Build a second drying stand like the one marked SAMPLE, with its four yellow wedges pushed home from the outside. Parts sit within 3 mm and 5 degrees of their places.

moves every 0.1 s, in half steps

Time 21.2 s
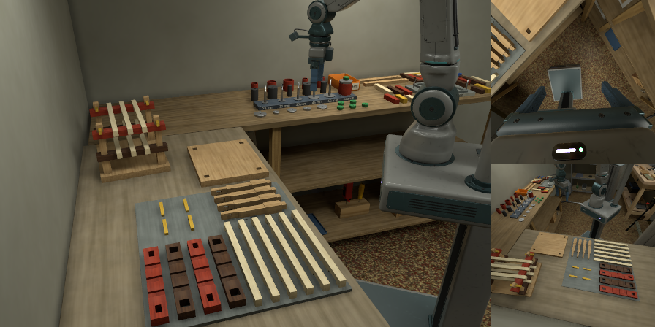C528 R556607590499600499530501595110e617508542

hold
R499490498
R495474494499498498500
R476484476498494491500
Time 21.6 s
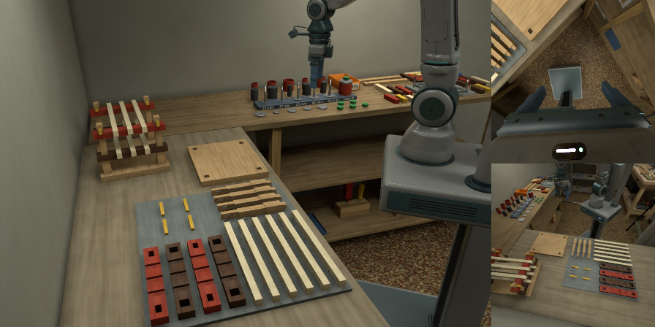C528 R555603589500600499529501596110e618508542

R449516451496486485500
R428544432495482478500
R423552423496480475460
R425554422496480475460
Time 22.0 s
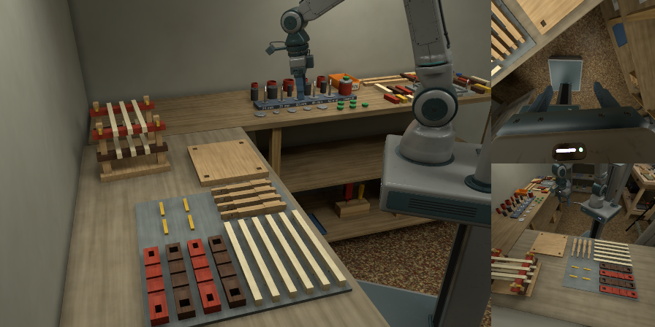C528 R543610577514599497518500598080e604512544

R423558423496480475460
R423560426497480477463
R426562426498478476500
R429562426498478476500
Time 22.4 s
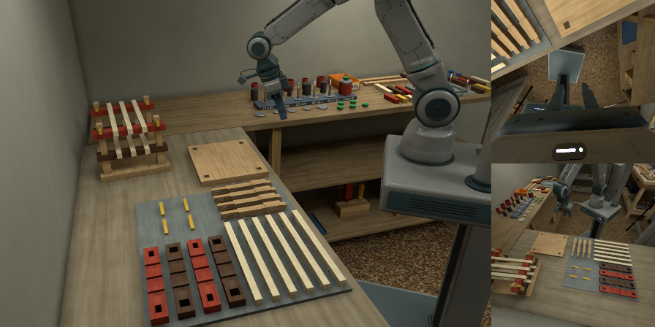C528 R526624559535594499501501600033e581522545

R428564429501480476500
R427566431501480476500
R428566432501480476500
R428568432504478476500
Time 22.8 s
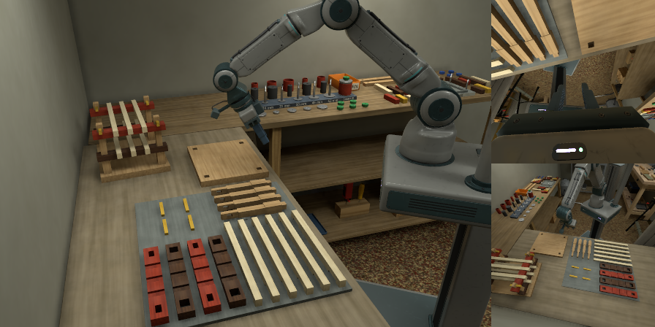C528 R511638545551586506487501599033e559540540

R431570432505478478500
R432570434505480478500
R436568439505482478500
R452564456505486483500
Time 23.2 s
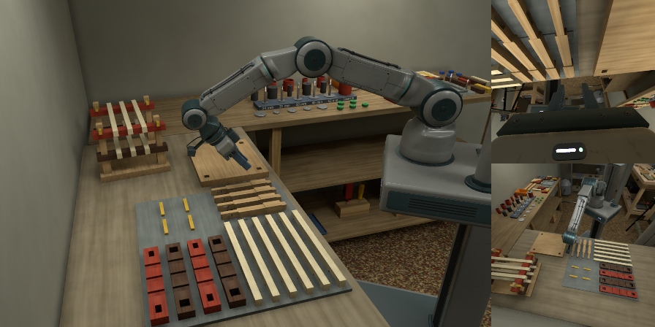C528 R498650533562577516474501597033e541569530

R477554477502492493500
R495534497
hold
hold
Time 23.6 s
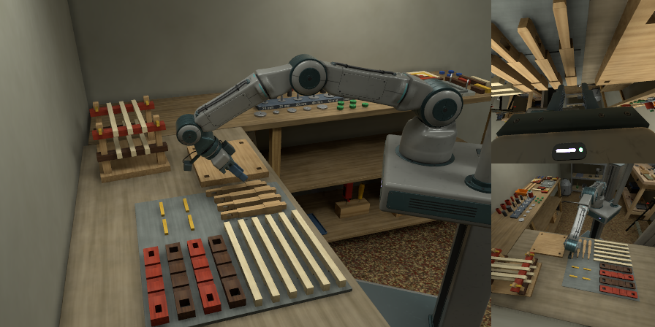C528 R495658530564575519471501596033e538580527

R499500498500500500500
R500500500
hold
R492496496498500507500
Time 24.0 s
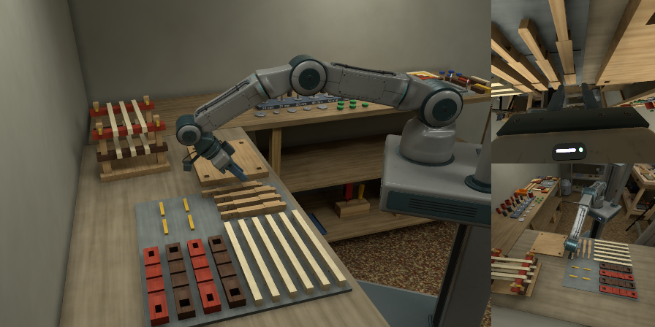C528 R495658530563575519471501596033e538580527

R478490492494502515500
R467494488490502523500
R463506486490502526500
R473510488493500521500
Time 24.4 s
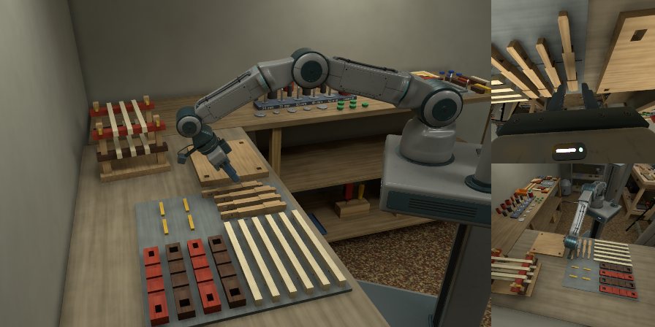C528 R489658527551585513472502596033e539576528

R485504494496500511500
R496500498
hold
hold
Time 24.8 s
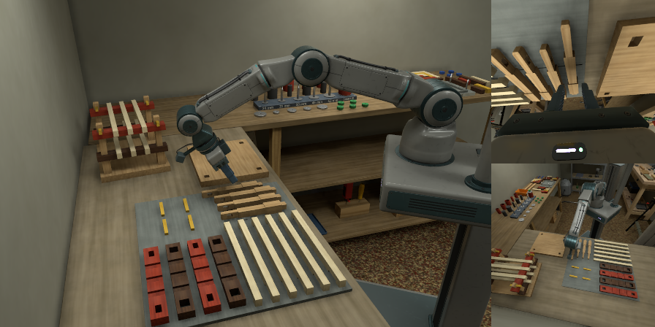C528 R488658527549587512472502596033e539574528

R500514500
R501534502
R503546500498500501500
R502542499
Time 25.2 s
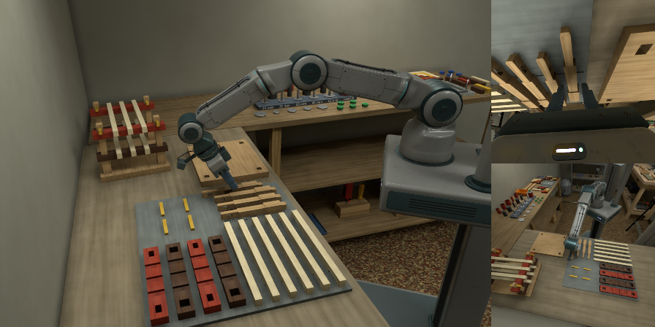C528 R488664527548587512472503596033e539577528

R500534500
R500524500
R500514500
R501504502501500502500
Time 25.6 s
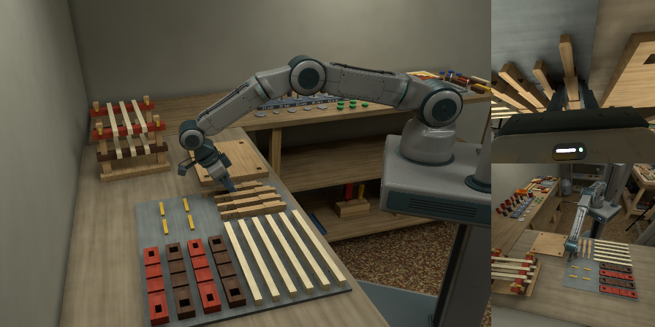C528 R488670527548587511472503596033e538581528

hold
R500500500
R500500500500500500467
hold
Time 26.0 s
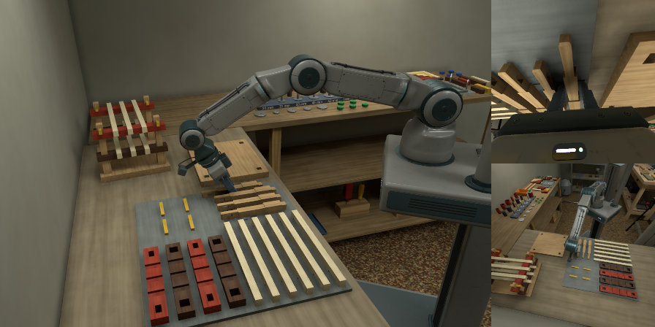C528 R488670527548587512472502596019e538580528

hold
hold
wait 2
R500482500
R498462501498500501500
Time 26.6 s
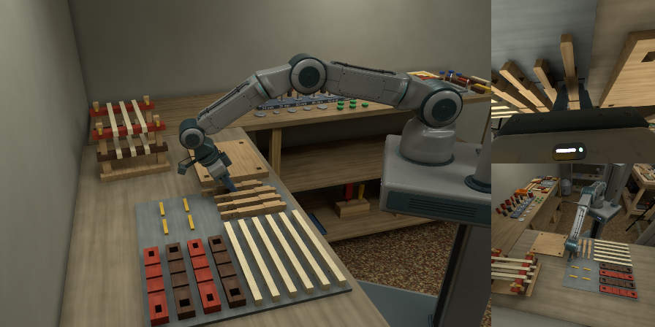C528 R488668527548587512472502596019e538580528

R494444505496500511500
R487438513493500523500
R476442522488500543500
R468454528482500558500
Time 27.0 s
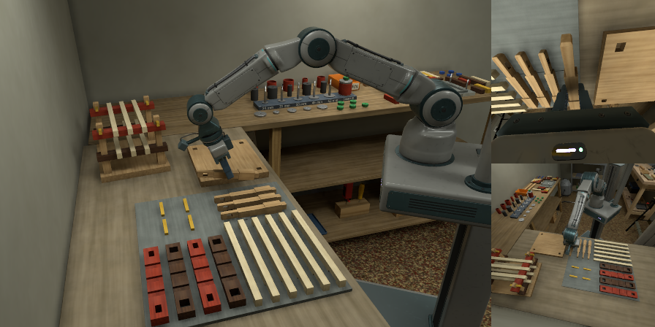C528 R484656530527596506472502596019e544563532

R465462530480500565500
R464466531480500565500
R462466530481500563500
R461464531480500565500
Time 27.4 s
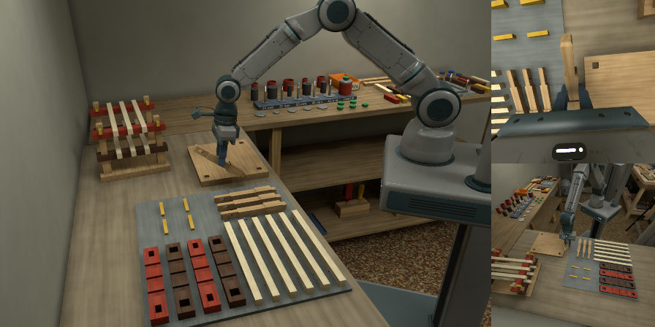C528 R477649536481598492471502596019e557543543

R461464531480500565500
R462464533481500566500
R463464534481500566500
R463462534480500565500
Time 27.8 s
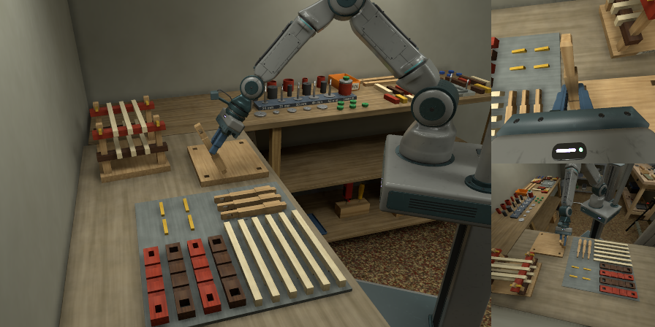C528 R470642542444580482471501596019e567537562

R466466535480500562500
R468476531482500558500
R479500519487500541500
R490522510493500521500
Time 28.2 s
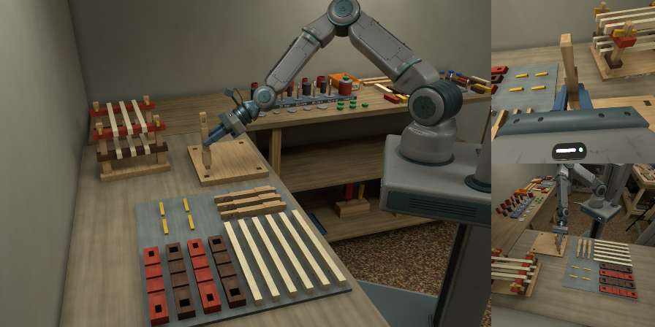C528 R464638549417550474471501596019e573552590

R496522501
R499510498
hold
hold
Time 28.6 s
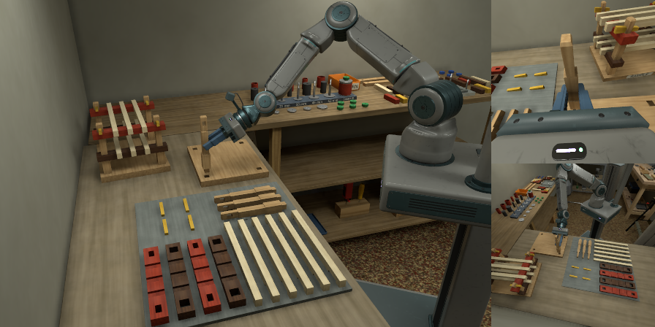C528 R464640549416549474471501596019e573556593

R499508498
R499516498501500502500
R499520498
R502520499
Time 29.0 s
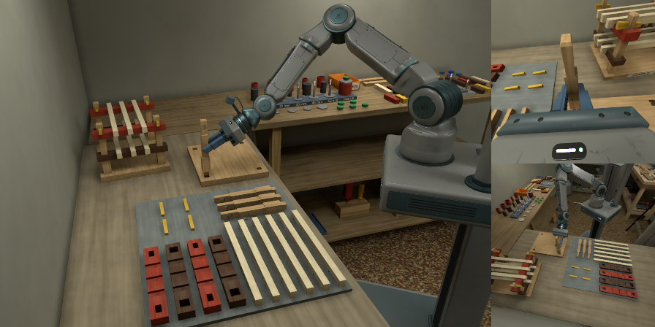C528 R463643548416548475471500596019e571558593

R502518499
R500516500
R500516500
R500518500
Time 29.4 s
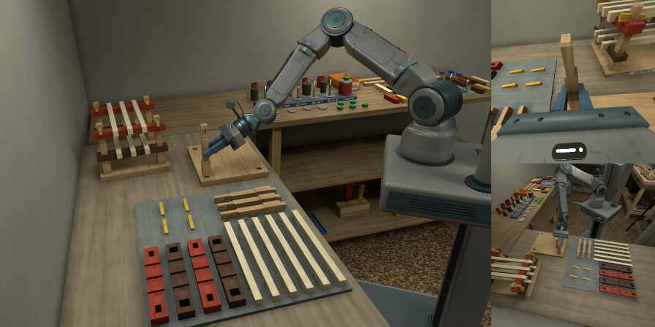C528 R463647548416548475471500596019e570561594

R500516500
R500510500
R500504500
hold
hold
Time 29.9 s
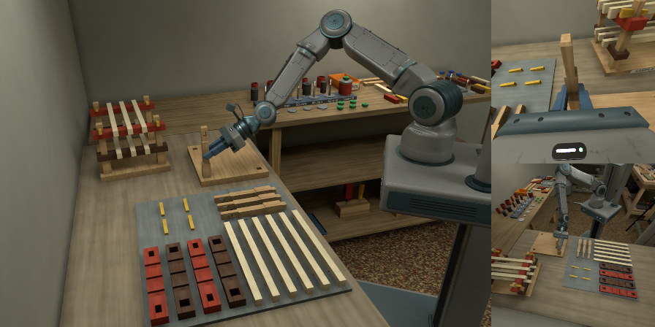C528 R463648548416548475471500596019e569563594

R500506500500500500514
hold
hold
R500498500
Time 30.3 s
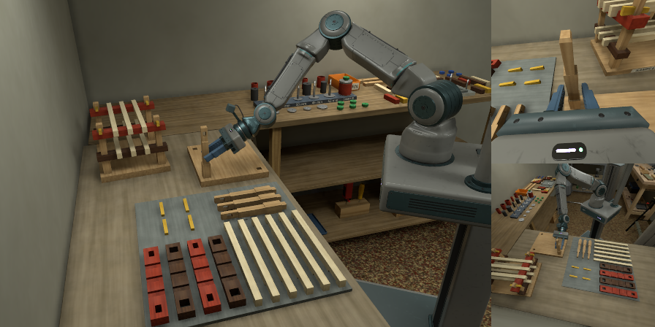C528 R463649548416548475471500596033e569563594

R511494504
R527490509
R543482509499498493500
R557474504498494484500
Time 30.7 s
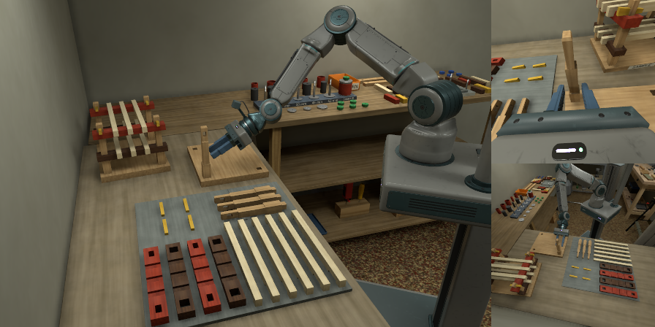C528 R470647550418551474470501595033e573560596

R554480488498486468500
R543494468497480448500
R531504449499478434500
R532508444502478429500
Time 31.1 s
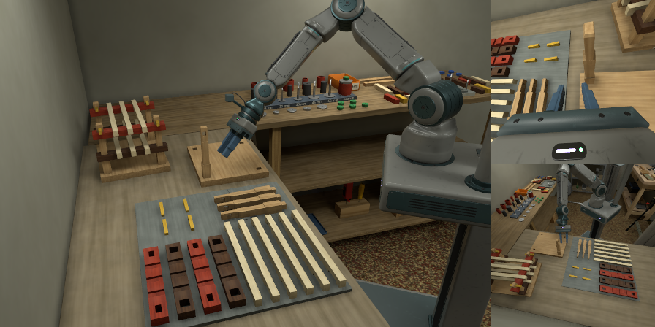C528 R479646542447576463460516590033e575548588

R534508447508482430500
R537506450512484432500
R535504451518488432500
R535504454522490434500
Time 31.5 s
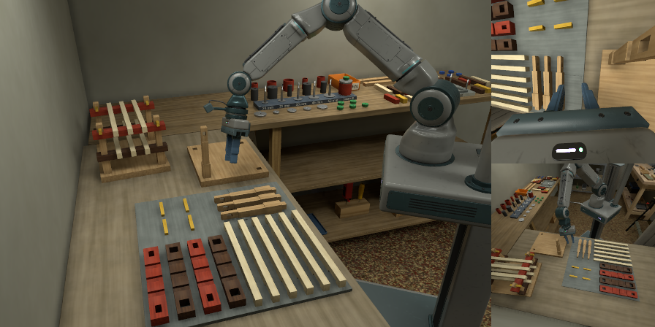C528 R486647532493595468461527588033e564545569

R535504457526492436500
R535506457530494438500
R534506460537496440500
R533508464541498442500
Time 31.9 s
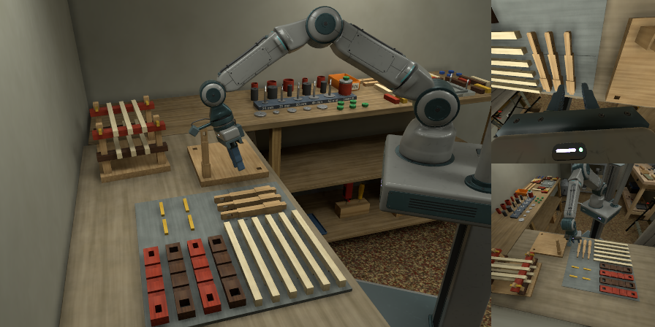C528 R493648524531594486468524592033e550554550

R529516469543498445500
R524530478545498451500
R518540488538498462500
R512546496524500478500
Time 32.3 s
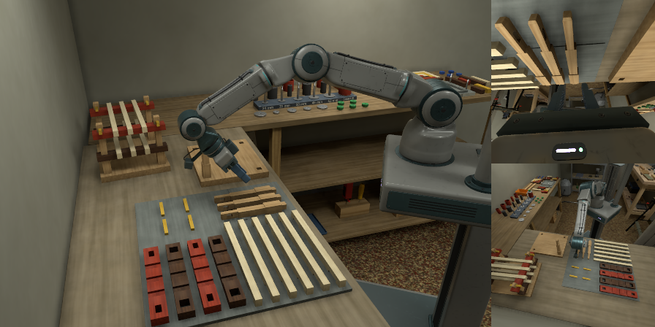C528 R498654519563576515472504596033e540574531

R506536501511500491500
R502518503
hold
hold
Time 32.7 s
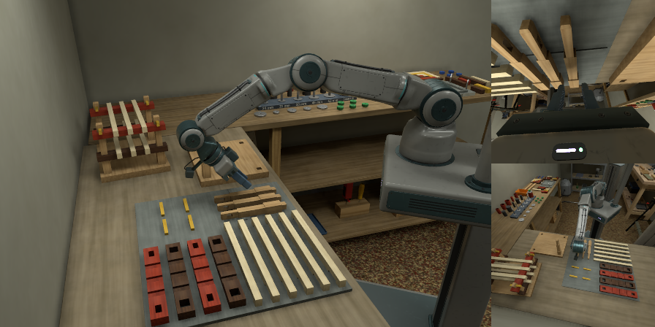C528 R498658519564575517472502596033e538579529

hold
hold
R500522500
R500542500
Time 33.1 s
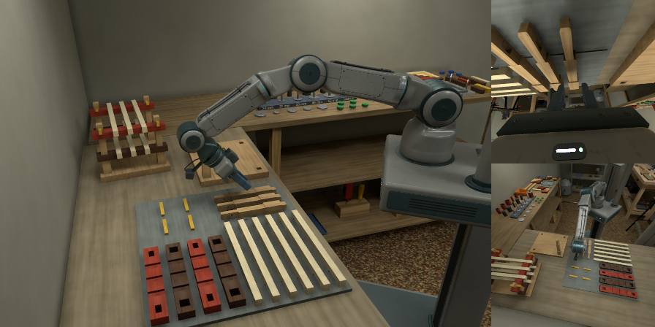C528 R498661519564575517473502596033e538580529

R500550500
R500540500
R501528502
R500518500
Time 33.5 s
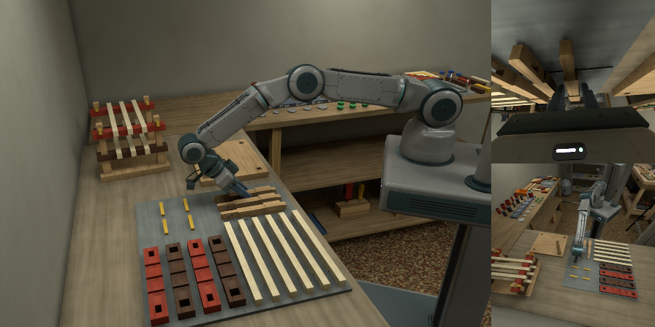C528 R498668519565575516473502596033e537586528

R500510500
hold
hold
R500500500500500500467
R500500500
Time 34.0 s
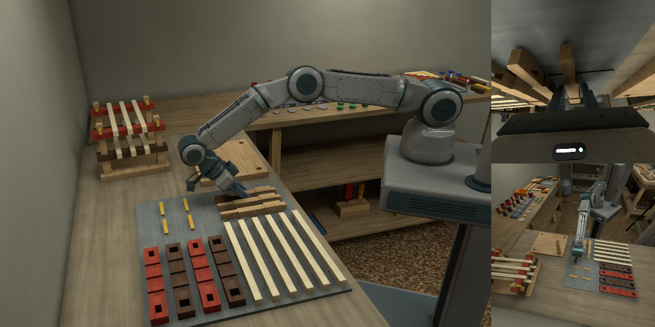C528 R498669519564575516473502596033e536587528

hold
hold
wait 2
R500482500
R500460503
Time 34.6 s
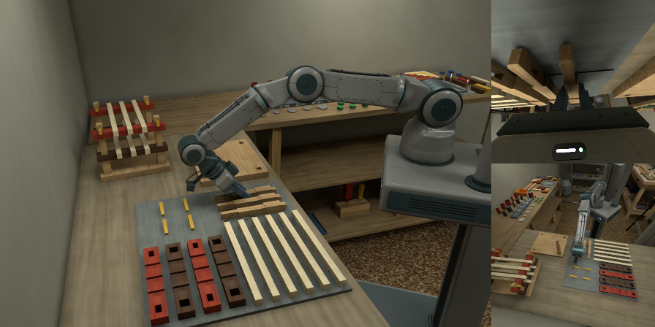C528 R498668519565575517473502596019e537586528

R496438508498500504500
R490426516496500511500e514434524
R478414533493500523500e528408544
R469408548489500534500e540390553
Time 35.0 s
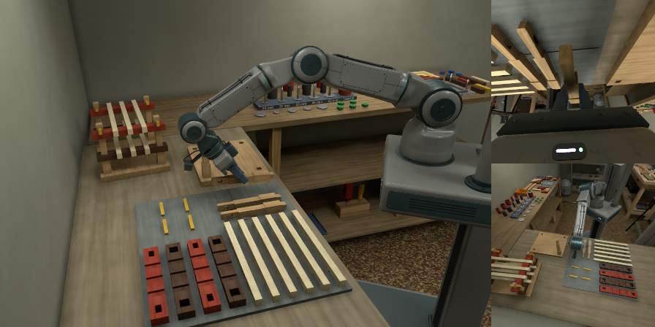C528 R496656521560579515472503596019e540572533

R463406560487500541500e552386556
R460406562486500544500e559394555
R456410566488500546500
R453414573487500548500
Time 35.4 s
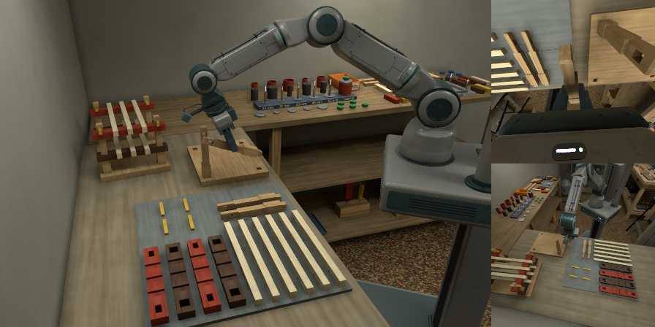C528 R487634536530595507472502596019e552550545

R450426581486500550500
R444438590485500548500
R440458599486500547500
R437476604487500548500
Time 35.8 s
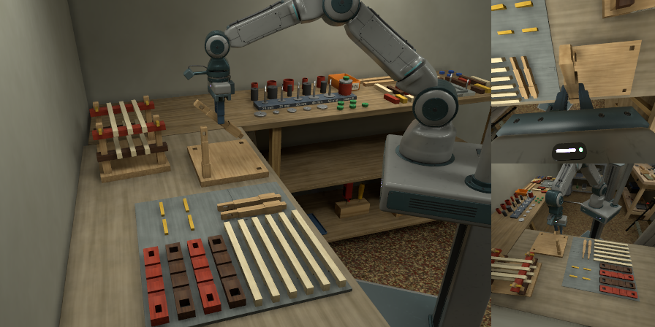C528 R476621554495600497471502596019e563540557

R438494605486500547500
R440508607486500547500
R440522604486500547500
R440532601486500547500
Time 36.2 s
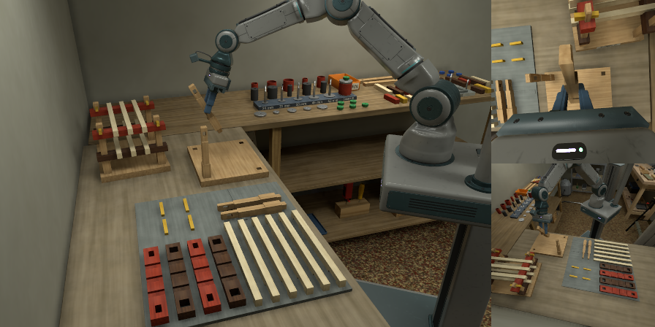C528 R465621573466593488471501596019e568543573

R442544597486500547500
R447554594488502546500
R454562583488502543500
R461562570489500537500
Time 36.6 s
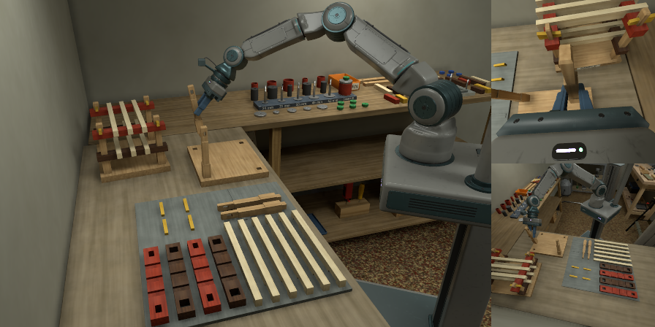C528 R453629594438576481471500596019e571559593

R475558543492500522500
R490550516496500508500
R498528497
hold
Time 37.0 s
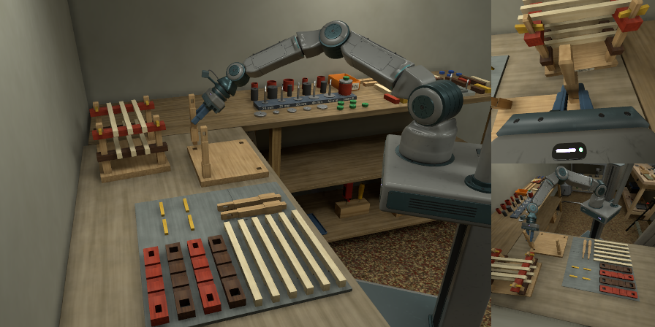C528 R448640602428565478471501596019e571572601

R500502500500500500500
hold
hold
R499508498
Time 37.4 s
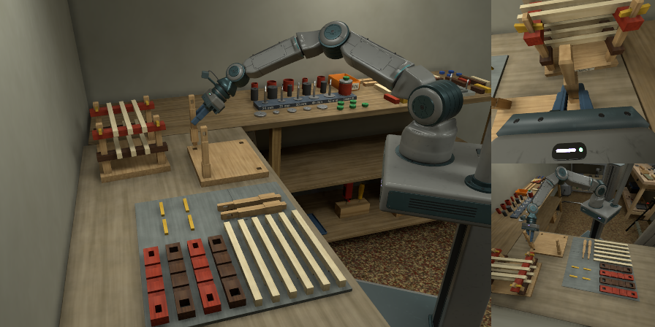C528 R448640602428565478471501596019e571572601

R496516498498498501500
R496522498
R500520500
R502516499
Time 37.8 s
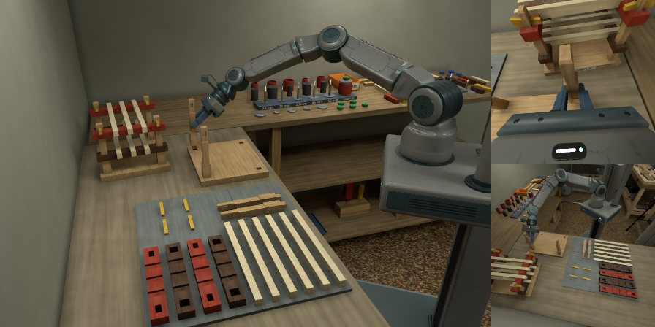C528 R447644601427565477471501596019e570575601

R502514499
R500520500
R500528500
R499534498
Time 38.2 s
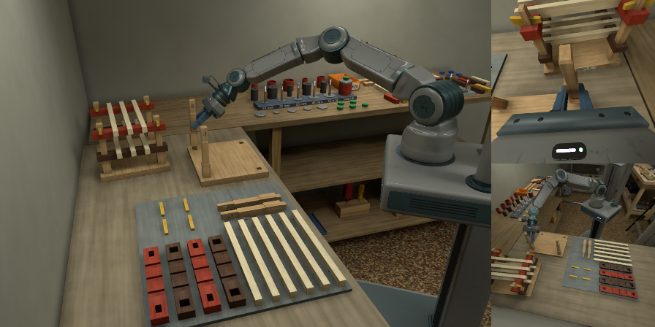C528 R448644601426563477471501596019e571577602

R499536498
R497538500
hold
R496538498
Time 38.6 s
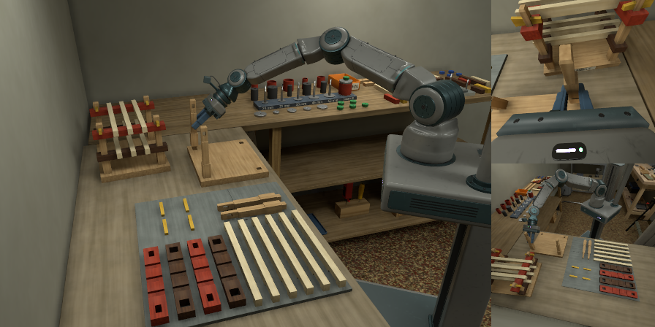C528 R448644602426563477471501596019e571577603

hold
R496536498
R496530498
R496522498
R499512498
R499500498
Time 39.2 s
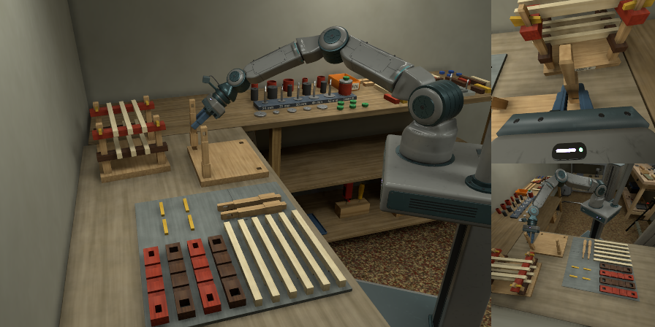C528 R448644601426564477471501596019e571576602

R499494498
R499488498
hold
hold
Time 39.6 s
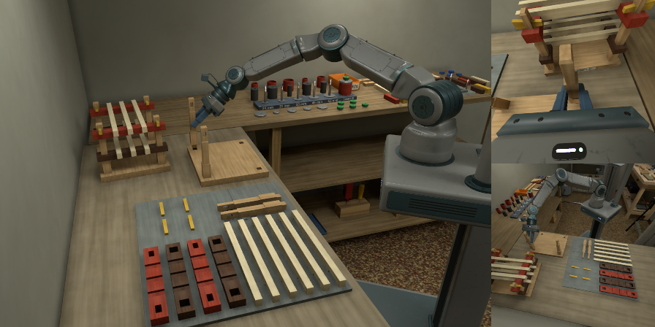C528 R447643601428565477471501596019e570574601

R501500502
hold
hold
hold
R500488500
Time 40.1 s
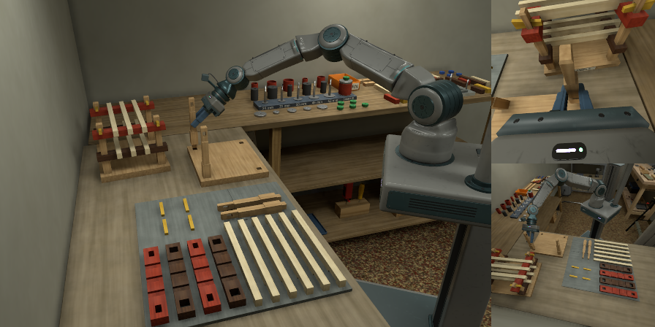C528 R448643601428565477471501596019e571574601

R500480500
R502486499502500499500
R500502500
hold
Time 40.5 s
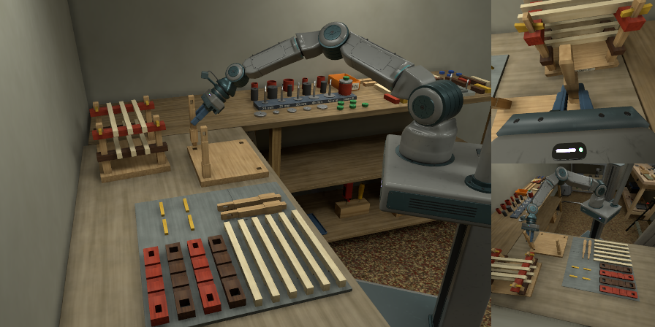C528 R448641601428566477471501596019e571573601

hold
hold
R502504499
R500510500
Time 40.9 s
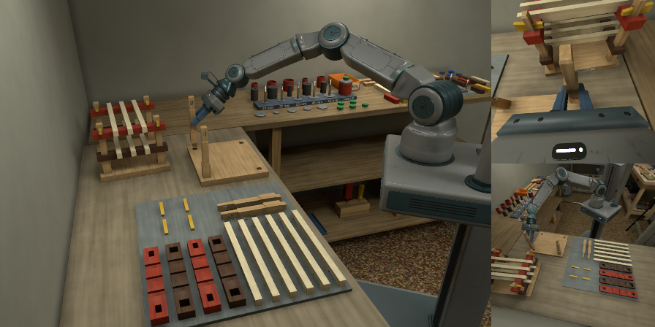C528 R448642601428566477471501596019e570573601

R500514500
R500516500
R502516499
R500516500
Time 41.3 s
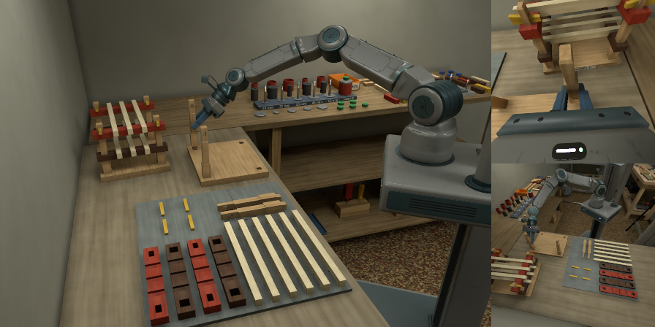C528 R448645601428565477471501596019e570575601

R500516500
R500518500
R500516500
R500512500
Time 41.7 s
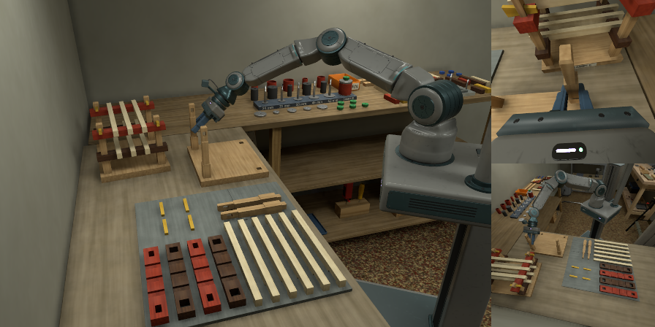C528 R447648601428565477471501596019e570577602

hold
hold
R500504500499500498514
hold
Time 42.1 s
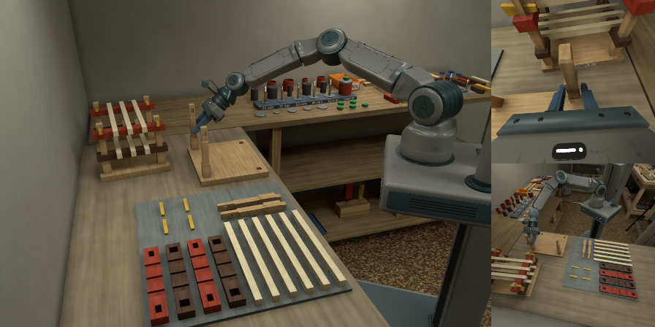C528 R448649601428566477471501596033e569578602

hold
hold
R508494501
R523486507
R541474503500500497500
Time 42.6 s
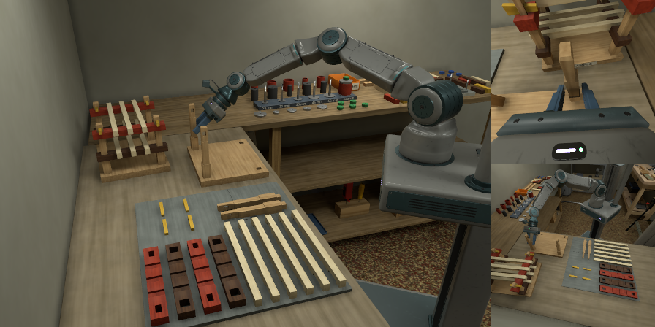C528 R448648602428566477471501596033e571576603

R557466491504500492500
R560466460508500478500
R556468422511500463500
R549470397513500452500e463390383
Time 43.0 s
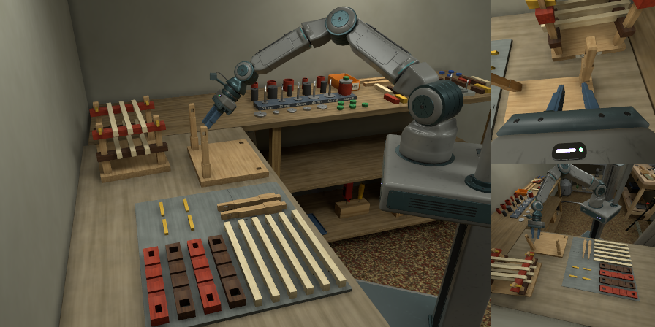C528 R461641594439577481471501596033e574557595

R548474387514500448500e462410375
R551480388516500449500
R553484386516500449500
R551490385517500448500
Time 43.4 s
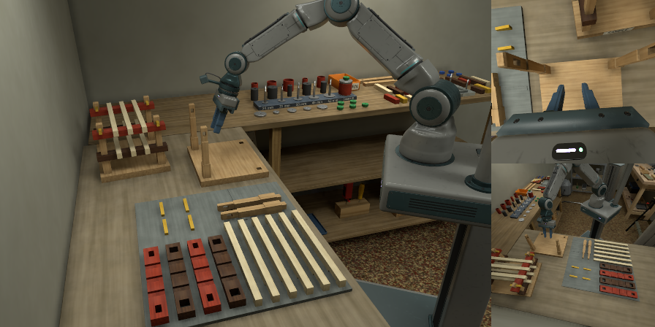C528 R471638573466593488471501596033e567542570

R550496383516500446500
R552502382514500448500
R553508384514500448500
R553516384516500449500
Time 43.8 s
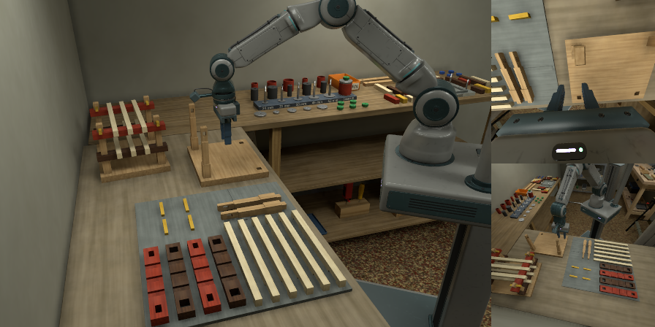C528 R483638546507600500471502596033e558543551

R553526386517500448500
R551536390514500448500
R549546395514500448500
R545550400514500450500
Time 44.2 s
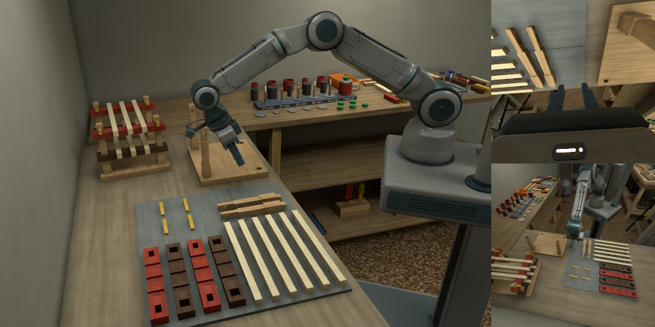C528 R494645524543590511472502596033e547557535

R544552404514500453500
R535550429510502464500
R520550464505500481500
R507536489502500493500
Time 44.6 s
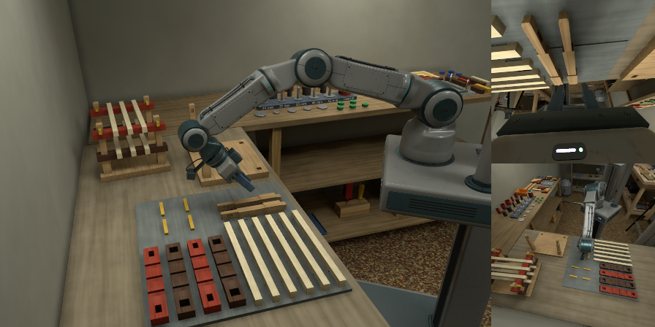C528 R501656509564575517472502596033e540576523

hold
R500504500
hold
hold
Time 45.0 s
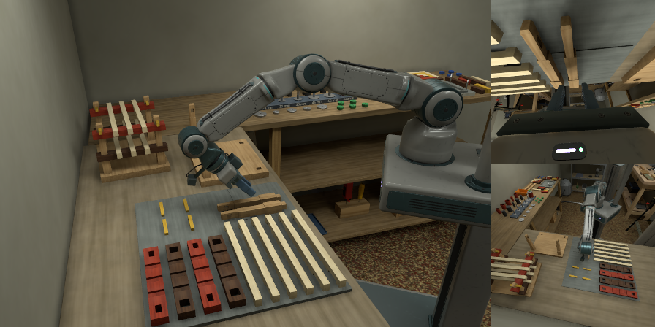C528 R501658509565574517472502596033e539578522

hold
R501520502
R501542502
R501550502
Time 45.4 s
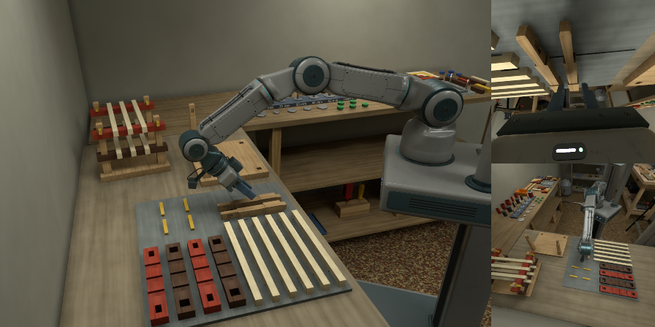C528 R501661509565574517472502596033e538580522

R500540500
R500528500498500501500
R500520500
R500510500
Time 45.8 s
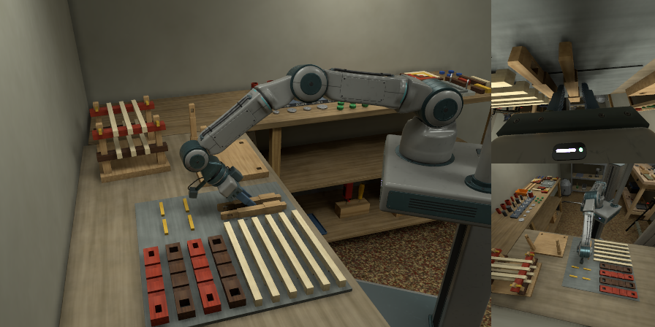C528 R501669509565575516473503596033e537585522

hold
hold
R500500500500500500467
hold
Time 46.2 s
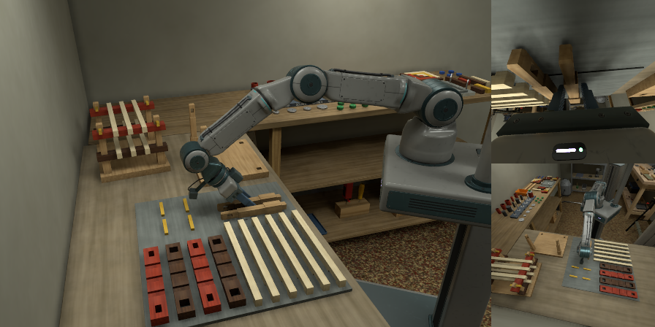C528 R501669509564575516473503596019e537585522

hold
hold
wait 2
R500480500
R500460503
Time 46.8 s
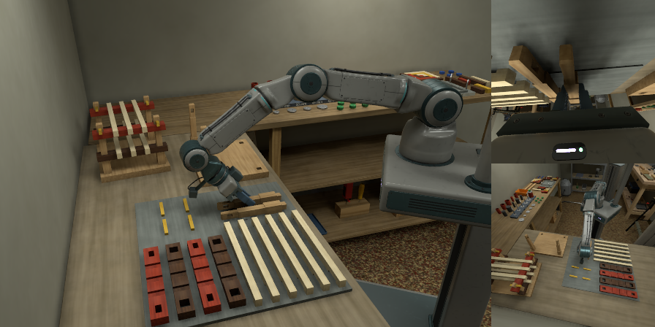C528 R501668509565575516473503596019e538584522

R499440518498500507500
R497436541495500517500
R494442576489500532500e538382570
R493456603488500543500e554374590
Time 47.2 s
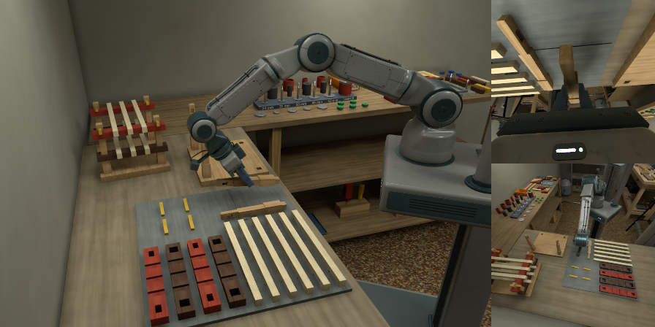C528 R500656517555583514472503596019e542566530

R491464617485500548500e566380593
R488464617486500550500e573394585
R487466618486500550500
R488468620486500550500
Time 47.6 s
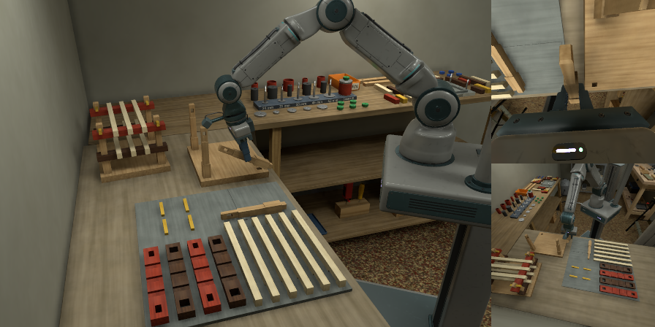C528 R498648544518598503471502596019e557544548

R488472620484500551500
R486472621484500551500
R486472621486500550500
R486472621486500550500
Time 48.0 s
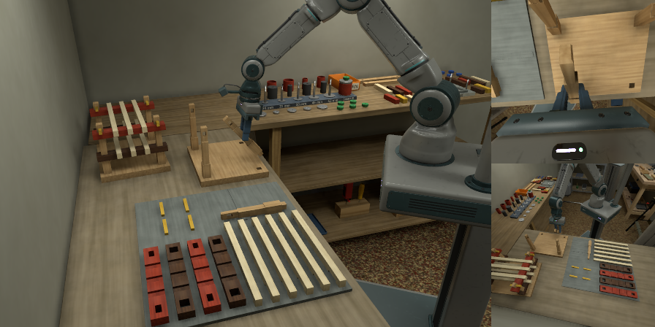C528 R495642570481598493471502596019e573534566

R486474621484500551500
R488476622484500551500
R489478624484500551500
R490480623484500551500
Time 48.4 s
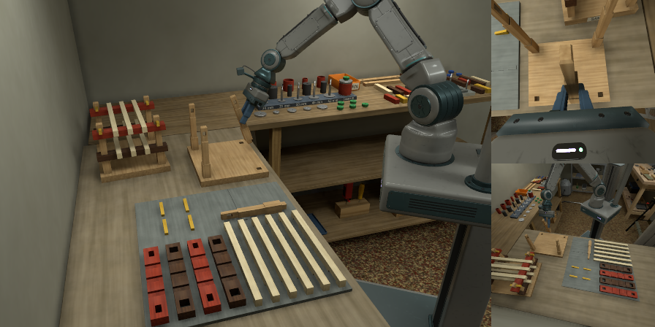C528 R492638592452586484470501595019e591538590

R491484620486500550500
R492494609488500546500
R495514571492500529500
R498532530496500514500
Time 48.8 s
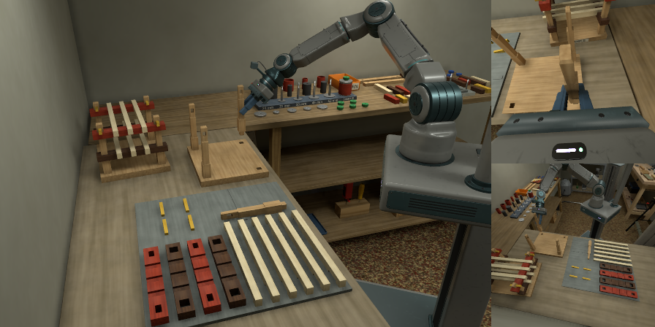C528 R491637615428565477470500595019e609558614

R497526502
hold
hold
hold
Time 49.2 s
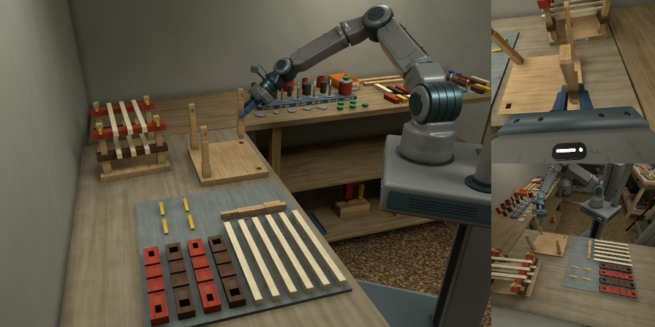C528 R491639614427565477470500595019e609562616

hold
hold
R502512499
R503522498
R502524496500502500500
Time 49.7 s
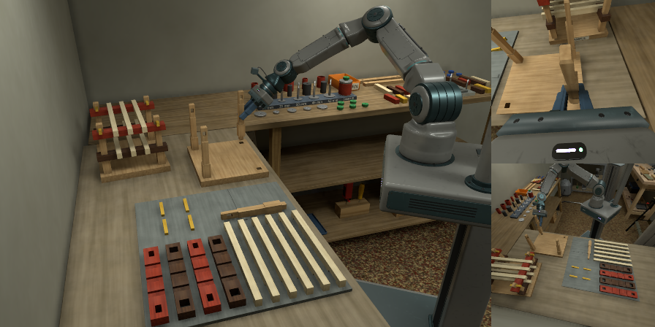C528 R491641614427565477470500595019e609563617

R502520499
R500516500502500499500
R500514500
R500516500
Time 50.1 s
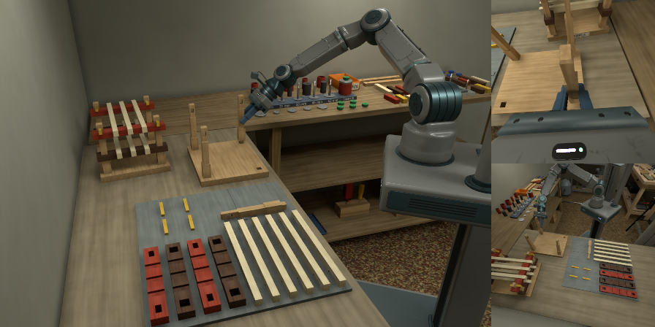C528 R491645614428565478471500596019e608565617

R500518500
R500516500
R500510500
R500506500
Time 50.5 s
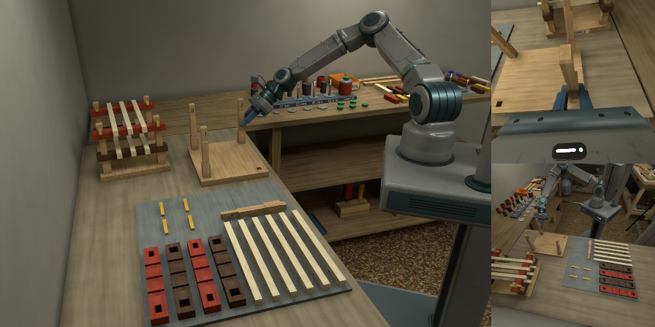C528 R491648614428565478471500596019e608567618

hold
hold
R500504500500500500514
hold
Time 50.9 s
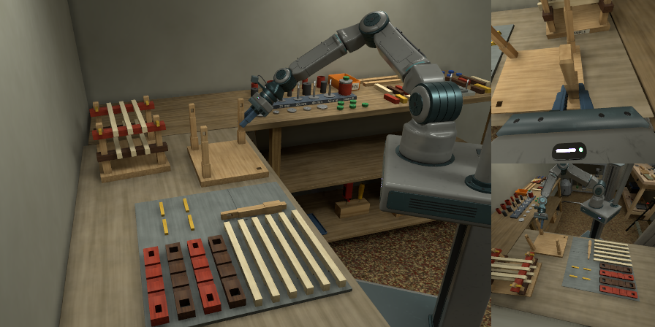C528 R491648614427565478471500596020e608567618

hold
hold
R508494501
R523486507
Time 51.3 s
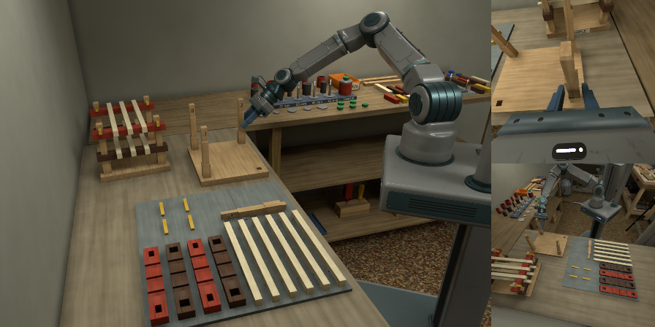C528 R492648614427565478471500596033e608567618

R538470513
R547454514502500496500
R540432512503500488500
R523408507505500481500
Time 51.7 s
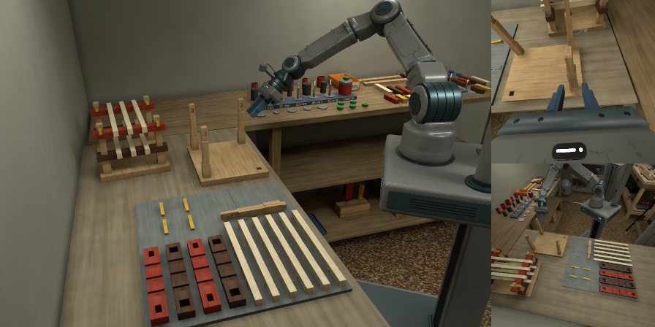C528 R500637617431570479471500596033e615557615

R509392495507500474500
R503390478509500470500
R501404450509500467500
R500430420510500464500
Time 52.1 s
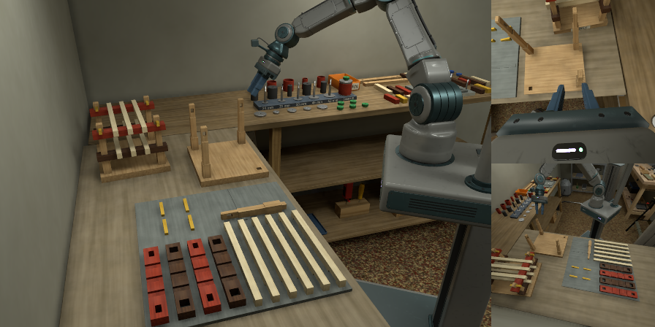C528 R502617609448584484471500596033e609535597

R500454398511500466500e454436404
R499474386509500467500
R501488382509500470500
R499496380508500471500
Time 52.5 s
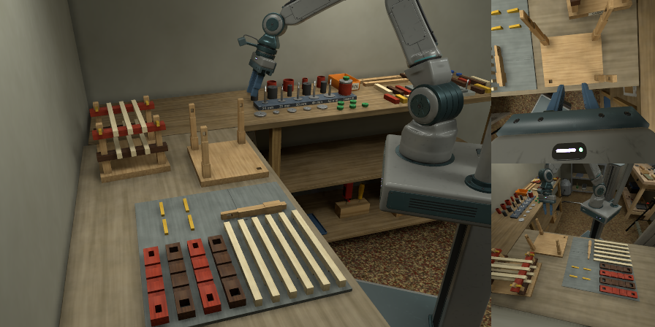C528 R502612585469595490471500596033e600524577

R498500379509500473500
R499502380509500473500
R499502380506500472500
R499500380506500472500
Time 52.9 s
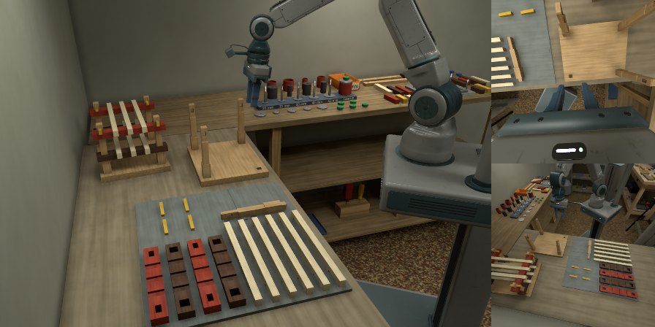C528 R502613560489599496471501596033e590522564

R499500380507500474500
R500500378509498473500
R501502379509500473500e438526460
R499502380507500474500
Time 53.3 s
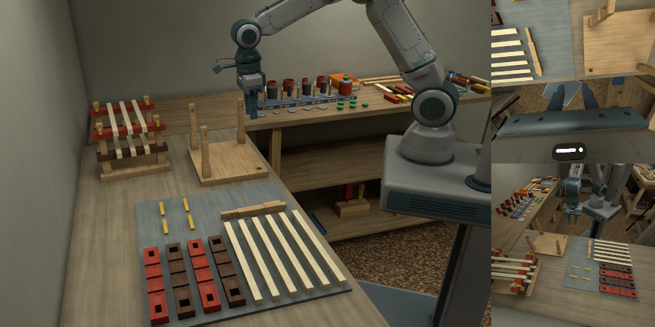C528 R502613538506600501471501596033e579525554

R498500382506500472500
R498500379506500472500
R501514382508500471500
R504534389509500467500
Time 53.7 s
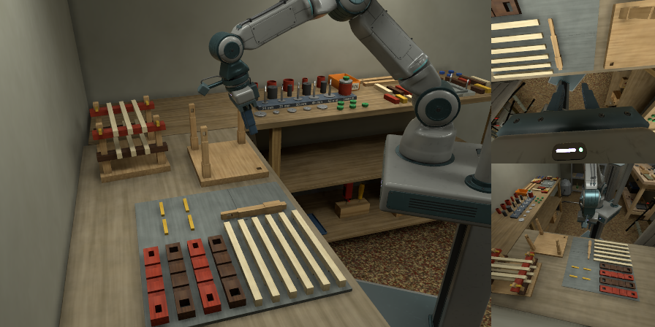C528 R503614511529595507471502596033e564534543

R503560408511500466500
R503588433511500466500
R507606461508500468500
R509614485506500469500
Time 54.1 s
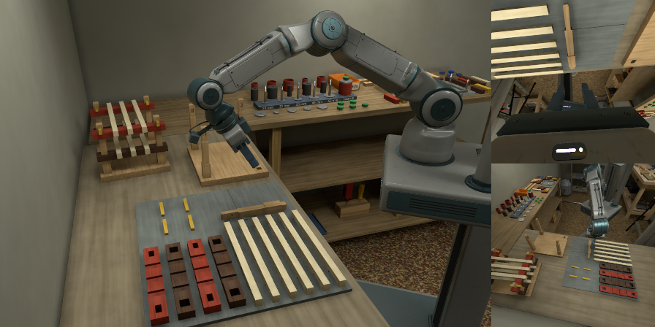C528 R503630498549586513471502596033e548554530

R508614497507500474500
R504612502507500477500e459608481
R504594502505500483500
R502570503503500490500
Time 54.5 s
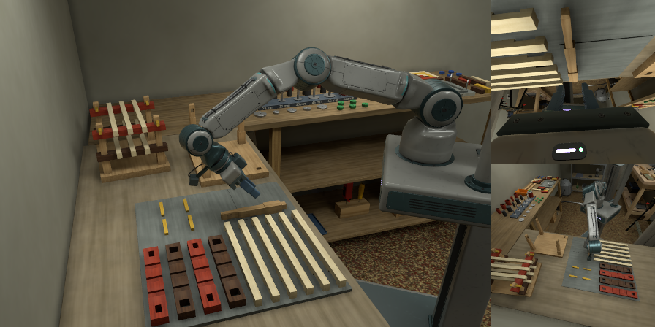C528 R504652498564575516472502596033e539576525

R503540500
hold
hold
hold
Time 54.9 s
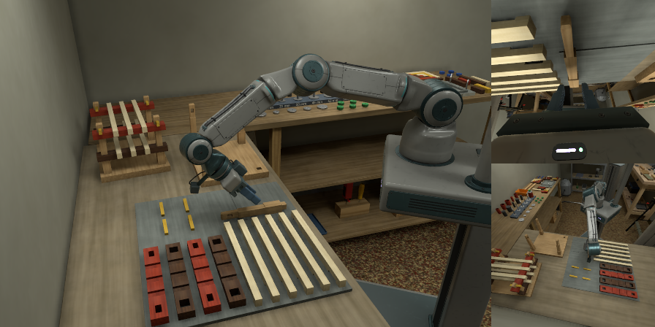C528 R504657498565574517472503596033e538580524

R500500500
R500512500
R501534502
R501546502
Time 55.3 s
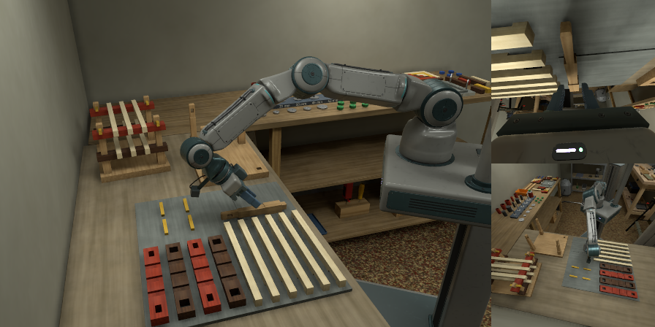C528 R504661498564575517472503596033e538582524

R501544502
R500534500
R500524500
R500514500
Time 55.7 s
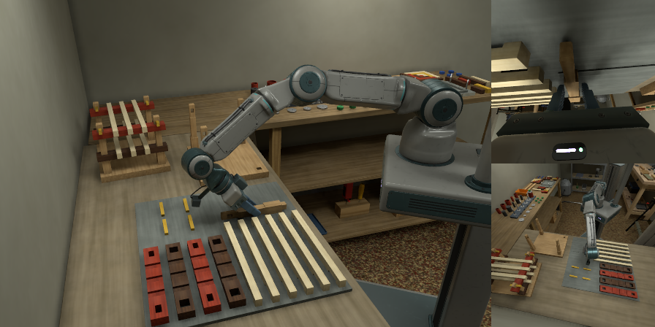C528 R504669498565574517472503596033e537587523

hold
hold
R500500500498500501467
hold
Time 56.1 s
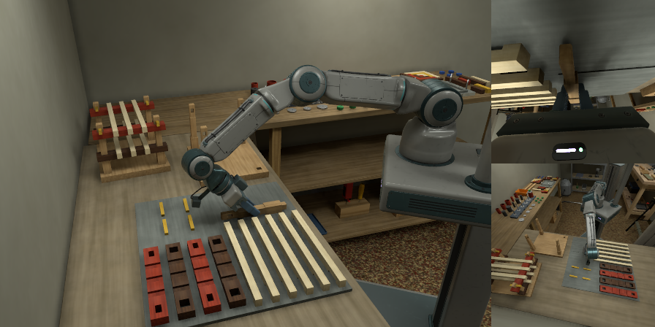C528 R504669498564575516472503596019e537587523

hold
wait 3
R500482500
R500460503
R501440514497500510500
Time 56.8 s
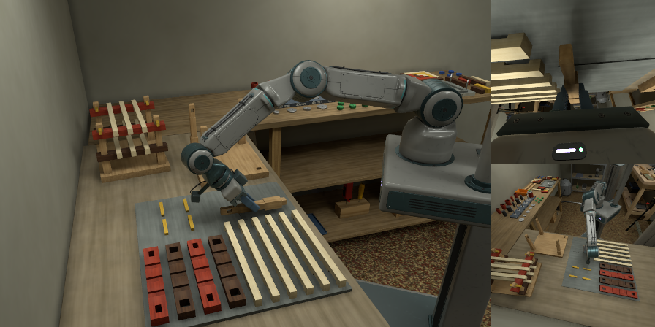C528 R504665498564575516472503596019e537584524

R503436533493500521500
R503440559488502540500e547362585
R502452580484502557500
R504458592480500565500
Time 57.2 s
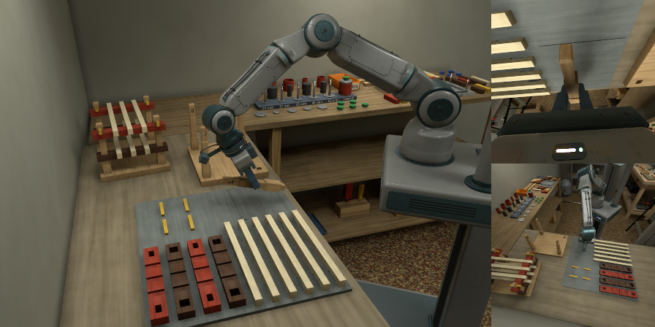C528 R505653512536593508472502596019e547557539

R505462593481498566500
R505464593481498566500
R505464593480500565500
R504462594480500565500
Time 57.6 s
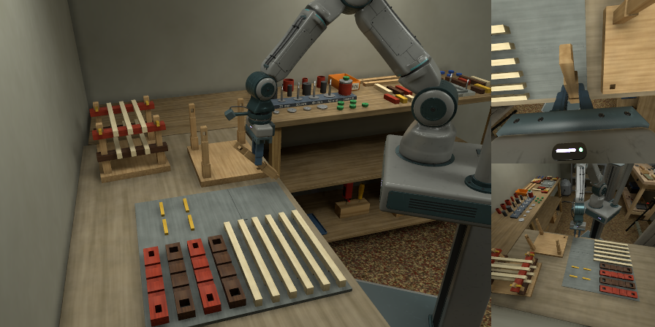C528 R506645532489599495471501596019e571532556

R504462594480500565500
R505464593480500565500
R505466593480500565500
R504472592481500563500
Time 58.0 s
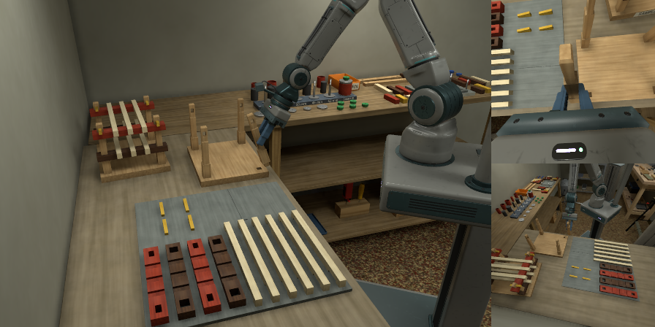C528 R507639549451585484470501596019e592524571

R505480586483500559500e571536615
R503502559488500540500e535538582
R501524527494500518500
R498528504
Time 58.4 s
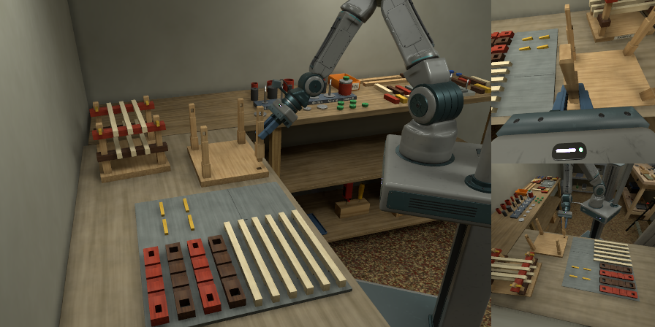C528 R507639561428566477470500595019e600531588

hold
hold
R501498502
R500500500
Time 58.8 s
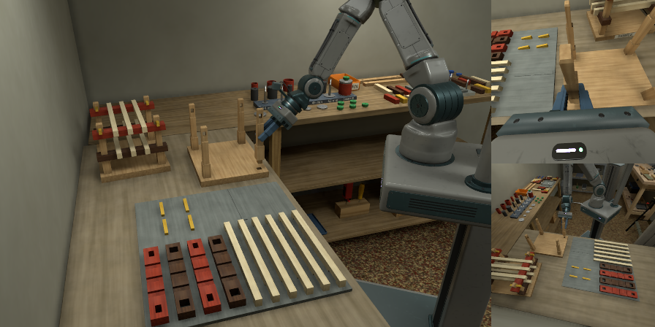C528 R507640561428566477470500595019e599531588

R500510500
R500522500501502502500
R500526500
R500522497
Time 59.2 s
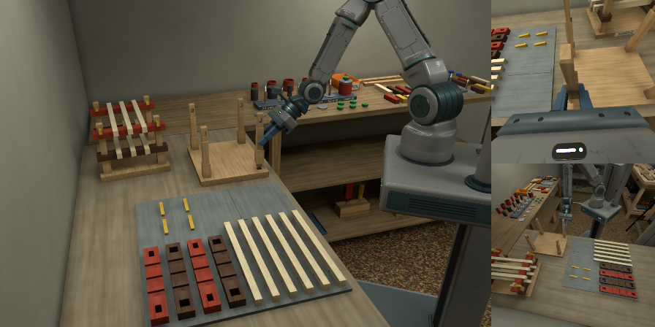C528 R507644561427565478471500596019e595533588

R500516500
R500514500
R500516500
R500518500
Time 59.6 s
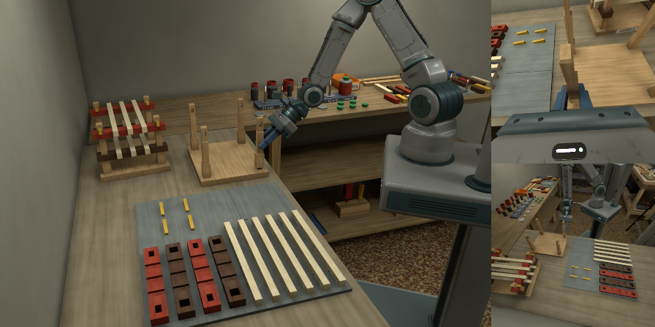C528 R507648561427565478471500596019e593535588

R500514500
R500510500
R502506499
hold
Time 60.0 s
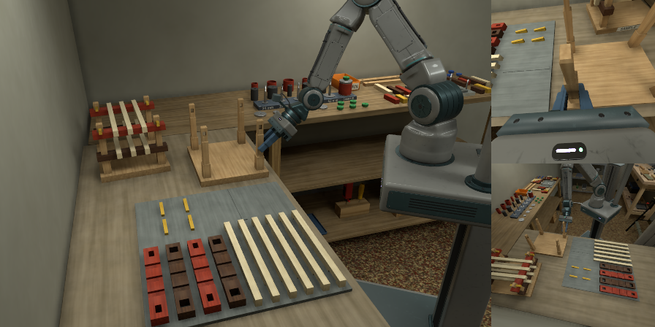C528 R507650561427565478471500596019e591536589

R500502500
hold
R500502500502500499515
hold
R503500500
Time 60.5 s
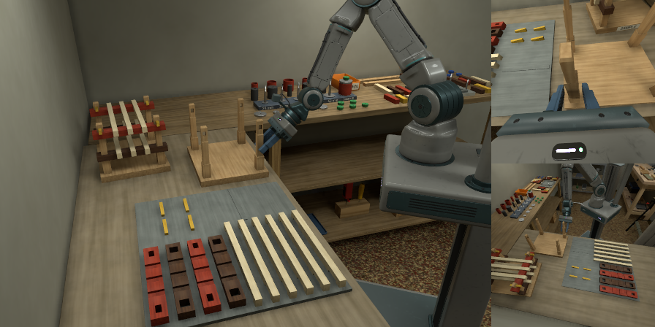C528 R507650561428566479471499596034e590536588

R517492505
R532480511
R542458515503502495500
R547438517510506490500
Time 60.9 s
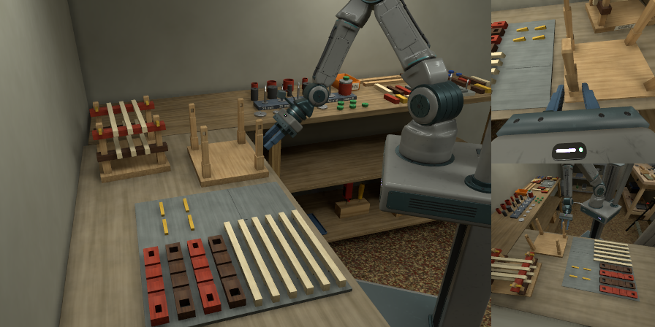C528 R513646563429567480472499596034e597532587

R533412512518508481500
R514394504525510470500
R486396483527506460500
R462412456527496453500
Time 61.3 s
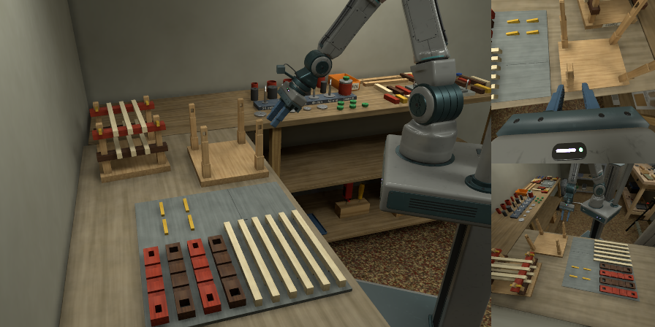C528 R517627563443582496476488596034e611516568

R446438426521480453500
R440462402516464456500
R448482390514450463500
R457494386512442467500
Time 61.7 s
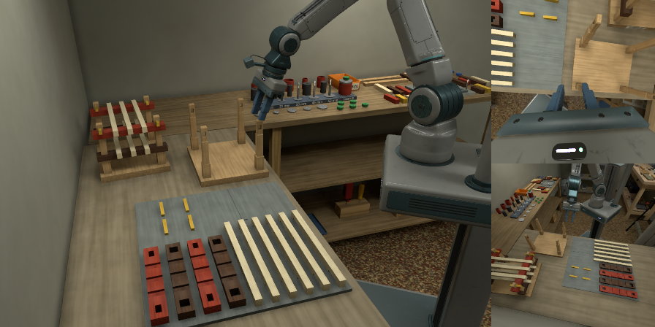C528 R506617544471596498450486586034e597520568

R469498387510436471500
R478498392509434473500
R487500400510436477500
R493502411509438480500
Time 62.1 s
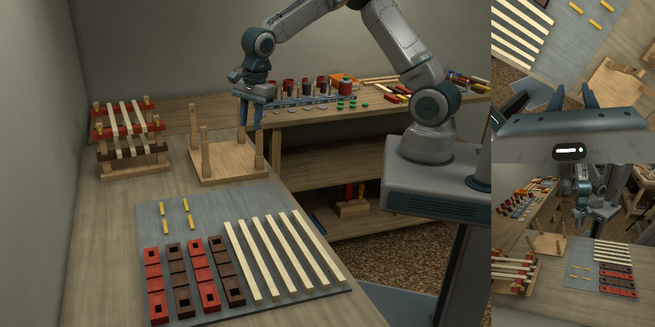C528 R501616522492600497415495553034e577531566

R498504433506452485500
R498502458503472490500e464526487
R499500483500488497500e483514495
R499500496500496500500e496504501
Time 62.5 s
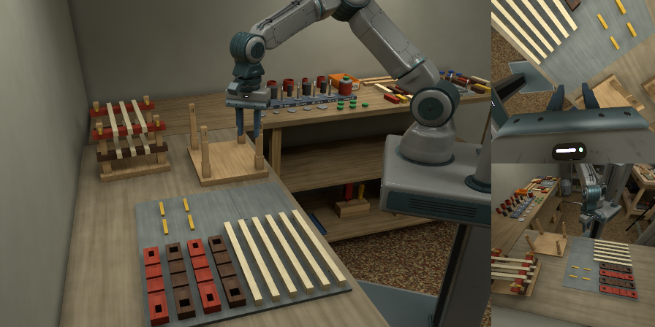C528 R500616512500600499405500530034e568536562

hold
hold
hold
B503500506
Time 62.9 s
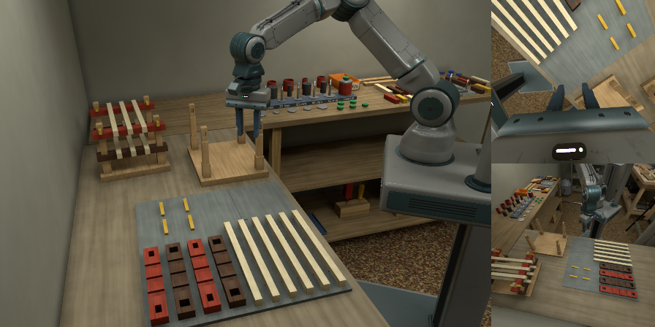C528 R500616512500600499405500530034e568536562

B510500518
R500500500 B518501534
R498502497 B526501548
B532502558
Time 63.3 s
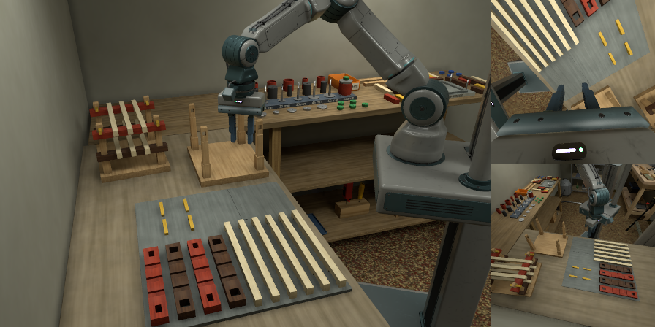C528 R495616499500600498402500520034e559536558

B537502566
R500500500 B540503573
R500500497 B542503576
B543503577
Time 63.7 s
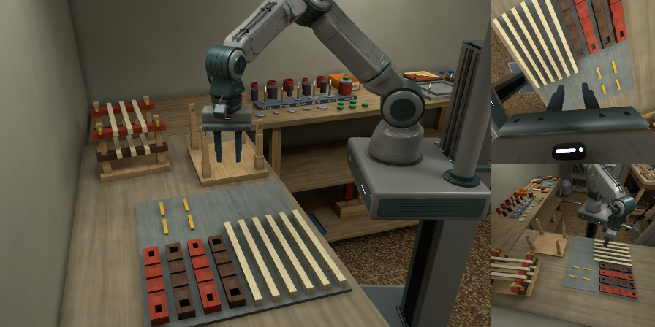C528 R488616475500600498400500501034e539536543

B542503575
B539503571
B535503564
B530502553
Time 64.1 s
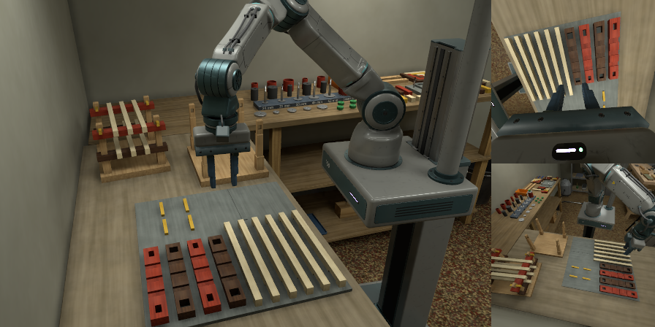C528 R487616443500600499402500478034e522536523

B524501540
R500500503 B516501527
R501498504 B508501515
R501498504
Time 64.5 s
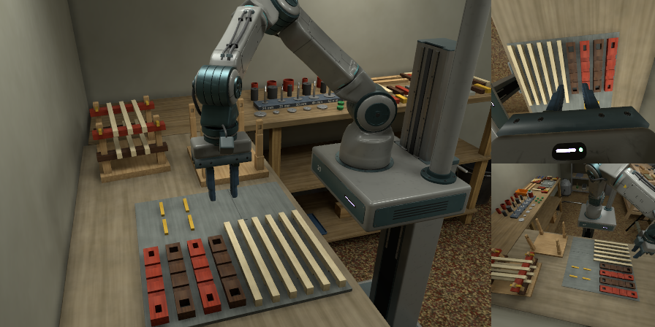C528 R487616434500600499404500472034e516536514

hold
hold
hold
R500502500 B500500500
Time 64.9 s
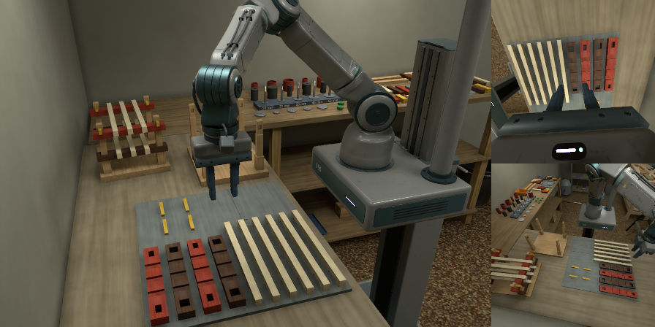C528 R487616435500600499404500472034e516536515

R500514500
R500534500500500500509
R502568499
R502596499
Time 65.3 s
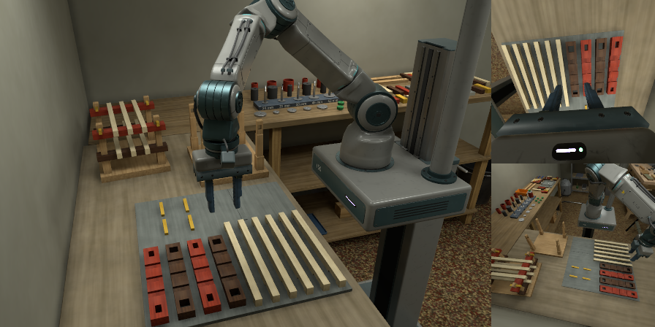C528 R487623435500600499404500472043e514539514

R500614500
R502620499e463552479
R502618499e463556479
R502608499e468552477
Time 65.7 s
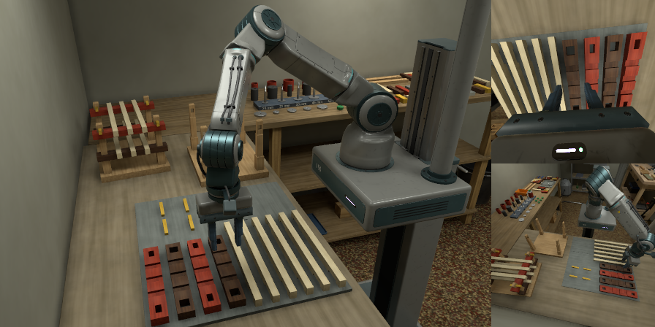C528 R487651434501600499404500472043e507549509

R503582500e478540479
R501556502
R501528502
hold
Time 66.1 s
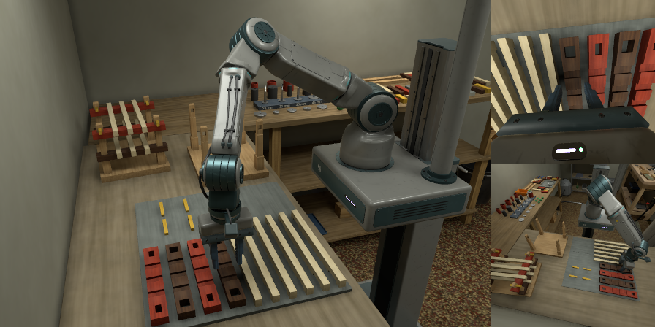C528 R487661434501600498404500472043e503555506

hold
hold
R498516501
R498532501
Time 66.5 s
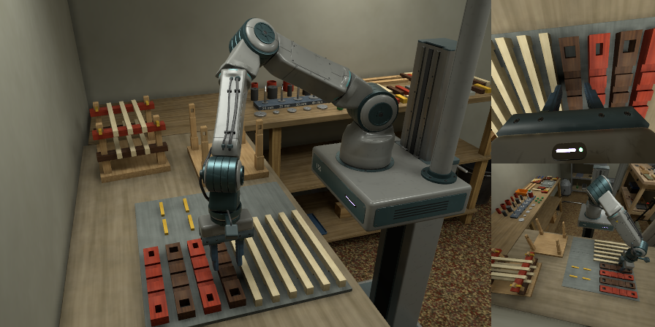C528 R487662434500600498404500472043e503556506

R498538501
R499530498
R500522500
R500516500
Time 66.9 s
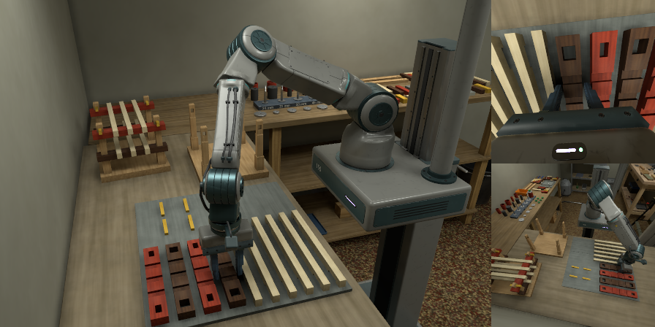C528 R487669434501600498404500472043e502559504

hold
hold
hold
R500500500501498502460
R500500500501498502460
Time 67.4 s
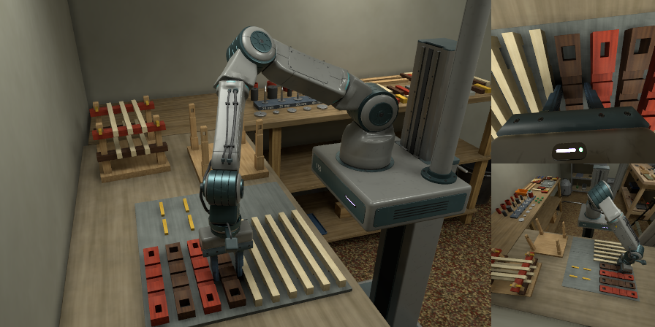C528 R487670434500600499404500472041e501560503

R500500500500500500460
R500500500500500500490
R500500500500500500490
R501500502500500500490
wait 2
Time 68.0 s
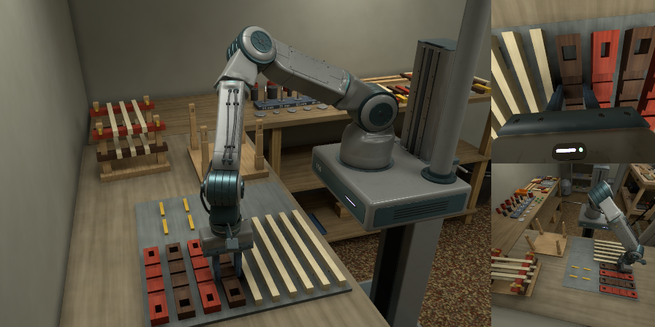C528 R487670434500600499404500472035e501560503

hold
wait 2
R500480500
R500456503
R498434514500502500500
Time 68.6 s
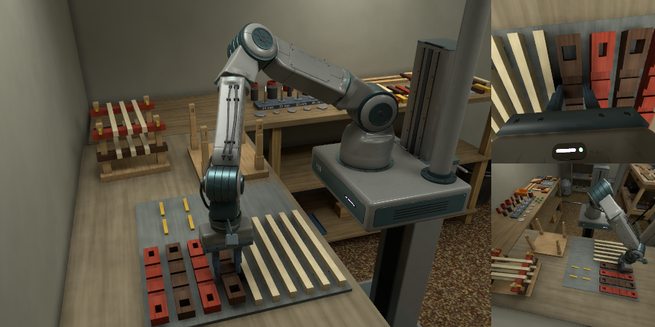C528 R487666434500600499404499472035e503557504

R499424534502504499500e519454546
R497424564500514500500e525442567
R496432595500528500500e535434582
R496440613500544500500
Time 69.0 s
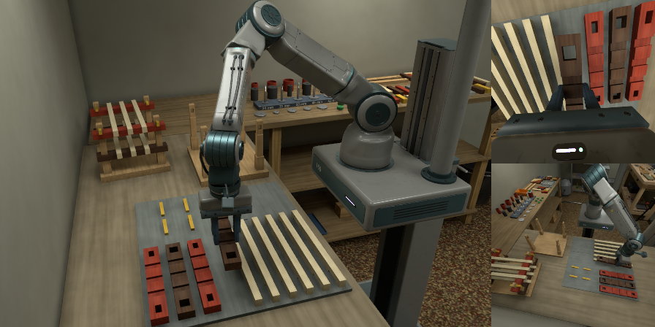C528 R487651447499600499402499482035e508545517

R495448619500556497500
R495452619500564497500
R495456622502568499500
R495456622500570500500
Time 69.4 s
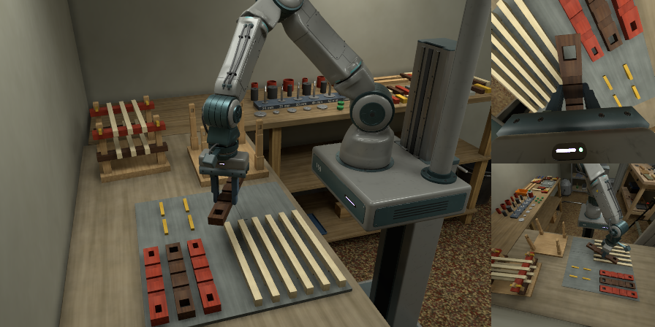C528 R486641472500600499403500526035e522531533

R495456622500570500500e575450553
R495456622502570499500e575456545
R495458622502568499500e575462533
R495460622502564499500e573466524
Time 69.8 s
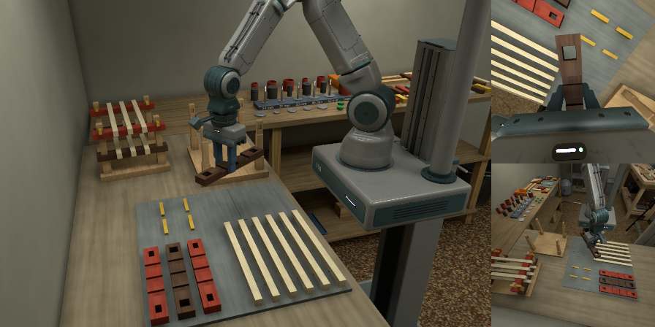C528 R485632497500600499428500570035e538521542

R495460622500558500500e567470520
R493462623500550500500e559476519
R494464625502542499500e551484519
R494468625502530499500e543490519
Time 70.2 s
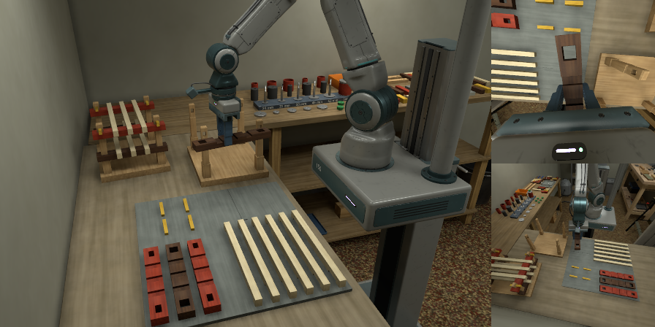C528 R483624523500600499459501591035e551516547

R496470623500520500500e536494523
R496472621500512500500e527498527
R496476613503506500500
R495494581503504500500
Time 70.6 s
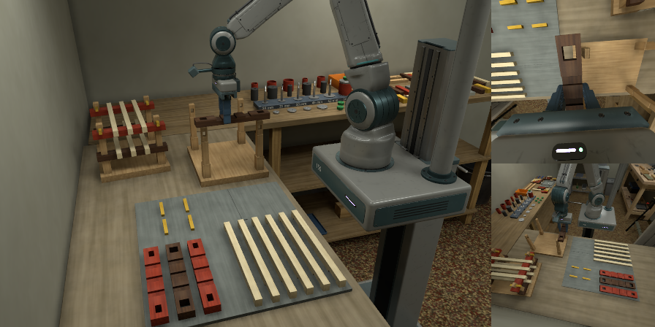C528 R482619548500600499469501595035e557515552

R498510545
R498512517
R501506504500500500500
hold
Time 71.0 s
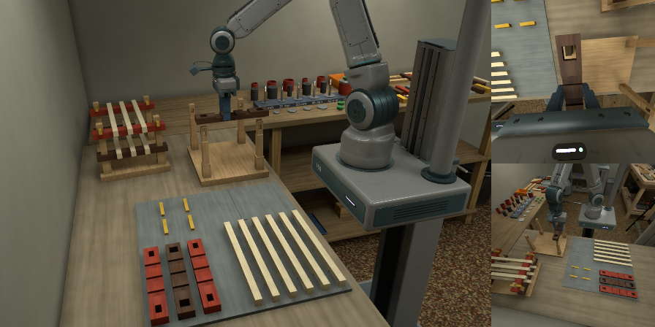C528 R482620554500600500470500595035e556516554

hold
R499506498
R498512497
R498514497500498500500
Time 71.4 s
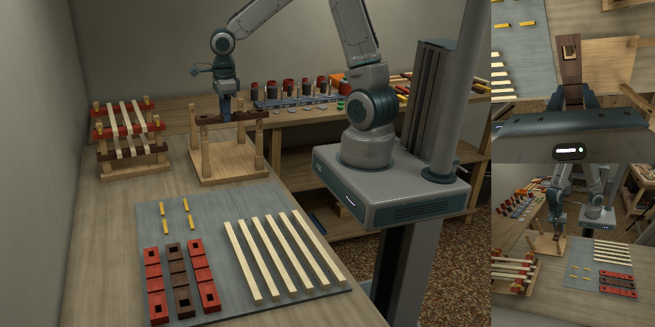C528 R482621553500600500470500595035e555516555

R499512498
R502510499
R502510499
R500510500
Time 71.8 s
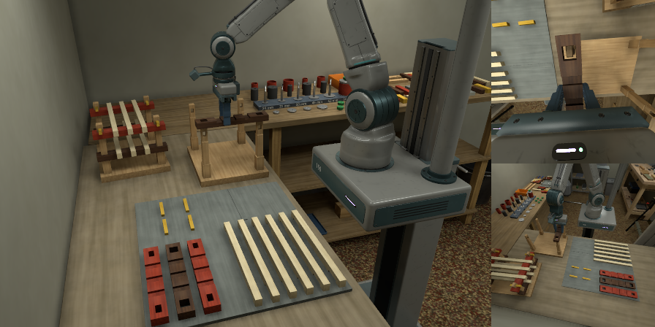C528 R481624553499600500469500595035e554517556

R500508500
R500504500
hold
hold
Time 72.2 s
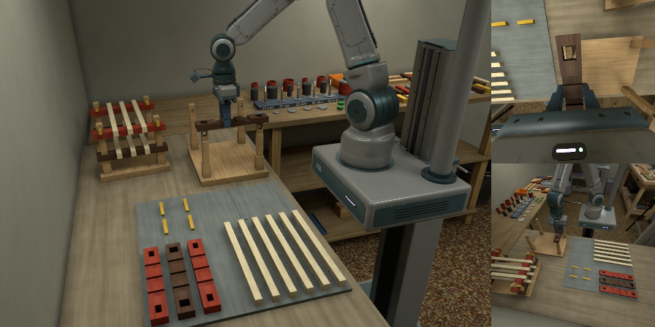C528 R481625553499600500469500595035e554517556

R500516500507500502500
R500534497514500504500
R501542494519500505500
R500536497518500506500
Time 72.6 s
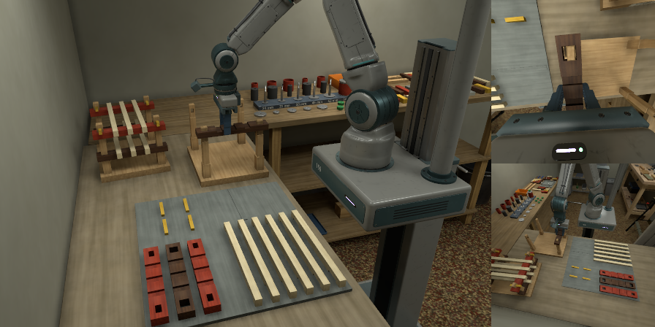C528 R481631553497600508469492595035e551518554

R502528499511500504500
R503518500
R500510500
R500504500
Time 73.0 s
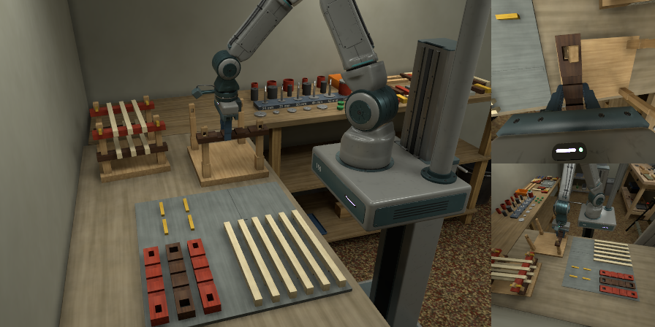C528 R481635553495599513470486594035e548518552

R500504503
R499504506
R499504506497500500500
R498506504493500498500
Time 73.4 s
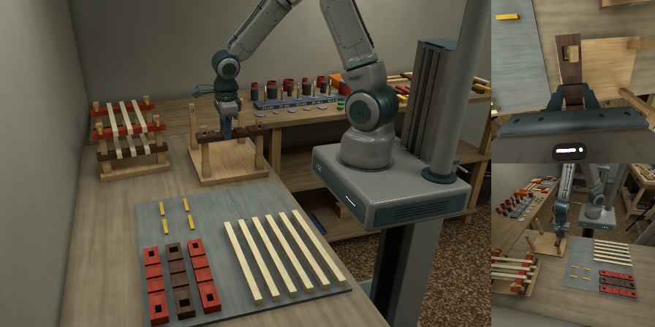C528 R481635553496599511470488594035e548519553

R500510503489500496500
R501514502485500494500
R501518502486500496500e496518539
R501522504489500496500e493518536
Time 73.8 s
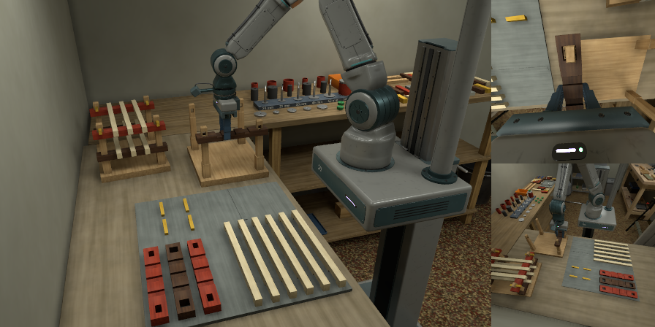C528 R481635553498600503469497595035e548521559

R501522504493500498500
hold
hold
R501514502
R502506503
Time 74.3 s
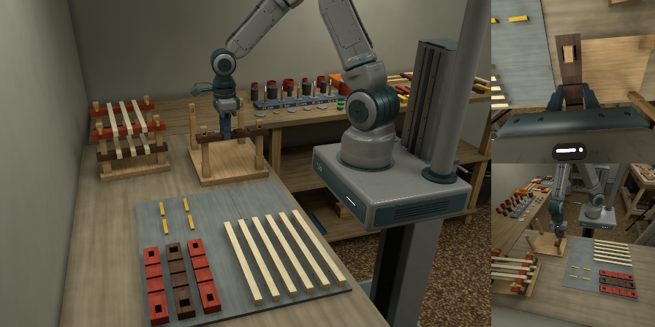C528 R481635553499600499469500595035e548522561

R500494503
R501484502
R500476500
R500478500
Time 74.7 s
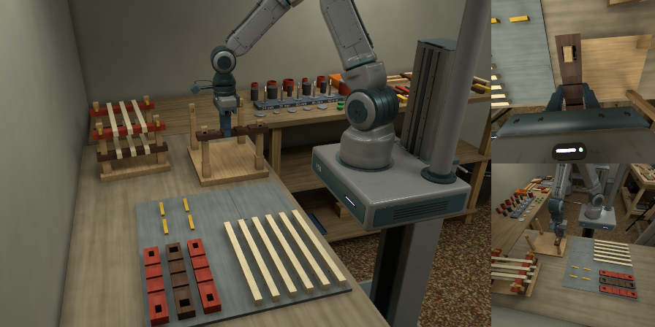C528 R481633553499600500469500595035e550520559

R500486500
hold
hold
hold
R500492500
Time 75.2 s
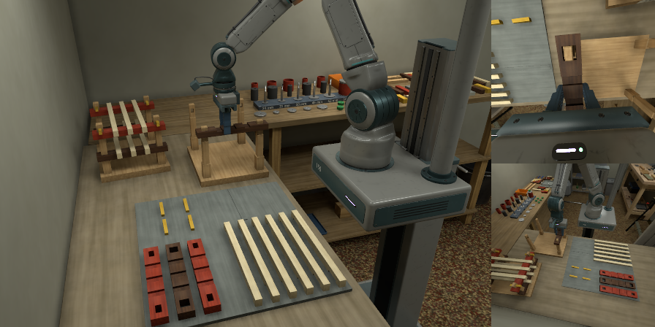C528 R481631553499600500469500595035e551520559

R500486500
R502486499
hold
hold
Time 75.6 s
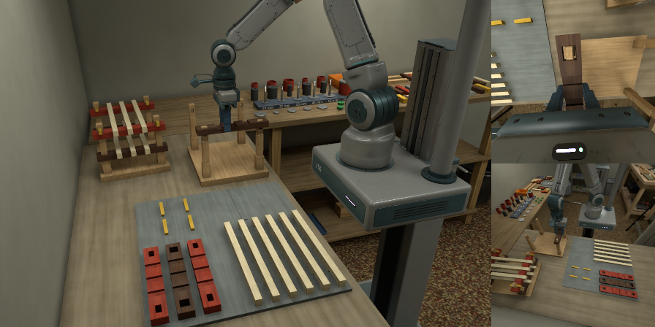C528 R482629553499600500469500595035e552519558

hold
R500504500507500502500
R500508497515500506500
R501518494518500506500
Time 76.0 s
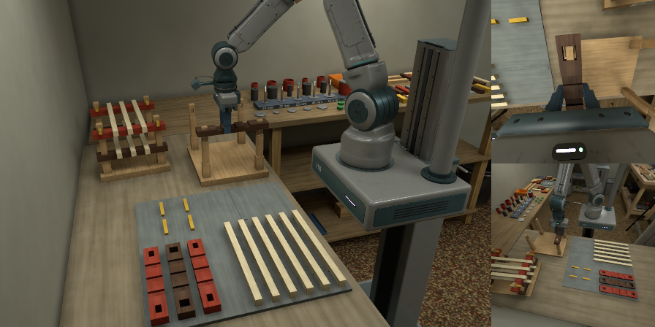C528 R482630553498600505469495595035e552518556

R502528496517500505500
R500528500512500503500
R500520500
R502510499
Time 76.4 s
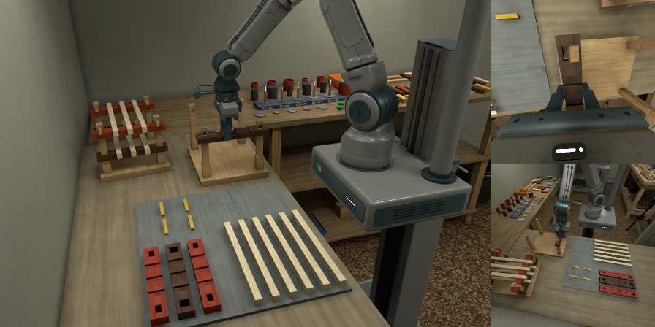C528 R481635552495599513470486594035e548518552

R501504502
R498502504
R498500507499500498500
R499502506496500498500
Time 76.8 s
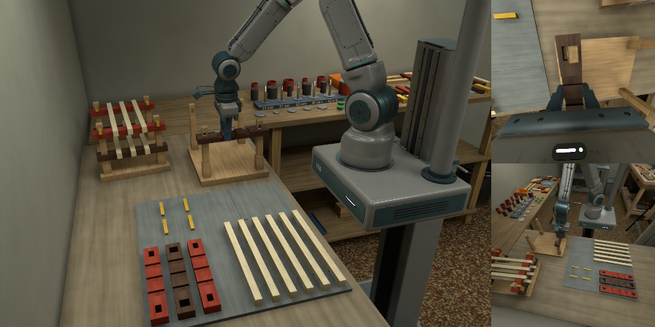C528 R481636553496599513470487594035e548519553

R500502503492500499500
R500504500488500497500
R500506500486500496500
R500510500486500496500
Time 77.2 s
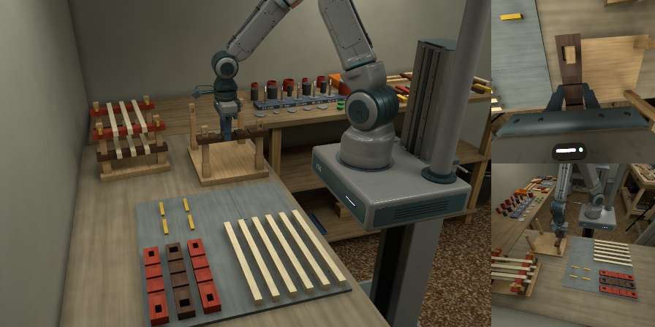C528 R481637553498600504469495595035e548520558

R499512498488500497500
hold
R502504499497500500500
R502500499
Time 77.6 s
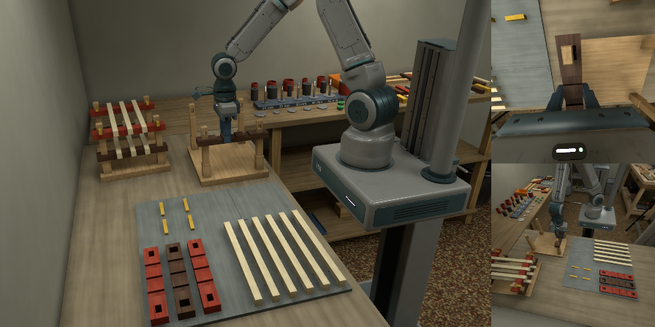C528 R481638553499600499469500595035e547522561

hold
R500502500
R502514499
R502528499
R500542500
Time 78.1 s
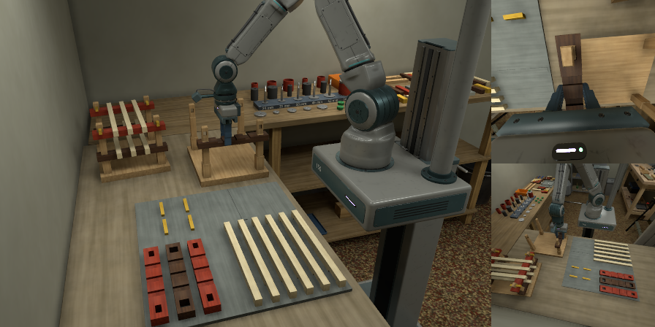C528 R481640553499600499470500595035e545523562

R500550500502500499500e470526516
R500550500e470526516
R502546499e472522510
R502534499
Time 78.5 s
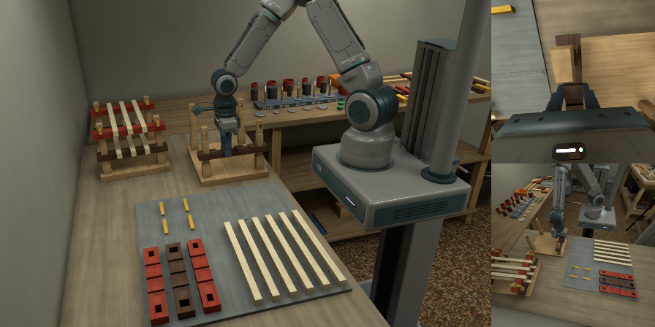C528 R481652553499600500470500595035e539528565

R500522500
R500512500
R500508500
hold
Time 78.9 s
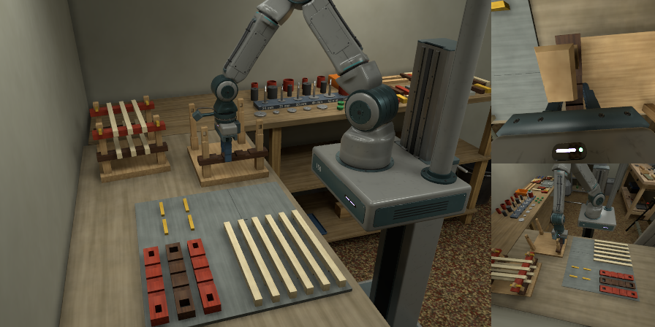C528 R481655553499600500470500595035e537530565

hold
R503504500497500500512
hold
R500502500500500500500
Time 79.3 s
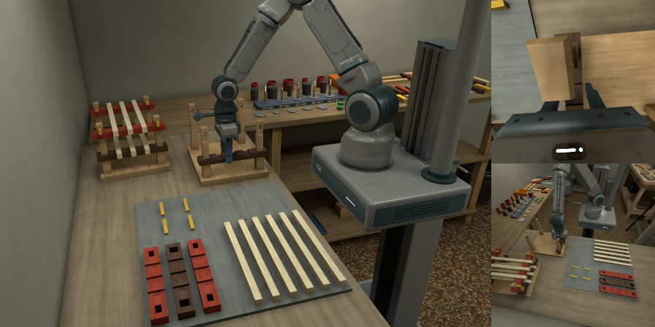C528 R481655553499600499470501595047e537530565

hold
R500496500
R500482500
R500462500
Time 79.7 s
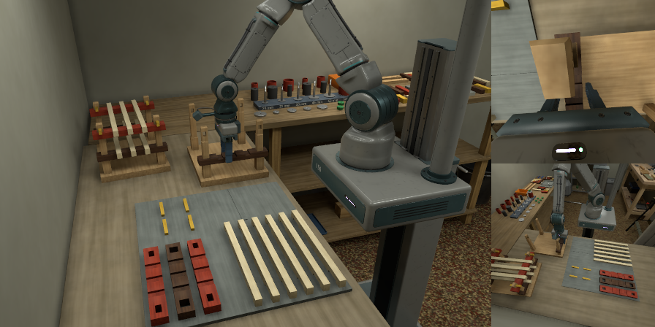C528 R481654553499600500470500595047e538529565

R500444500
R501434502
R500430500
R499430498
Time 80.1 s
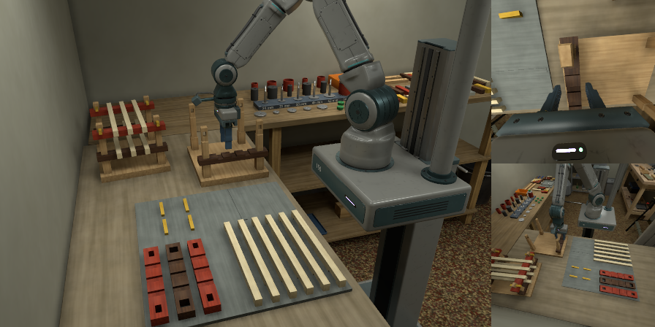C528 R481641553499600500470500595047e545523562

R500432500
R499432496500502500500e536476484
R496438475500510500500e526480474
R489450448500520500500
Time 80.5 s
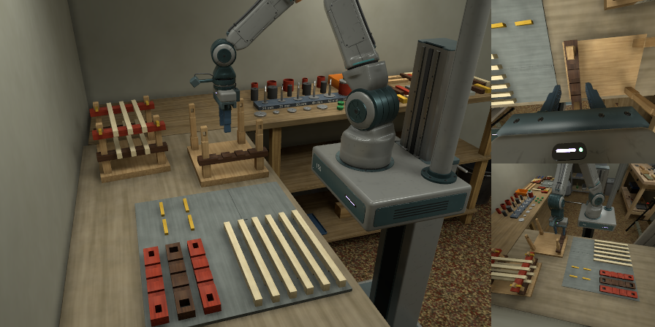C528 R481628552499600500471500596047e553518557

R481478415500530500500
R475502392500540500500
R473518383499546498500
R474524380499546498497
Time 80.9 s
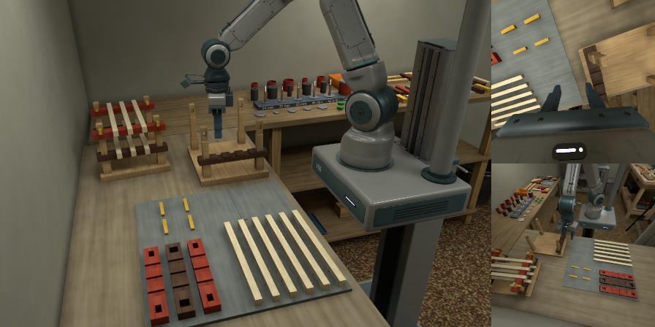C528 R477626531499600500499500600047e547518548

R474528380500546500500
R475528382500546500500e441520458
R475530382498546501500e441524455
R475532385498546501500e442528446
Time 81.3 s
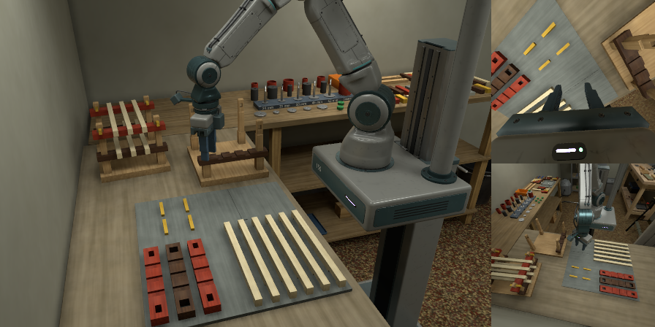C528 R473631509500600500528500596044e535522538

R473534383500546500500e442532436
R475536382500546500500e444536432
R476538383501548502500e447538427
R476538386501548502500
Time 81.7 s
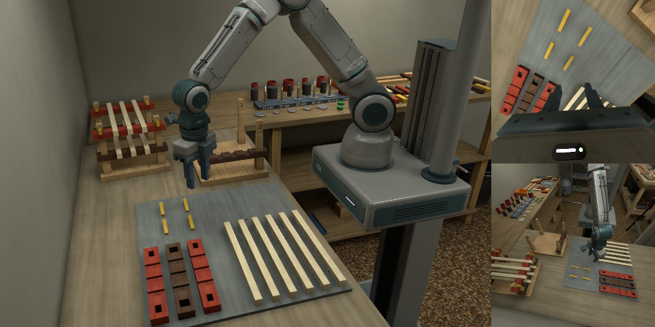C528 R467639481501600500562499579044e523529524

R476540386498546501500
R476544386498546501500
R476546386498546501500
R477548388498546501500
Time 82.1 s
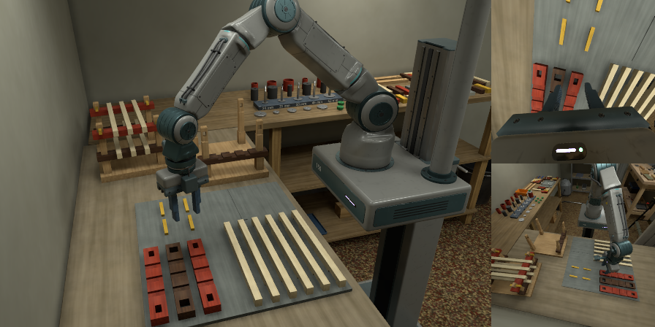C528 R462646460501600500582499557044e514540506

R476548393500544500500
R479548407500540500500e477568426
R487548439500526503500e483554452
R494544474
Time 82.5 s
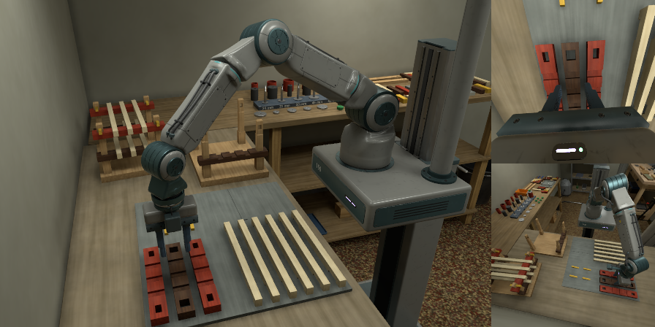C528 R458658438502600500596498529044e509553491

R498524494498502501500
R500508500
hold
hold
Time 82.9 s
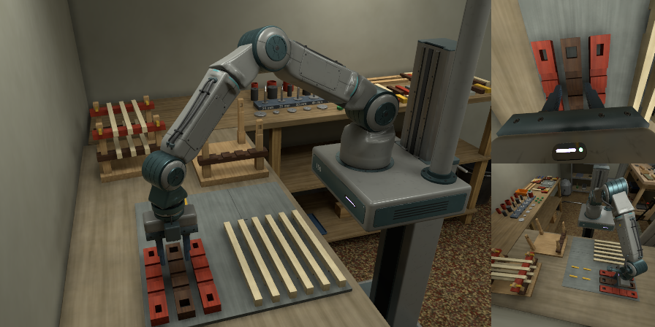C528 R458661437501600499596499528044e509556490

hold
hold
R503516500
R504532499
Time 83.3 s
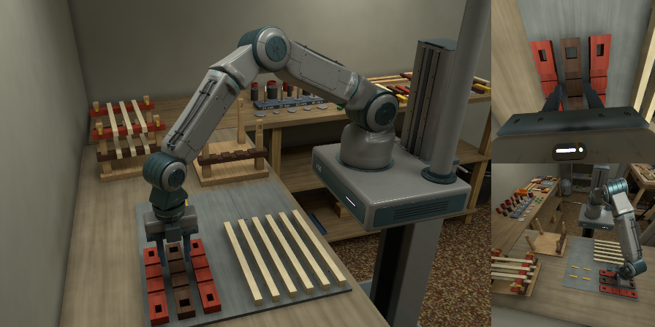C528 R458663437501600499596499528044e508556490

R504538499
R502532499
R501524502
R500514500
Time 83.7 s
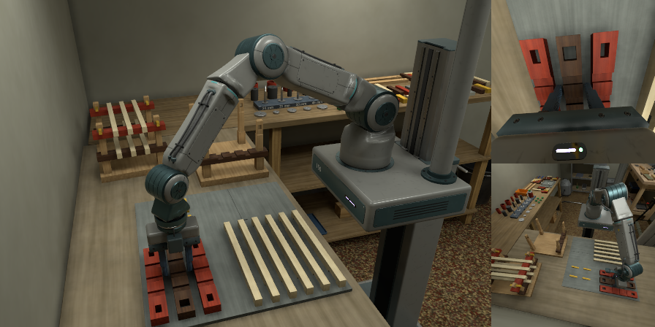C528 R458669437501600499596499528044e507560488

R500506500
hold
R500500500500500500460
R500500500500500500460
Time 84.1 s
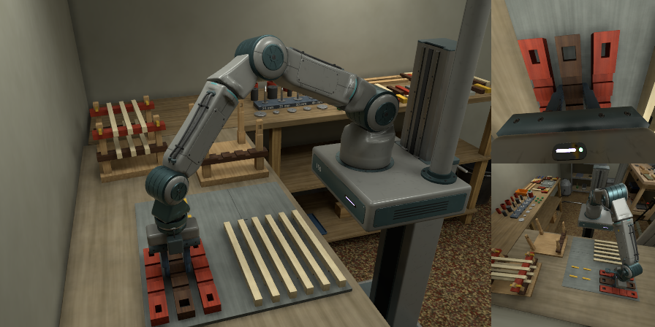C528 R458670437501600499596499528035e507560488

R500500500500500500465
hold
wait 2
R500480500
R502458503
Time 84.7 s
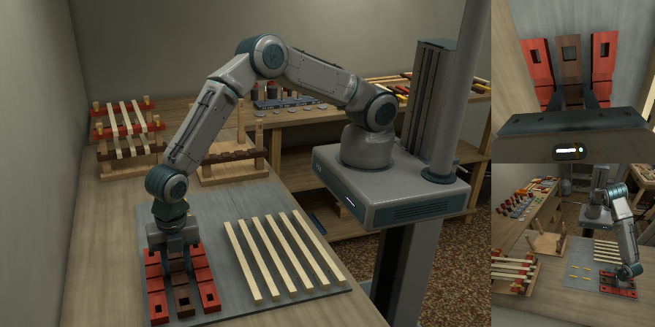C528 R458668437501600499596499528035e507559488

R504434517500506500500
R504424537500512500500
R506422569500520500500
R510428597500526500500e532424566
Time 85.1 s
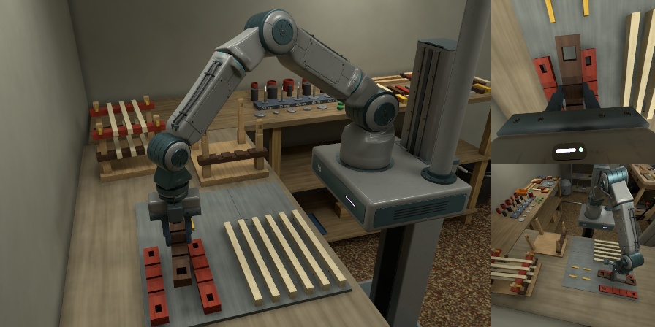C528 R460653447501600499598499518035e512547494

R513432610500530500500e537426573
R512432611500532500500e542432569
R513434610500532500500
R513434612502530499500
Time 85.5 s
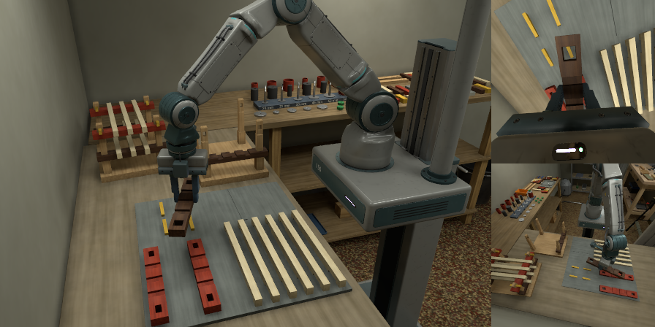C528 R462639471500600499600500495035e521533509

R513440615500530497500
R513444615499532498500
R514452620500532500500
R515454621502532499500
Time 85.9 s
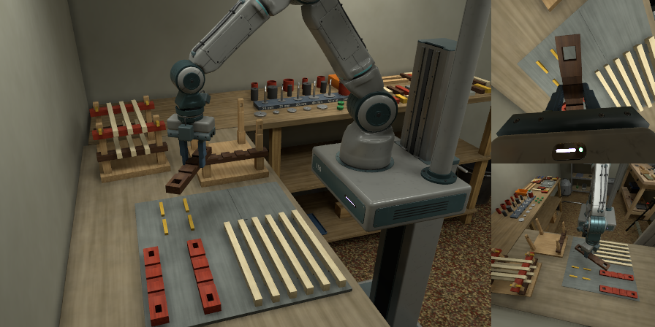C528 R465629492500600499597499476035e532523519

R513460622502532499500
R513464622500532500500
R514466624500532500500e535480541
R514468624500532500500
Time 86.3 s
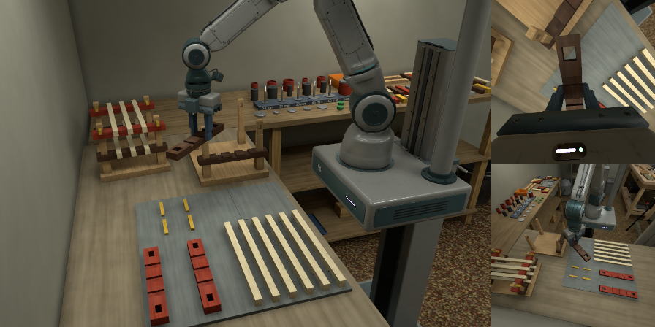C528 R468621521500600499587499451035e541517528

R513470625502530499500
R513472625502530499500
R514476627500532500500
R514482627500532500500
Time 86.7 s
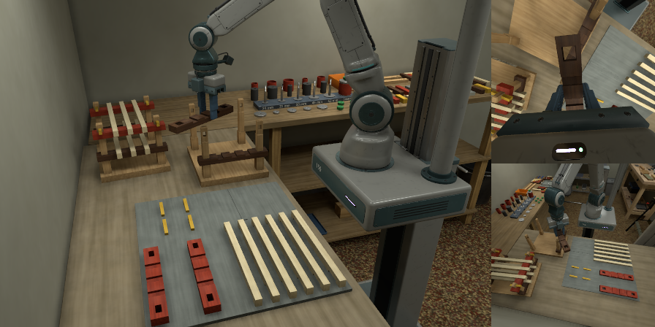C528 R470616544500600499576499435035e545515534

R515488628500532500500
R514492627500532500500
R515498628502532499500
R513502628502530499500e486518547
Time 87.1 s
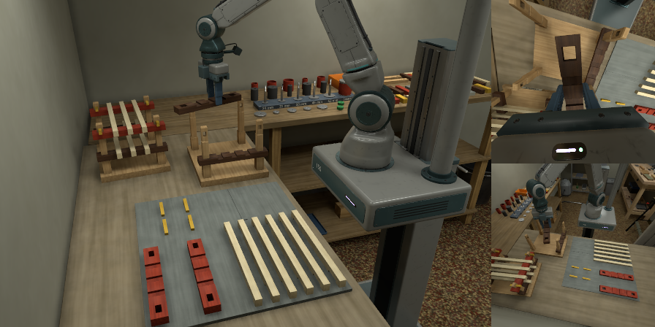C528 R473614574501600498556498417035e544517541

R513508628501530502500e484522554
R514510627501530502500
R514512624500530500500
R513514612500528500500
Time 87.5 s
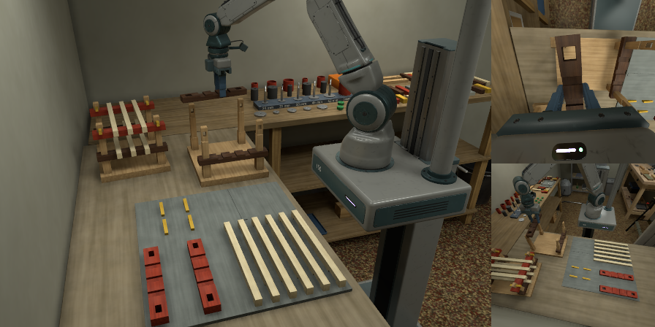C528 R475616600500600498537498407035e540522552

R508520581500520500500
R506524546503512500500
R502516516
hold
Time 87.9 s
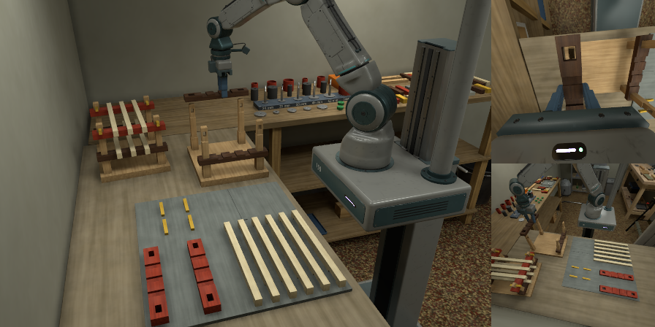C528 R476620609500600499530499405035e537526558

R500500500
hold
R499500498
R499506496
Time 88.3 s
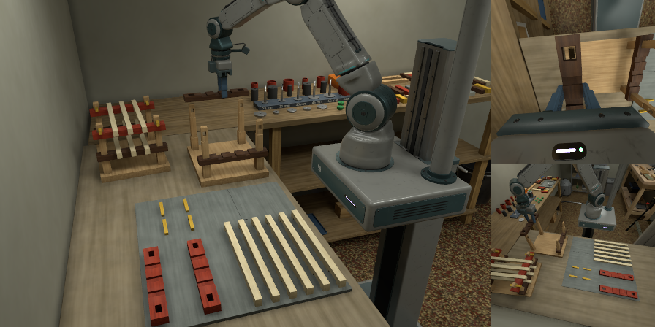C528 R476620609500600499530499405035e537526558

R498512494
R496514495
R499512498
R500510500
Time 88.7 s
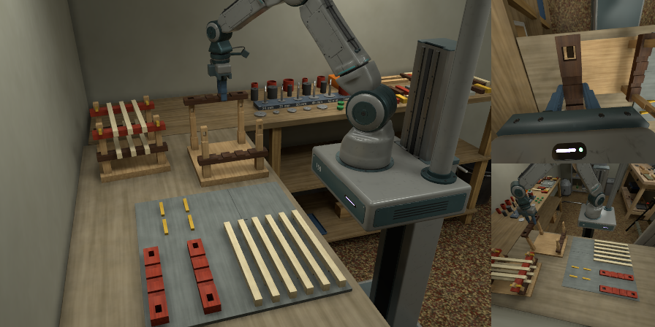C528 R476623608500600499530499405035e536527558

R500508500
R500508500
R500508500
hold
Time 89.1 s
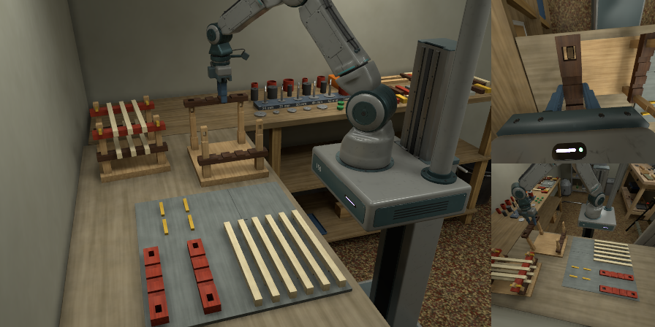C528 R476625609500600499530499405035e535528558

hold
R502500499
hold
R500502500501500502500
R500516497507500502500
R502530496514500504500
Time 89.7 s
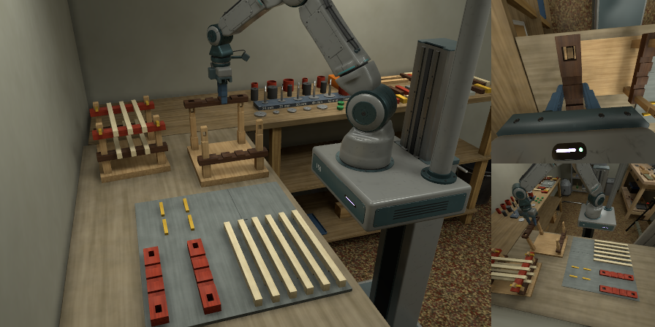C528 R476627608499600500530501404035e535527558

R502538496518500506500
R500536497518500506500
R500528500512500503500
R499520498
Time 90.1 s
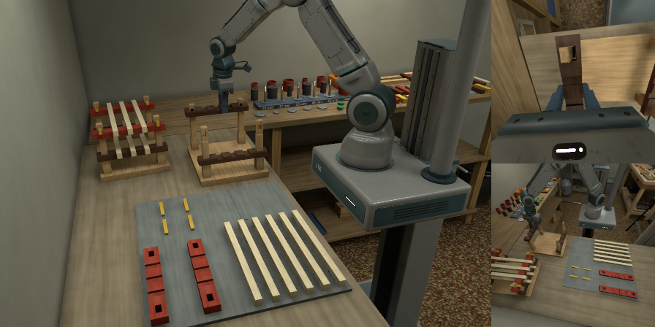C528 R476634608496599511529512405035e534527554

R500510500
R501504502
R500500503
R498500504
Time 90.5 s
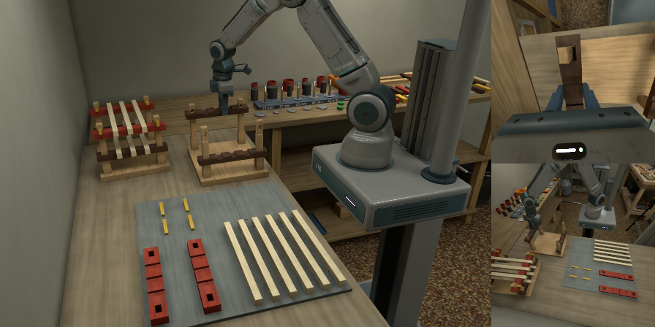C528 R476636608496599512529513405035e533528555

R498500504497500500500
R500502503492500499500e503506520
R500504500488500497500
R500508500485500497500
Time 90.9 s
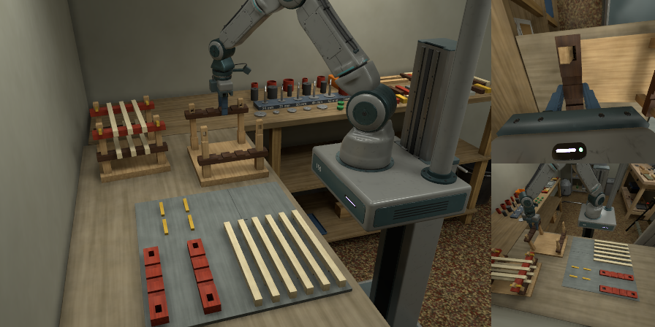C528 R476636609496600509529509405035e533529558

R499510498485500497500
R502512499488500497500
R502508499493500498500
hold
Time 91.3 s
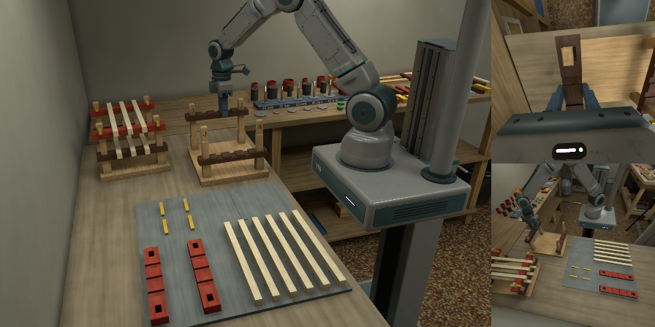C528 R476638609499600499529499404035e532532562

hold
hold
R500514500
R500530500
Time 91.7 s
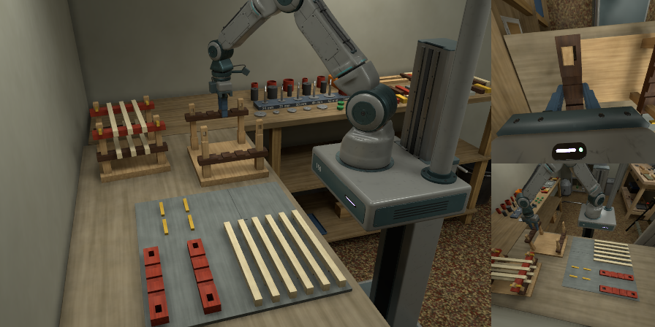C528 R476639608499600499529499404035e531532562

R500544500
R500550500
R502550499
R499546498
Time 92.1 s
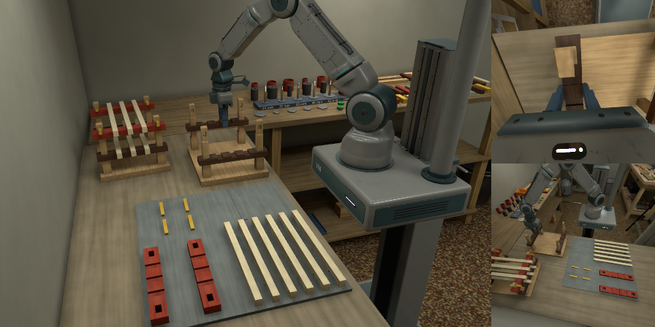C528 R476649608499600498529499404035e528536564

R500534500
R500522500
R500512500
R500508500
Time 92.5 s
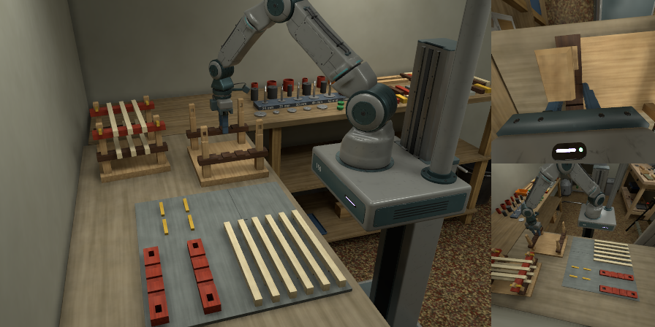C528 R476655608499600499529499404035e526539566

hold
hold
R500502500500500500512
hold
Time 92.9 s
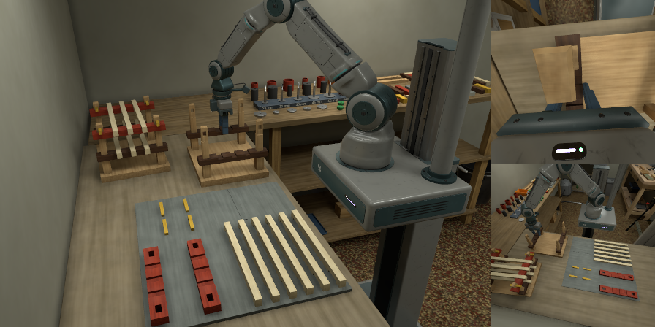C528 R476655608499600498529499404048e525539566

hold
R500488500
R500468500
R500448500e521476491
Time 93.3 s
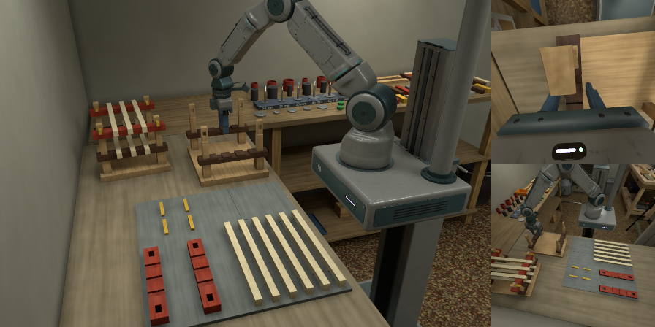C528 R475653608499600498529499404047e526538565

R500438500e525472490
R500432500
R500430500
R500430500
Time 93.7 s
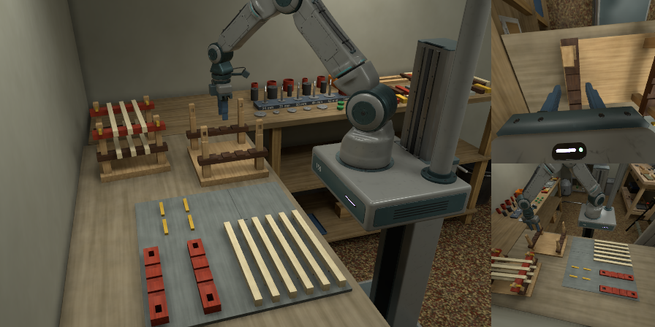C528 R476639608499600499529499404047e532532562

R500430500
R503434482500496500500
R511442456500488500500
R519462424500480500500
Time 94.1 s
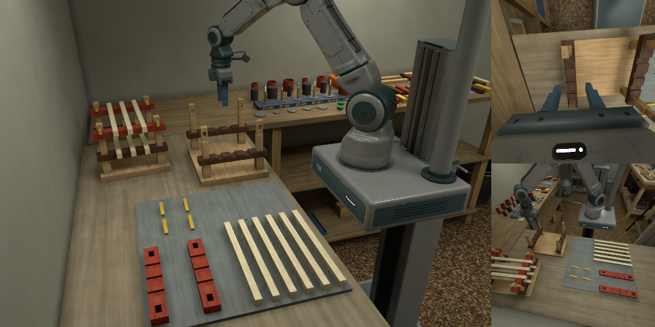C528 R477625604499600499533499406047e537526557

R524488399500474500500
R526506382499470498500
R528512378499470498500e541468455
R530514377500468500500
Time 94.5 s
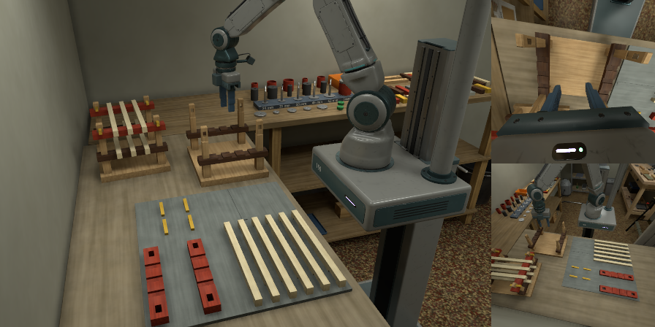C528 R481624585500600499549499413047e545518546

R529516379500468500482
R528516378499468498500
R529518379499468498500
R529520379500468500500
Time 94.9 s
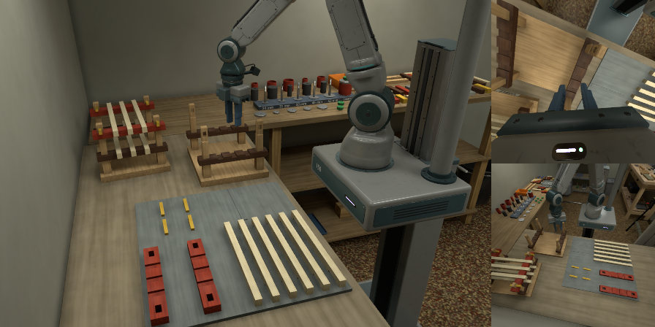C528 R489628556500600500570500429029e552513537

R529522379500470500500
R528522378499470498500
R528524381499468498500
R528524381500468500500
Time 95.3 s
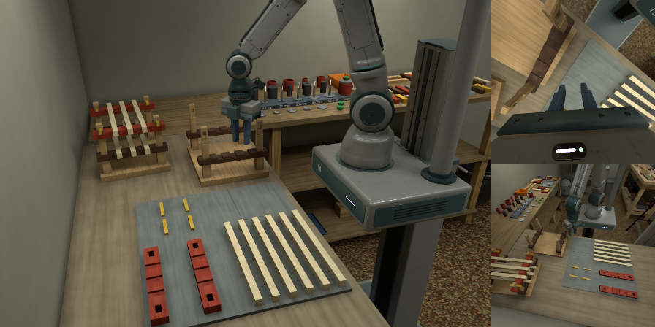C528 R494633534501600500583500444029e555512529

R529524379498470501500
R529524379497468500500e490502477
R528526381499468498500e481506477
R526526382500470500500e474510470
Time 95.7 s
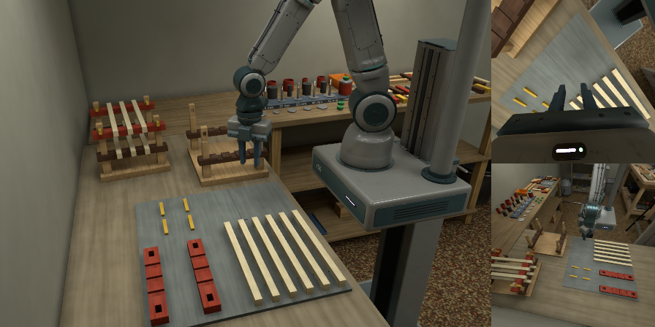C528 R502638506500600500595500467029e553512523

R526528379500470500500
R528530381499468498500
R526532382499468498500
R526532382497468500500
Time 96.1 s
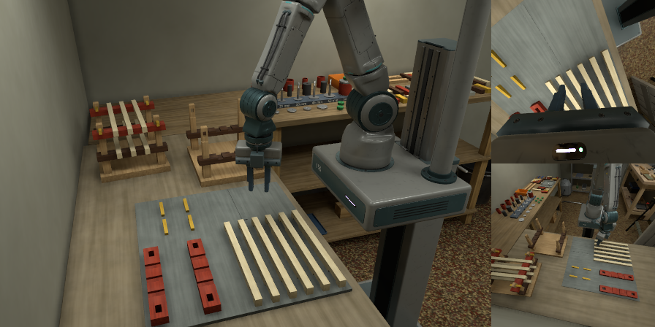C528 R507644484501600501599499487029e546515514

R529534382498468501500
R529534382498470501500
R526536382500470500500e465538431
R526536385499470498500
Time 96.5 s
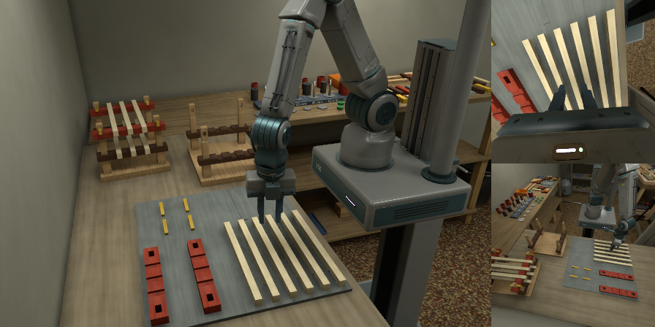C528 R514652457500600501599499512029e539522499

R524536392499470498500
R519538418498478501500
R512542457498488501500
R503532488
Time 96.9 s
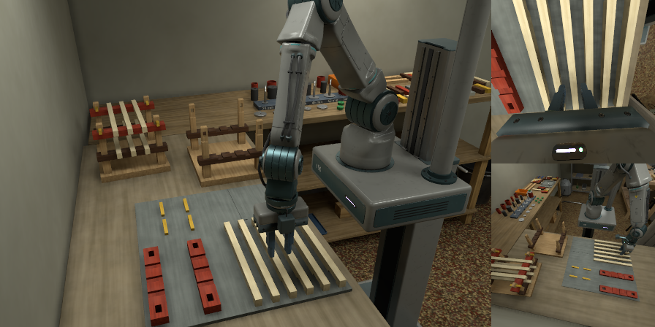C528 R518660439501600500596499528029e535530487

R498514501
hold
R501500502
hold
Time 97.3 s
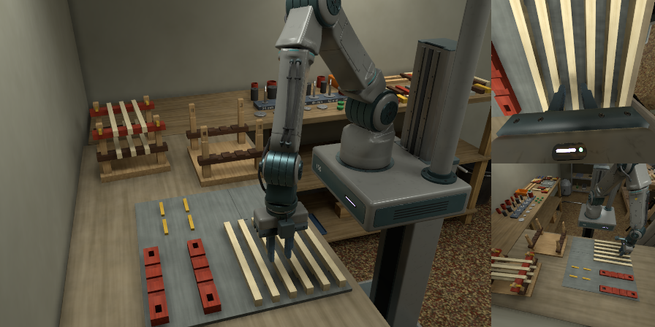C528 R518662439501600500596499528029e534531486

R500510500
R501526502
R501536502
R501534502
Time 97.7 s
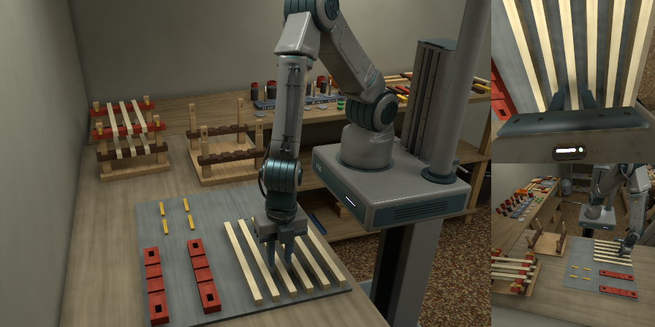C528 R518666439501600500596499528029e533534483

R500524500
R500518500
R500510500
R500504500
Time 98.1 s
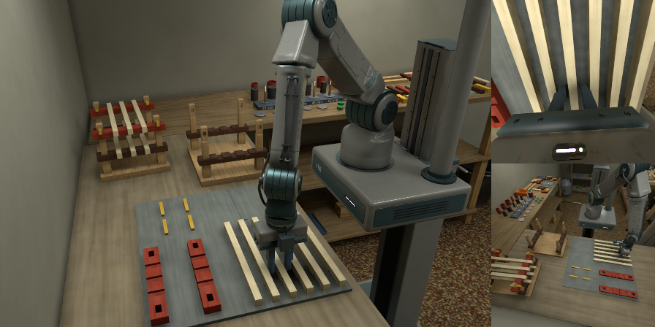C528 R518670439501600500596499528029e532536480

hold
R500500500500500500471
hold
hold
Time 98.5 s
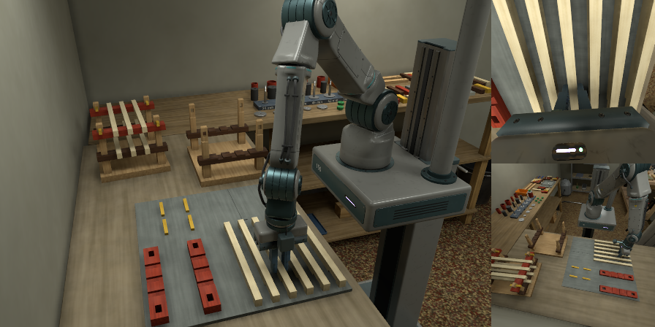C528 R518670439501600500596499528015e532536480

hold
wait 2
R500480500e500488516
R500458503e506474531
R496434514e517458548
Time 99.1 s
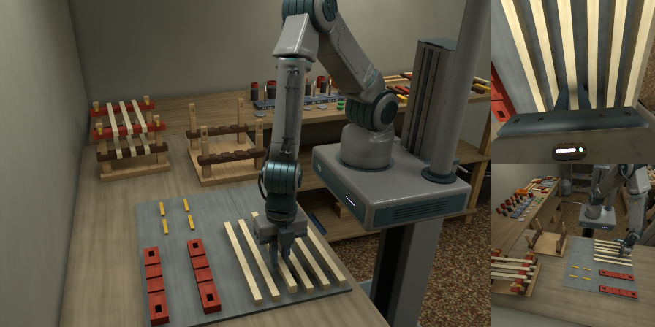C528 R518666439501600500596499528015e532534483

R490420529500498503500e529450562
R480410555
R473410578500500503500
R469410589498500504500
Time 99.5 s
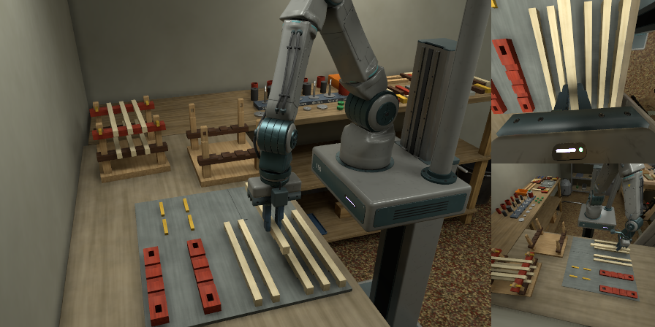C528 R514649450498600499596502529015e540522499

R469412589499500506500
R467418593499500506500
R466426599499500506500
R462438607499500506500
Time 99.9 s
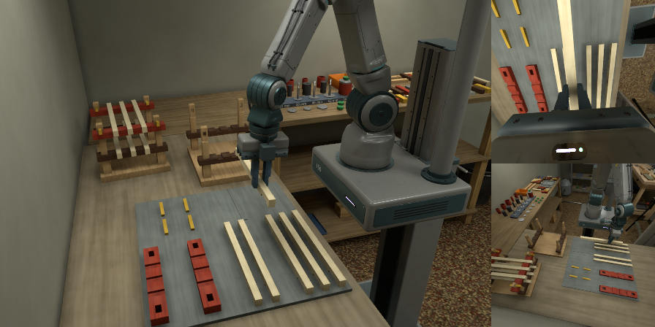C528 R506630472494600498595507529015e555512515

R459450612501500504500
R457464616501500504500
R457474619499500506500
R458482620499500506500
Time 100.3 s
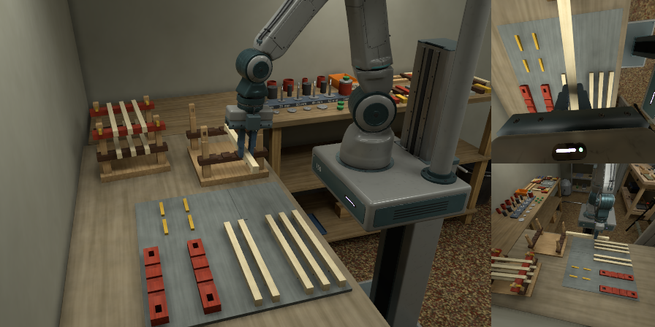C528 R497623496490599497595511529015e565509522

R456490622499500506500
R455496623499500506500
R456498625499498506500
R458500623499498506500
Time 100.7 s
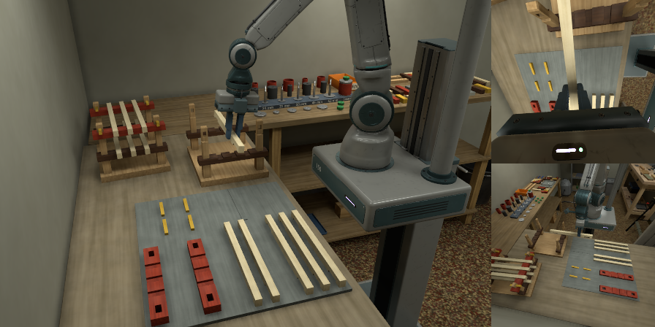C528 R488622522486599495594515529015e564509527

R456502622499500506500
R456506622499500506500
R456512622499500506500e460516552
R460530616499500506500e453522563
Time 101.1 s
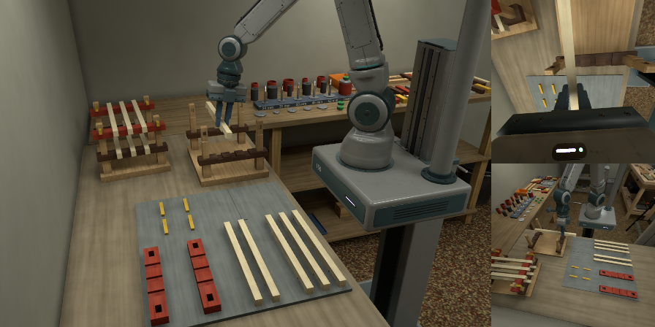C528 R478624547482598494594519529015e557512536

R462550607499500506500
R469574586499500506500
R477590561499500506500
R488582533
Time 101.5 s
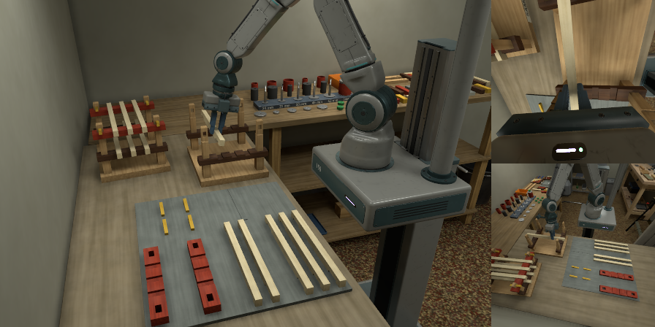C528 R472640563479597492593523529015e544519550

R496560511501500502500
R500530500
hold
hold
hold
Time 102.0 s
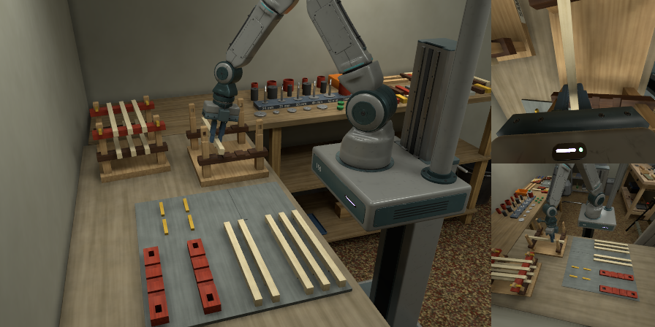C528 R472645564478597493593523529015e540523553

hold
R497496500492500499500
R495494504483500495500
R497496505483502495500
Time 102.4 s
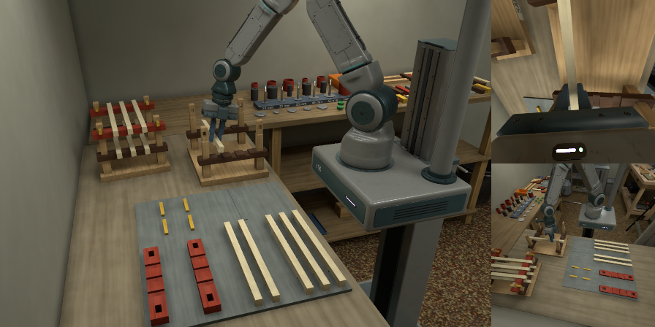C528 R471645564480597486593523527015e540524556

R497498502488502497500
R500500500493500498500
R500502500
R502504496
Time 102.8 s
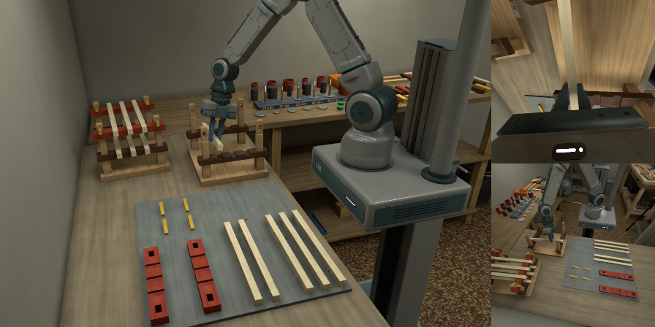C528 R471645565481596481594523526015e539525559

R504504492
R502504493
R502506499
R500514500504500502500
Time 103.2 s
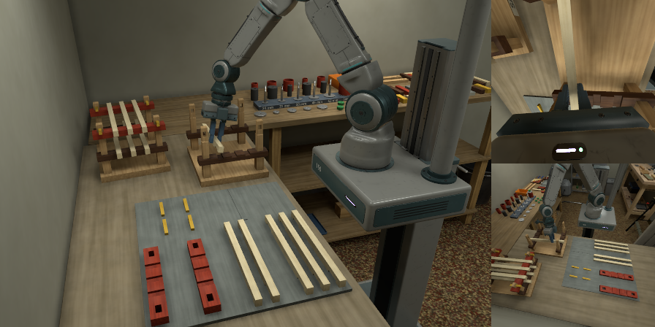C528 R471646564481597482594523526015e539525559

R502518499508500501500
R502518499510500497500
R500514500511500491500
R498510501508502491500
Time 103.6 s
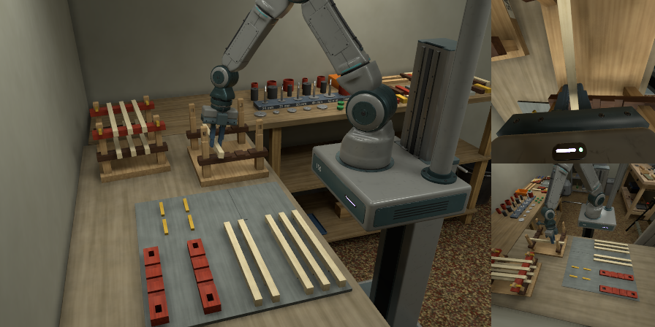C528 R471649564483598489594519527015e536526555

hold
R502504499500500497500
R503506498
R502508499
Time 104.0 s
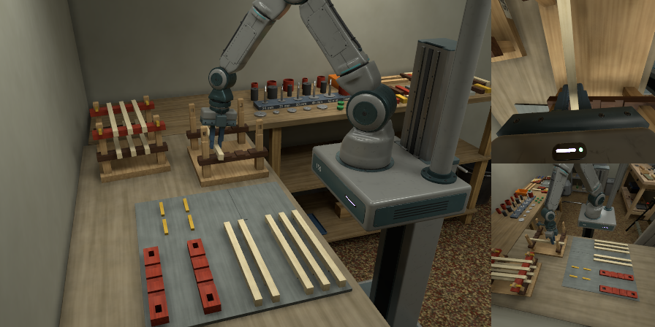C528 R471651564486599491595516527015e534526553

R500504500
hold
hold
R501502502498500504500
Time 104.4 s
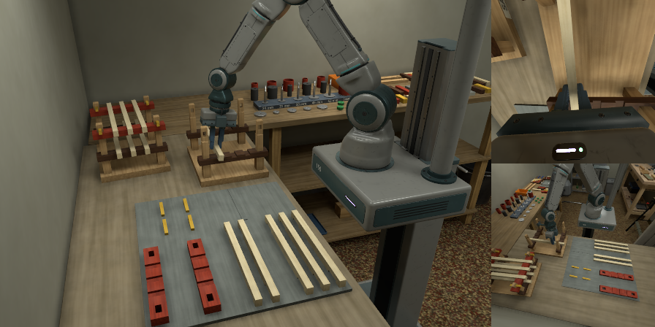C528 R471651564486599491595516527015e534527554

R501502502499500508500
R504502502499498506500
R503504500501498502500
R502506499505498491500
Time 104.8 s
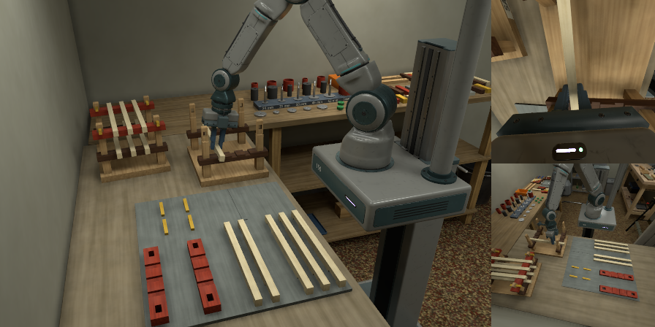C528 R472652564483598492594518528015e535526555

R500506500508500481500
R497504500508500475500
R500506500508500478500
R500504500506500488500
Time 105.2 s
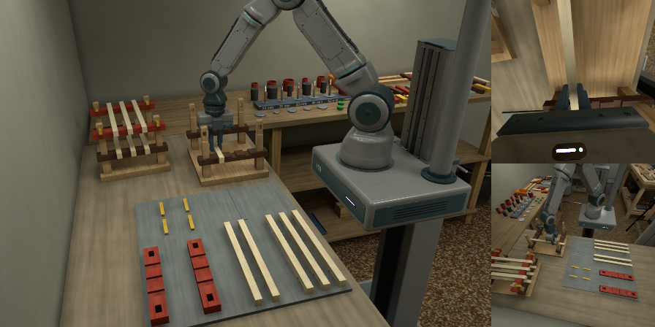C528 R472653564498600497596503529015e528529548

hold
R500502500502500499500
hold
hold
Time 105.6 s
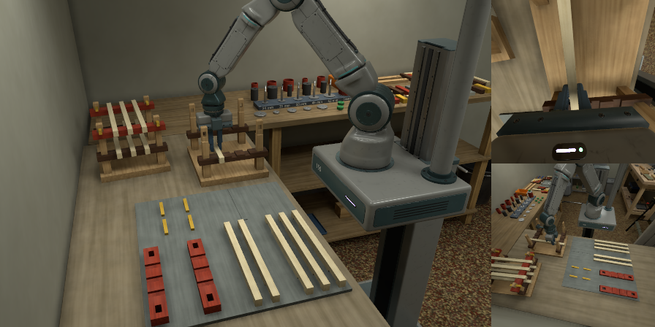C528 R472653564500600497596500529015e527529547

R500502500501500502514
hold
hold
R500500500
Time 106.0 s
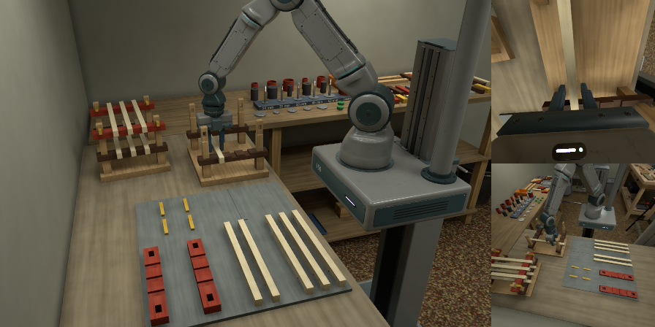C528 R472653564500600498596501529029e527529547

R500496500
R500480500
R500462500
R500444500e532476498
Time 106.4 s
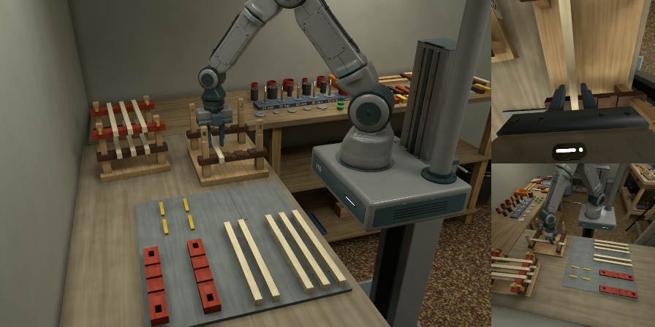C528 R472648564500600498596501529029e529527546

R500432500
R498420501
R501410494
R506406475
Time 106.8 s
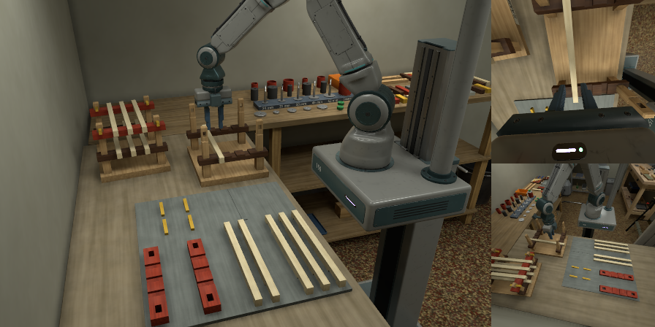C528 R472631563499600498596501529029e538521544

R514412450
R522436419
R529464392
R532484380
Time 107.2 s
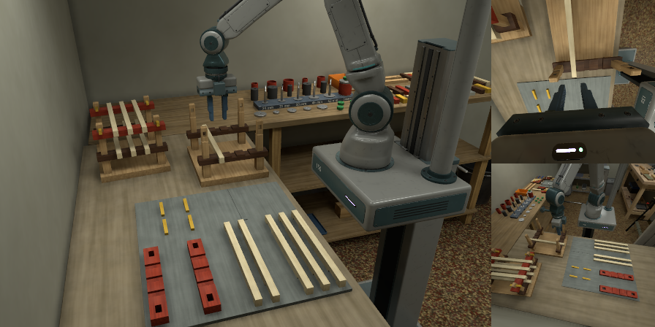C528 R476619548500600499596501529029e549514535

R534494379
R534498379
R532500380
R532500377
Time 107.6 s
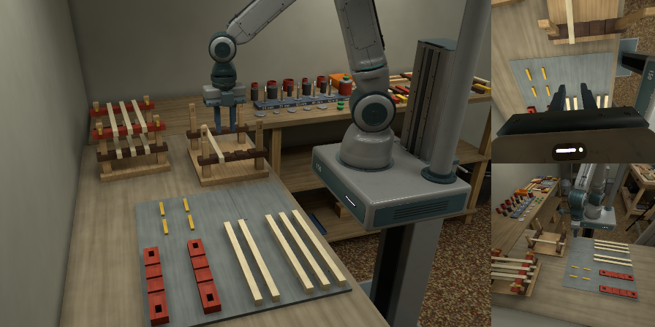C528 R485619520500600499596500529029e556511527

R534500379
R534500379
R532500380
R531500378
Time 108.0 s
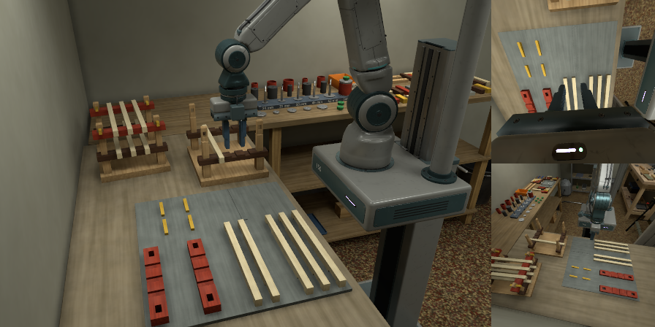C528 R492619494500600499596500529029e559510521

R531500378
R534500379e486506476
R534500379500500500500e480508475
R532500380
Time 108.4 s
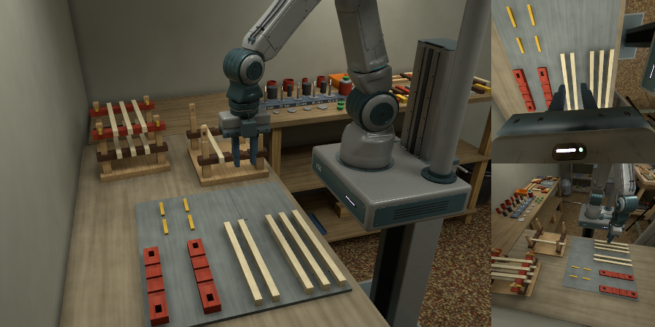C528 R499619469500600500596500529029e556511515

R532502380
R532512380
R531526385
R527556402
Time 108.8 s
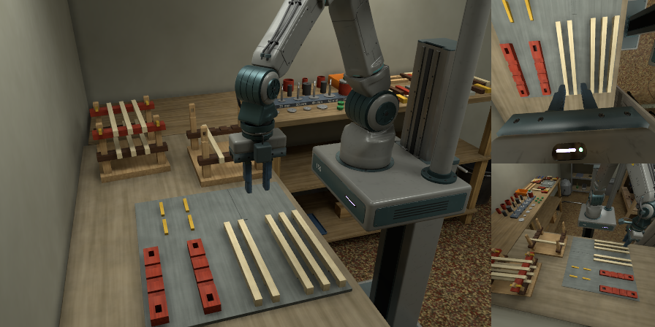C528 R505621448501600500596499529029e550515505

R520584423500502500500
R512608454
R506618482
R502620499e448550454
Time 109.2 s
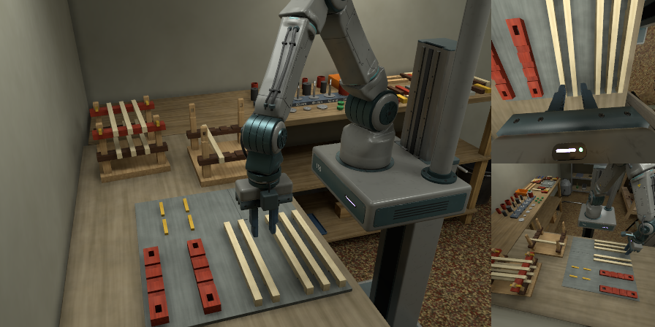C528 R509645436501600500596499528029e540524492

R500612503e451552457
R500588503
R501558502
R501528502
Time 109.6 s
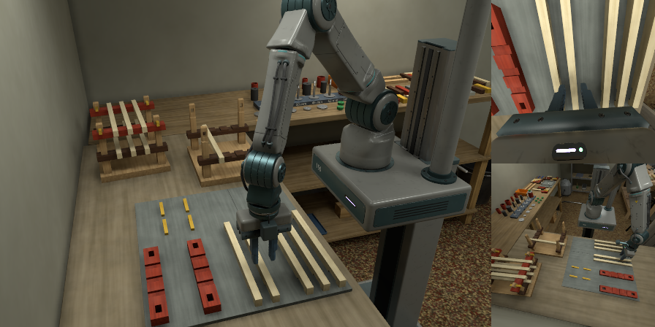C528 R509661436501600500596499528029e532533484

hold
hold
hold
hold
R500516500
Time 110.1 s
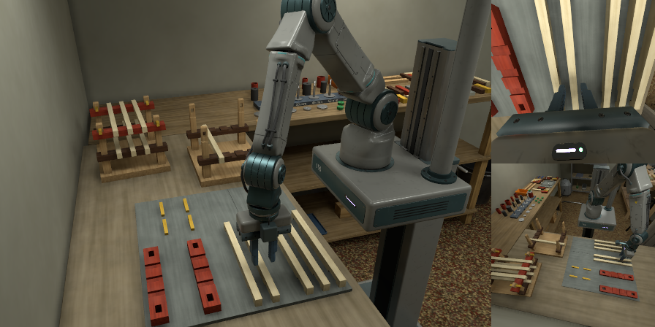C528 R508662437501600500596499528029e532534484

R500532500
R500538500
R500530500
R500522500
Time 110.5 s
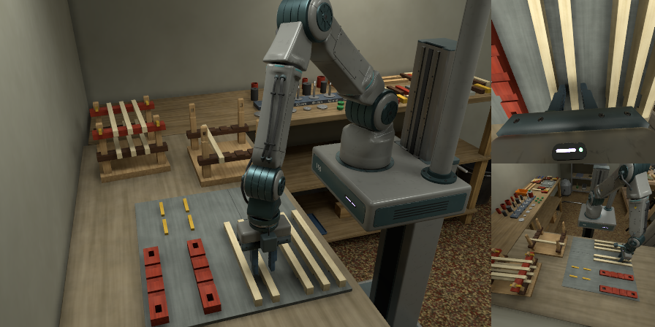C528 R508669436501600500596499528029e530538480

R500514500
R500508500
hold
hold
R500500500500500500471
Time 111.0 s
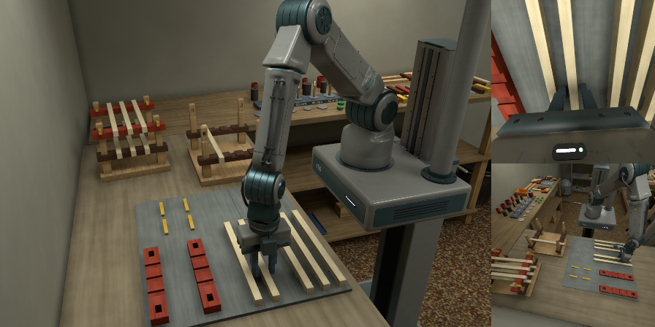C528 R508670436501600500596499528029e529539479

hold
hold
hold
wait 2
R500478500
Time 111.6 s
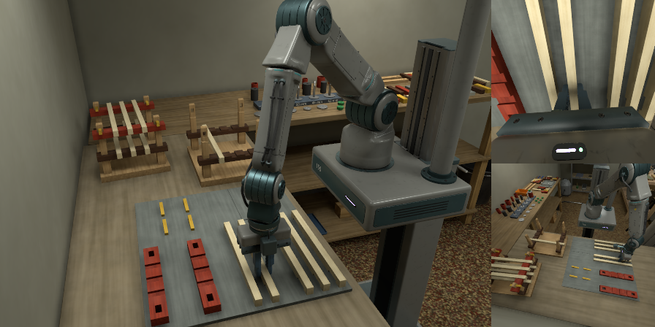C528 R508670436501600500596499528015e529539479

R500456503
R497436518
R494426538502498499500e517454560
R488424568502500496500
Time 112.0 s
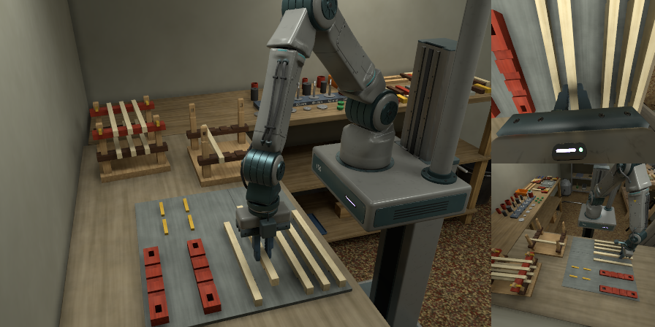C528 R508659440501600500596499528015e533531487

R484428595501500494500
R482432609502500493500
R480436610502500493500
R480444613502500493500
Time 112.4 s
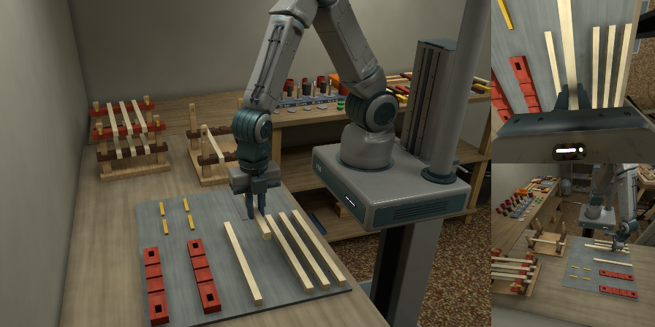C528 R504644461504600501596496528015e538521505

R479452619502500493500
R479462621502500493500
R478472623503498495500
R477482626505498493500e514490550
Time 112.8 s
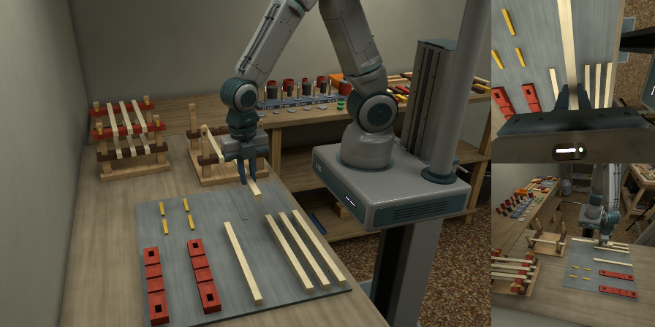C528 R499636486509600502595491529015e545515518

R479488627504500492500
R476494627502500493500
R476498627502500496500
R479502627503500495500
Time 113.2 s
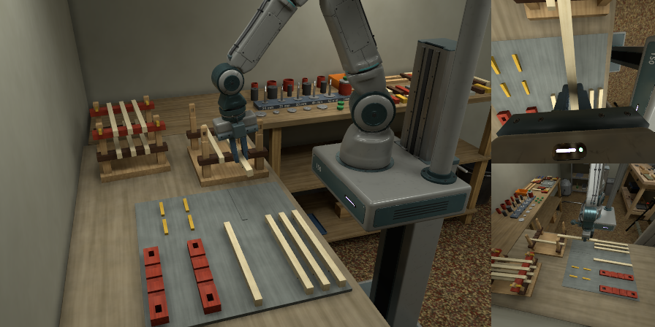C528 R494635512513599503595487529015e546515528

R477504628503500495500
R476508627503500495500
R477510626503500495500
R477512626503500495500e471522554
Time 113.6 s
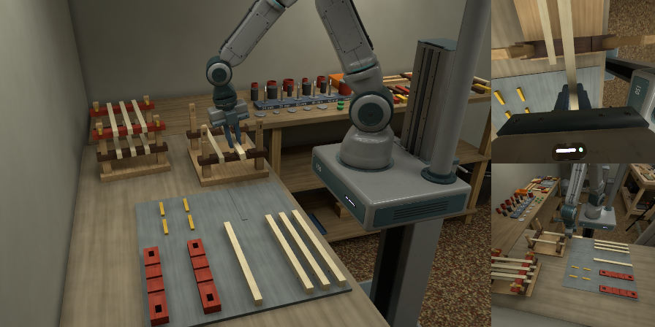C528 R489636539517598504594482529015e542518536

R477514626503498495500
R479520621501498494500
R481524607502500496500
R486534570
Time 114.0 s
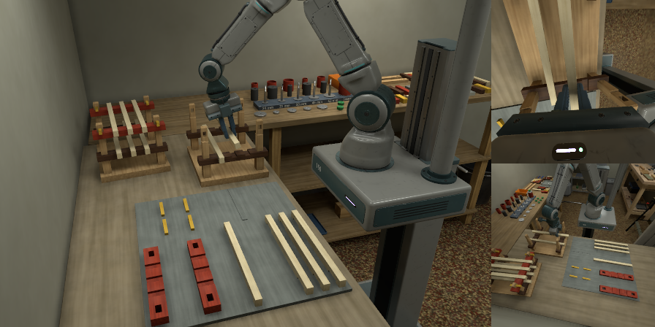C528 R484640564521598505593479529015e535524547

R492540529
R498528504
R500510497
R502500499500500500500
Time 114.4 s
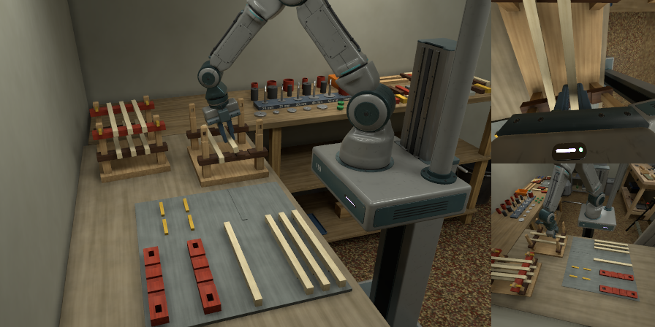C528 R483646567521598506593478529015e531527550

hold
R500498500499500498500
R498496501492500496500
R495494504483502495500
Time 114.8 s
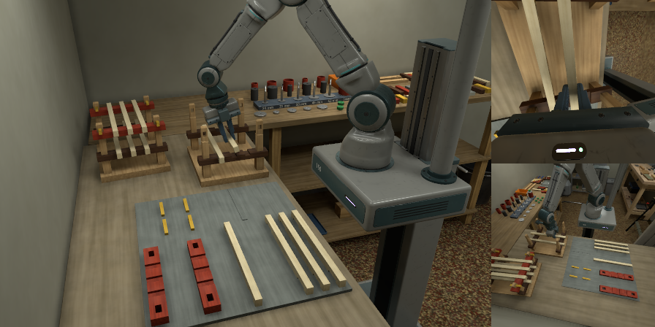C528 R483645567522597503593478530015e531527551

R495496504483502495500
R498498504488500497500
R500500500
R500502500
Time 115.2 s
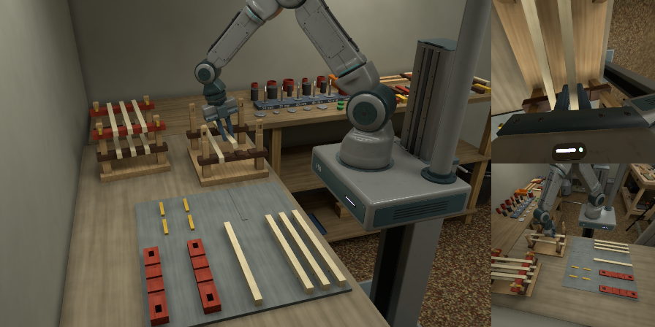C528 R483645568524597494593479531015e531529555

R502504496
R502504493
R502504493
R500506497
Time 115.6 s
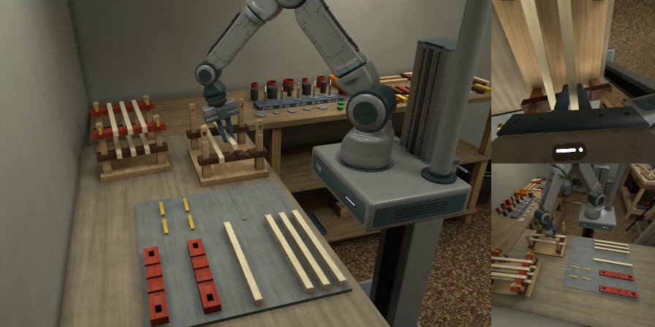C528 R483646567524597495593479531015e530529554

R500512497503500500500
R499518498507500502500
R500518500506500508500
R500516500504498512500
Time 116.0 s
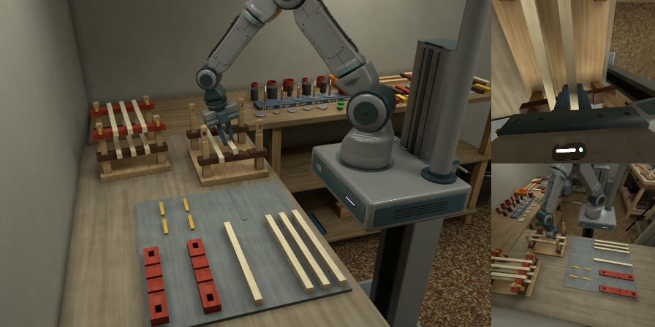C528 R483649567522598499593480530015e529530553

R501510502502498512500
R500504500501500507500
R500504497500500503500
R502506496
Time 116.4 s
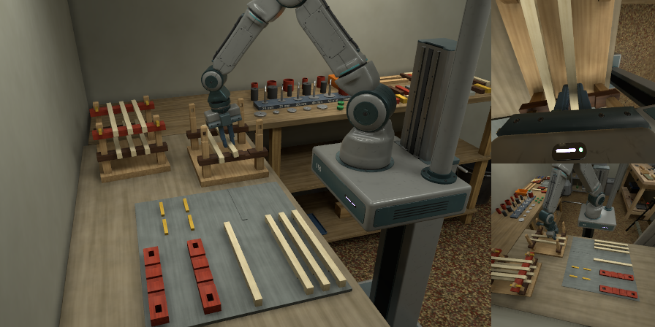C528 R483650567516599500594485530015e531528553

R500506497
R500504500
hold
R500502500
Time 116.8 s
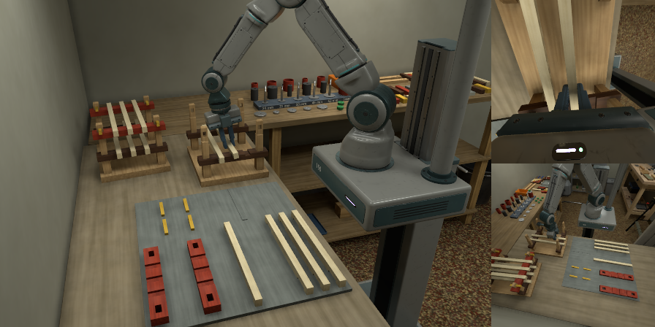C528 R483651567516599501594485530015e530529553

hold
hold
R500502500500500497500
R497502500502500493500
R496502498
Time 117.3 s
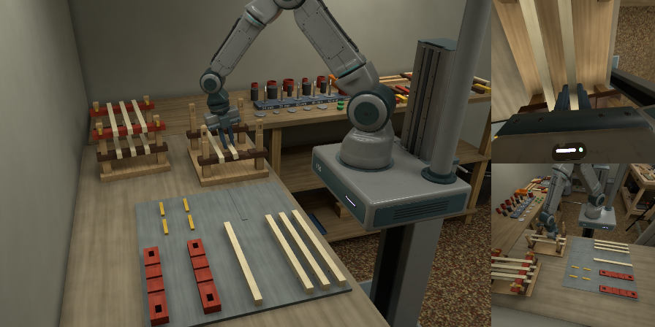C528 R483652567519598502594482530015e529529552

R496502498501502502500
R499504498499500511500
R500506500496500521500
R500506500494500525500
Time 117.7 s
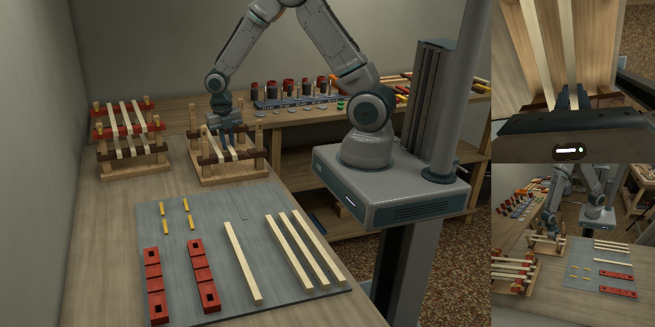C528 R482653567509600500595492529015e531528553

R500506500496500524500
hold
R500502500499500506500
R500502500
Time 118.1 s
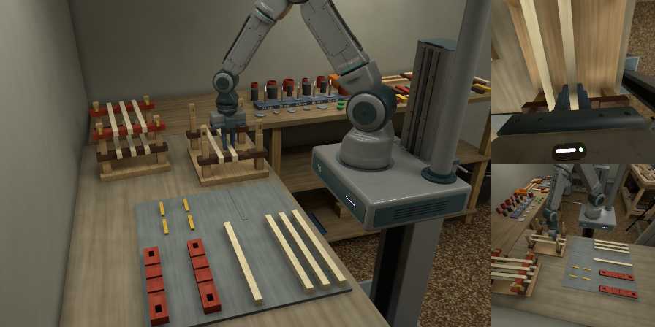C528 R482653567500600498596501529015e535526554

R500502500500500500500
R500502500500500500514
hold
hold
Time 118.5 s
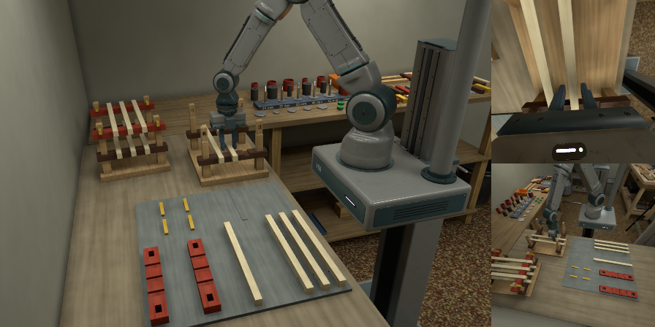C528 R482653567500600498596501529029e535526554

hold
R503496500
R503482500e514492502
R500464500e523484497
R500446500e531476488
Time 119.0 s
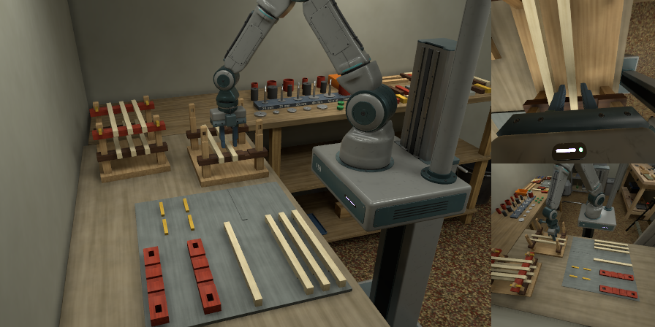C528 R483650567500600498596501529029e537524554

R499436493e537472479
R502438468e536472469
R506450437
R511474404
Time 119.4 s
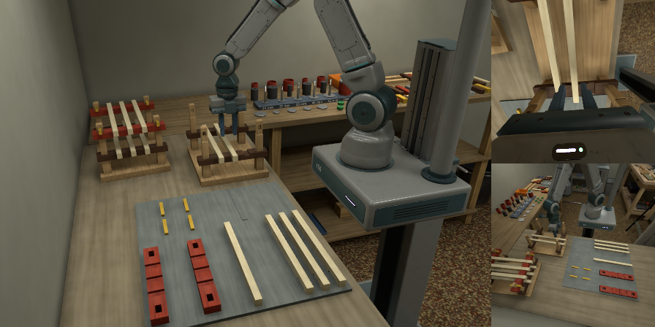C528 R483638560500600499596501529029e545518548

R511492386
R514504379
R514508379500502500500
R515510378
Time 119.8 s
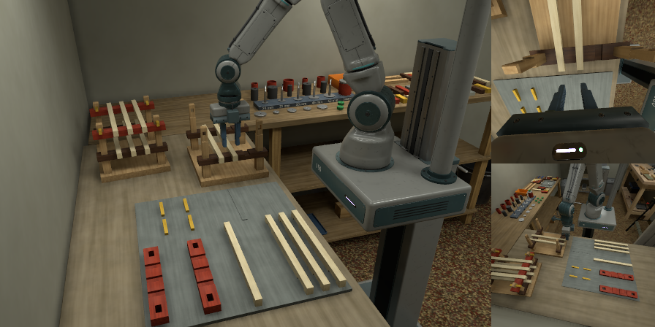C528 R486637536500600499596500529029e547516537

R515510378e492498461
R512512378e487502464
R512516380
R514518379
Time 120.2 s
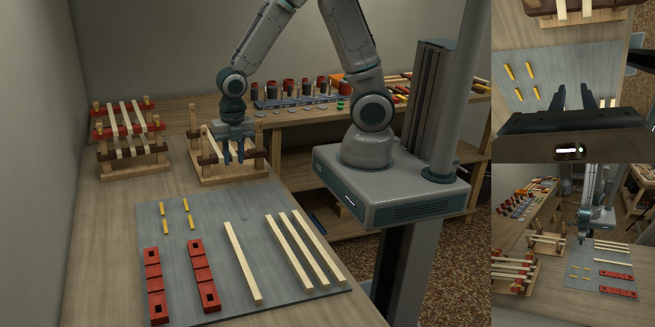C528 R490640511500600499596500529029e544516528

R514518379
R514518379500500500500
R514520379
R512522380
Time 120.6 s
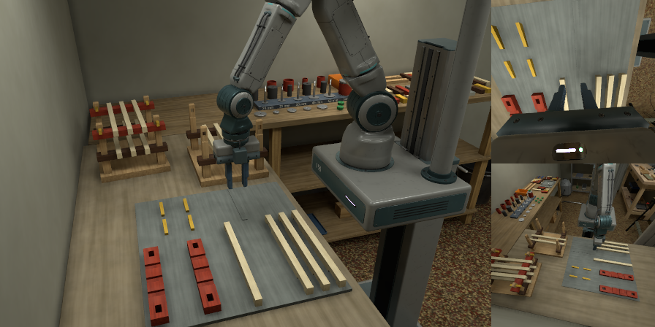C528 R493644485500600500596500529029e539518517

R512524380e468526444
R513526382
R513528382
R513530382
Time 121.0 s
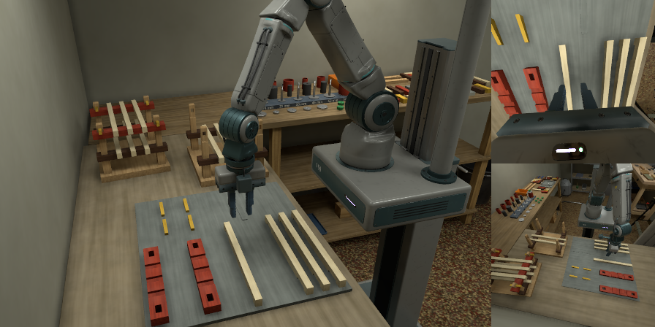C528 R495648464501600500596499528029e533525503

R513532382
R513534388500500500500
R511536399e480546434
R507538435
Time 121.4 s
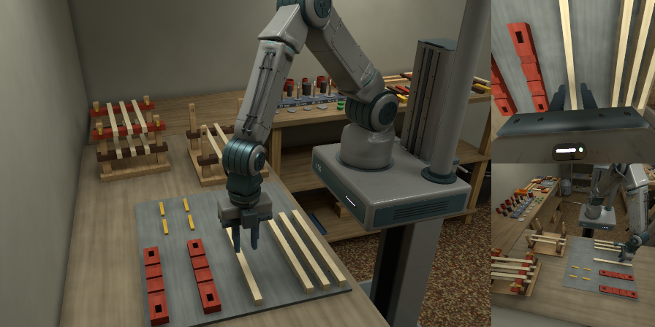C528 R498655440501600500596499528029e529534487

R502538473
R499524496
hold
hold
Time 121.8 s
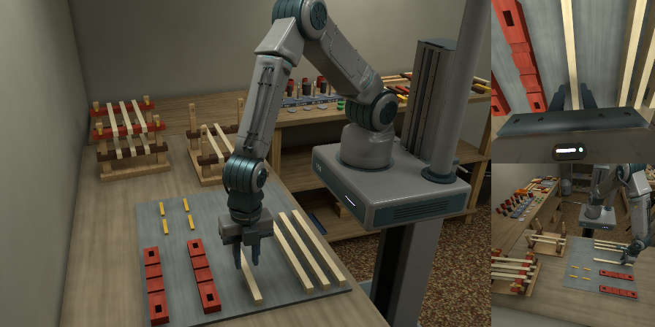C528 R499662433501600500596499528029e527538483

R501500502
R501504502
R501518502
R501532502
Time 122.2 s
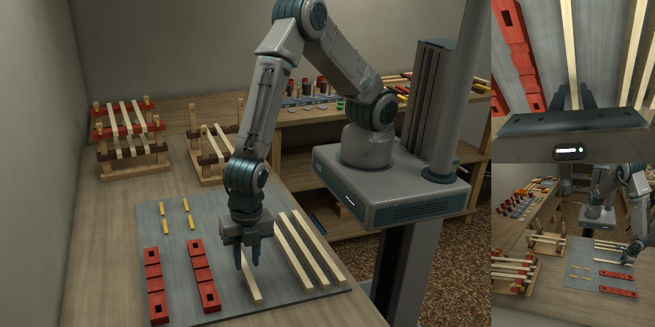C528 R499663434501600500596499528029e527538483

R501536502
R498530501
R498522501
R500514500
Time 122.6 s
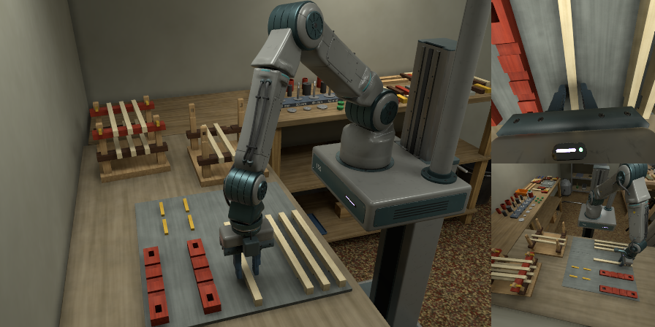C528 R499669434501600500596499528029e525542480

R500506500
hold
R500500500500500500471
hold
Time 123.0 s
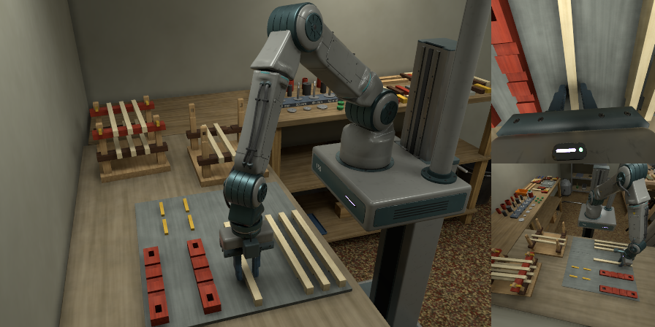C528 R499670434501600500596499528015e525543480

hold
hold
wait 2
R500482500
R500462503
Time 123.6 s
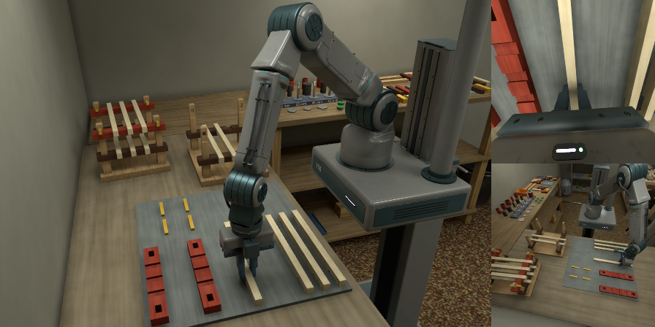C528 R499669434501600500596499528015e525542480

R501440514
R499428531
R497426561502500496500e518448568
R497432587501500494500e516448582
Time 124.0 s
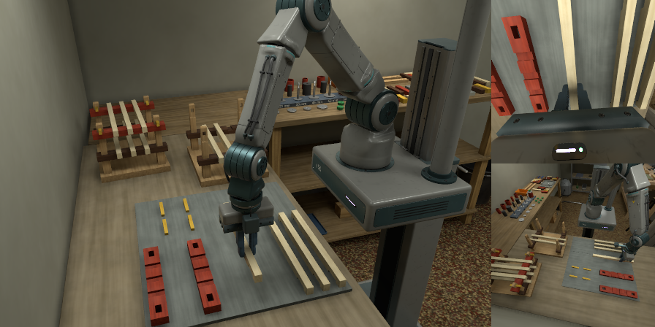C528 R499657438501600500596499528015e530532489

R498436604501500494500e525448585
R498438607502500493500
R498444609
R497450612503500495500
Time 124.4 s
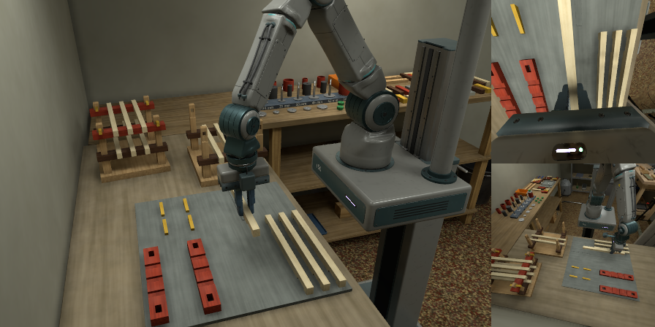C528 R498643462505600501596495529015e536522507

R498458617502500493500
R497466618502498493500
R495476619503498495500
R496484621503500495500
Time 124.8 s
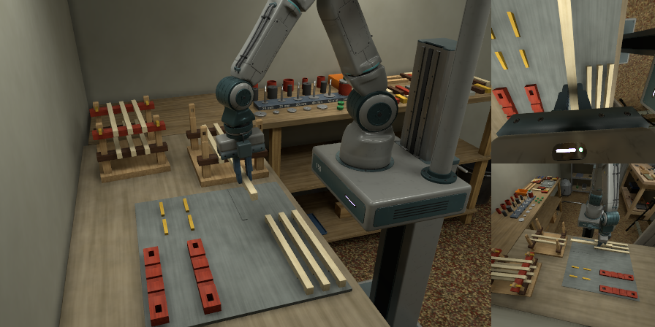C528 R497636487509600502595491530015e544516518

R498490622503500495500
R496496623502500493500
R496498623502500493500
R496500623503500495500e502500542
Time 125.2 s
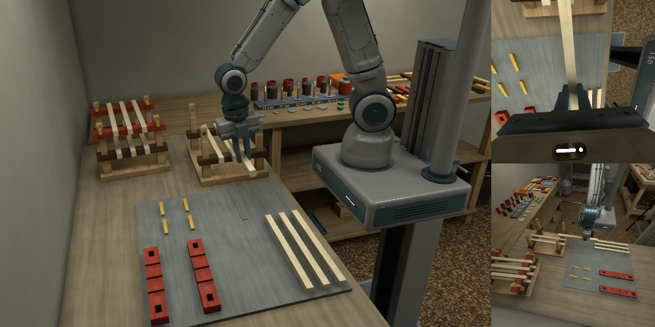C528 R496635512513599503595486529015e547514526

R498502622503500495500e500504541
R498506622503500495500e494506541
R495508622503500495500
R495510622502500496500
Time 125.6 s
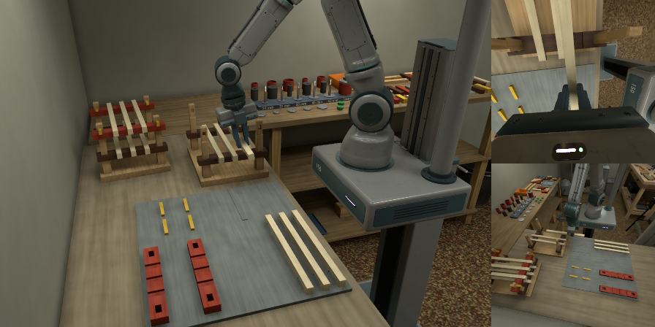C528 R495636538517598505594483529015e546515535

R498512622502500496500
R498514622503500495500
R497518615503500495500
R497524599
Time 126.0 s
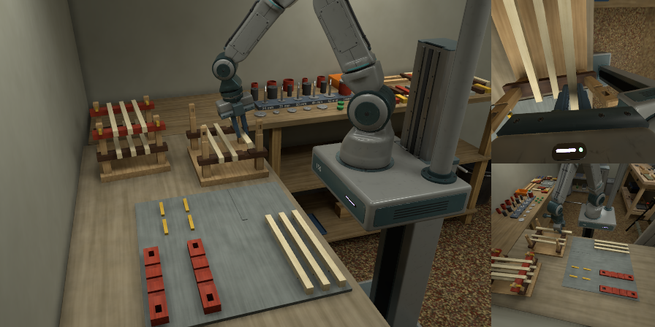C528 R494639563520598505593479529015e542519544

R499534562502500499500
R500538526
R498526501
hold
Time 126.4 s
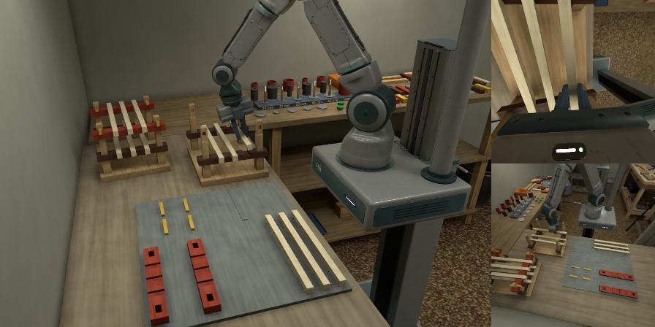C528 R494645571521598506593478529015e537523549

hold
hold
R497496502492500496500
R495494504483500495500
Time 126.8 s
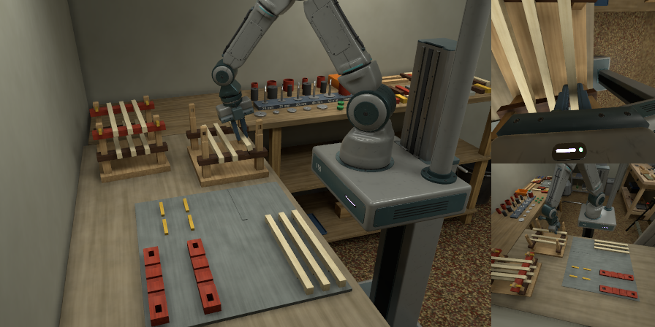C528 R494645571522598504593478529015e537523550

R495496504483500495500
R497498502486500496500
R500502500
R500504500
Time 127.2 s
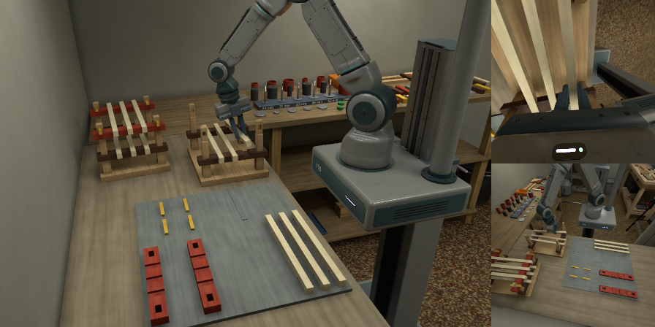C528 R493645571525597494592478532015e536525554

R502504496e502500506
R502502493
R503504495
R500506497
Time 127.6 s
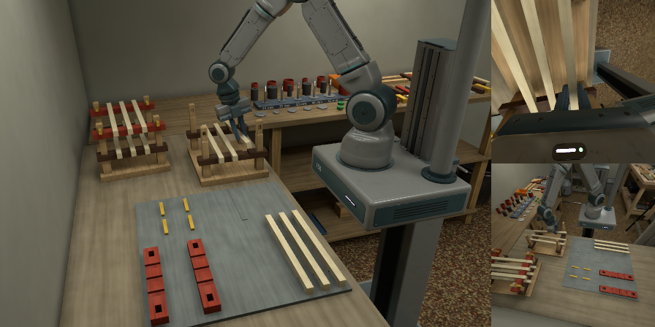C528 R493646571524597495592478531015e536525555

R499512498504500502500
R499518498508500504500
R499518498507498509500
R500514500504498512500
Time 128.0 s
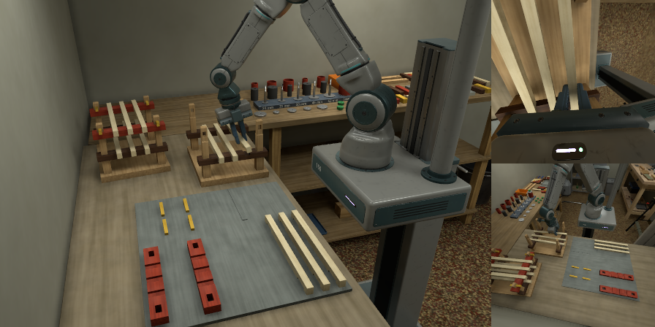C528 R493649570521598499593480531015e535526554

R501508502502498512500
R498506501
R499506498500500503500
R501508494
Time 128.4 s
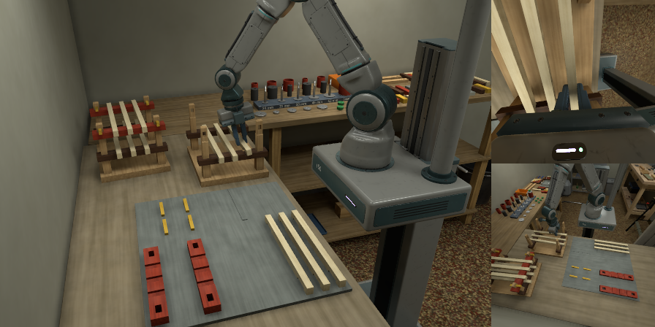C528 R493650570516599500594485530015e536525553

R500506497
R500502500
hold
hold
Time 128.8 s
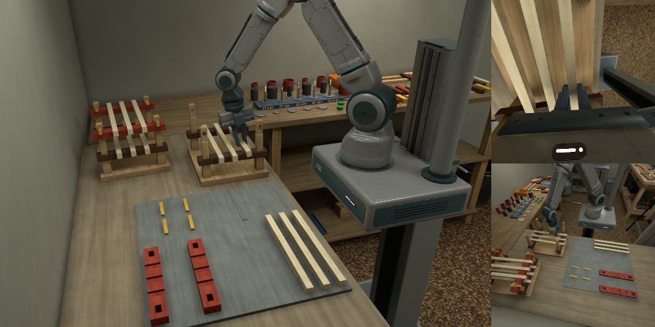C528 R493651570516599500594485530015e536525553

R500502500
hold
R500500500
R500496500
R500492500
hold
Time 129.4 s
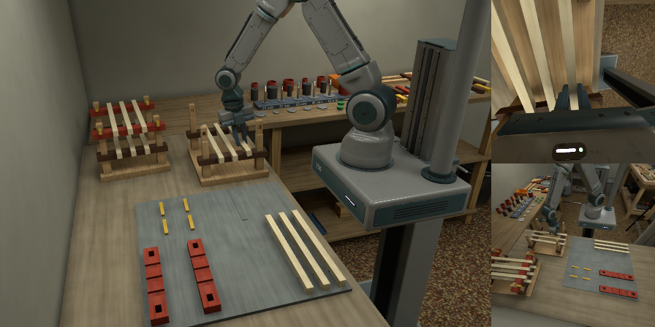C528 R493651570516599500594485530015e536525554

R498496501
R498498501501498502500
R500502500
R502504496
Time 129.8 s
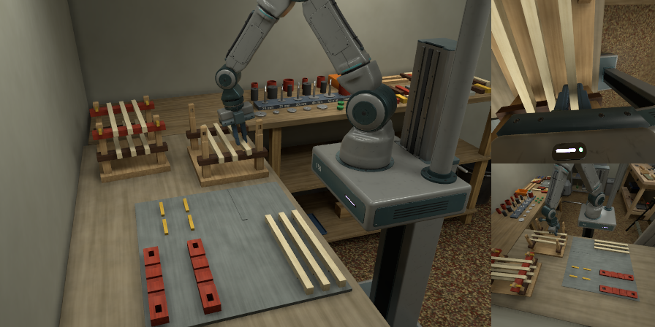C528 R493650571516599500594485531015e536525554

R502508493
R500506497
R498504501
hold
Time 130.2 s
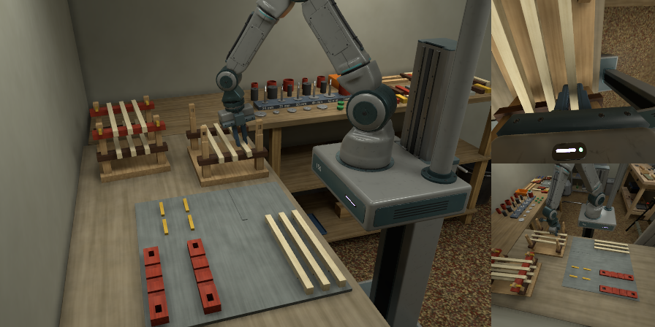C528 R493651570515599501594485531015e536525553

hold
hold
R500500500499500496500
R500500500502500493500
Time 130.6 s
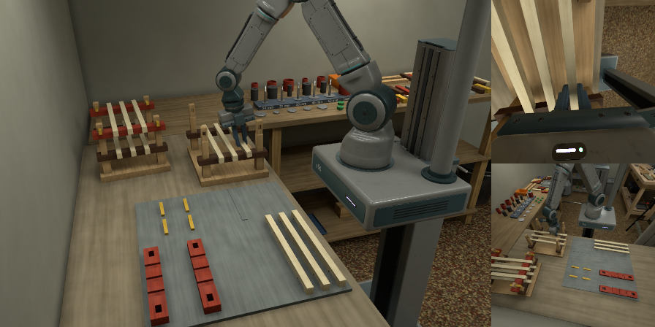C528 R493651570515599501594485531015e535525553

R499502498503500495500
R497504500503502500500
R497504500499500511500
R500504500495500522500
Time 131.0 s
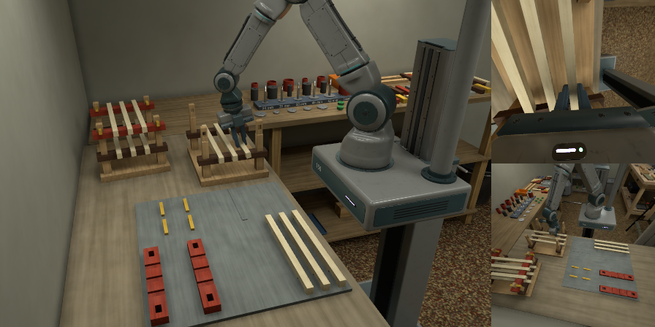C528 R493652570516599502594484529015e535525553

R502506499493500526500
R503506500496500524500
R500504500498500514500
hold
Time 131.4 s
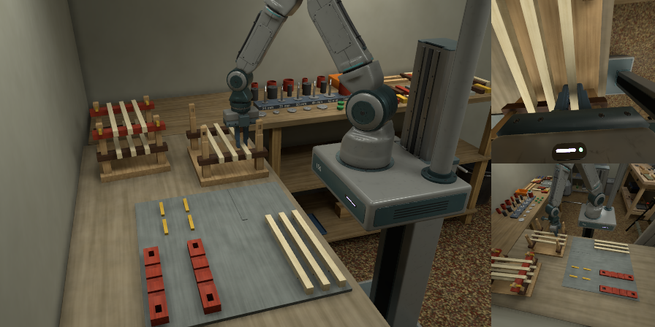C528 R493653570500600499596500530015e541523555

hold
R500502500500502500513
hold
hold
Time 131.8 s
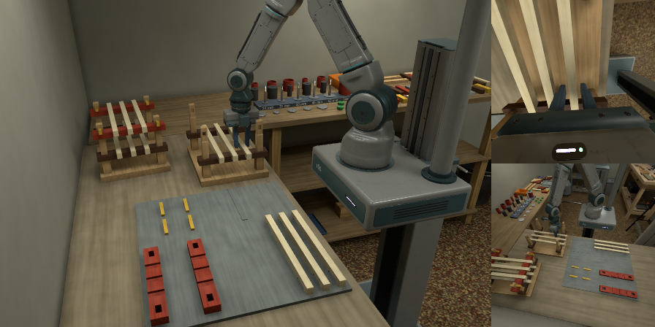C528 R493653570500600498596501529028e541523555

hold
R500496500
R500482500
R500464500
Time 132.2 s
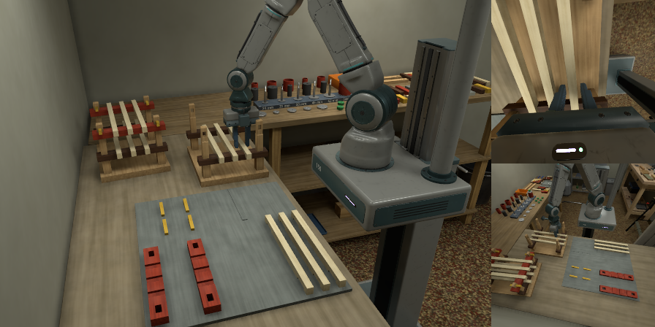C528 R493652570500600498596501529028e541522555

R500446500
R502432499
R499422493
R498414484
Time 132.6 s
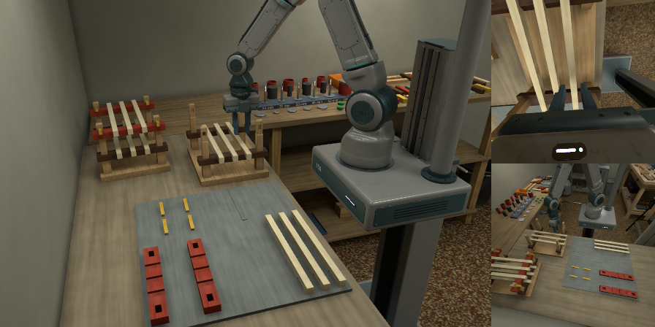C528 R493641570499600499596501529028e550517549

R496404473
R494396461
R492394448
R490400436500500500521
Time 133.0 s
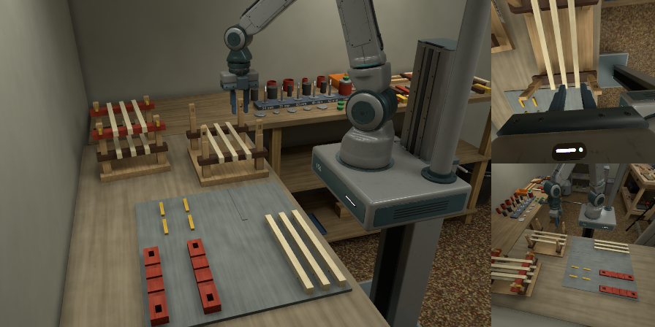C528 R492617562500600499596501529028e561511539

R487418416
R484438400
R483458388
R483474383
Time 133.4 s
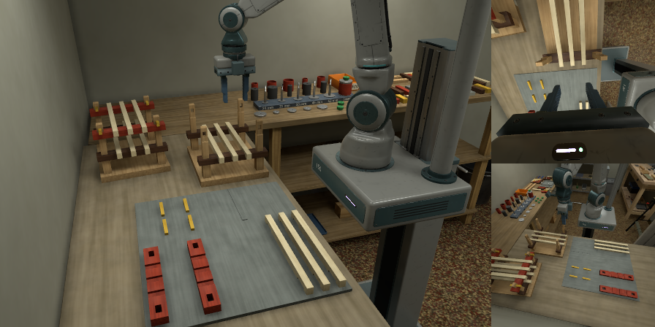C528 R490603542500600499596501529049e568508530

R484486380
R482492378
R480498378
R482500378e468508498
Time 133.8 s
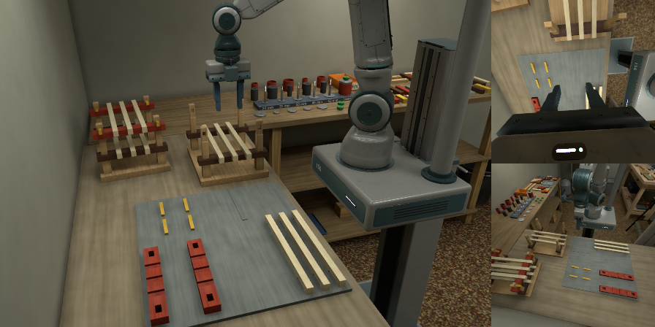C528 R487601520500600499596500529049e566508527

R482500378500500500500
R484502380
R481508377
R481518380
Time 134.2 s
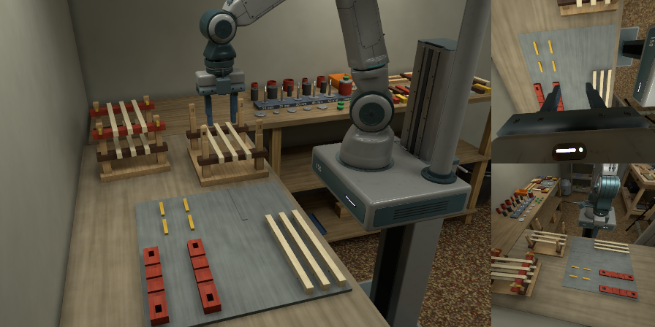C528 R483602491500600500596500529049e557511525

R482534384
R484550390500500500500
R485564397
R488574405
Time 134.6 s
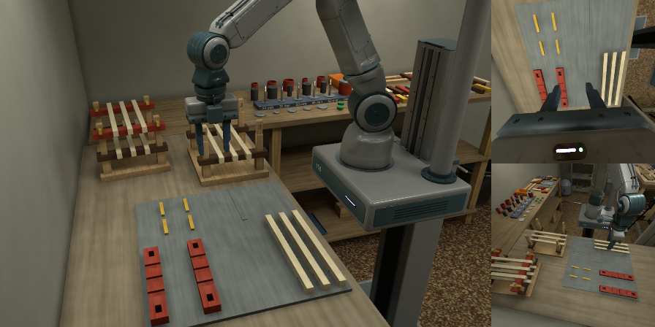C528 R480611468501600500596499529049e541517519

R489584412
R488590418e428552455
R487594423
R490596426
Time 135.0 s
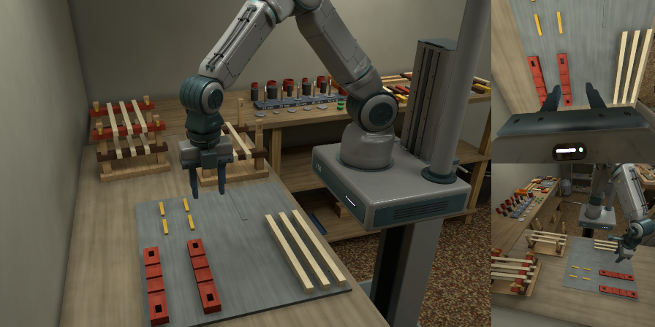C528 R477629451501600500596499529049e526528508

R490598426
R490598426
R489594432
R491588441e463570447
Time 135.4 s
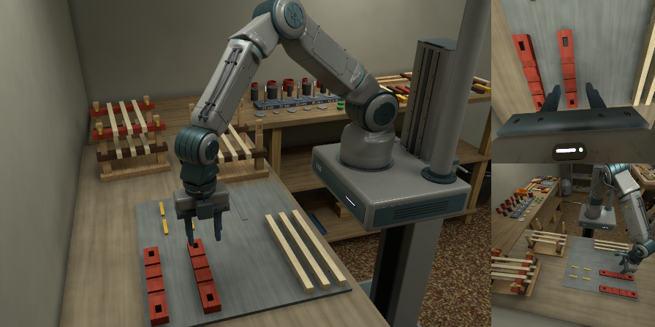C528 R475650435501600500596499529049e516542494

R494572461
R498552484
R499524498
hold
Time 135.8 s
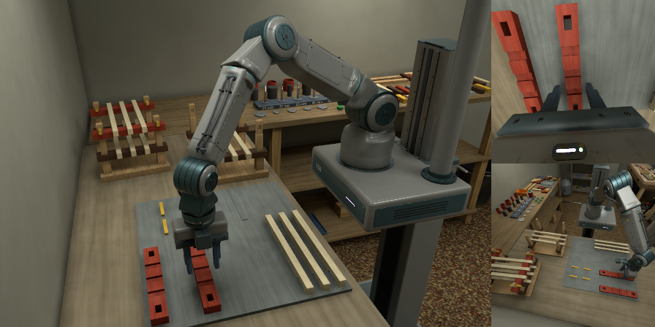C528 R475661430501600499596499528049e512551489

R498500501
hold
R500502500
R501516502
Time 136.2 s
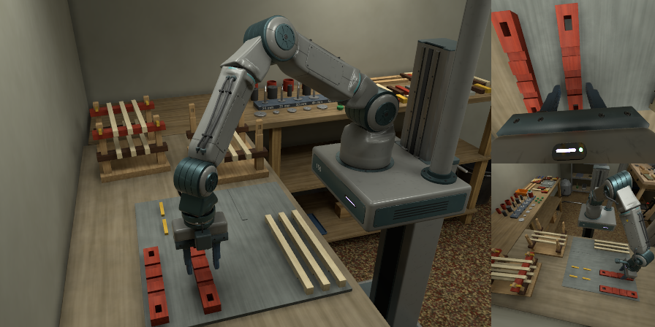C528 R474662430501600499596499528049e512551489

R501532502
R501536502
R500532500
R500522500
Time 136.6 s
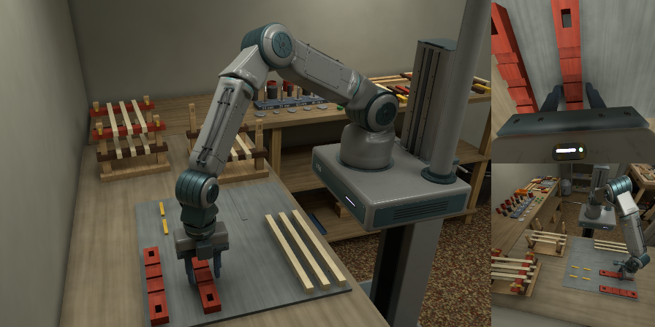C528 R475669430501600499596499528049e511554487

R498516501
hold
hold
hold
R502500499500500500460
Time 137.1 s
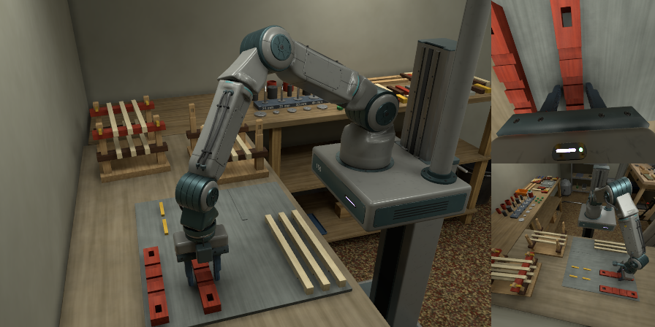C528 R474670430501600499596499528049e510556486

R502500499500500500460
R500500500500500500460
hold
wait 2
R501482502
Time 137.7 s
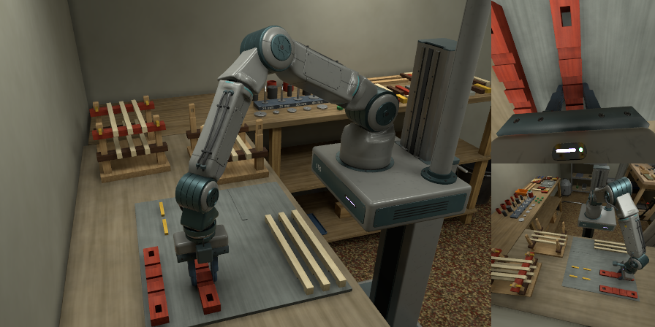C528 R474670430501600499596499528035e510556486

R501460502
R502438512e513462526
R501428527500504500500e516452536
R502428557500512500500e523440551
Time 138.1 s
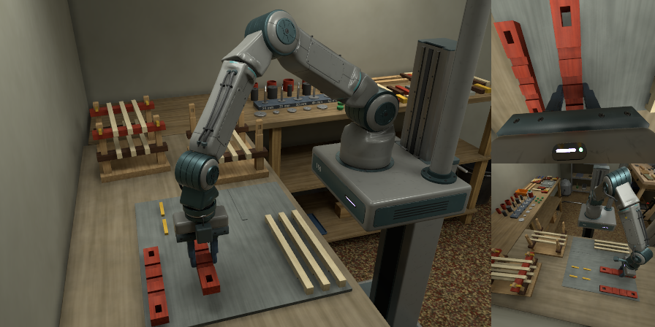C528 R475657434501600499596500526035e513548491

R506432585500520500500
R508442603502534499500
R507448612502548499500
R506456613502556499500
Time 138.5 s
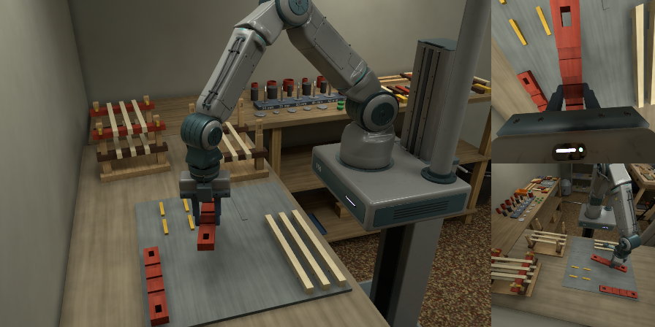C528 R476646455500600499600500499035e521534504

R509458613500560500500e548448557
R510458615500562500500e549452555
R507458615500564500500
R507460615502564499500
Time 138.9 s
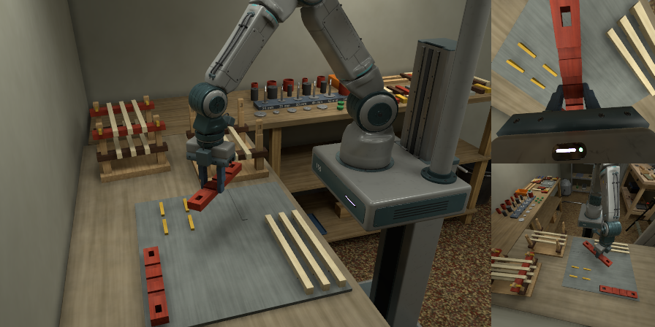C528 R478638476500600499592499460035e532523515

R509462613502564499500
R507460615502564499500
R507460615500562500500
R507462615500556500500
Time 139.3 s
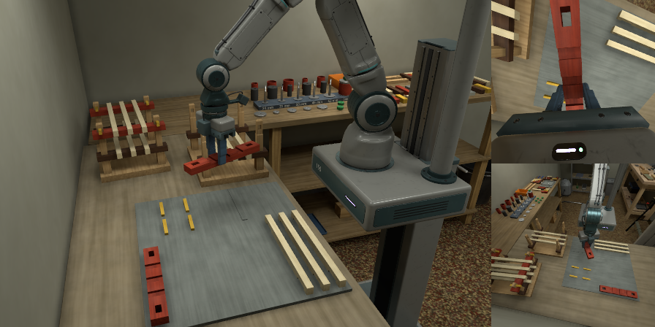C528 R479630503500600499560499420035e543516522

R507464615500548500500
R507466615502540499500
R508470616502532499500e528490532
R508472616502522499500
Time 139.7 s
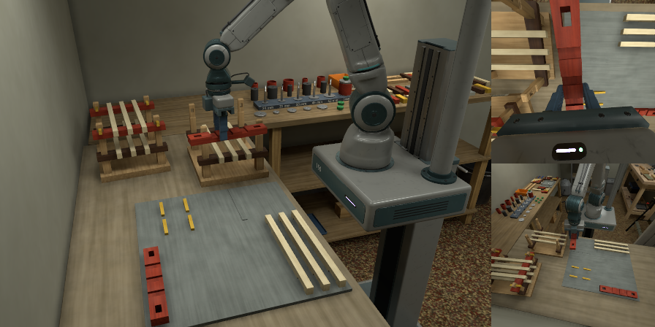C528 R480623527500600499536499407035e550513528

R507472617500514500500
R507474612500508500500
R505480603500506500500
R505496573
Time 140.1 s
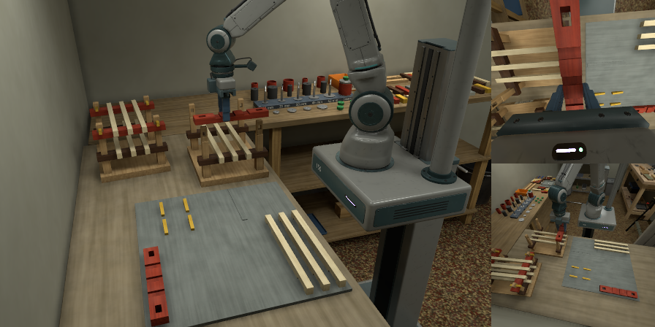C528 R481618550500600498530498405035e553513534

R501512540502502499500
R500512513
hold
R501500502
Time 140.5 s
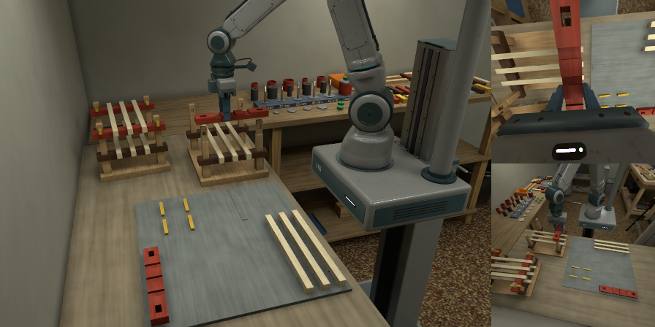C528 R482620553501600499530499405035e552513535

hold
R500502500
R500506497
R500512497
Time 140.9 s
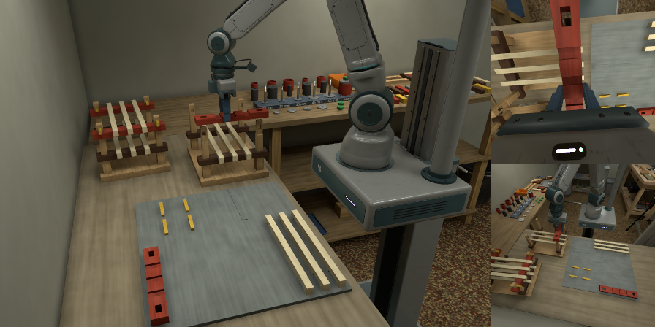C528 R482621553501600499530499405035e551513535

R500514500
R500512500
R500510500
R502510499
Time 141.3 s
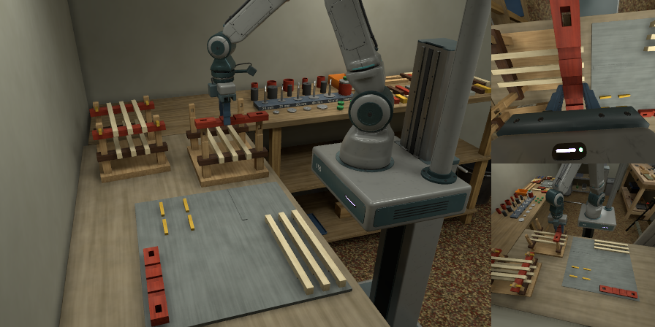C528 R481624553500600499530499405035e550514536

R500510500
R500508500
hold
hold
hold
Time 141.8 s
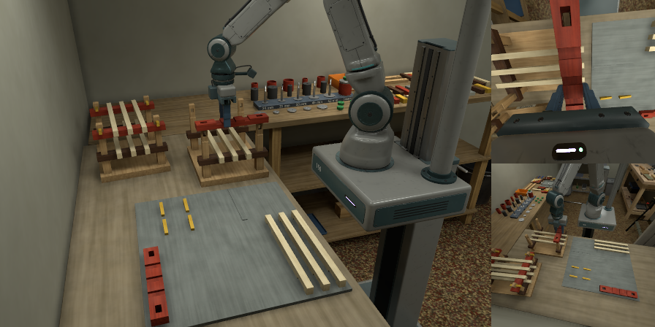C528 R482625553501600499530499405035e549514536

R500510500
R500520500
R500530500
R500532500
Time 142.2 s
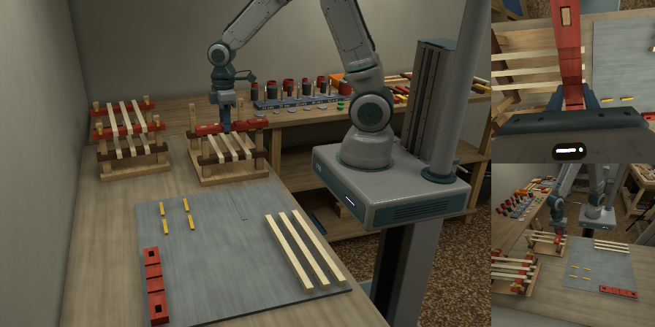C528 R481629553501600499530499405035e547515537

R501532502
R501530502
R500522500
R500516500
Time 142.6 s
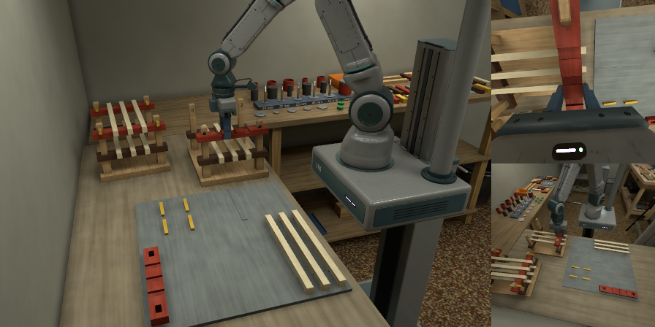C528 R481636553501600499530499405035e543517538

hold
hold
hold
R500504500500500500514
hold
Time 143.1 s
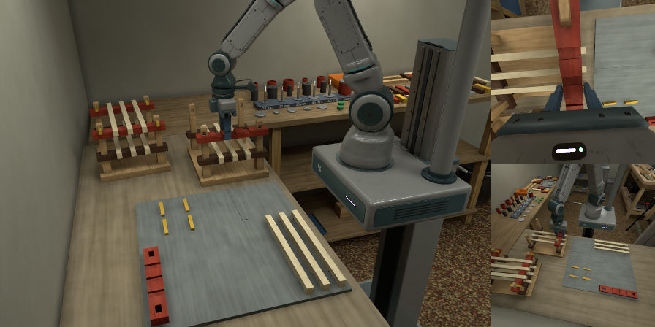C528 R481636553500600499530499405049e542517538

hold
hold
R500488500
R500472500
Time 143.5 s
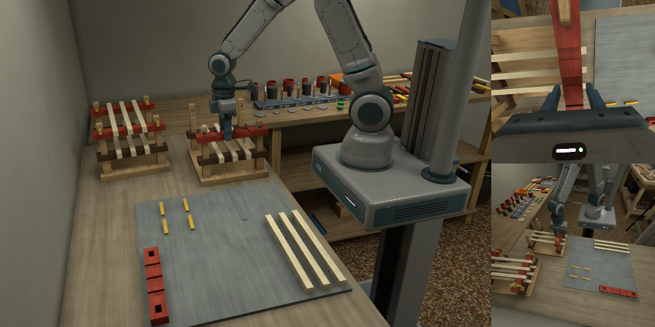C528 R481636553500600499530499405049e543517538

R500452497500498500500e530486496
R499440493e538482493
R493444472500490500500
R483464437500478500500
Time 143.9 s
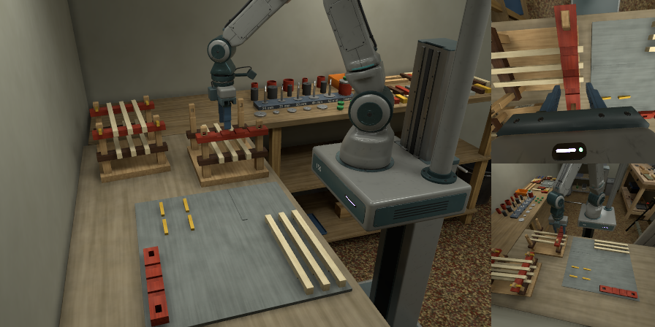C528 R481625550500600499533499406049e549514536

R474488406500470500500
R471506390500464500500
R472516384500462500500
R469520381500460500500
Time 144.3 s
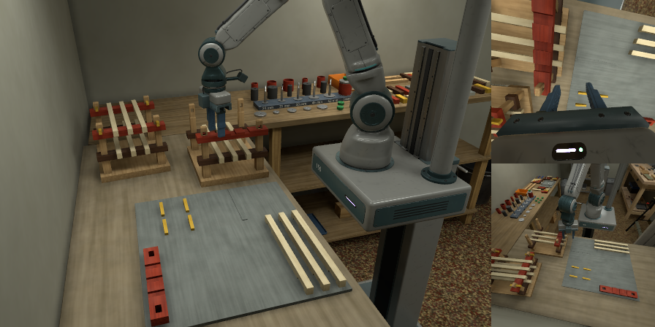C528 R476624529500600499555499416049e546515530

R468522382500460500500
R469526384500460500500e454522478
R471526383498462501500
R470528386498462501500
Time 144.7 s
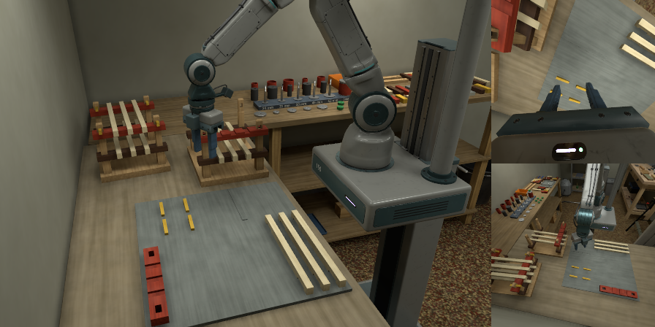C528 R470629504501600500576499435049e537519525

R470530386500460500500
R470532386500460500500
R469532384500462500500
R470532386498462501500e445550457
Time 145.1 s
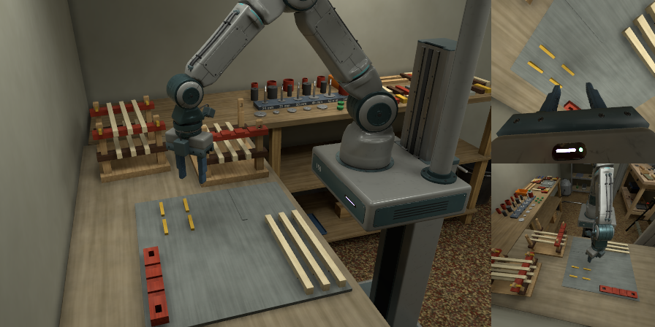C528 R463636480501600500591499460049e526528515

R470534386498462501500e447554456
R470536388498462501500
R470538386500460500500
R471542387500460500500
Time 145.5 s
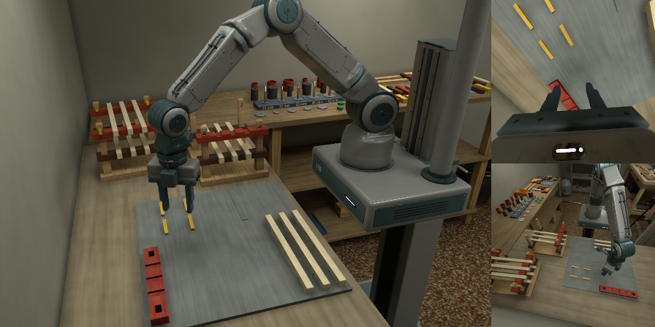C528 R458642460501600499599499483049e515540504

R470542388498462501500
R470542388498462501500
R472544392498462501500
R475546397500464500500e473600434
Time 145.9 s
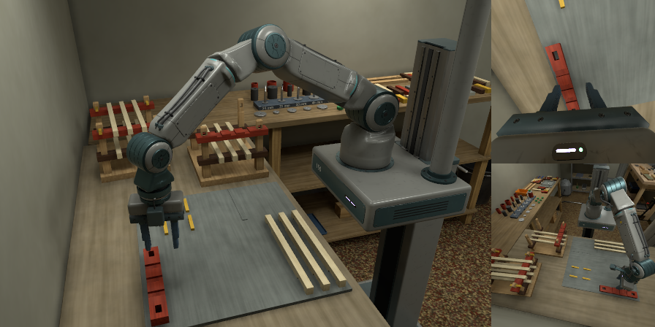C528 R451652433501600499599499515049e507558489

R479546422500472500500
R488546459498484501500
R494534487
hold
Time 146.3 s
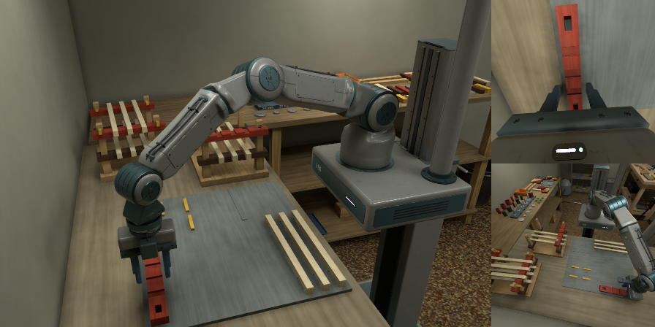C528 R448661422501600499596499528049e505572482

hold
hold
hold
hold
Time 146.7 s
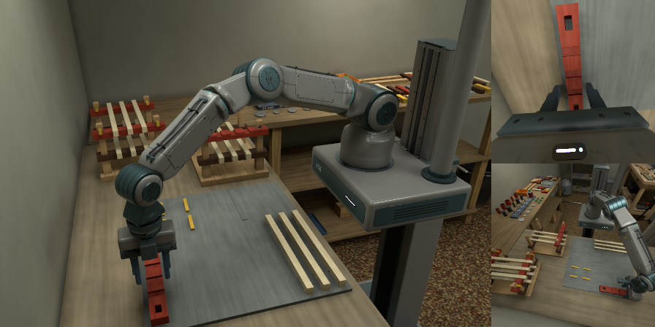C528 R448661422501600499596499528049e505572482

R501518502
R502534503
R502540503
R501532502
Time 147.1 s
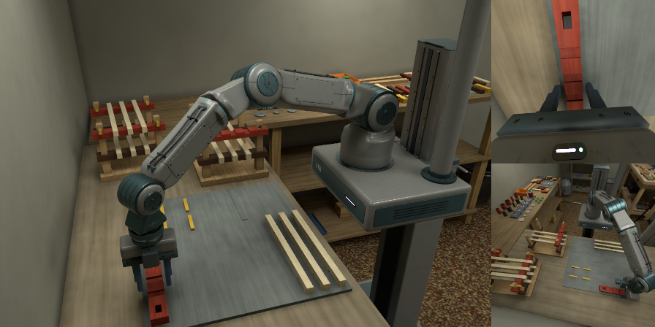C528 R448666423501600499596499528049e504574481

R503524500
R502514499
R499506498
hold
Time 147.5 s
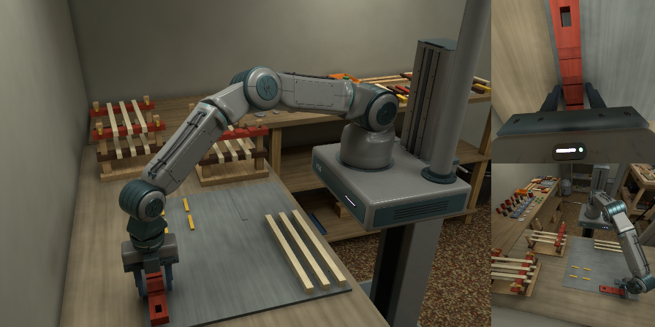C528 R448670423501600499596499528049e504576481

hold
R501500502500500500460
R501500502500500500460
R500500500500500500465
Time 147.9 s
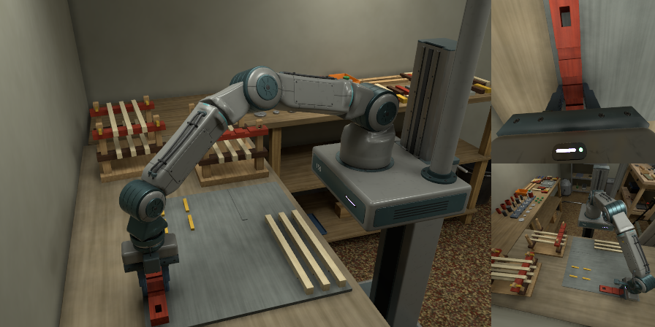C528 R448670423501600499596499528035e504576481

hold
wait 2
R500480500
R500458503
R502434516500504500500
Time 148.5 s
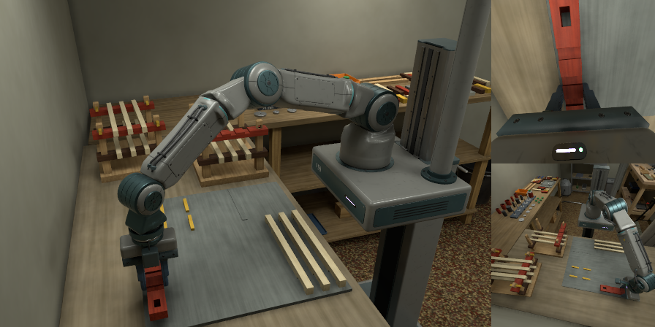C528 R448666423501600499596499528035e504574481

R504426537502510499500
R506424569500518500500e509418557
R509432595500524500500e513410574
R510434609500528500500
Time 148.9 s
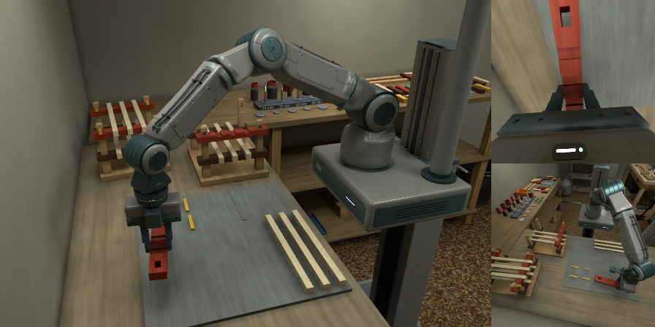C528 R450651436501600499599500517035e507557492

R512436611502530499500
R512436611502530499500
R510436612500530500500
R511440614500530500500e539438568
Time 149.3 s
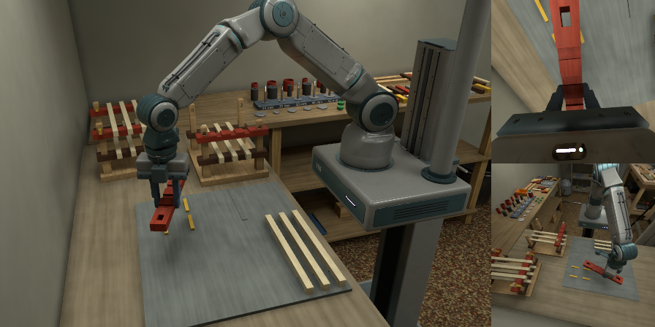C528 R452637462500600499600500492035e514540506

R513444615502530499500
R512450618500528497500
R511454619499528498500
R511460619500530500500
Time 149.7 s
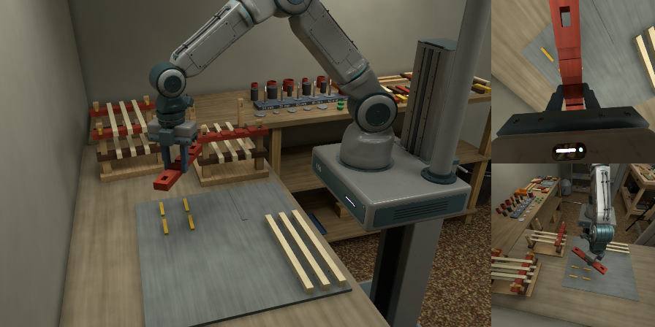C528 R455628483501600498597499474035e523529519

R512464621502530499500
R512466621502530499500e539470546
R512468624500530500500e536476545
R513472625500528500500e535480541
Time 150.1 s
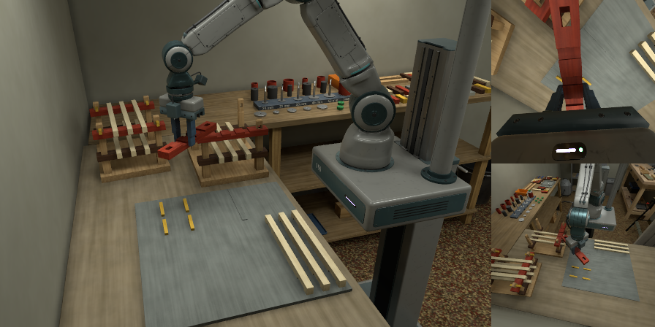C528 R457621509500600499589499454035e532523529

R512474624500528500500e531484536
R510474622502530499500e527486534
R512474624502530499500
R513480625502528499500
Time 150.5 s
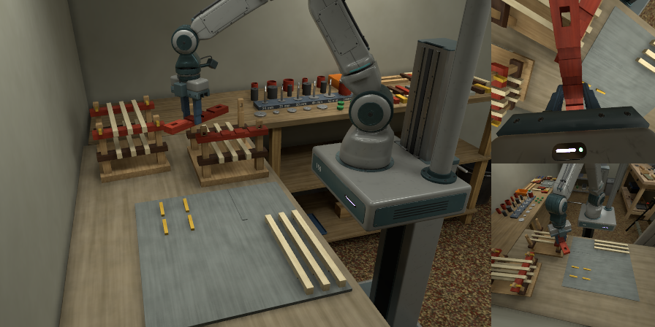C528 R459616534501600499577499436035e537520536

R513486625500528500500
R511492627500530500500
R511496627500530500500
R511500627501530502500e496512544
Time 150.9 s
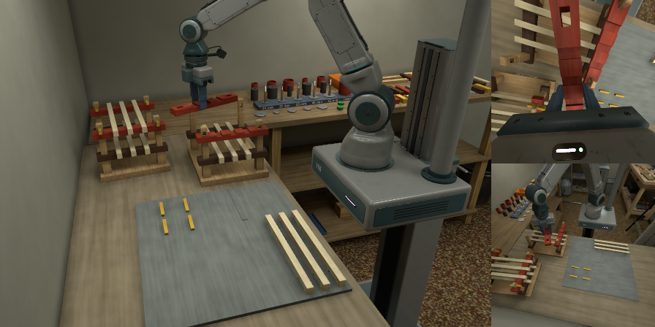C528 R461614564500600498560498420035e539520543

R511504627503530500500e495516548
R514508627502530499500
R513512625500528500500
R512512621500528500500
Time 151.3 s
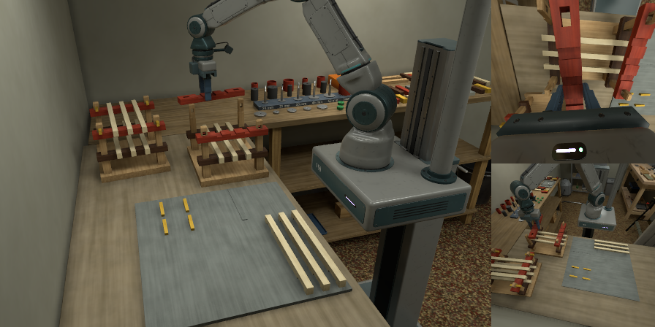C528 R464616591500600498541498409035e537525554

R510512612500526500500
R507518579501518502500
R504522543501510502500
R502514516
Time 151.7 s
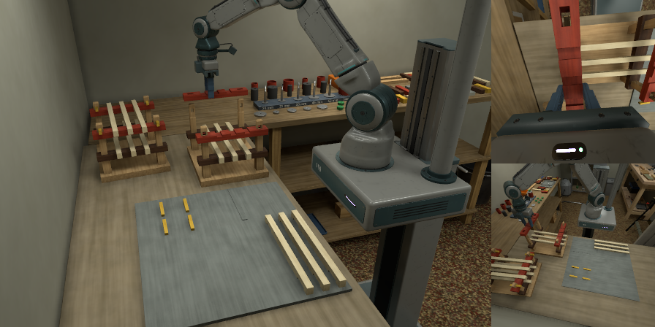C528 R465620605499600498530498405035e534530561

hold
hold
R500500497
hold
R500506497502500499500
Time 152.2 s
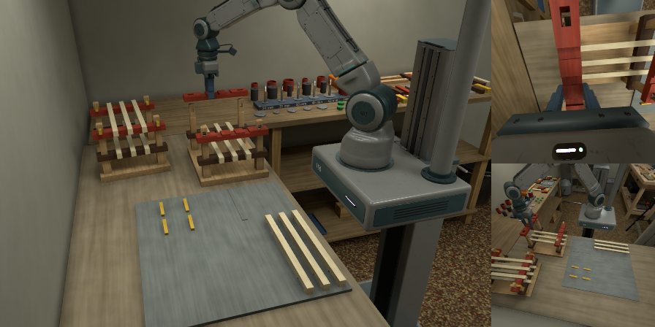C528 R465620605499600498530499405035e533530561

R500512497
R500516497
R500514500
R500510500
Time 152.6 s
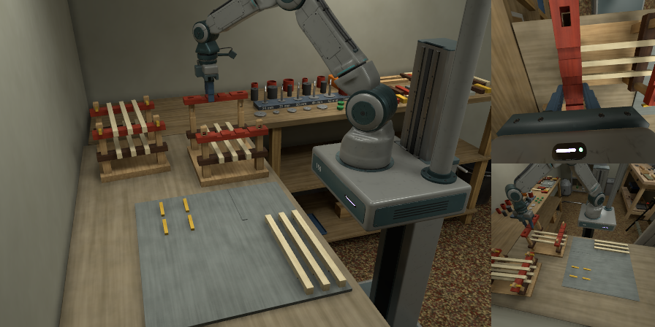C528 R465623605499600499530499405035e532531561

R502508499
R502508499
R500508500
hold
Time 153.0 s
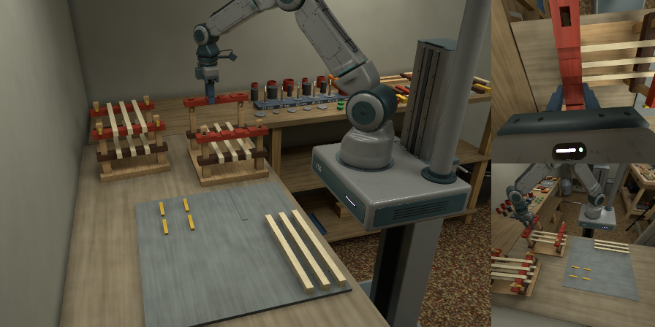C528 R465625605499600499530499405035e532531562

hold
hold
R500508500
R500520500
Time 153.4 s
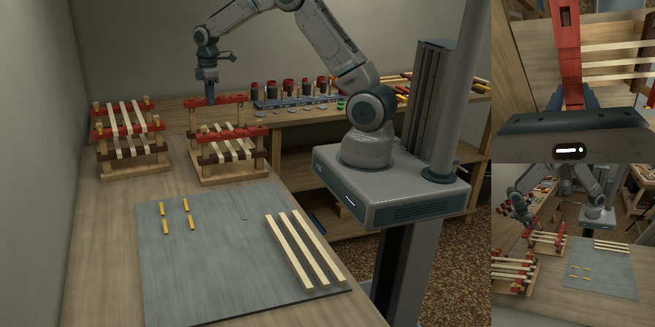C528 R465626605499600499530499405035e532532562

R500530500
R500534500e494512512
R502534499
R503530500
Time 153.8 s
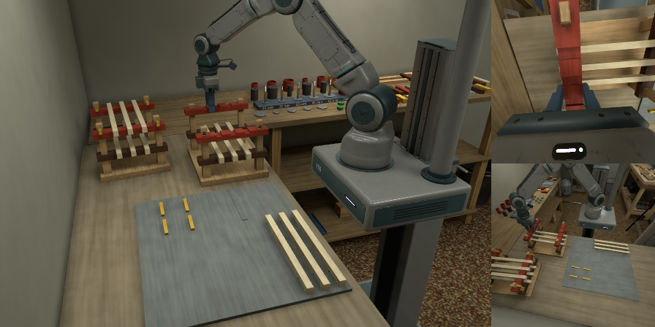C528 R465633605499600499530499405035e530534564

R500522500
R500514500
R500506500
hold
hold
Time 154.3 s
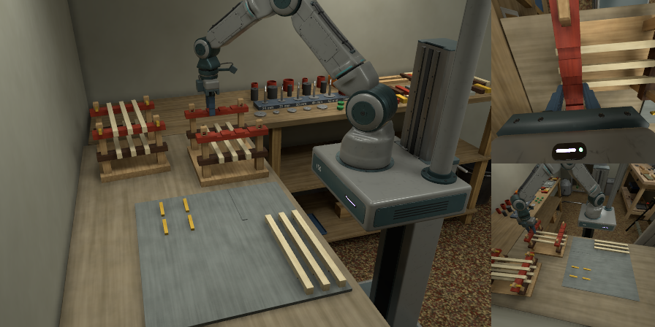C528 R465635605499600499530499404035e529535564

R500504500500500500512
hold
hold
hold
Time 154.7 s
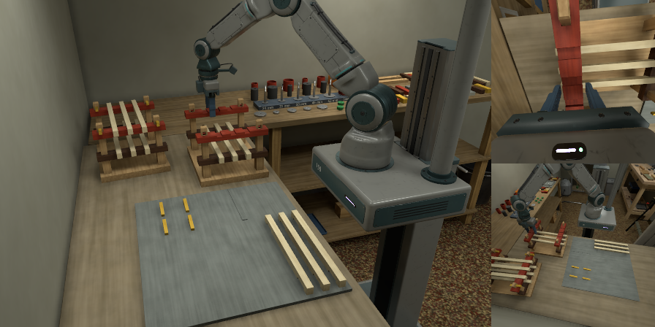C528 R465636605499600499530499404047e529535564

R500488500
R500470500
R500450497
R504436492500498500500
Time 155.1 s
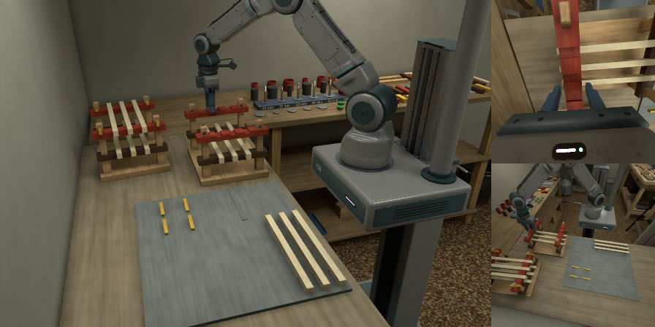C528 R465631605499600499530499405047e531533563

R510436471500492500500
R523448439500484500500
R533464407499478498500
R540478389499472498500e554450449
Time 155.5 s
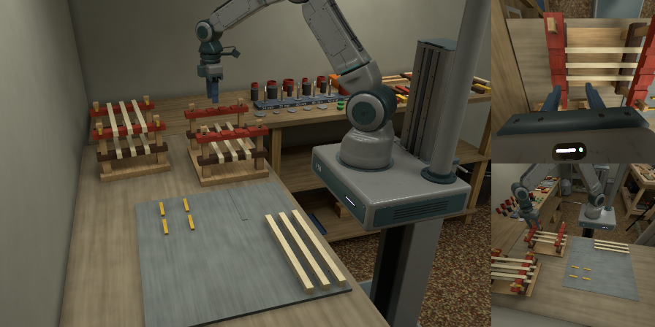C528 R468620596499600499537500407047e538524555

R542488382500470500500
R545490383500470500500
R543492381499470498500
R543496381499468498500
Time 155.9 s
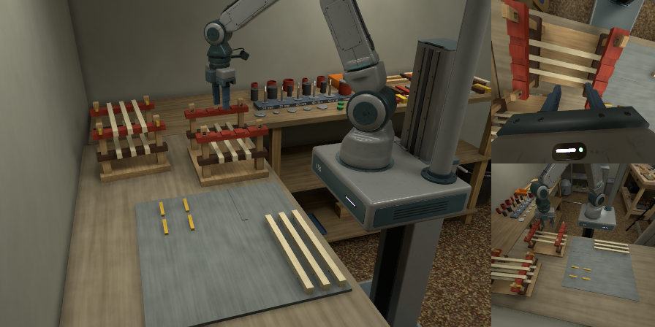C528 R479618569500600500559500419047e550515543

R545502383499468498481
R543506381500470500500
R543510381500470500500
R543512384499470498500
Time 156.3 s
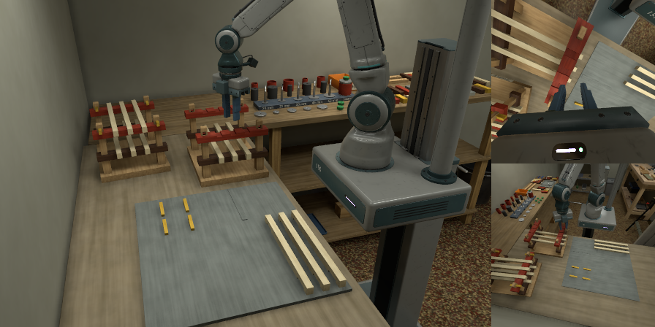C528 R488619544500600500575500434028e559511533

R543516384499470498500
R543518384499470498500
R542520382497470500500
R543520384498470501500
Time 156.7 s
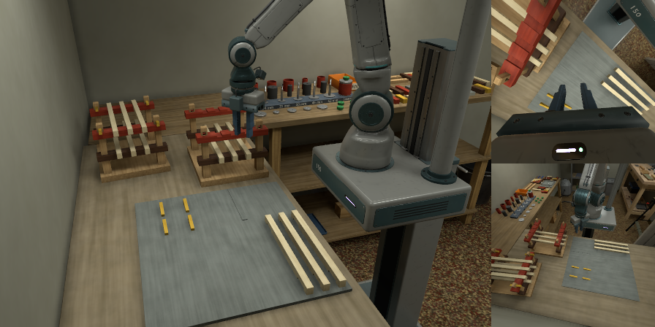C528 R498623520501600500588500452028e565509527

R541524385500468500500
R541528385499468498500
R541534388499470498500e476504489
R540538389500470500500
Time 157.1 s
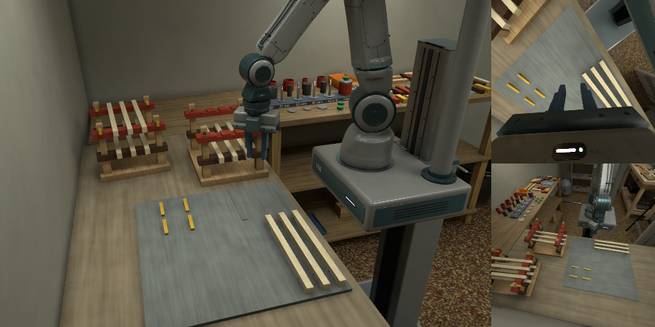C528 R507629496501600501596500474028e563509523

R539544392500470500500
R539550392499468498500
R538554393497468500500
R539556395497470500500
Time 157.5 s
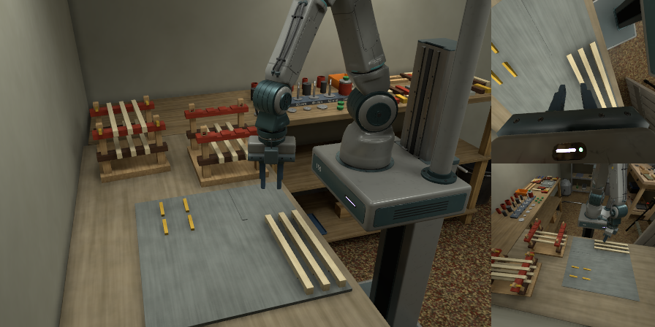C528 R514637477501600501600499493028e551513516

R539558395498470501500
R537560396500470500500e439542426
R535560400499470498500e448546421
R535560406497472500500e467546411
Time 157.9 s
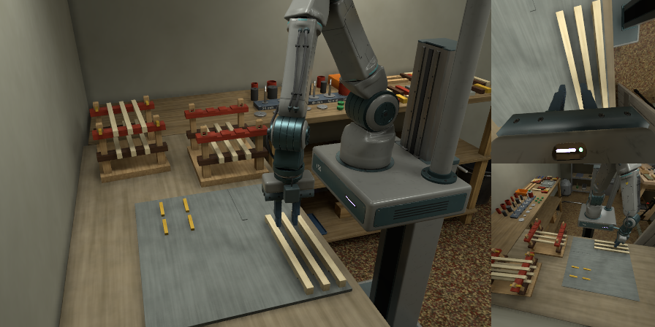C528 R523651452501600501598499518028e539522500

R527556428498478501500e487540416
R514550460500488500500e496530434
R503536488e500520462
R499516498498498501500e502508483
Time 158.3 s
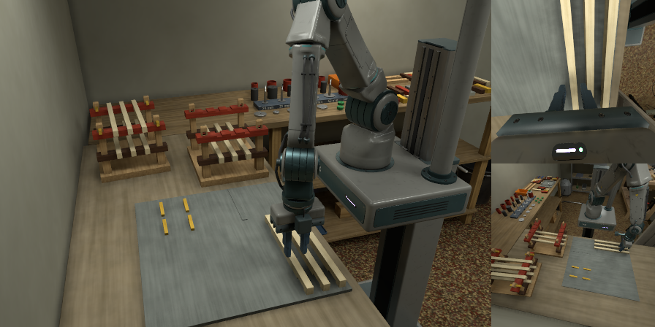C528 R527661442501600501596499528028e537528486

hold
hold
hold
hold
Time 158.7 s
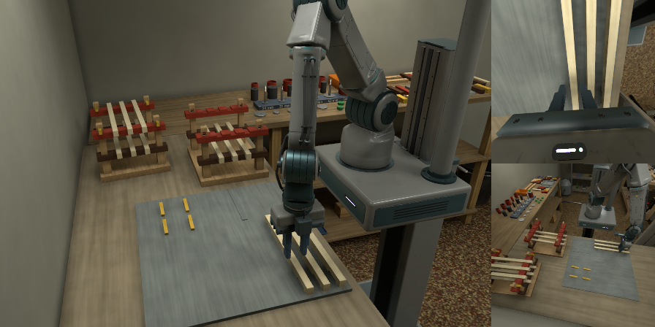C528 R527662442500600500596499529028e538529486

R501516502e500508484
R501534502e501516469
R500538500e501520466
R500532500e500518472
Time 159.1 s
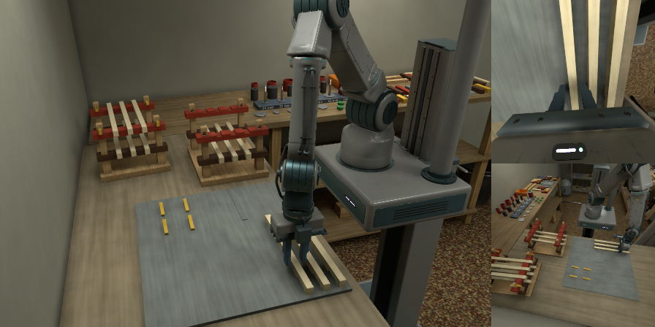C528 R527668442501600500596499528028e538531481

R500522500e501512479
R500516500e502508483
Re504504492
hold
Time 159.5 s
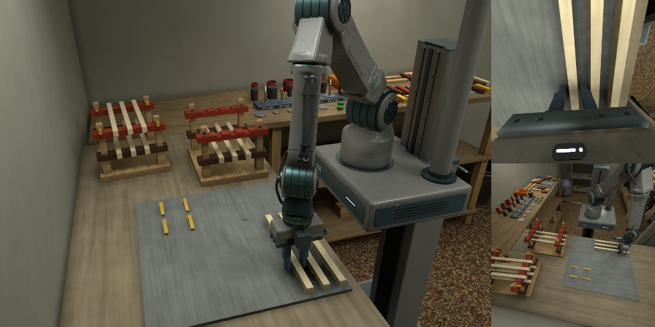C528 R527671442501600500596499528028e538533478

hold
hold
R501500502500500500472
hold
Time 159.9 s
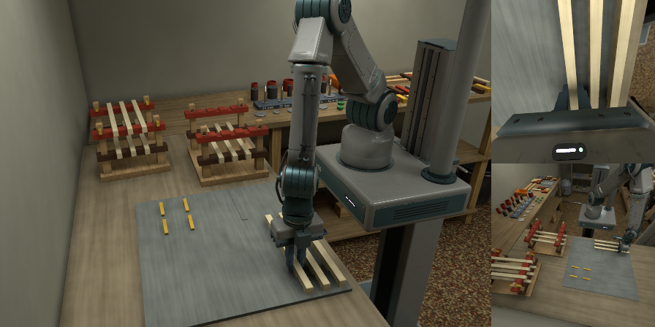C528 R527671442501600500596499528015e538533478

hold
hold
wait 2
R500480500
R498460501
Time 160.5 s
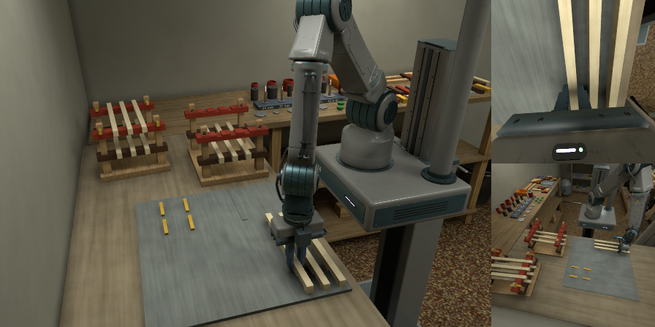C528 R527668442501600500596499528015e539532479

R494438512
R488428527
R477422551500500503500
R467424575498500504500
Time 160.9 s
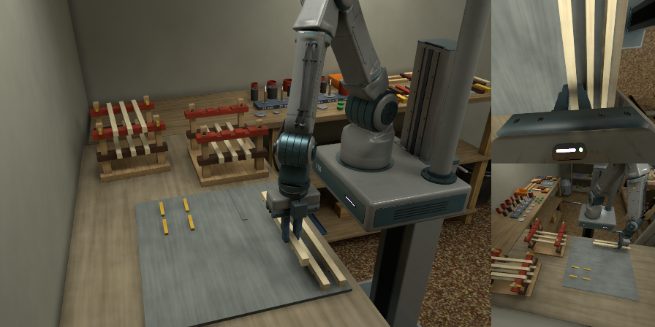C528 R524653450499600499596501529015e543523491

R460424588498500504500
R460426591499500506500
R460428594499500506500
R461432595499500506500
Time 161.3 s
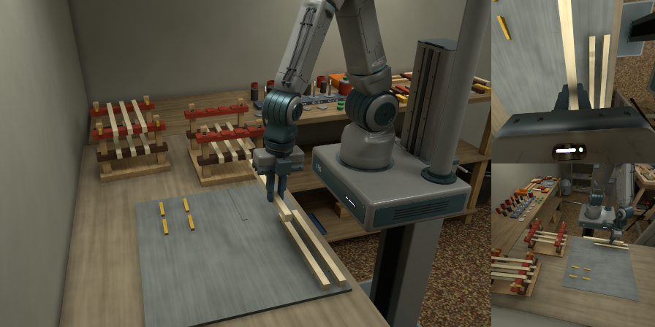C528 R516640466495600498596505529015e554513509

R456438599501500504500
R455446600501500504500
R454452603499500506500
R454456606499500506500
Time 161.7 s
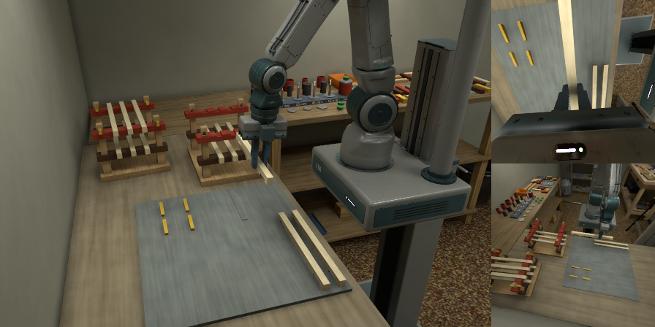C528 R506627490491600497595509529015e566509519

R452460607499500506500
R451466608499500506500
R449468610499498506500
R450472611499498506500
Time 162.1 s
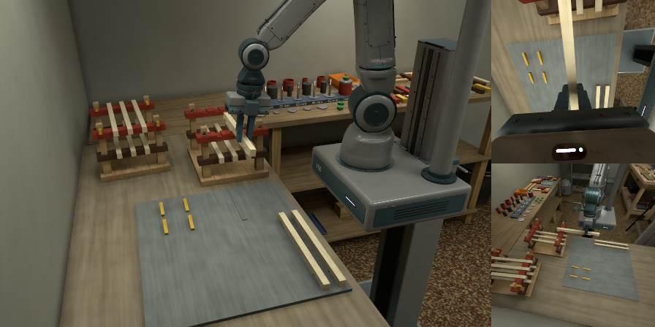C528 R495620512487599495595513529015e571508523

R450478611499500506500
R452486613499500506500
R450494614499500506500
R450500614501500507500
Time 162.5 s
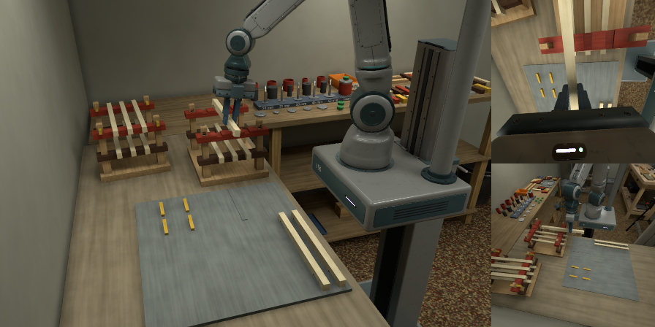C528 R484617536483598494594518529015e566509528

R450506614
R452512613499500506500
R452518607499500506500e446520551
R458524595499500506500
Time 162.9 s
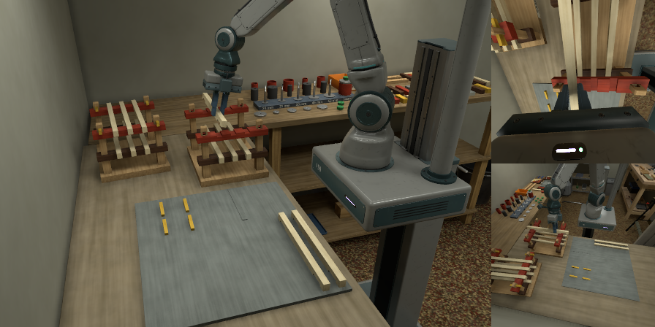C528 R474620558480598493593522529015e554512536

R473534560
R490538523
R498526501
hold
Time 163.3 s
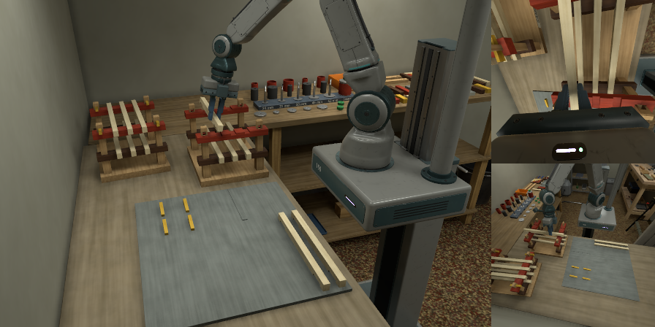C528 R471626564479597493593523529015e548516542

hold
hold
R498496501492500499500
R497494505485500497500
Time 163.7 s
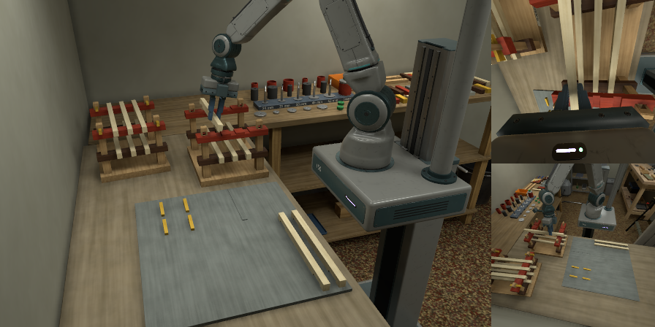C528 R471626564479597489593523528015e548516542

R498496507483500495500
R500498503486500496500
R499500498
R500502500
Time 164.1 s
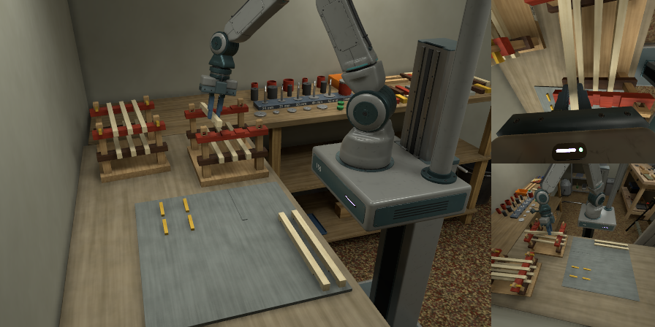C528 R471625564481596481594523526015e546517546

R502504496
R502504493
R501504494
R502506499
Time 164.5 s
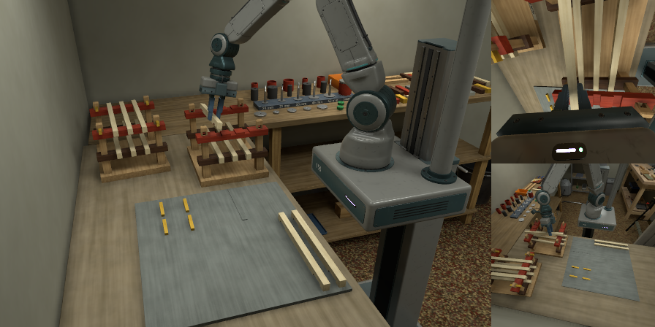C528 R471626564481597482594523526015e546517546

R502512499504500502500
R502518499508500501500
R502518499510502497500
R500514500511502491500
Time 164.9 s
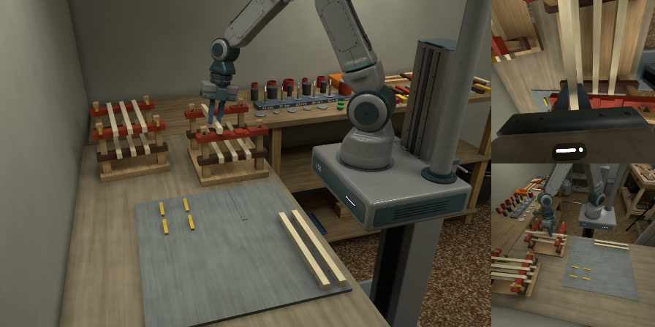C528 R471630564482598488594521527015e545518545

R501510502508500491500
R501506502505500493500
R502506499
R502506496
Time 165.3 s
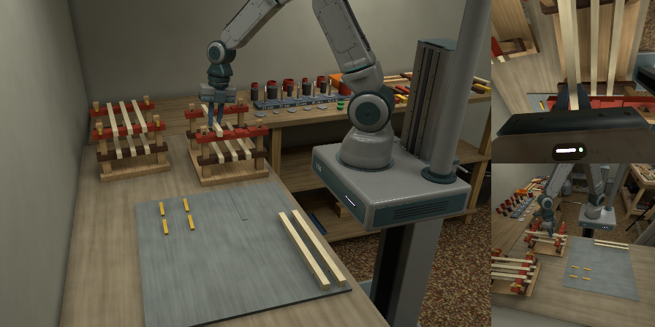C528 R471631564486599491595516528015e542518543

R500506497
R500502500
R500502503
hold
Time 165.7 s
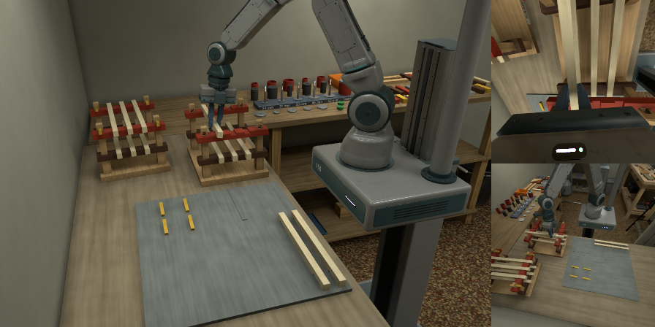C528 R471632564486599492595516528015e542519543

hold
R500502500498500504500
R501502502498500507500
R503502500499500506500
R503504500501498502500
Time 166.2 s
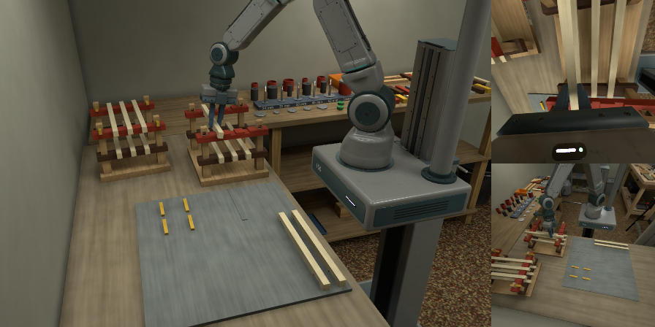C528 R472632564483598491594519528015e543518543

R502504499504498492500
R500504500507500479500
R500506500508500475500
R500506500508500478500
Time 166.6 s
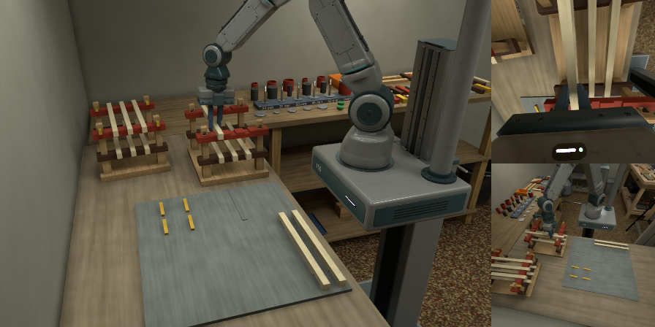C528 R472633564494600496595507529015e539520541

R500504500504500486500
hold
hold
hold
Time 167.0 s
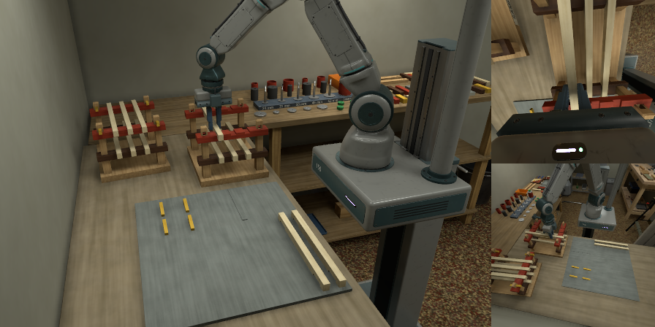C528 R472634564500600498596501529015e536521540

R500502500500500500514
hold
hold
hold
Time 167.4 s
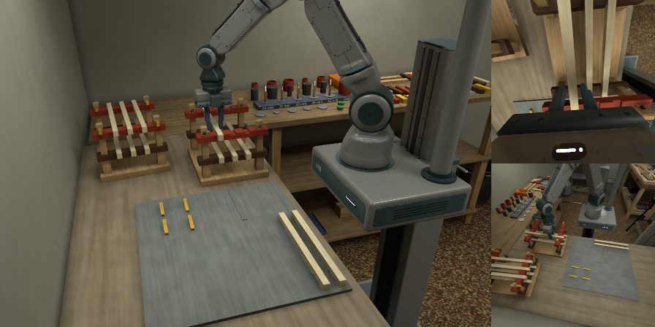C528 R472634564500600498596500529029e536521540

R500490500
R500470500
R507454487
R519446462
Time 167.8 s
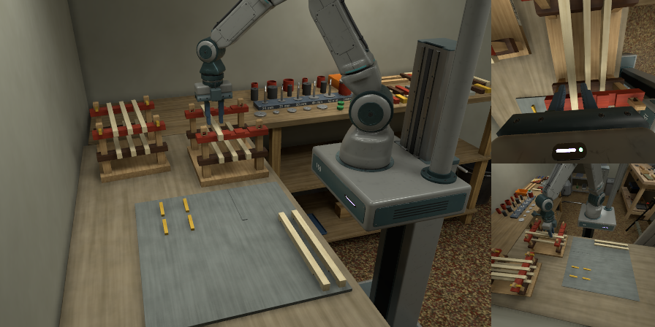C528 R472629563500600498596501529029e539519539

R533460433
R549486407
R558510393
R558522387
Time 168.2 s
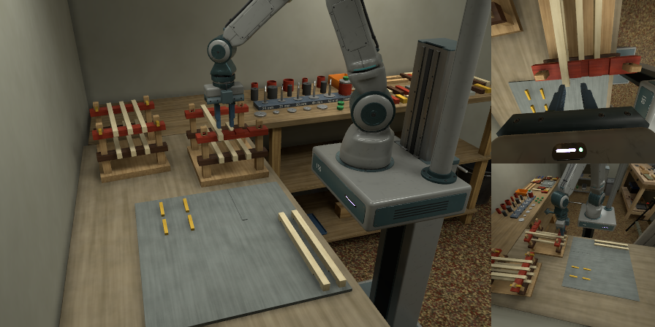C528 R483625543500600499596500529029e550513531

R557526388
R558528390
R559528391
R558528390
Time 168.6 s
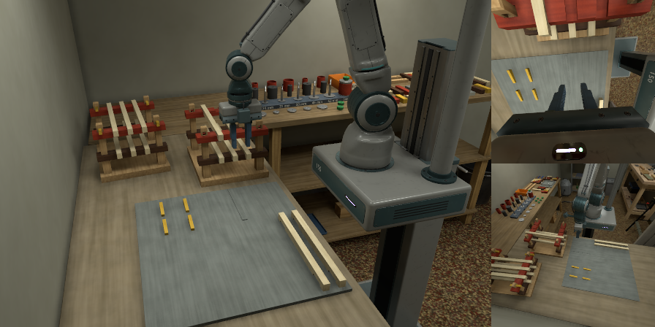C528 R496631520500600499596500529029e557511524

R556530391
R556530391
R556530391500500500500
R556530391
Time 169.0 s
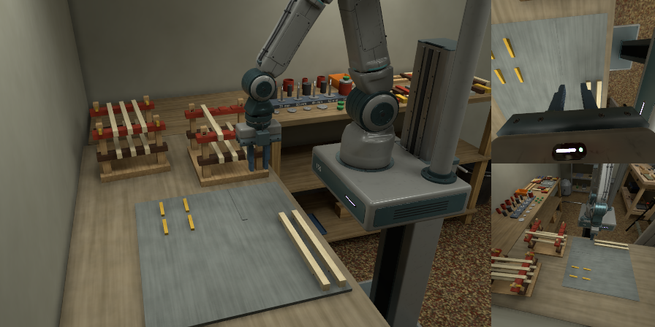C528 R508638497500600500596500529029e559511518

R556532391e487508467
R558534393
R558536393
R558538393
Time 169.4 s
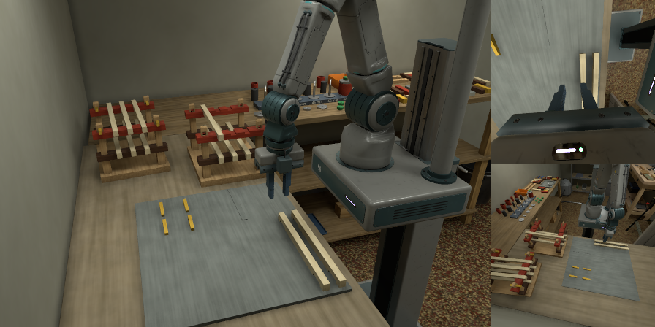C528 R521645475500600500596499529029e555513509

R556540394500502500500
R555542395
R553542396
R551542400
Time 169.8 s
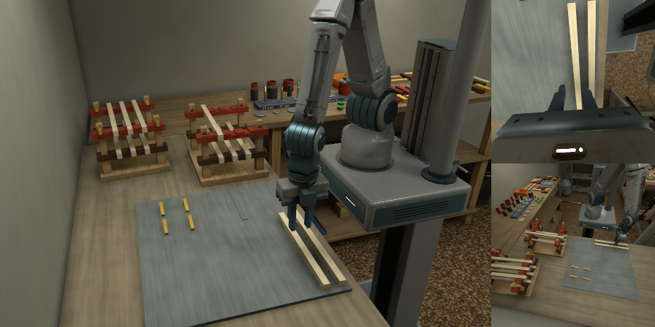C528 R532654453501600501596499528029e553518493

R540544422
R522546457
R507536487
hold
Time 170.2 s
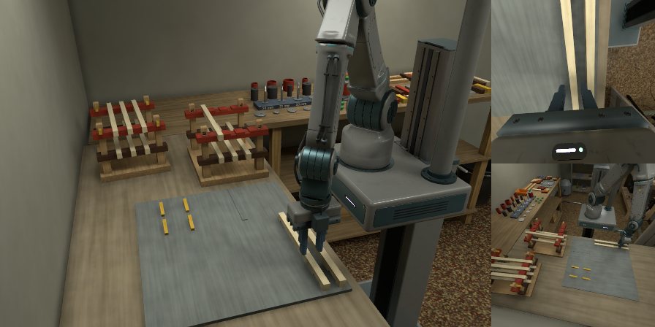C528 R537662445501600501596499528029e552525480

hold
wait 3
R498500501
hold
hold
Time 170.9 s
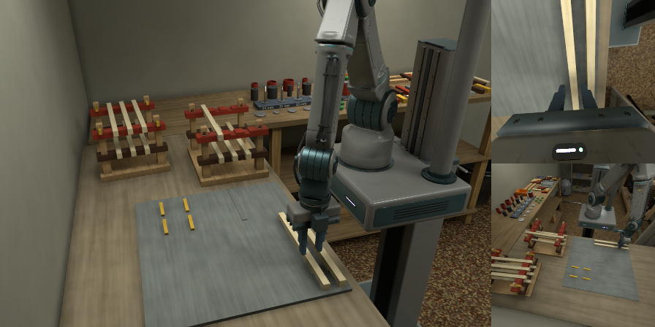C528 R536662445501600500596499528029e551525480

hold
R502516499
R503534500
R502538499
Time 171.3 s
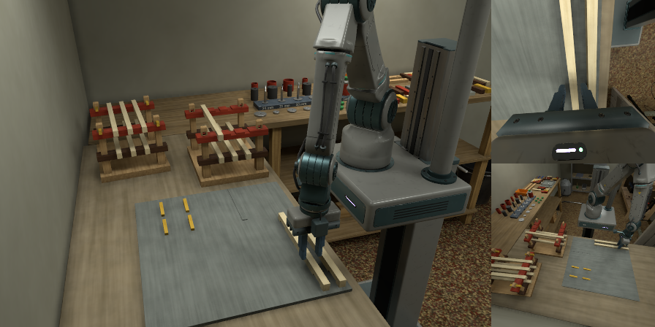C528 R537666445501600500596499528029e550527477

R500532500
R500522500
R500516500
hold
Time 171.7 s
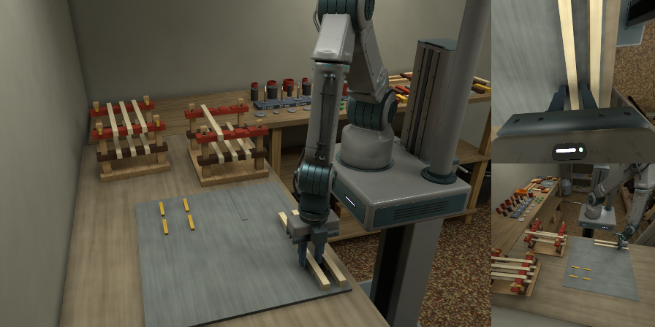C528 R537671445501600500596499528029e549530473

hold
hold
R501500502500500500471
hold
hold
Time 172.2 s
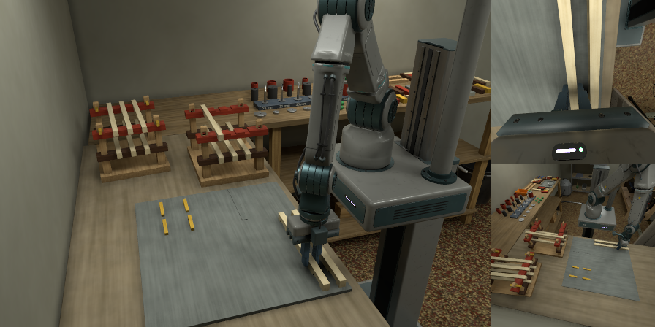C528 R537671445501600500596499528015e549530473

hold
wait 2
R500480500e496488521
R498460501e501474537
R493438513e512460554
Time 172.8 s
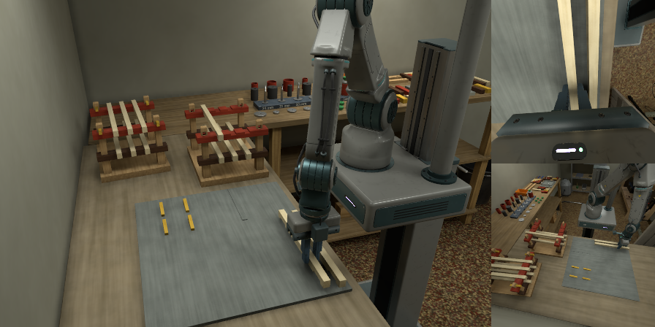C528 R537667445501600500596499528015e549528477

R488426527500500497500e518452570
R480422552e516450587
R469424576501500494500e519452597
R463424588502500493500e526456597
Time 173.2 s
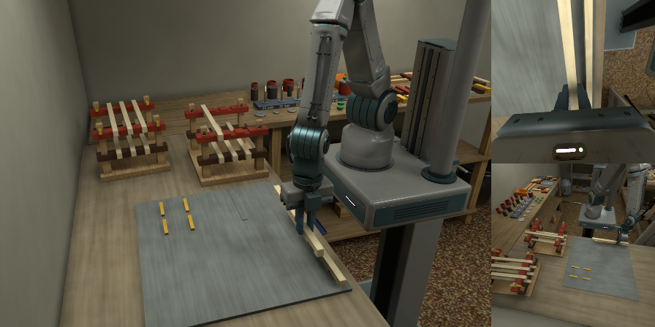C528 R532651455502600500596498528015e552518494

R463426591e537462591
R462428594503498495500e545468579
R462434597503498495500
R458438598503500495500
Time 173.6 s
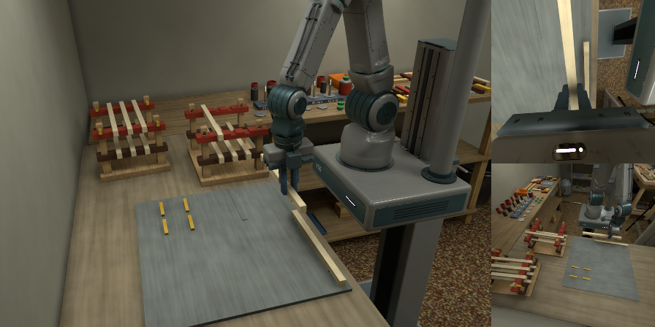C528 R525638472506600501595494529015e561511511

R457444600503500495500
R455450605502500493500
R455456607503500495500
R454462609503500495500
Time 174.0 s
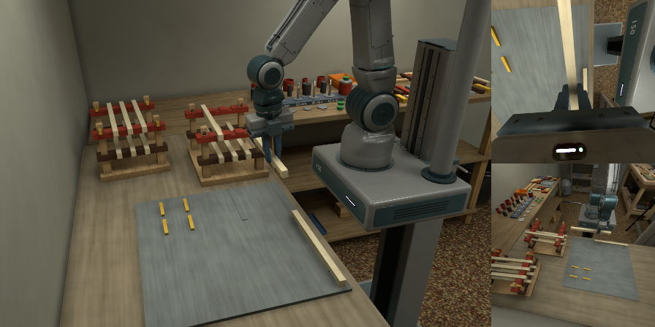C528 R515626496510599502595489529015e568508519

R452466610503500495500
R450470611503500495500
R452474613502500496500
R453478611502500496500
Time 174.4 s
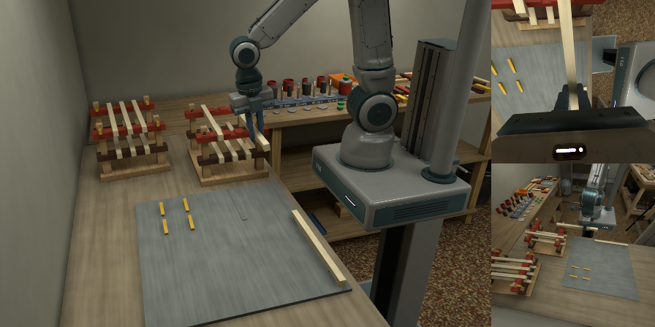C528 R505619519514599503595486529015e566509523

R452484613503500495500
R450494614503498495500
R450500614503498495500
R453506614503500495500
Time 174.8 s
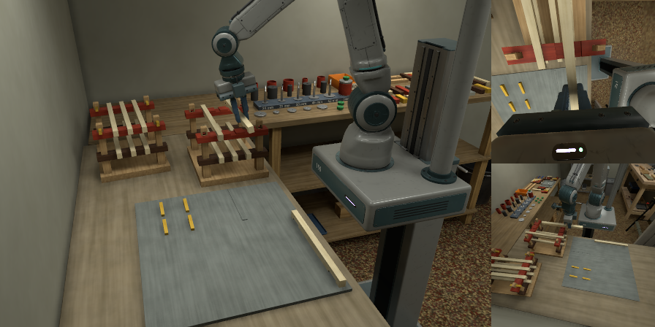C528 R494617542518598504594482530015e556511527

R454512613502500496500
R455520607502500496500
R458524595503500498500
R473534560503500498500
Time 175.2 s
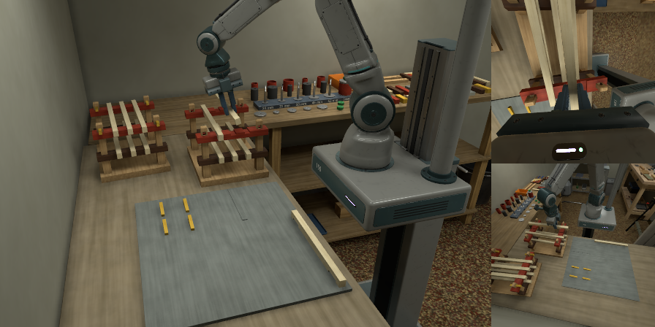C528 R486620562521598505593479529015e541517534

R490538523
R500526503
hold
hold
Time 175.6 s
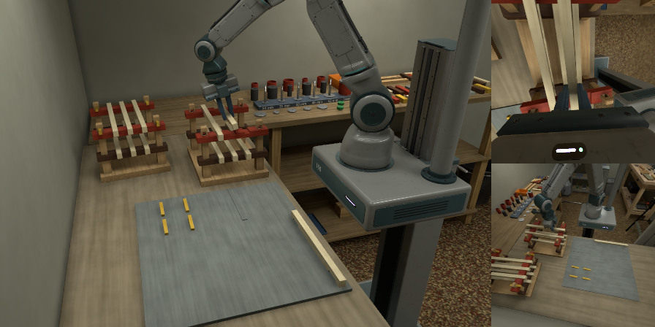C528 R483626567522598506593478529015e537520535

hold
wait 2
R500500497
hold
hold
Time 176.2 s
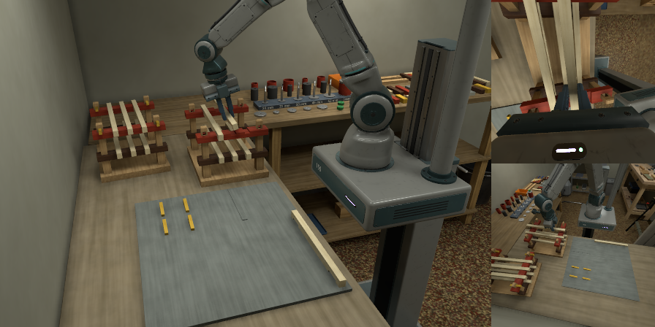C528 R483626567521598506593478529015e537520535

hold
R500498503492500499500
R497496505483500495500
R497496505482500494500
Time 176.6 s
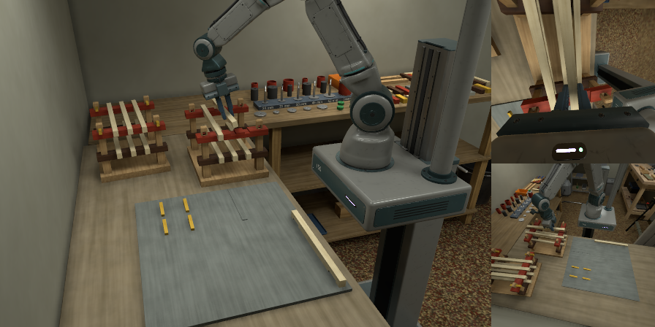C528 R483626568523597498593478531015e536521537

R498498504486500496500
R501500502
R500502500
R500504497
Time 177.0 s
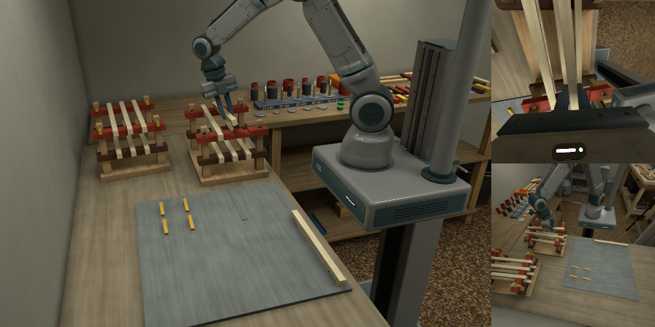C528 R483626568525597494592479532015e535522540

R502504493
R502504493
R500506497
R500512497504500502500
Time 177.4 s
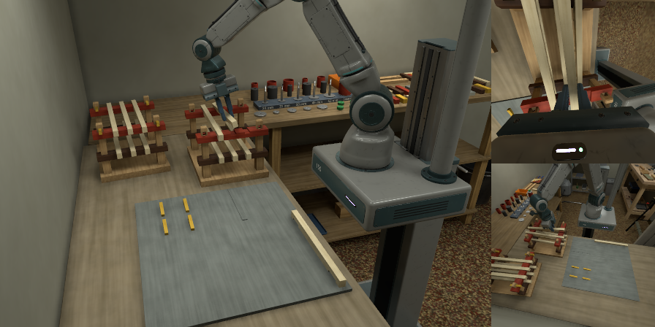C528 R483627567524597495592479532015e535522539

R500518497508500504500
R500518497506500508500
R500514500504500512500
R500508503502500512500
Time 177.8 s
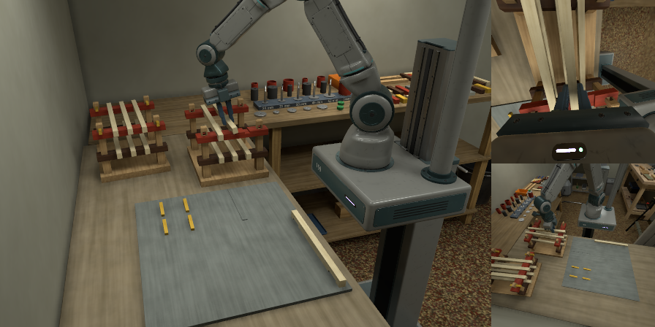C528 R483631567518598500594483530015e536521538

R500504500501498507500
R500506497
R501508494
R500506497
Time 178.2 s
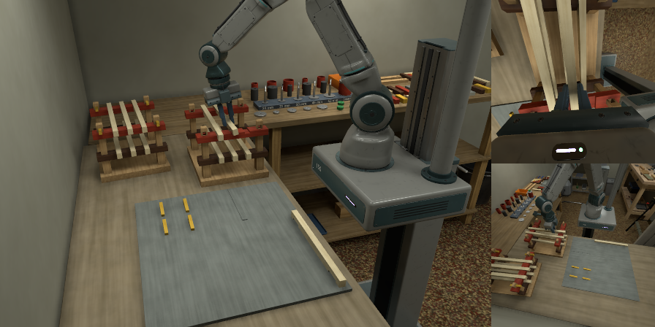C528 R483631567516599500594485531015e537520537

R498506501
hold
hold
R500506500
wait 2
R500502500
R500496500
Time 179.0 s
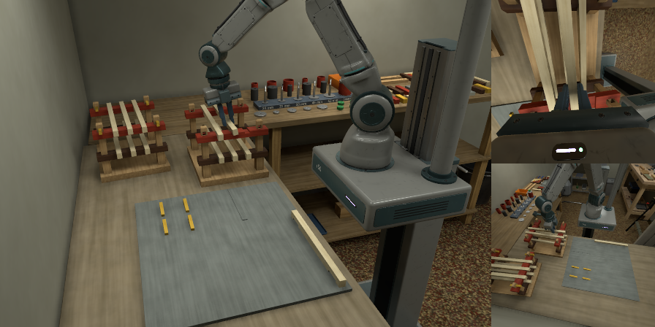C528 R483631567516599500594485531015e536521538

hold
R500496503498500501500
R501498502
R502500499
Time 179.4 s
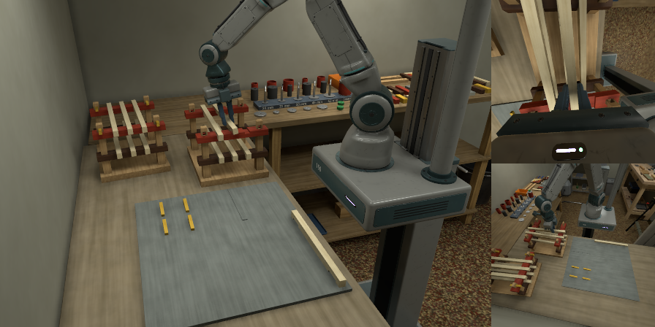C528 R483631567516599499594486531015e537520538

R502504496
R502508493
R500506497
R500506503
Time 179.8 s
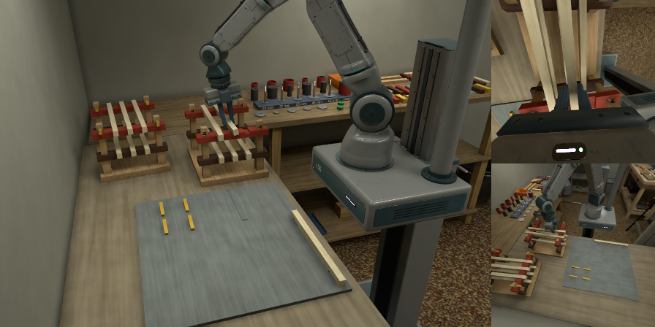C528 R483631566515599500594486531015e537520538

hold
hold
hold
R500500500
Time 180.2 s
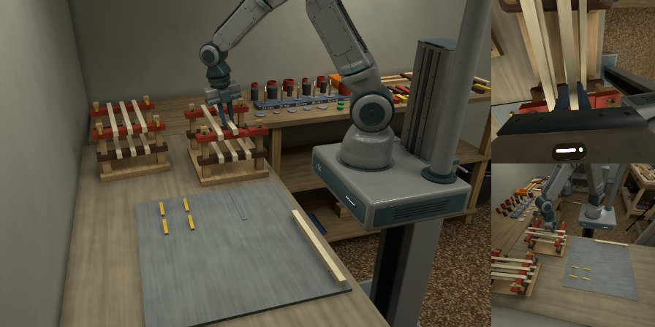C528 R483631567515599499594485531015e537520538

R500496500
R498494501
hold
R500498500502500499500
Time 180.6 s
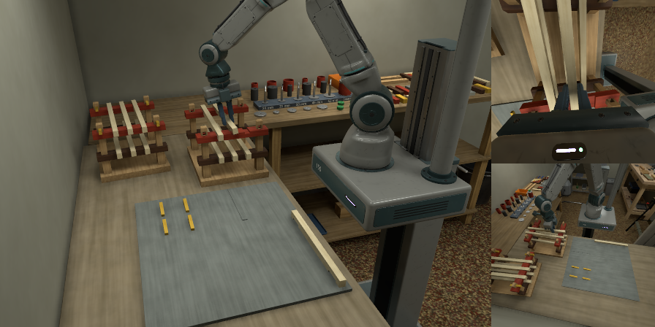C528 R483631567516599499594485531015e537520538

R500502497
R501506494
R502508493
R502506499
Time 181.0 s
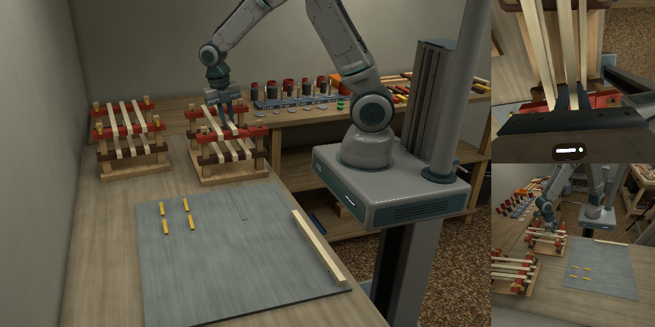C528 R483631566516599500594485530015e537520537

R500506503
hold
hold
hold
R500498500501498502500
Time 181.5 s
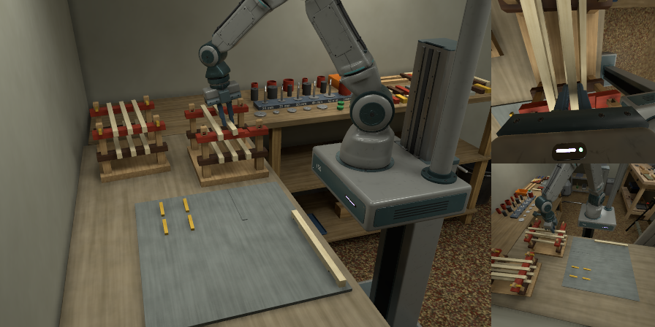C528 R483631567516599500594485530015e536521538

R501492502503500500500
R501486502508500494500
R500484500510502490500
R500490500507502489500
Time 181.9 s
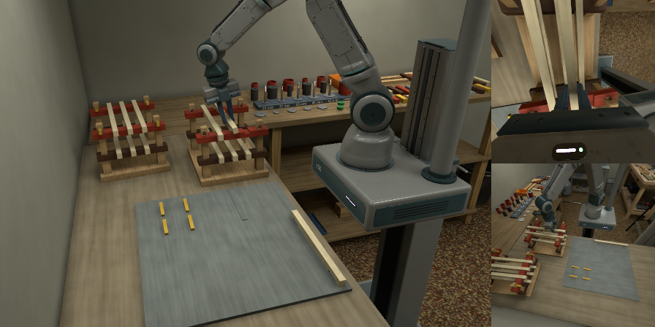C528 R483630567519598503594481530015e536521536

hold
R501500502
hold
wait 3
R500502500
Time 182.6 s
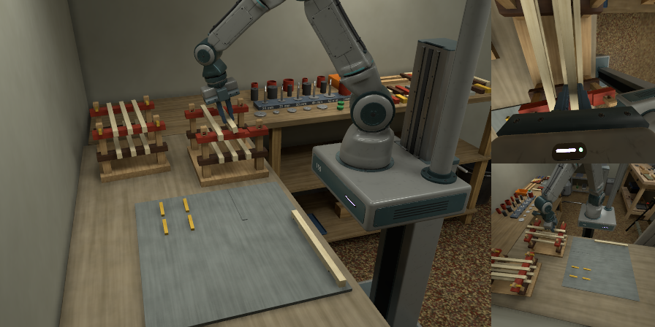C528 R483629567522597505593478529015e535521536

hold
hold
hold
R502500499501500502500
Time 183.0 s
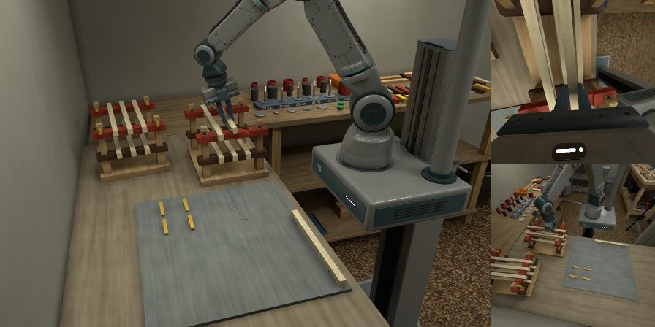C528 R483629567522597505593478529015e535521536

R502504496
R502508496
R500510497
R499510498
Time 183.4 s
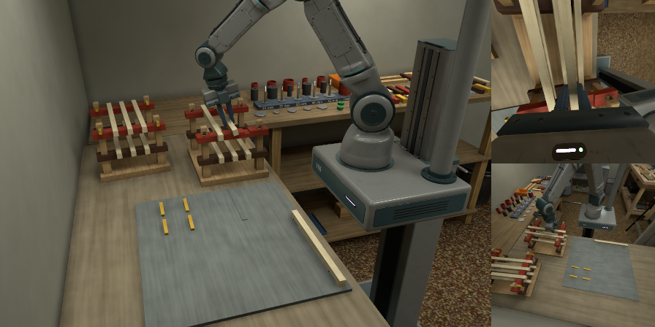C528 R483631566521598505593478529015e535521535

R500510500
hold
hold
R502506499500500500500
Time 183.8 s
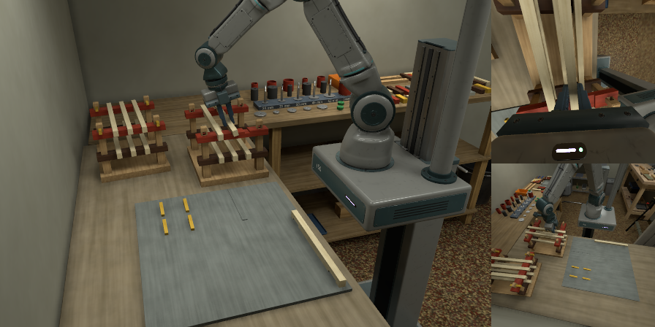C528 R483631567521598505593478529015e535521535

hold
hold
R502500499
R502492499
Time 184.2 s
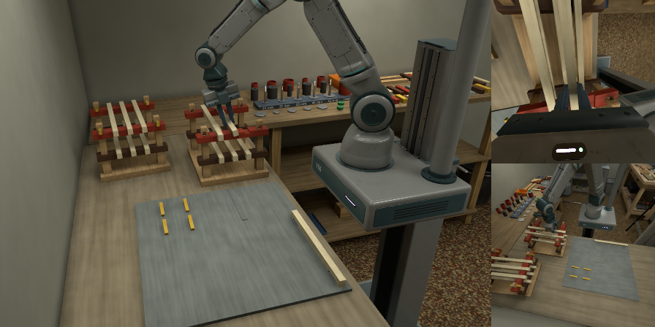C528 R483631566521598505593478529015e535521535

R500482503
R498474504
R498482504
hold
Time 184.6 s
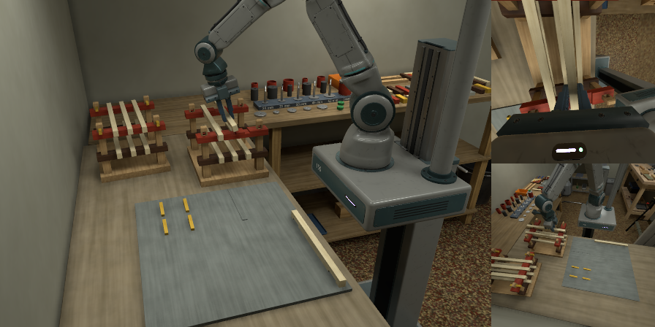C528 R483627567521598505593478529015e536520535

hold
hold
R500494503490500497500
R498488504483500495500
R498490507483500495500
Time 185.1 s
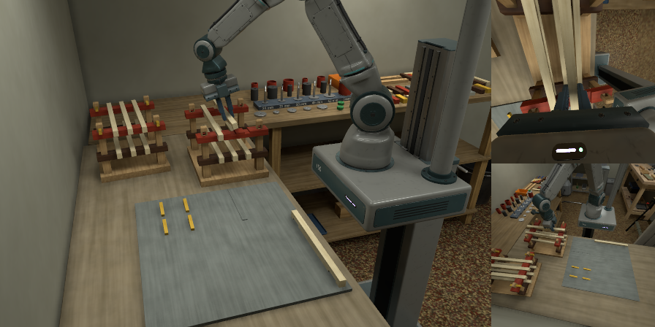C528 R483626567523597500593478530015e536521537

R498496504488500497500
R500502500493500498500
R500504500
R499504496
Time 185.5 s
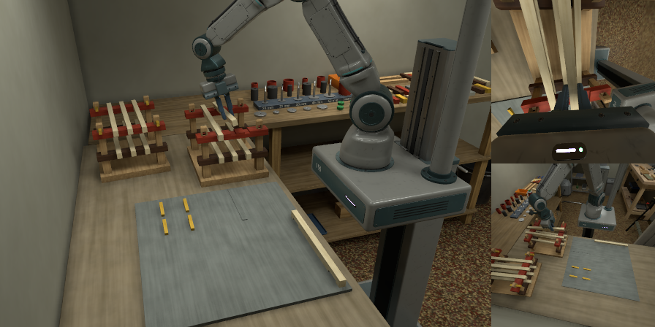C528 R483626568525597494592478531015e534522539

R501502492
R502504493
R502506499
R502512499504500502500
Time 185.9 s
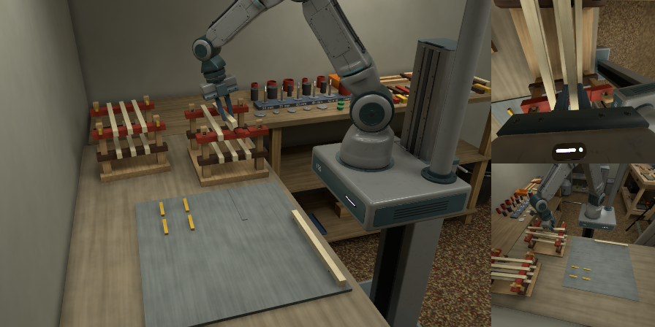C528 R483627567525597494592478531015e534522539

R500518500508500504500
R500518497506498508500
R500514500504498512500
R500508500502500512500
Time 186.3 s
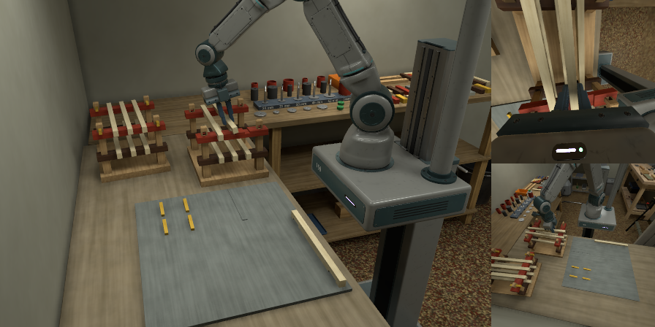C528 R483630567519598499593482531015e535521537

R502506499501500507500
R501506494
R502508493
R500506497e499502508
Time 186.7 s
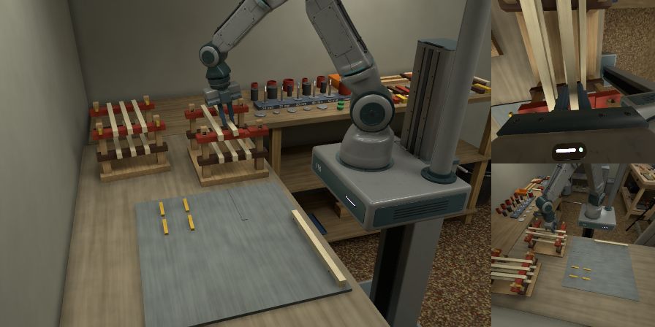C528 R483632566516599500594485531015e536520537

R498504504
hold
hold
R500500500
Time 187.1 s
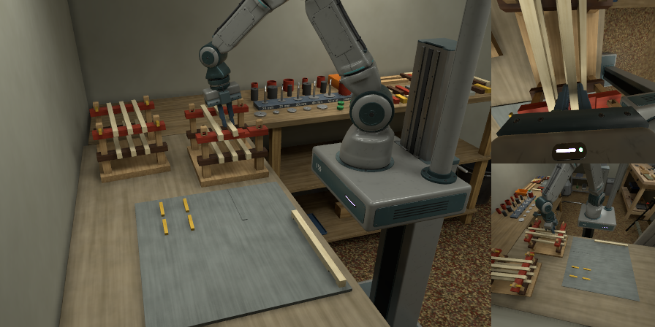C528 R483632567516599500594485530015e536521538

hold
hold
R500502500500500497500
R497502500502500493500
R497502500503502495500
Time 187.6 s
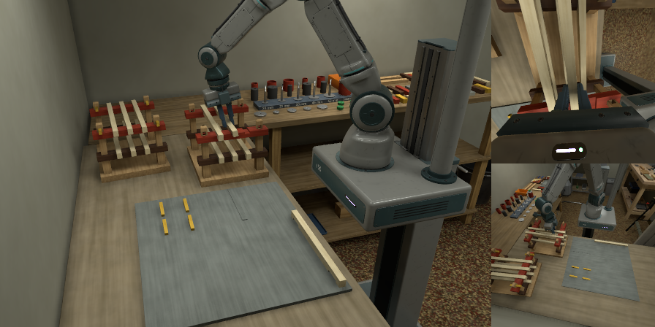C528 R483632567518598501594482530015e535521538

R496502498500502500500
R500502500497500512500
R500504500495500522500
R501506502494500525500
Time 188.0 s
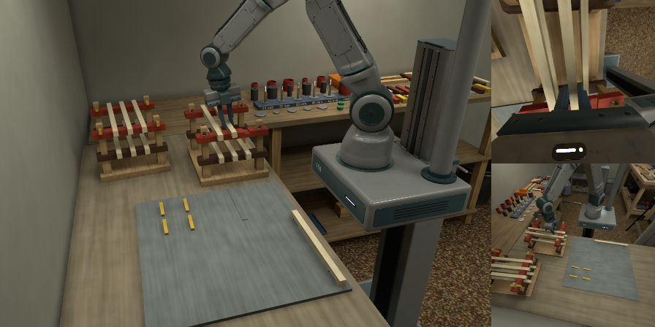C528 R483633567511599500595490529015e538520538

R500506500495500522500
R502506499498500514500
hold
hold
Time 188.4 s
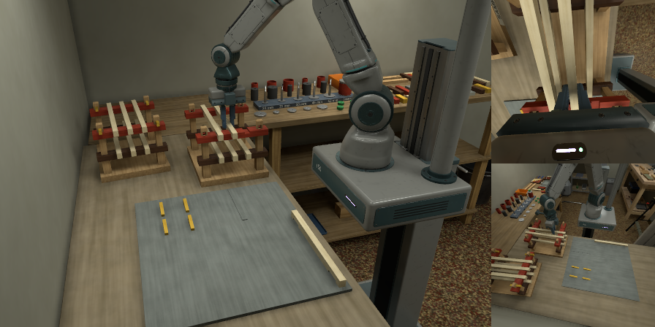C528 R483634567500600498596501530015e542518539

hold
R501502502500500500514
hold
R500502500
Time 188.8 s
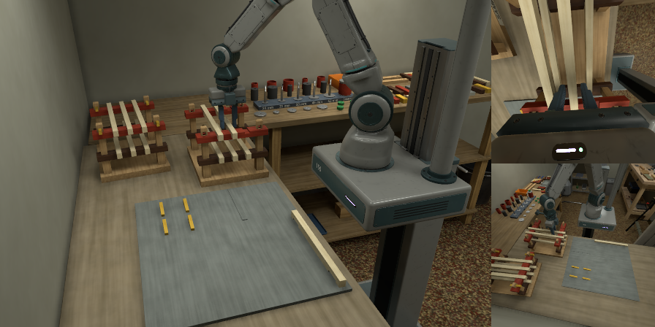C528 R483634567500600497596501529029e542518540

hold
R500490500
R500472500
R507456487
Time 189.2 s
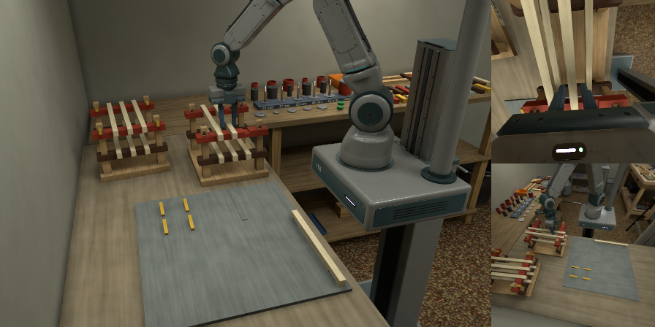C528 R483632567500600498596501530029e543517539

R519446462
R534460434
R547486409
R555510392
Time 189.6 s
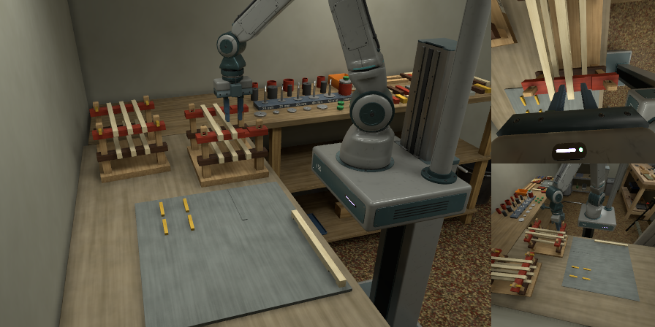C528 R489624555500600498596501530029e554512532

R557520388
R557526388
R557528388
R558528390500502500500
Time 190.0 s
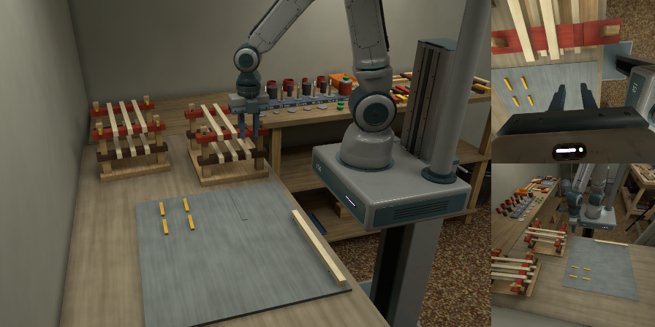C528 R502629531500600499596500530029e563509526

R556528391
R556530391
R556530391
R556530391500500500500
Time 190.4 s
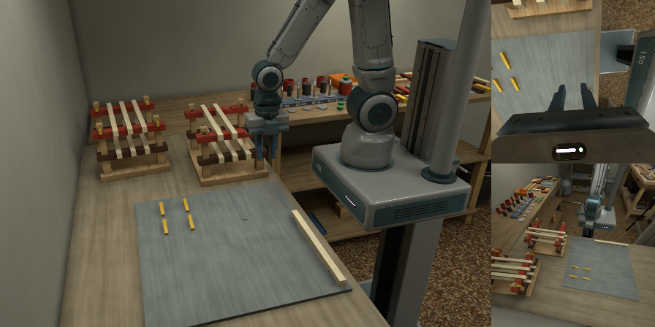C528 R512635512500600499596500529029e567508521

R556530391
R554532391
R555534392
R555536392
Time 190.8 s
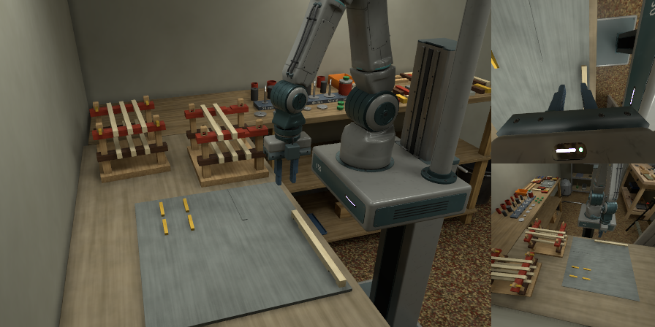C528 R526642487500600500596500529029e564510514

R555538392
R554540391e462524430
R554542391e468530421
R552544395
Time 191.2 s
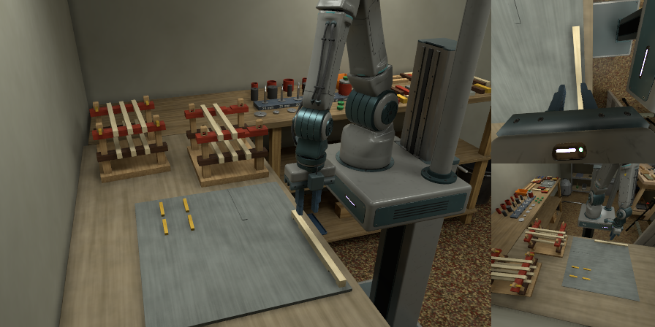C528 R536649467500600500596500529029e557514499

R551544400500502500500
R541544424
R520544458
R506536488499500498500
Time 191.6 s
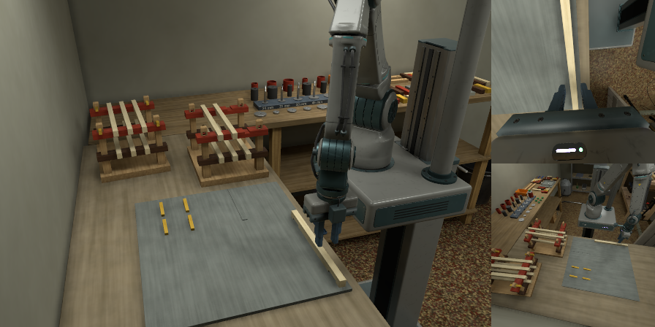C528 R546660448500600501596499528029e556521482

hold
R500504500
hold
hold
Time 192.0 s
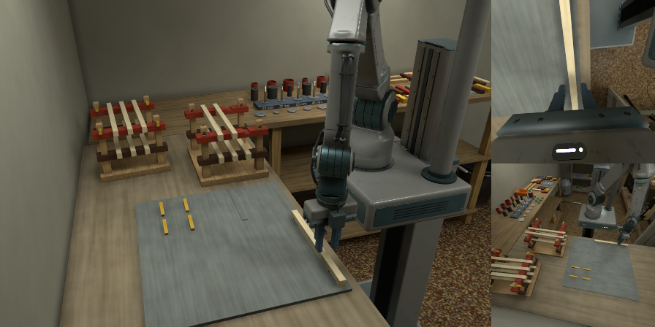C528 R546662448501600500596499528029e555523480

R500516500
R500532500
R500536500
R500530500
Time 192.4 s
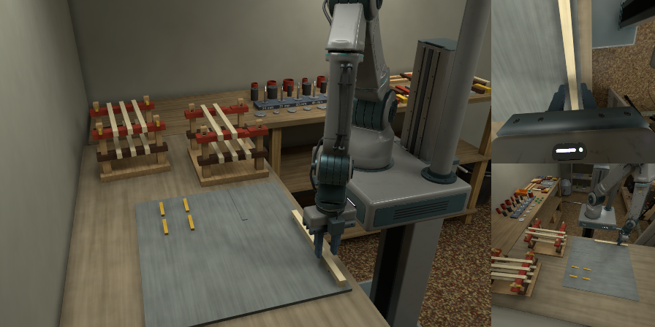C528 R546667448501600500596499528029e553526476

R500522503
R500516500
R500508500
hold
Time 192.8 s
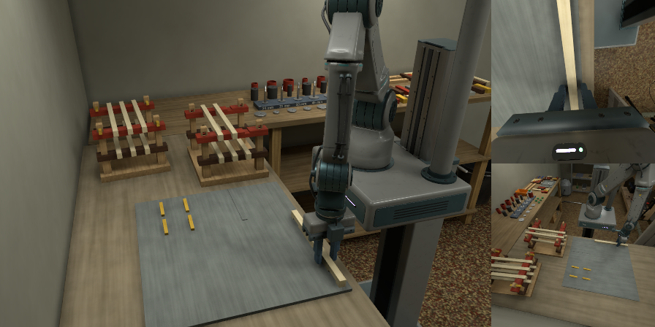C528 R546671448501600500596499528029e553529473

hold
R500500500500500500471
hold
hold
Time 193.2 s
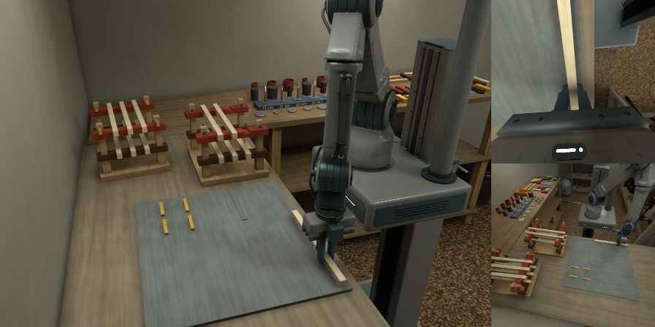C528 R546671448501600500596499528015e553529473

hold
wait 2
R500480500
R498458501
R497434512
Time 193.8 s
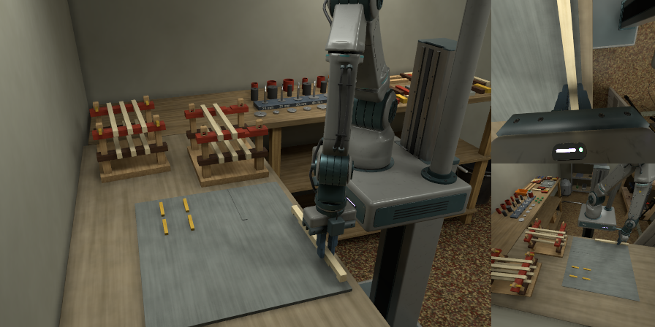C528 R546665448501600500596499528015e554526476

R490420526
R481410546500500497500
R472408568503500495500
R468406579503500495500
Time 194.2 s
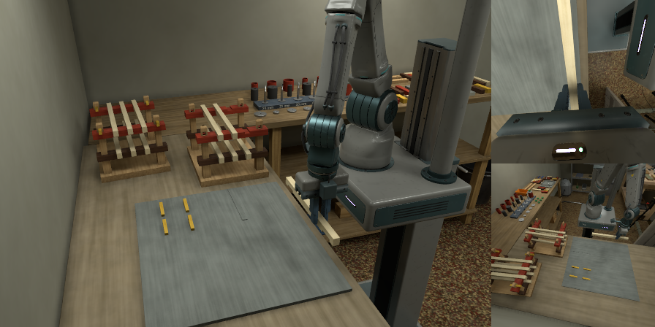C528 R541647459503600501596497528015e559515496

R470406581502498493500
R470406581
R466410586503500495500
R463420591503500495500
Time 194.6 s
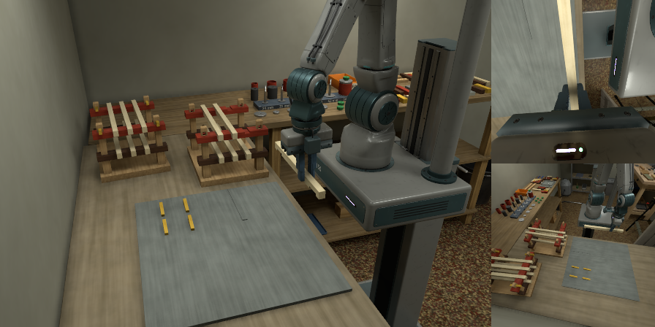C528 R535628476506600502596493529015e574508516

R459430596502500493500
R455446605502500493500
R452460613503500495500
R451474618503500495500
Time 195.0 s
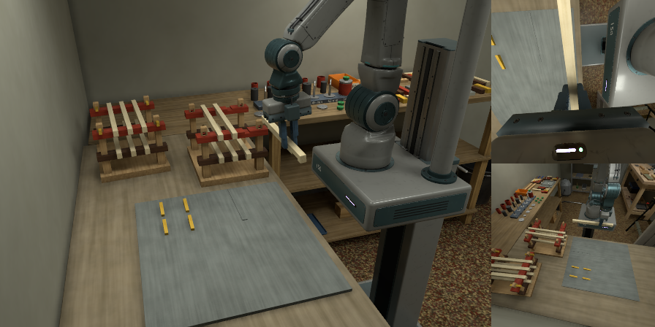C528 R525617498511599502595489529015e584507524

R449484620503500495500
R449494620503500495500
R449500620503500495500
R449504622503500495500
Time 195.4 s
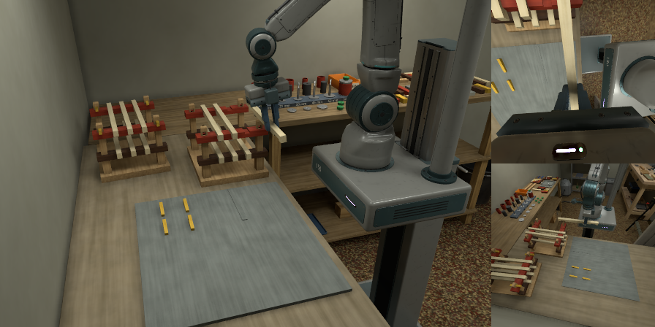C528 R515615522515599503595485529015e579507525

R448506624503500495500
R448508624505498496500
R448512621505498496500
R449514622503500495500
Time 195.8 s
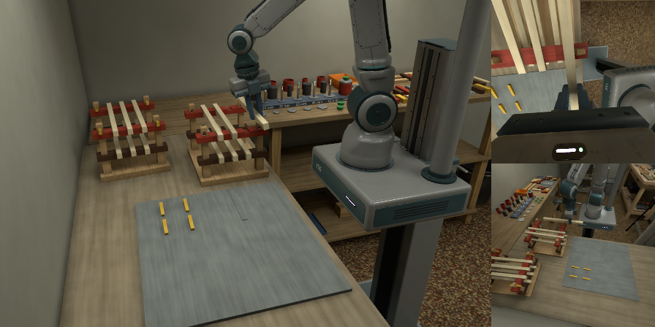C528 R505617546518598504594482530015e565509526

R449516622503500495500
R450520617505500496500
R457526603505500496500
R472536568e434528514
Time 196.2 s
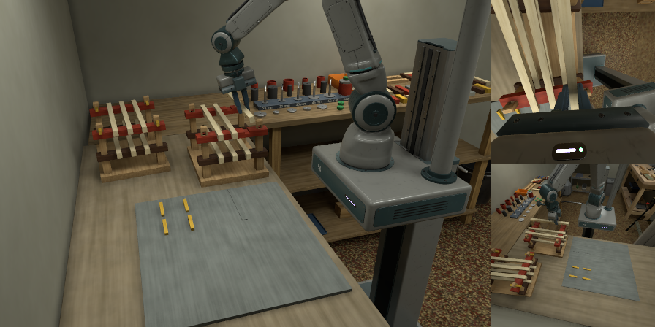C528 R495621569521598505593479529015e548514531

R487542531
R497530505
hold
hold
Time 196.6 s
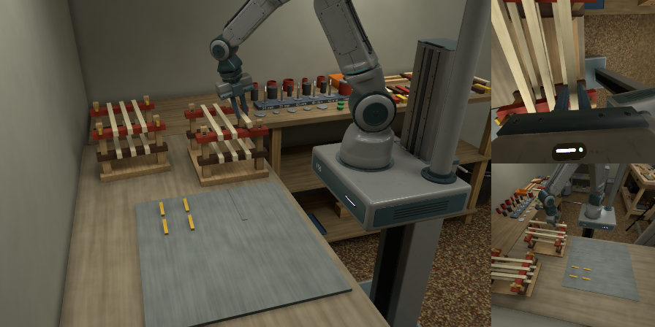C528 R494626571521598505593479529015e542517532

hold
R497498502492500496500
R494496505483500495500
R494496505483500495500
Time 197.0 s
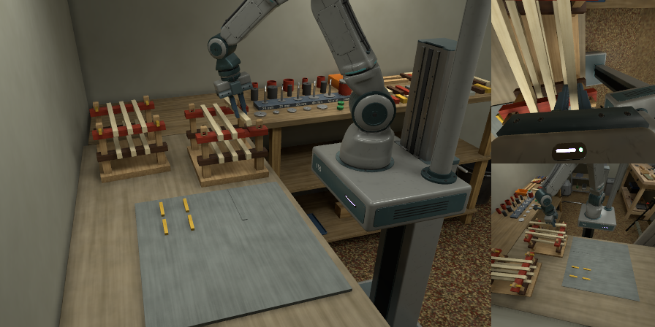C528 R494626571523597500593479530015e540518534

R500498503488500497500
R500500500493500498500
R500504500
R500504497
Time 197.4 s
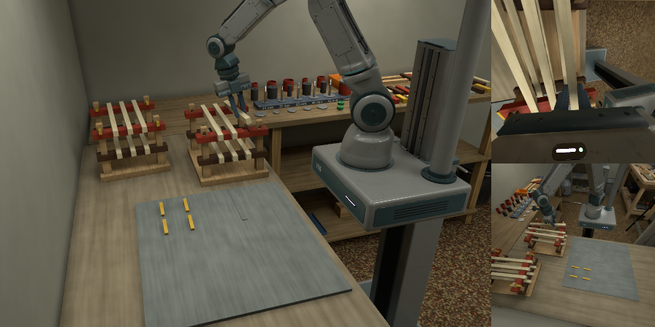C528 R493626571524597494592479532015e539519536

R504502492
R502504493
R500508497
R499514498503500500500
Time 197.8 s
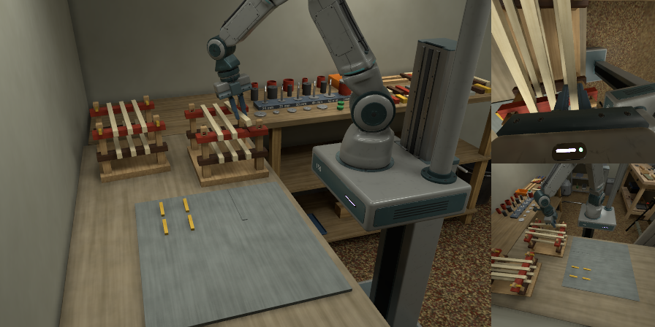C528 R494628570524597495593479531015e539519535

R499518498507500502500
R500518500507500509500
R500514500504498512500
R501508502502498512500
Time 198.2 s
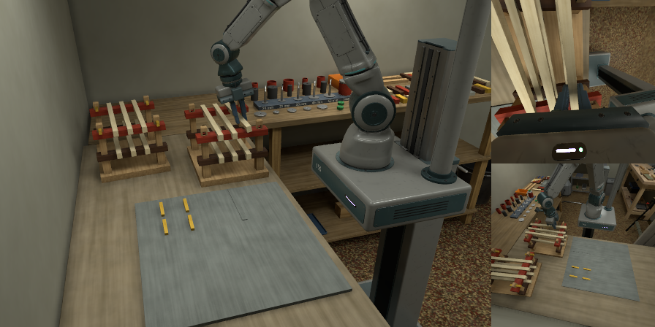C528 R494631570518598499594483531015e539518534

R500504500
R501506494500500503500
R501508494
R500506497
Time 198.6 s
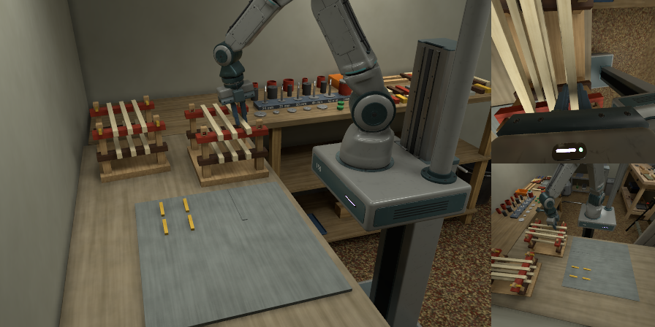C528 R494632570516599500594485530015e541518534

R500504503
R500502503497498500500
hold
hold
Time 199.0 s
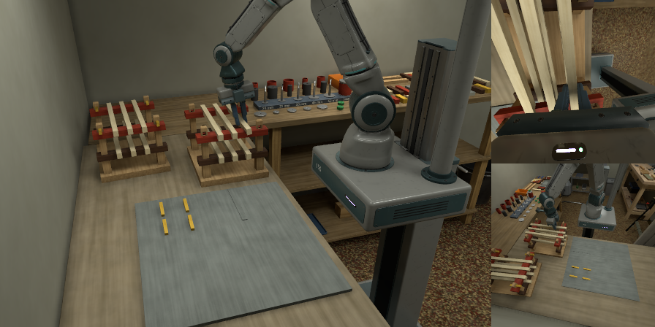C528 R494632570516599500594485531015e540518534

R500502500500500497500
R497502500502500493500
R497502500502500493500
R496502498500502500500
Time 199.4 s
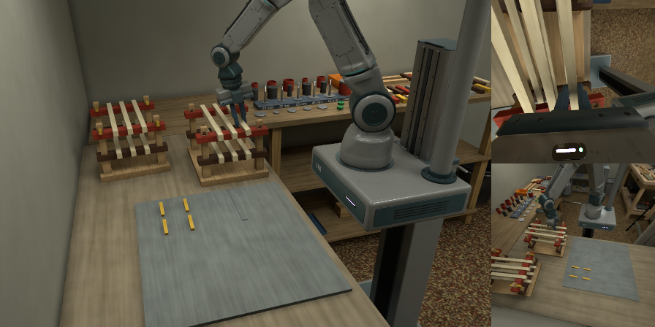C528 R493633570518598501594482530015e539519534

R499504498497500510500
R500504500495500519500
R500506500494500525500
R500506500494500525500
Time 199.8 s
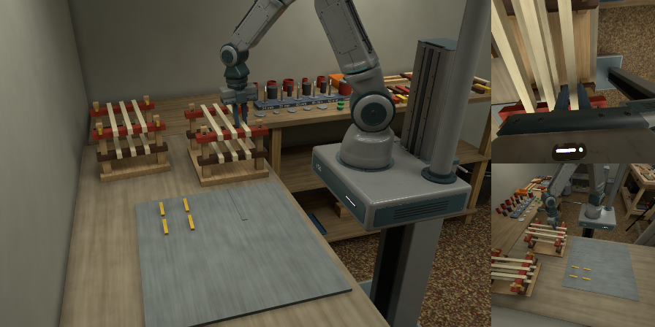C528 R493634570507600499595494530015e543517535

R500504500
hold
hold
R500504500500500500513
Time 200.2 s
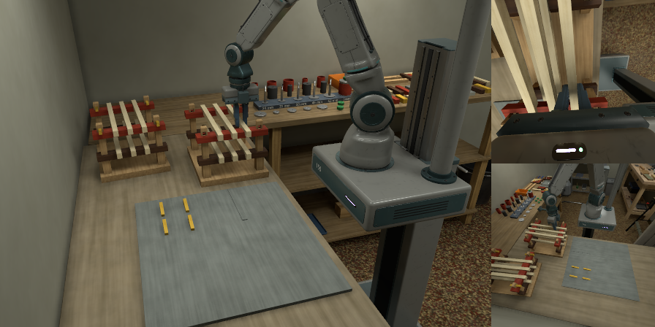C528 R493634570500600497596500530015e546516536

hold
hold
hold
R500488500
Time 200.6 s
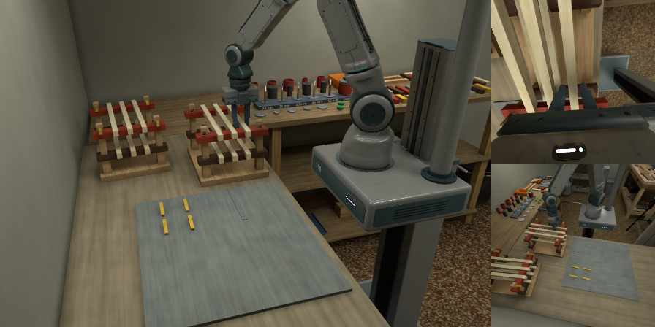C528 R493634570500600497596501530028e545516536

R500468500
R490452487
R474446464
R455454437
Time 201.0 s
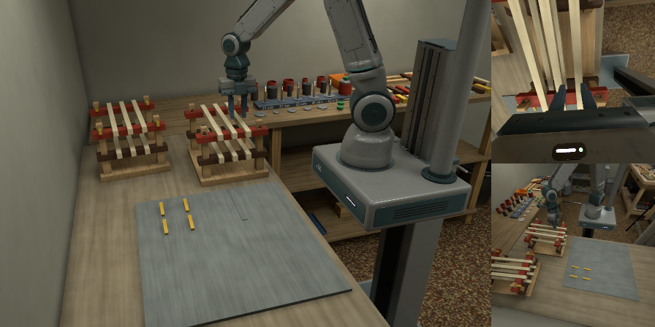C528 R491626567500600497596501530028e550514533

R436472413
R425486399501502502495
R421494394
R424504395
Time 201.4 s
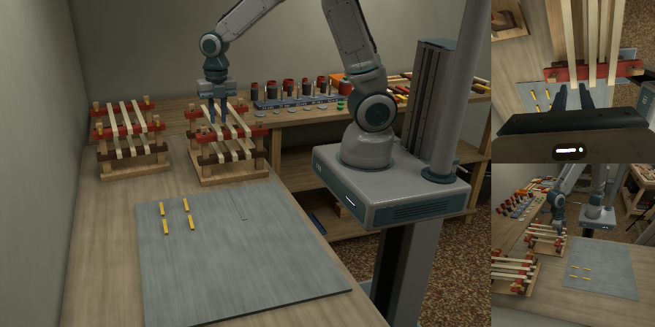C528 R477622547500600498596501529023e546515527

R426520398500500500500
R431546407
R438572416
R448592429
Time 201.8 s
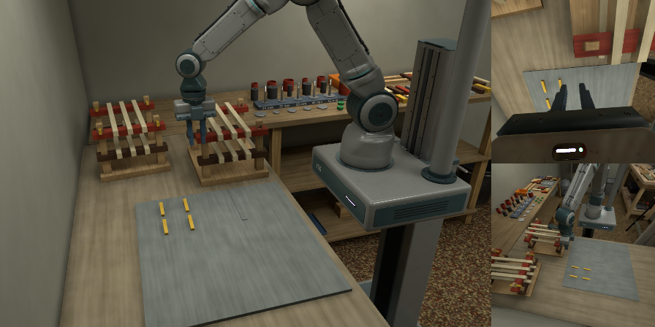C528 R461633525501600498596500529023e533522519

R454604439501500502500
R460610447
R466608451
R473594463
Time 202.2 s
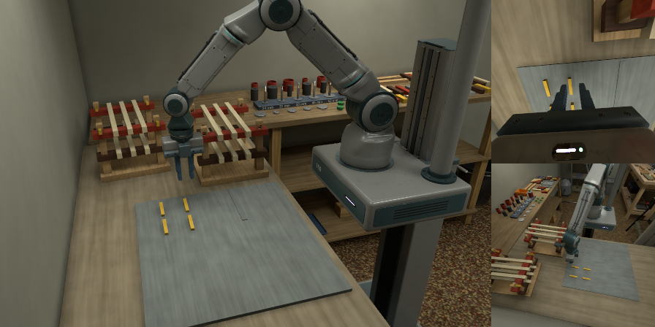C528 R453655514501600498596500528023e518535513

R485572481
R495544494
R500518500
hold
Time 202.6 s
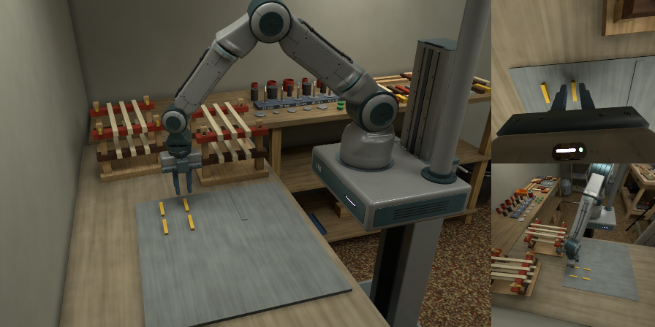C528 R452663513501600498596500528023e512541511

hold
hold
hold
R500516500
R500534500
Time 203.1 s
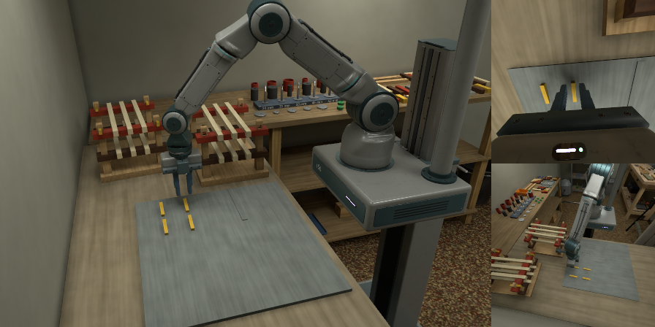C528 R452664513500600498596500528023e512542511

R500538500
R500532500
R501522502
R501516502
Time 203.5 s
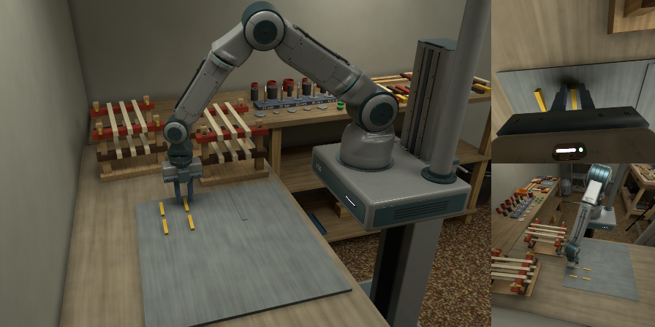C528 R452671513500600498596500528023e508546511

hold
hold
R500498500500500500477
hold
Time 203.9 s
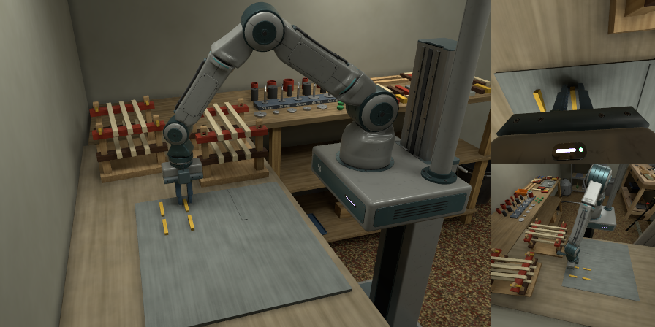C528 R452672513500600498596500528018e508546511

hold
R500500500
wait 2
R500480500
R500458500
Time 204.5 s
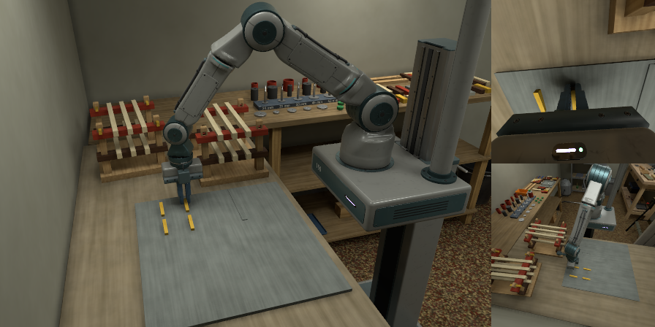C528 R452671513501600498596500528008e509546511

R506432501
R513416500
R527398502
R541386503e576426511
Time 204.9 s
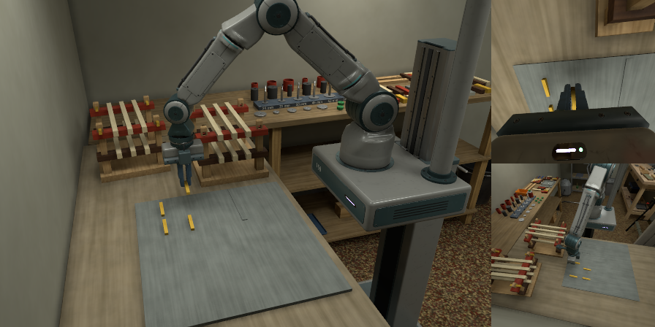C528 R455654513500600498596500528008e518535511

R547384504e582428516
R544392504
R532416502
R521442501
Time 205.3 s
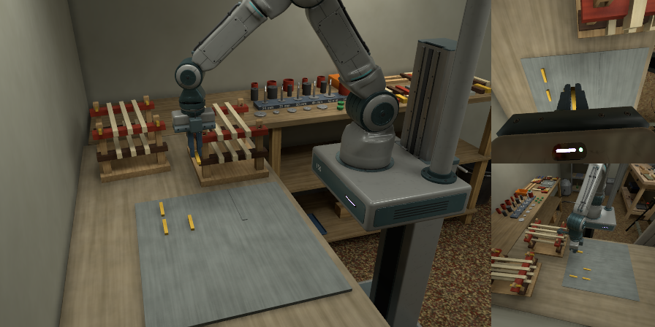C528 R464632514500600499596501529008e534522514

R511472501
hold
hold
hold
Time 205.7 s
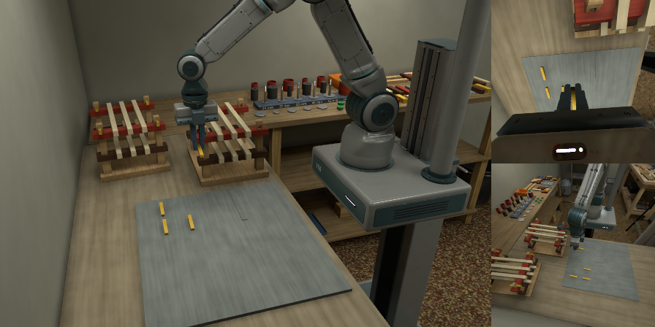C528 R465628514500600499596500529008e537520514

hold
hold
R495500504
R482496517
R467492536500498500500
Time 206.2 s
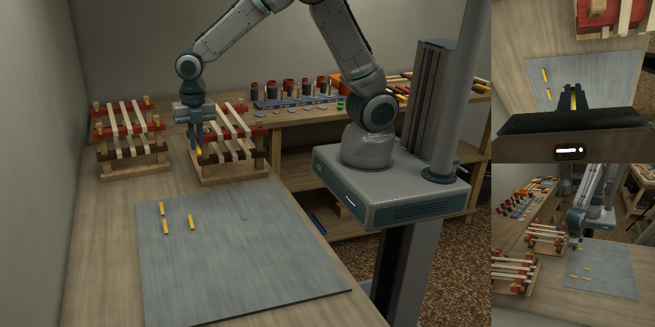C528 R463627516500600499596500529008e536521515

R451488557
R440486579500496500500
R432482600500496500500
R429480620501494502500
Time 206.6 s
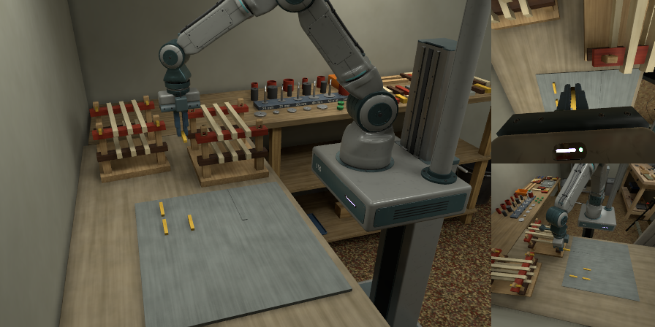C528 R450624534501600498595500531008e528525520

R432480639501494502500
R441480654501492502500
R453480665498492501500
R467480670498490501500
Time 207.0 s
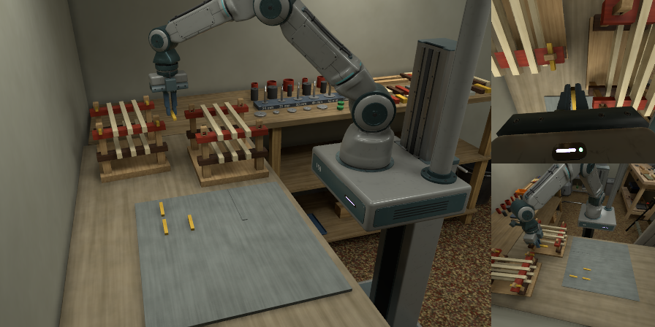C528 R439620562500600498593501536008e517535535

R481482669501490502500
R496484659501490502500
R509486646501490502500e483550575
R518488632500490500500
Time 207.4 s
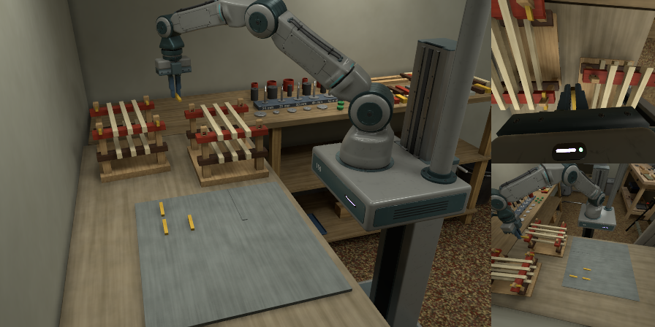C528 R437617596499600498590502543008e512546552

R520492609502490499500
R521494588502492499500
R519496562
R513496536500498500500
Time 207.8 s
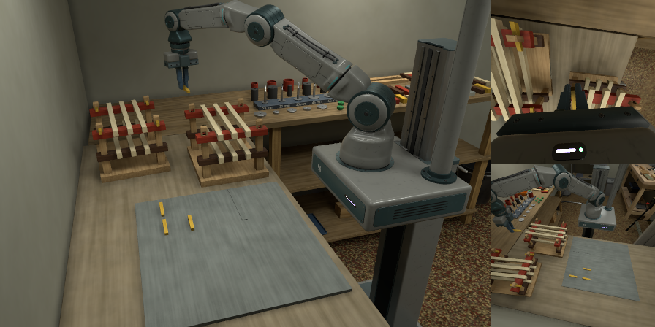C528 R441615616499600498588502548008e512554564

R506498513
hold
R500500500
R500500500
hold
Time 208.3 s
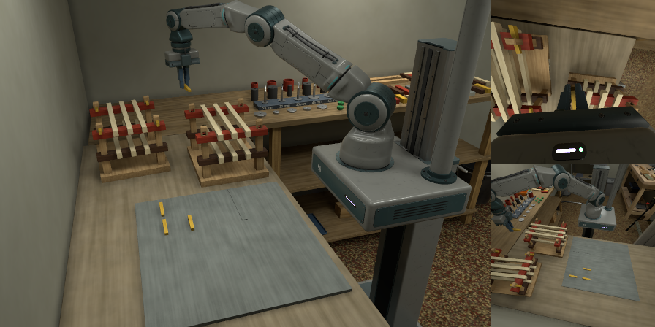C528 R442615617499600498588502548008e512555565

R499512498
R499526498
R499546498
R499560498
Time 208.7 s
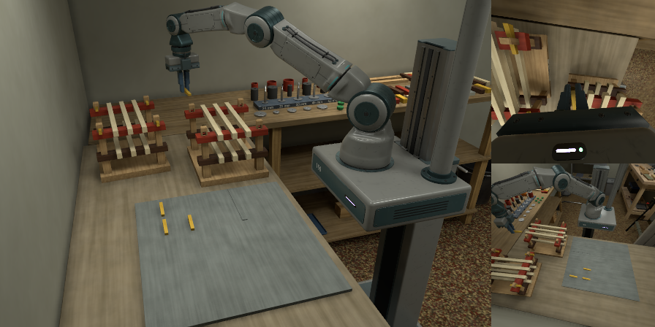C528 R441620617499600498588502548008e511555565

R499558498
R500544500
R502522499501498502500
R502508499
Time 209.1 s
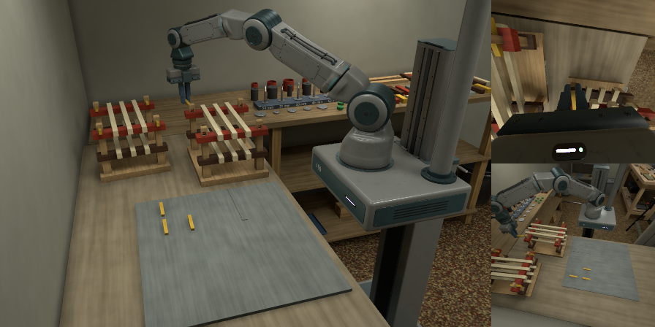C528 R441629617499600498588502548008e510557565

hold
hold
R503502495499502498500
R507504487
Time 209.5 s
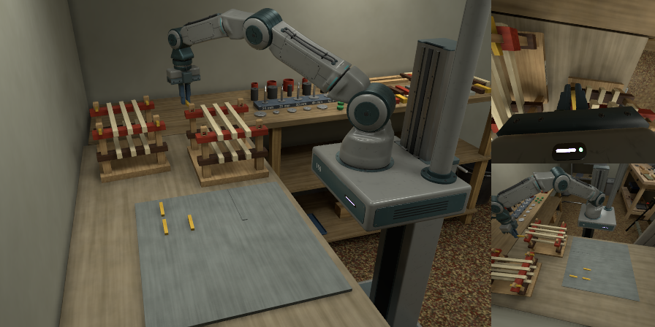C528 R441630616499600498587502548008e510556564

R506504485
R504502486
R501500492
R498500494500502500500
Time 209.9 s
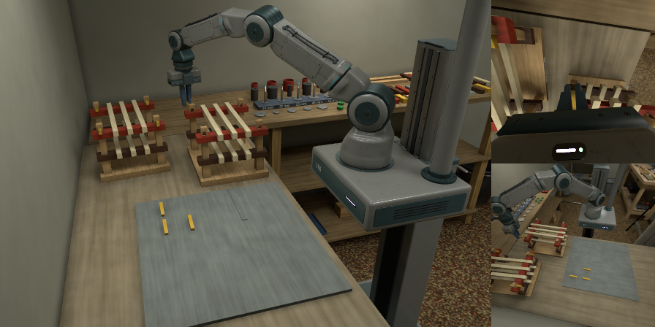C528 R442631614499600498588502548008e511554563

R505498496500516500500
R513500494500528500500
R518500488500530500500
R518502481500522500500
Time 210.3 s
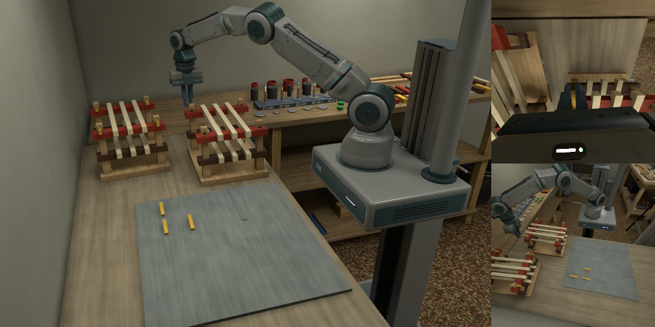C528 R444631613499600498593502536008e512551560

R514502476500512500500
R510500477
R506500482
R504500489
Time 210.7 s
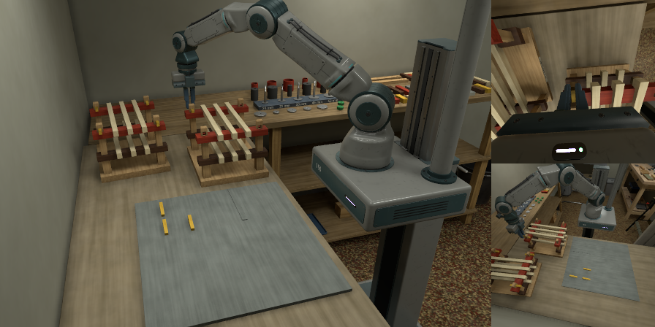C528 R446631608499600498596502529008e513547557

R502500493
hold
hold
hold
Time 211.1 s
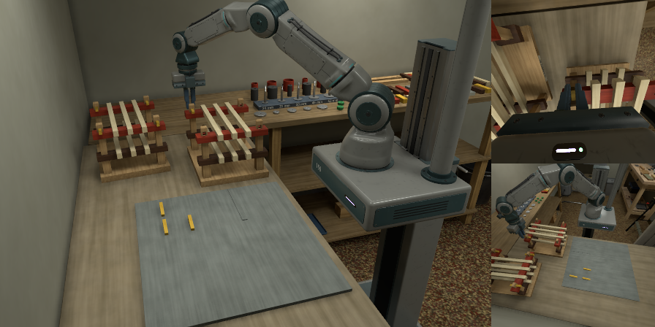C528 R447631607499600498596501529008e513547556

R500500500500500500515
hold
hold
hold
R502488499
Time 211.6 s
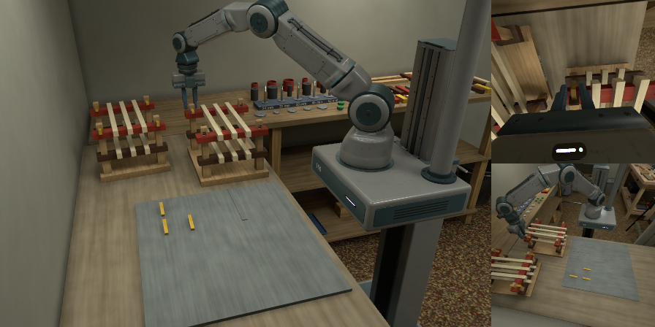C528 R447631607499600498596501529023e513547556

R500470500
R499454486
R494448461
R491454428
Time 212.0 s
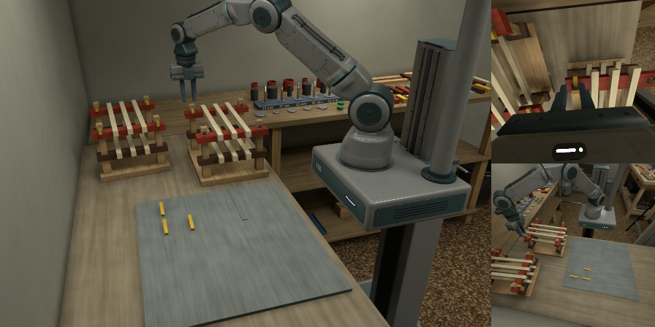C528 R446622602499600498596502529023e515543554

R486468399
R484486380
R482498374
R483508376
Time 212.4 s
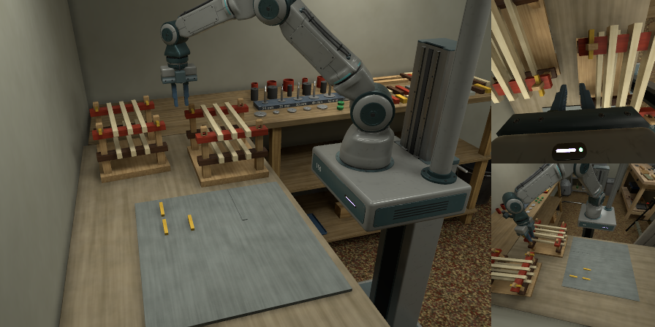C528 R444619580499600498596501529023e518536541

R484516377
R484526377
R484534380500502500500
R483542383
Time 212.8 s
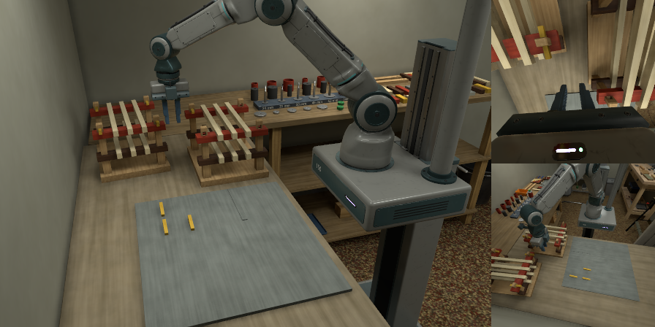C528 R440625551500600498596500528023e518534529

R486550386
R487560390
R486568396
R486576402
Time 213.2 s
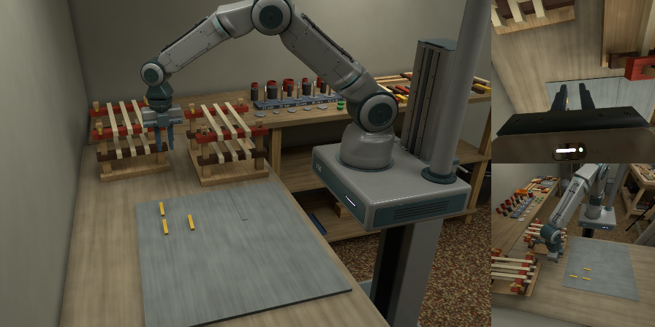C528 R437638529500600498596500528023e514538518

R486580406
R487582410
R490582416
R490574436
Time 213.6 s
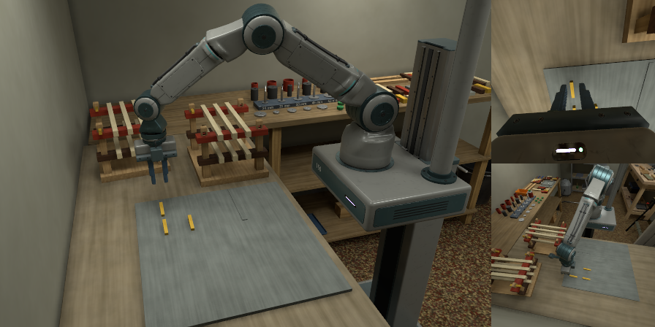C528 R435654512501600498596500528023e508547509

R494560467
R500540490
R502518499
hold
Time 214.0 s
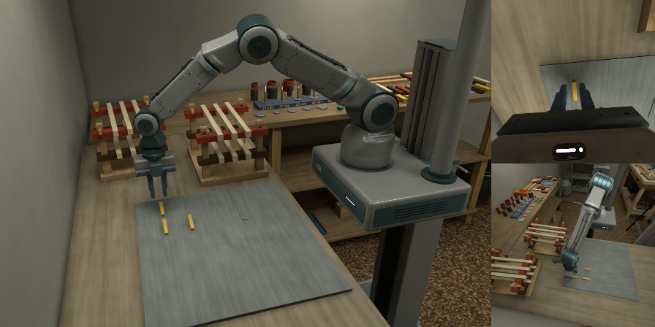C528 R435663508501600498596500528023e505552506

hold
hold
R501516502
R502534503
R502540503
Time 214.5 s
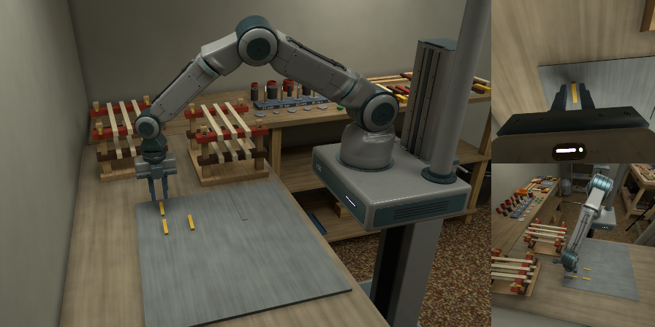C528 R435666508501600498596500528023e504554506

R501532502
R502522499
R500514500
R500506500
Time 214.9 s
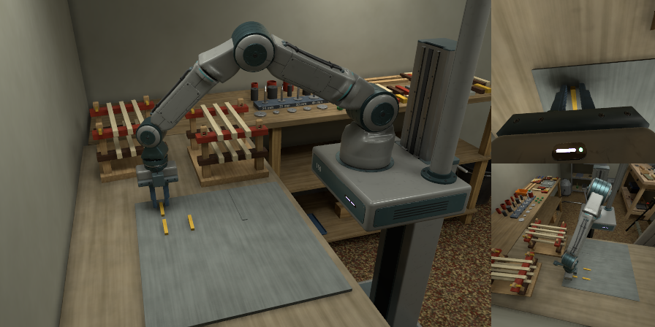C528 R435671508501600498596500528023e502557506

hold
R500500500500500500477
hold
hold
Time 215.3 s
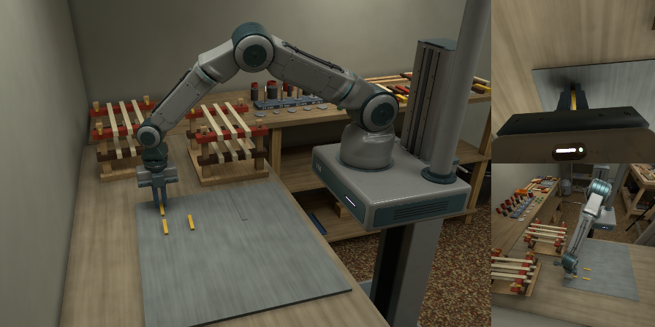C528 R435672508501600498596500528008e502557506

hold
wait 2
R500482500
R500462500
R500440500
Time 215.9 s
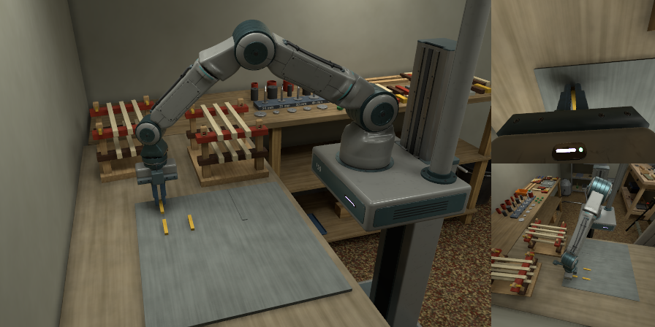C528 R435668508501600498596500528008e503555506

R500426500
R500408500
R500402500
R500418500
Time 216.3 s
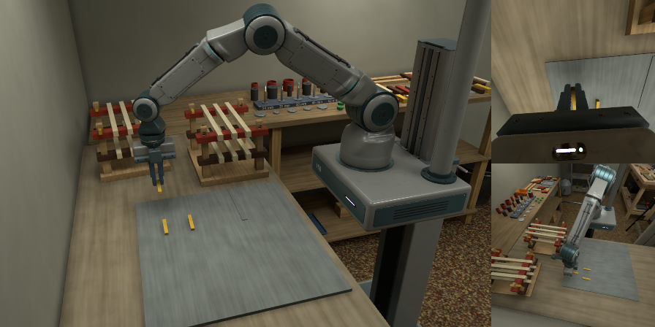C528 R435650508500600498596500528008e509546506

R500446500
R499474498
hold
hold
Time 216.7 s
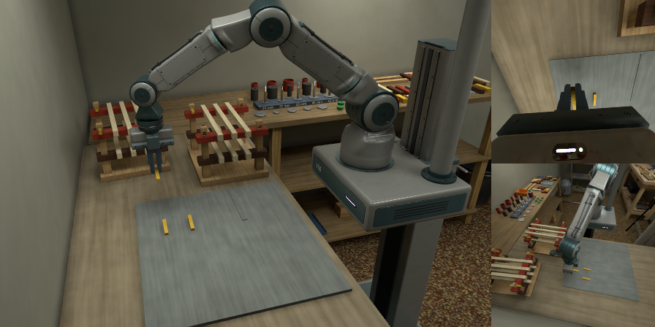C528 R435643508501600498596500528008e512543507

hold
hold
R501500502
R500498510
R497490535500502500500
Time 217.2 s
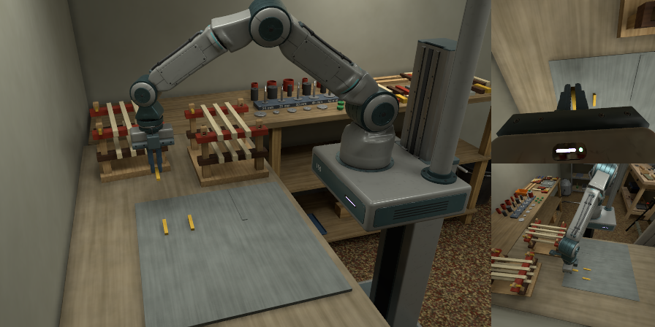C528 R435643509501600498596500528008e512543507

R497478574500504500500
R499468614500504500500
R503458648500506500500
R514448678502508499500e508484571
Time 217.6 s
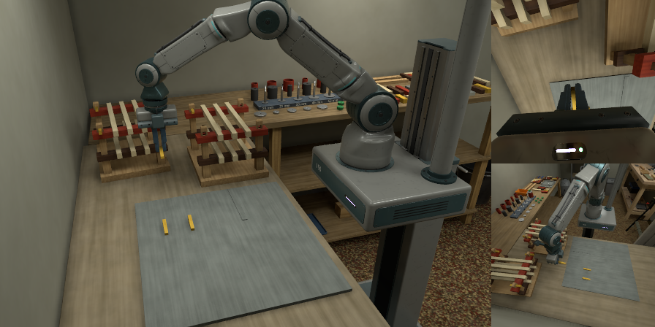C528 R435635535500600498597500524008e512540517

R533440702502508499500e515480577
R553436714500508500500e525476585
R575432719500510500500
R594430714502510499500
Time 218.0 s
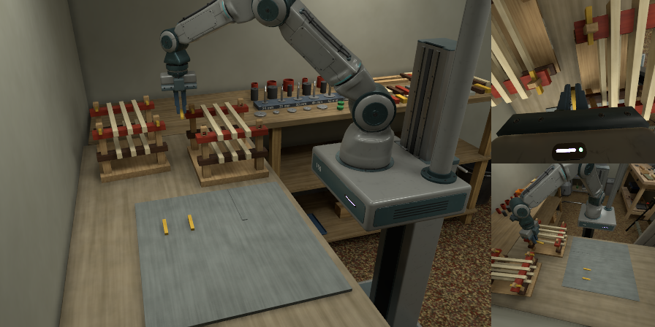C528 R447622579500600498598500518008e517535535

R611430700502510499500
R622434682500508500500
R627440660500508500500e547482562
R620448632500508500500e543484548
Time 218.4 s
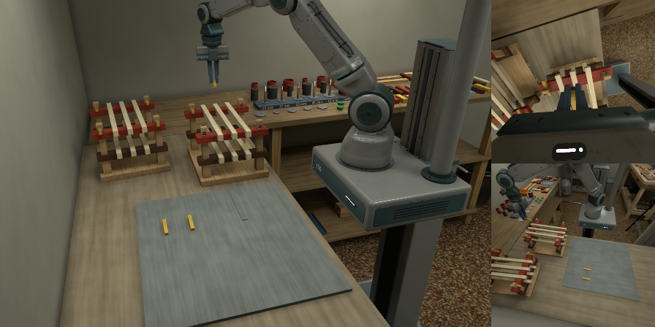C528 R472609616499600498599501512008e527531551

R607456602500506500500e538486538
R588464575500504500500e534488529
R563476550500504500500
R533488525
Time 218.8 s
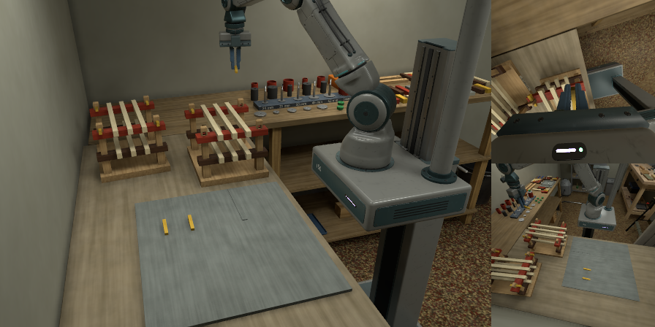C528 R488602631498600498600502509008e534528558

R512496508
hold
hold
R499516498
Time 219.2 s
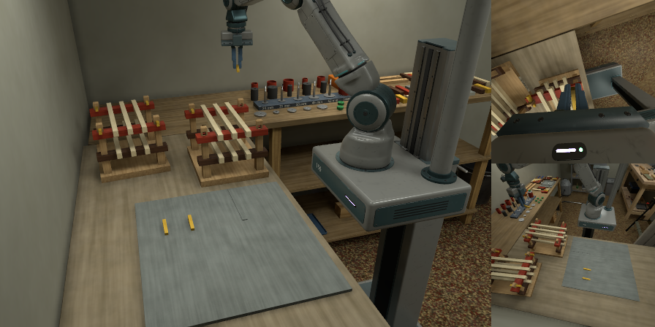C528 R489602631499600499600502509008e534528558

R499536498
R498562497
R499584498
R499596498
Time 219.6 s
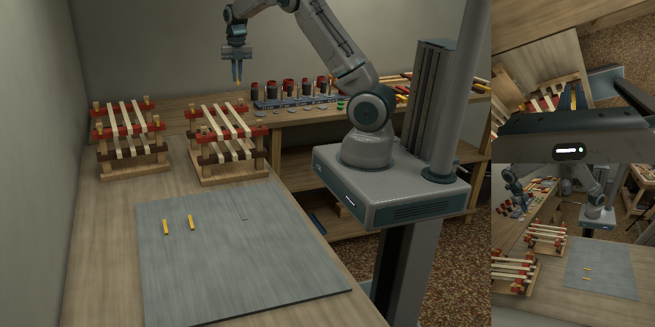C528 R488616631499600498600501509008e532530559

R499592498
R499572498
R500548500
R500524500
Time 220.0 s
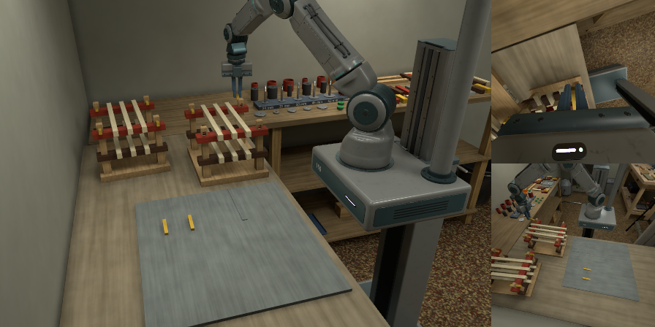C528 R488630631499600498600501509008e528535562

R500506500
hold
hold
hold
hold
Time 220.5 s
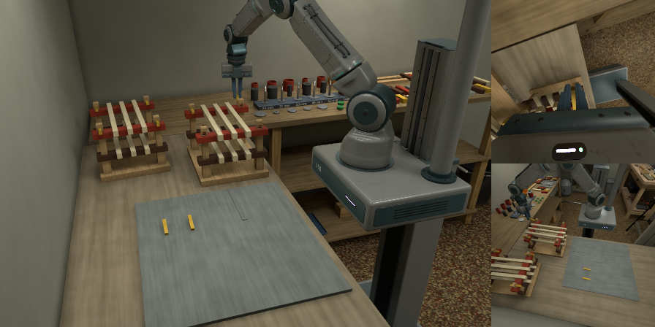C528 R488630631499600498600502509008e528535562

R505502493
R507504487
R508504484
R506502488
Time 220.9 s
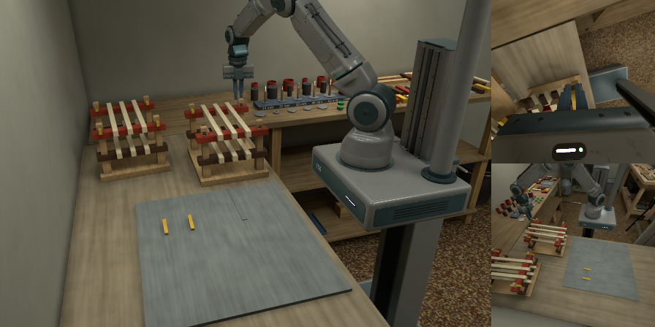C528 R489631628498600499600502509008e529533561

R505500493
R505500496500498500500
R497500492500484500500
R490500487500472500500
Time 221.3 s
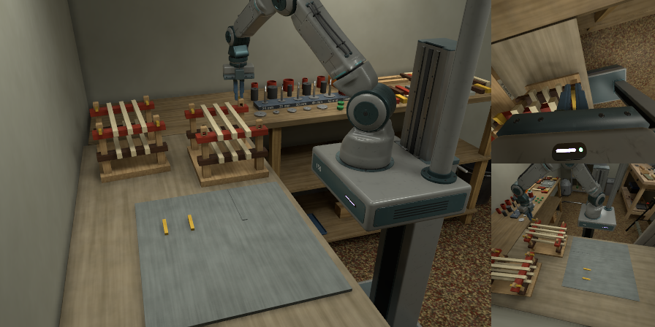C528 R489631627498600498599502516008e529533560

R492502481500470500500
R497502474500478500500
R502502473500488500500
R506500475
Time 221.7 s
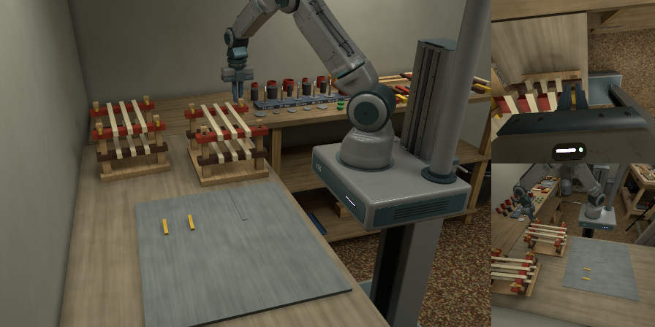C528 R489631622499600499596502529008e531531558

R506500482
R504500489
R502500493
hold
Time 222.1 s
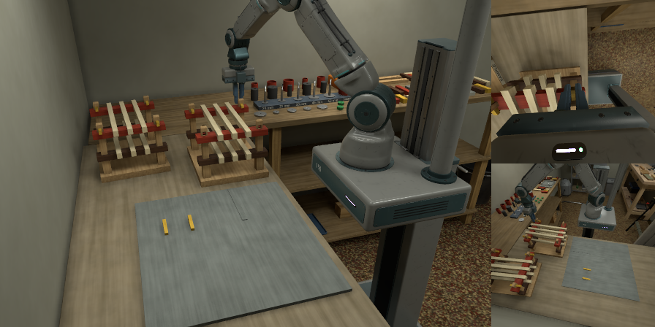C528 R490631620499600499596502529008e532529556

hold
R500500500500500500515
hold
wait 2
R500496500
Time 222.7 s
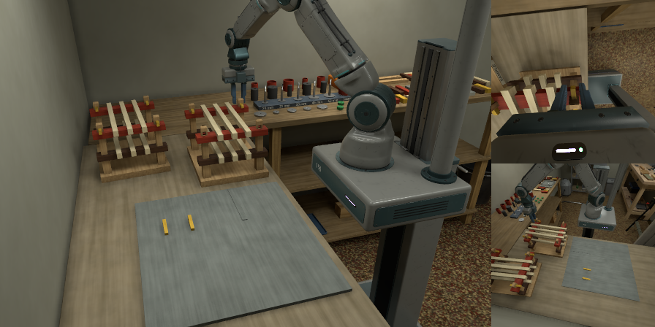C528 R490631620499600499596502529023e532529556

R500480500
R499464496
R494450477
R489448450
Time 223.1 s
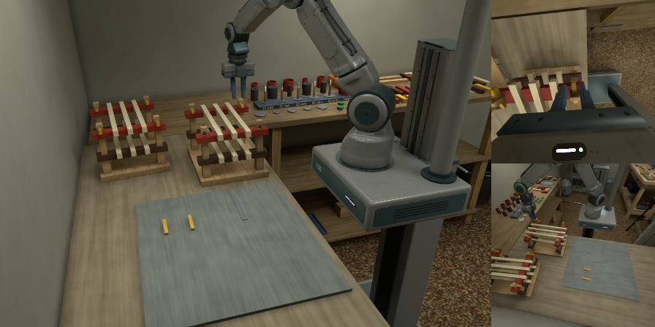C528 R489626619499600499596502529023e534527554

R480460417
R472476392
R469486381
R469488381
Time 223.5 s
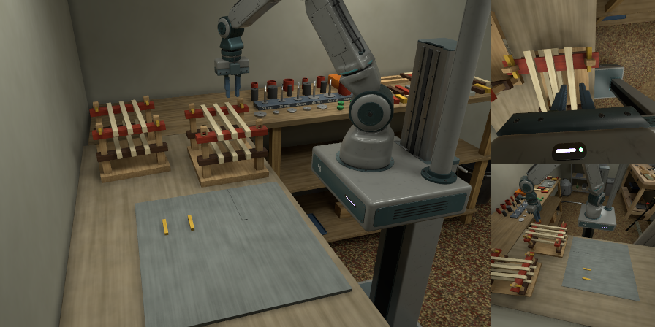C528 R484619597499600499596501529023e539520542

R469490381
R468492380
R468494380
R469496381500502500500
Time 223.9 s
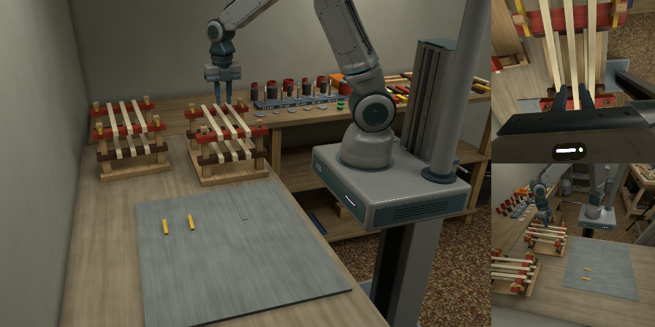C528 R478617572499600499596501529023e543516531

R471498380
R469500381
R469508381
R471516383
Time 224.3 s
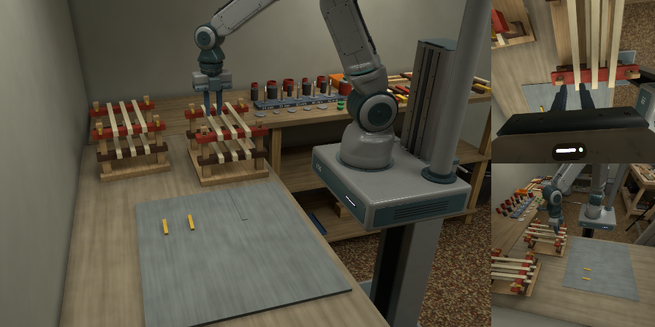C528 R473617550500600499596500528023e544515523

R470530386499500498500
R471544390
R472560397
R473568402
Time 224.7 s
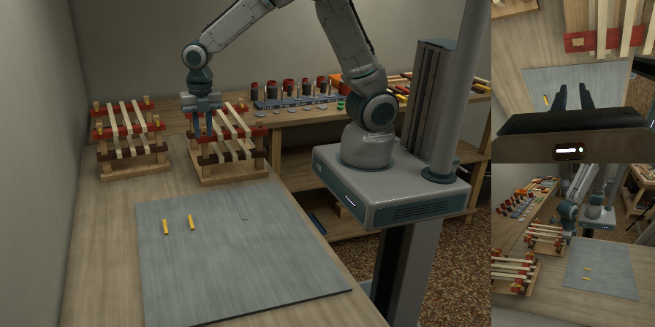C528 R467626524501600499596499528023e538519515

R475576407
R477582413
R478588418498502501500
R479588419
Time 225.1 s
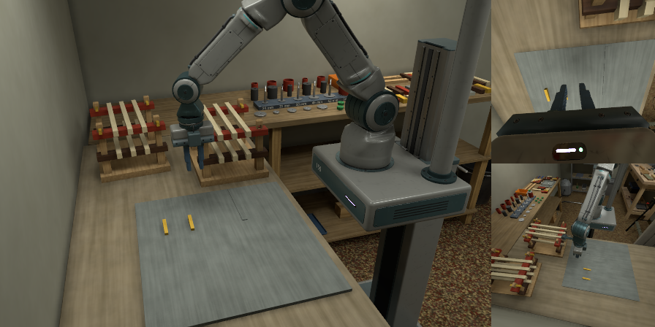C528 R462641508501600499596499528023e528528505

R479586422
R482582432
R488568456
R496550483
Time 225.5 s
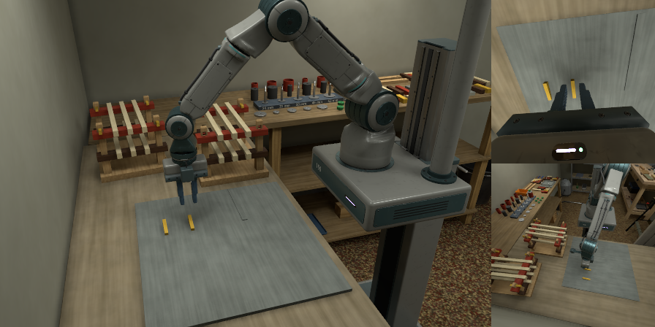C528 R458660492501600499596499527023e519539497

R500526497
hold
hold
hold
hold
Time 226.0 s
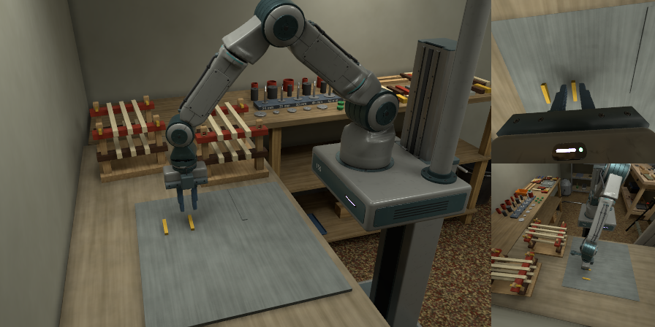C528 R458663491501600498596500527023e517541496

R501516502
R503532500500498500500
R502536499
R500530500
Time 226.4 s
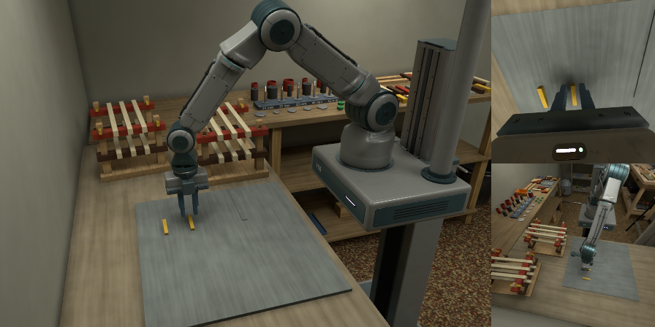C528 R459668491501600498596499528023e515543496

R500522500
R500514500
R500506500
hold
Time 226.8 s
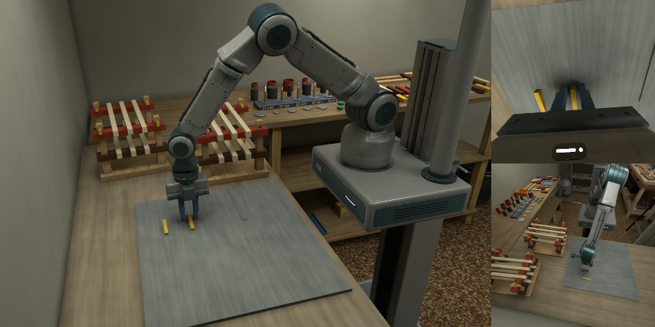C528 R459672491501600498596500528023e513545495

R501500502501500502477
hold
R500500500
hold
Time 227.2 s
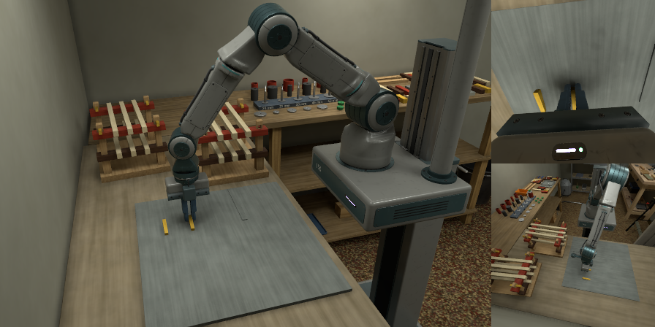C528 R459672491500600499596500528008e514545495

hold
hold
R500480500
R501460502
R502436506499496498500
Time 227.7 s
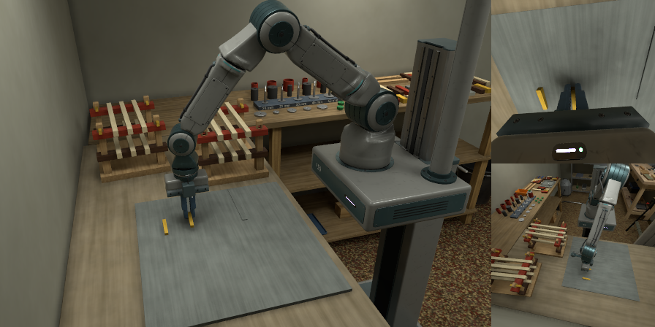C528 R459668491500600499596500528008e515543495

R504422512499488498500
R507406528500476500500
R510398541502462499500
R511406545502448499500
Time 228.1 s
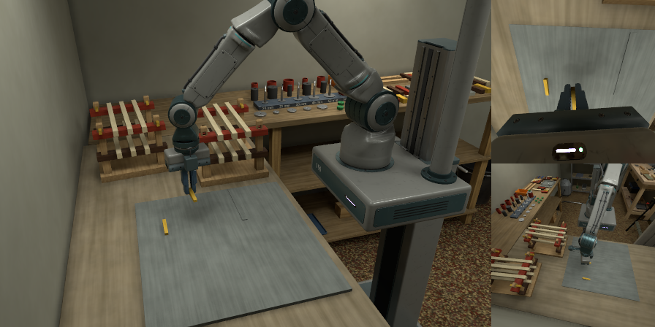C528 R460652495500600499592500540008e524532502

R510426541500436500500
R509448534500432500500
R507460528500432500500
R506472523500432497500
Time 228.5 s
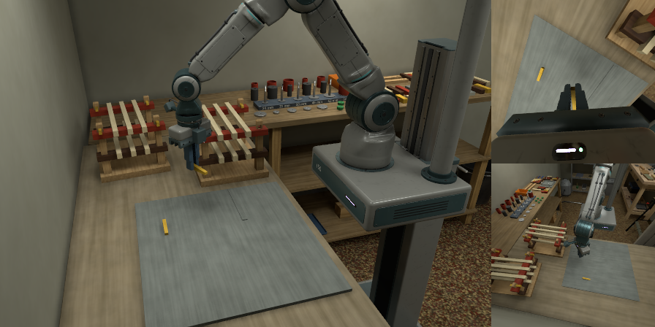C528 R462637504500600499560501580008e531524511

R506476521502430499500
R505480519500430500500
R505482519500432500500
R504486517500432500500
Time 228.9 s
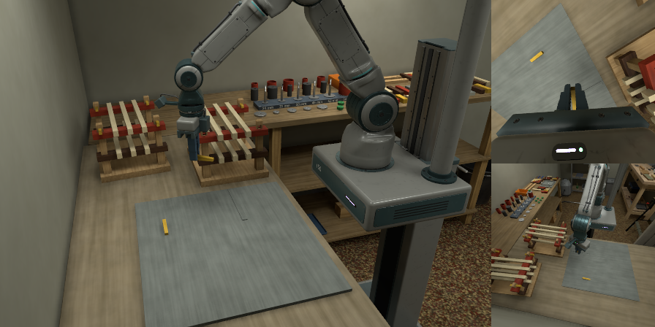C528 R463632508500600499514501599008e533522517

R502488516500430500500
R504488515500430500500
R505490516500430500500
R505490516500432500500
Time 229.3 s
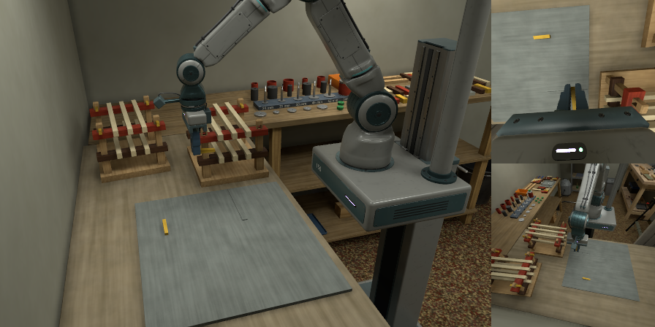C528 R464630512499600499464501593008e535521522

R504490517500432500500
R504490517500430500500
R505490519500430500500
R506492521500430500500
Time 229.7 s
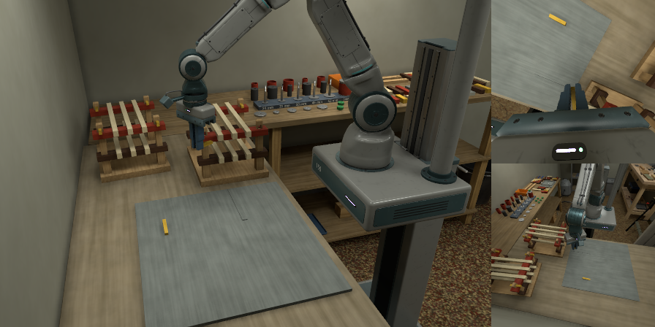C528 R464628515499600499427500569008e536520527

R507492522500432500500
R507492525502432499500
R508492529500432500500
R512498547500436500500
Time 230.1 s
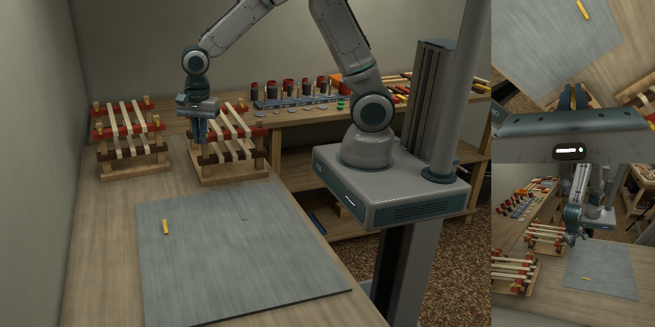C528 R466626520500600499402500519008e538519532

R516504562500446500500
R513518551500464500500
R508526529500482500500
R503520510
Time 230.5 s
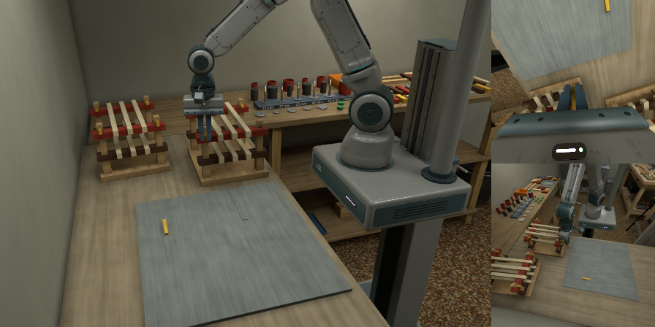C528 R468629530500600498400500491008e539519537

R501508504
hold
hold
R500482500
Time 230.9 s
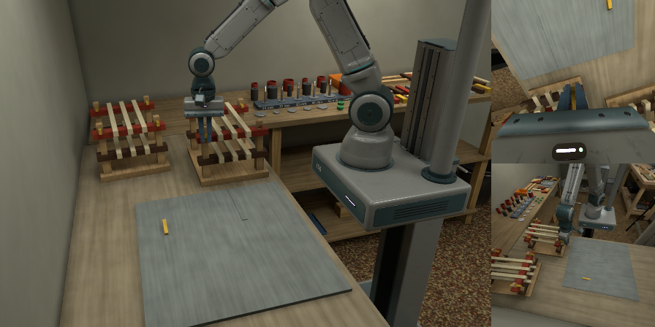C528 R468630531500600499400500491008e538519537

R500462500
R500436500
R500422500
R500428500
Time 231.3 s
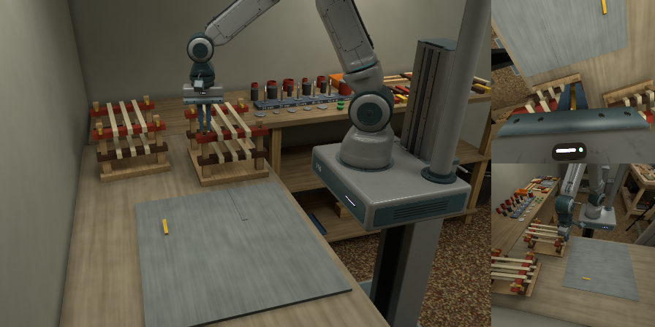C528 R468618531500600499400499491008e544516536

R500448500
R500474500
hold
hold
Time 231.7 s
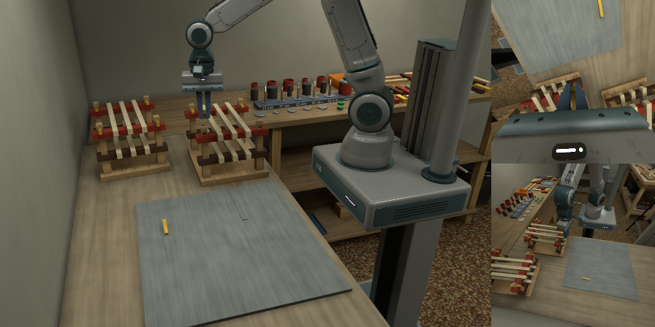C528 R469611531500600499400500491008e547515535

hold
R497502500
R483508501503498500500
R460520504506498501500
R437536507510500500500
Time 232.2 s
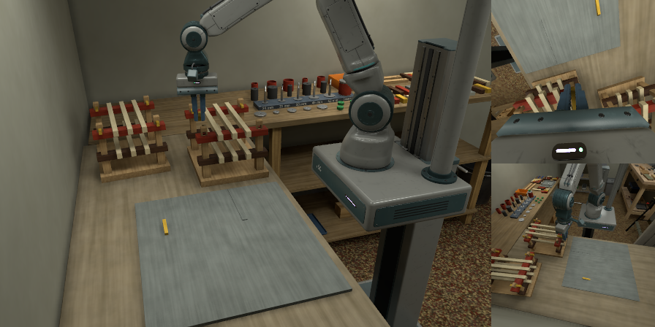C528 R465613531500600500400500490008e543517535

R421548507513502500500
R420552502517500502500
R429548500515498503500
R449538500512498503500
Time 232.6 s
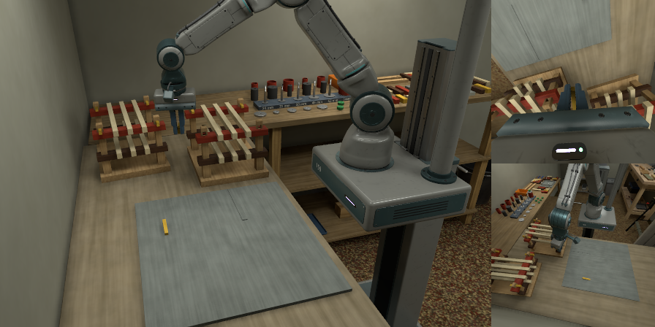C528 R448624532499599511400500490008e527526534

R472522500507500502500
hold
hold
hold
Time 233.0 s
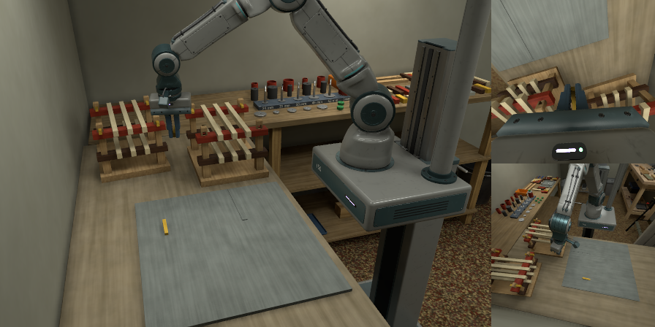C528 R445626532499599513400500491008e524529533

hold
R500518500
R500538500
R500570500
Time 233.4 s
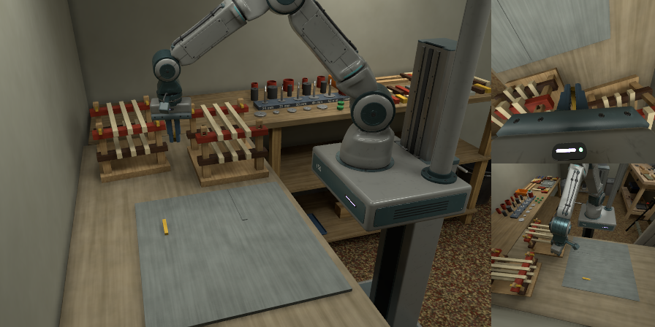C528 R445631532499599513400500491008e522530533

R500592500
R502608499
R502614499
R502612499
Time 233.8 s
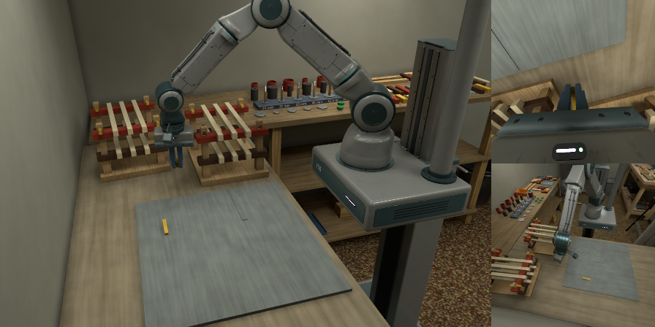C528 R445651532499599513400500491008e513539533

R500604500
R500580500
R500552500
R501524502
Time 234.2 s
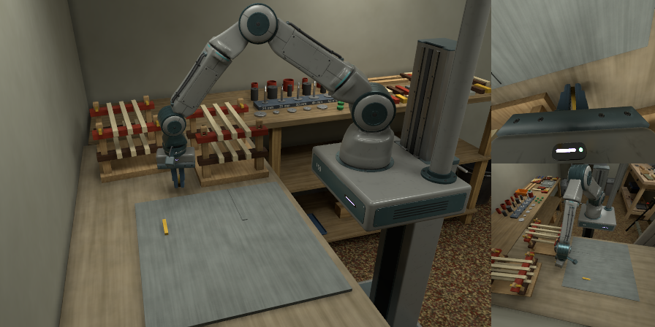C528 R445669532499599513400500491008e506548532

R501508502
hold
hold
R499508498
R498516497
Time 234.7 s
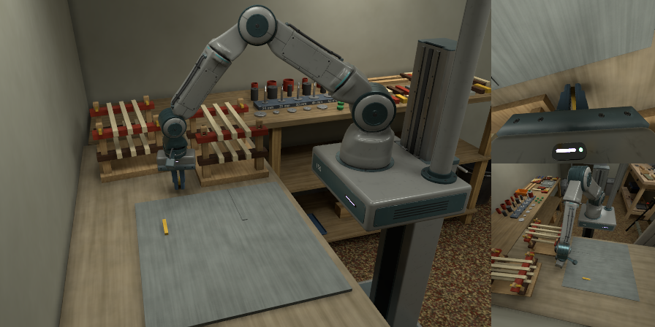C528 R445670532499599513400500491008e505549532

R499518498
R499514498
R500510500
R500508500
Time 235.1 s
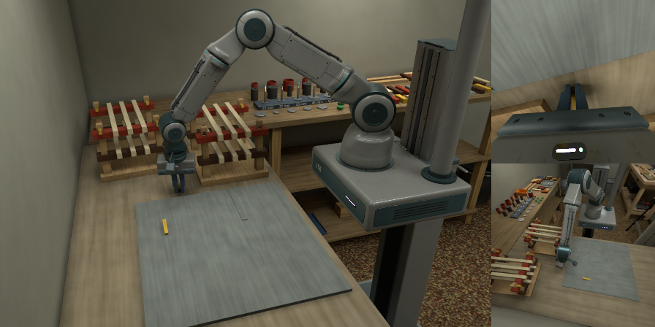C528 R445673531499599513400500491008e504551532

R500504500
R500502500500500500513
hold
hold
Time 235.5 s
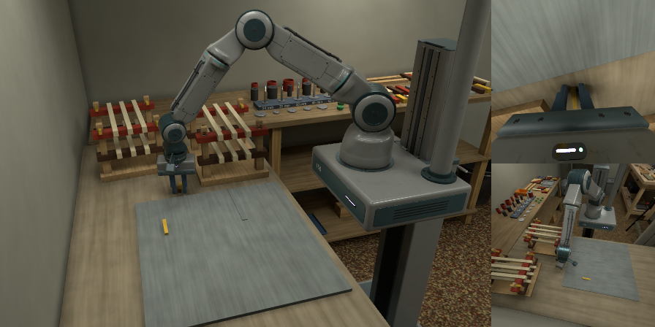C528 R445674531499599513400500491021e504551532

R500500500
hold
hold
R500478500
R500458500503500500500
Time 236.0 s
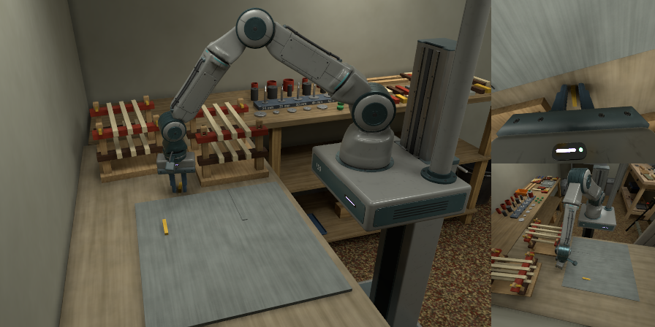C528 R445672531499599513400500491021e504550532

R501452502511500501500
R501464502517500502500
R500480500514500502500
hold
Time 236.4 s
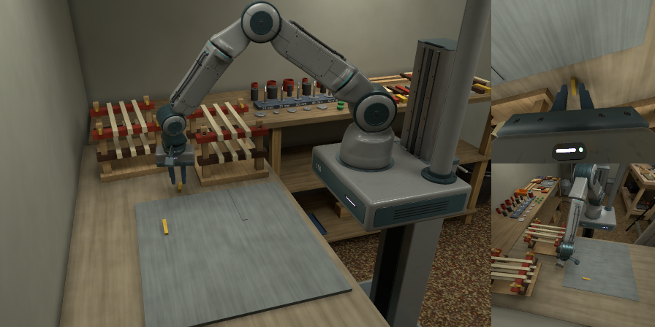C528 R445665532498597522400499491021e507546527

hold
R500500500
R499502498
R500516500
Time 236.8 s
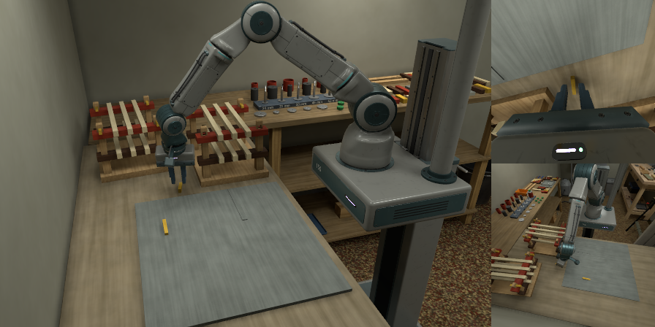C528 R445665532498597522400499491021e507546526

R501532502
R500536500
R500530500
R500522500
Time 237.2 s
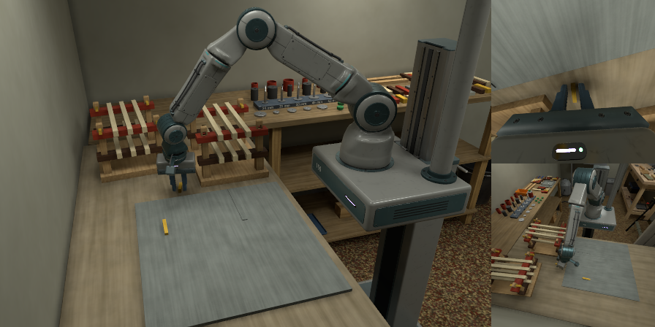C528 R445672532498597522400500491021e505549526

R500514500
R500508500
hold
hold
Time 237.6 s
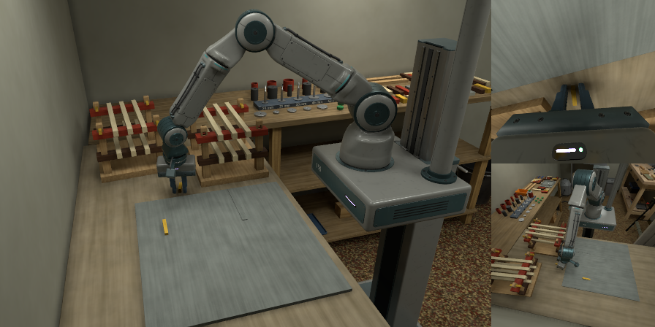C528 R445673532498597522400500491021e504551525

R501500502502500499479
hold
R500500500
hold
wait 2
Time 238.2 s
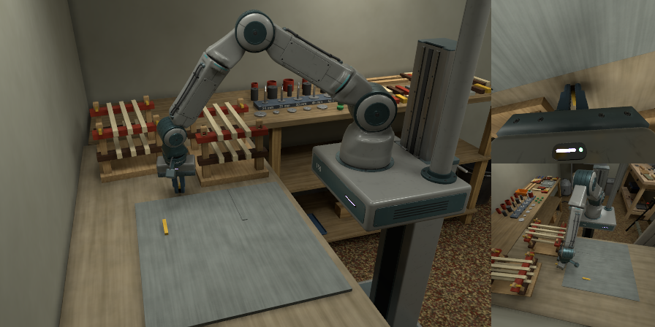C528 R445673532498597523400500491008e504551525

R500482500
R500462500
R500440500
R501424502
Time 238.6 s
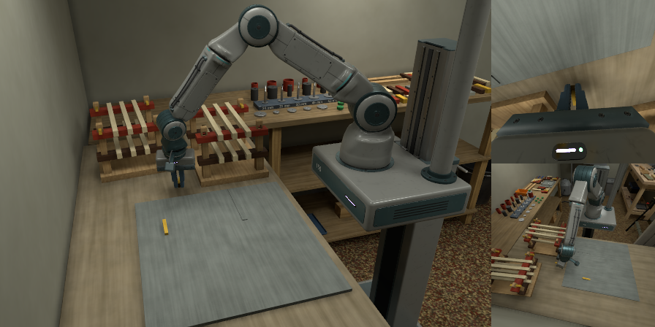C528 R445668532498597523400500491008e506547526

R500410500
R502404499
R500420500499498498500
R500444500
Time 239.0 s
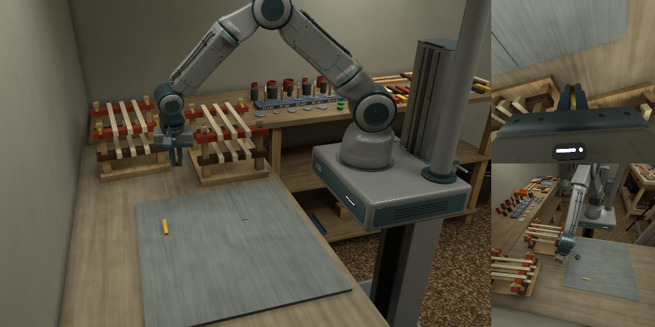C528 R445649532498597523400500491008e514537527

R500474503500500500500
R500492500
R500500500
hold
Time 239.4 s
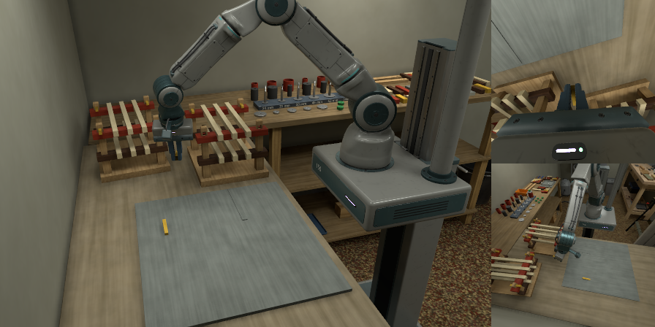C528 R445644532498597523400500490008e516535528

hold
hold
R500496500
R506484501
R513458500
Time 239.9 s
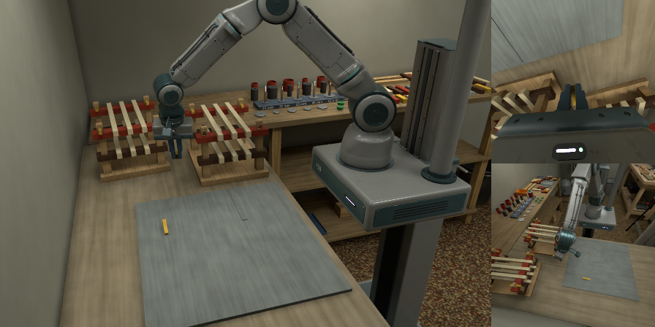C528 R446643532498597523400500490008e517535528

R526430500
R536408500498502501500
R546396499
R556390499
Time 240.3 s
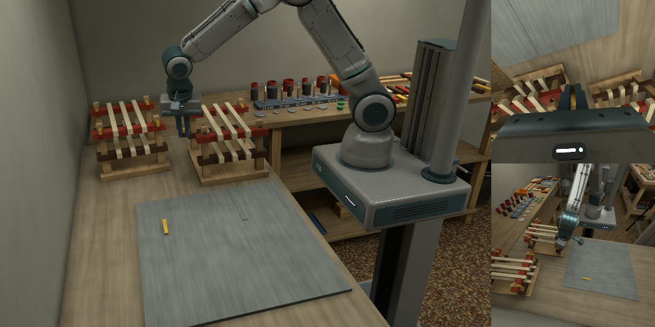C528 R454623532497597522400499491008e529524528

R561392500500500497500
R560404498
R554422498
R543444496502500499500
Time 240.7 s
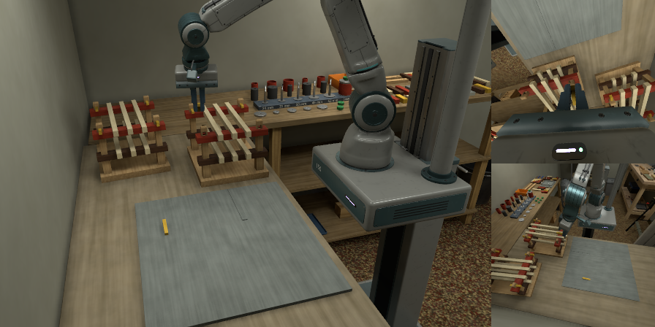C528 R466604532497597523400500490008e546515527

R527466499
R510486500
hold
hold
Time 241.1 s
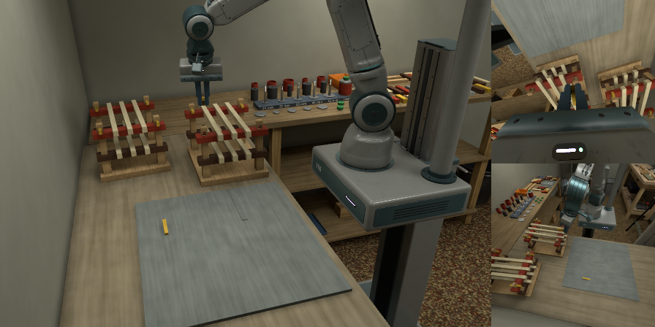C528 R468601532498597523400500490008e551513527

hold
R502516499
R500536500
R500564500
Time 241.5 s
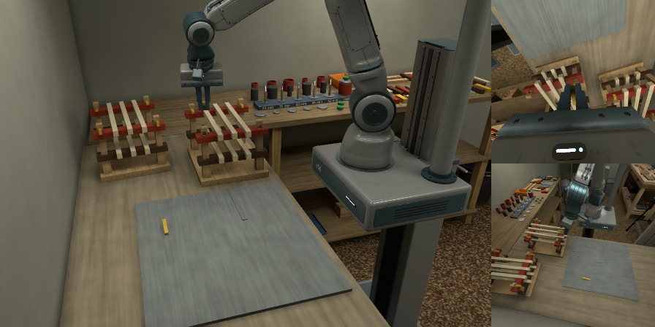C528 R468606532498597523400500491008e549513527

R500584500
R502594499
R502592499
R502572499
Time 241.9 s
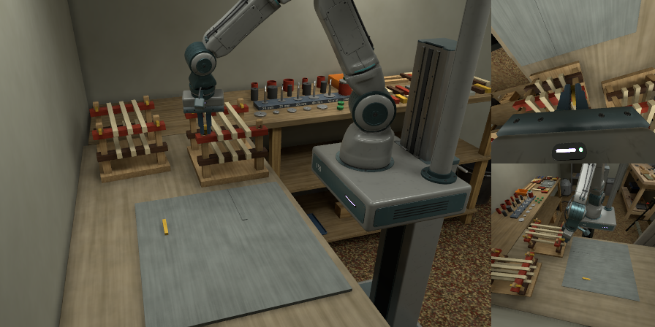C528 R469625532498597523400500491008e541517527

R500548500
R500524500
hold
hold
hold
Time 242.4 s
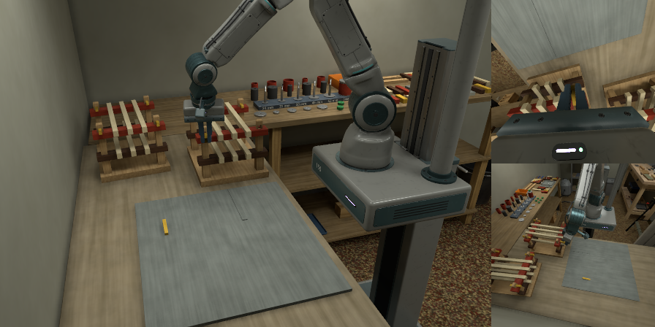C528 R469630531498597523400500491008e538519527

hold
R497502505
R493502511
R493502513501502502500
R494502512
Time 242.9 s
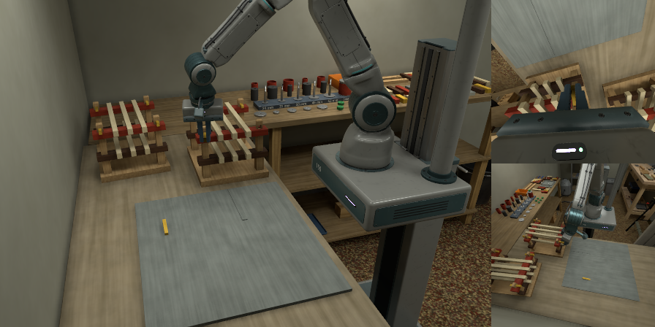C528 R467630533498597523400500491008e537519528

R495502507500500500500
R495500504500496500500
R502500506500484500500
R510500510500472500500
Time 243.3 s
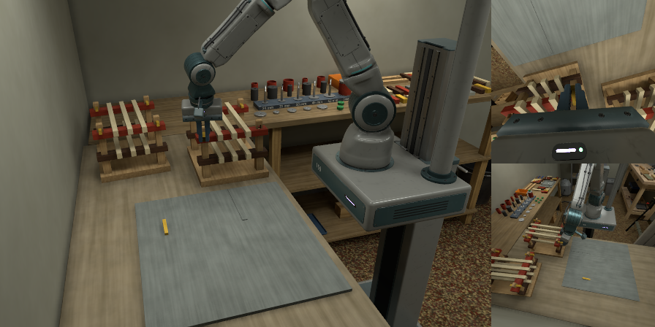C528 R467630535497597524401500487008e537519528

R509500518500472500500
R504500525500478500500
R498502527500488500500
R496502527
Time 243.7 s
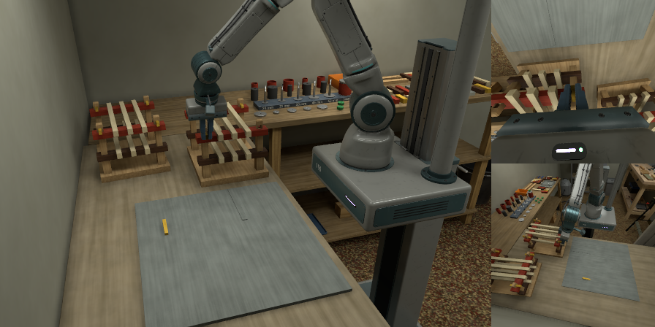C528 R468631539493597523404499471008e539518531

R495502519
R496500514
hold
hold
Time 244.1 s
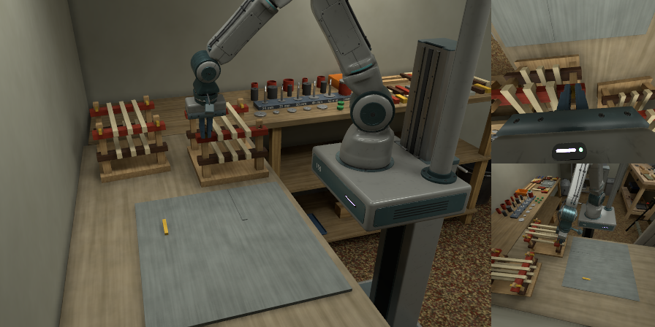C528 R467631542493597523404499471008e539519532

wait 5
R499498498
R500498497
hold
R500496497500498500510
R500498500500498500508
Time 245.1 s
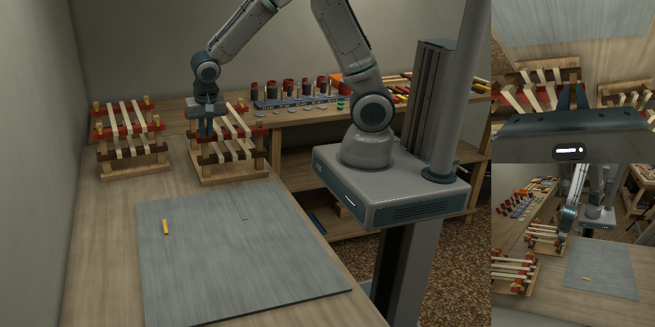C528 R467631542493597522404499471018e539519532

R502500499496500498500
R506504482475502492500
R509502470455500485500
R507500477461500490500
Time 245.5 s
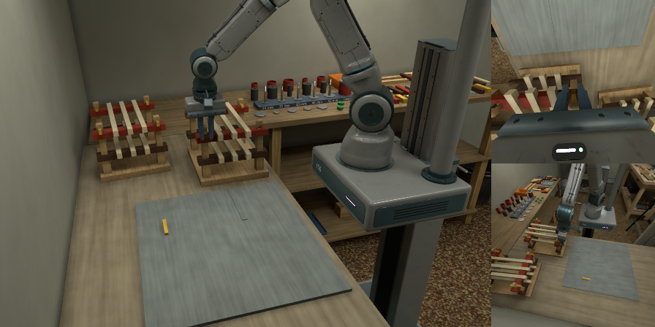C528 R468631538498600507404500471016e538519537

hold
hold
hold
hold
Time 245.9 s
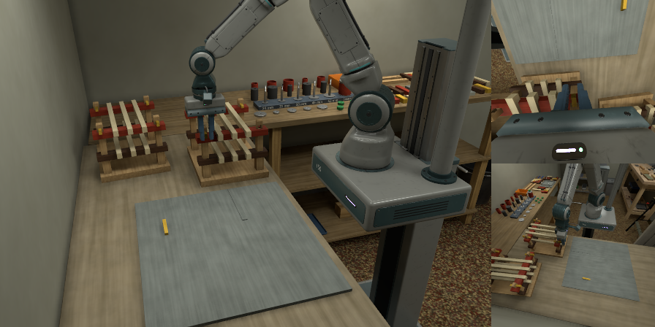C528 R468631537499600499404499471016e538520539

R500500500500500500484
hold
R500500500
hold
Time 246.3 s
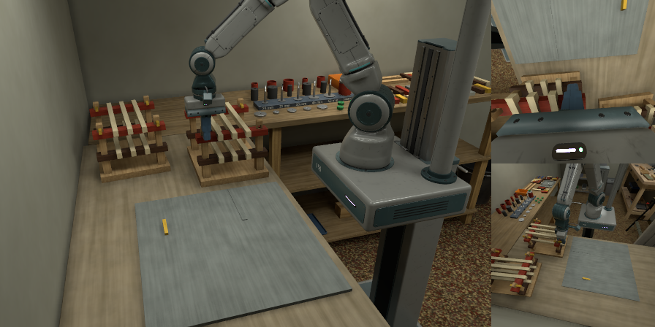C528 R468631537499600499404499471000e538520539

hold
R500500503
R498500507
R498500507
hold
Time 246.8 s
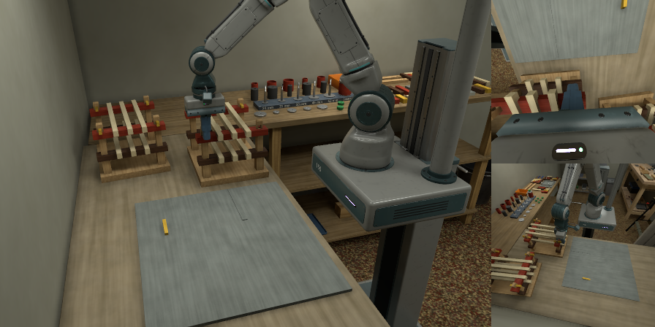C528 R468631538499600499404499471000e538520540

R498500501
R500500503
R500500503
hold
hold
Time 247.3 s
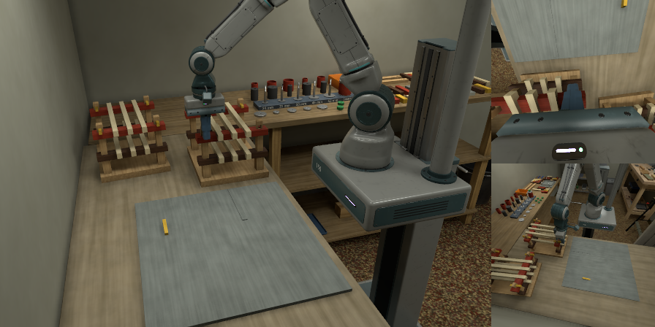C528 R468631538499600499404499471000e538520540

R502482496
R501464492500502500500
R497458480500516500500
R492468471500534500500
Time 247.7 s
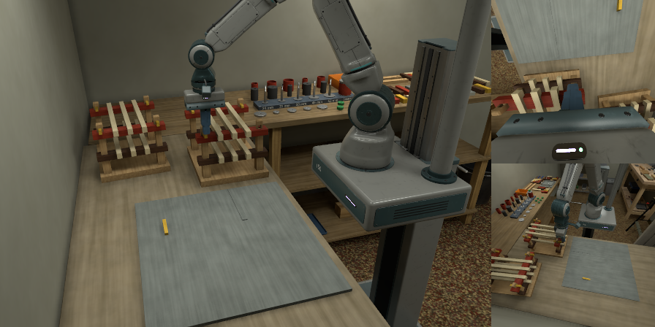C528 R468625536499600499403499475000e541518538

R484490464500552500500
R479510461500562500500
R476520460500568500500
R476524460500568500500
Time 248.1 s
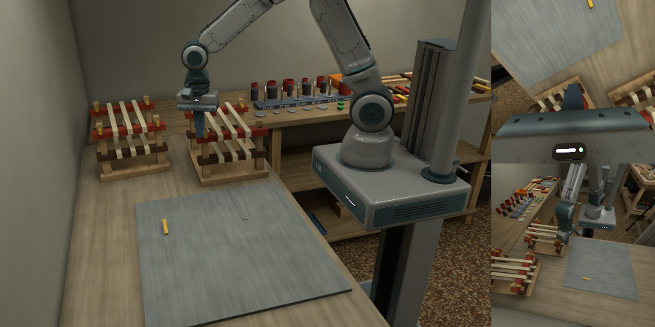C528 R464625528500600499401500517000e537519533

R479524461500568500500
R479524461500570500523
R477526462500570500500
R477526462498568501500
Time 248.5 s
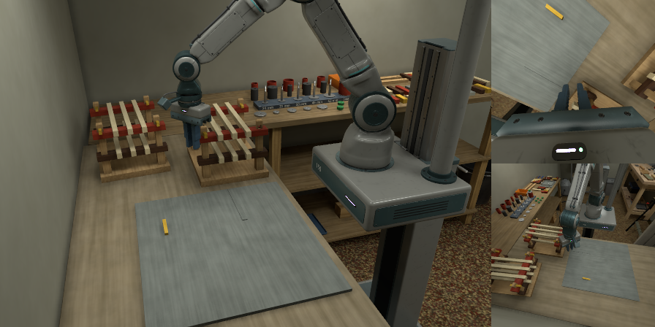C528 R459631520500600499422500562023e531523527

R480528462498568501500
R480526462500568500500
R480526462500568500500
R479528463501568502500
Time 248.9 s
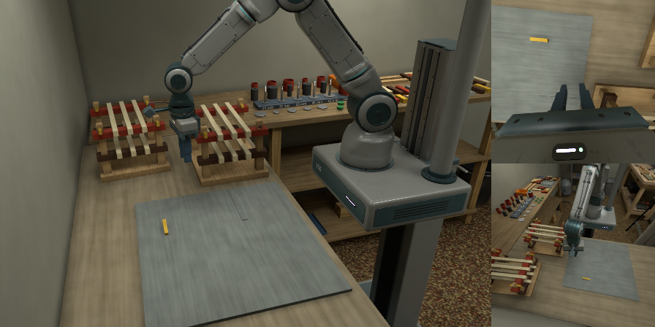C528 R456636513500600499455501589023e526527520

R480528465501570502500
R480528462500570500500
R479528463498568501500
R480530465500568500500
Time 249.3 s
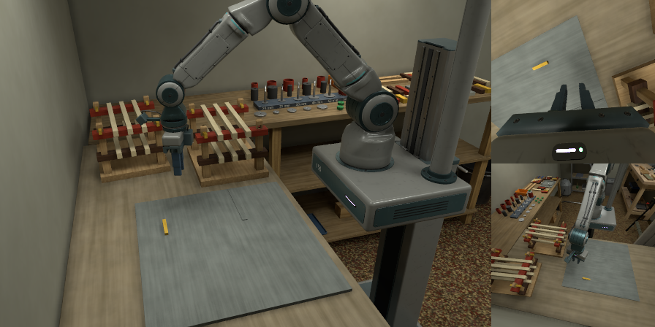C528 R451642504500600499510501599023e521532512

R480530465500568500500
R480530462500568500500
R481530464498568501500
R481530464500568503500e483530465
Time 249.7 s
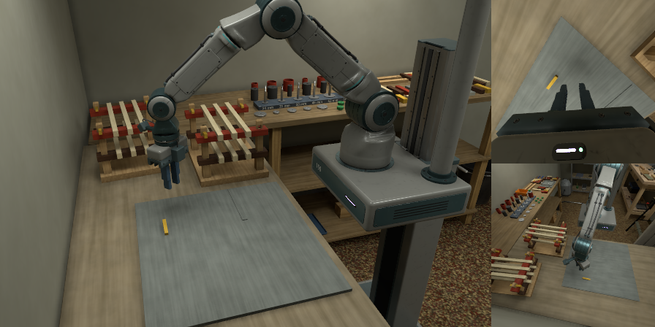C528 R447648498501600499551501586023e517538503

R480530465501568502500
R480530465500568500500
R483534465500566500500
R484536470500560500500
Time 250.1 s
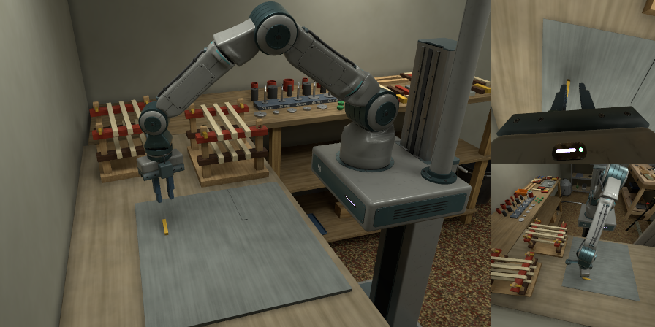C528 R443656489501600499589500546023e513546495

R489538480500542500500
R494538489500520503500
R498526497500506503500
hold
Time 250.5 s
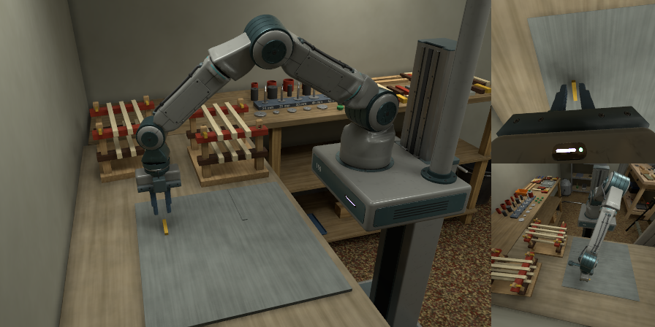C528 R441663486501600499596500528023e511552491

hold
hold
R503516500
R504532499
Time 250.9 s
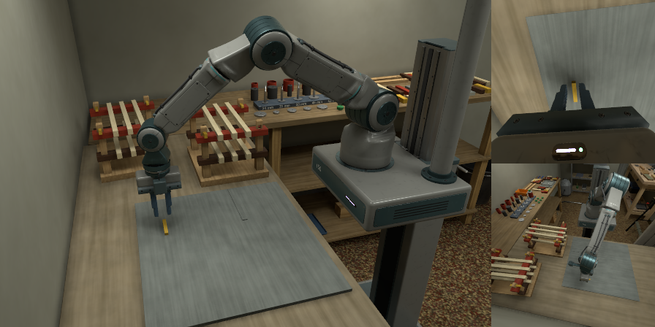C528 R442665486500600499596500527023e510552491

R504538499
R501530502
R501520502
R500514500
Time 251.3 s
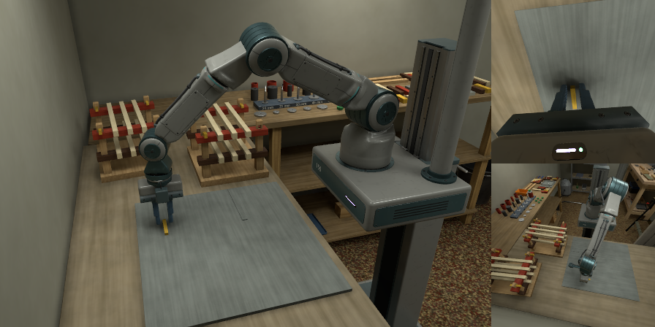C528 R442670486501600499596500527023e508555490

R500508500
hold
hold
R500500500499500498477
hold
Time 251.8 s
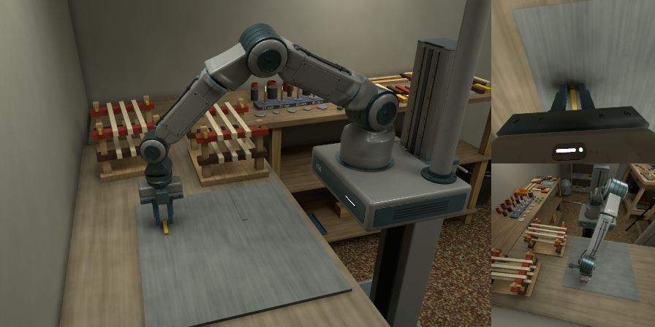C528 R442672486501600498596500527023e508556490

R500500500500500500500
hold
hold
hold
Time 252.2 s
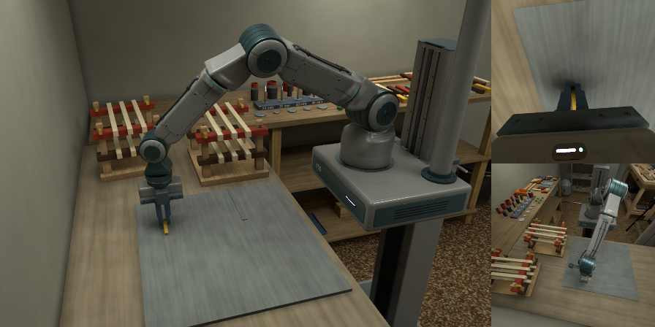C528 R442672486501600498596500527008e508556490

R498484501
R500466500
R500448500
R501442502
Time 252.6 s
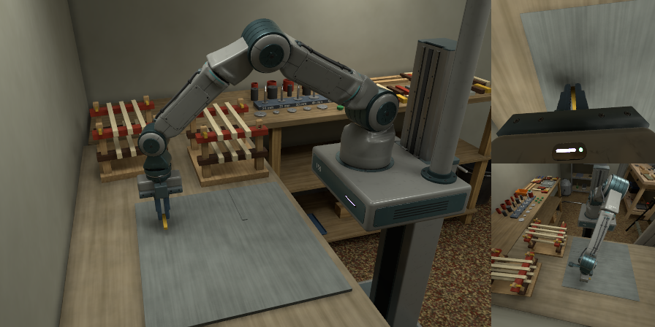C528 R442665486501600498596500528008e510553491

R500446500
R502458499
R500478500
R500492500
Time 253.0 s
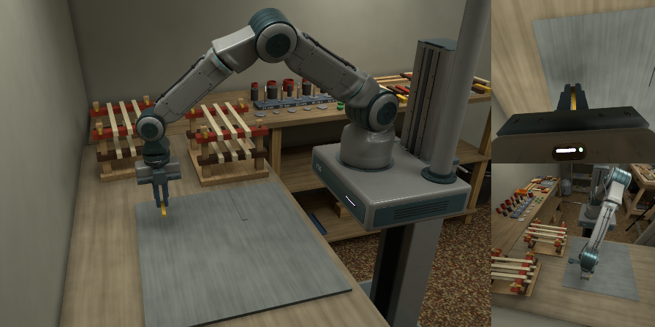C528 R442657486501600498596500528008e513548492

hold
hold
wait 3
R500502500
hold
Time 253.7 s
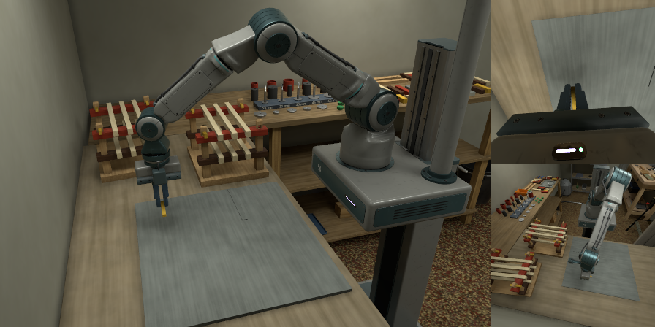C528 R442657486501600498596500528008e513548492

hold
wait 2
R500496503500498500500
R502492509500494500500
R503488513500488500500
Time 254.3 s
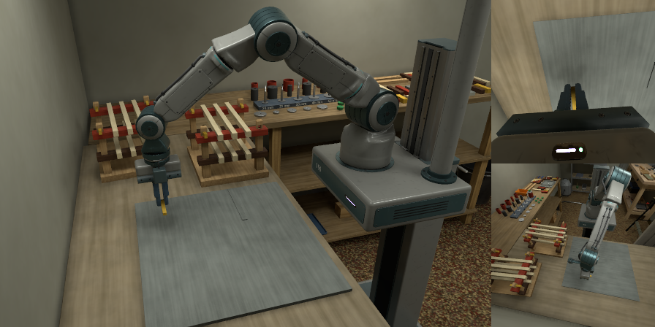C528 R442656487501600498595500530008e513547492

R505486516500484500500
R508480519500480500500
R508474527500474500500
R511470533500470500500e514476517
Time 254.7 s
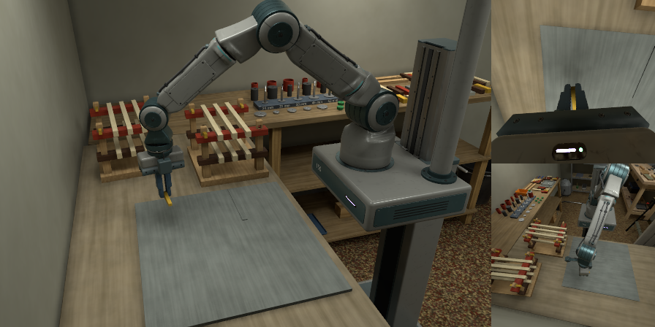C528 R443651492500600498589500546008e515543496

R513468536500466500500e517474518
R517466538502460499500e519470523
R521462542502456499500e521466529
R523458545499454498500e525464531
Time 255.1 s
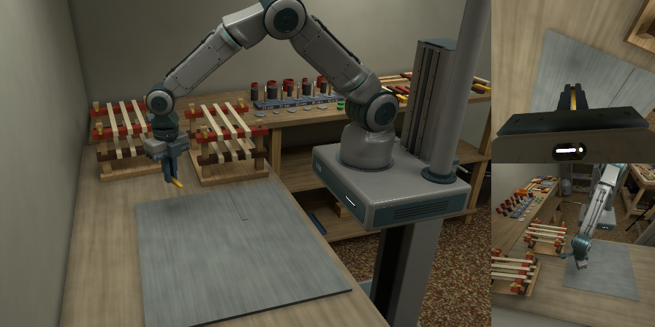C528 R447645499500600499574500567008e519537501

R526456546499450498500e529462533
R531454549500446500500e534460537
R534454549500442500500e540458537
R538452551500438500500e543460538
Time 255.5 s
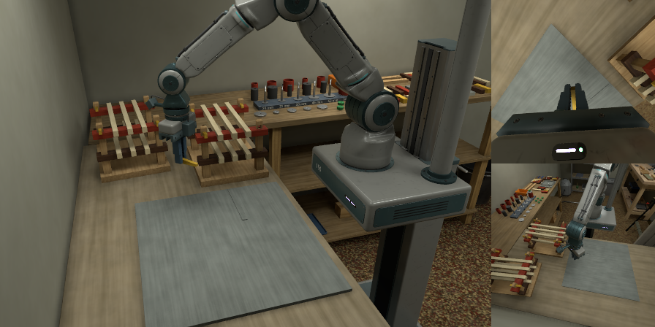C528 R454634510500600498538502592008e526529508

R541452552502436499500e546460538
R546452551502434499500e548460538
R549452548500432500500e553462537
R551454549500430500500e556464535
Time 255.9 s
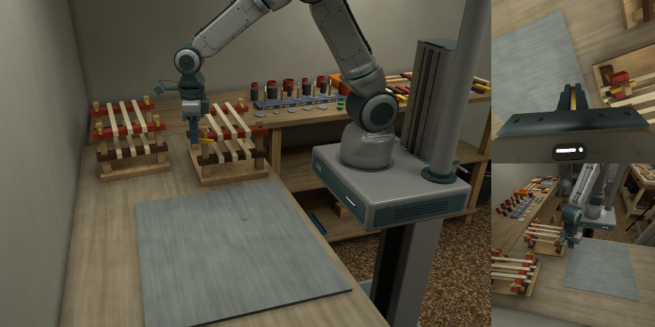C528 R463624521499600498490502600008e536520516

R555456546502430499500
R556456545502430499500
R558460541499430498500
R560462539499430498500
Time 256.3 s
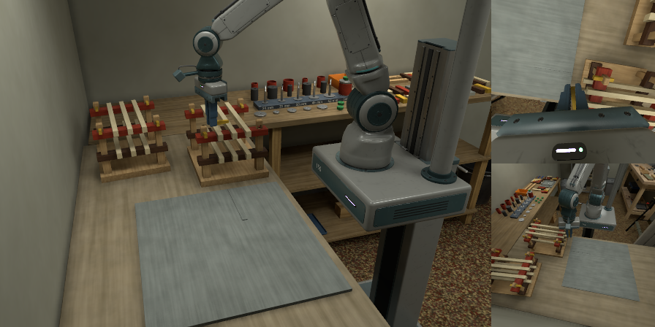C528 R475616530499600498443501582008e549514523

R560466537500432500500
R562468533502432499500
R562472530502434499500
R558474528500436500500
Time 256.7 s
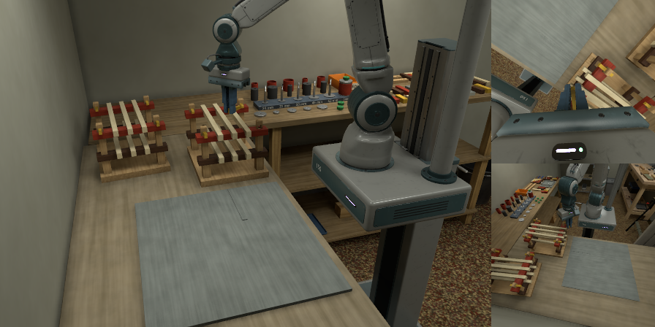C528 R488609537499600499411500546008e562509526

R556478525500440500500
R555480520502442499500
R552484517502446499500
R549486517499450498500
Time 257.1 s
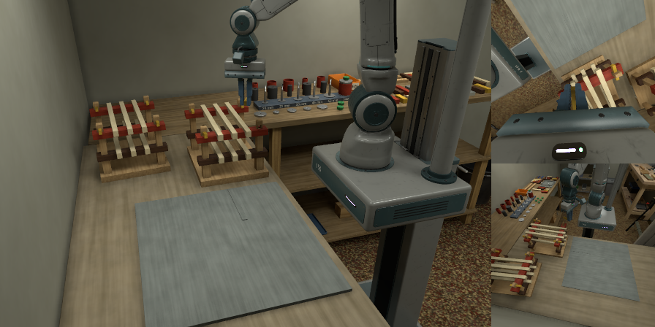C528 R499605541500600499400500507008e574507527

R548488515499452498500
R543488512500454500500
R539490510500460500500e538500487
R536492510500464500500e532500485
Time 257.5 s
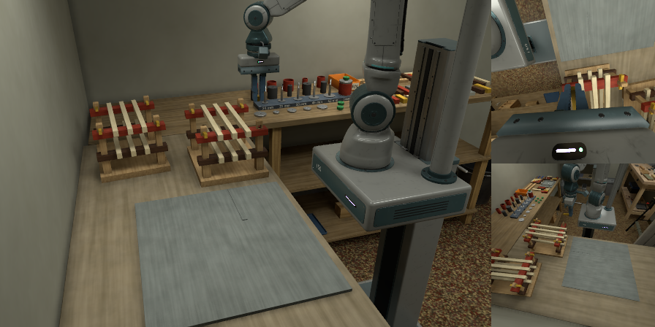C528 R508603544500600499403499476008e584507526

R532496508502468499500e528500488
R527496504500472500500e524500491
R524496504500476500500
R518496503500480500500
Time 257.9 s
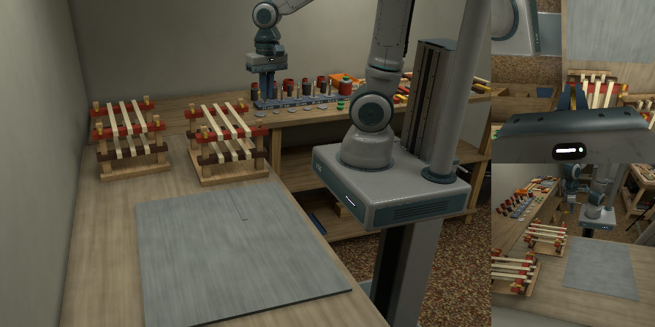C528 R514602545500600499410499457008e589507523

R515498503500484500500
R510500503500490500500
R506500501
R503500500500498500500
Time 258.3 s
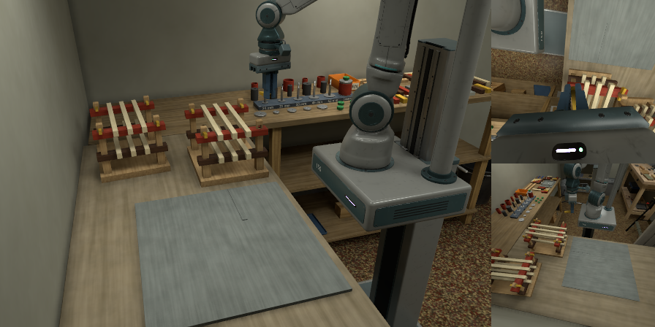C528 R515602545500600499413499451008e591507523

hold
hold
hold
R500516500
R500534500
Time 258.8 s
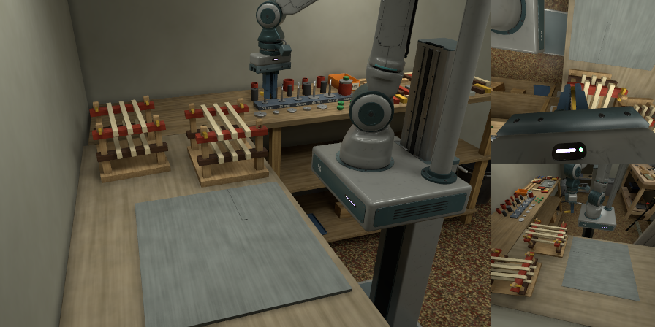C528 R516603545500600499413499451008e591507523

R500562500
R500582500
R500594500
R500592500
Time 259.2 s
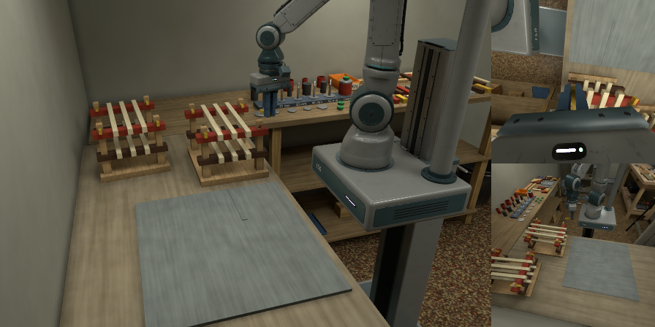C528 R516616546500600499413499451008e582507526

R500572500500500500500
R500548500
R500522500
R502508499
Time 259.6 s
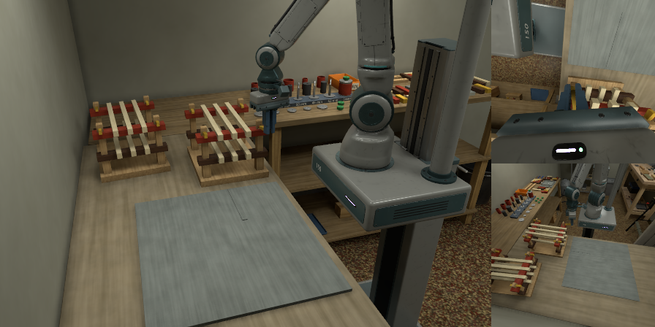C528 R515630546500600499413499451008e572508528

hold
hold
hold
hold
R490480503
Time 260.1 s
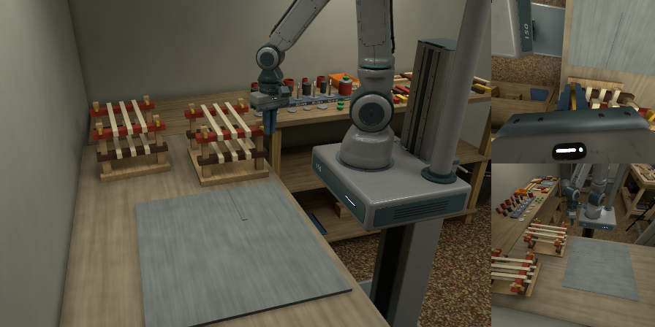C528 R515630545500600499413499451008e572508528

R478458507
R457436514
R444424519
R448432518
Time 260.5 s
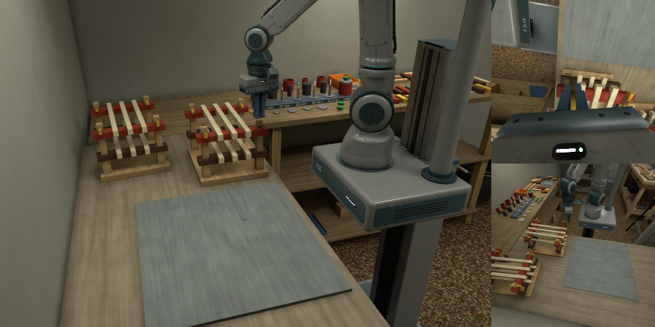C528 R506616548500600499413499451008e574507528

R464450513
R482474507
hold
hold
hold
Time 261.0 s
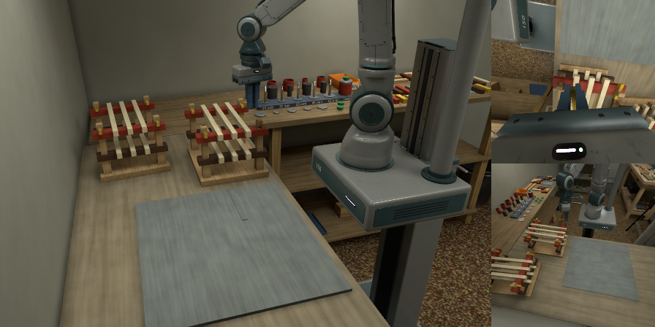C528 R503611550500600499413499451008e574507528

R498502497
R481502489
R455506472
R425512450
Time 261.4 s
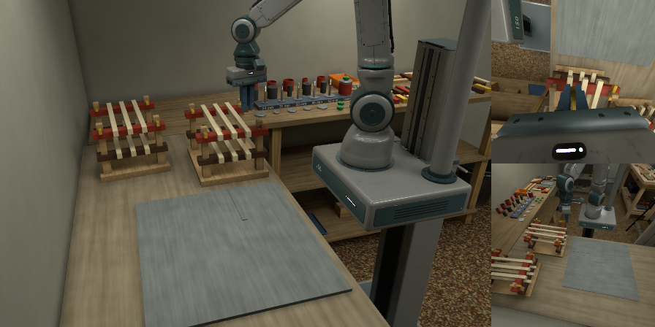C528 R497612546500600499413499451008e570508528

R403520426
R393528404
R395534387e403530475
R406538378e409534463
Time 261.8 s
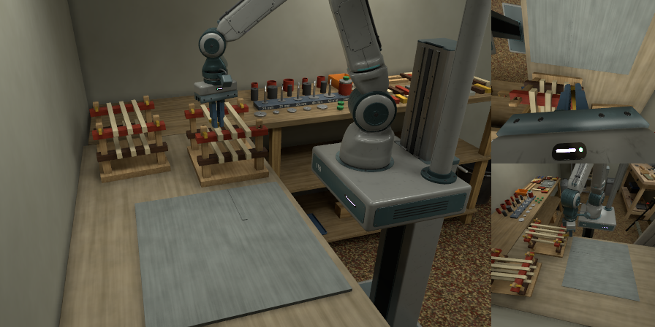C528 R475618525501600499413500451008e552513526

R424536382e424534459
R447530404e443528464
R471520438
R489508473
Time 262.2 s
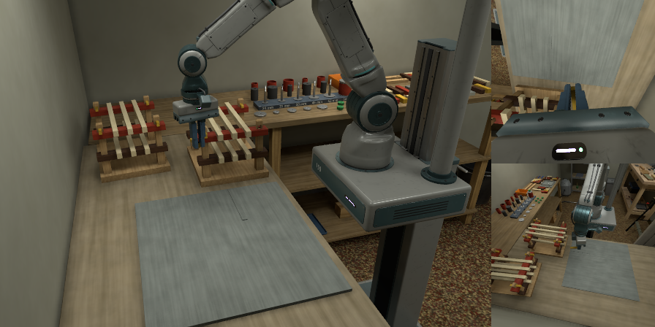C528 R466624508501600499413500451008e539518519

R498502494
hold
R500500500
R500500500
R498512501
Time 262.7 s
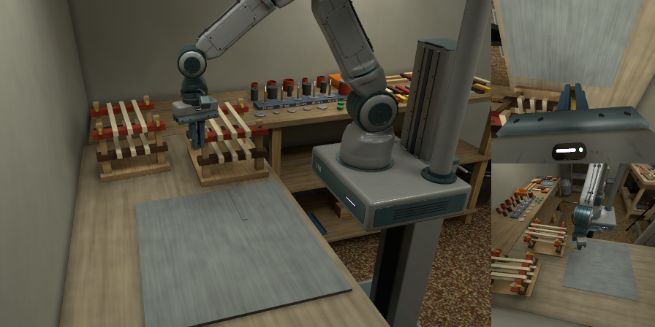C528 R466624507500600498413499451008e539519519

R496532501503500500500
R493562501507500502500
R490588500509500505500
R486606501511500507500
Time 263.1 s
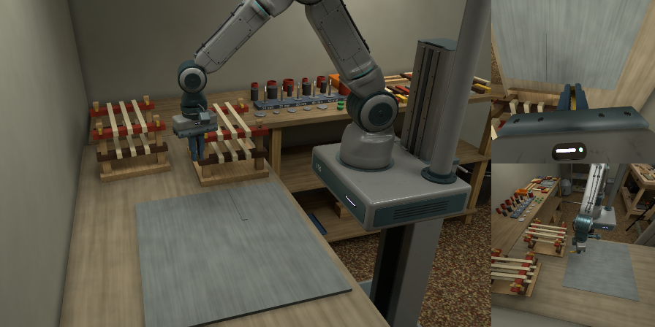C528 R464636507499600502413500451008e532523516

R483614501512500508500
R484614500513500507500
R487606500512500506500
R490584500507498505500
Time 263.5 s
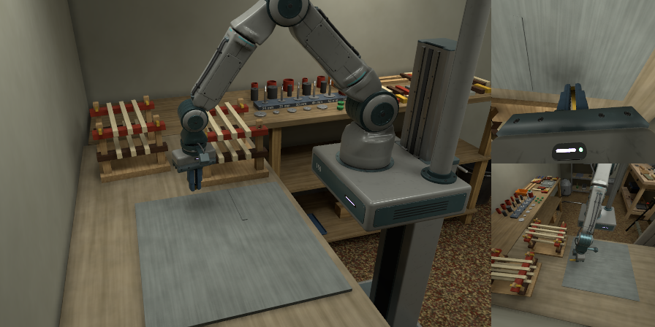C528 R461659507495599511413500452008e519534509

R496558501502498503500
R500530503501500502500
hold
hold
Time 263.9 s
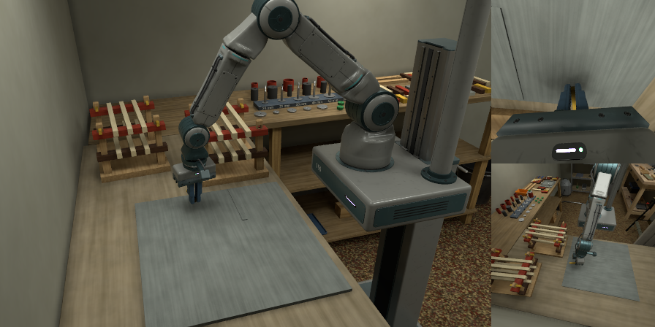C528 R460668508493599512413500451008e515539506

hold
hold
R502508499
R500516497
R500518497
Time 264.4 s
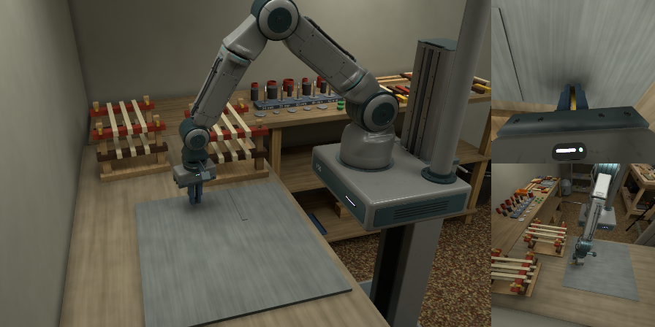C528 R460669507493599512413500451008e515540506

R500514500
R501510502
R500508500
hold
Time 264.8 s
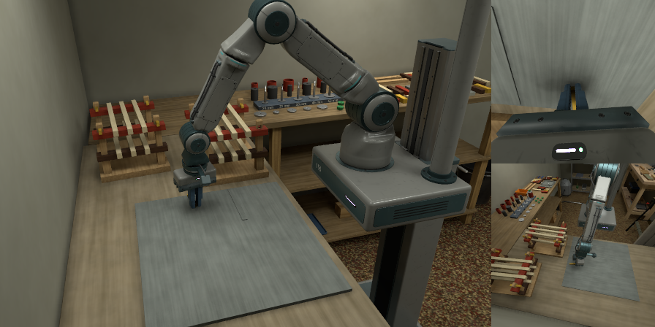C528 R460671507493599512413500451008e513541505

R500502500500500500513
hold
hold
hold
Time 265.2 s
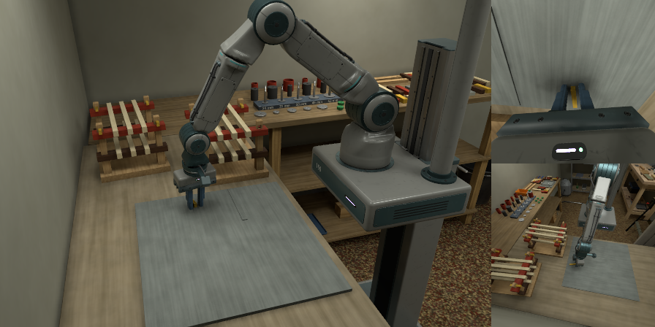C528 R460672507493599512413500451021e513541505

hold
hold
R500486500
R500472500497500500500
R500458497489500496500e515476532
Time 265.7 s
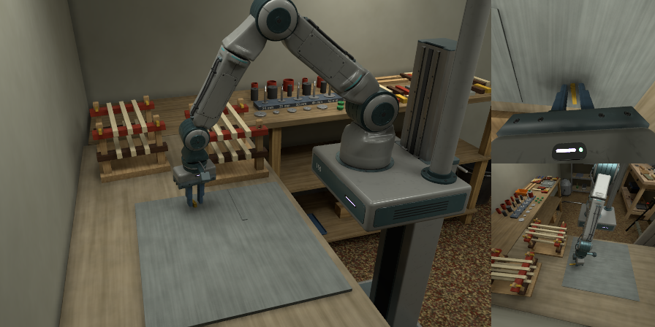C528 R460668507493599511413499451021e515540506

R502456499481500489500
R500470500481500489500
R498490501485500491500
R500500500491500495500
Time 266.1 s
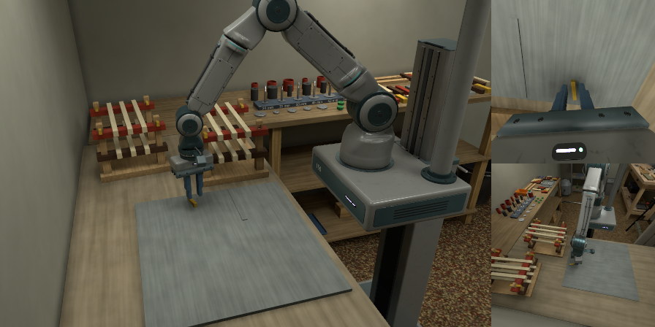C528 R460663507500600499413500451021e515537516

hold
R500500500
hold
hold
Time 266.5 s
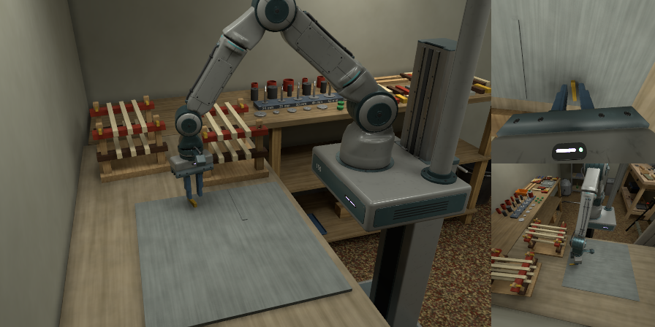C528 R460663507500600498413499451021e515537518

hold
R500516500
R502532499
R502536499
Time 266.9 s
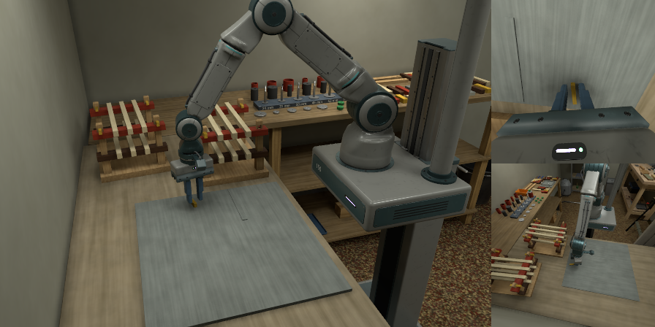C528 R460667507500600498413499451021e513539518

R500530500
R500520500
R500516500
hold
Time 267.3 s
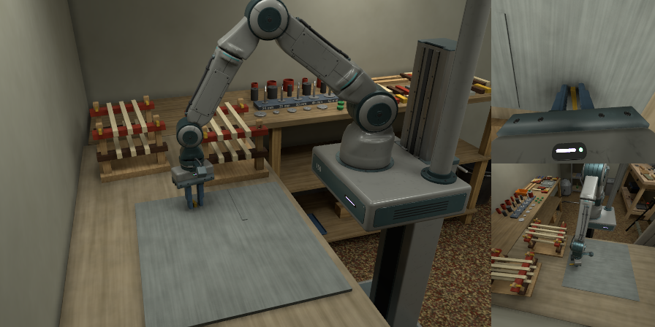C528 R460671507500600498413499451021e511542517

hold
hold
R500500500500500500479
R500500500
hold
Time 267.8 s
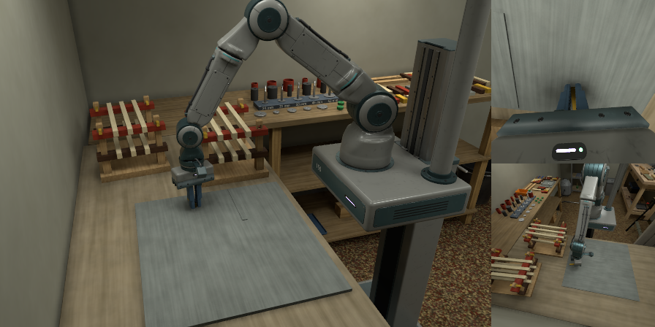C528 R460671507500600498413499451008e510542517

hold
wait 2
R500480500
R500460500
R503436500
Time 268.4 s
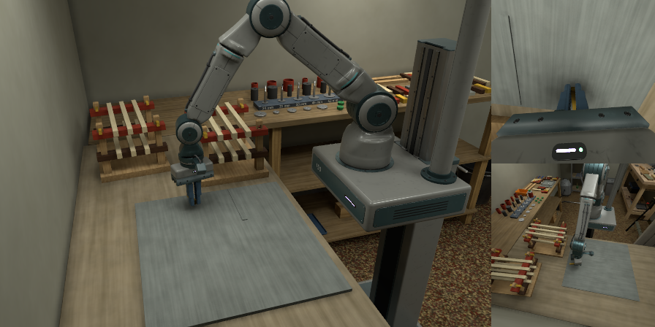C528 R460669507500600498413499451008e513540518

R506420501
R511398501
R517386502
R520382502
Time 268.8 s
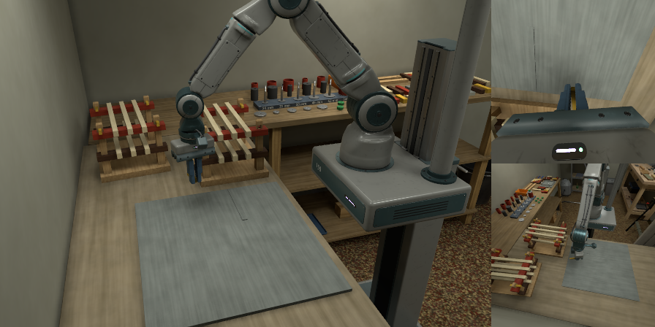C528 R463647507500600498413499451008e524528520

R517390502
R512414503
R508442501
R503472500
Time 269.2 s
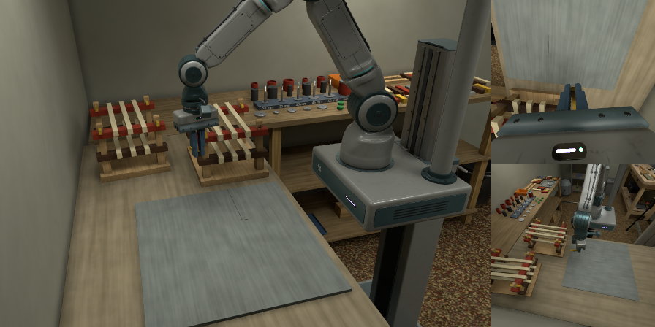C528 R466629508500600498413499451008e536520521

Re504498492
hold
hold
hold
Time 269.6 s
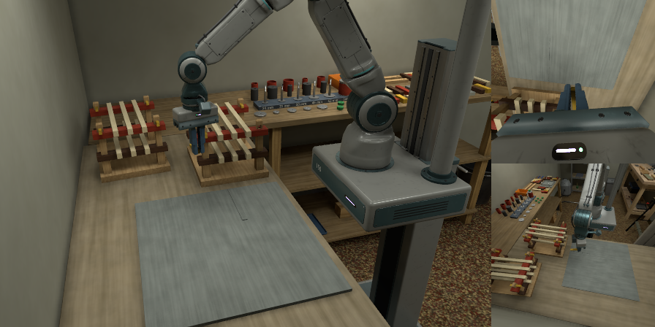C528 R466628508500600498413500451008e536520520

R506498508
R516490523
R533480548
R552470571502500499500
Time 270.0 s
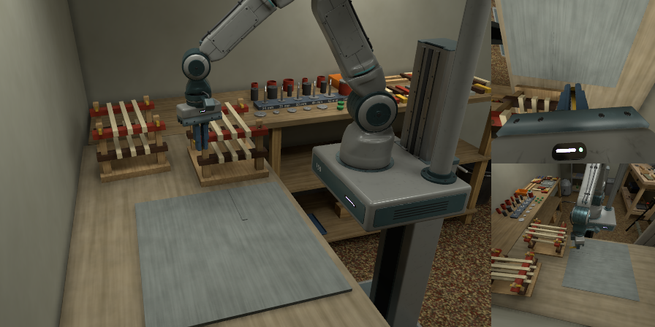C528 R469626512500600498413499451008e540518522

R573466585
R589466590
R605468590
R612472582
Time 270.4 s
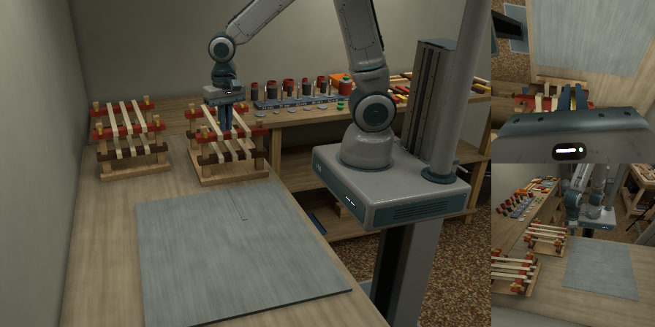C528 R486619531500600499413500451008e558511527

R614478570
R609486554
R595492539500502500500
R575496527
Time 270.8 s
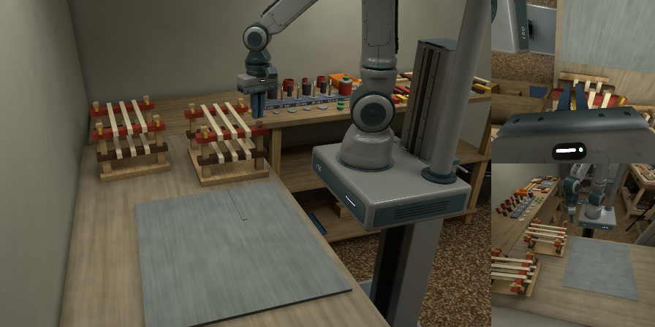C528 R509616543500600499413499451008e578507526

R551498516499500498500
R526500507
hold
R500500500
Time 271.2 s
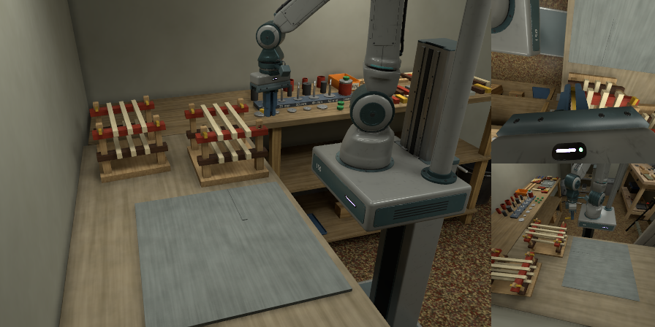C528 R516616545500600499413500451008e584507526

hold
hold
R500514500
R500530500
R500550500
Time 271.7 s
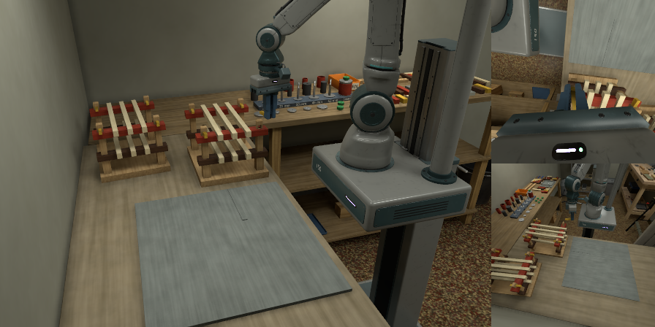C528 R516619545500600499413500451008e582507526

R499560498
R500554500501500502500
R500538500
R500520500
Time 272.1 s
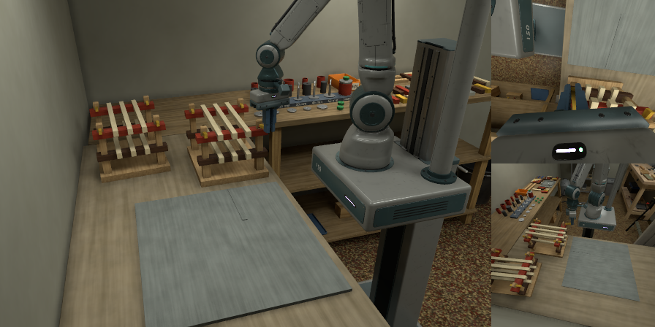C528 R516629545500600499413499451008e573508528

hold
hold
hold
hold
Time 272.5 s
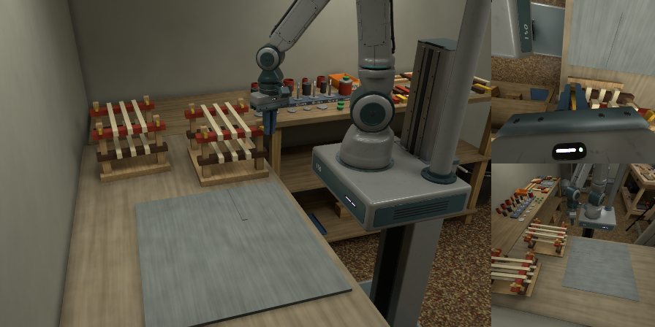C528 R516630545500600499413499451008e573508528

hold
R491480505
R478460507
R460436514
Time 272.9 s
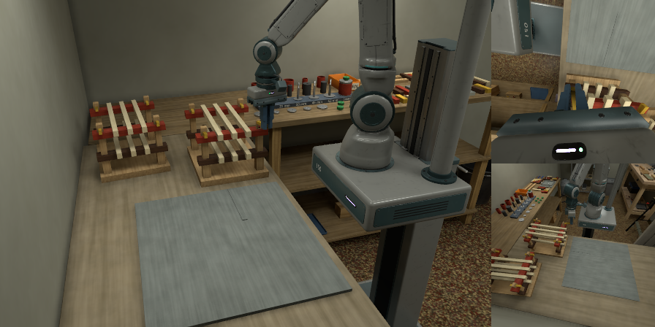C528 R513625546500600499413499451008e574507528

R445424518
R447430517
R463450511
R482474507
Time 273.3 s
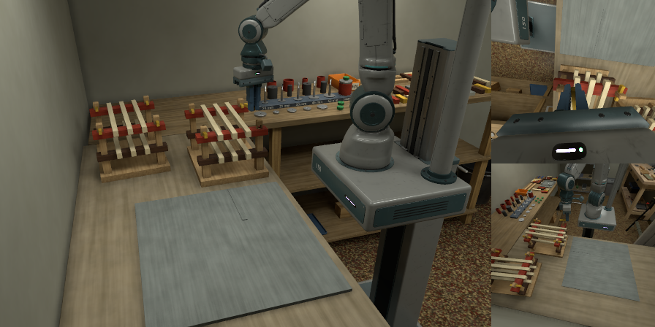C528 R503612549500600499413499451008e574507528

hold
hold
hold
R496502498
R481502489
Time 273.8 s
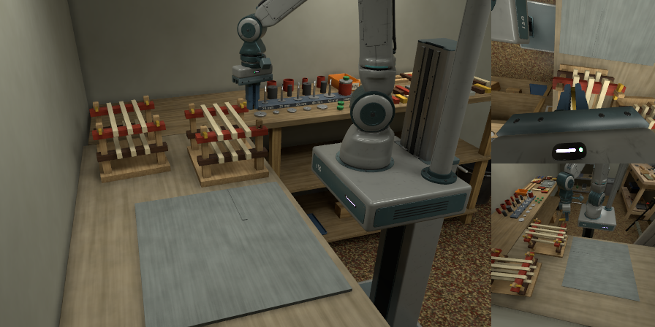C528 R502612549500600499413499451008e574508528

R455506472
R426514449
R403520426
R393528404
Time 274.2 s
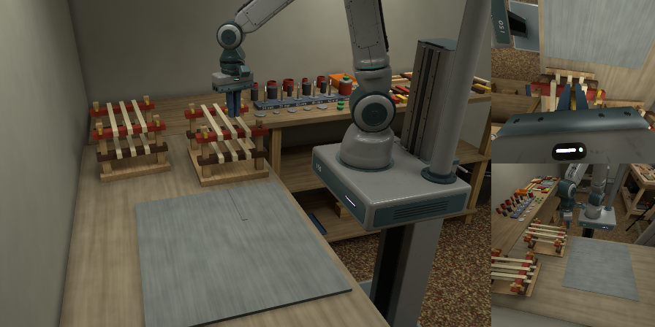C528 R486615537500600499413500451008e562510528

R395534387
R406538378
R425536383e422534460
R447530404e442528459
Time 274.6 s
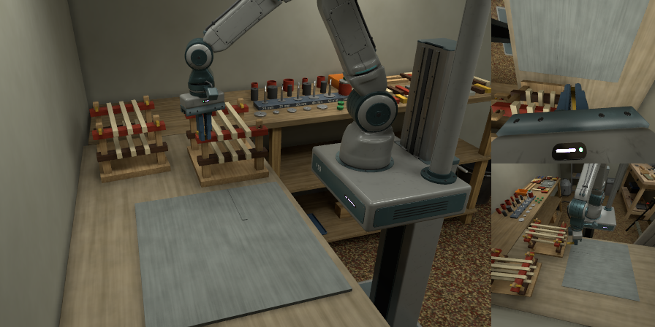C528 R468622513501600499413500451008e543516522

R470520437
R488510472
hold
hold
hold
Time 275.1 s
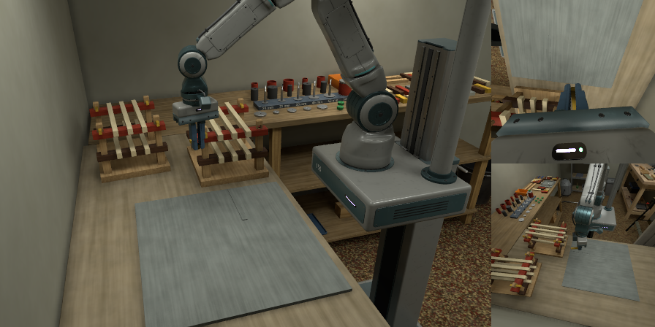C528 R466624507500600499413499451008e539519518

hold
R498516501
R496538501504500502500
R491570502508500504500
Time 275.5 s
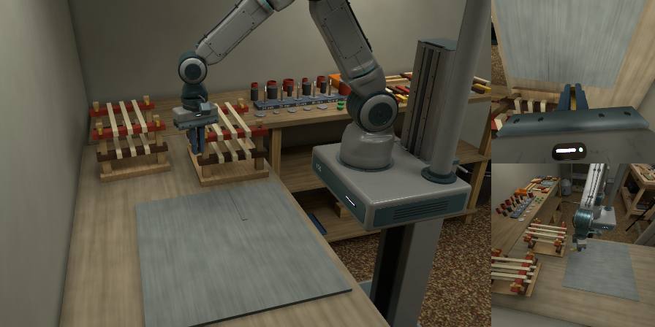C528 R465629507499600500413499451008e537520518

R488594502512500506500
R486608501513500507500
R483614501513498507500
R486612501513498507500
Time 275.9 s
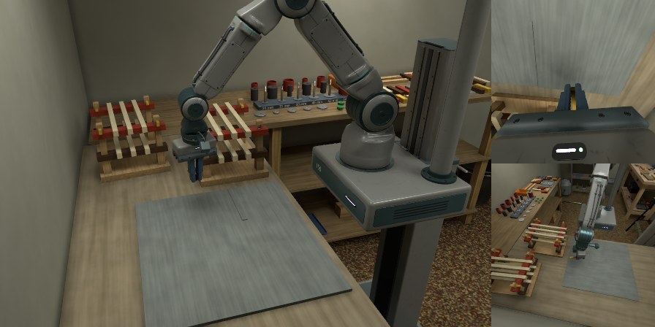C528 R462652507495599509413500451008e525528512

R487602500512500508500
R493578501508500507500
R497552500
R498526501
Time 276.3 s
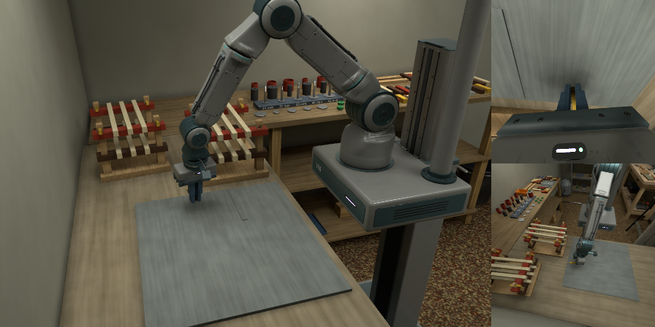C528 R461667507492599514413500451008e516538505

hold
hold
hold
hold
R501506502
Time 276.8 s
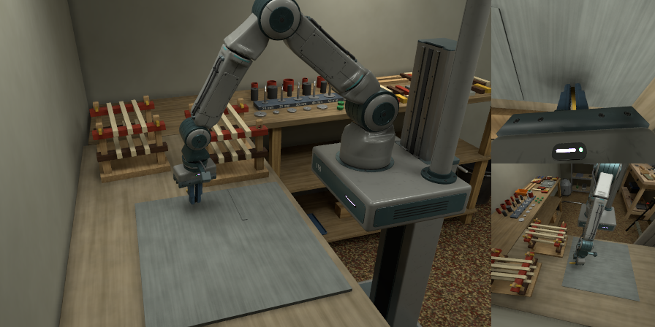C528 R460668507492599514413500451008e516539505

R501514502
R500518500
R500516500
R500512500
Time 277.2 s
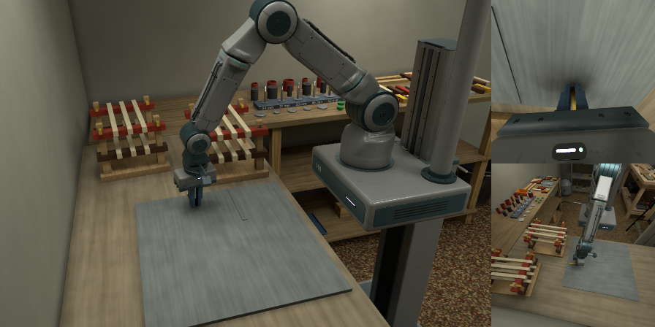C528 R461671507492599514413500451008e514541504

R500508500
hold
R500502500500502500513
hold
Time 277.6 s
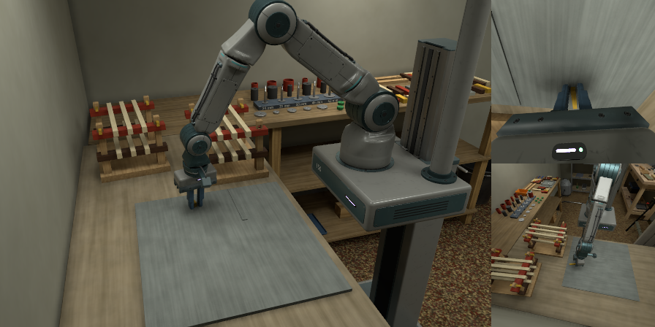C528 R461672507492599514412500452021e514541504

hold
hold
hold
hold
R500484500e509492493
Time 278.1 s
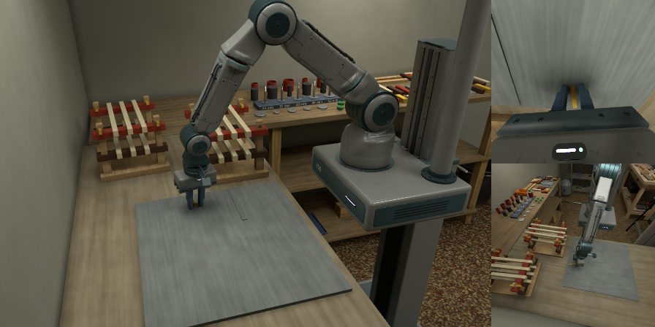C528 R461672507492599514412500452021e514541504

R500470500499500498500e517482502
R503456498489500493500
R502456499477500487500
R498470501476500489500
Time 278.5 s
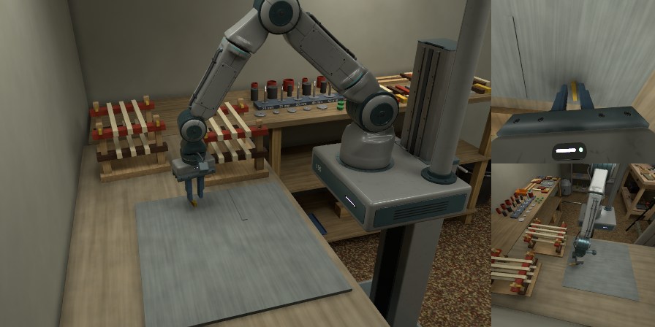C528 R461663507497600504412500452021e516537511

R497490502483500491500
R499502498491500495500
R500502500
hold
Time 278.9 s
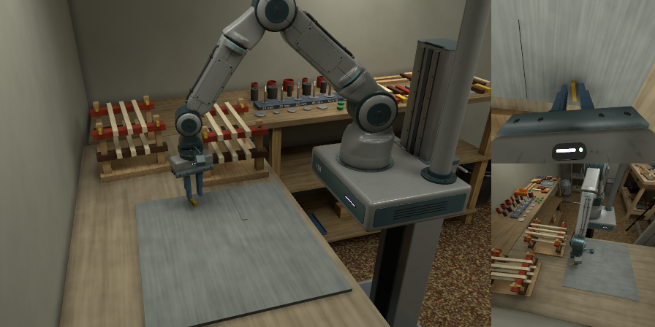C528 R460663507500600498413499452021e515537518

hold
R500516500
R500532503
R498538501
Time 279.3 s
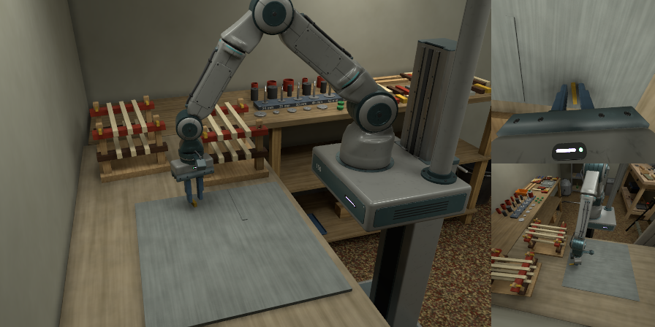C528 R460667507500600498413499452021e513539518

R500532500
R500522500
R500514500
R500508500
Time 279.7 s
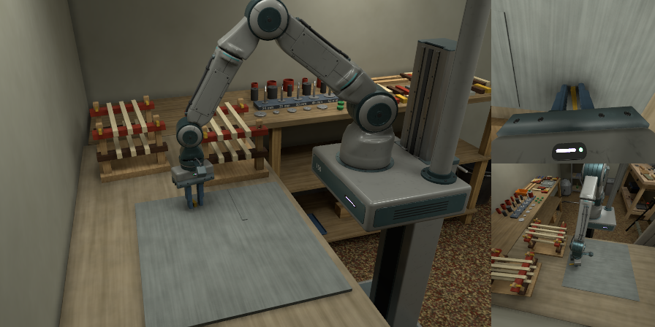C528 R460671507500600498412499452021e511542518

hold
hold
R500498500500500500479
hold
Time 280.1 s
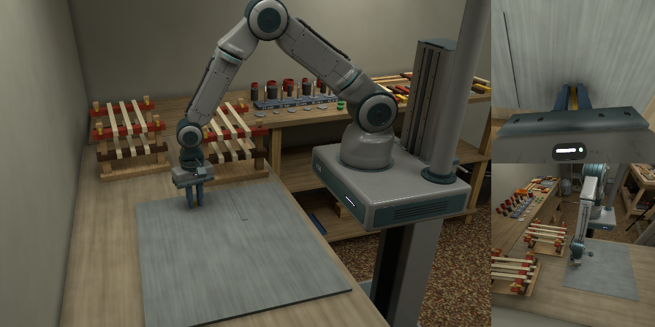C528 R460671507500600498412500452008e511542517

hold
hold
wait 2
R500482500
R500460500
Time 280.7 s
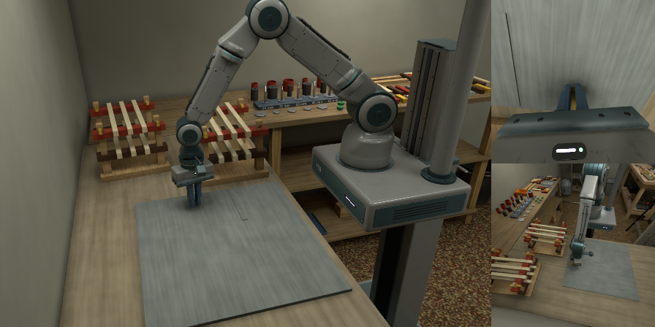C528 R460670507500600498412499452008e511541518

R503436500
R506420501
R511400501
R517386502
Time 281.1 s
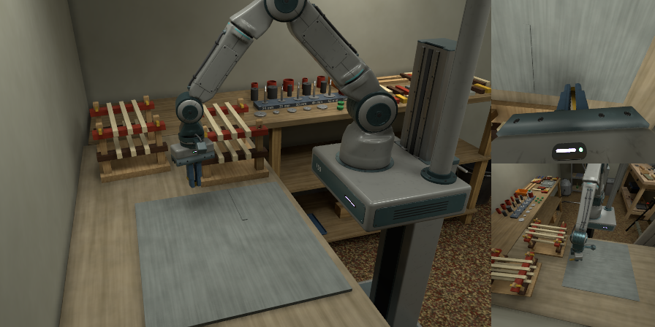C528 R462651508500600498413499451008e520532519

R518382503
R517390502
R511414501
R508442501
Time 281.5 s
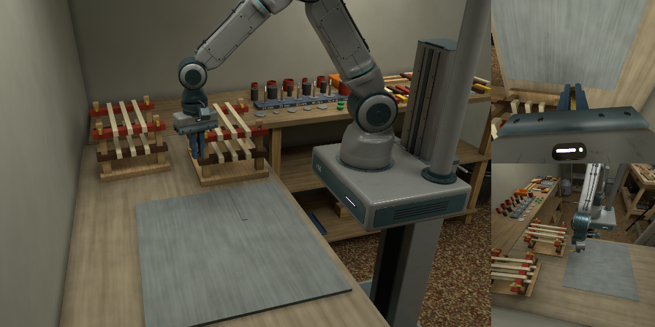C528 R465630508500600498413499451008e534521521

R504472502
hold
R500500500
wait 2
R505498506
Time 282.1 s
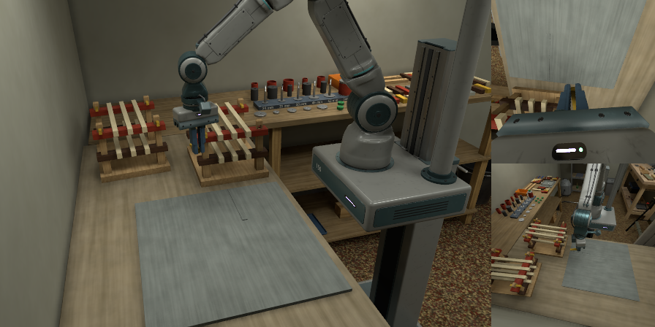C528 R466628508500600499413500451008e536520521

R516490523
R533480548
R552470569
R572466584502498499500
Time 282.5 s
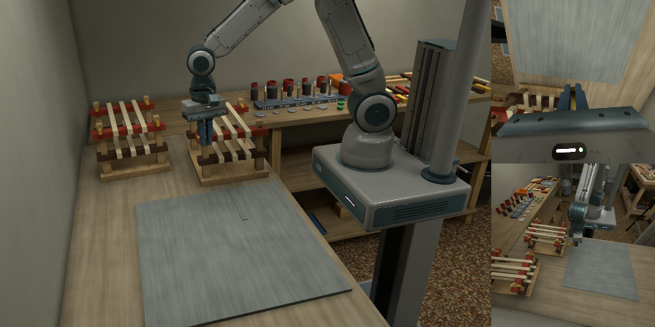C528 R472624517500600499413499451008e543516525

R589464590
R604468589502500499500
R613472581
R614478570
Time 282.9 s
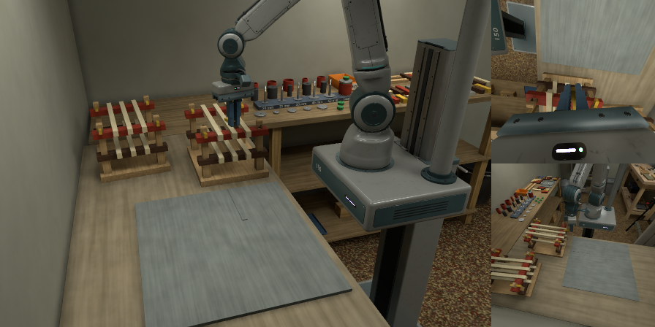C528 R492618535500600500413500451008e564509528

R608486555
R595492539499502498500
R577496526
R552498514
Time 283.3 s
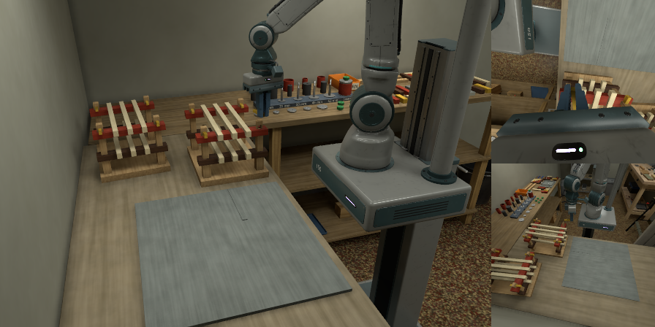C528 R512616544500600499413499451008e581507526

R526500507
hold
hold
hold
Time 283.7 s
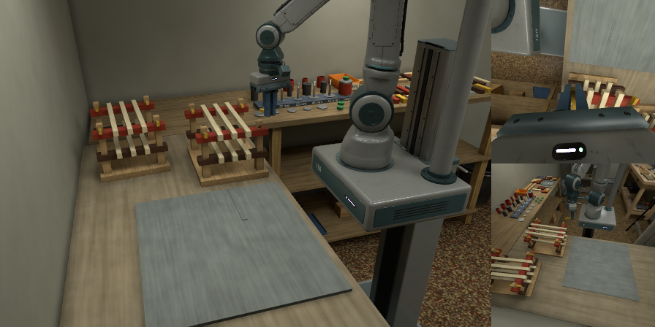C528 R516616545500600499413500451008e584507525

hold
R499514498
R499530498
R500550500498498501500
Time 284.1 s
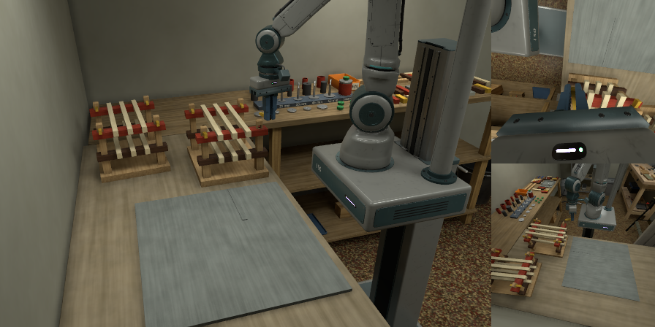C528 R515620545500600499413500451008e582507526

R500560500
R500554500
R499538498
R502520499
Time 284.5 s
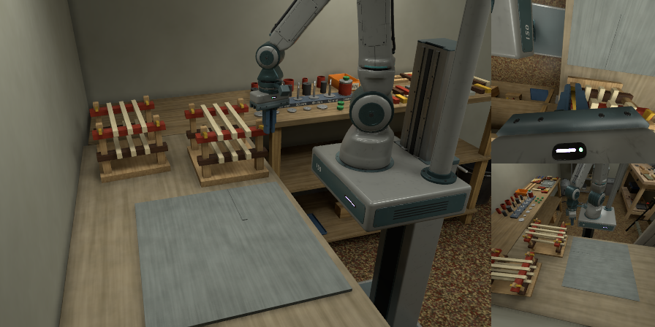C528 R515630545500600499413499451008e573508528

hold
R500500500
hold
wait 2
R498502507500502500500
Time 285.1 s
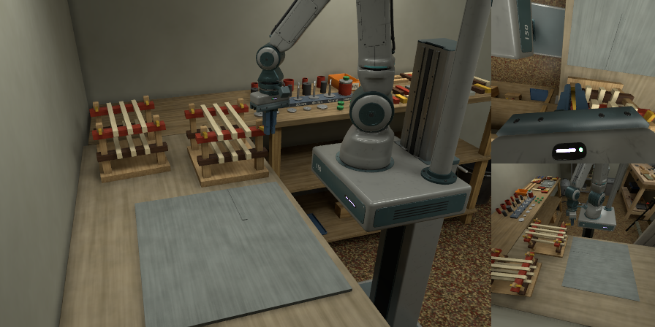C528 R516630545500600499413499451008e573508528

R494506512
R493504513
R496502511
R502500509
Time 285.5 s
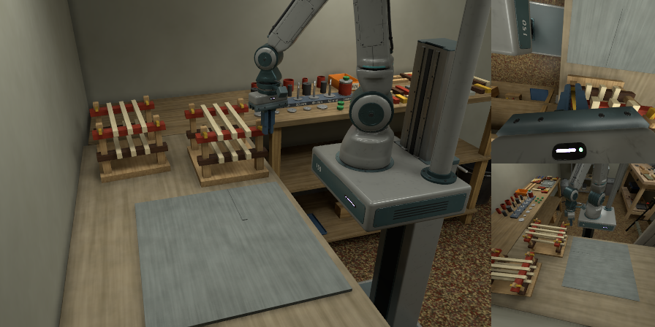C528 R514631547500600499413499451008e571508529

R503500508500502500500
R494500505500516500500
R485500504500530500500
R480502511500530500500
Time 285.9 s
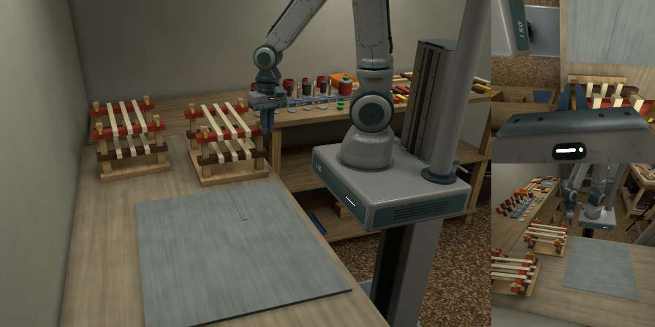C528 R514631548500600498409499458008e569508529

R482502519501522502500
R487502523
R490500523500504500500
R495500519
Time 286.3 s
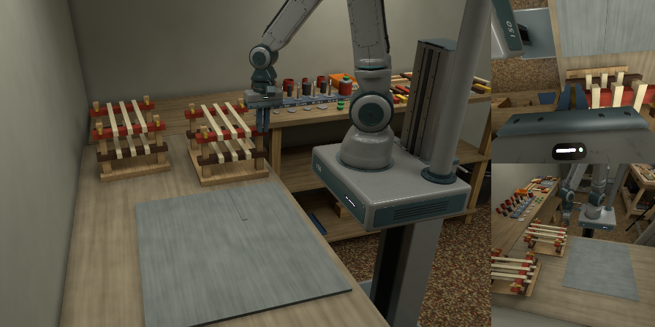C528 R510631553499600499404499471008e566509531

R496502514
hold
hold
R500500500
hold
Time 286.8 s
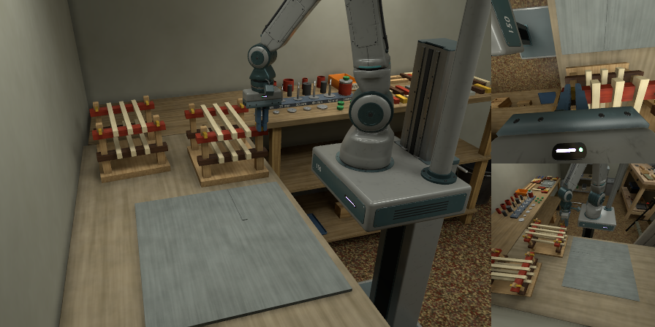C528 R510632554499600499404499471008e565509532

R500500500500500500514
hold
hold
hold
R500496500
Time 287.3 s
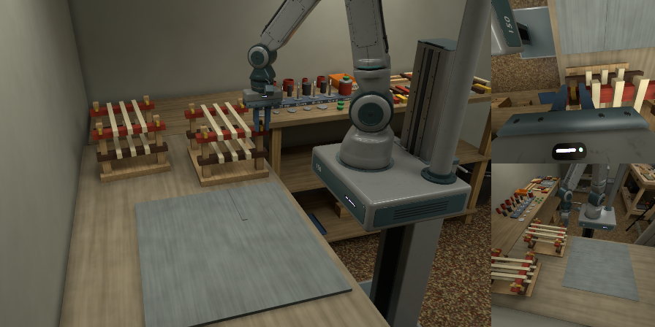C528 R510632554499600499404499471022e565509532

R500482500
R502464499
R503446488
R505436471500500500518
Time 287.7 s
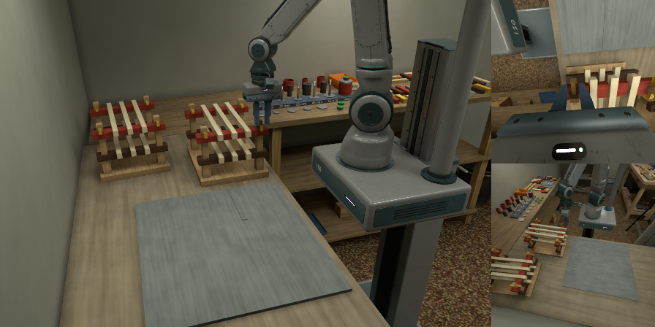C528 R510625554499600499404499471022e571508530

R508436440
R513442413
R514450402
R513458408
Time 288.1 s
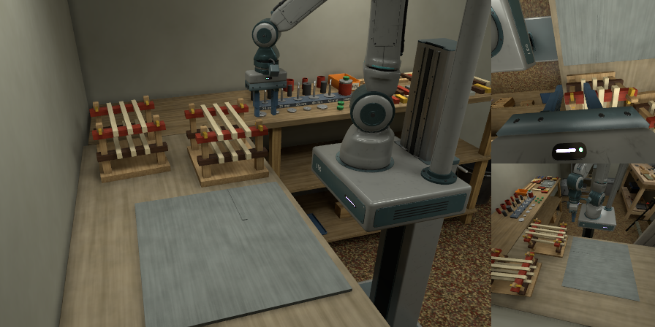C528 R513613538499600500404499471040e585507525

R509468431e535500483
R506474457
R502484480
R499494493
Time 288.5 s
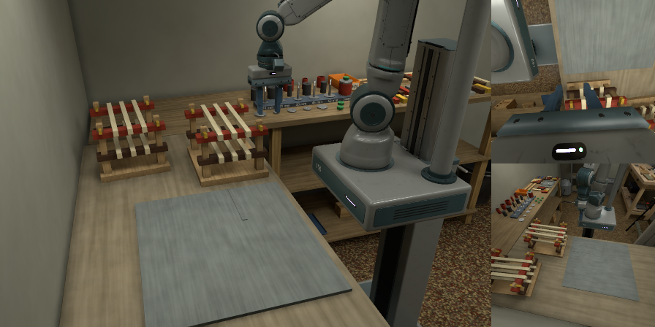C528 R514607527499600500404499471040e591507522

hold
hold
hold
hold
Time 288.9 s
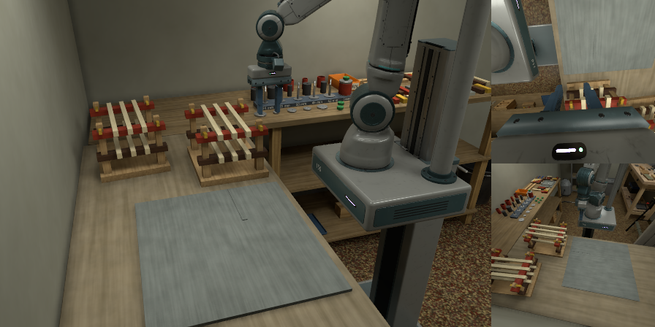C528 R514607527500600499404499471040e591507522

hold
hold
hold
hold
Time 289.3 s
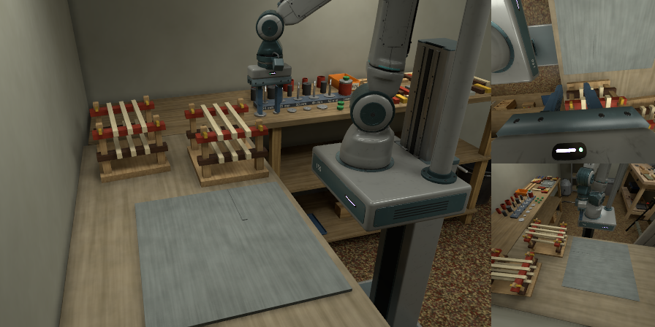C528 R514607527500600499404499471040e591507522

hold
hold
hold
hold
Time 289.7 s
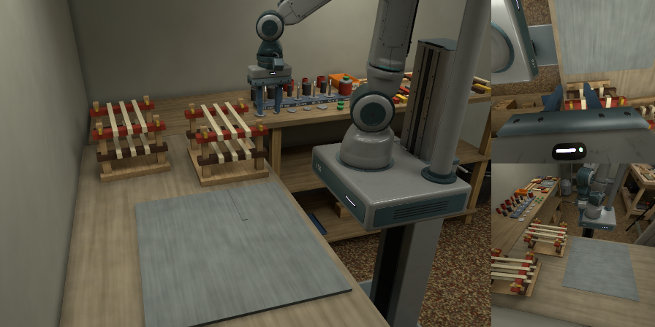C528 R514607527500600499404499471040e591507522

done
